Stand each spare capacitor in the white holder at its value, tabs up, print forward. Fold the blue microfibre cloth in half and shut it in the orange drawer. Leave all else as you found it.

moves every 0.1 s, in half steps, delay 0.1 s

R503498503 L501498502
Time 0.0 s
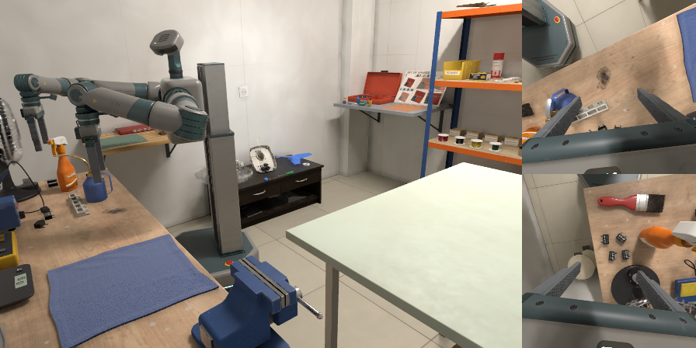C520 R261597626500600500532500405128e277544709 L362602534500600500532500405128e443560535

R504500505500504500500
R507502505499510498500
R514506507497520497500
R520510509498532494500
R526516512496542493500 L501496504
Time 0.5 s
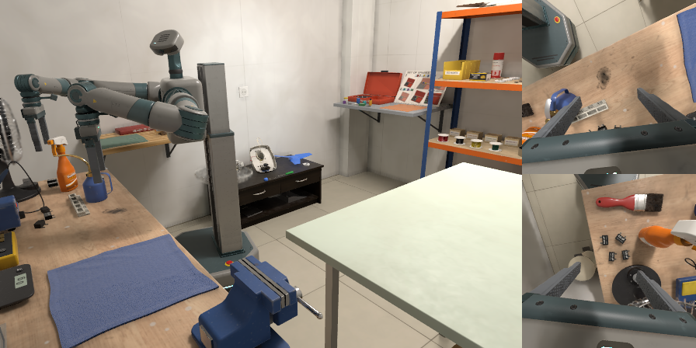C520 R262598627501600500526499403128e276545710 L362602533500600500532500405128e443560535

R529518513495548491500
R530520514495550491500
R531518513495550491500
R531518513495550491500
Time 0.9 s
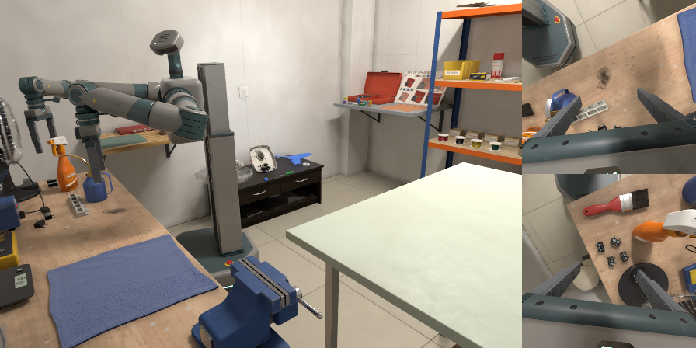C520 R266601628505600497500497400128e274548715 L362602534500600500532500405128e443560535

R531520513495550491460
R529522513497552490460
R522524511497552490460
R512526508495552491466
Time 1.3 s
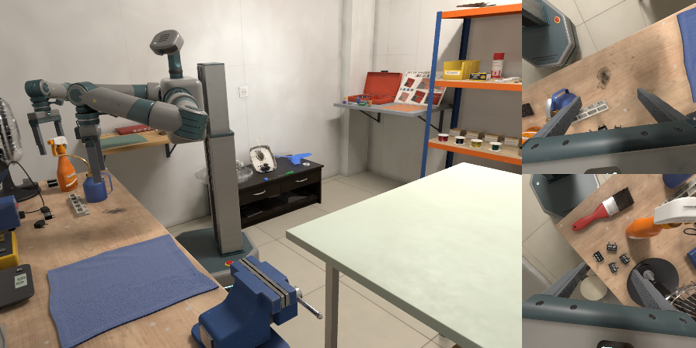C520 R271604630508599492471495404080e272551719 L362602534500600500532500405128e443560535

R503530503495550491500
R493536501495550491500
R485538497495550491500
R479540494495552491500
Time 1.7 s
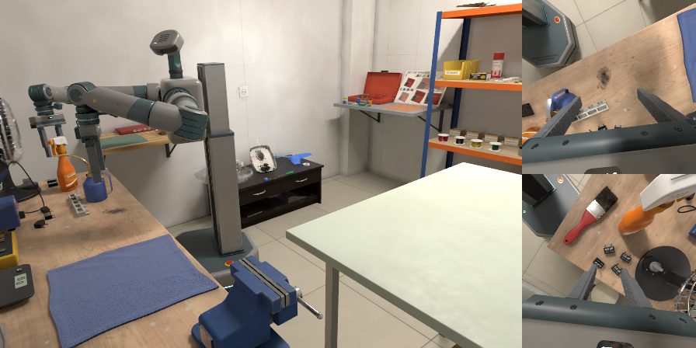C520 R271609630510599487446495416055e271556723 L362602534500600500532500405128e443560535

R475542492495552491500
R474542493495552491500
R474542493495552491500
R472542495495550491500
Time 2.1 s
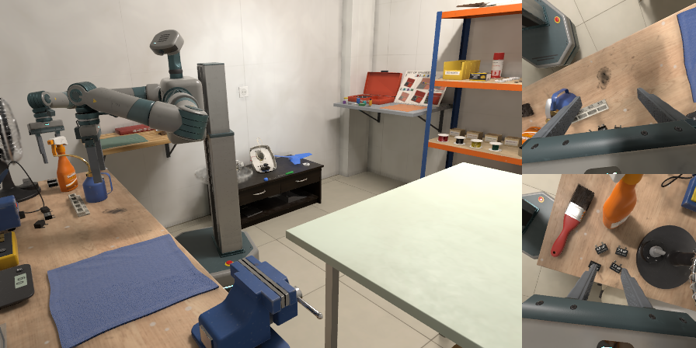C520 R267616628511598482424497435055e270561725 L362602534500600500532500405128e443560535

R474542493495550491500
R478536495495544494500
R482528497496534495500
R489516499497522497500
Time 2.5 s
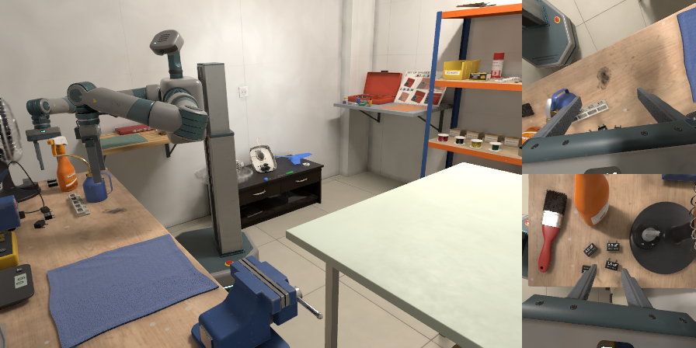C520 R263623627510597477409499458055e270565727 L362602534500600500532500405128e443560535

hold
hold
hold
hold
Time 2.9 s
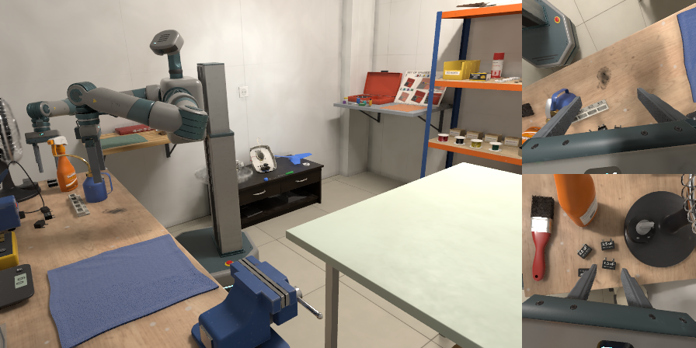C520 R262625627509597476407500464055e270566727 L362602534500600500532500405128e443560535

hold
hold
hold
R503496503
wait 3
R503500503
R503508500
R504520499
R505536493
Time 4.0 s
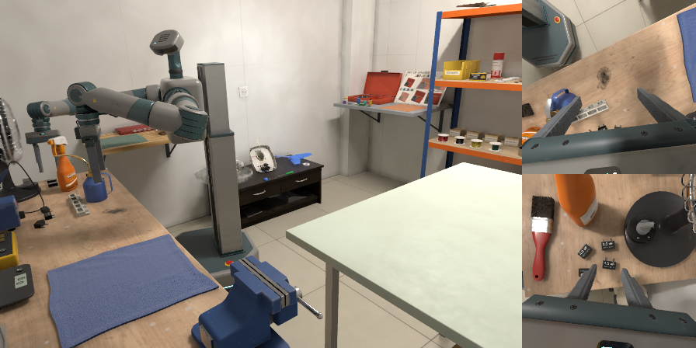C520 R262625627509597476407500464055e270567727 L362602534500600500532500405128e443560535

R505546491
R505546491
R506540492
hold
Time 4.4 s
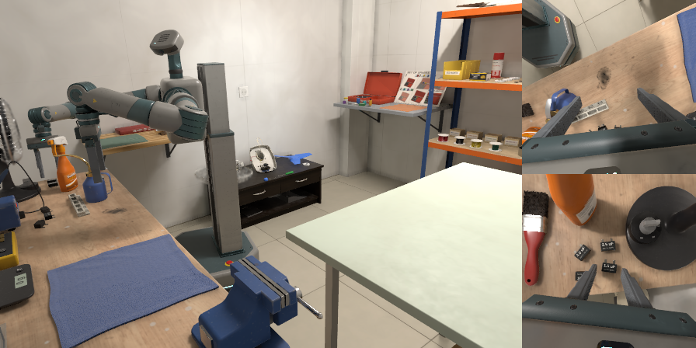C520 R263633625510597476407500464055e271571725 L362602534500600500532500405128e443560535

R503512497
hold
R501500502498500501470
hold
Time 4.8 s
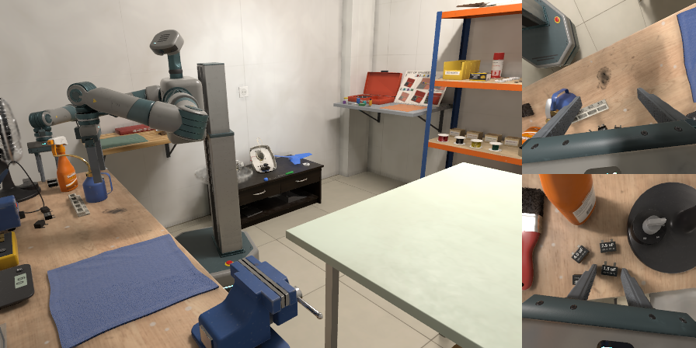C520 R263635624509597476407500464055e271572725 L362602534500600500532500405128e443560535

hold
hold
R501496504 L500496503500500500460
R501482504 L492492512503502503460
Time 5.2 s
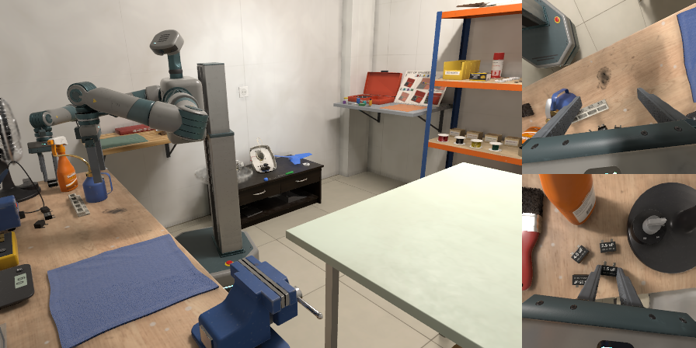C520 R263635625509597475407500464035e271572725 L362602534500600500532500405128e443560535

R501464507 L478482523507506505460
R503430510496500501500 L456468547515510508460
R509398514490502503500 L436452566523514512460
R523376512479506507500 L420440582530518517483
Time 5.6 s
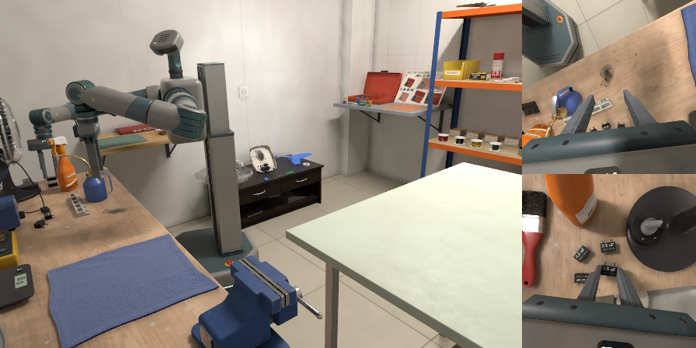C520 R263629625509596474407499464035e270568728 L358599538497600505529506404041e439557534

R537366511471510509500 L412434591532520520500
R548362507464512509500 L407430595533522522500
R552362503461514509500 L407430598533522522500
R559364496459514510500 L406428596535520520500
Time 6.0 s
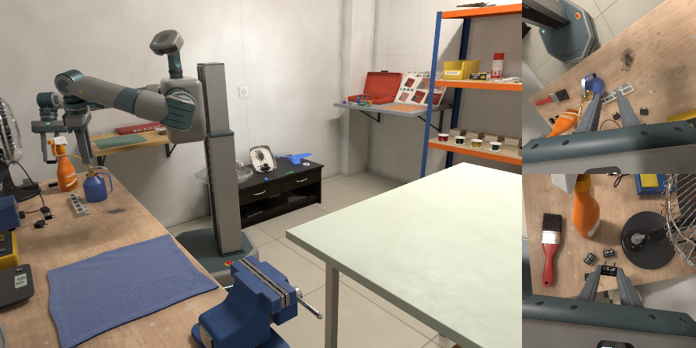C520 R268608626501591459405488471035e268560739 L344589552489597523517524404035e431548532

R563366485458514512500 L406428596535520520500
R568370469458514512500 L407428595535520520500
R572378456456514510500 L407428595533522522500
R575384440456514510500 L409428597533522522500
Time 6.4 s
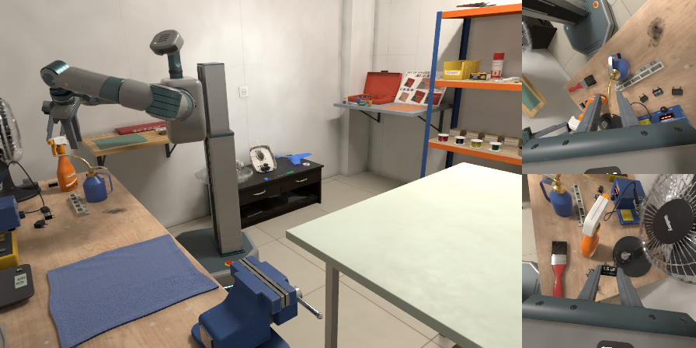C520 R278587623491580440404477483035e268555744 L329578567484589542502543410035e420540533

R579392432458514512500 L407428595533522522500
R579396427459514510500 L409426597535520520500e417472506
R576404429462512511500 L409426594535520520500e414474509
R564420442468510508500 L413428593535520520500e415480510
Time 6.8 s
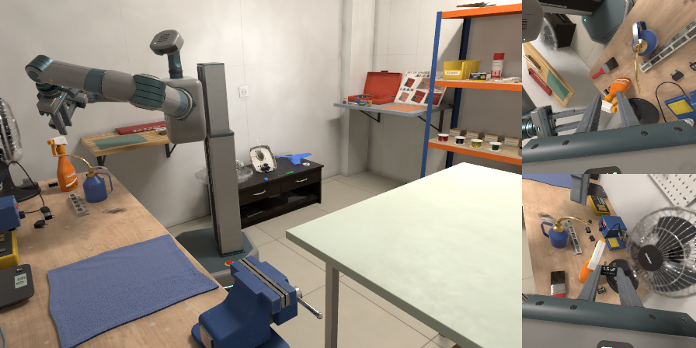C520 R290570612481564425405468497035e269551735 L314567582481578560486558420035e408533534

R546442459475506508500 L416432587532518520500e416482512
R529464479 L433442573527516517500
L451456554519510513500
L473474533512506508500
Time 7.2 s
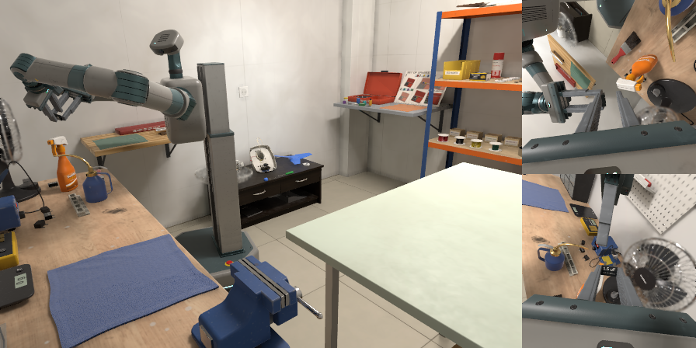C520 R297561605476553419407465504035e270549729 L301557594481565574473569433035e396530536

hold
hold
R501498502
hold
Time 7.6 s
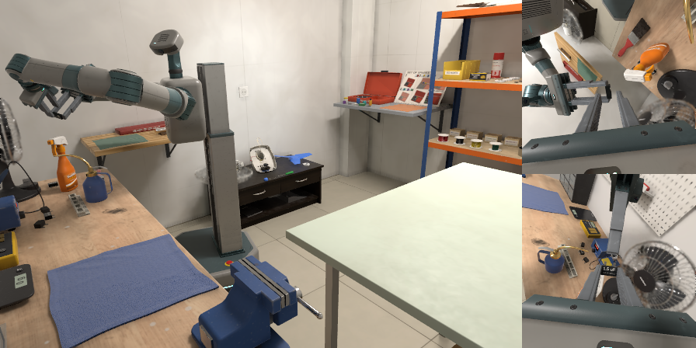C520 R297561605476552418407464504035e270549729 L299555597481561577470571436035e395531536

hold
hold
hold
L504496505
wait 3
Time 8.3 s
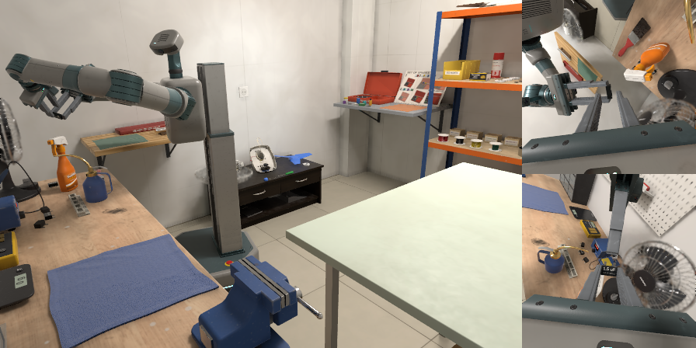C520 R297561605476553418407465504035e270549729 L299554597481561577470571436035e395531536

hold
L500502510
L498508520
L496518532
L493524539
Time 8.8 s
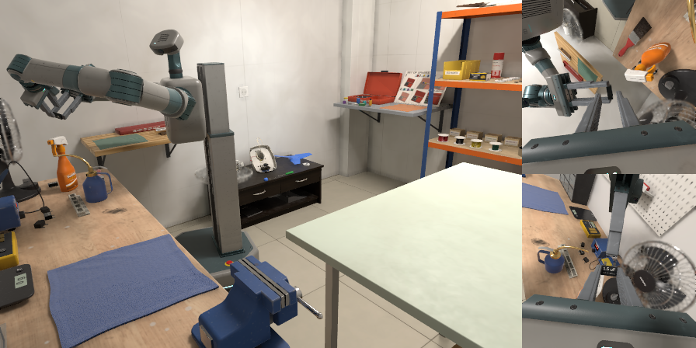C520 R297561605476553418407465504035e270549729 L299556599481561577470571436035e395531536

L493524539500498500500
L496520532
L497512521
hold
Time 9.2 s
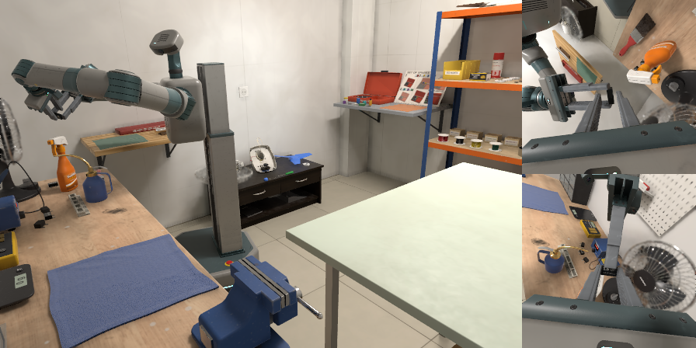C520 R297561605476553418407465504035e270549729 L298560604480561576470571436035e394531536

hold
L501498504500500500473
hold
hold
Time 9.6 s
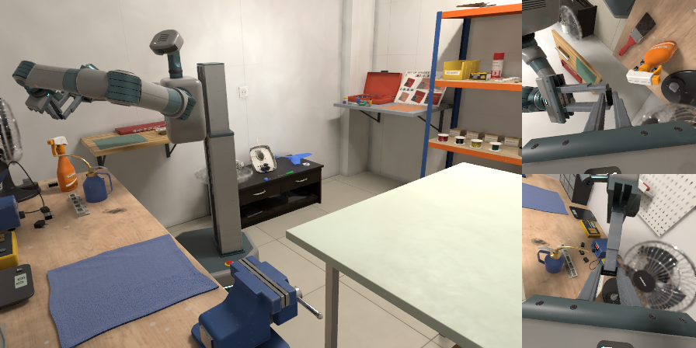C520 R297560605476552418407465504035e270549729 L297560604480561576471571436013e393531536

hold
R501500502500502500523
hold
hold
hold
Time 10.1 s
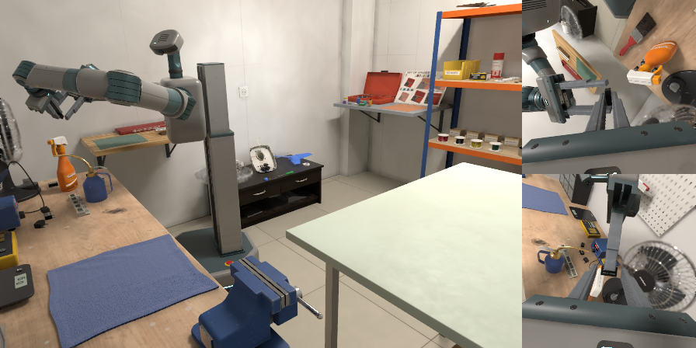C520 R297561605476552418407465505058e270549729 L297560605480561577470571436013e393531536

R501496504 L501498502
R504490517
R510480534 L503500500498500501500
R513476559504494502500 L510506490494502502500
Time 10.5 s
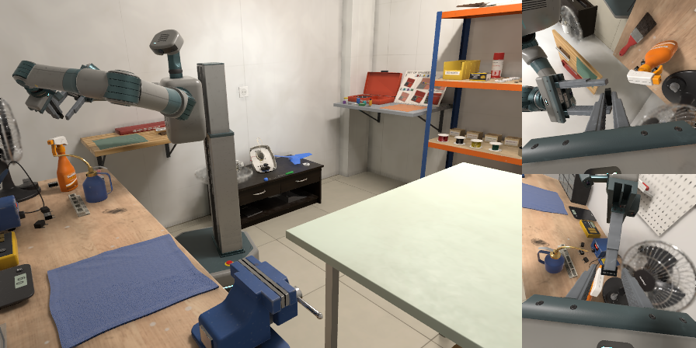C520 R298560607476552418407465505058e270549730 L297560605480561577470571436013e393531536

R513478578511488504500 L521516472488506505500
R500504575519478507500e493478573 L538534443478512508500e530498496
R489534561526470510500 L554550414469516510500
R479558546530466511500 L564562392461520512500
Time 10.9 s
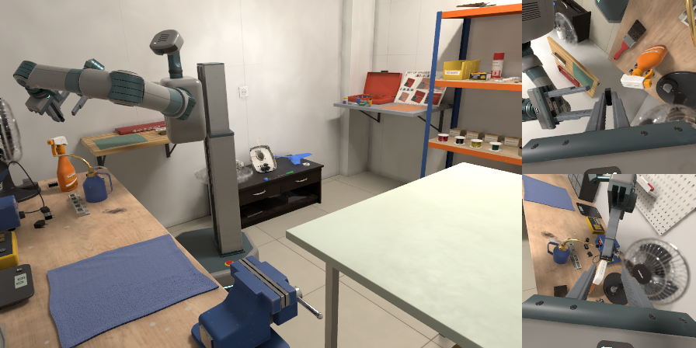C520 R298560618481558421408461493058e269545740 L302564597481567572464563431013e398531535

R475568539533464512500 L570568380458520512500
R474570537535462510500 L570570377456522513500e559510493
R472570539535462510500 L571572376455522514500
R472570539536462512500 L570574380455522514500
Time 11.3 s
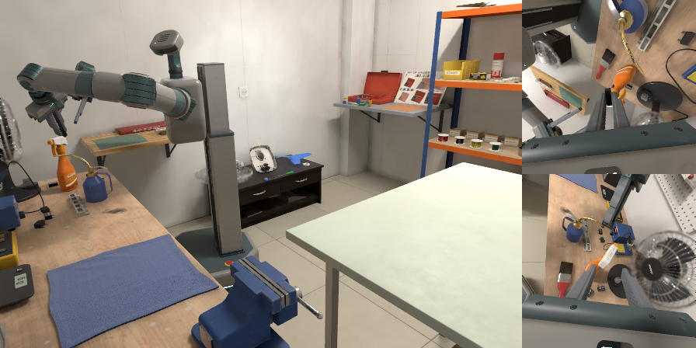C520 R294571623493572430414460468058e268547746 L312576577482580557452543424013e409534534

R472572539534462513500 L569576383452522514500
R474574534534462513500 L564580392452524514500
R475576529533462512500 L560584403452524514500
R478580518533462512500 L555588416453524515500
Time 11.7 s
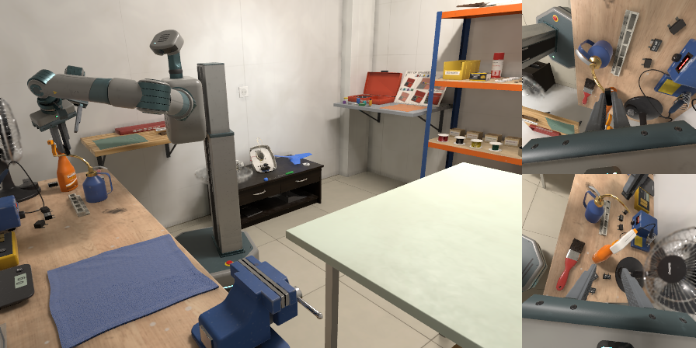C520 R289583628501583444427463443058e268548745 L323589559481591537439519423013e420540532

R482584510534462513500 L551592427455522514500
R484586500534462513500 L549594434455522514500
R485588494534464513500 L546594436455522514500
R484590490534464513500 L546592439453522515500
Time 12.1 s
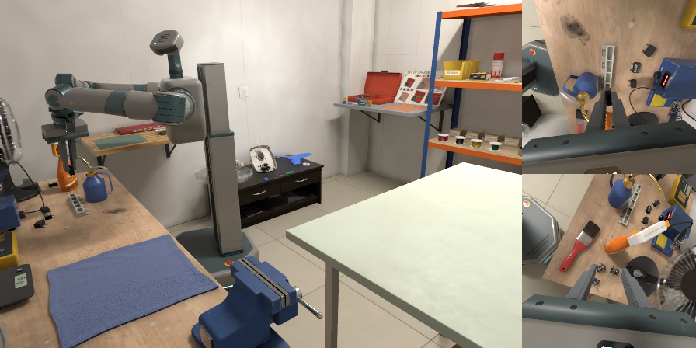C520 R286597629505592462443471423058e269551737 L330604547477596517429495429013e431550532

R485590489534464513500 L544590440456522516500
R485590489534462513500 L539588450462518513500
R485588489534462513500 L531582459469514510500
R484588487534464513500 L519572476479510507500
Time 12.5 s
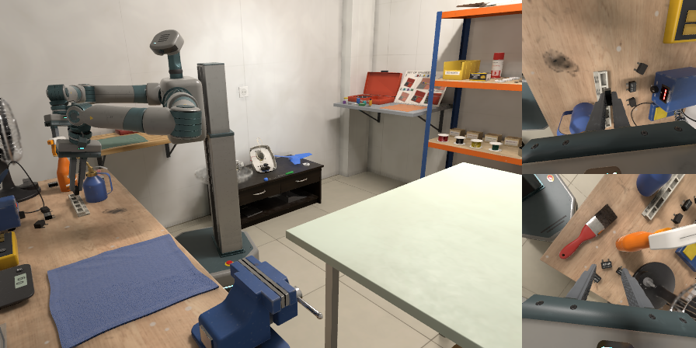C520 R284612627505598481462484409058e271554724 L336619538470595499424475441013e441562534

R485582489531466513500 L511556488
R487568490525472511500 L506536498
R491548495518478509500
R494528499 L503504503
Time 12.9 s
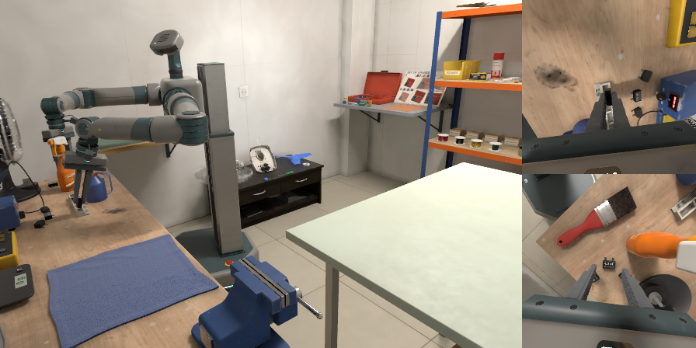C520 R281624625501600497479498402058e275557712 L338627536468595495422471444013e444565535

R498512501505494503500
hold
hold
hold
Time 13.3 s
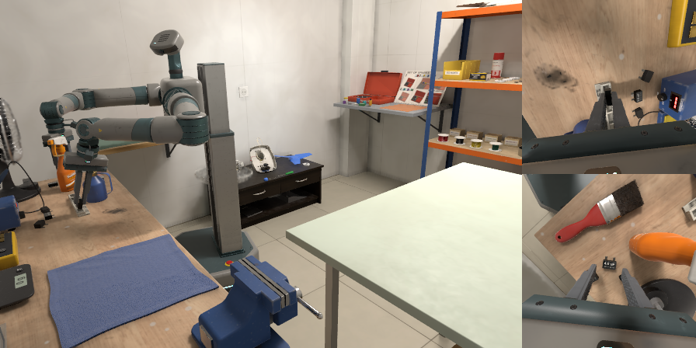C520 R281625624500600500481500402058e275557710 L338627537468595495423471444013e444565535

L501502502497500500500
L501508502
L501510502
L501510502499502498500
L506506501
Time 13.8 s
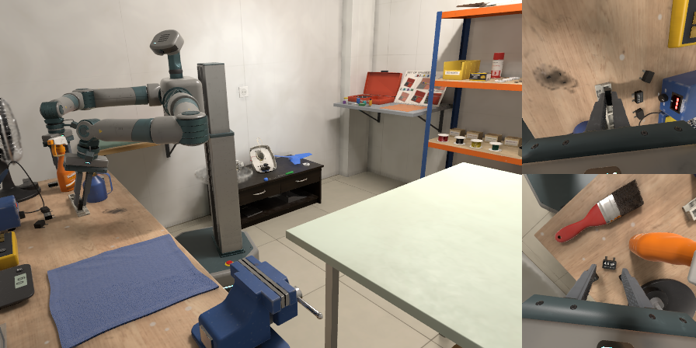C520 R281625624500600500481500402058e276557710 L338628536468595494422471444013e444565535

L510502500500500497500
L507500499501500486500
L503500500503500472500
L499504498505500459500
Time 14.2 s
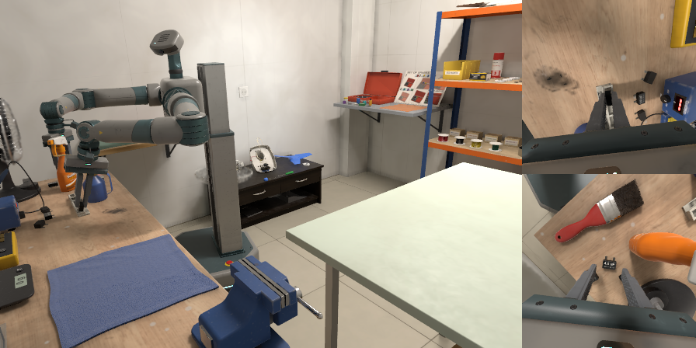C520 R281625624500600500481500402058e275557710 L338629536472596495421474445013e441562534

L499504498506500454500e375396481
R501498502 L497506500505498459500
L498506501503498469500
L498506501500500482500
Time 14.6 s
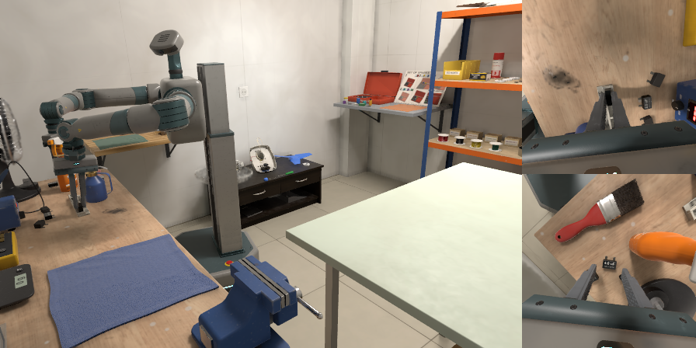C520 R281626624500600500481500402058e276557710 L337630536495600499417495444013e424548532

L498508501
hold
hold
hold
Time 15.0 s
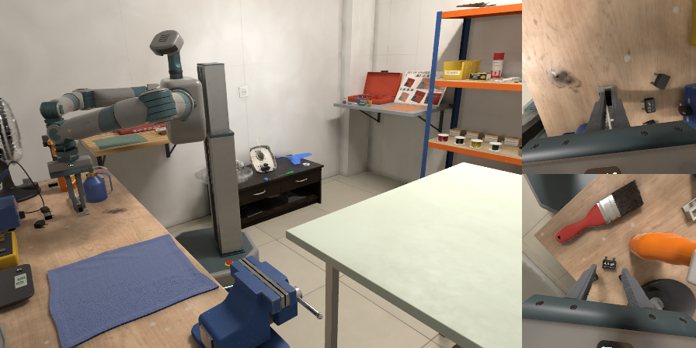C520 R281625624500600500481500402058e276557710 L337632536500600499417500444013e420545532

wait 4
L501496502
hold
hold
L501496502500500500514
hold
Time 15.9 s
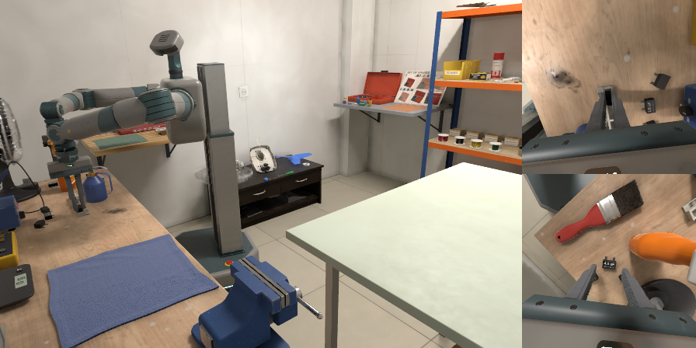C520 R281625624500600500481500402058e276557710 L337632536501600499417500444028e420545532

hold
hold
R501498502500500500497 L500490503
R501498502500500500497 L500478503
L498452507500500500507
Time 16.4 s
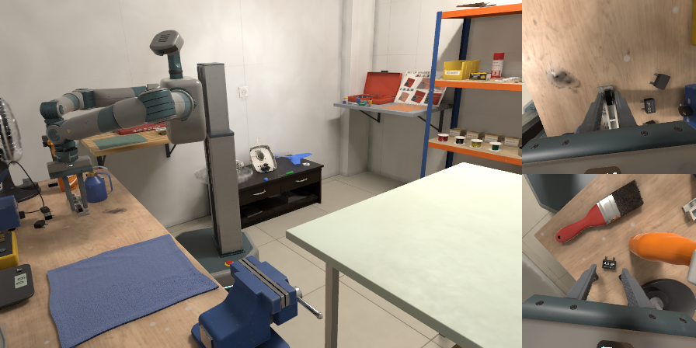C520 R281625624500600500481500402055e276557710 L337631536501600499417500444027e420545532

L495424512
L486402527
L474394547
L464394561e458444509
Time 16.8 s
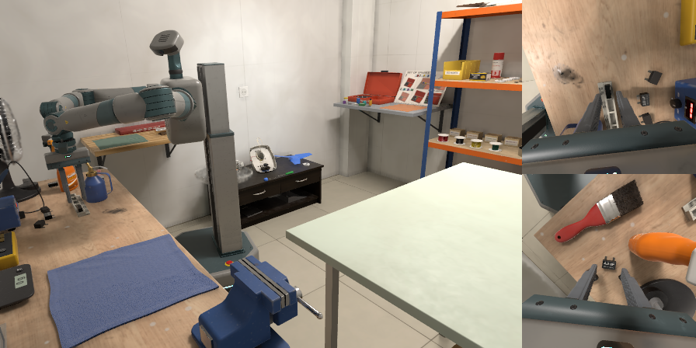C520 R281625624500600500481500402055e276557710 L336620538500600499417500444034e419540532

L461398569e448440512
L464414563
L471432550
L481454534
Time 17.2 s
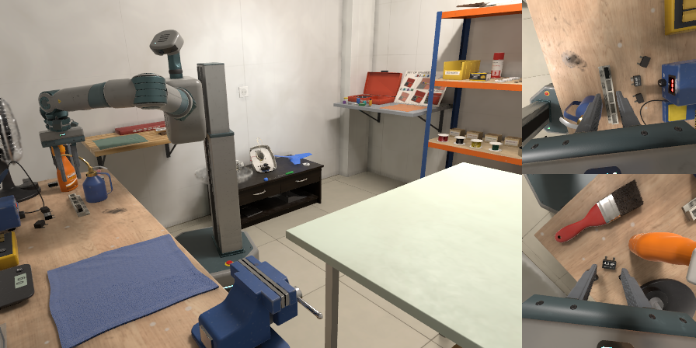C520 R281625624500600500481500402055e276557709 L329605548501600498417500444034e412531534

hold
hold
hold
hold
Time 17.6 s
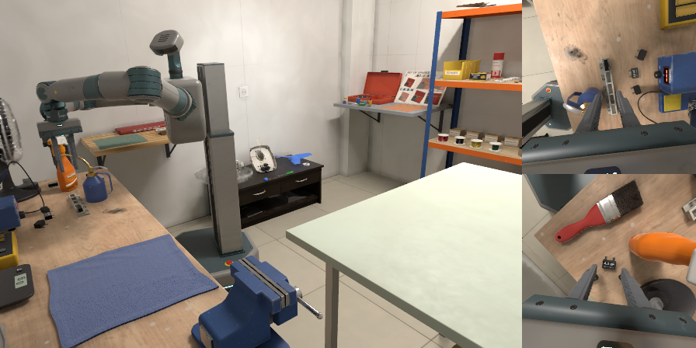C520 R281625624500600500481500402055e276557709 L328601551501600499417500444034e411529535

R500508503
R500520503
R501540504
R501550502
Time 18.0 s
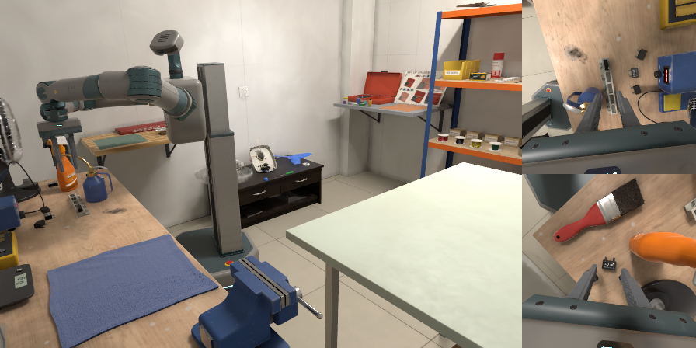C520 R281628624500600500481500402055e276559709 L328601551501600499417500444034e411529535

R501550502
R501542502
R503526503
hold
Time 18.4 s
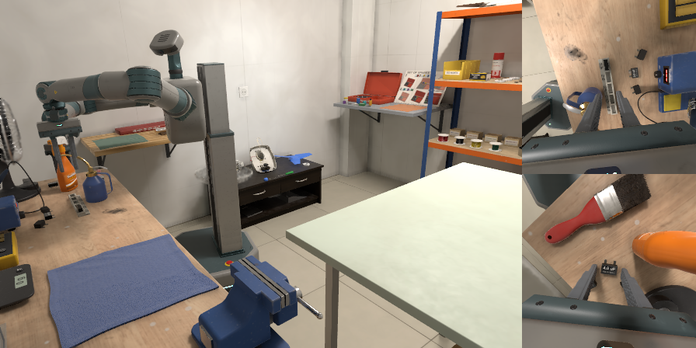C520 R281636624500600500481500402055e276563709 L328601551501600499417500444034e411529535

hold
R500500503500500500471
hold
hold
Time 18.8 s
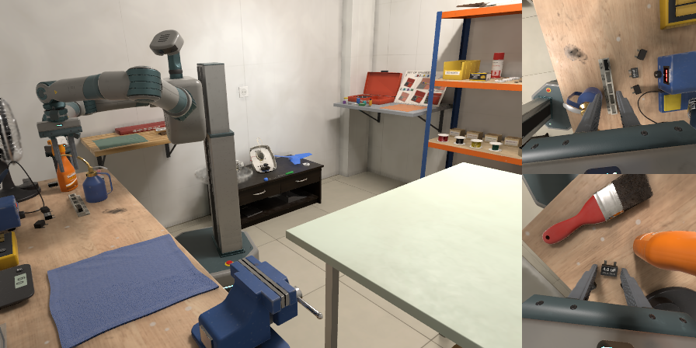C520 R281636624500600500481500402035e276563709 L328601551501600499417500444034e411529535

hold
R501496502 L503496503500498500500
R501482502 L503496503500494500500
R504462502498502501500 L503494503503488500500
R511430504494506499500 L501490504508476501500
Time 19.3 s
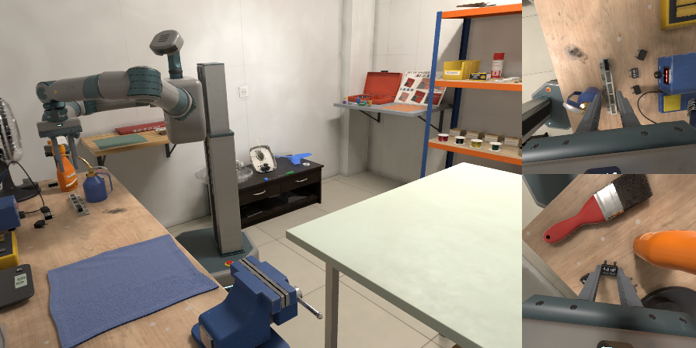C520 R281634624500600500481500402035e276562709 L328601551501600499419500442034e411529535

R522404508489514496500 L501486504513466500500
R537398511482522494500 L501484504517456499500
R548406514477530491500 L501482504517452499500
R558416514473536489500 L498482504517452499500
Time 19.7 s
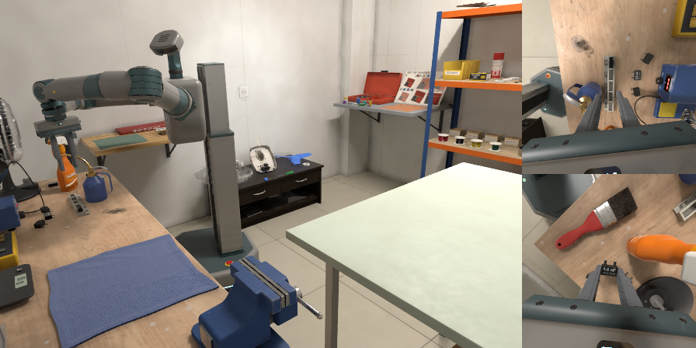C520 R285620625501600492471492405035e273555715 L328599551501600508433506426034e412529535

R560422516471538487500 L498482504518452500500
R561422514470540486500e483478564 L498482504520452499500e509514495
R561422514469538487500 L500482503520450499500
R561422514469538487500 L500482503518450500500
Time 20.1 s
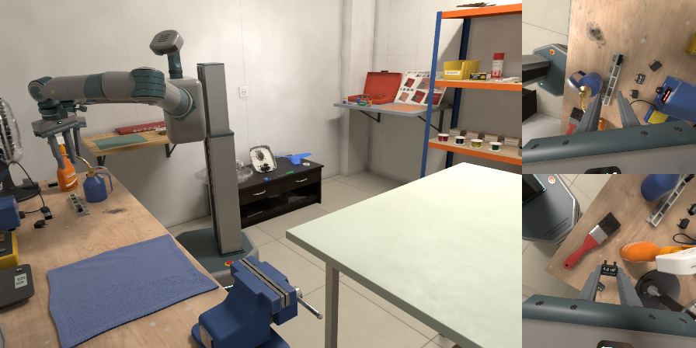C520 R295607627504597475451480415035e271551726 L327596551498598518455515412034e414531534

R560422516469538487500 L498480504517452499500
R558422517470538486500 L498480504517452499500
R556422514471538487500 L498480504517452499500
R551428502470538489500 L497482503518450500500
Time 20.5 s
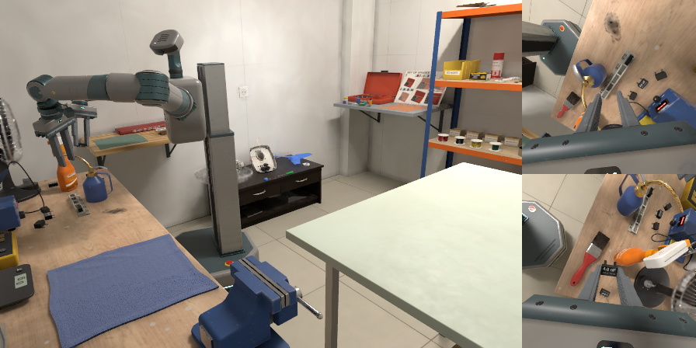C520 R304595629502591458433470432035e269548734 L327593552492596526480524405034e417533534

R543436486470540489500 L497480503518450500500
R535446463469540487500 L496482501520452499500
R522454442469538487500 L496480501520452499500
R512462423469538487500 L496480501518452500500
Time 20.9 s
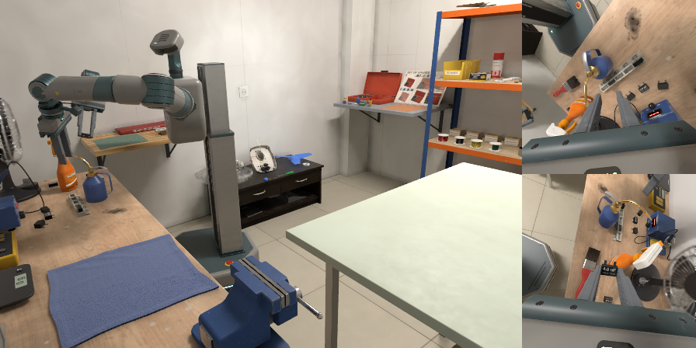C520 R310586624497582443418466454035e269546734 L326591551484593533506534406034e421535534

R502470408468538490500 L496480501518452500500
R497474399468540490500 L497482500518452500500
R495478397468540490500 L497480500520452499500
R494478396468540490500 L497482500519452497500
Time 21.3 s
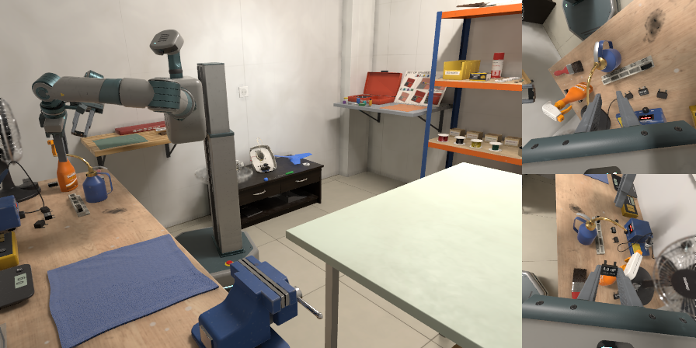C520 R309582606487571431408466482035e271549724 L325588551474589537533545417034e426539533

R494478396468540490500 L496480501517450499500
R494476396467540491500 L496480501518450500500
R493478397467540491500e532536414 L496480501518452500500
R492476400468540490500e538532411 L496480498518452500500
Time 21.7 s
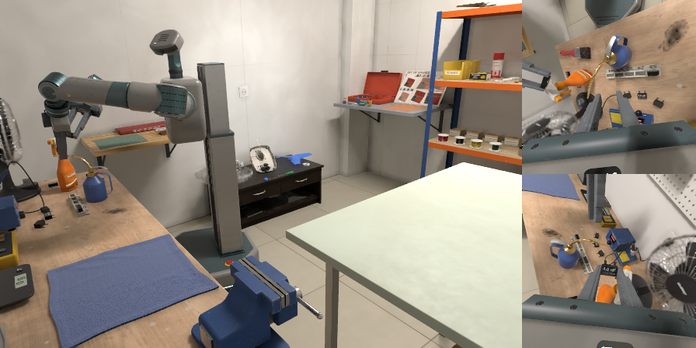C520 R308579592476561425405469505035e276555710 L324585551465586538552551432034e431543533

R492478405470536491500e541534414 L496480498518452500500
R494482424475530492500e538526427 L496480498520452499500
R497486446481522495500 L494480499520452499500
R499490470487514497500 L495482504523454496500
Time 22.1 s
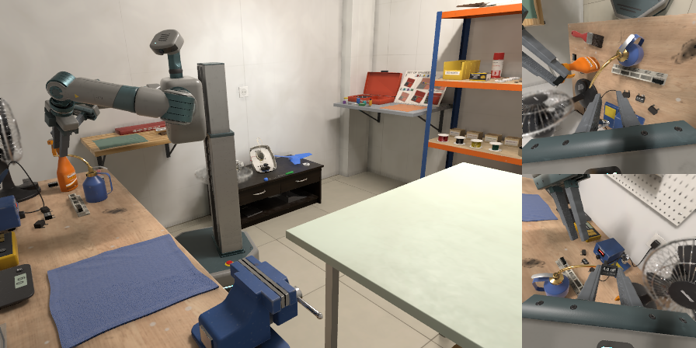C520 R307576578465552422406476526035e281558698 L323583550456582536568557454034e435548533

L495482507525458495500
L498486507519470495500
hold
hold
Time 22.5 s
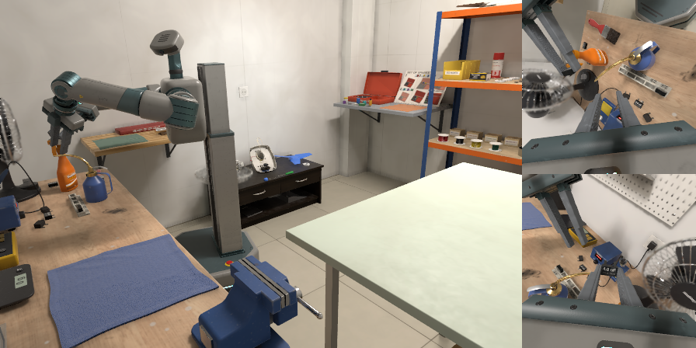C520 R306575576463550421407478529035e282559696 L323581550451580536577559474034e437551533

hold
hold
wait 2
R500498503 L498496510512490495500
L496492514525480492500
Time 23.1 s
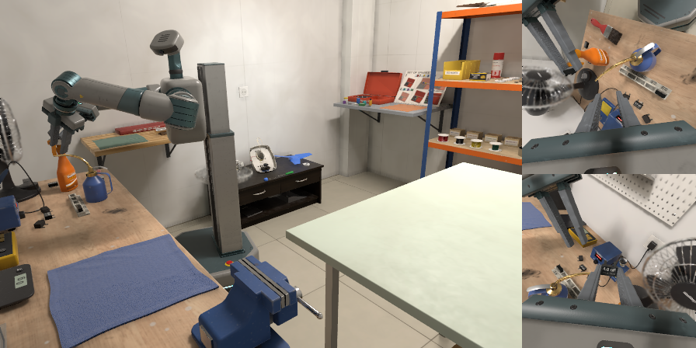C520 R306575576463550422407478529035e282559696 L323581550451579537577559476034e437551533

L494490521535472489500
L494488524538470487500
R501498502 L494488524540470485500
L492486525540472485500
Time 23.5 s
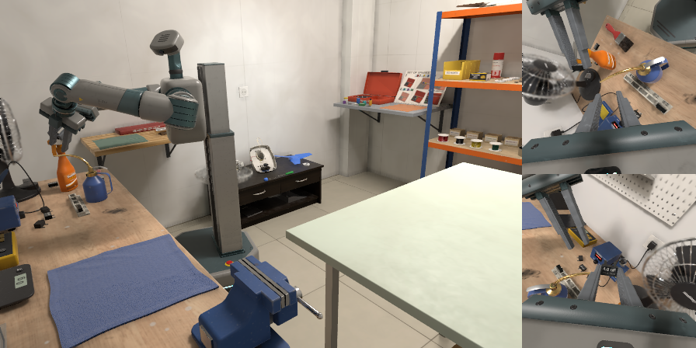C520 R306576576463550422407478529035e282559696 L321579553450575544583555500034e436551533

L492486525541472487500
L492486525541472487500
L494486524543470486500
L494486524541470484500
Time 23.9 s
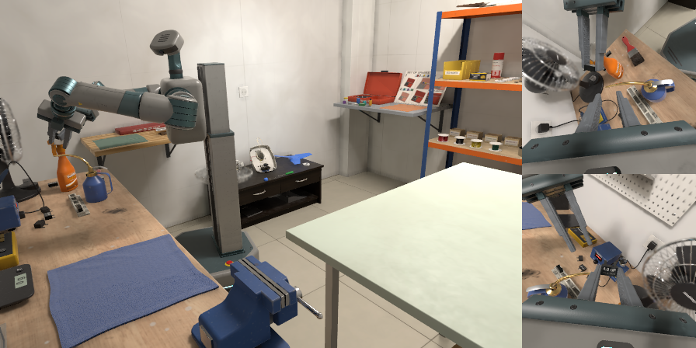C520 R306576576463550422407478529035e282559696 L320578557448568552585545525034e437551533

L494486524541470484500
L491484523540472485500
L491486523541472487500
L491484523541472487500
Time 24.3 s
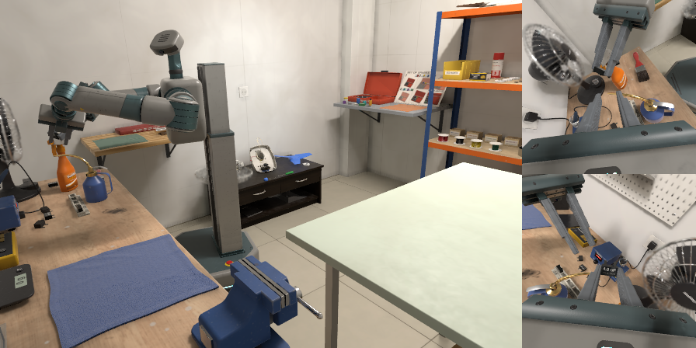C520 R306576576463550422407478529035e282559696 L318576560445560558583530548034e437554533

L492486522541470487500
L491484520540470485500
L492486522540470485500
L491484520541472487500
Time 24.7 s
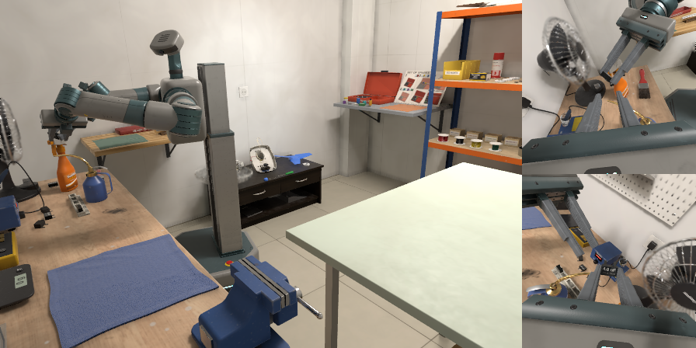C520 R306576576463550422407478529035e282559696 L317574563440551561575510565034e439558534

L491486520541472487500
L491486520541472487500
L491486520540470485500
L491486520540470485500e517526504
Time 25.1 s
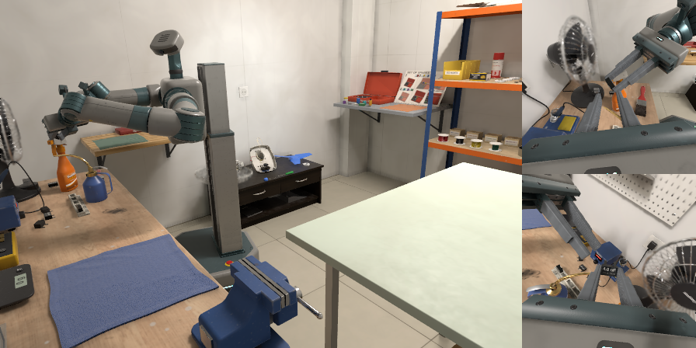C520 R306576576463550422407478529035e282559696 L315572566434542562564488576034e442563534

L490486519543470486500
L490486519543472486500
L491486518541472487500
L491484518538472487500
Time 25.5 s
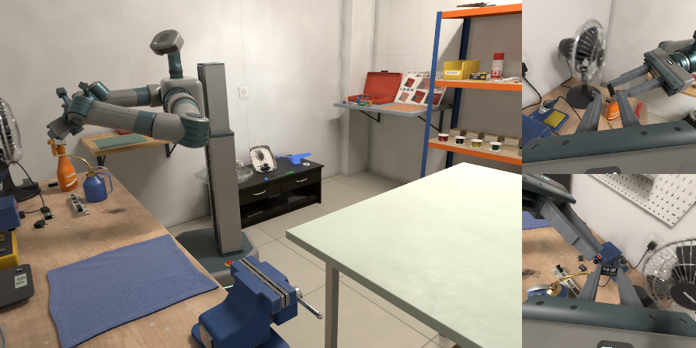C520 R306576576463550422407478529035e282559696 L313570569427535559549465580034e444567535

L493488514531476490500
L496490511522484492500
L499494508515490496500
hold
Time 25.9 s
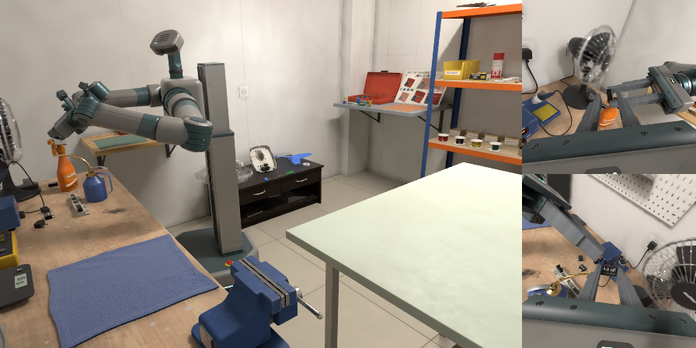C520 R306576576463550422407478529035e282559696 L312569570423530556538451579034e446570536

hold
hold
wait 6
L495500509
L486504514
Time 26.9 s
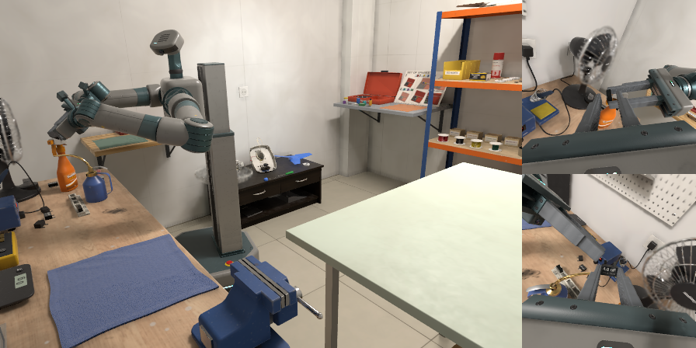C520 R306576576463550422407478529035e282559696 L312569570422529555537450578034e446571536

L475508523498500501500
L466510528
L466510528
L472508523
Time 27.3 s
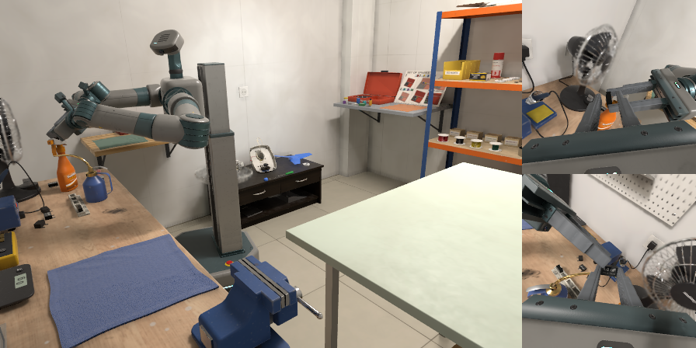C520 R306576576463550422407478529035e282559696 L307571574422529556537450578034e443565535

L483506514
L494502508
hold
L501496504500498500473
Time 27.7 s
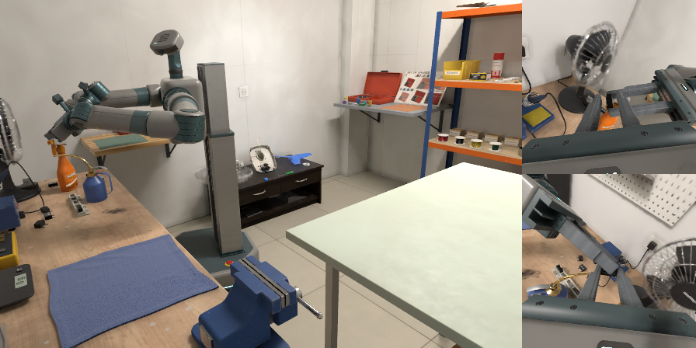C520 R306576576463550422407478529035e282559696 L305572575422529555537450578034e441562534

hold
hold
hold
R501498502500500500523 L503498503
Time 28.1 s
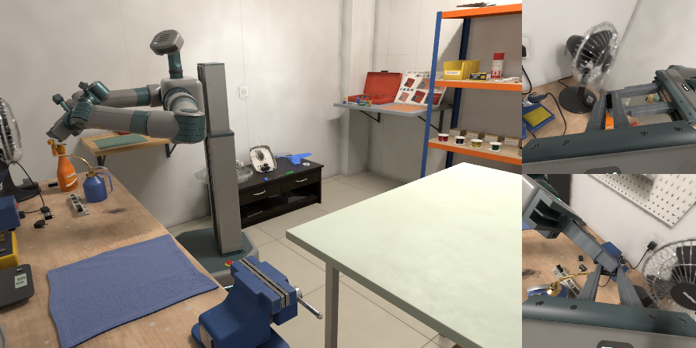C520 R306575576463550421407478529035e282559696 L304572576422529555536450579013e441563534

hold
hold
hold
R502496506
R507490518
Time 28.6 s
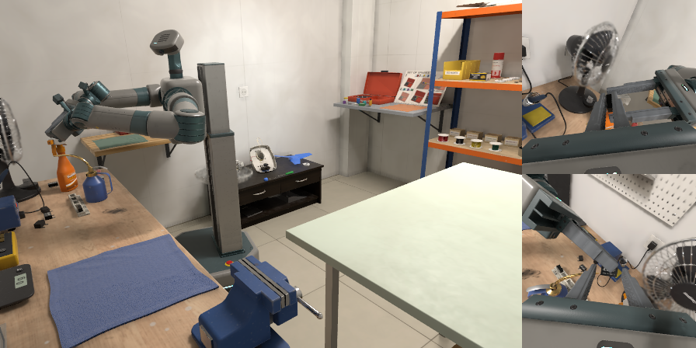C520 R306576576463550421407478529058e282559696 L305572576422529555536450579013e442563534

R512480534500502500500 L504498502500502500500
R523468559500508497500 L506504495497506500500
R528462578499514493500 L513512484493510498500
R520474577499524486500 L525528464486518496500
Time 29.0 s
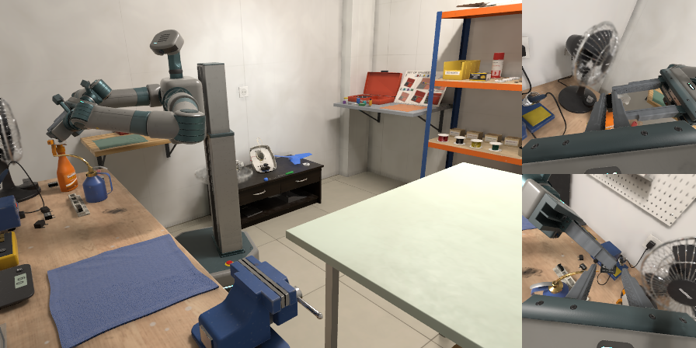C520 R308573581462550422407478531058e281557698 L305572575423530556538451578013e441562534

R505492566498534478500 L536546447482526494500
R492508553497542474500e510498484 L543560433478534492500
R490516547498546473500e508472488 L545568429477538491500
R489516546498546473500e508444494 L544572437475540489500
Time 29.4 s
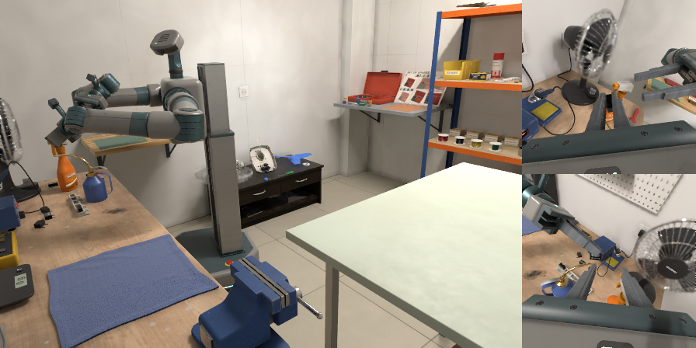C520 R309571591455554429413489547058e282556697 L310580566432538563547457577013e440560534

R488514549498546473500e507428499 L542576450474540490500
R488514549498546473500e510424500 L536586468473542489500
R488516549498546473500e513424500 L532594482473542489500
R490518547498546473500e514422501 L525602495473540489500e421450493
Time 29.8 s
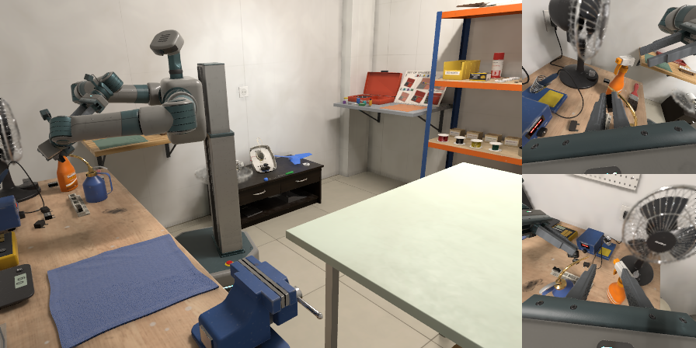C520 R307574599447560440427502568058e283544697 L316593558449550570562464570013e431550532

R491518546498544473500e514436501 L521606506474540490500
R493516548498544473500e514444501 L508602522477536491500
R493516548498544473500e514440507 L495592538481530493500
R493516548498546473500e514444507 L478572555486520496500
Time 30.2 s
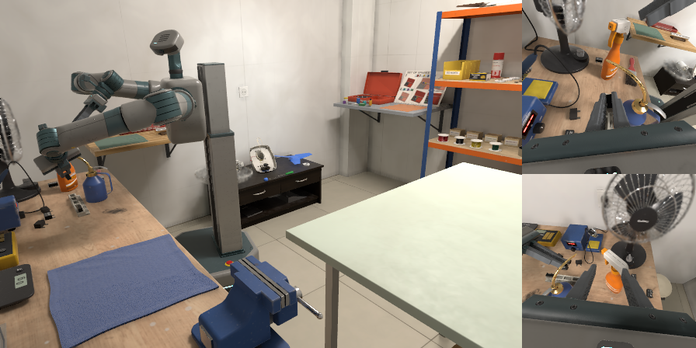C520 R306577605443568453447513584058e285534698 L319610559468562572574469560013e418545532

R493516548498546473500e512448508 L465554565490510498500
R495516548498544473500e510456510 L458542568
R496516545497542474500e505474509 L459540563
R498512538498534478500e502482509 L471540547
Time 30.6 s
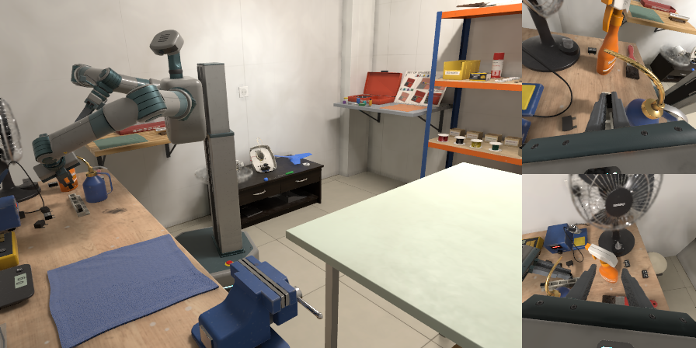C520 R305580613444576466471521594058e287526700 L313619568474566571578471556013e408542532

R497510528499526483500e502488506 L483538527
R498504517500516490500 L493526514
L499514506
hold
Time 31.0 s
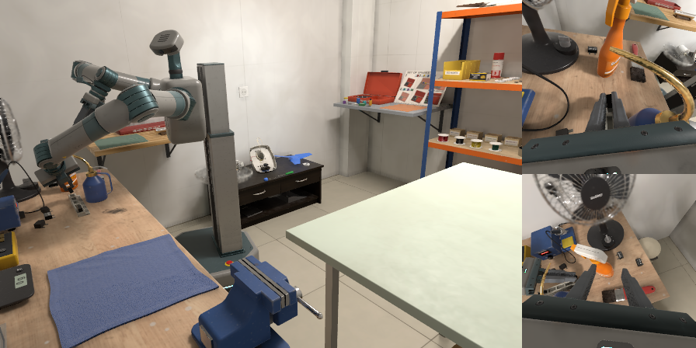C520 R304582617447580473487523596058e287524701 L310625573473566570577471556013e405543532

R501498504
hold
hold
L503504503
L503508503499502498500
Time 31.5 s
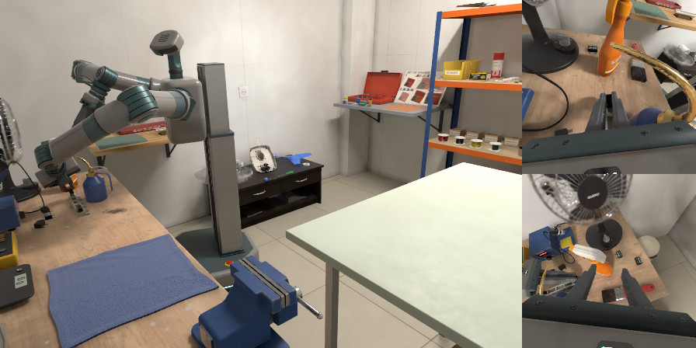C520 R304582617447581474488523596058e287524701 L310626573473566570577471556013e404543532

L501510504
L501508504
L497506505
L494502505500500503500
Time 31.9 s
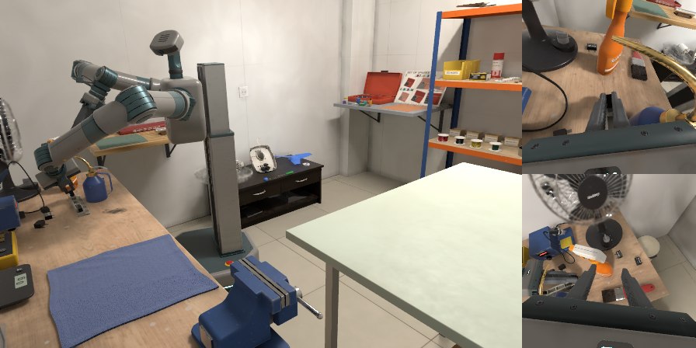C520 R304582617447581474488523596058e287524701 L310628573474566570578471556013e403543532

L495500504497500515500
L501498504495500528500
L504500505492498540500
L507500505491498546500
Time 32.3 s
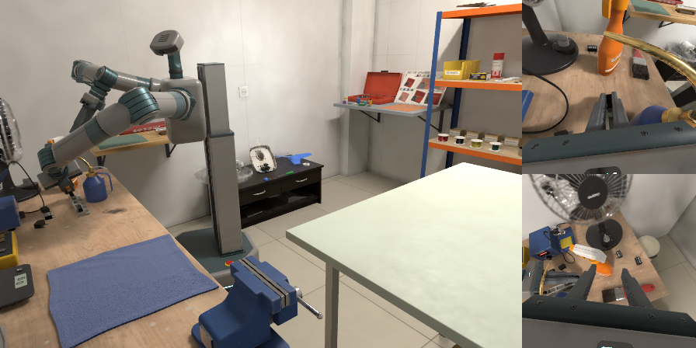C520 R304582617447580474488523596058e287524701 L310628573467565569580481556013e409546531

L508504504493500542500
L507506502496500532500
L507508502e526514500
L504508502498500510500e503498500
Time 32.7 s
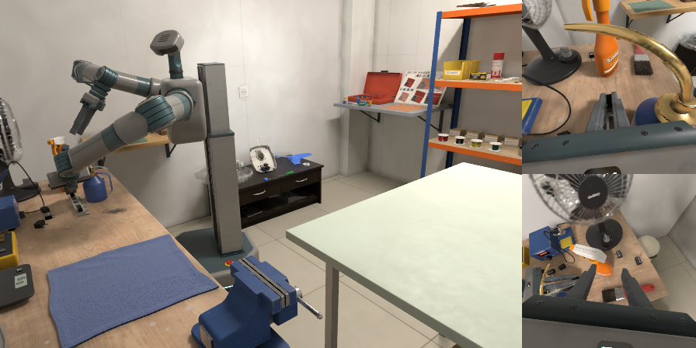C520 R304582617447581474488523596058e287524701 L311629574455559567582498557013e418552531

Le497494500
hold
hold
hold
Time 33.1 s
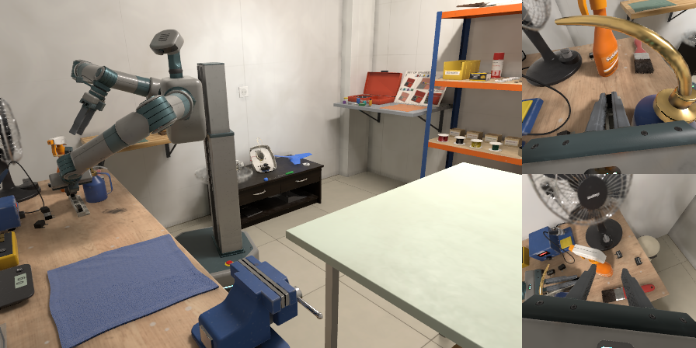C520 R304582617447580474488523596058e287524701 L311630574454558567582500557013e418552531

hold
hold
L503500503500500500510
L503500503500500500509
hold
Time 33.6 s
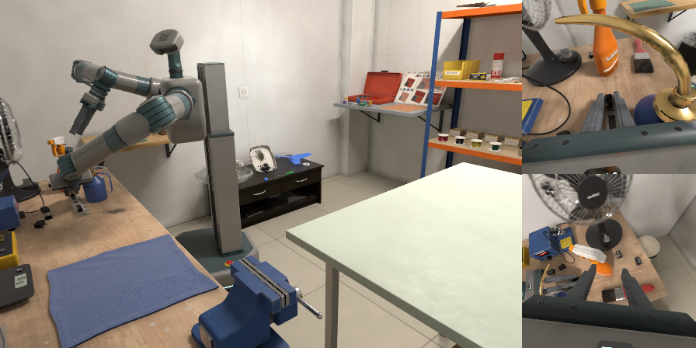C520 R304582617447581474488523596058e287524701 L311630574454558567582500557022e418552531

L501496502
L503494500
R501502507499504498500 L509488492
R499508511499510496500 L517478480
R497520521498520488500 L532458458
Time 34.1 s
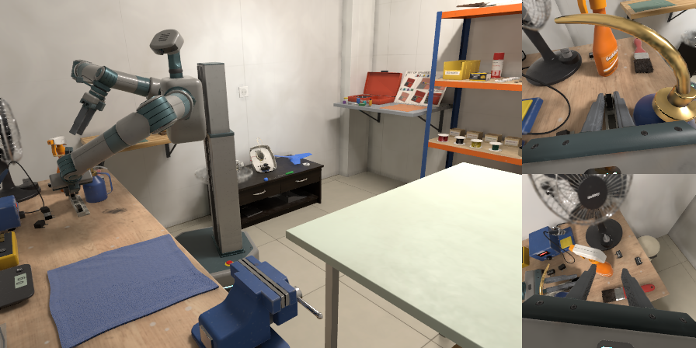C520 R304582617447581474489524596058e287524701 L312630573454558567582500557022e420552531

R495530528499528483500 L547440438
R492536535498536478500 L559424420
R492540538498540476500e486520514 L564418414
R492542540498540476500e490506519 L565412412
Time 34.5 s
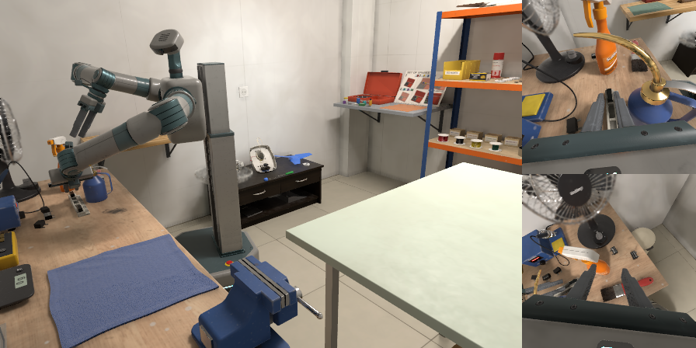C520 R303587621451585481506525597058e284528702 L319621562453558566582501557022e432556532

R492542540497542474500e487508521 L557406422
R491542539497542474500 L529394453
R487544537497542474497 L497382490
R477548535497540474500 L465376521
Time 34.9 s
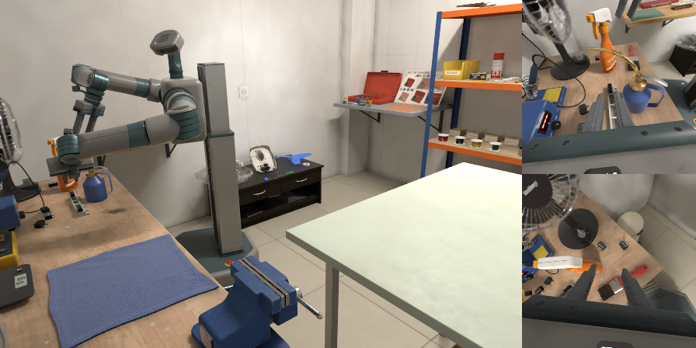C520 R302594627460591490531524592056e282531706 L326606551453558567582501557022e438559533

R469552531498540476500 L447376539499502498512
R459556526498540476500 L433390550
R451560522498542476500 L426408558
R443564519497542474500 L434434552501500502500
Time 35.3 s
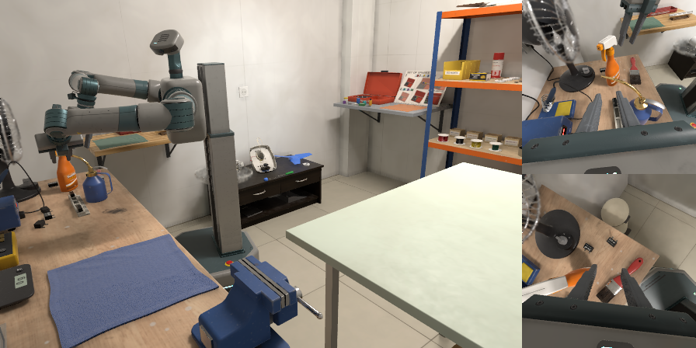C520 R296603631472596496554519582055e277539711 L317587556454559566582500557034e430548532

R436566517497542474500 L448456543
R433568516497542474500 L469476526
R435568515498540476500
R435566515496540477500 L497494505
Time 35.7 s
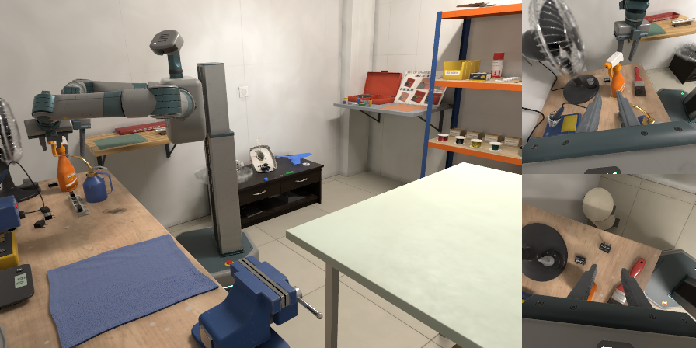C520 R286614634486599500574511567055e273550717 L309581562454558567582500557034e424542533

R438560513498538478500
R449548511496530483500
R464536509497522487500
R479520507
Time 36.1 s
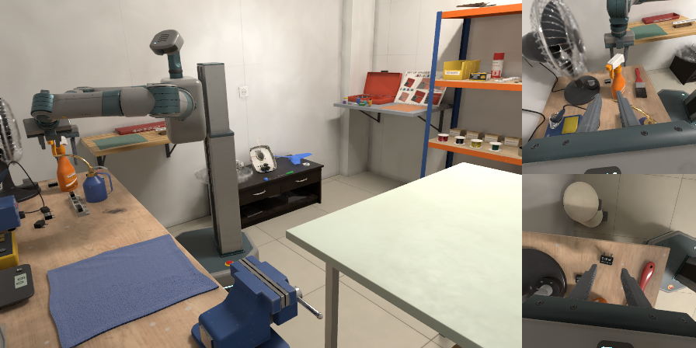C520 R276623635498600500586502551055e272558721 L309580562454558567582500557034e424542533

hold
R498500501500502500500
hold
hold
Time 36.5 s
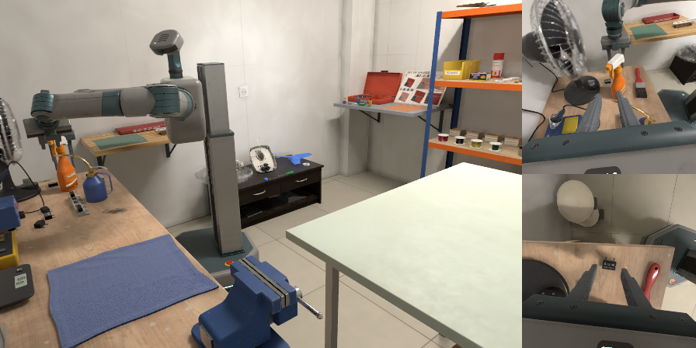C520 R275625636500600500588500547055e271559721 L309580562454558567582500557034e424542533

hold
R501508502
R501520502
R504540502
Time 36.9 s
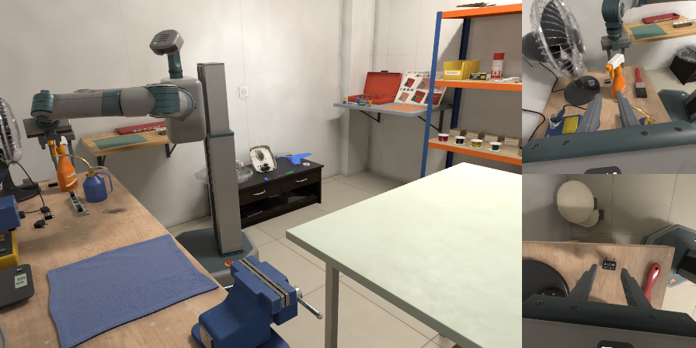C520 R275627636500600500588500547055e271559721 L309580562454558567582500557034e424542533

R504550502
R503552503
R500542503
R501526502
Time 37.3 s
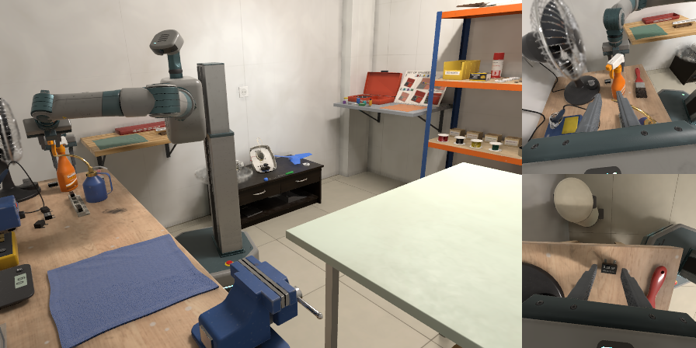C520 R275634636500600500588500547055e272564721 L309581562454558567582500557034e424542533

R501512502
hold
R500500503500500500471
R501498504
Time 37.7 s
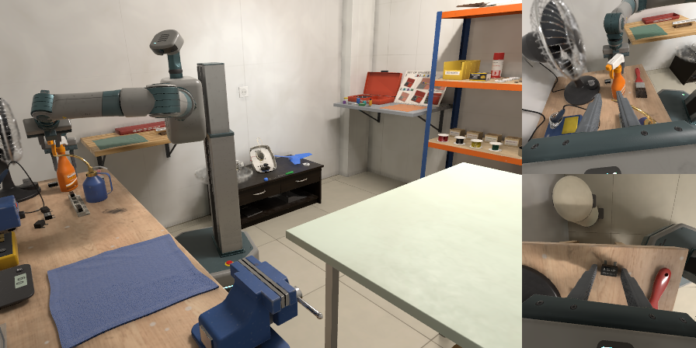C520 R275636636500600500588500547051e272565721 L309580562454558567582500557034e424542533

hold
hold
R501494502 L501498504
R501480502 L503494510503498495500
R503460500 L506492516507496489500
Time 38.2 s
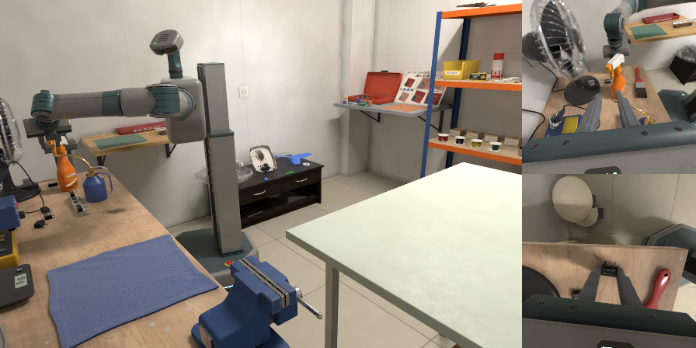C520 R275636636500600500588500547035e272565721 L309581563454558567582500557034e424542533

R506426498500494503500 L509484529515492480500
R511398494501484507500 L510478541521490472500
R518386488503472513500 L512474549526488466500
R523386481504462517500 L513472554529488460500e478480502
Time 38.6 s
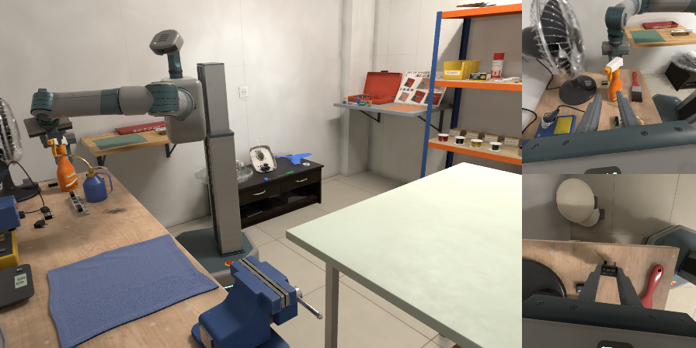C520 R275625635498600500586502551035e272556720 L310578567457557570579486560034e423539533

R528392477505458519500 L513472554531486459500
R530396473505454522500 L513472554531486459500
R530398473505454522500 L513472557532486460500
R530396473505452522500 L513470557531486462500
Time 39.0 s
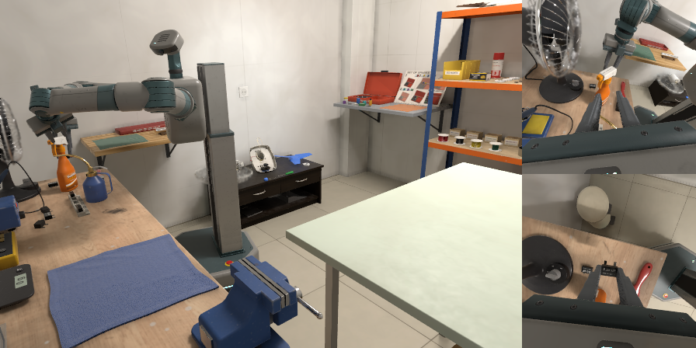C520 R279608631487599501571509570035e275544714 L312574575464554576568459561034e420536533

R528396474505454522500 L513470554531486462500
R530396473505454522500 L512470552529488463500e489502499
R530398473505454522500 L510476544524490470500e487508497
R530398470505452522500 L508482532518492478500e492514496
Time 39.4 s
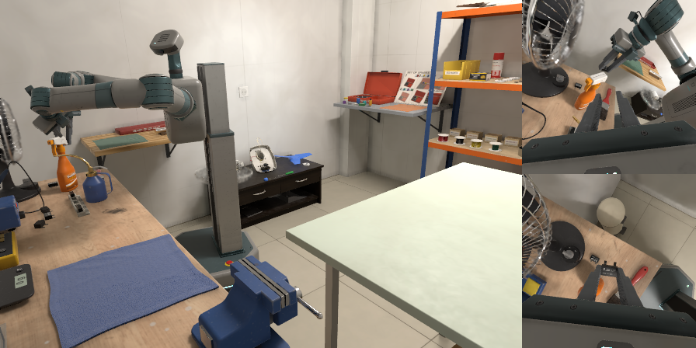C520 R284591626475597499549513586035e280532708 L314570583469548582553437557034e419536533

R530396470505452522500 L505488519510496487500e495512497
R530396470505454522500 L505492512505498493500
R531400472504454520500e541426484
R531410472504454520500e546416490
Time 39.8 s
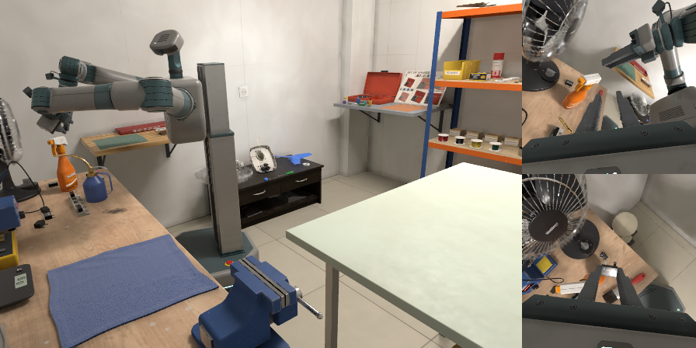C520 R288575621465593494523515596035e286520705 L314568586471546584546429554034e419537533

R530428470505452522500e543426493
R531446469505452522500
R531470469504452520500
R531490469504454520500
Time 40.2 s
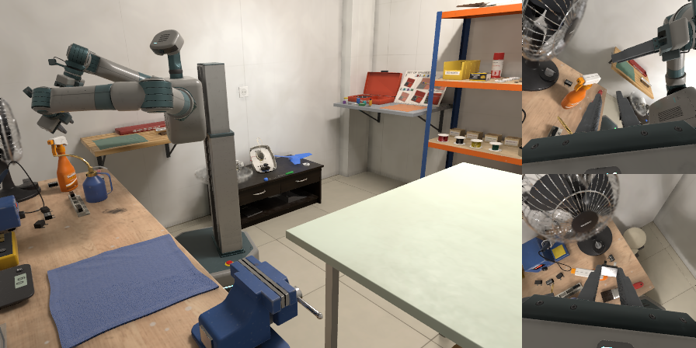C520 R293564616456589486496513599035e292510704 L314568586471546584546429554034e419537533

R531506469504454520500
R533516468505452522500
R534520469505452522500
R534522469505452522500
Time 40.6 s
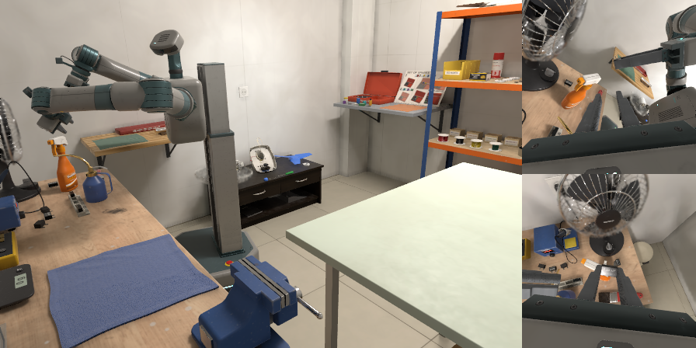C520 R298565610451584477469508595035e293510702 L314568586471546584546429554034e419537533

R534522469504454520500
R534522469504452520500
R536520468504452520500
R536520468504452520500
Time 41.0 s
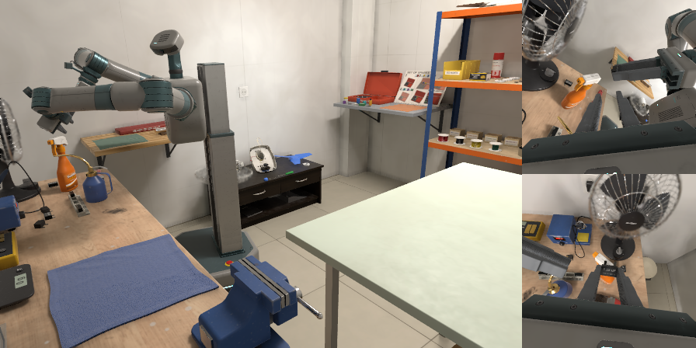C520 R303569605449579466445501583035e293512700 L314568586471546584546429554034e419537533

R536522468504454520500
R537522469504454520500
R537522469504454520500
R535520471504454520500
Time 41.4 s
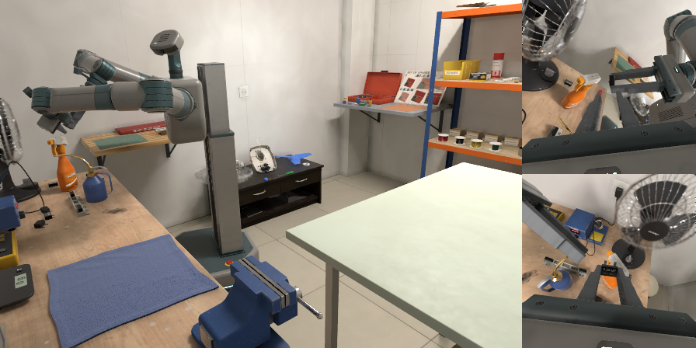C520 R308573599451574455426491567035e293513699 L314568586471546584546429554034e419537533

R529516476504462517500
R523512484503472513500
R514506491501484507500
R509502498
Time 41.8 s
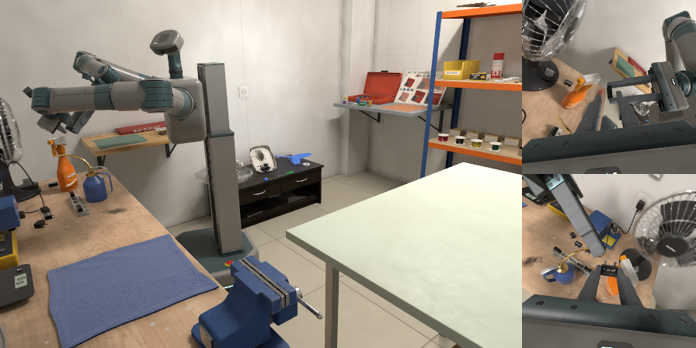C520 R313576595454571447415482550035e293515698 L314568586471546584546429554034e419537533

hold
hold
hold
L499502511
L495508519
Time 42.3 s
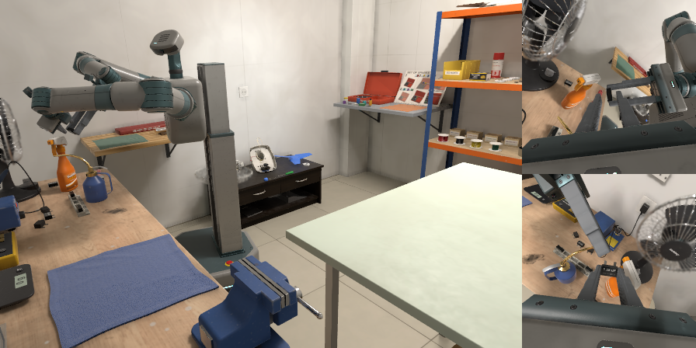C520 R313576594454571446414482548035e293515698 L314569586471546584546429554034e419537533

L490514535
L486520543
L486518543
L490516535
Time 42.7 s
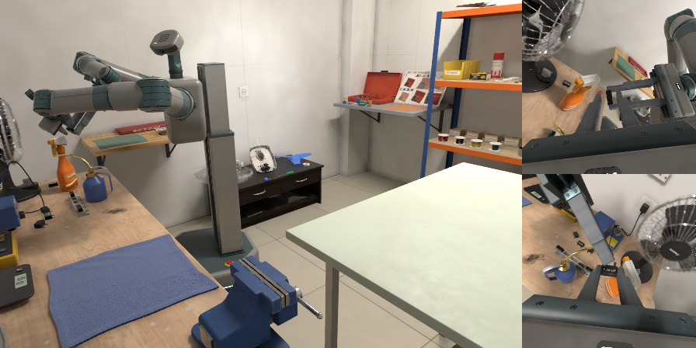C520 R313576594454571446414482549035e293515698 L312572592471546584546429554034e417536533

L495508522
hold
hold
L500498503500500500473
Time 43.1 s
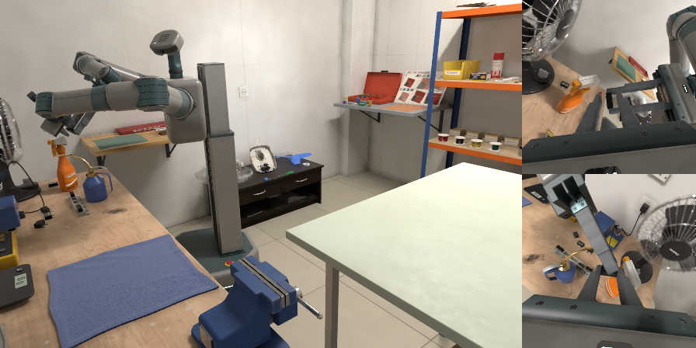C520 R313576594454571446414482549035e293515698 L311573594471546584546429554034e416536533

L500498503
hold
hold
R503496503500500500523
hold
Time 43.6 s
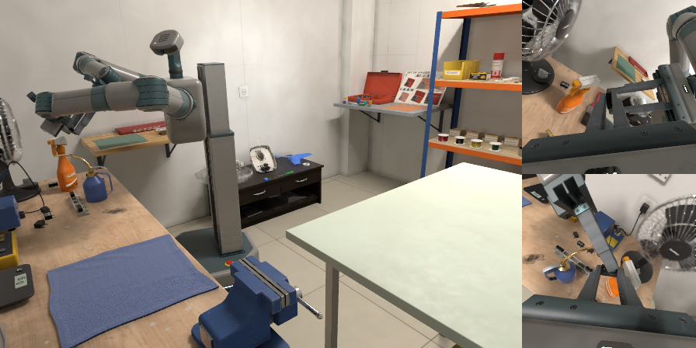C520 R313576594454571446415482549035e293515698 L311573594471545584546429554013e416536533

hold
hold
hold
R506488511
R514476520 L503498500
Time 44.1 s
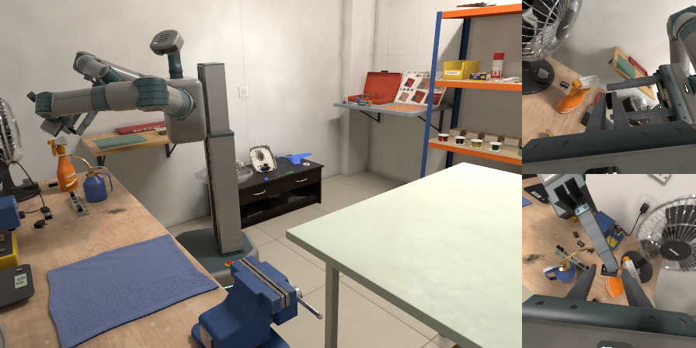C520 R313575595454571446414482549058e293515698 L311573594471546584546429554013e415536533

R522456542500494500500e499470530 L508502488496502501500
R522446557502488499500e489464553 L516506466493506501500e503510497
R500458562503476497500 L528516433487510503500
R472482557503466495500 L539524400480514504500
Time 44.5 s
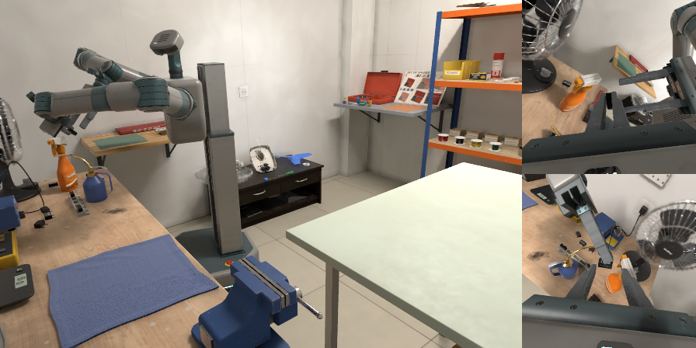C520 R316569602458571444412482544058e292510705 L313574589473548583547431555013e416537533

R448504551505458493500 L546530376475518505500
R437516547505454491500 L550534363473520505500
R437518547505452491500 L553538360471522503500
R437520547504452492500 L554546362470524504500
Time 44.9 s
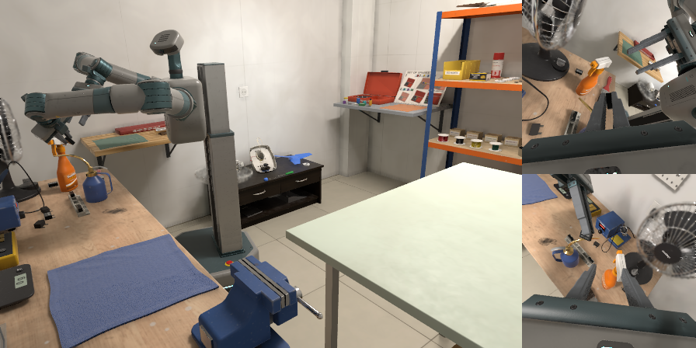C520 R307570609475574438403485521058e280518723 L320580569479558579555440558013e418538533

R439524548505452493500 L548566380465526505500e477502498
R437530549505452493500 L539590400461530506500e476504499
R437540549504452492500 L526614434458530506500e475508498
R437550549504452492500 L513632466455532506500e472510497
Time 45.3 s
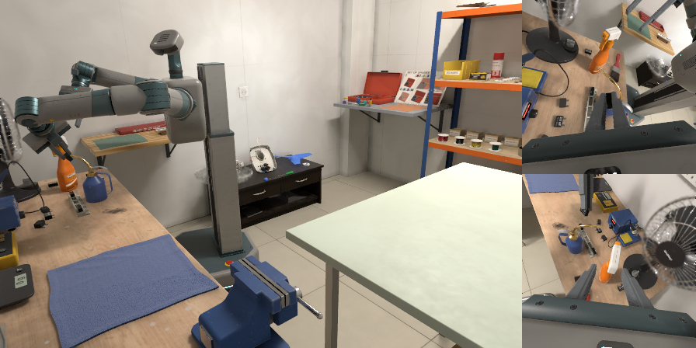C520 R297575617495577436401489494058e272531739 L326593551487571569566454560013e415539532

R436558551504454492500 L501634494458530506500e470506499
R436566551505454493500 L488626517464526507500
R437572552505452493500 L475602539474518506500
R437574552505452493500 L463576559483512504500
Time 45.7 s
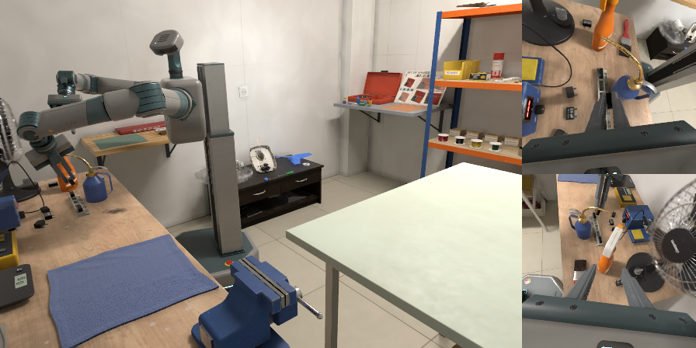C520 R287585624515578440405494469058e268546749 L325613552494584555576468557013e411540532

R438572551504452492500 L454554570
R441568548504456492500 L455546571
R454556541503464495500 L467544554e447486508
R467540532503474497500 L481542534e458490506
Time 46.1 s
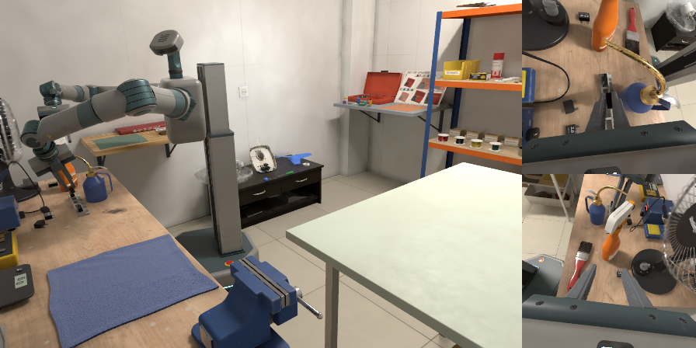C520 R277596632532578447416499447058e267559751 L318622562496586551578471556013e402538533

R483522520502484499500 L493530516e474496503
hold
hold
hold
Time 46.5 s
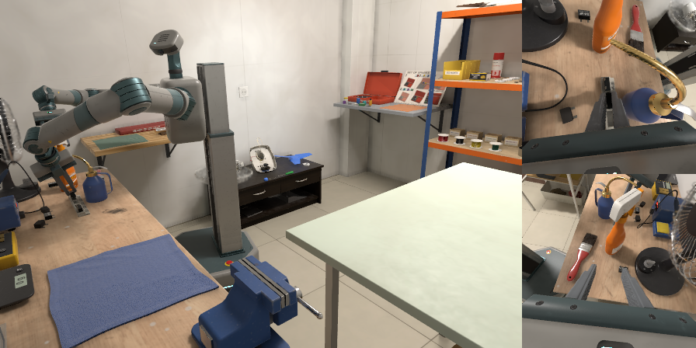C520 R275599634537579450420500441058e267561750 L317626564495586551578471556013e400537534

hold
L500502503
L500506503
L500510503
L500508503
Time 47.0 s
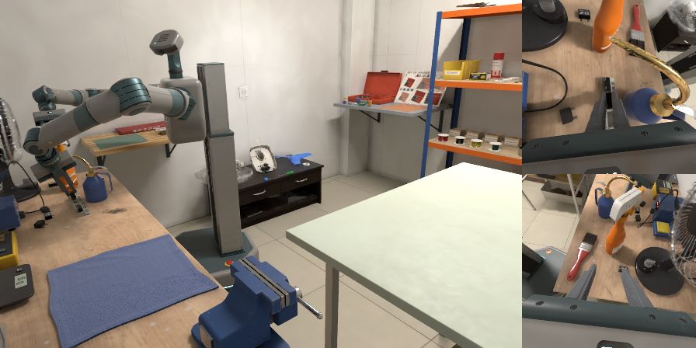C520 R275599634537579450419500441058e267561750 L317628564495586552578471556013e399538534

L498506504
L494502505500500503500
L497500505497500515500
L499500506495500528500
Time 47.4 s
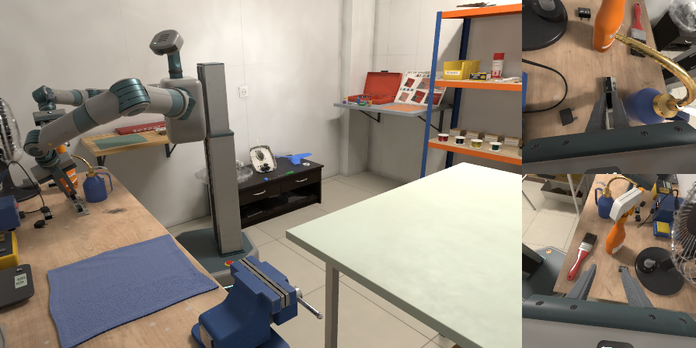C520 R275599634537579450419500441058e267561750 L316629564494586551578472556013e399538533

L504500505493500542500e586530488
L505502503493500545500e596532491
L505504503495500541500
L505506503496500532500
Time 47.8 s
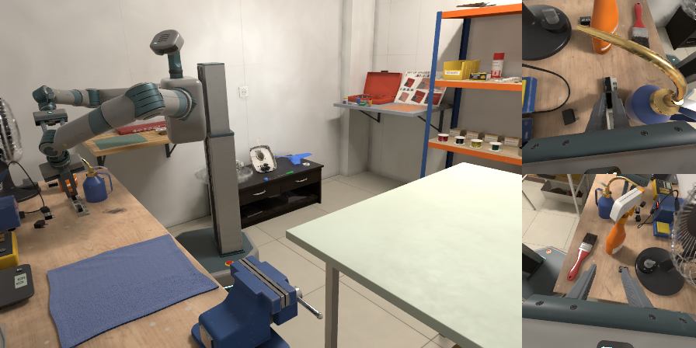C520 R275599634536579450419500441058e267561750 L317629564473584548582494557013e414543532

L505508503
L504508502
hold
hold
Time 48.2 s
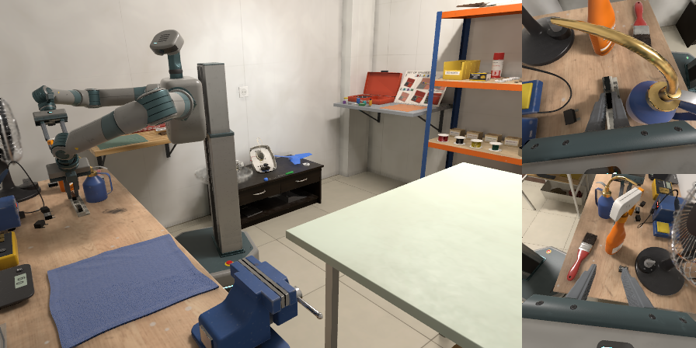C520 R275599634537579450419500441058e267561750 L317631564468582547582500557013e419546531

hold
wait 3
L504500502
hold
hold
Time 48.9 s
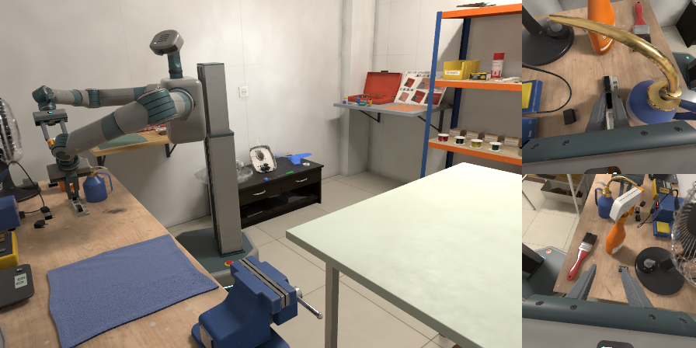C520 R275599634536579450419500441058e267561750 L318631564468582547582500557013e420547531

hold
L501500502500500500510
L501500502500500500509
hold
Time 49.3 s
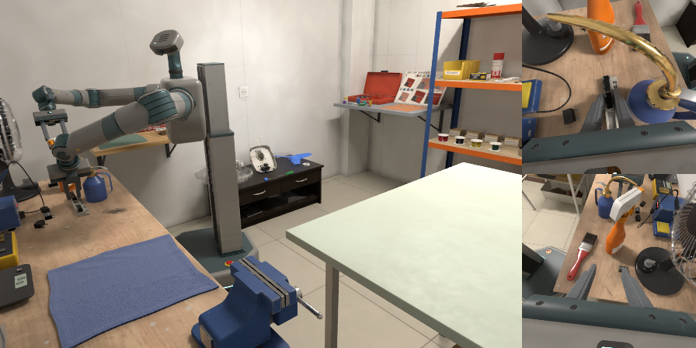C520 R275599634536579450419500441058e267561750 L318631564468582547582500557023e420547531

hold
R501500502500500500497 L501494502
R498512494 L506482495
R490530482 L514466486
R482562463 L526438468
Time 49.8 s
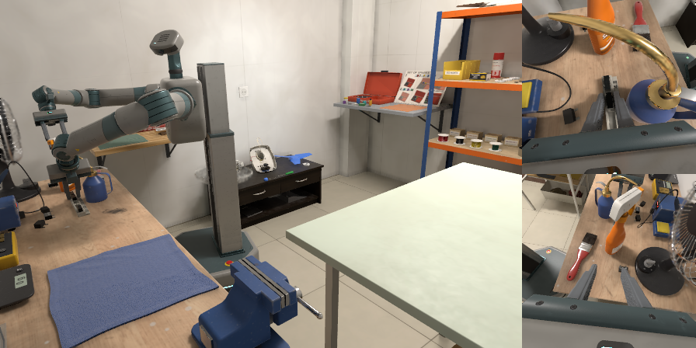C520 R274600634537579450419500441055e267562749 L318630564468582547582500557022e421547531

R474588446 L537410454
R469606435 L542388447
R465610433 L542374450
R470594442 L528364471
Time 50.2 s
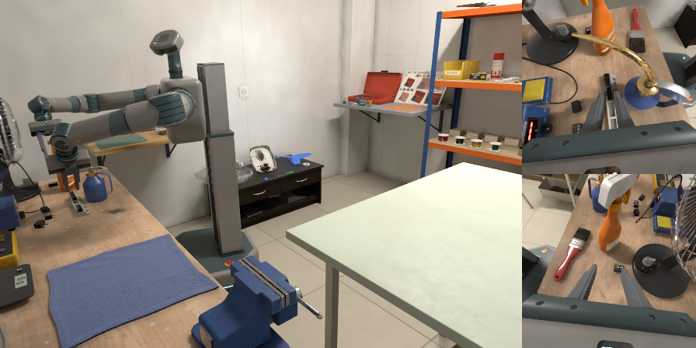C520 R270614625537579451420501440055e268571738 L323616556467582547582500557022e431550532

R477570457 L512358498499500498512
R486542477500502503500 L499356524
L491362539
R499506498 L490392545
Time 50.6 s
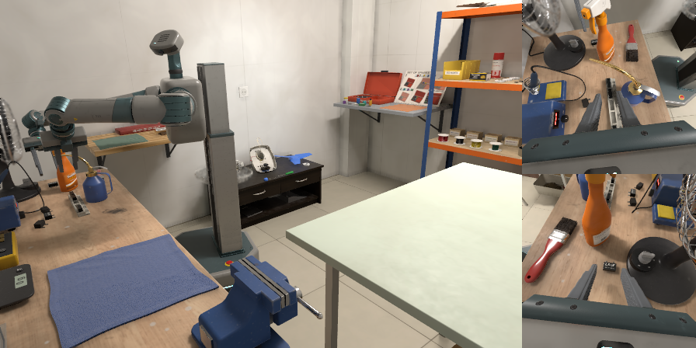C520 R266625618537579451420500441055e270575732 L325595555467582547582500557034e431545533

L490424542
L493458529
hold
hold
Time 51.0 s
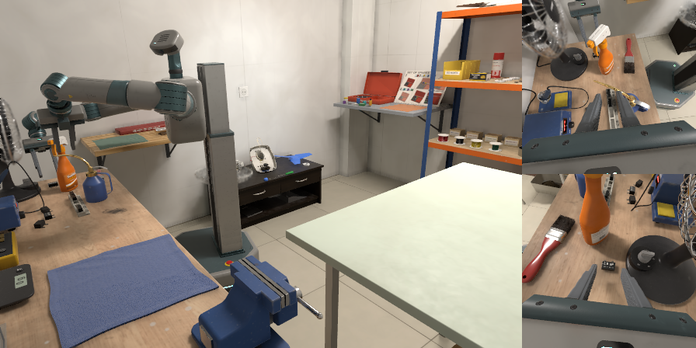C520 R266626618536579451419500441055e270575732 L323583561468582546582500557034e429539534

hold
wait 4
L500498503
hold
hold
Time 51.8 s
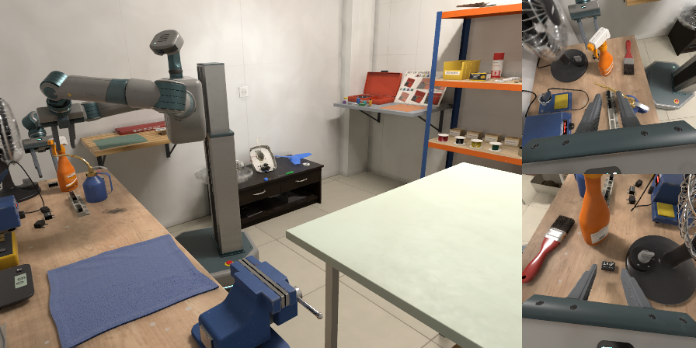C520 R266626618536579450419500441055e270575732 L323582561468582547582500557034e429539534

hold
R506506498
R511516491
R519530482
R522538477
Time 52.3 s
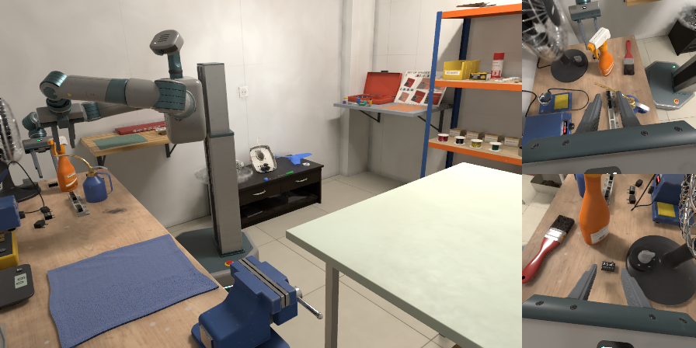C520 R267628617536579451419500441055e270577730 L323582561468582547582500557034e429539534

R521538478
R519532482
R514520489
hold
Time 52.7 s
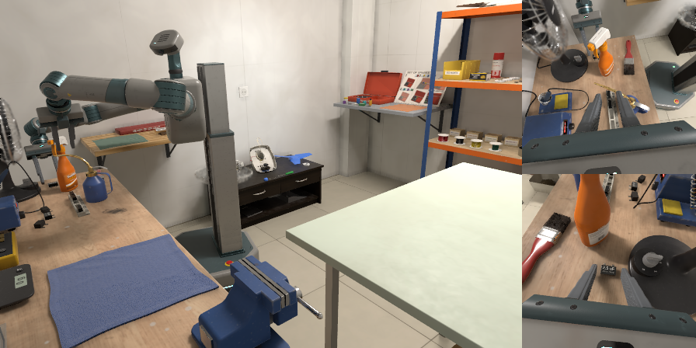C520 R270634613536579451419500441055e272580728 L323583561468582547582500557034e429539534

hold
R501498502500500500471
hold
hold
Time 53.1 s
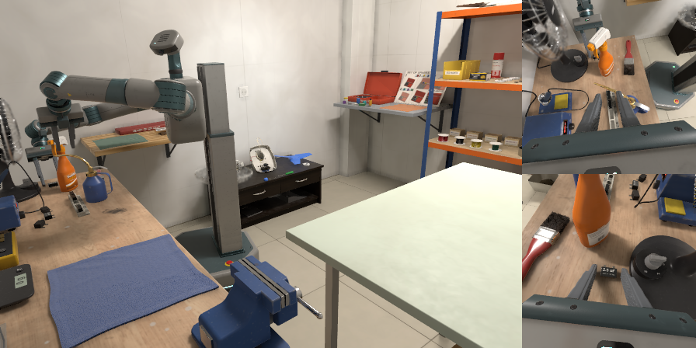C520 R271634612536579451419500441038e272580727 L323582561468582547582500557034e429539534

hold
R500494503 L503496503501500502500
R496482508 L501492504504498502500
R494462515498500501500 L499488508508494504500
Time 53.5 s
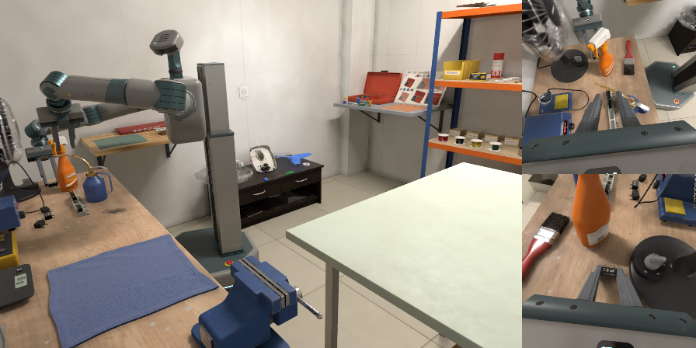C520 R270634612536579451419500441035e272580727 L323582561467582547582500557034e429539534

R502430524494500502500e487462534 L496480514518486506500
R517402533488500505500e482454557 L494474518526480510500
R542384535478500508500 L493468519533474512500
R563378536472500510500 L493464519537472513500
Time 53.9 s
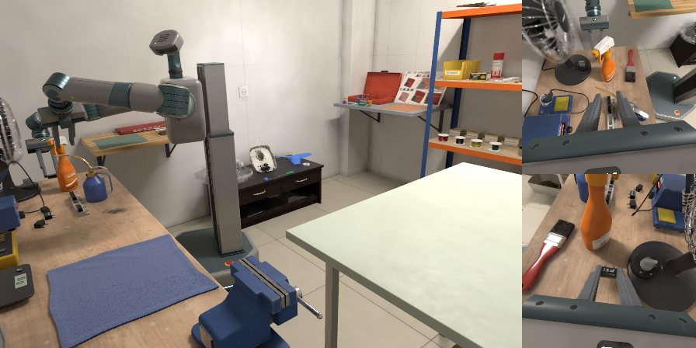C520 R272621616534577446419495442035e269573736 L322579563459574553576496564034e433545533

R581378535467500514500 L490462519539472512500
R589378533465498514500 L490462519540470514500
R592378533465498514500 L488462517539470512500
R592378530465498514500 L490462519540470514500
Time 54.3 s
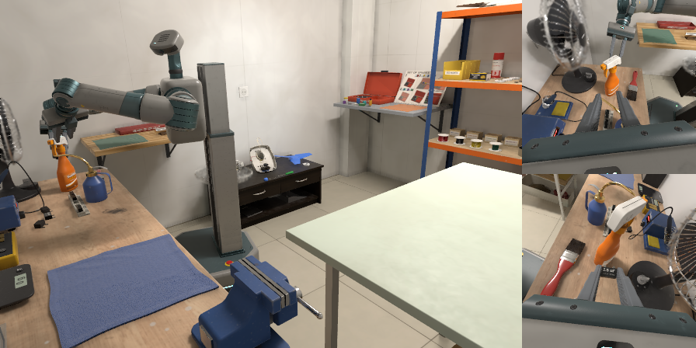C520 R285602621527569433420477444035e267568751 L320574566445559560566486574034e439556534

R593378524463500515500 L490460516537472513500
R590376508460500515500 L490460516538472515500
R580382475457500517500 L492460515538472515500e529568513
R567394440456498519500 L492462515540470514500
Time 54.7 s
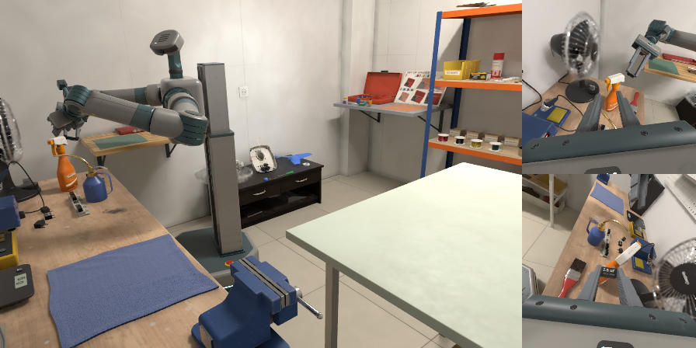C520 R298583622521556420423459451035e267563758 L318568568432542561555474579034e444568535

R551412401456498519500 L490462513539470512500
R534426375456500519500e502526402 L490462510539470512500
R524438363456502519500e508538387 L492462512537472513500
R518442358457502517500e516554378 L492464512536472515500
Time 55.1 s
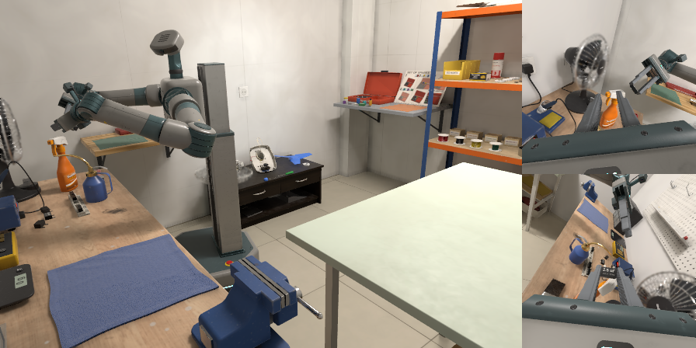C520 R305570604517538409429441463035e267565744 L316562569420524555543460581034e448577538

R516446359457502517500e523560374 L496470511530478511500
R514446366459502516500e530564376 L496476508522484508500
R512456389467502514500e530554398 L499484506
R509468420475502510500e527546420 L501492504505496503500
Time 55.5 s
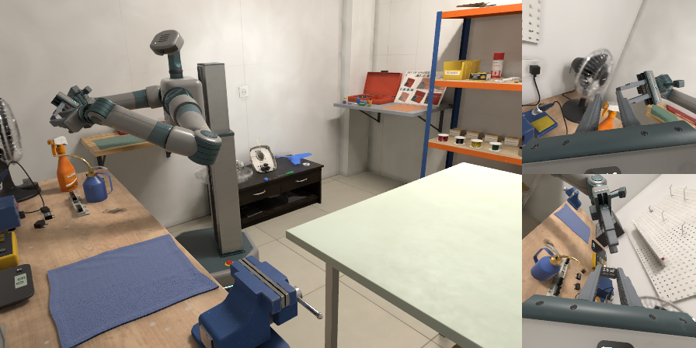C520 R307562583514519403434428477035e271573725 L315558570414513549537450578034e451583540

R506480454
R502490480
hold
hold
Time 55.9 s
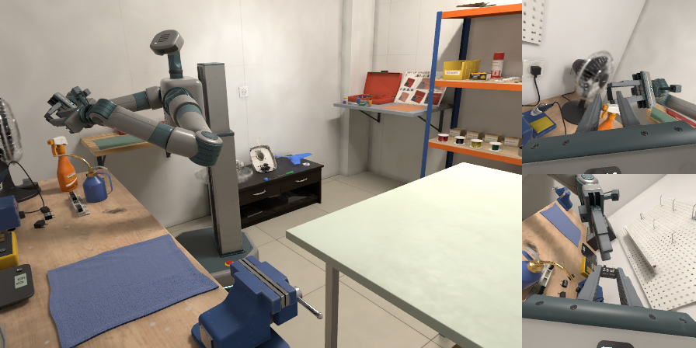C520 R308560576513513402436425482035e273577720 L315558571414512549537450578034e452583540

R501498502498500501500
hold
hold
hold
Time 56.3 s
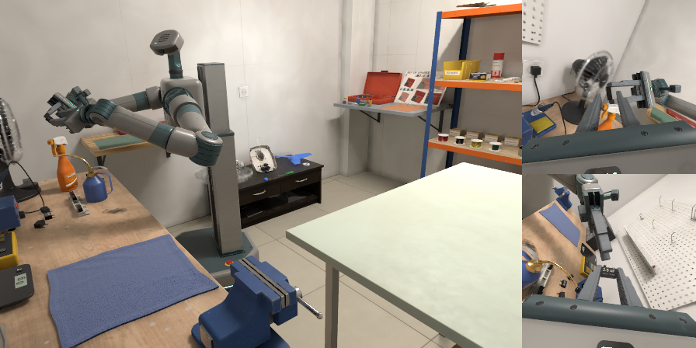C520 R308560576513513402437425482035e273577720 L315558571414512549537450578034e452583540

L494498508
L485500513
L470502520
L461502525
L461502525
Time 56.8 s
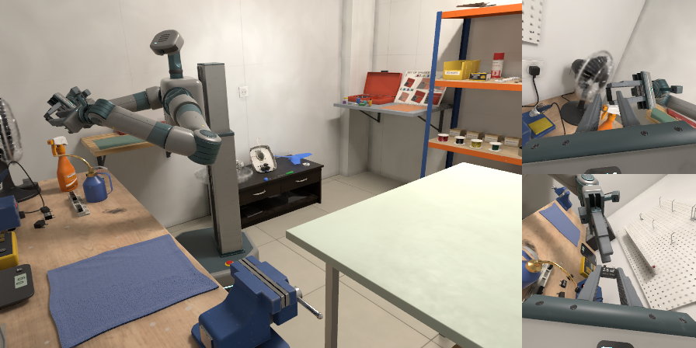C520 R308560576513513402437425482035e273577720 L312558572414512549537450578034e449579538

L468502521500498500500
R503498503
hold
L498498504
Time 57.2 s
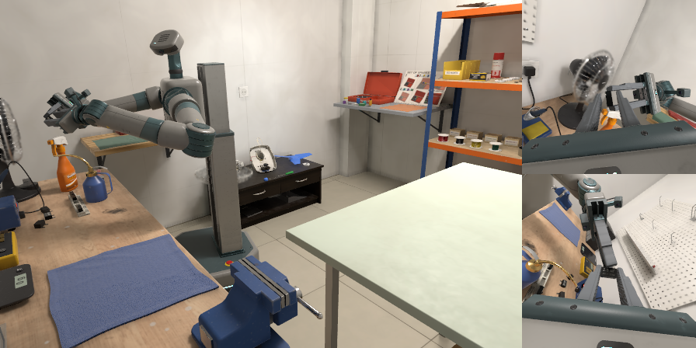C520 R307560576513513402437425482035e273577720 L307559575413512548537450578034e447575537

L501498504500500500473
hold
hold
hold
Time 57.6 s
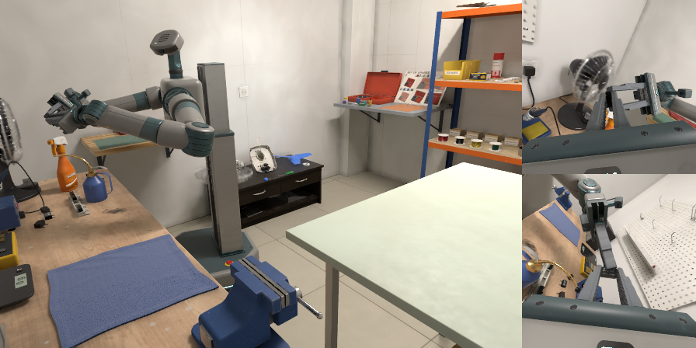C520 R308560576513513402437425482035e273577720 L307559575413512548537450578013e447574537

R503496503500500500523
hold
hold
hold
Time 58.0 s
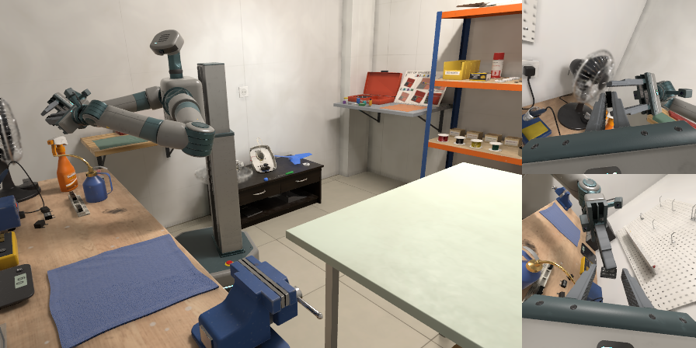C520 R308560576513513402437425482058e273577719 L307559575413512548537450578013e447574537

R501498504
R499498514
R497496528 L503498503
R495492551 L504504499496504498500
R494488568 L508516494492508496500
R494488568 L517534483485516492500
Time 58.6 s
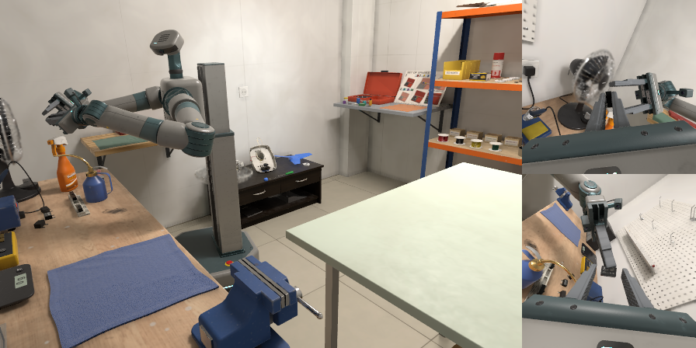C520 R307559581512513402437425482058e272577725 L307560575414513549537450578013e447574537

R493492555 L525552474480524485500
R497496534 L532564466476530481500
L535570461473534480500
L536572459473534480500
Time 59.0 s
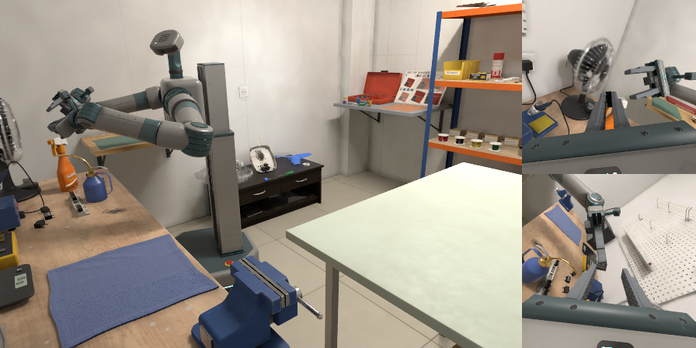C520 R306558589512513402436425482058e270577731 L311570569424527559545457578013e445573536

L539574460471534480500
L541574458471534480500
R503496503 L540574457469534479500
L538576455469534479500
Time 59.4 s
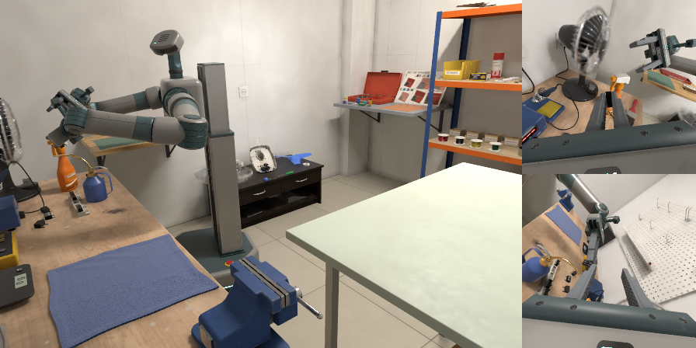C520 R306558589513513402437425482058e270577731 L316580563437541566554463575013e441563534

L540574454471534477500
L540574454471534477500e442408493
L541574453471536477500e437418495
L540574454471536480500e429426496
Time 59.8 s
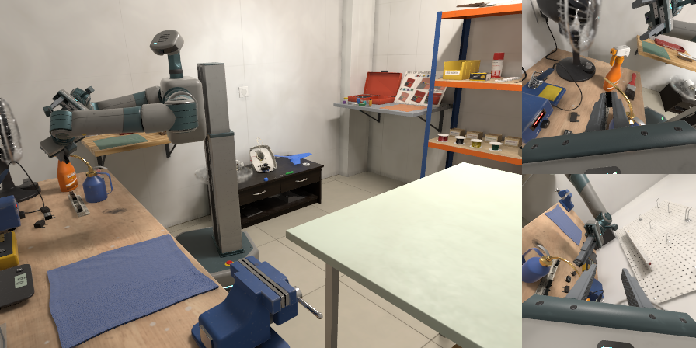C520 R306558589513513402437425482058e270577731 L322593555456558568564467570013e433549533

L539574452471536480500e426432499
L540574451471534480500e425440500
L539574452469534479500e423452501
L529572463471532480500
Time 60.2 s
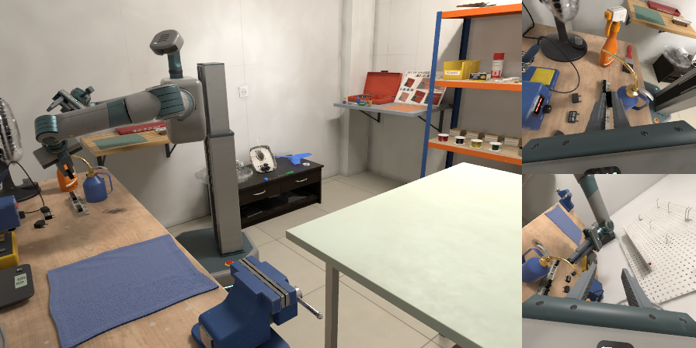C520 R306558589513513402437425482058e270577731 L329607546478574564574470560013e422540533

L516570482475528482500
L494560515481520487500
L473548543489512493500
L462540560
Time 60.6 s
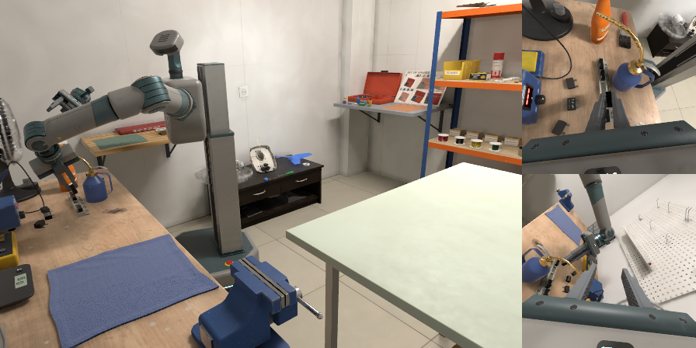C520 R306558589512513402436425482058e270577731 L330616545492582557579470553013e411535533

L460538562
L471540547
L483540530
L493528514
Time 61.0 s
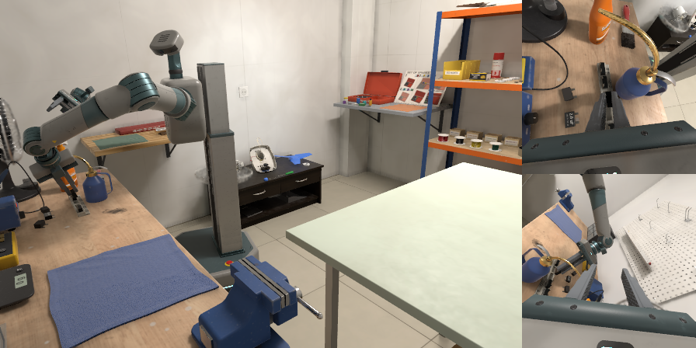C520 R306558589513513402437425482058e270577731 L324623553494583556580470553013e405535534

R503498503 L498514507
hold
hold
hold
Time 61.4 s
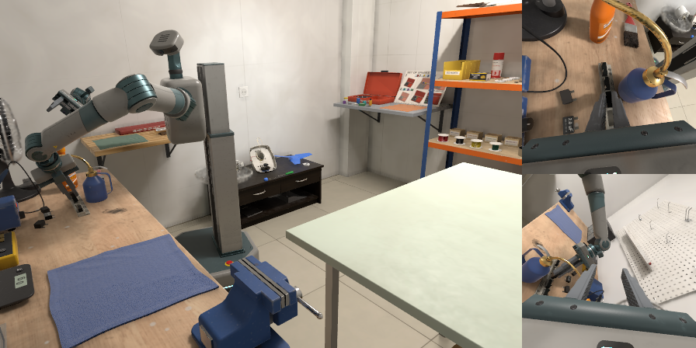C520 R306558589513513402437425482058e270577731 L323626554493582556580471553013e404535534

hold
L503502503
L503508503
L503510503
L501508502
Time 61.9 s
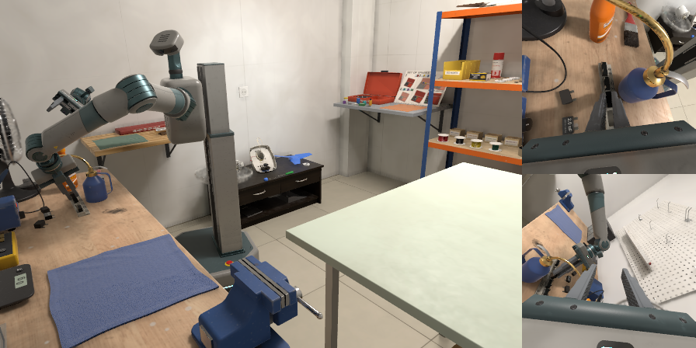C520 R306558589513513402437425482058e270577731 L324628554493582556580471553013e404536534

L500504497
L501502494496500501500
L502502496485500507500
L504502499475500513500
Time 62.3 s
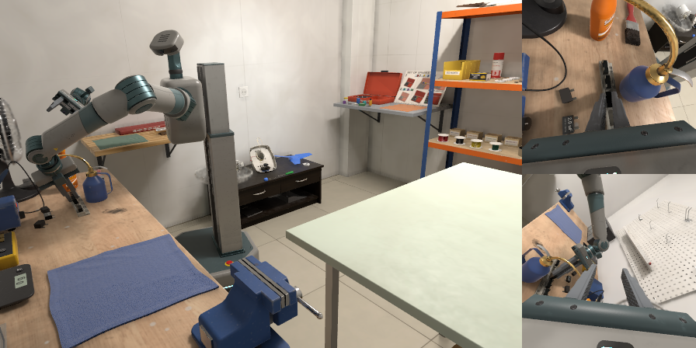C520 R306558589513513402437425482058e270577731 L324629554493583555580472553013e404536534

L505502503464500519500
L505504503461500522500
L504506505464500519500
L502508506472500516500
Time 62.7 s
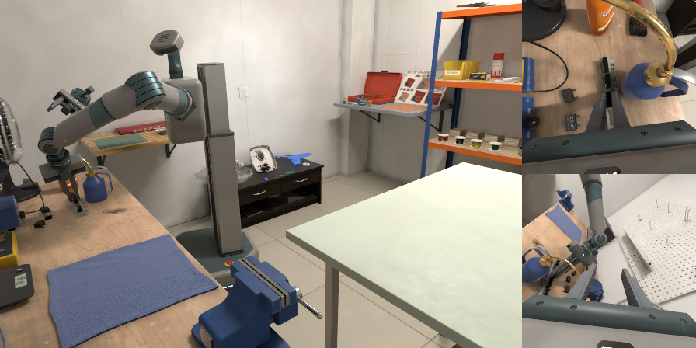C520 R306558589513513402437425482058e270577731 L324630554483591537582492557013e413533534

L502508506
L502508506
hold
hold
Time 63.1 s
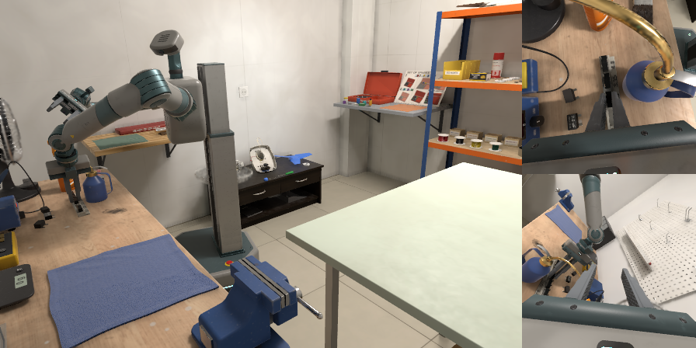C520 R306558589513513402437425482058e270577731 L324631555479593531582500557013e416532534

L503500503
hold
hold
R497498505503498503497e495472507 L503500503500502500511
R491498508508498506497e490444513 L501498502
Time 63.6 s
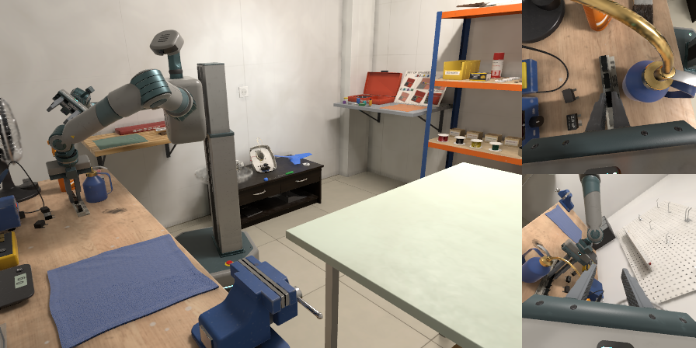C520 R306558589513514402437425481055e270577731 L324631555479593531582499557024e416532534

R480498514517494512500e486396524 L504484499
R470498520525492518500e489360530 L508466494e516502500
R461498525532490523500e494338534 L516434482
R453498528536490525500e505340525 L522412474502498499500
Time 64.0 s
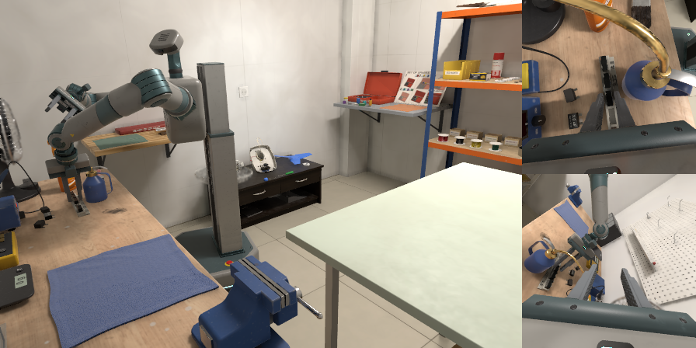C520 R302559591515526404444423471055e268559736 L325627554479593531582500557024e418532534

R450494528536490525500e511364514 L522396477509496492500
R450494528537490526500 L521396485518496485500
R452496530537488526500 L516404497528494477500
R453498531539488525500 L511414507532494473510
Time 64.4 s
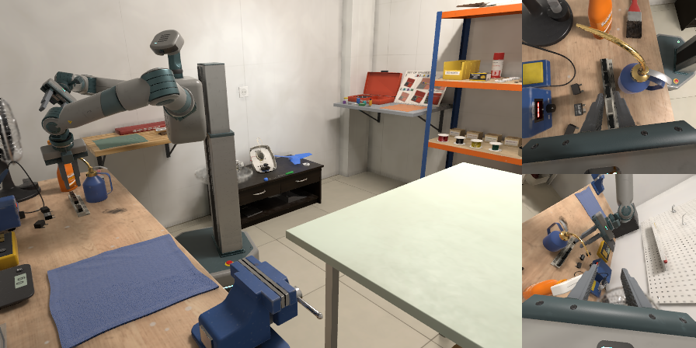C520 R293558595515546413457423452055e270540738 L328612550484591538581490558024e421530535

R453496531539486525500 L509420511535494471500
R454494533537488526500 L509422514537494469500
R456494531536488525500 L506424513537492472500
R457494530533488524500 L506428513535492473500
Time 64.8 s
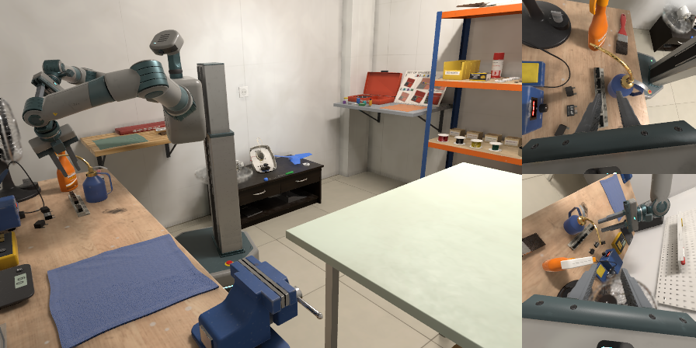C520 R286558600513565425471430434055e273532734 L330600551497584555575466557034e413524537

R464496525528490518500 L505440512529494479500
R474496519520494515500 L505454509520496483500
R486498514512498508500 L502472506512498490500
hold
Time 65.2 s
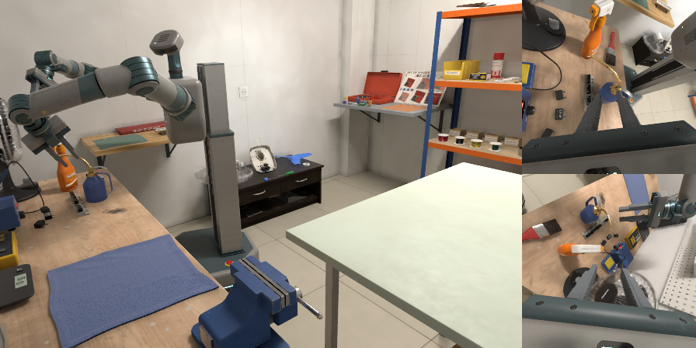C520 R280558603510575435480437425055e275527730 L330592552503576565569451554034e407522537

R499496506503500503500
hold
hold
hold
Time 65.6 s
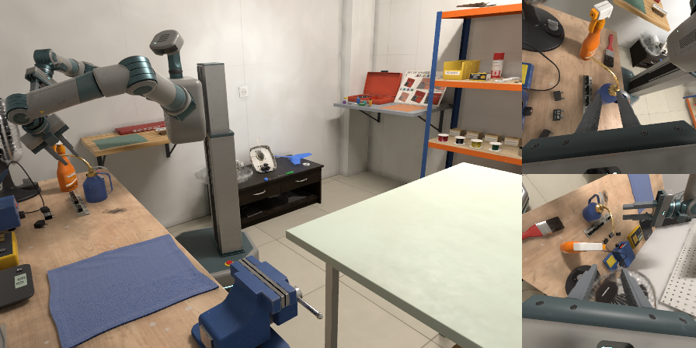C520 R280558603509576436481438424055e275526730 L330591552504575566568450553034e406522538

B500501504
B501505514
B502511529
B502517544
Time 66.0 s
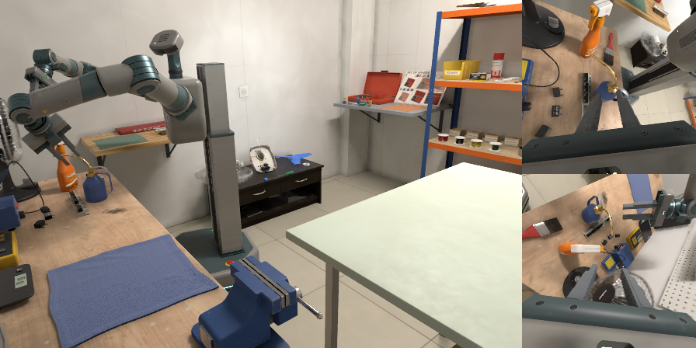C520 R284557597512576436484438423055e274526722 L336591548501575566566450556034e413522535

B502522557
B502526566
B502528571
B502528572
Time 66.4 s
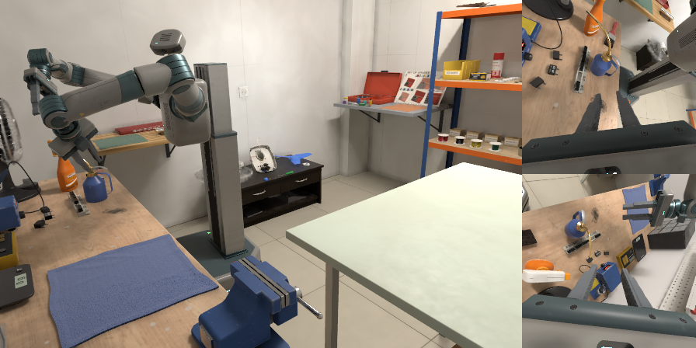C520 R309558564523576440498438421055e276526686 L369591526489575565554450567034e446522529

B502526571
B502524565
B502521556
B502517544
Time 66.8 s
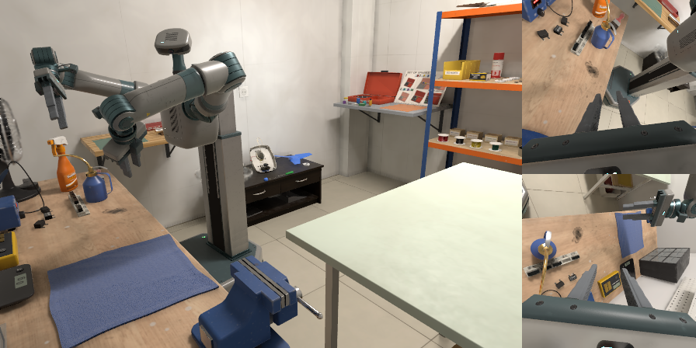C520 R340558537534576445513438422055e283526651 L406591511476575562541450576034e481522529

B501511530
B501505514
hold
hold
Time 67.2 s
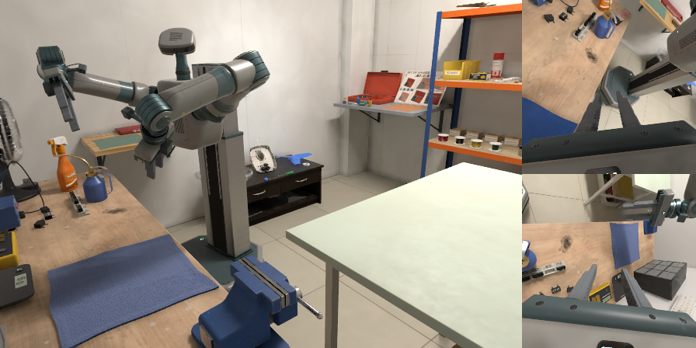C520 R349558531537576447518438423055e287526641 L416591508473575561536450578034e491522530

hold
hold
hold
hold
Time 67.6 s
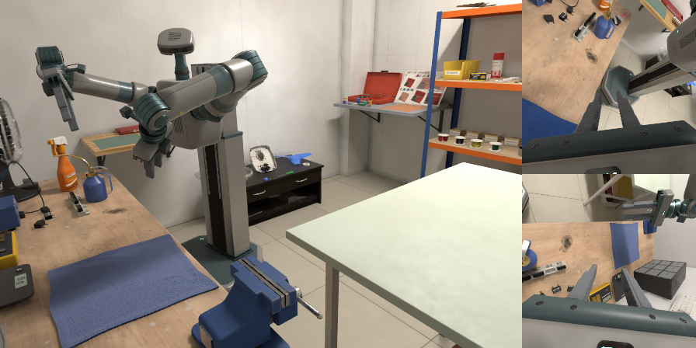C520 R349558531537576447518438423055e287526641 L416591508473575561536450578034e491522530

hold
hold
hold
hold
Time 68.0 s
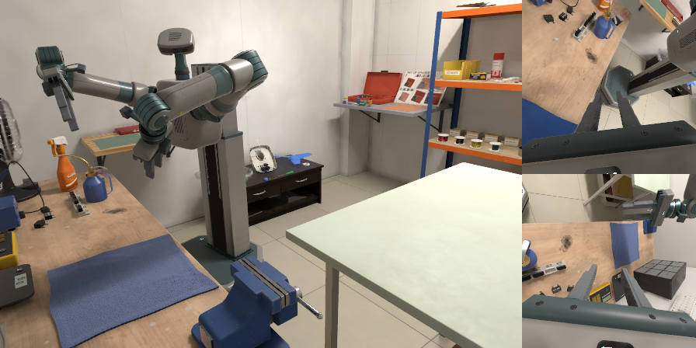C520 R349558531537576447518438423055e287526641 L416591508473575561537450578034e491522530

R493512504503498503500 L487496506501498502500e494512492
R483530504506496508500 L471492509501498504500e491516489
R466562502513492513500 L440484516504496507500e479512487
R450590502518488519500 L413478520505494512500e466506484
R439612501523486522500 L388474525506490513500e459514479
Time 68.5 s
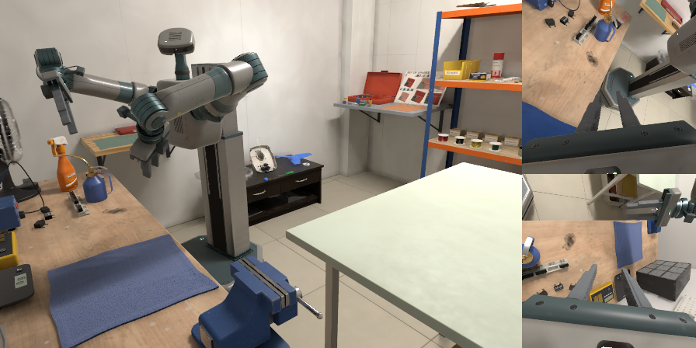C520 R345566531535581453524444421055e287528639 L409589510470573561537450578034e489524528

R430622501526484525500 L375470528506490516500
R429628502529484528500 L371470529507488518500
R429626502527484530500 L371468529507488518500
R427626503527484530500 L374468529507488518500e445506481
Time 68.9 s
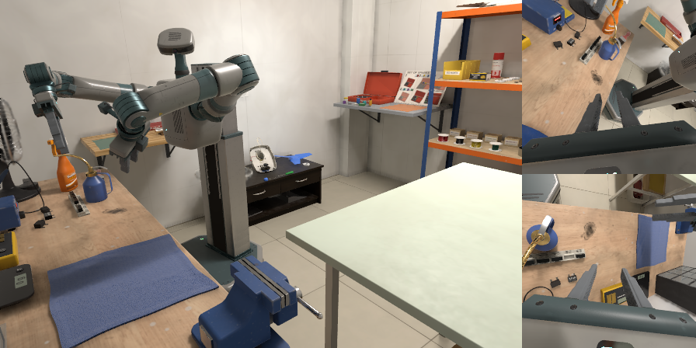C520 R335583531528590466536458417055e291535633 L391586513462569562537450578034e481524526

R426626504527484530500 L381470529507490518500e449518480
R427626503529484528500 L404476522507492515500e461526481
R426626502527484530500 L430482516505494512500e472524485
R428622500526484528500 L461488509
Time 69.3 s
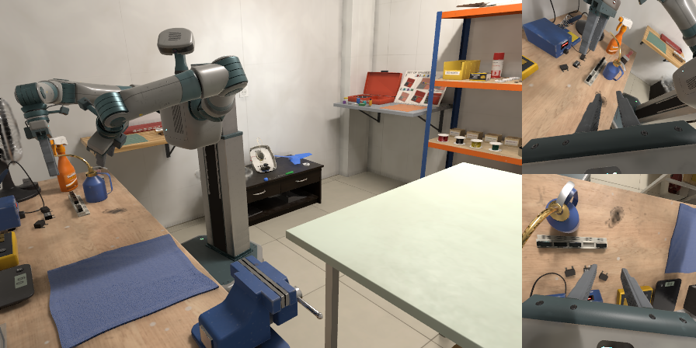C520 R323604531516597483549478416055e297543625 L373582517454563562537450578034e474526523

R432614502524484526500 L481492508501496504500
R443592503521488522500
R459566503514492517500 L498496504
R474536503507496512500
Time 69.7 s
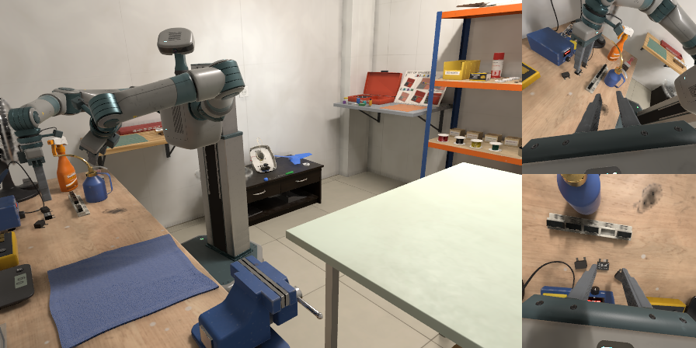C520 R313622530504600497558496418055e305551617 L370581518451561562537450578034e474527523

R488516505 L500496503
hold
hold
hold
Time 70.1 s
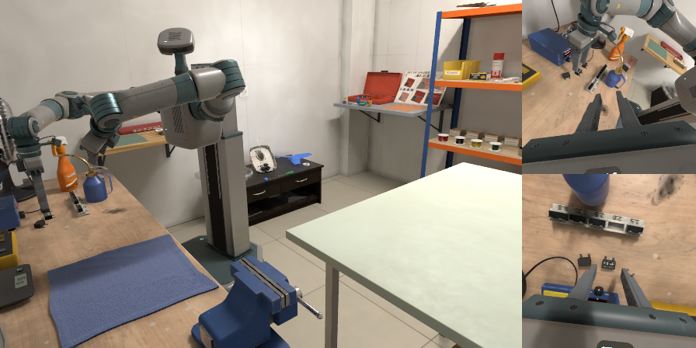C520 R310625531500600500559500419055e307552616 L370581518451561562537450579034e474527523

R500498503500500500500
L501498502
L503496500
L506494498
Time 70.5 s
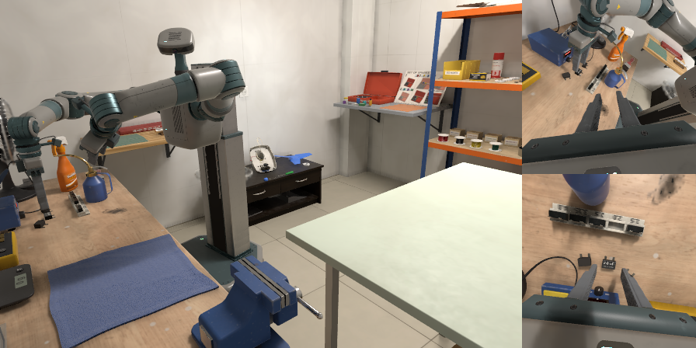C520 R310625530500600500559500419055e307552616 L370581518451561562537450578034e474527523

L510492497498498501500
L515490493496496501500
L519490489496494501500
L524488485496494501500
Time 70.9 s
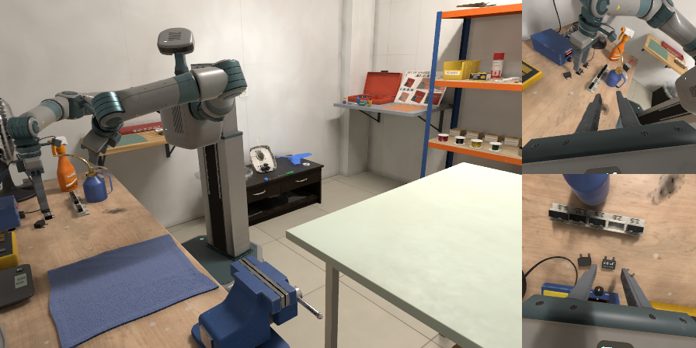C520 R310625530500600500559500419055e307552616 L372580516449562560536451580034e477527523

L529486481497494503500e522498508
L533482480495492504500e526494510
L536482478495492504500e531494513
L541480477495490504500e537498513
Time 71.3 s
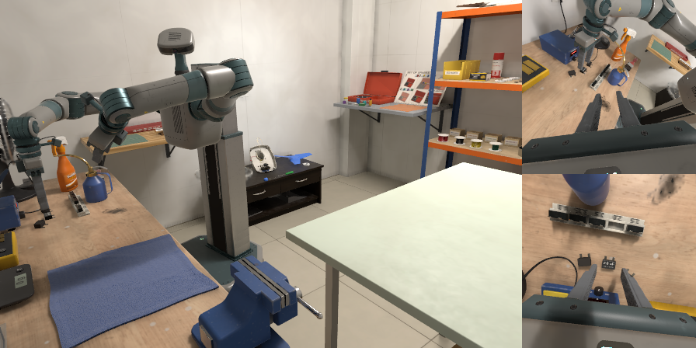C520 R310625530500600500559500419055e307552616 L377578513446562557533454582034e482526525

L545482476495490504500e540502514
L548480476494488505500e544502516
L552482475494488505500e548504517
L554480474495488507500e549506519
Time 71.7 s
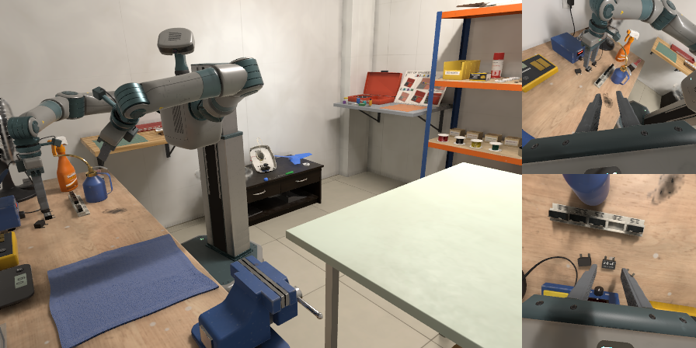C520 R310625530500600500559500419055e307552616 L384575508441562551529457585034e490527528

L556482474495488507500e553514521
L558484476496486508500e553516521
L559486477496486508500e556520524
L560488479496486511500e556522524
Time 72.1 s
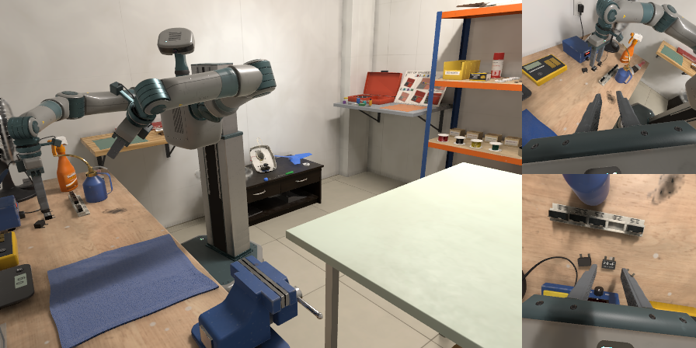C520 R310625530500600500559500419055e307552616 L393573503434560545524460588034e500529532

L559490480496486511500e556528524
L558494483497488513500e556536524
L555498485499488511500e552542522
L552502488500488513500e549546522
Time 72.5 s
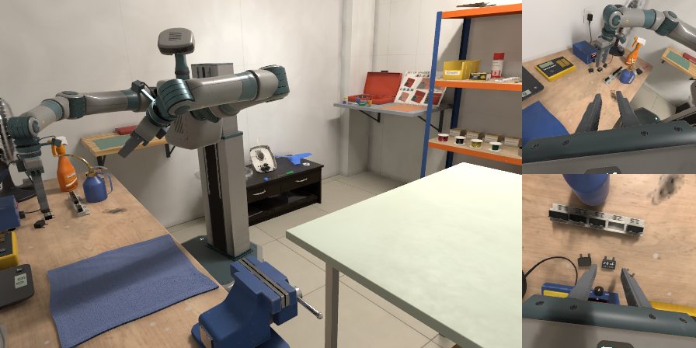C520 R310625530500600500559500419055e307552616 L403572500427556539520463591034e510535536

L546506490500490513500e546552521
L542508494500490516500e543556521
L534512498501492517500e537560516
L528514500503492519500e534568516
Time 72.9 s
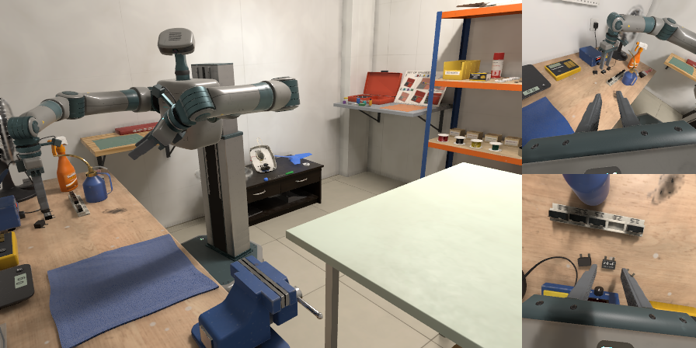C520 R310625530500600500559500419055e307552616 L410573498421550535518464592034e518545540

L521518503504494517500e525570511
L512520505504496517500e519576507
L505522506504496517500e511576504
Re506502495 L499522506507498518500e505574503
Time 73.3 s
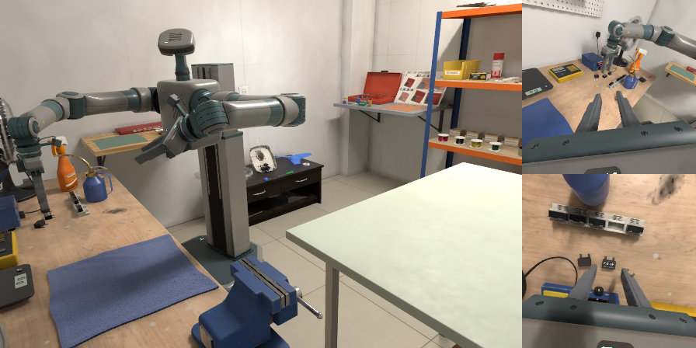C520 R310625530500600500559500419055e307552616 L412577497415541533519464591034e522558542

L494524505508498516500e496574498
L487522503511498517500e489568493
L478526502514500514500e480568488
L474526500515500511500
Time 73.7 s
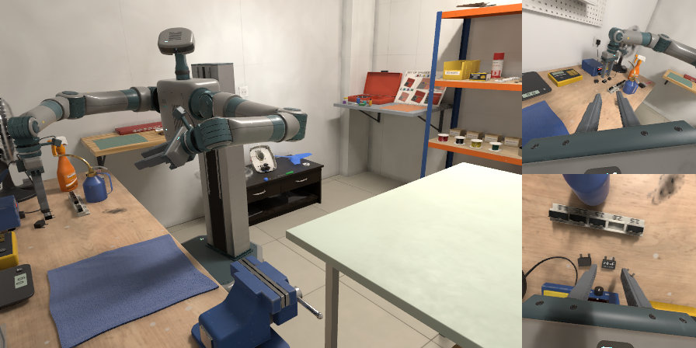C520 R310625530500600500559500419055e307552616 L410581497411531534521460589034e522569541

L470524499515502508500
L467524498516504507500e457572479
L461524496518504506500e451564476
L455522496517506504500e445552471
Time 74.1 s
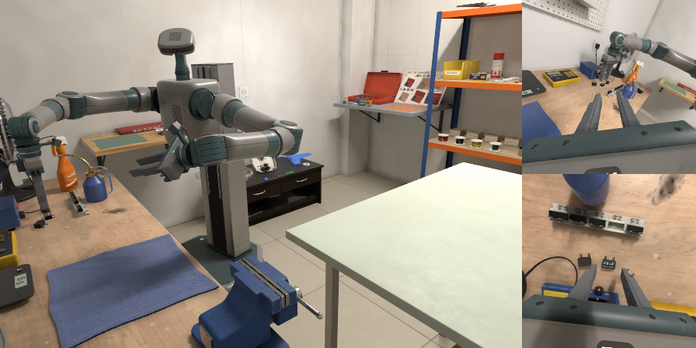C520 R310625530500600500559500419055e307552616 L405585496411524538524453585034e516579538

L448520499515506503500e439548467
L442516502514508501500e436540467
L437512505514510501500e431532464
L431506508513512500500e424528462
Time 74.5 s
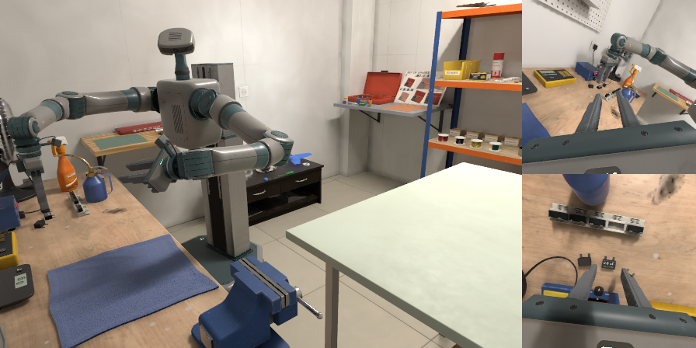C520 R310625530500600500559500419055e307552616 L397589496412519544528446579034e507585534

L428502510512512498500e420522460
L424498511509514495500e414514459
L422494515508514494500e416504461
L420488517505514493500e416494461
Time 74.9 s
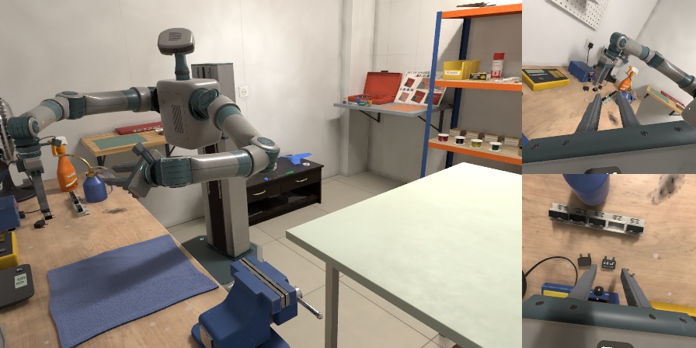C520 R310625530500600500559500419055e307552616 L385589497417518552534441573034e494588528

L420484519505514493500e414490462
L421480521504514492500e415482464
L423476523502514490500e414476465
L425472523500514490500e416468468
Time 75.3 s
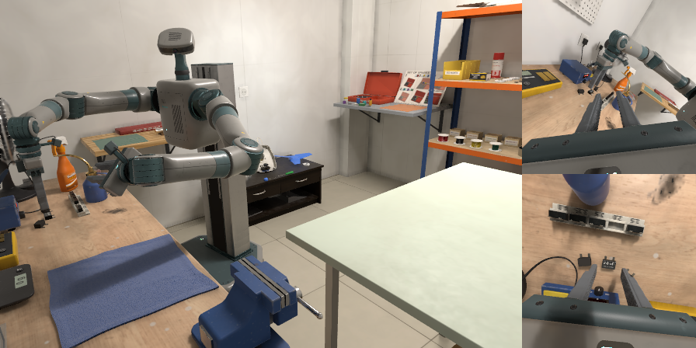C520 R310625530500600500559500419055e307552616 L372587500422520560537438569034e482585522

L428470523497514490500e415464469
L431468523495514488500e419458474
L434464524494512487500e420454475
L438462523493512485500e424448480
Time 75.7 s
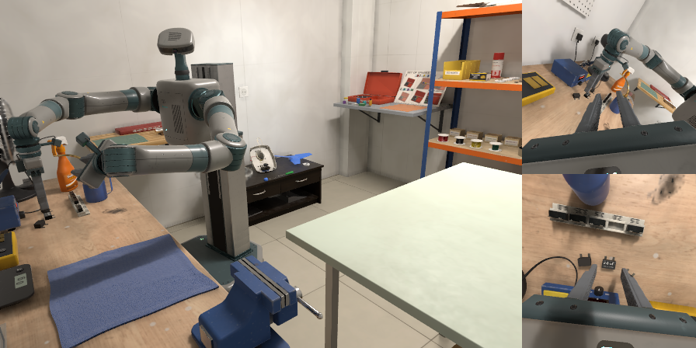C520 R310625530500600500559500419055e307552616 L361582503429525565539436567034e469579518

L442460524491510486500e427444480
L445460522491510486500e428442485
L449460524489510486500e434440490
L454460523489508486500e434440490
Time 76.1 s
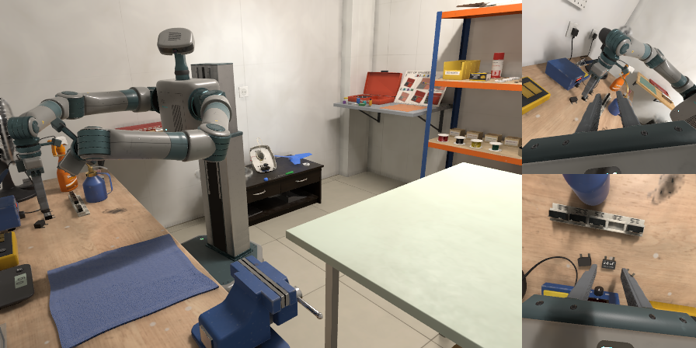C520 R310625530500600500559500419055e307552616 L352576506435533568538436567034e459570515

L455458521487508487500e438440494
L458458522485508489500e442442496
Re509504495 L461458522487508490500e445440499
L465460521487506490500e449438501
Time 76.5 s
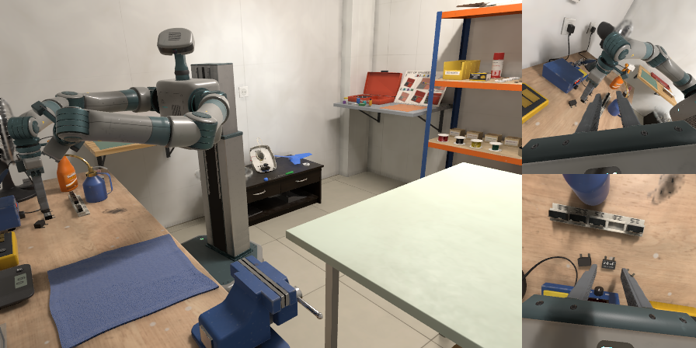C520 R310625530500600500559500419055e307552616 L345570509441542568537439570034e451560515

L468460521487506490500e451442504
L471462519485506492500e453446505
L473464520485506492500e454450507
L477466519486504493500e461452506
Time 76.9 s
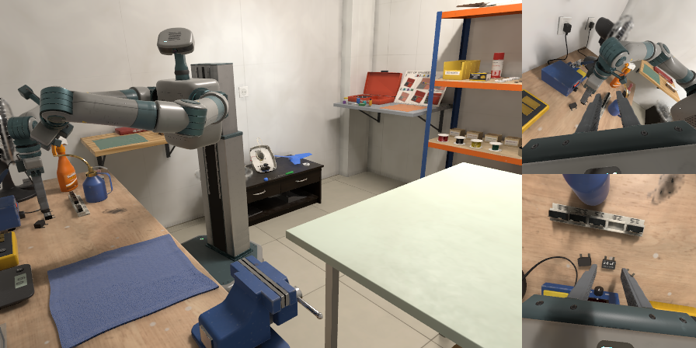C520 R310625530500600500559500419055e307552616 L340565512445550567537442573034e444551515

L478466518488504495500e462456508
L482468515488504495500e466458510
L484472516489504496500e468462508
L486474514489504496500
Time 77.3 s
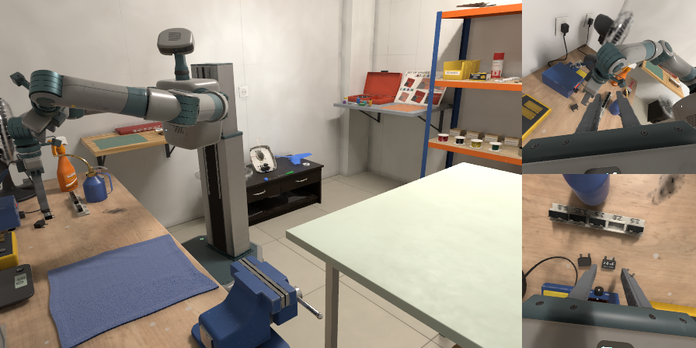C520 R310625530500600500559500419055e307552616 L337560514449556565537446576034e440543517

L489478512490502498500
L490482510492502496500
L492484509
L494488508496502498500
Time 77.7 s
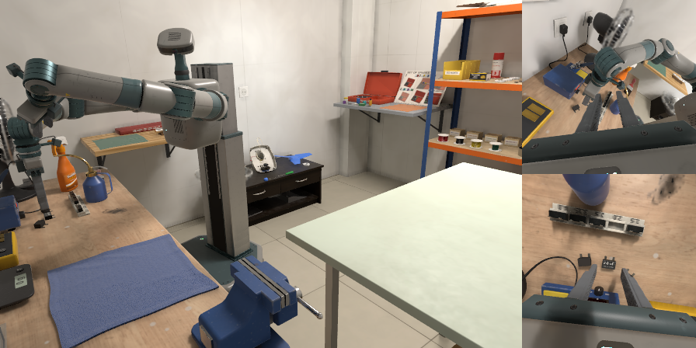C520 R310625530500600500559500419055e307552616 L335557515450560563537449578034e438540518

L497490505e487486506
L499494506497500500500e488488502
L499494506
hold
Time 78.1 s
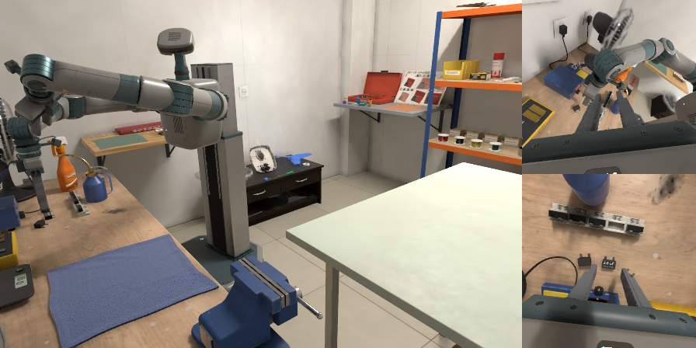C520 R310625530500600500559500419055e307552616 L335556516451561562537450578034e437538518

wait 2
R501508504
R501522504
R499540506
R498552504
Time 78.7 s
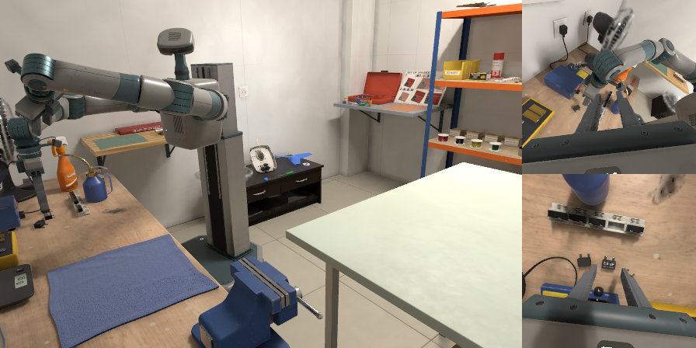C520 R310627530500600500559500419055e307553616 L335556516451561562537450578034e437537518

R498552504
R500544503
R501526504
hold
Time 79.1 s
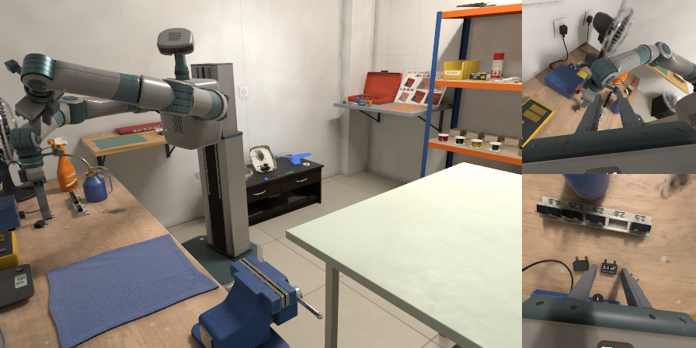C520 R310636531500600500559500419055e307558616 L334556516451561562537450578034e437537518

R501502504
R501500504500500500471
hold
hold
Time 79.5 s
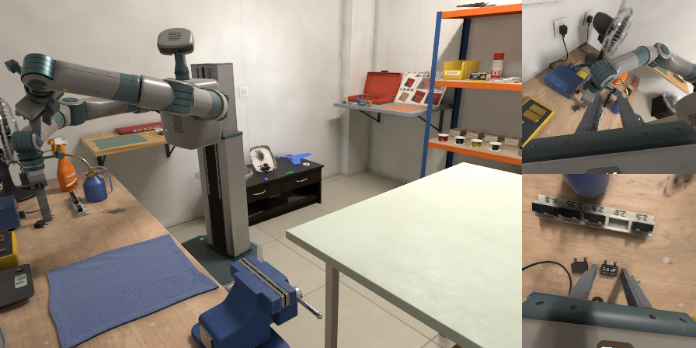C520 R310637531500600500559500419038e307558616 L334556516451561562537450578034e437537518

hold
R500494503
R500482503
R500462503499502498500
R503432503495508497500
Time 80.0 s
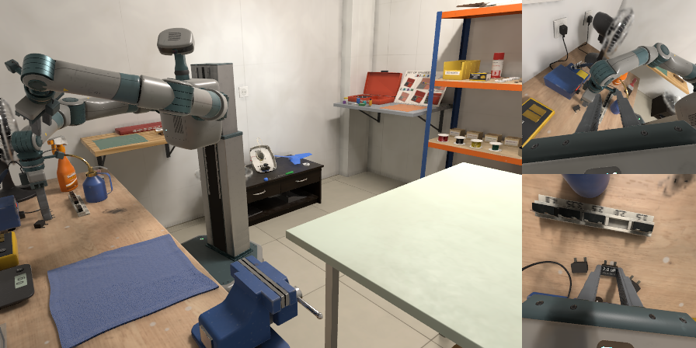C520 R310636531500600500559500419035e307557616 L334556516451561562537450578034e437537518

R507410505492516494500
R509408505487526490500
R512422505481534487500 L499500506
R514436504479540484500 L493508514
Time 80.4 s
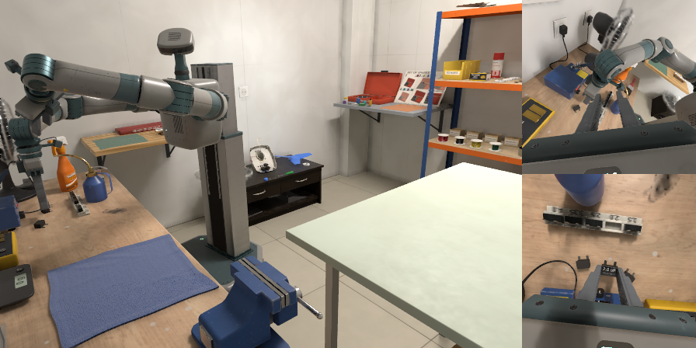C520 R311623531503600495551494414035e301549620 L334556516451561562537450578034e437538518

R514442504478542482500 L482520525
R514444504476542481500 L467540545
R514444504476542481500 L454556561
R513444503478542482500 L454556561499500498500
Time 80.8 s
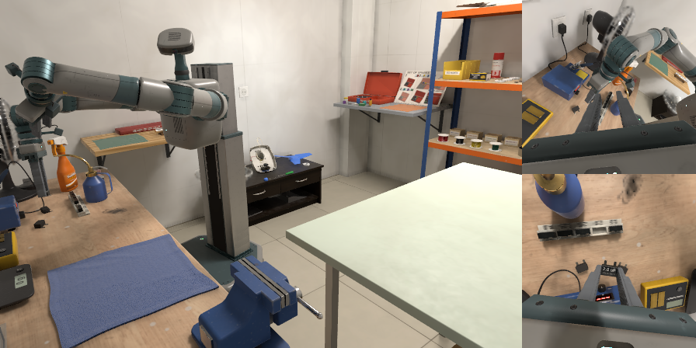C520 R313614531509598481529479406035e292545629 L331560520451561562537450578034e437540518

R513442503478542482500e462472545 L464544551
R513444503478542482500 L478526533
R511442504476542484500
R513442503476542484500
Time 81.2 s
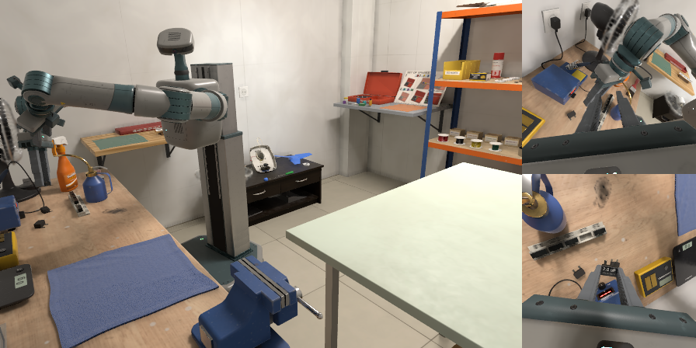C520 R315605530511594466504466406035e285540637 L326567527451562562536450579034e436543517

R511442504478542482500
R511444504478542482500
R508446504478542482500
R508450504476542484500
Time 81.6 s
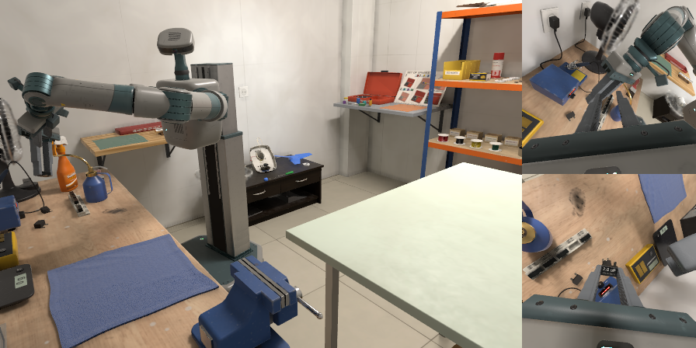C520 R317597531510587452478455413035e281535644 L325567527451562562536450579034e436543517

R508454504476542484500
R509462505476540484500
R507466505476542481500
R507470505476542481500
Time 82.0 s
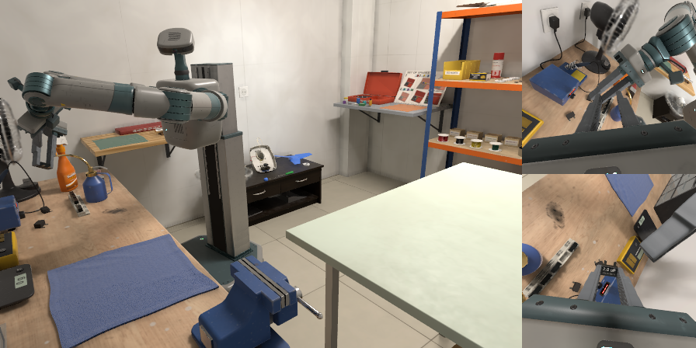C520 R318590531504579439456447428035e279532649 L325567527451562562536450579034e436543517

R507472505478542482500
R508472506476542484500
R506472508476542484500
R506472508476542484500
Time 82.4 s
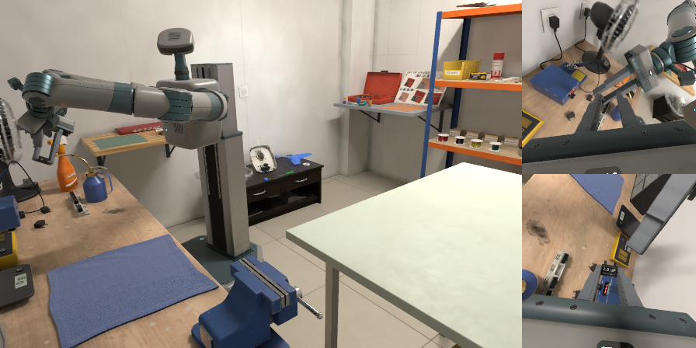C520 R319586531496571430436444447035e278531651 L325567527451562562536450579034e436543517

R505474506476542484500
R505474506476542484500
R505474506476544484500e509514480
R504472507476544484500
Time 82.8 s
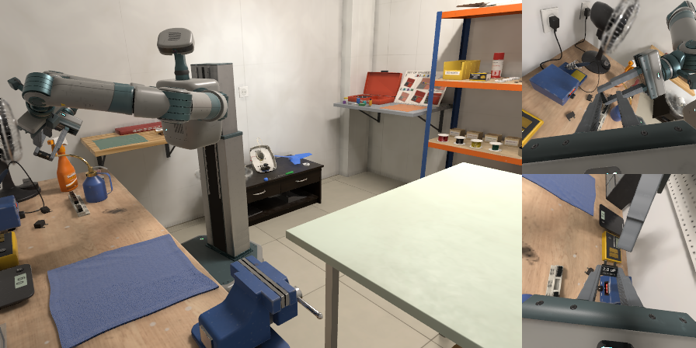C520 R320582532485562423421446471035e278533650 L325567527451562562536450579034e436543517

R502472509476544484500
R503472510476542484500
R503474510477540485500
R502480509481532487500
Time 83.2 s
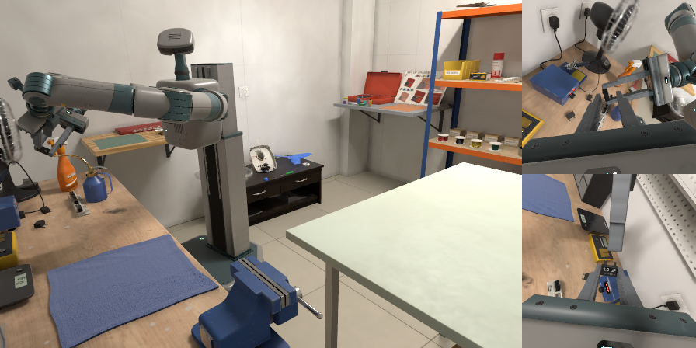C520 R320578533472554421413451498035e280535646 L325567527451562562536450579034e436543517

R502484509487524490500
R502490506492514494500
R501494504496508498500
R500496503
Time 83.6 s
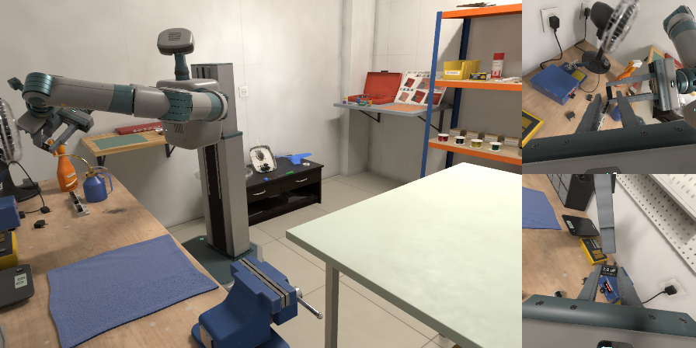C520 R320576533464550421411457513035e282536643 L325567527451562562536450579034e436543517

hold
hold
L496504508
L490510516
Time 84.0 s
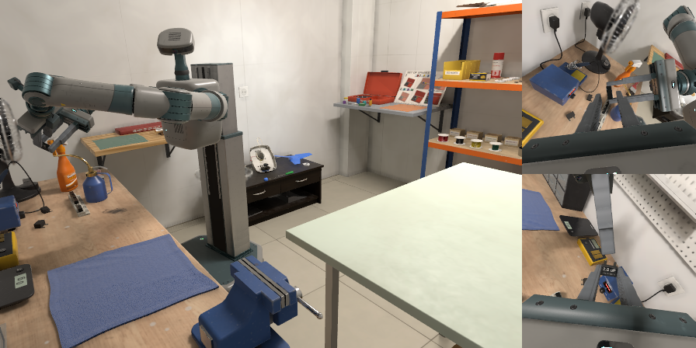C520 R320575533463550421411456514035e282536643 L325568527451562562536450579034e436543517

L482520525
L477526532
L477526532
L480520527
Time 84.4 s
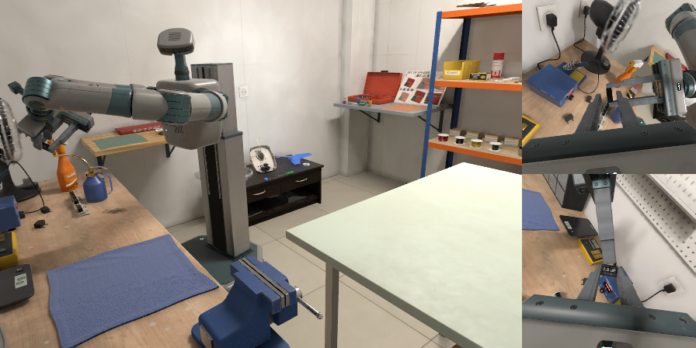C520 R320575533463550421411456514035e282536643 L322571531451562562536450578034e434545517

L488512517
hold
hold
L501498504498500501473
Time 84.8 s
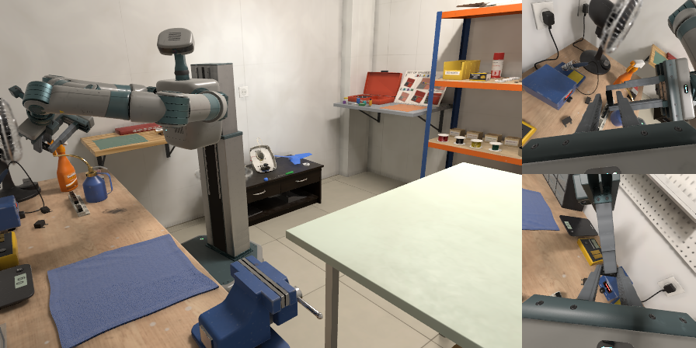C520 R320575533463550421411456514035e282536643 L321573533451562562536450579034e434546517

hold
L500498503
hold
R501498504500500500523
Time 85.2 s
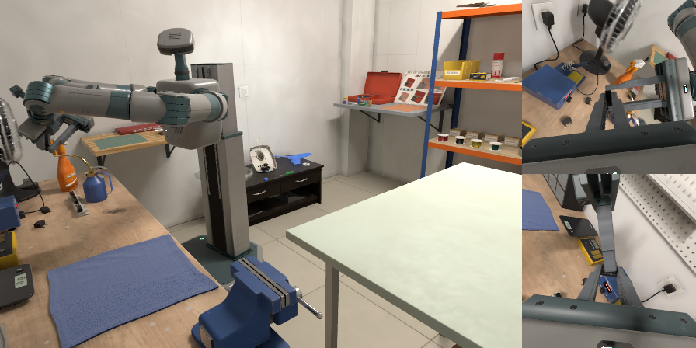C520 R320575533463550421411456514035e282536643 L321573533451562562537450579013e434546517

hold
hold
hold
R501496504
R503492513
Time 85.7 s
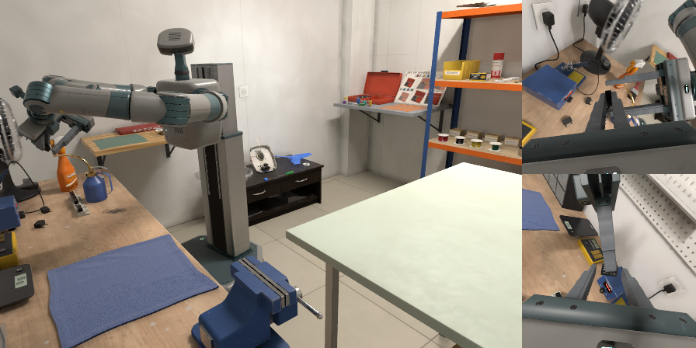C520 R321575533463550421411456514058e282536643 L321573533451562561537451579013e434546517

R510484525e499482508 L501500504
R524472551e497474515 L502508506499506498500e487498503
R537466573e498466517 L505522512495512497500
R556478589e502474509 L510546518488522495500
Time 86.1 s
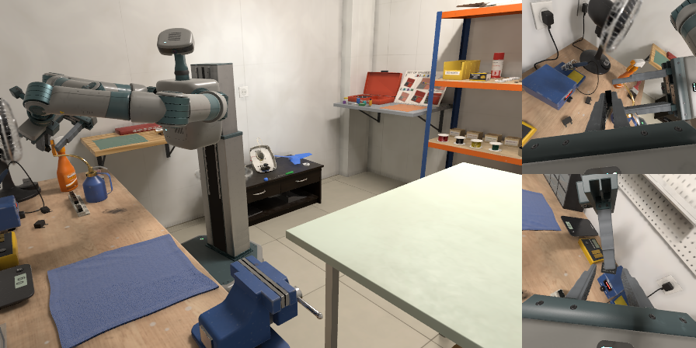C520 R324572539463549421411456514058e282533644 L321575533453562562538451578013e433546517

R568500594e509482495 L515570524482530494500
R579520596e519492479 L517588527476536494500
R585532593 L520598527475540492500
R582536590 L520600527475542492500
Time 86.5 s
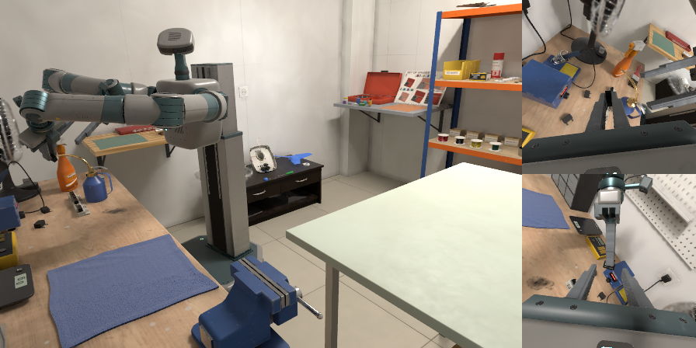C520 R335574554463549421411456514058e284530643 L323587537466570562551458575013e428548518

R580536584e540504451 L520600530475544492500
R563530570e541486461 L521600529475544492500
R548522551e535468473 L520600527475544492500
R527512532e525470487 L522600526475542492500
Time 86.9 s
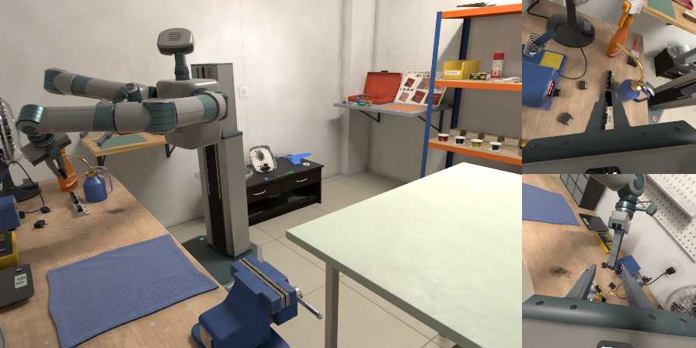C520 R346579565463549421411456514058e290528636 L327604541484580558566465566013e421551519

Re510480497 L519598526475542492500
R504502507 L518594522476536494500
R501500504502500499500 L511586517482528494500
L509572511489518496500
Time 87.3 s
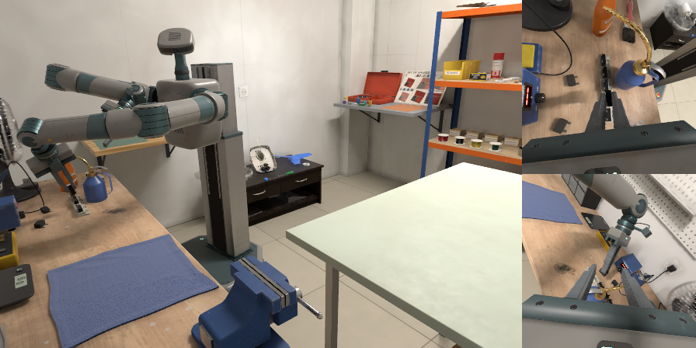C520 R348580567463550421411456514058e292525635 L329619544498587550578470555013e415555521

L505556509
L504534505
L503518503
hold
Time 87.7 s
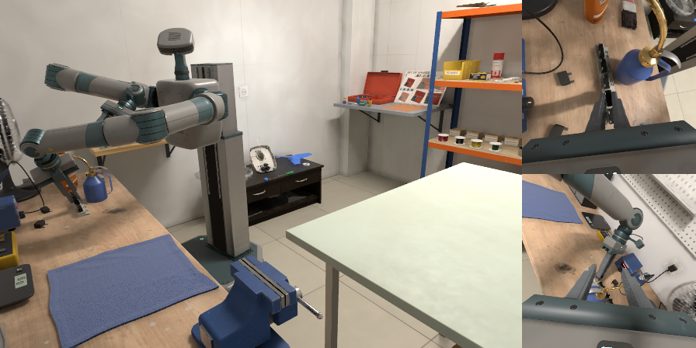C520 R348580567464550422411457514058e292525635 L330627545501588548580470553013e414559522

hold
hold
L500502503501500502500
L500506503503500503500
L500510503
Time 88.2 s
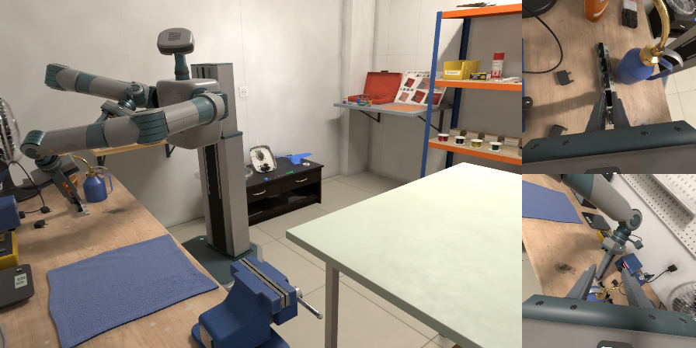C520 R348580567464550422411457514058e292525635 L330628545500587549580471552013e414559521

L500508503
L500506500
R500498503 L501502494497500503500
L502502496485500507500
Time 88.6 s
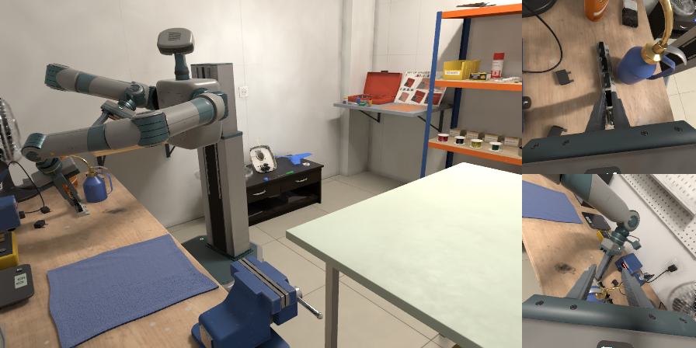C520 R348580567464550422411457514058e292525635 L330629545500587549580471552013e415560521

L503502500475500513500e526474491
L503504503464500519500
L504504505461500522500
L504506505465500521500
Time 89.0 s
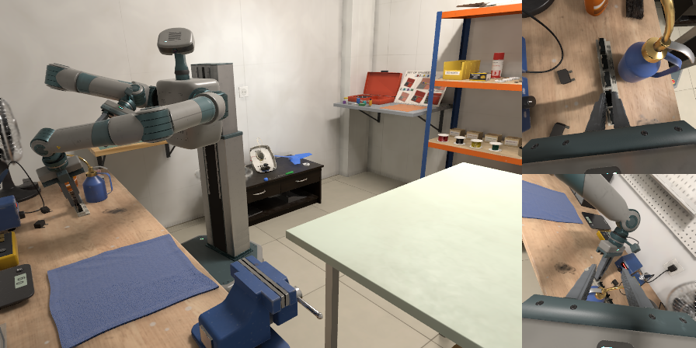C520 R348580567464550422411457514058e292525635 L331630545490594531582490556013e421556519

L502508506473500517500
L502508506
L502508506
L501504504
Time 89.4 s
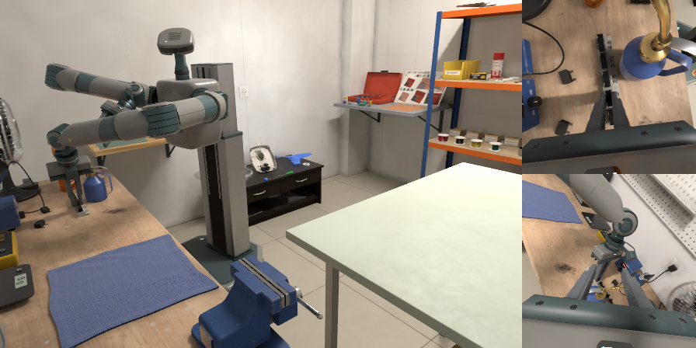C520 R348580567464550422411457514058e292526635 L331631545484596523582500557013e425554518

hold
hold
L501502504499500498514
hold
hold
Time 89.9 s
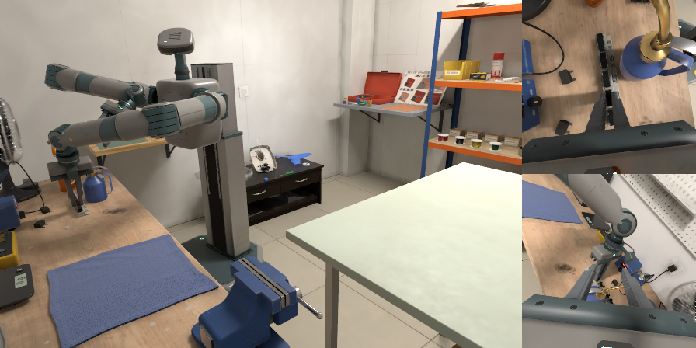C520 R348580567464550422411457514058e292526635 L331632545484596522582500557028e424554518

hold
L500494503
L502480499
L506464492
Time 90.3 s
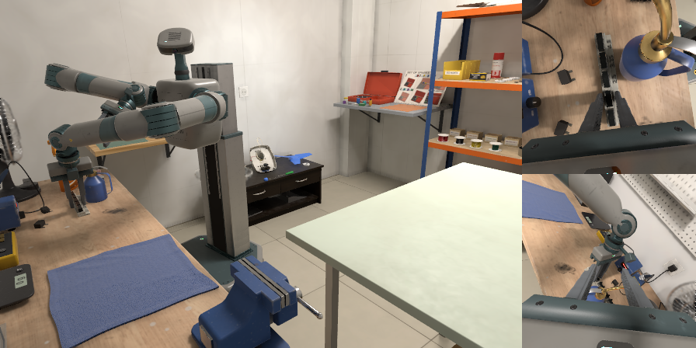C520 R348580567464550422411457514058e292525635 L331632546485596522582500557027e424553518

L524444472497498503500
L544432453494496502500e553462492
L568440428488492505500e579464489
L585456409485490504500e602472488
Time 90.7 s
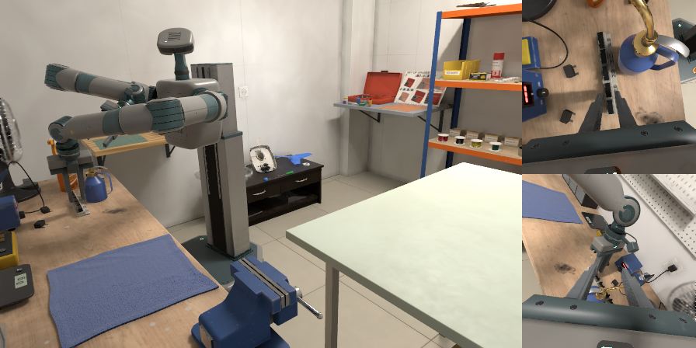C520 R348580567464550422411457514058e292525635 L336622539483597519581503558027e432548517

L596472397482488507500e616486490
L600478391482488507500e617492494
L600478391481486508500e614494499
L600480391481486505500
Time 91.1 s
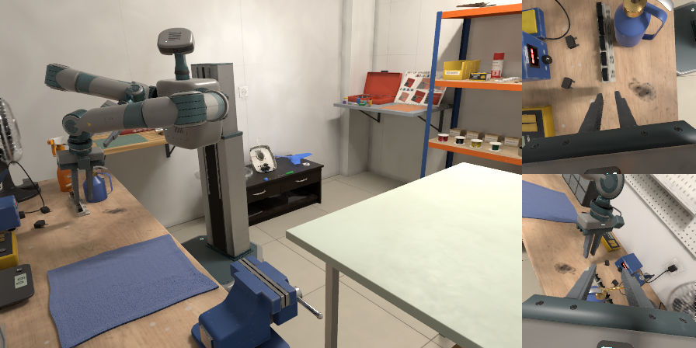C520 R348580567464550422411457514058e292526635 L352619521478597509577512563027e451546516

L601480393481486505500
L603480392481488505500
L603480392479486507500
L603478392479486507500e602506520
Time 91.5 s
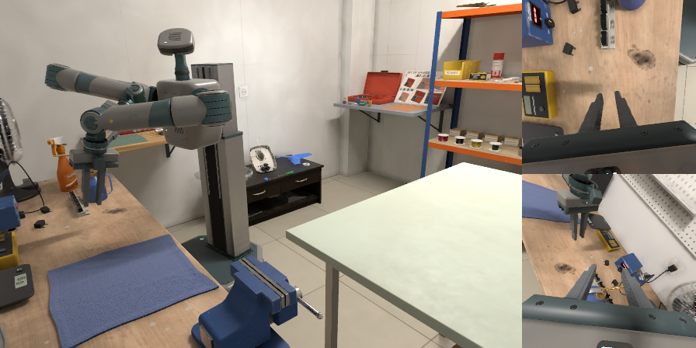C520 R348580567464550422411457514058e292526636 L367616504474596497572521567027e469547517

L603478392479486507500e593506522
L601478390479488507540e590508524
L601478390479488507540e583514525
L603478392479486507540e574518524
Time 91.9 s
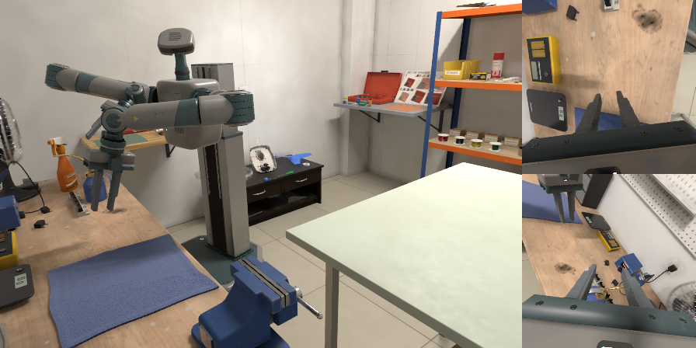C520 R348580567464550422411457514058e292526636 L384613486470594485566532569066e485548521

L603478392479486507534e571514527
L603478392479486507500
L603478392479486507500
L603478392479486507500
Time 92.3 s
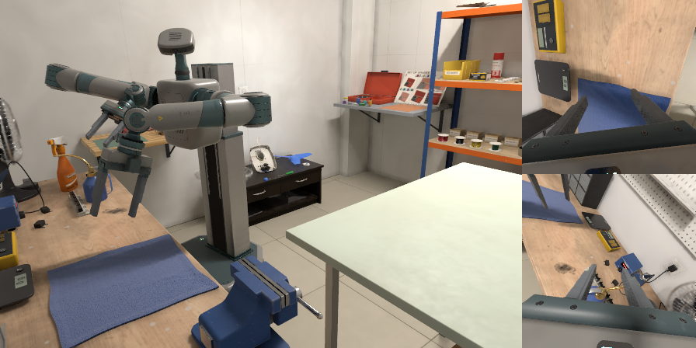C520 R348580567464550422411457514058e292526636 L400610468468591473559542569100e497551525

L603476392479486507500
L604476390479486507500
L602476395481486505500
L598478398481486505500
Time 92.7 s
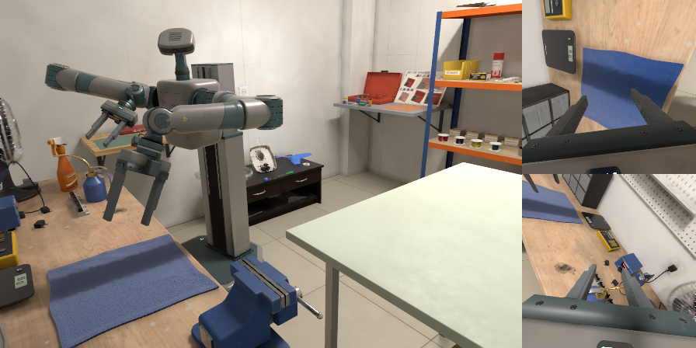C520 R348580567464550422411457514058e292526636 L418606448467586460551552569100e505554529

L580480418484490506500e520504512
R500498503 L560486440487492503500e515502508
L534488466e507500505
Le501500502
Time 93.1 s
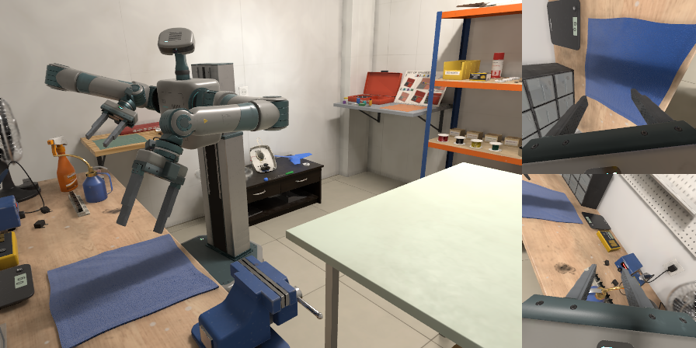C520 R348580567464550422411457514058e292525636 L427604438467582454547557567100e508555531

hold
L503496500
hold
hold
B500500502
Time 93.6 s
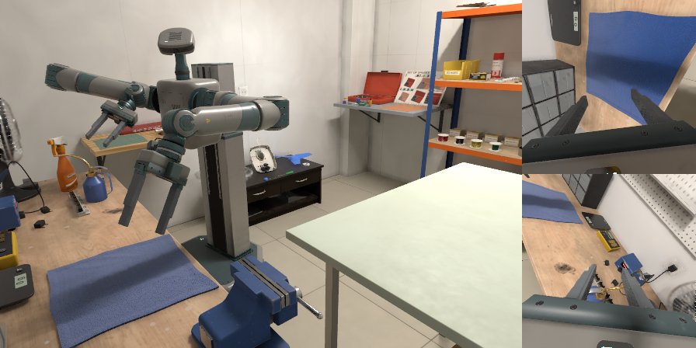C520 R348580567464550422411457514058e292526636 L428604437468582453547557567100e508555531

B500500507
B499499516
B499498525
B499498533
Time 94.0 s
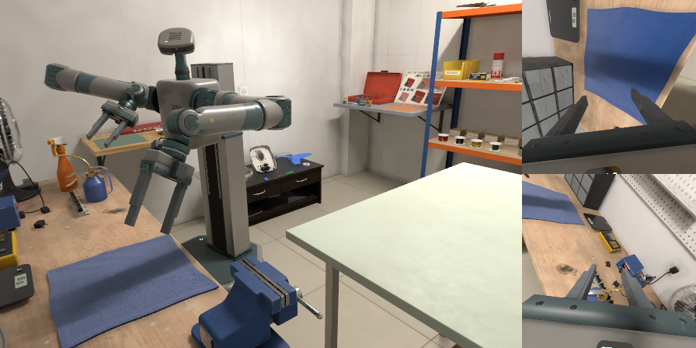C520 R351580565466550420410457511058e294526630 L435604438469582452545557569100e514555536

B498498541
B498498548
B498497555
B497497562
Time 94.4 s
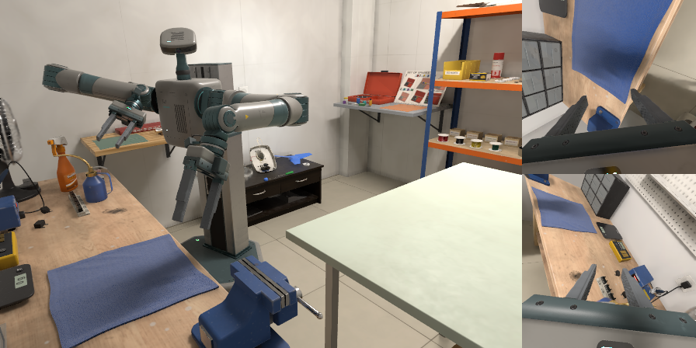C520 R366580558476550417410457499058e301526615 L465604443476582448536557574100e532555551

B497496568
B497496573
B497496577
B497496580
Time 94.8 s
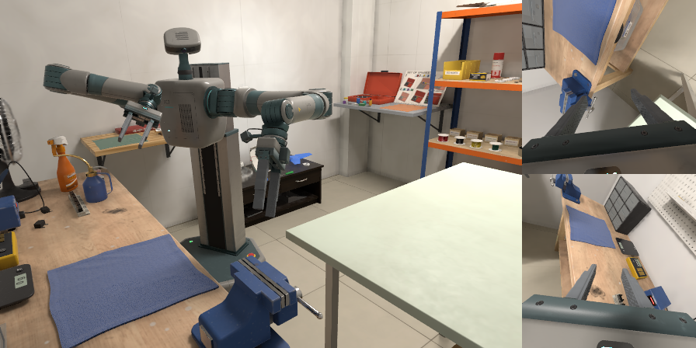C520 R394580551496550414412457478058e316526593 L518604462488582444518557580100e556555579

B497495582
B497495584
B497495585
B497496585
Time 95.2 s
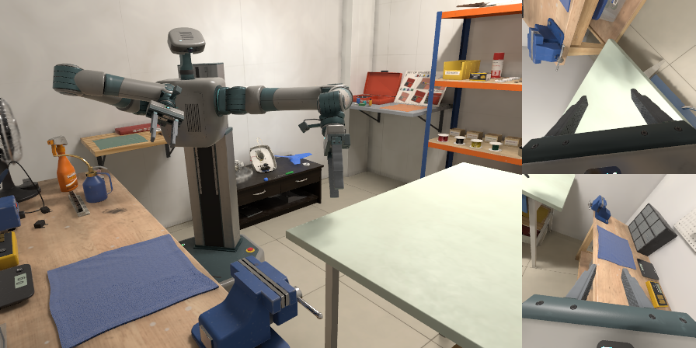C520 R421580550515550415419457460058e339526572 L561604489500582443500557582100e575555618

B496496584
B496496582
B497495578
B497495574
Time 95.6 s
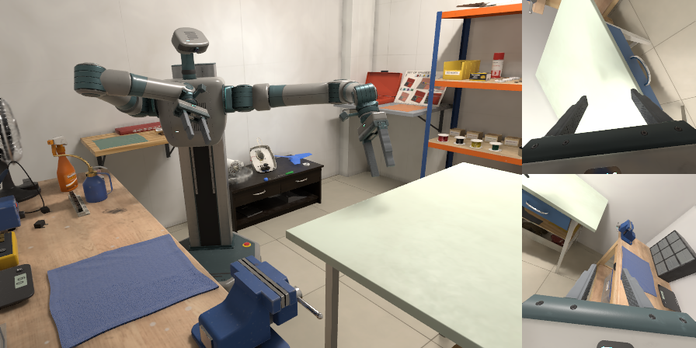C520 R452580557535550421431457442058e366526558 L602604532514582444480557580100e584555659

B497496570
B498497565
B498497559
B498497552
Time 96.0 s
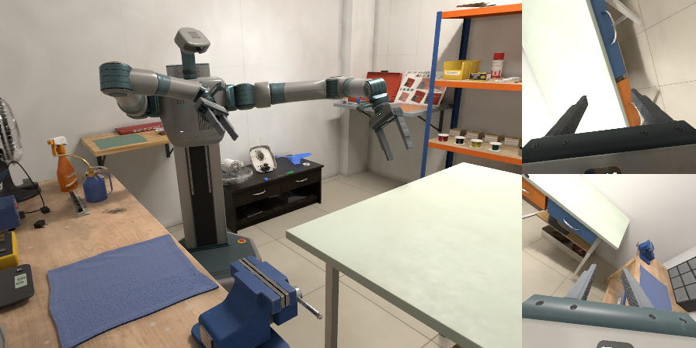C520 R475580567550550430444457429058e390526552 L627604573525582448465557574100e584555693

B498498545
B499498537
B499498529
B499499521
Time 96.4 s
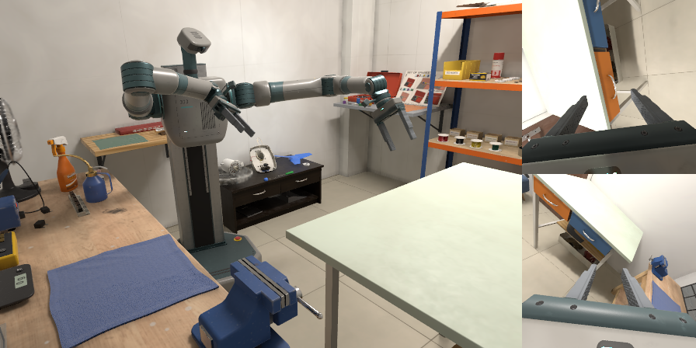C520 R488580576559550436454457423058e404526550 L638604601531582452456557569100e581555712

B499500512
hold
hold
hold
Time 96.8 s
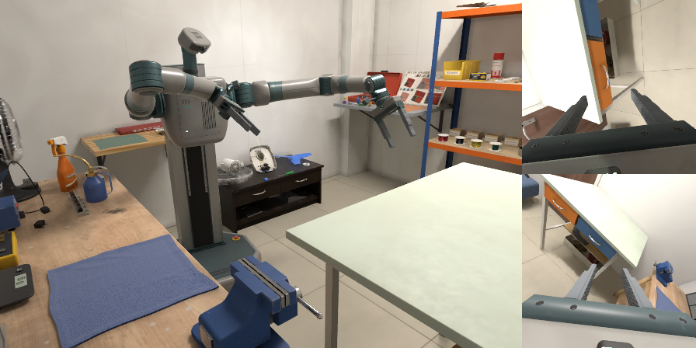C520 R491580579561550438456457421058e407526550 L640604608533582453454557567100e580555716

L501508494500500500460
L506522485500500500460
L513550466500500500460
L519574448500500500467
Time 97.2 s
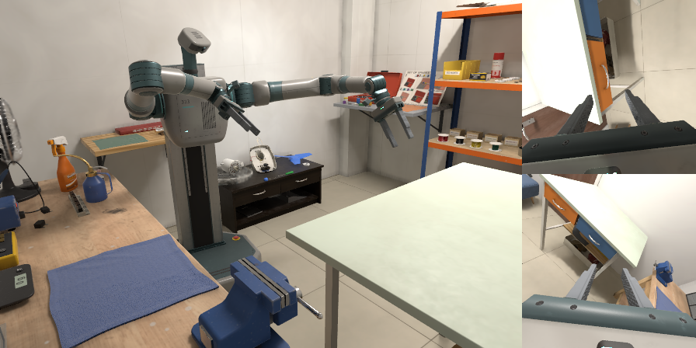C520 R491580578561550438456457421058e407526550 L641606606533582453454557568049e581555713

L525594436
L529602432
L532606429499498498500
L534608431e505530397
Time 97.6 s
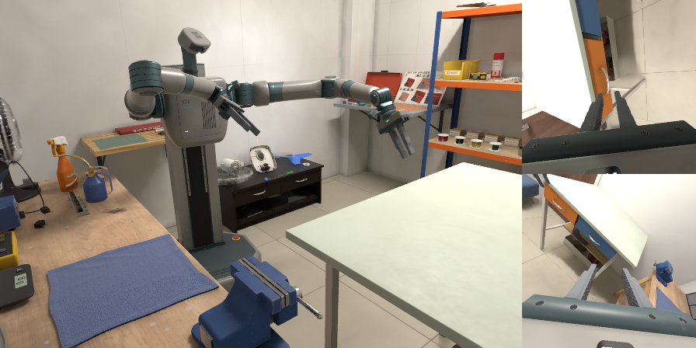C520 R491580578561550438456457421058e407526550 L645621596532582453453557568026e582558700

L536608431
L539604437
L535592445
L528576456
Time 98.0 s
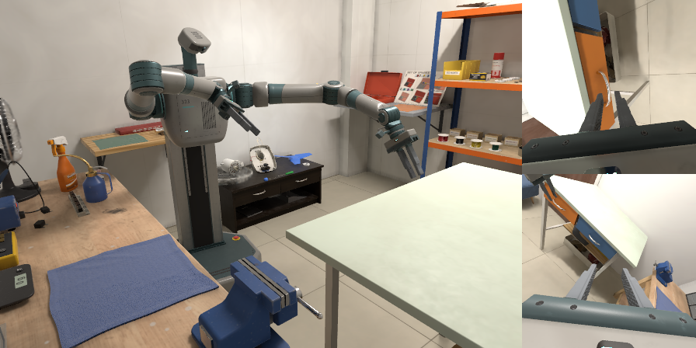C520 R491580578561550438456457421058e407525550 L651639585532582453453557567026e582564684

L522558467
L516542476
L510524487
hold
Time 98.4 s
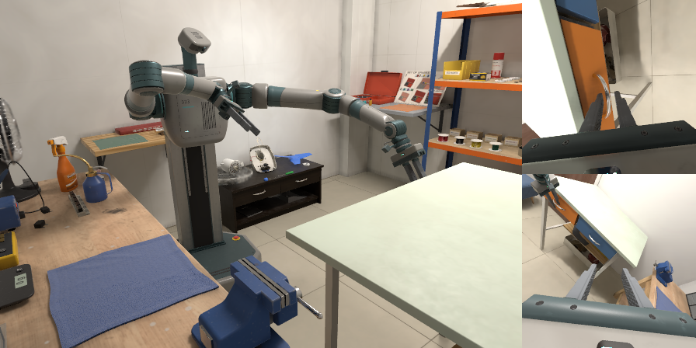C520 R491580578561550438456457421058e407525550 L655649579533582453453557567026e580570674

L499500498
L497498500500500500474
hold
hold
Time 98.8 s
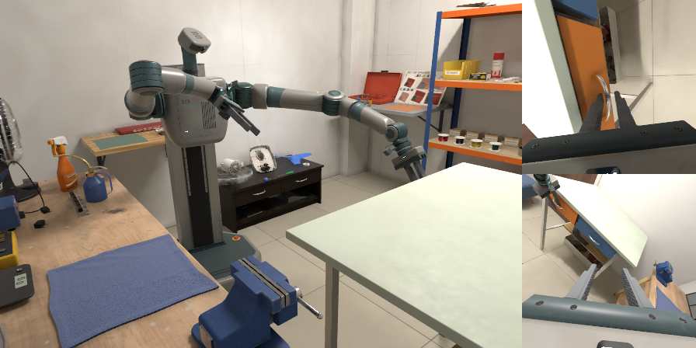C520 R491580578561550438456457421058e407525550 L656649579533582453453558567010e580571673

hold
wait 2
L486500514
L476500530
L456500557
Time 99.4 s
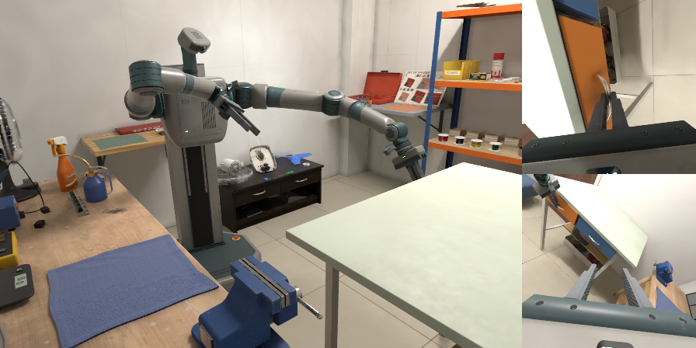C520 R491580578561550438456457421058e407526550 L655649579533582453453558567010e580570676

L438500582e514472608
L427500600e509470627
L419500609e503474632
L416502611
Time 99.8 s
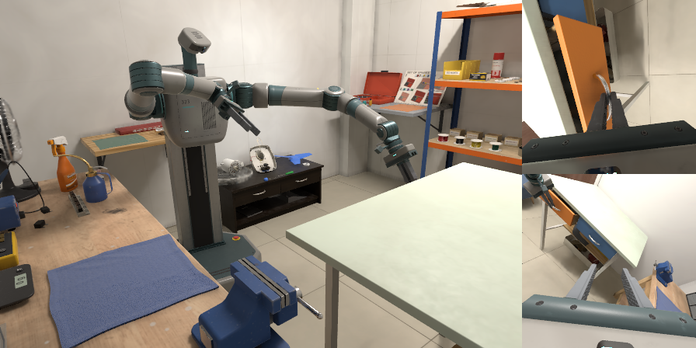C520 R491580578561550438456457421058e407526550 L647649591534581453454558567010e582565695

L416502611
L416502611
L416502611
L416502611
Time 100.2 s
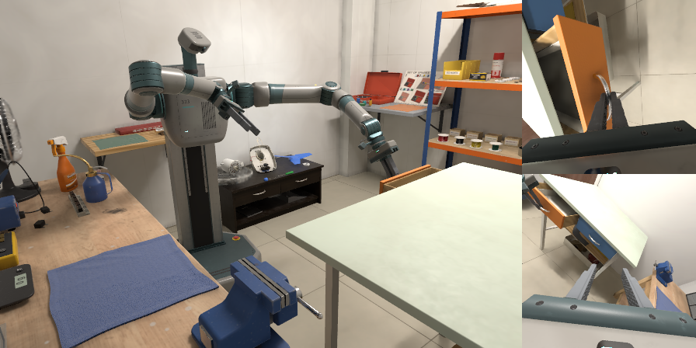C520 R491580578561550438456457421058e407526550 L633649611534581453454558567010e580564717

L416502611
L416502611
L417502610
L417504610
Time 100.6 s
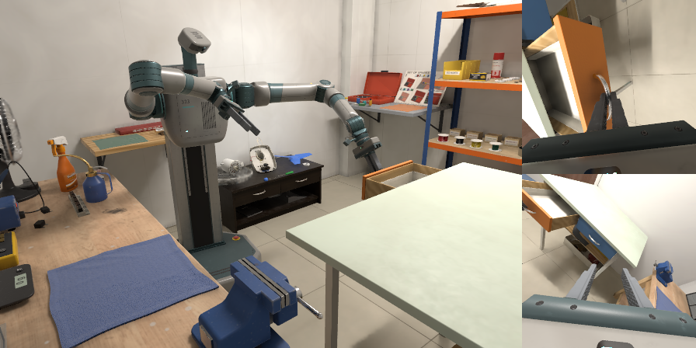C520 R491580578561550438456457421058e407526550 L623649626534581453454558567010e574563736

L417504610e443496607
L416504611e437500606
L416504611
L416504609
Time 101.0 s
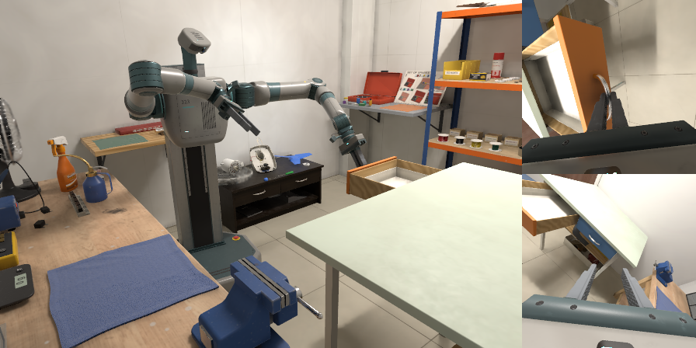C520 R491580578561550438456457421058e406526550 L611649643534581453454558567010e565562754

L419504603
L432504587
L447504565
L467504538
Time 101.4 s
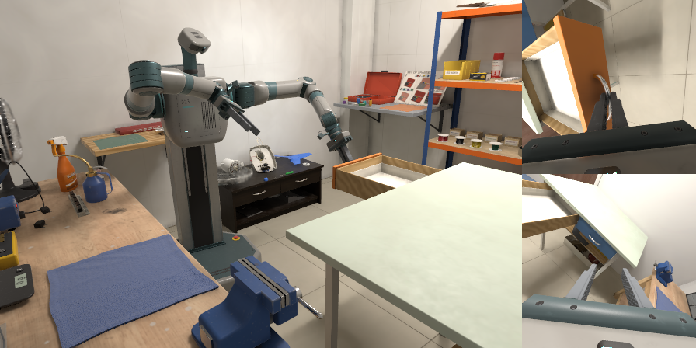C520 R491580579561550438456457421058e407526550 L600649659534581453454558567010e554561767

hold
hold
hold
hold
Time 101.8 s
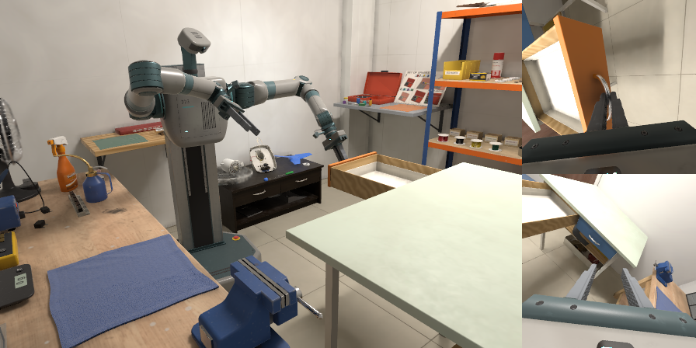C520 R491580578561550438456457421058e407526550 L597649662534581453454558567010e552560769

L490506503501500504520
L488506505
L485494510e492500506
L484472516500500503500e480496517
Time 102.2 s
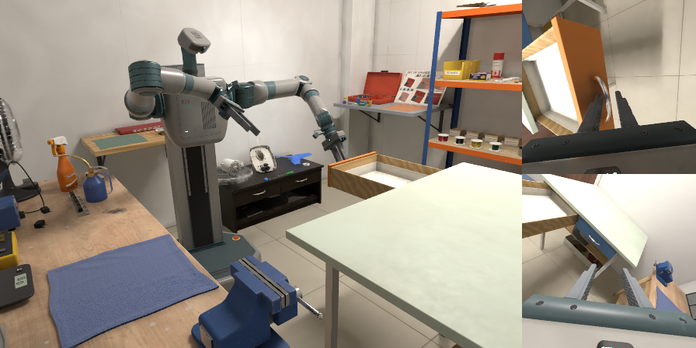C520 R491580578561550438456457421058e406526550 L596650663533582453453557567030e552560769

L482440522e467484530
Re503502500 L481412524e461476535
L484386518e460472536
L485374504502504499500e472470523
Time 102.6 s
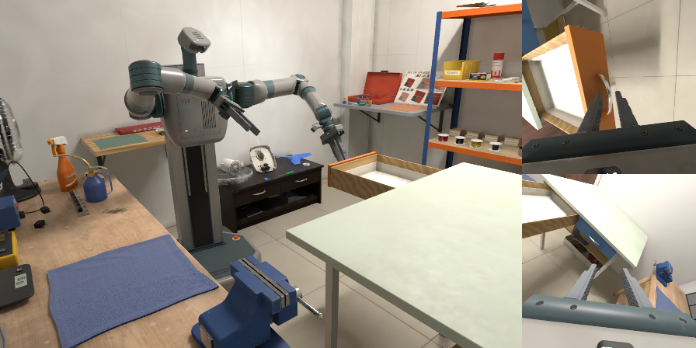C520 R491580578561550438456457421058e407526550 L594638666532582453452557567030e546557775

L486392467505516496500e506478495
L484422430508530494500e544490459
L480456397509540492500e573502429
L480478382511546491500e585510417
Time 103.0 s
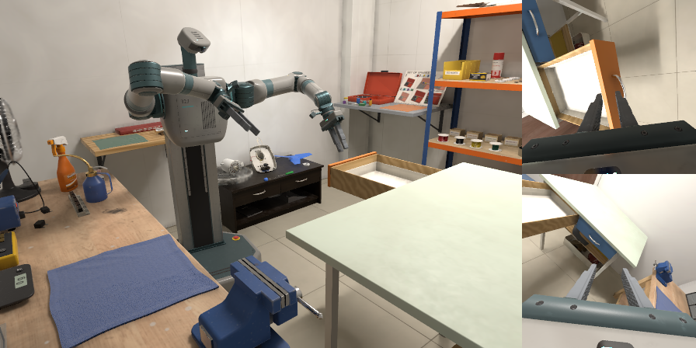C520 R491580578561550438456457421058e407526550 L592624658528583452462555574030e550555771

L476488377510548490500e586516406
L475492375510550490500
L472494378510548490500
L469496378510548490500
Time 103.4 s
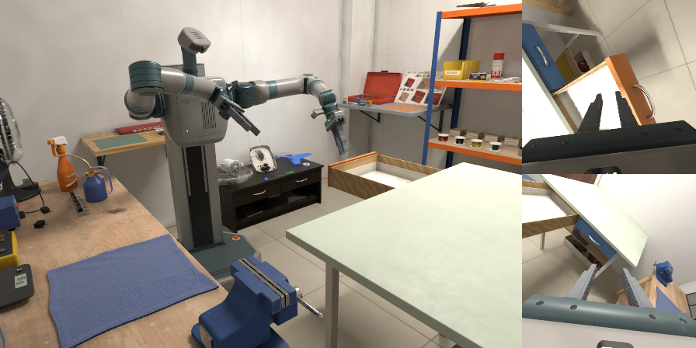C520 R491580578561550438456457421058e407526550 L588623639520585451487552584030e563557756

L463496380511548488500
L456496381511550488500
L451494382511550488500
L446496384510548490500
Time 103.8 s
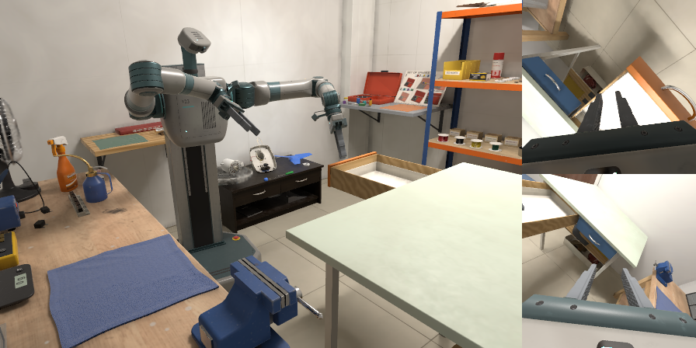C520 R491580578561550438456457421058e407526550 L582623619511587452514547587030e574560737

L440496386510548490500
R496498501 L435496387510548490500
R490500490500496503500 L429496390510548490500
R479504478501492507500 L424496392510548490500
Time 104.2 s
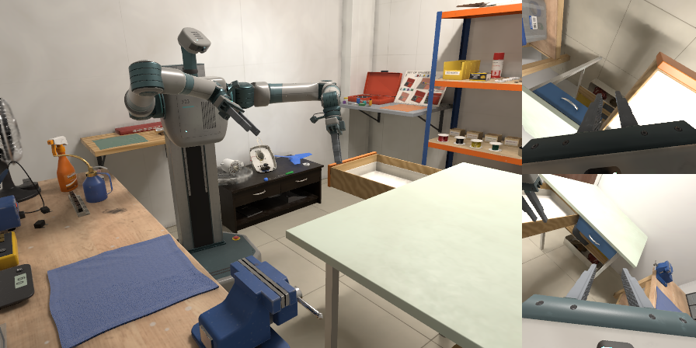C520 R490580578561550439456456421058e406526550 L572623601504589455539540583030e580563716

R463510453503482516500 L416498396510550490500e518506358
R445516431505474525500 L413496398511550488500
R433518416504468530500e315504456 L408496402511548488500
R426518408506464532500e305504469 L404494406511548488500
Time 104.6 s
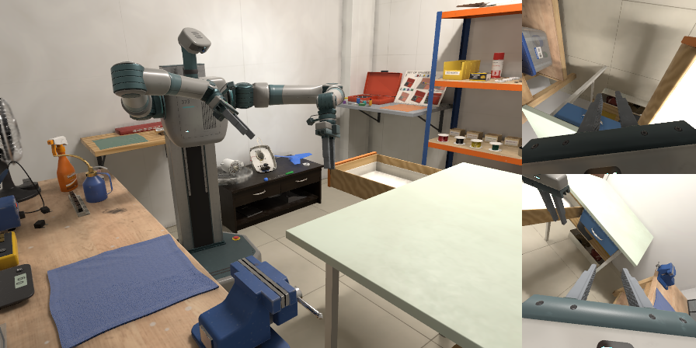C520 R484582569561558446471454416058e386526543 L559623584497592460562533571030e582564693

R425520406504464533500 L399496412510548490500
R425520403506464532500 L394496416510548490500
R424520405507462533500 L390496420510548490500
R422518403507462533500 L387496423510548490500e465492358
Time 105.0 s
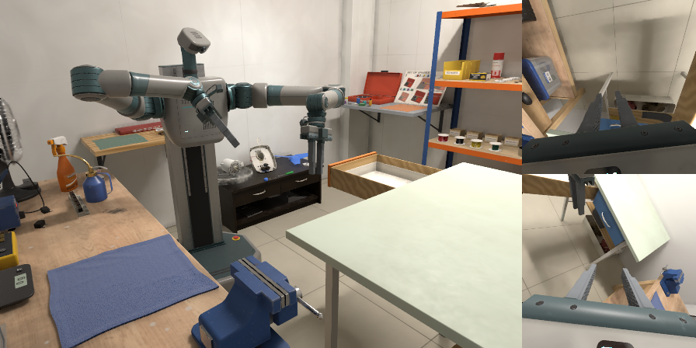C520 R472586553558571460497453412058e358527542 L543623571493594467581525553030e580564671

R421518402504462533500 L382496426510550490500
R421522402504462533492e411508514 L379494432510550490500
R421528402504464533500 L375494440511550488500
R420536403504464533500 L373494444510548490500
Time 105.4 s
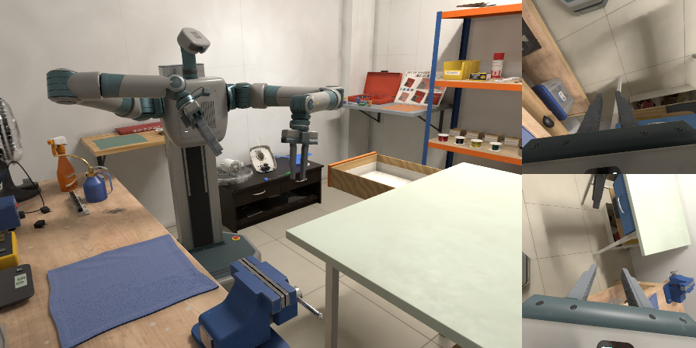C520 R459590537550582474524458413050e341529544 L524622559490596475594517530030e573562650

R420544403504464533500 L370494449510548490500
R420552403505462535500e485524497 L366494455510548490520e424484376
R420556403504462536500e499528493 L364492462511548491500e416480380
R420558403504462536500e512526490 L363490466511548488500
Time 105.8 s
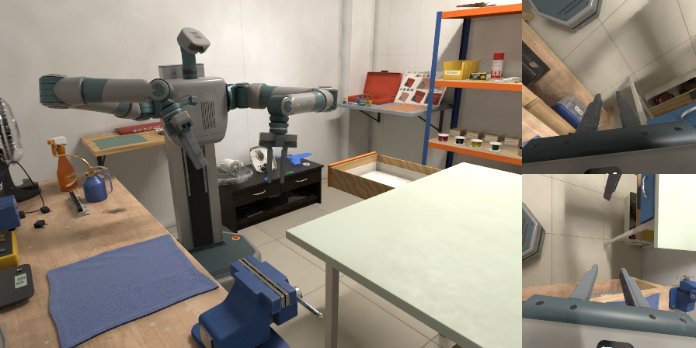C520 R445599519536592487551469420050e337533544 L500621551491598485600510502050e561559630

R420560403502464534500 L361490473511548488500
R420560400502464534500 L357490478510548490500
R418560401502464534500 L357490484511548491500
R417560400504464536500 L356490486511548491500
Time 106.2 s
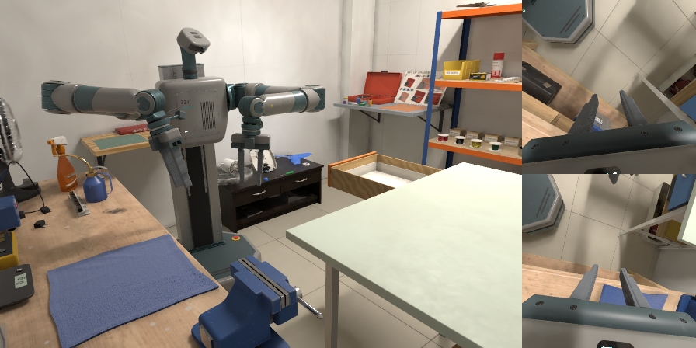C520 R434608505523597494569480430050e340538542 L480620547493599492598505479050e545556613

R420558403504464536500 L359490487511548491500
R425554406502466534500 L366490489508546491500e377486420
R439542423502472527500 L390492490506538492500e395484439
R454530445499478521500 L420492494505528493500e422492459
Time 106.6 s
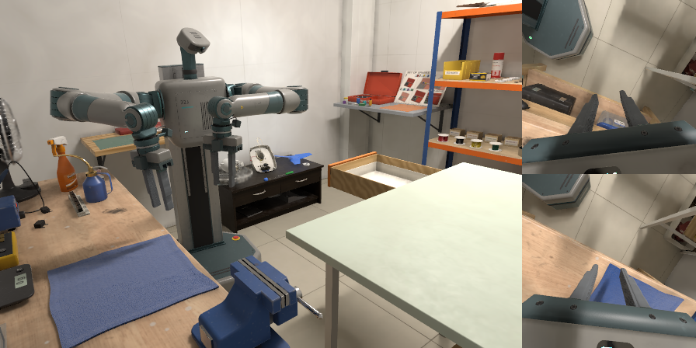C520 R421617490506600501583496444050e348542539 L459619545498600499589502455050e526554600

R474516469 L453494497e451498476
Le474502488
R497500497
hold
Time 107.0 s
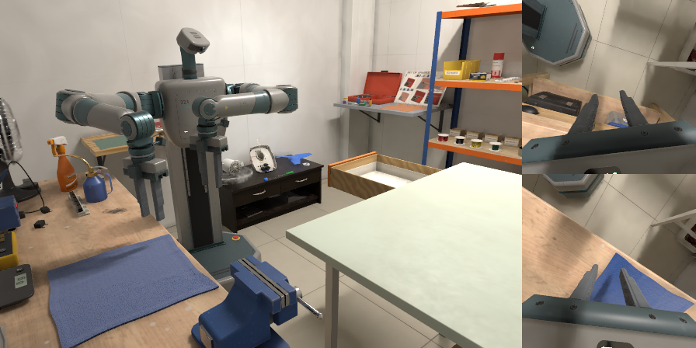C520 R418619486500600500586500449050e351544539 L453619544499600500586501449050e520553597

hold
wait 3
R505498503 L504498505
L507498505
hold
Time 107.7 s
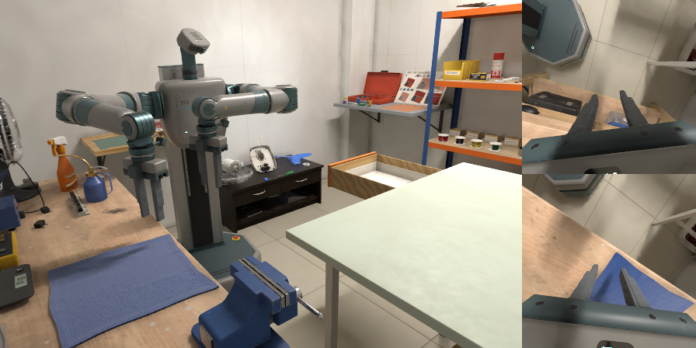C520 R418619486500600500586500449050e351544539 L453619544499600500586501449050e520553597

hold
hold
hold
hold
B504502498
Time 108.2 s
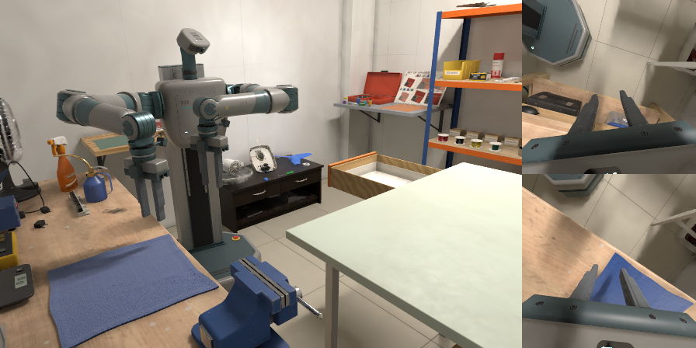C520 R418619486500600500586500449050e351544539 L453619545499600500586501449050e521553598

B511504493
R504498502 B518507487
B524509483
B530511479
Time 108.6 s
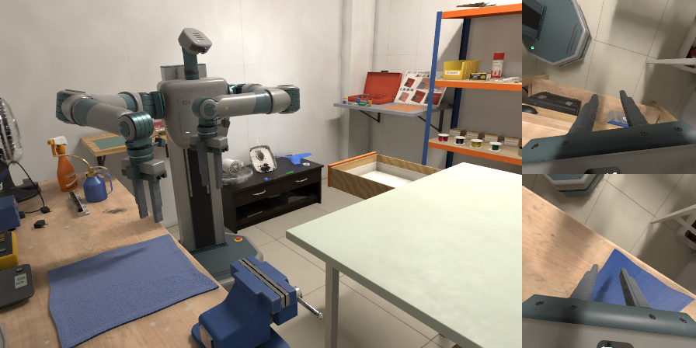C520 R417620481500600500584500446050e352544536 L454619538499600500584501447050e523553589

B536513475
B541515472
B546516468
B550518466
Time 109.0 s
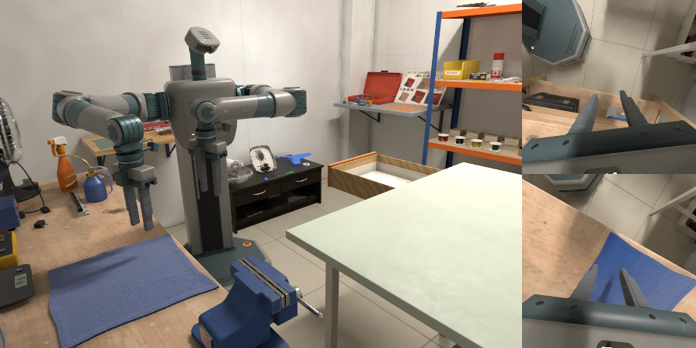C520 R413619468500600500579500439050e353544528 L454619523499600500580501440050e527553568

B552519463
B554519462
B556519461
B557520461
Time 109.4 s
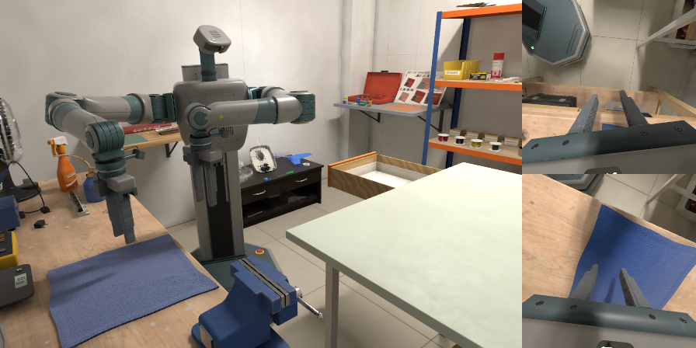C520 R406619452500600500572500431050e352544518 L453618502499600500573501431050e530553538

B557520460
B555520461
B553519463
B550518465
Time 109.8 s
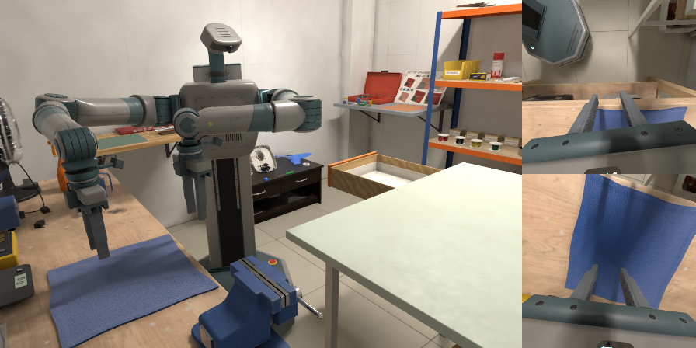C520 R396620436500600500564500423050e351544509 L449619480499600501564501423050e530553508

B547516468
B542515471
B537513474
B532512477
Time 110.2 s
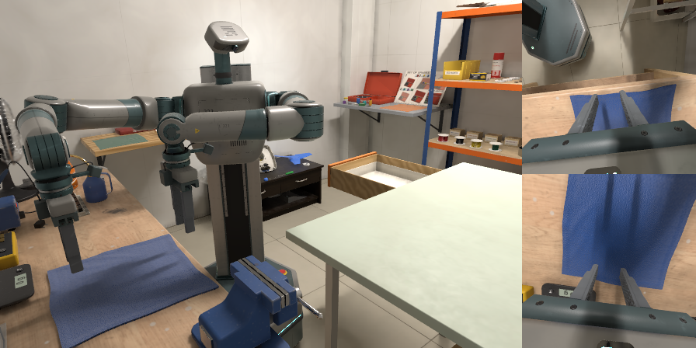C520 R388620425500600500557500418050e349544501 L444619464499600501557501418050e527553484

B526510482
B519507486
B513505491
hold
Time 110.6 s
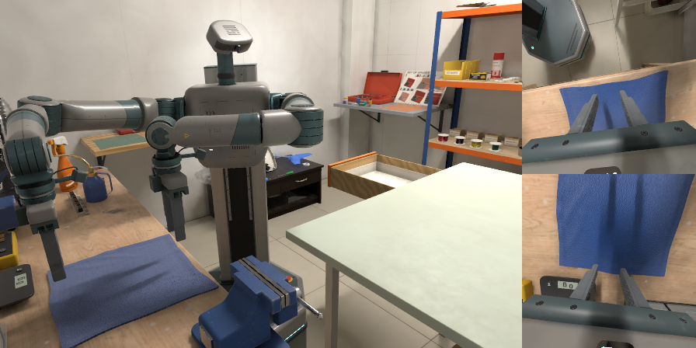C520 R383619420500600500553500415050e347543497 L441619456499600501554501416050e525553473

hold
hold
hold
hold
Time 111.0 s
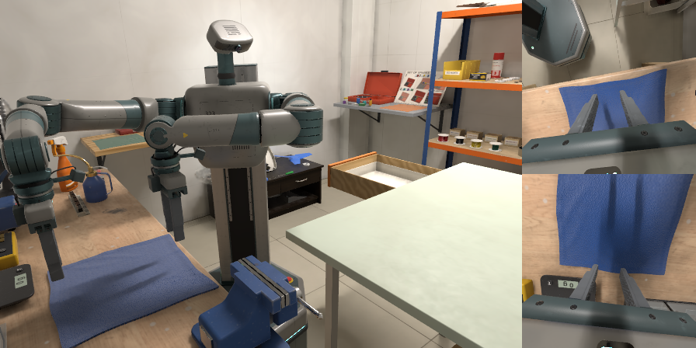C520 R383619420500600500553500415050e348543497 L441618456499600500554501416050e525553472

hold
R501498502
hold
hold
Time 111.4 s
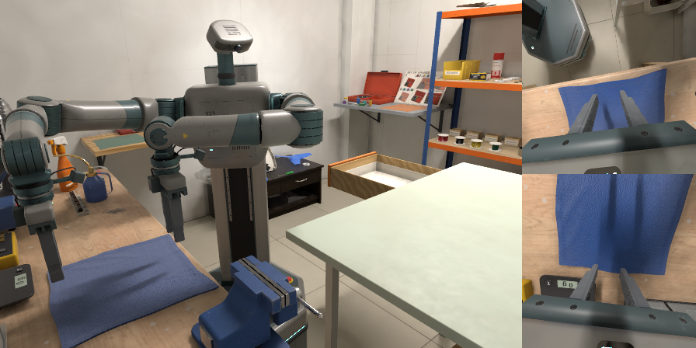C520 R383619419500600500553500415050e348544497 L441619456499600501554501416050e525553472

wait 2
R506504498 L504506499
R509512495500498500500 L506516498
R512518493 L509524495499498498500
R514518491 L509524495
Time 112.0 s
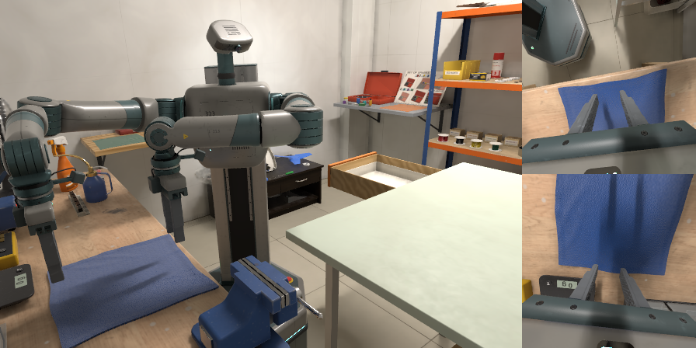C520 R384621419500600500554500416050e349545496 L441620456499600501554501416050e525555472

R511512494 L507516496
hold
L503502500
hold
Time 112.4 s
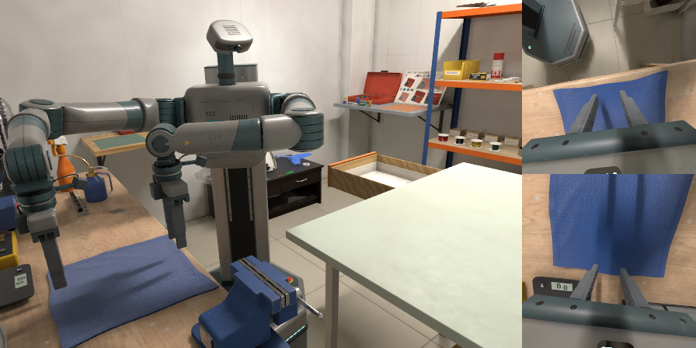C520 R385623418500600500554500416050e350546495 L442623455500600500554500416050e526556472

hold
hold
R501512502 L501512502
R501528502 L501528502
R501554502500498500500 L501554502
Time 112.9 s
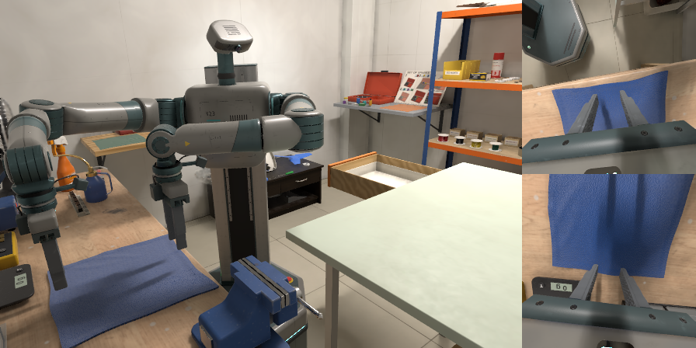C520 R385625418500600500554500416050e350547495 L442625455500600500554500416050e526557472

R501570502 L501570502
R501566502 L503566503
R503550503 L503550503
R503526503 L503528503
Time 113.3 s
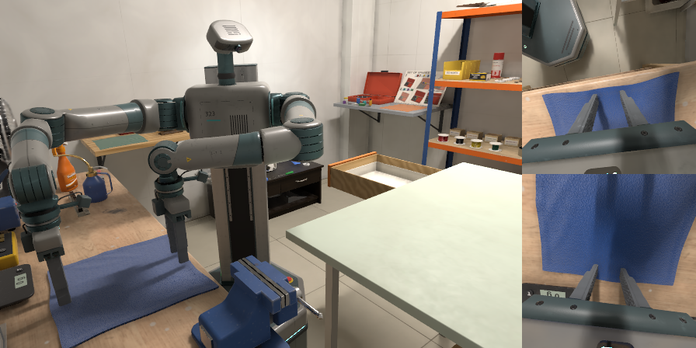C520 R385635417500600500555500416050e350552494 L442635454500600500554500416050e525563472

hold
L503504503
R501504502500500500490 L501504502500500500490
R501504502500500500490 L501504502500500500490
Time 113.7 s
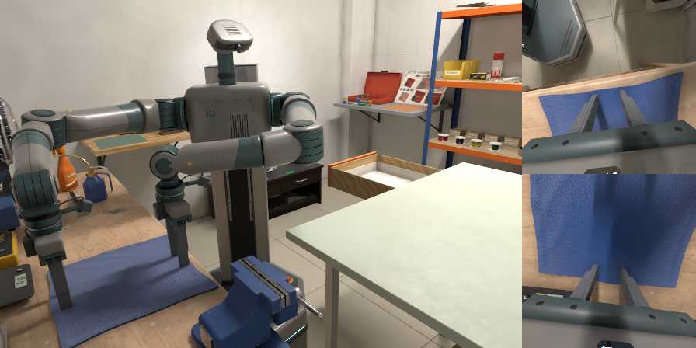C520 R385636418500600500555500416040e350553494 L442636455500600500554500416040e526564472

R501504502500500500490 L501504502500500500490
R501504502500500500490 L503504503500500500490
R501504502500500500490 L503504503500500500490
R501504502501500502490 L503504503500500500490
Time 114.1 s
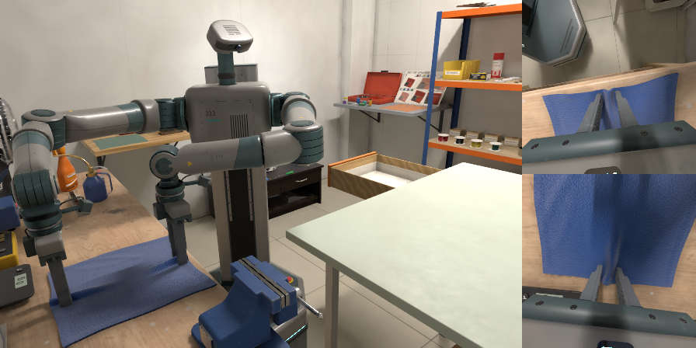C520 R385636418500600500555500416021e350553494 L442636455500600499554500416027e525564472

R500504503501500502490 L504504502502500499490
R500504503500500500490 L503504500502500499490
R500504503500500500494 L503504500502500499492
R500504503500500500494 L501504502500500500495
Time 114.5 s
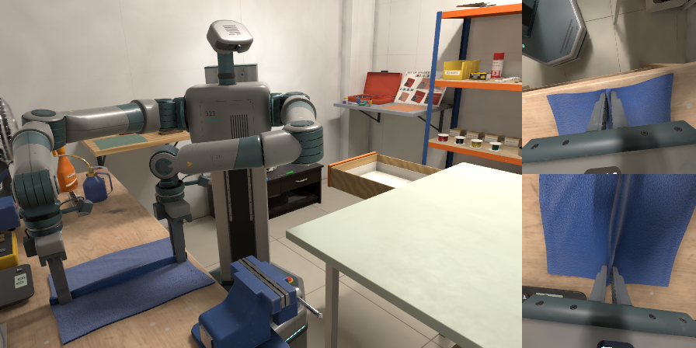C520 R385636418500600500555500416006e350553494 L442636455500600500554500416009e525564472

hold
hold
hold
hold
L503504503500500500490
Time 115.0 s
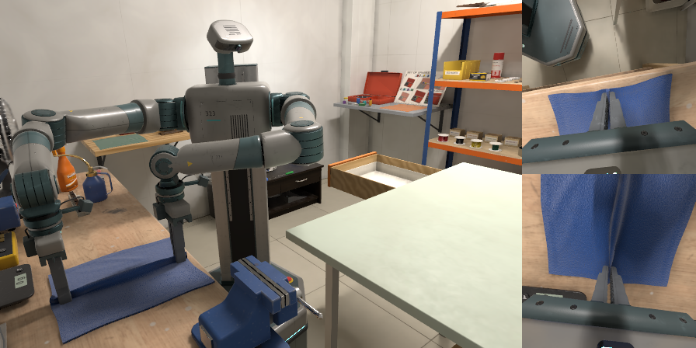C520 R385636418500600500555500416006e350553494 L442636455500600500554500416005e525564472

hold
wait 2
R500490503 L501488502
R500472503 L501472502e500482500
R500448503500500500490e503490497 L501448502e500466500
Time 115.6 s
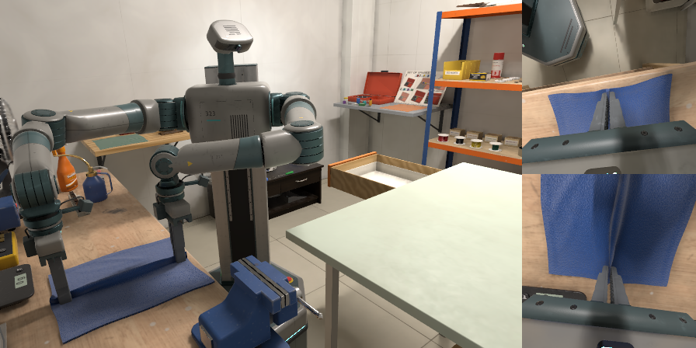C520 R385636418500600500555500416006e350552494 L442636455500600500554500416005e525564472

R501424502e506462501 L503424503e498454501
R503398503 L504398502e496442501
R503380503 L503382503e498432504
R503370503 L504372502
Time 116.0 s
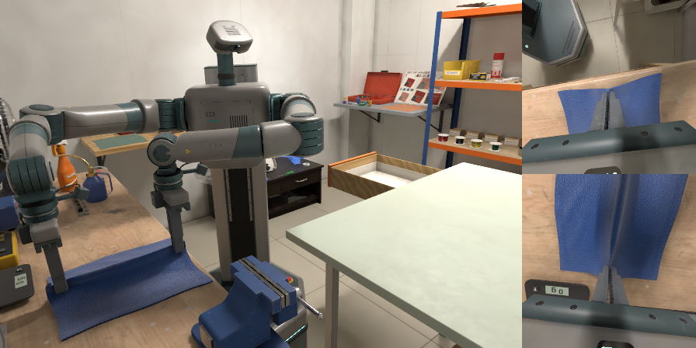C520 R385624418500600500555500416005e350545495 L442624454500600500554500416005e526555472

R503366503 L503368503
R505366506 L505366506
R513368515501502502500 L513368513
R529376535501504502500 L534376529502504499500
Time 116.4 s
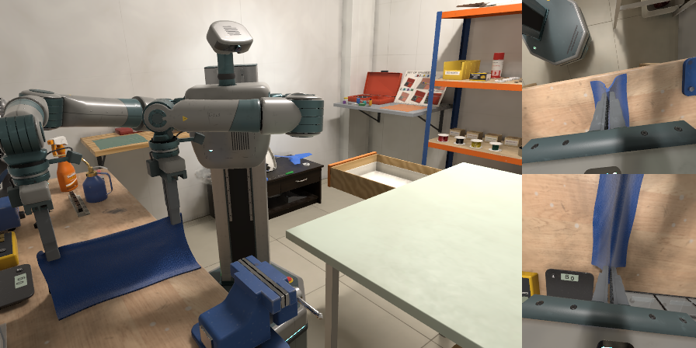C520 R385603418500600500555500416005e351535497 L442603455500600500554500416005e525543474

R547386557498506501500e503436519 L555388545500506500500e547436513
R566404580500508500500 L578404563500508500500
R579418596500508500500 L592420577500508500500e590438521
R584430602502510499500 L597430583502510499500e597432529
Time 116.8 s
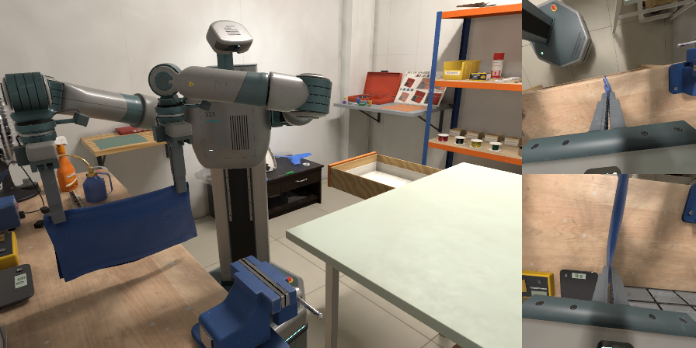C520 R393586426500600499552499414005e350525501 L451586461500600499552500415005e536533476

R584438599503508500500 L596438581502510499500e594440532
R570450582503508500500 L579450567e576460526
R554464562 L559464550503506500500e554478518
R531480537502504499500 L535478530
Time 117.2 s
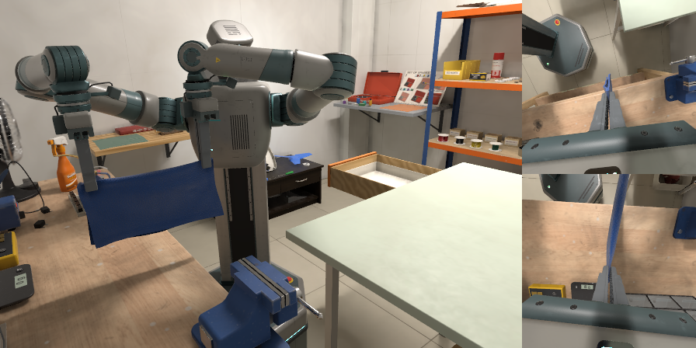C520 R405576441499600499548500412005e350518505 L465576473499600499548499412005e549524481

R515490518
L506496508
hold
hold
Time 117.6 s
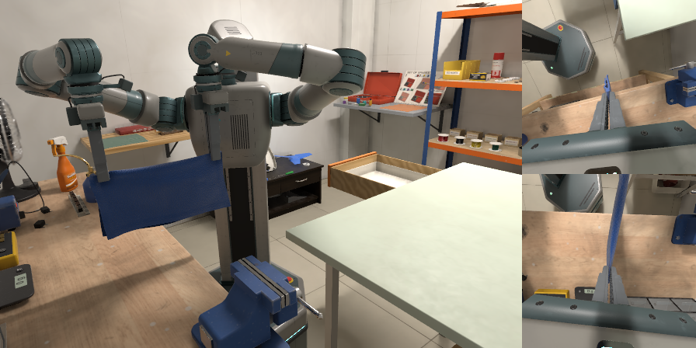C520 R408574444500600500547500412005e350518505 L468574475499600500547500412005e551523481

hold
hold
hold
L500500503
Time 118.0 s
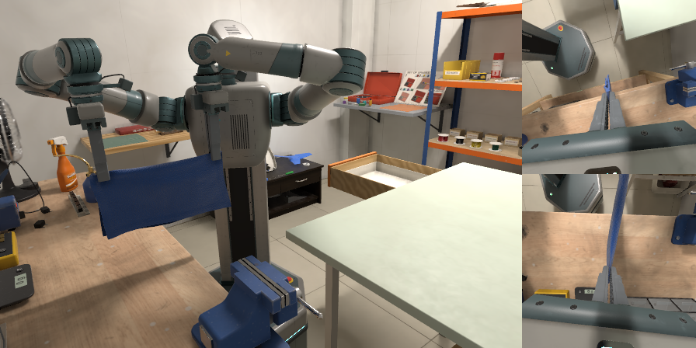C520 R408574444500600500547500412005e350517505 L468574476499600500547500412005e551523481

hold
hold
hold
B500500502
B500500506
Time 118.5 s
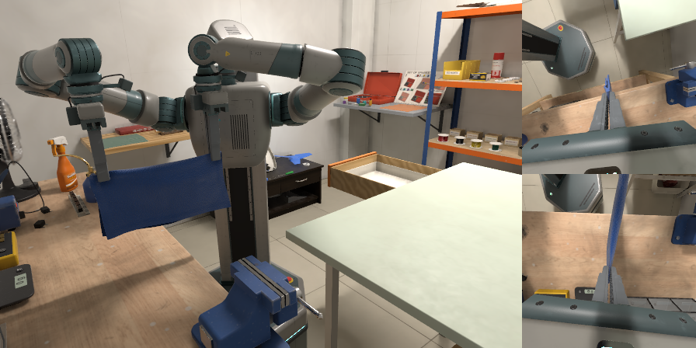C520 R408574444500600500547500412005e350517505 L468574476500600500547500412005e552523482

B500501512
B501501519
B501501526
B501501532
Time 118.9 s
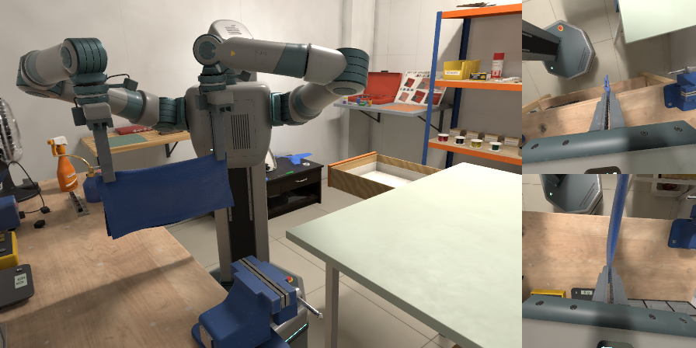C520 R415574441500600500551500414005e355518498 L473574476500600500551500414005e558523486

B501502538
B501502544
R503498503 B501502549
B501502555
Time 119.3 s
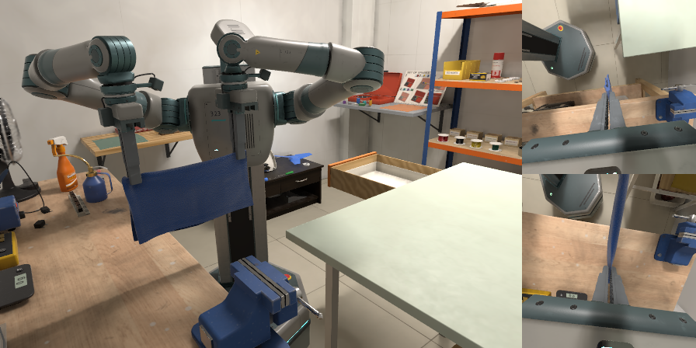C520 R435574435500600500560500420005e370517484 L489575476500600500560500420005e572523497

B502503560
B502503564
B502503568
B502503573
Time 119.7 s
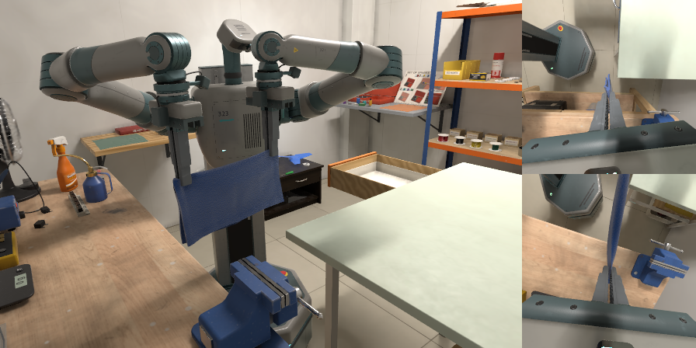C520 R466575431500600500574500432005e394518467 L511575481499600500574500432005e591523517

B502504577
B502504579
B502504581
B502504584
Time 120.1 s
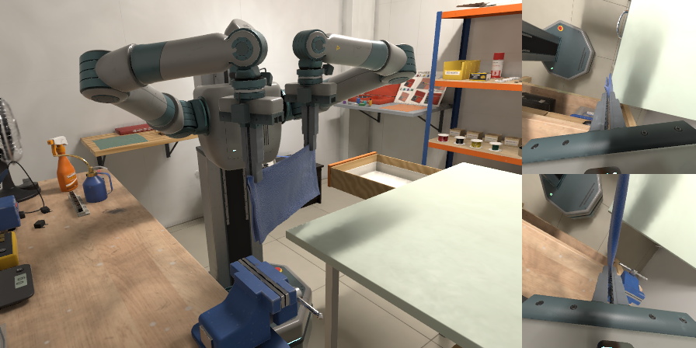C520 R505574434500600500587500451005e428518452 L539575493499600500587500451005e608523547

B502504586
B502504587
B502504587
B502504587
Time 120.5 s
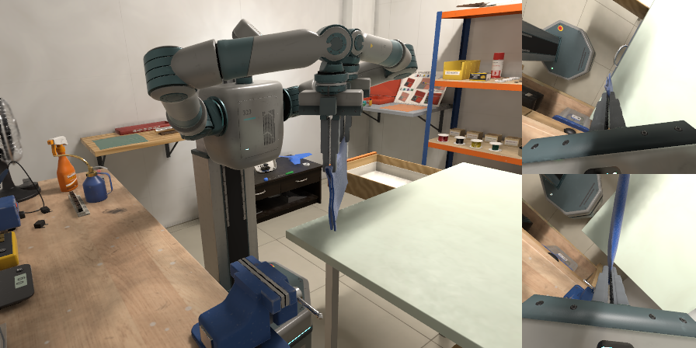C520 R548575447500600500597500474005e468518446 L565575513499600500597500474005e618523583

B502504587
B502504587
B502504586
B502503584
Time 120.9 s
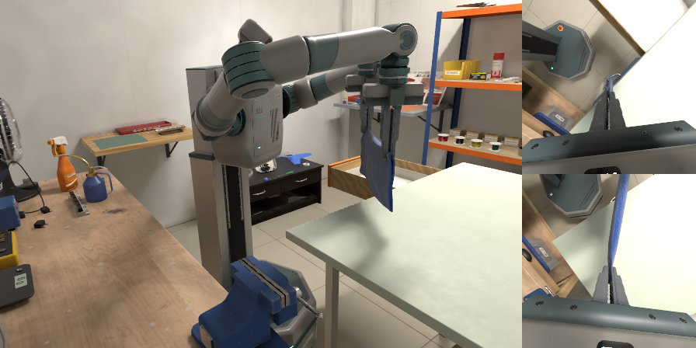C520 R585575471500600500600500500005e509518450 L585575539500600500600500500005e619523620

B502503581
B502504578
B502504575
B502503572
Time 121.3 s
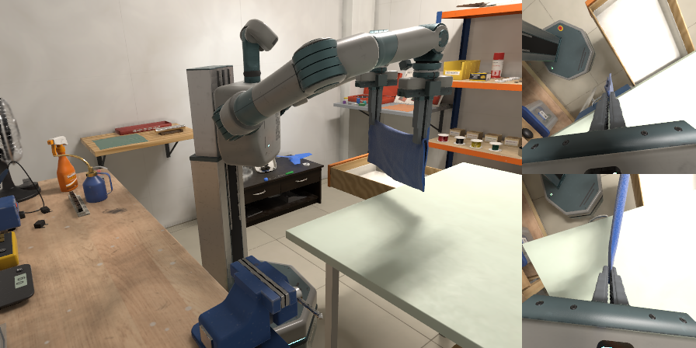C520 R614574501500600500597500523005e544517462 L598574567500600499597500523005e612523653

B502503568
B502503563
B501503559
B501502554
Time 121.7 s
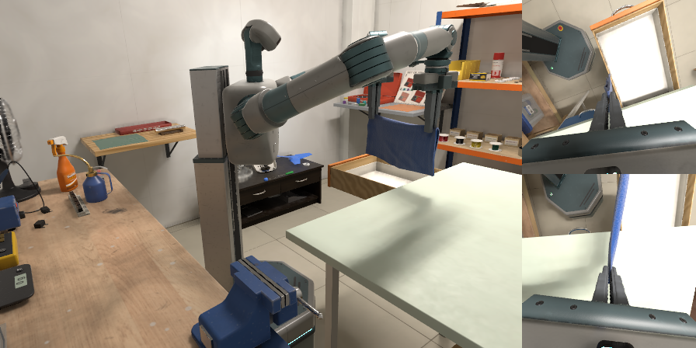C520 R631574531500600500591500542005e570517478 L603574592500600499591500542005e600523679

B501502548
B501502542
B501502537
B501501531
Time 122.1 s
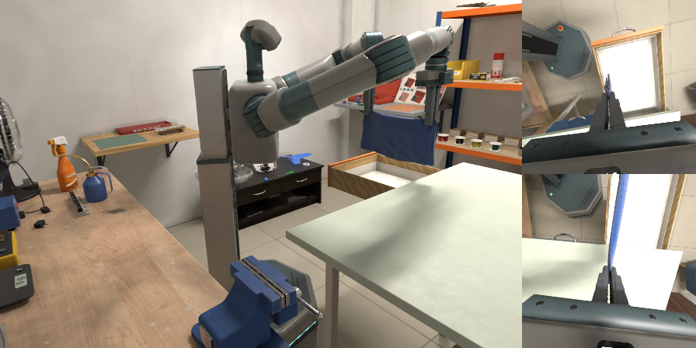C520 R640574553500600500584500554005e585517491 L603574610500600499584500554005e589523694

B501501524
B501501518
B500500512
hold
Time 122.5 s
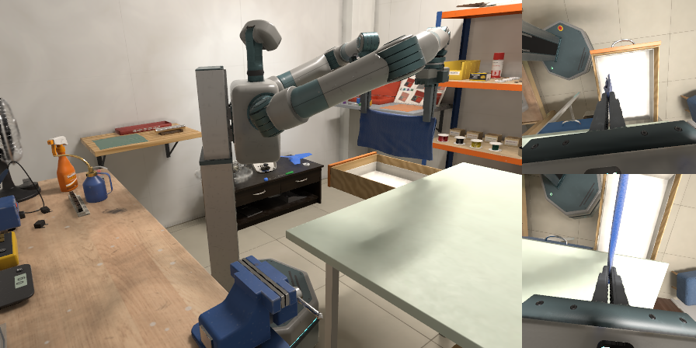C520 R643574565500600500580500560005e592518498 L603574619500600499580500560005e584523701

hold
hold
L498498501
hold
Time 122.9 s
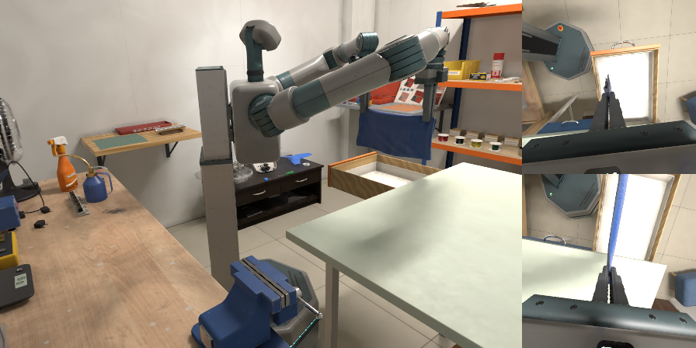C520 R643574565500600500580500560005e592518498 L602574619500600500580500560005e584523701

hold
hold
hold
hold
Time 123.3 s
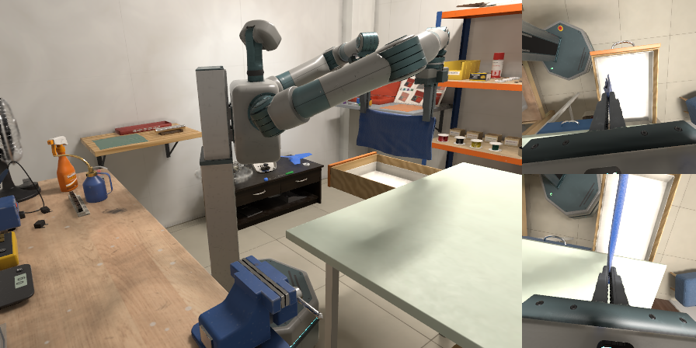C520 R643574565500600500580500560005e592518498 L603574619500600499580500560005e584523701

hold
hold
hold
hold
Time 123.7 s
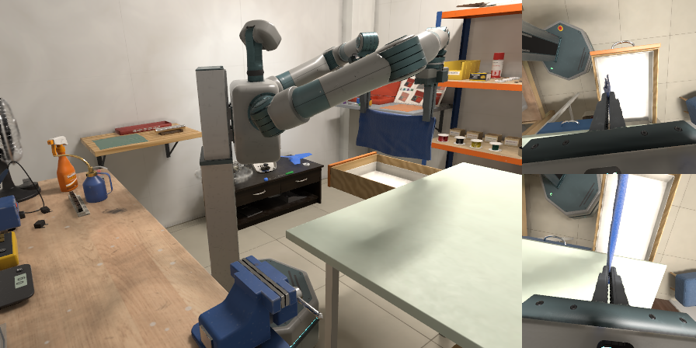C520 R643574565500600500580500560005e592518498 L603574619500600499580500560005e584523701

hold
hold
hold
hold
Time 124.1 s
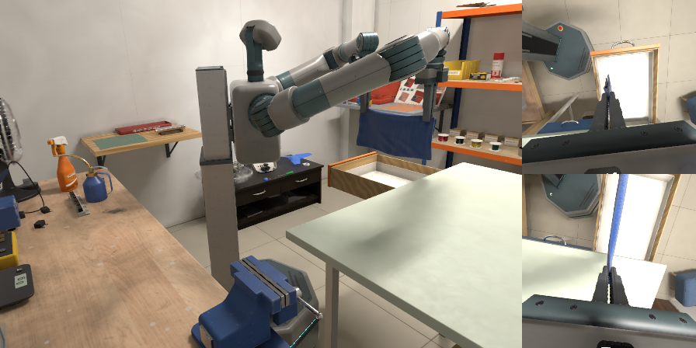C520 R643574565500600500580500560005e592518498 L603574619500600499580500560005e584523701

hold
hold
hold
hold
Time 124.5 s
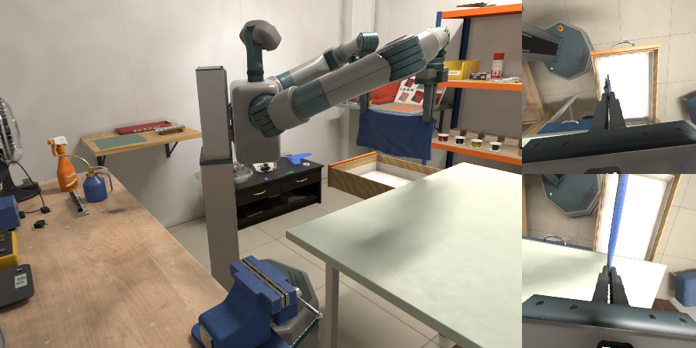C520 R643574565500600500580500560005e592518498 L603574619500600499580500560005e584523701

hold
R490512510 L492512512
R483528520 L484530524
R469562528500502500500 L473562533500502500500
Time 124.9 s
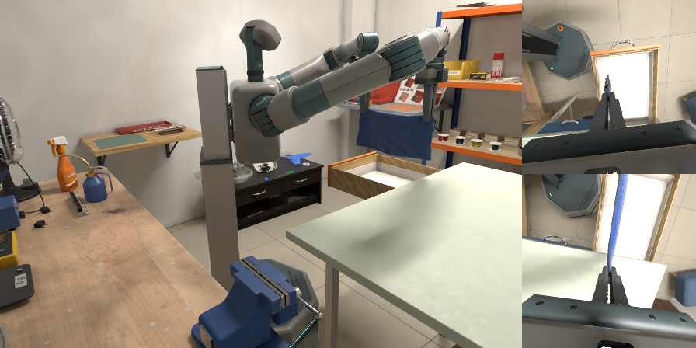C520 R642576566500600500580500560005e592518498 L602576620500600500580500560005e584524702

R457590530500504500500 L465590537
R452612527500504500500 L460612536501504502500
R451622522500504500500e515548490 L460624530500504500500
R457622517e514550489 L463624521500504500500
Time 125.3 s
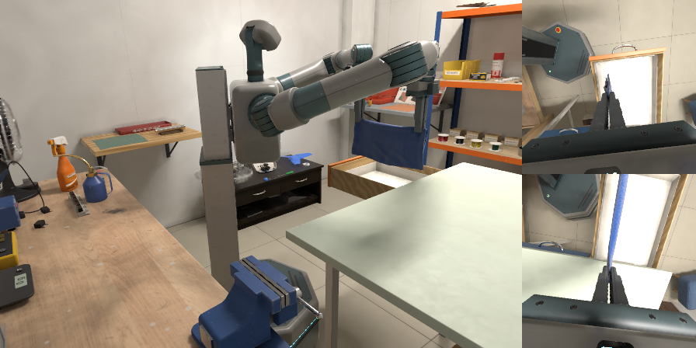C520 R637590570500600499581500558005e594524496 L597590625500600500581500559005e584534709

R465620511e515550493 L471620511
R477616506e516556494 L479616507
R490612503e518558500 L491612505
R510602512e525556518 L510602512
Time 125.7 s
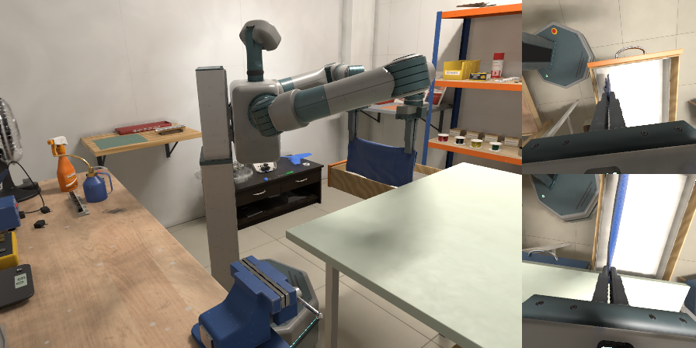C520 R632609572500600499582500558005e597532495 L593609627500600500582500557005e585546712

R530588524e530550533 L530588524
R546576534e534546547 L545576535
R554568541e535546554 L553570542
R556564542e534544560 L557566544
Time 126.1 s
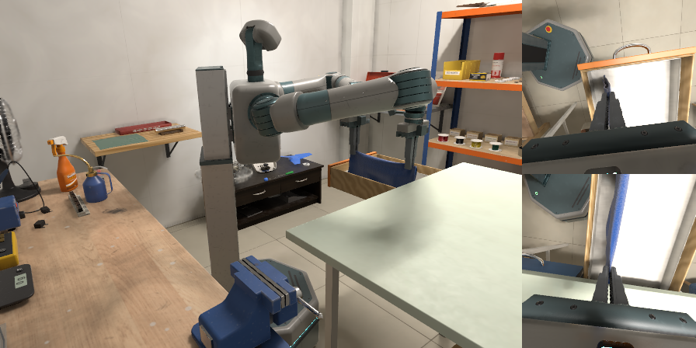C520 R637624575499600500582501558005e602540502 L598624631500600500582501557005e584555715

R557562541e532542564 L559562542
R556560539 L556560542
R553560539 L553558539
R550558539 L550560539
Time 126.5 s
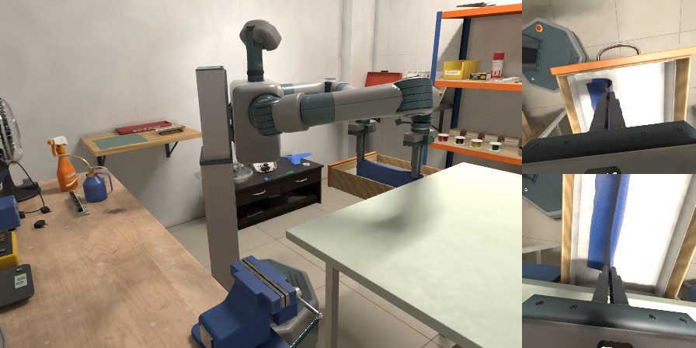C520 R646634582499600500582501558005e606546511 L608634637499600499582501557005e582562719

R551558536 L550560539
R552558538 L550560539e494528508
R552558538 L552558538e495530504
R552560538 L552558538e495528504
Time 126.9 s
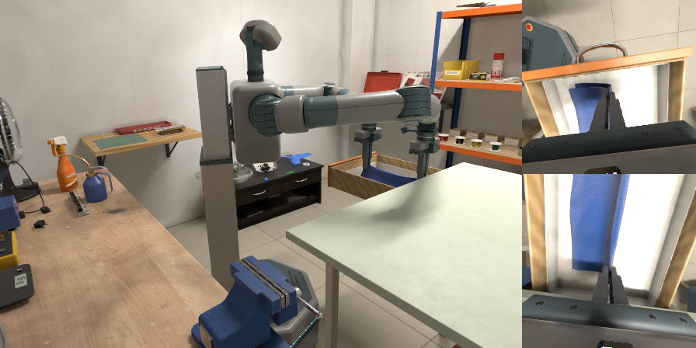C520 R655644588499600500582501558005e610554521 L616644643499600499582501557005e581567721

R549558534 L549558537
R544550531 L544550531
R534540526500502497523 L534540526502500499523
R521522516 L521524516
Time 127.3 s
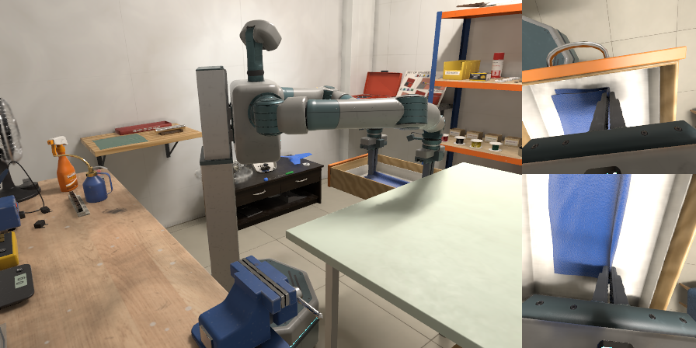C520 R663653593499600499582501557006e612561531 L624653649499600499582501557005e580571721

R509506508 L509506508
R503486503502500499500 L503486503
R500468500 L501468502
R500436500 L500436500
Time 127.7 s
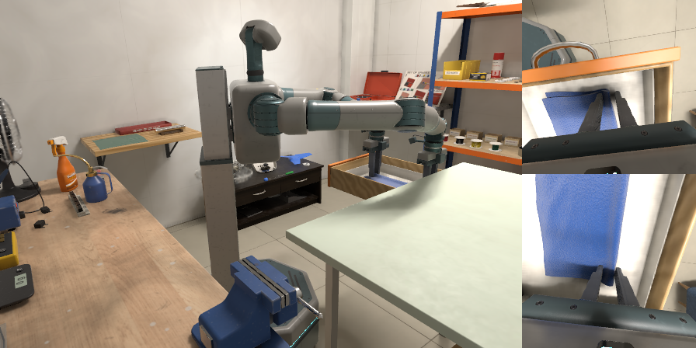C520 R665654595500600500582500557028e612561532 L626654651500600500582500557028e580571721

R498404501 L499406498
R497376500 L496378498
R497360500e500458497 L491366502499500498486e495426509
R502354496e492424499 L470380517495500497500
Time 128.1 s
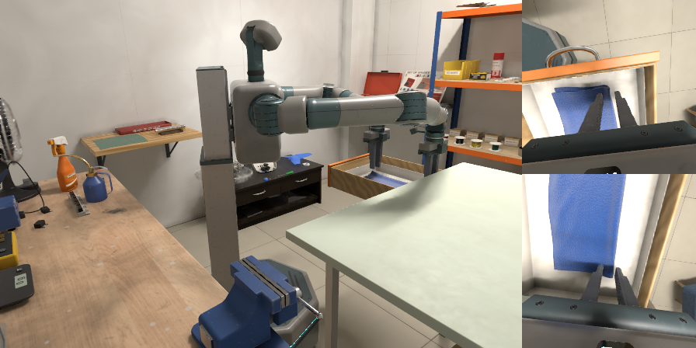C520 R665639595500600500582500557028e611552530 L626640651500600500582500557028e580562722

R510358490e492420509 L443408534489500493500
R540382472e493436516 L414452553484500490500
R565416459e499472530 L395490564481500487500
R574454454 L386514569479500487500
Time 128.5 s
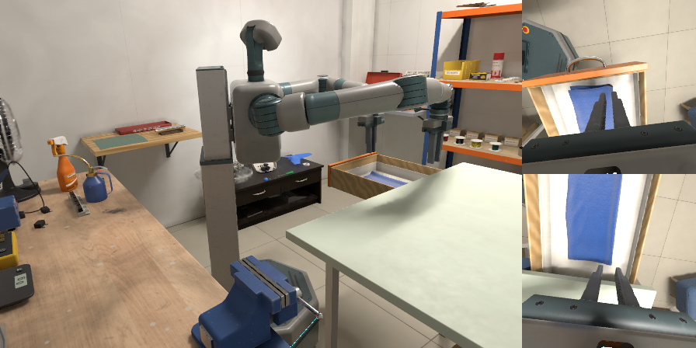C520 R669618593500600500582500557028e610542531 L617626656505600494582499557014e569557736

R563476461 L381528570479500487500
R538490474 L387542565480500488500
L397560557483500488500
L428588539
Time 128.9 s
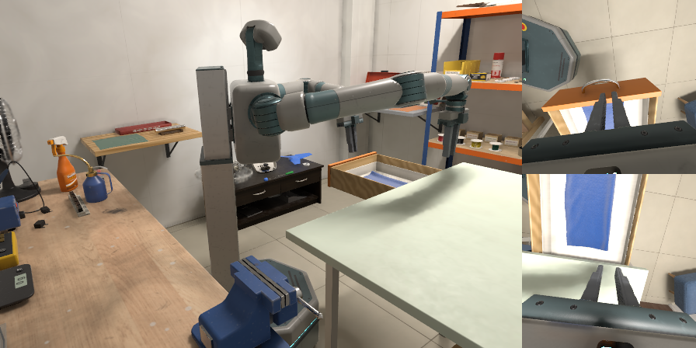C520 R678614587499600500582500557028e611543534 L600631667513598483582500557014e547564755

L460608520
R500500497 L484602506497500500500
L494582499
L497548500
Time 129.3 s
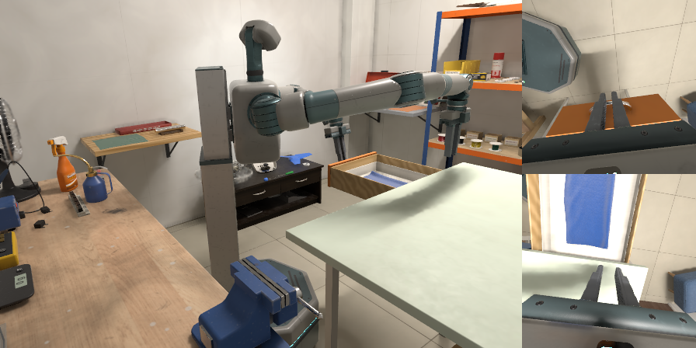C520 R679614586500600500582500557028e611543534 L593647671515597479582500557014e540572758

hold
hold
hold
hold
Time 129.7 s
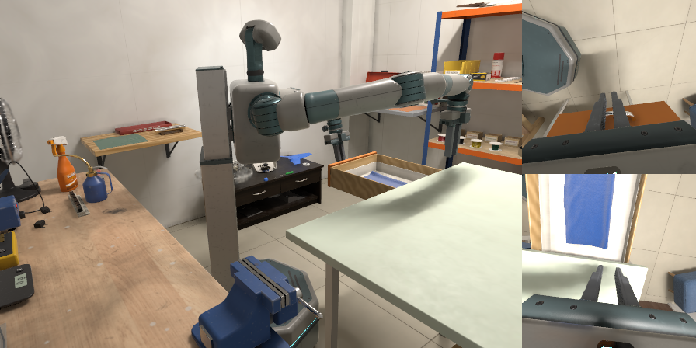C520 R679614587500600500582500557028e611543534 L593652672515597479582500557014e539574758

hold
L499498496
R498498494 L501496494
R498500494
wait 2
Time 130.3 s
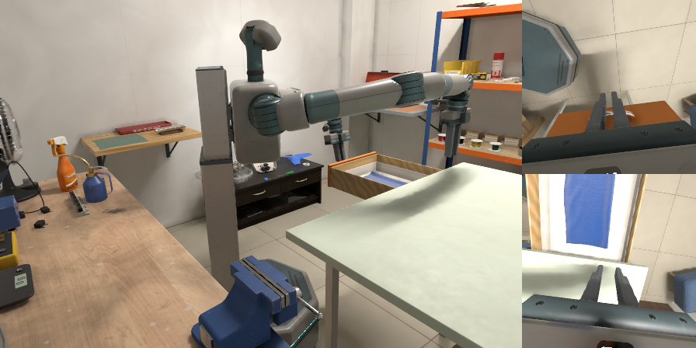C520 R679614586500600500582500557028e611543534 L593651671515597479582500557014e540574758

R497498497
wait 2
L507498486
L515498474
L525498458e551502471
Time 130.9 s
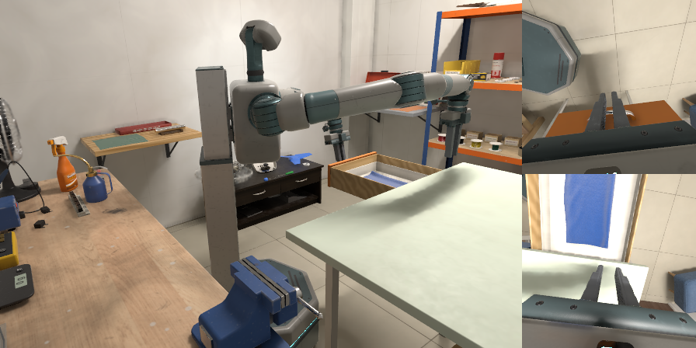C520 R679614586500600500582500557028e611543534 L594651670515597479582500557014e542574757

L535498445e565502462
L548498426
L563498406
L574496392
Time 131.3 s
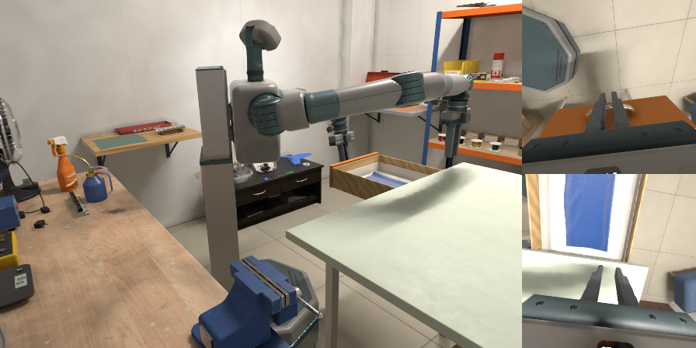C520 R679614586500600500582500557028e611543534 L599651662515597479582500557014e553575749

L581496384
L582496380
L582496380e601506390
L581496381
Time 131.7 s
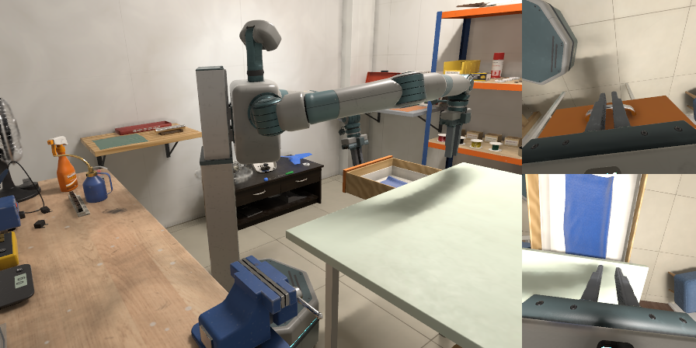C520 R679614586500600500582500557028e611543534 L612652644514597479582500557014e570577733

L581496381
L581496381
L580496380
L581496381
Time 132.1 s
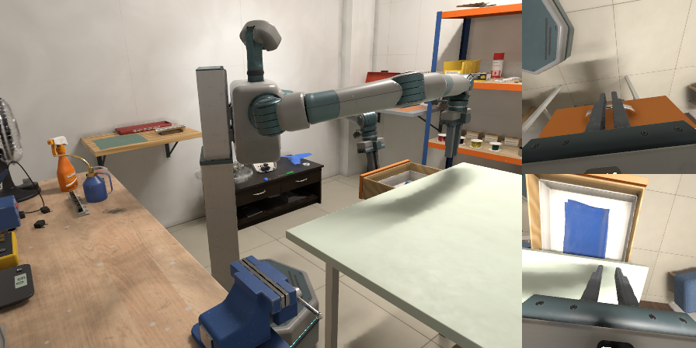C520 R679614586500600500582500557028e611543534 L627652623514597479582501557014e583578714

L581494381e558502372
L581496381e551500370
L579496382e544500368
L576496388e537502368
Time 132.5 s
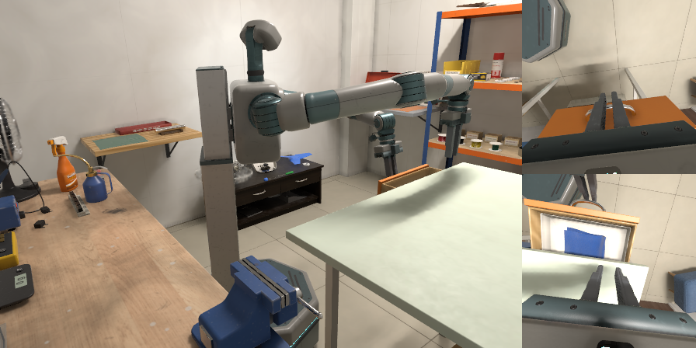C520 R679614586500600500582500557028e611542534 L638651606514597479582501557014e592578693

L568496397e527502376
L555496418
L540496438
L530496455
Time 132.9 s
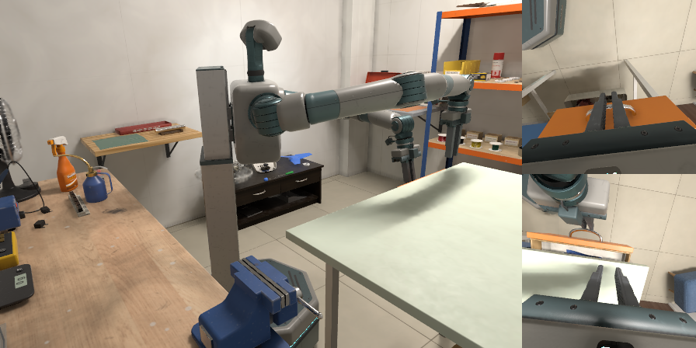C520 R679614586500600500582500557028e611542534 L649651590514597479582501557014e596578676

L523496462
L522496467
L520496471
L512496480
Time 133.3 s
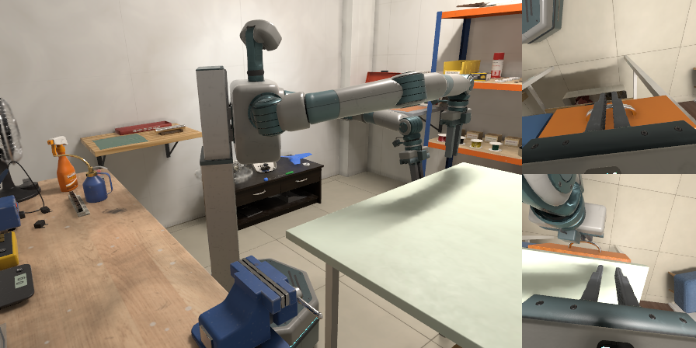C520 R679614586500600500582500557028e611542534 L653651584514597479582500557014e596578668

hold
hold
hold
hold
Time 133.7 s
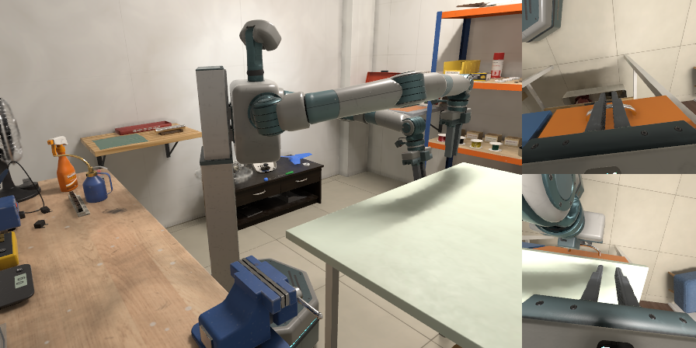C520 R679614586500600500582500557028e611543534 L654651583514597479582500557014e596578667

L495494504
L487488519499500498540
L469472541499500498540
L454454567499500498536
L449428571e494458593
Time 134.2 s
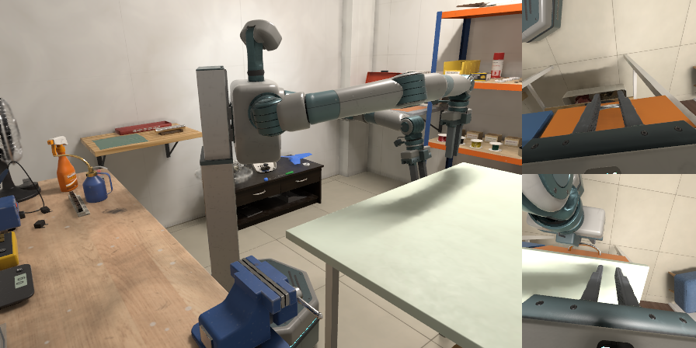C520 R679615585500600500582500557028e611542534 L652649586515597479582500557053e596577674

L454404564
L462390552
L468388542
L476406533
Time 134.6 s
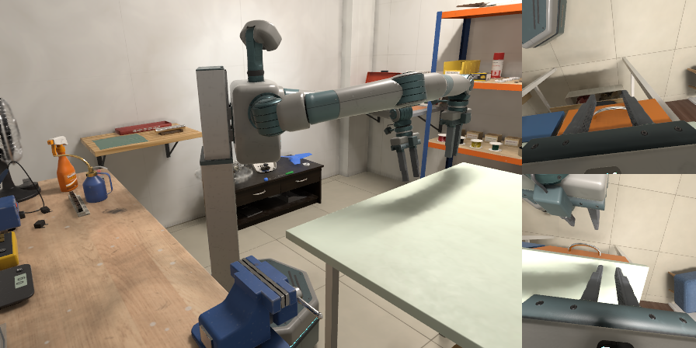C520 R679614586500600500582500557028e611543534 L645635596516596478582499557060e595567687

L481430524
L487460516
hold
L495492504
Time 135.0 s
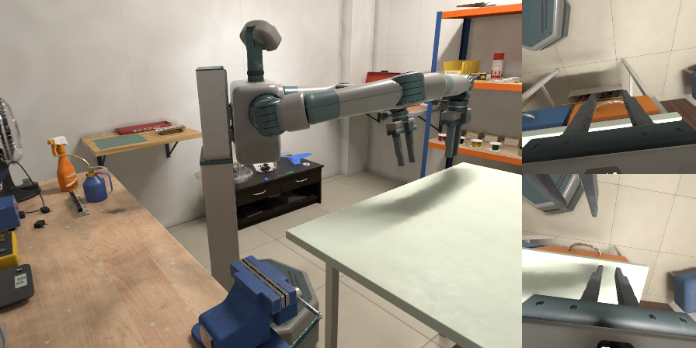C520 R679614586500600500582500557028e611543534 L643624599515596478582500557060e594562690

hold
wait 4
L497498503
hold
hold
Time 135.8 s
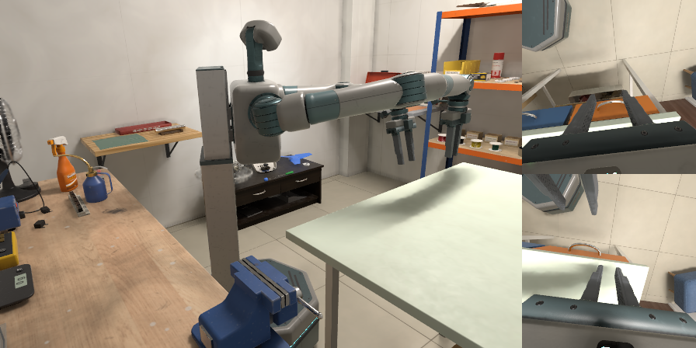C520 R679614586500600500582500557028e611543534 L642624600515596478582500557060e594562690

hold
hold
hold
hold
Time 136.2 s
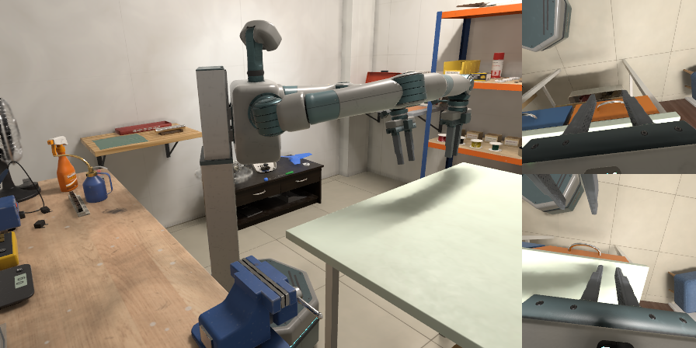C520 R679614586500600500582500557028e611543534 L642624600515596478582500557060e594562690

hold
hold
hold
hold
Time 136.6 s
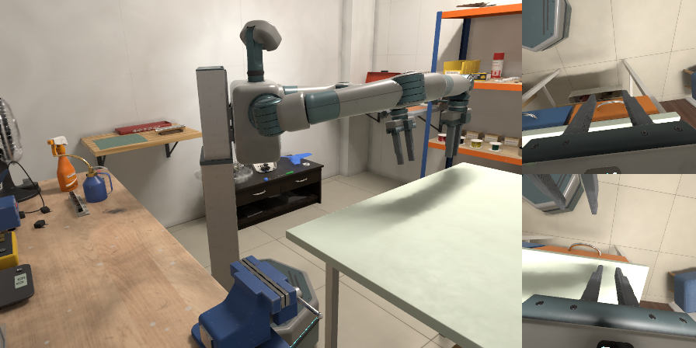C520 R679614586500600500582500557028e611543534 L642624600515596478582500557060e594562690

done
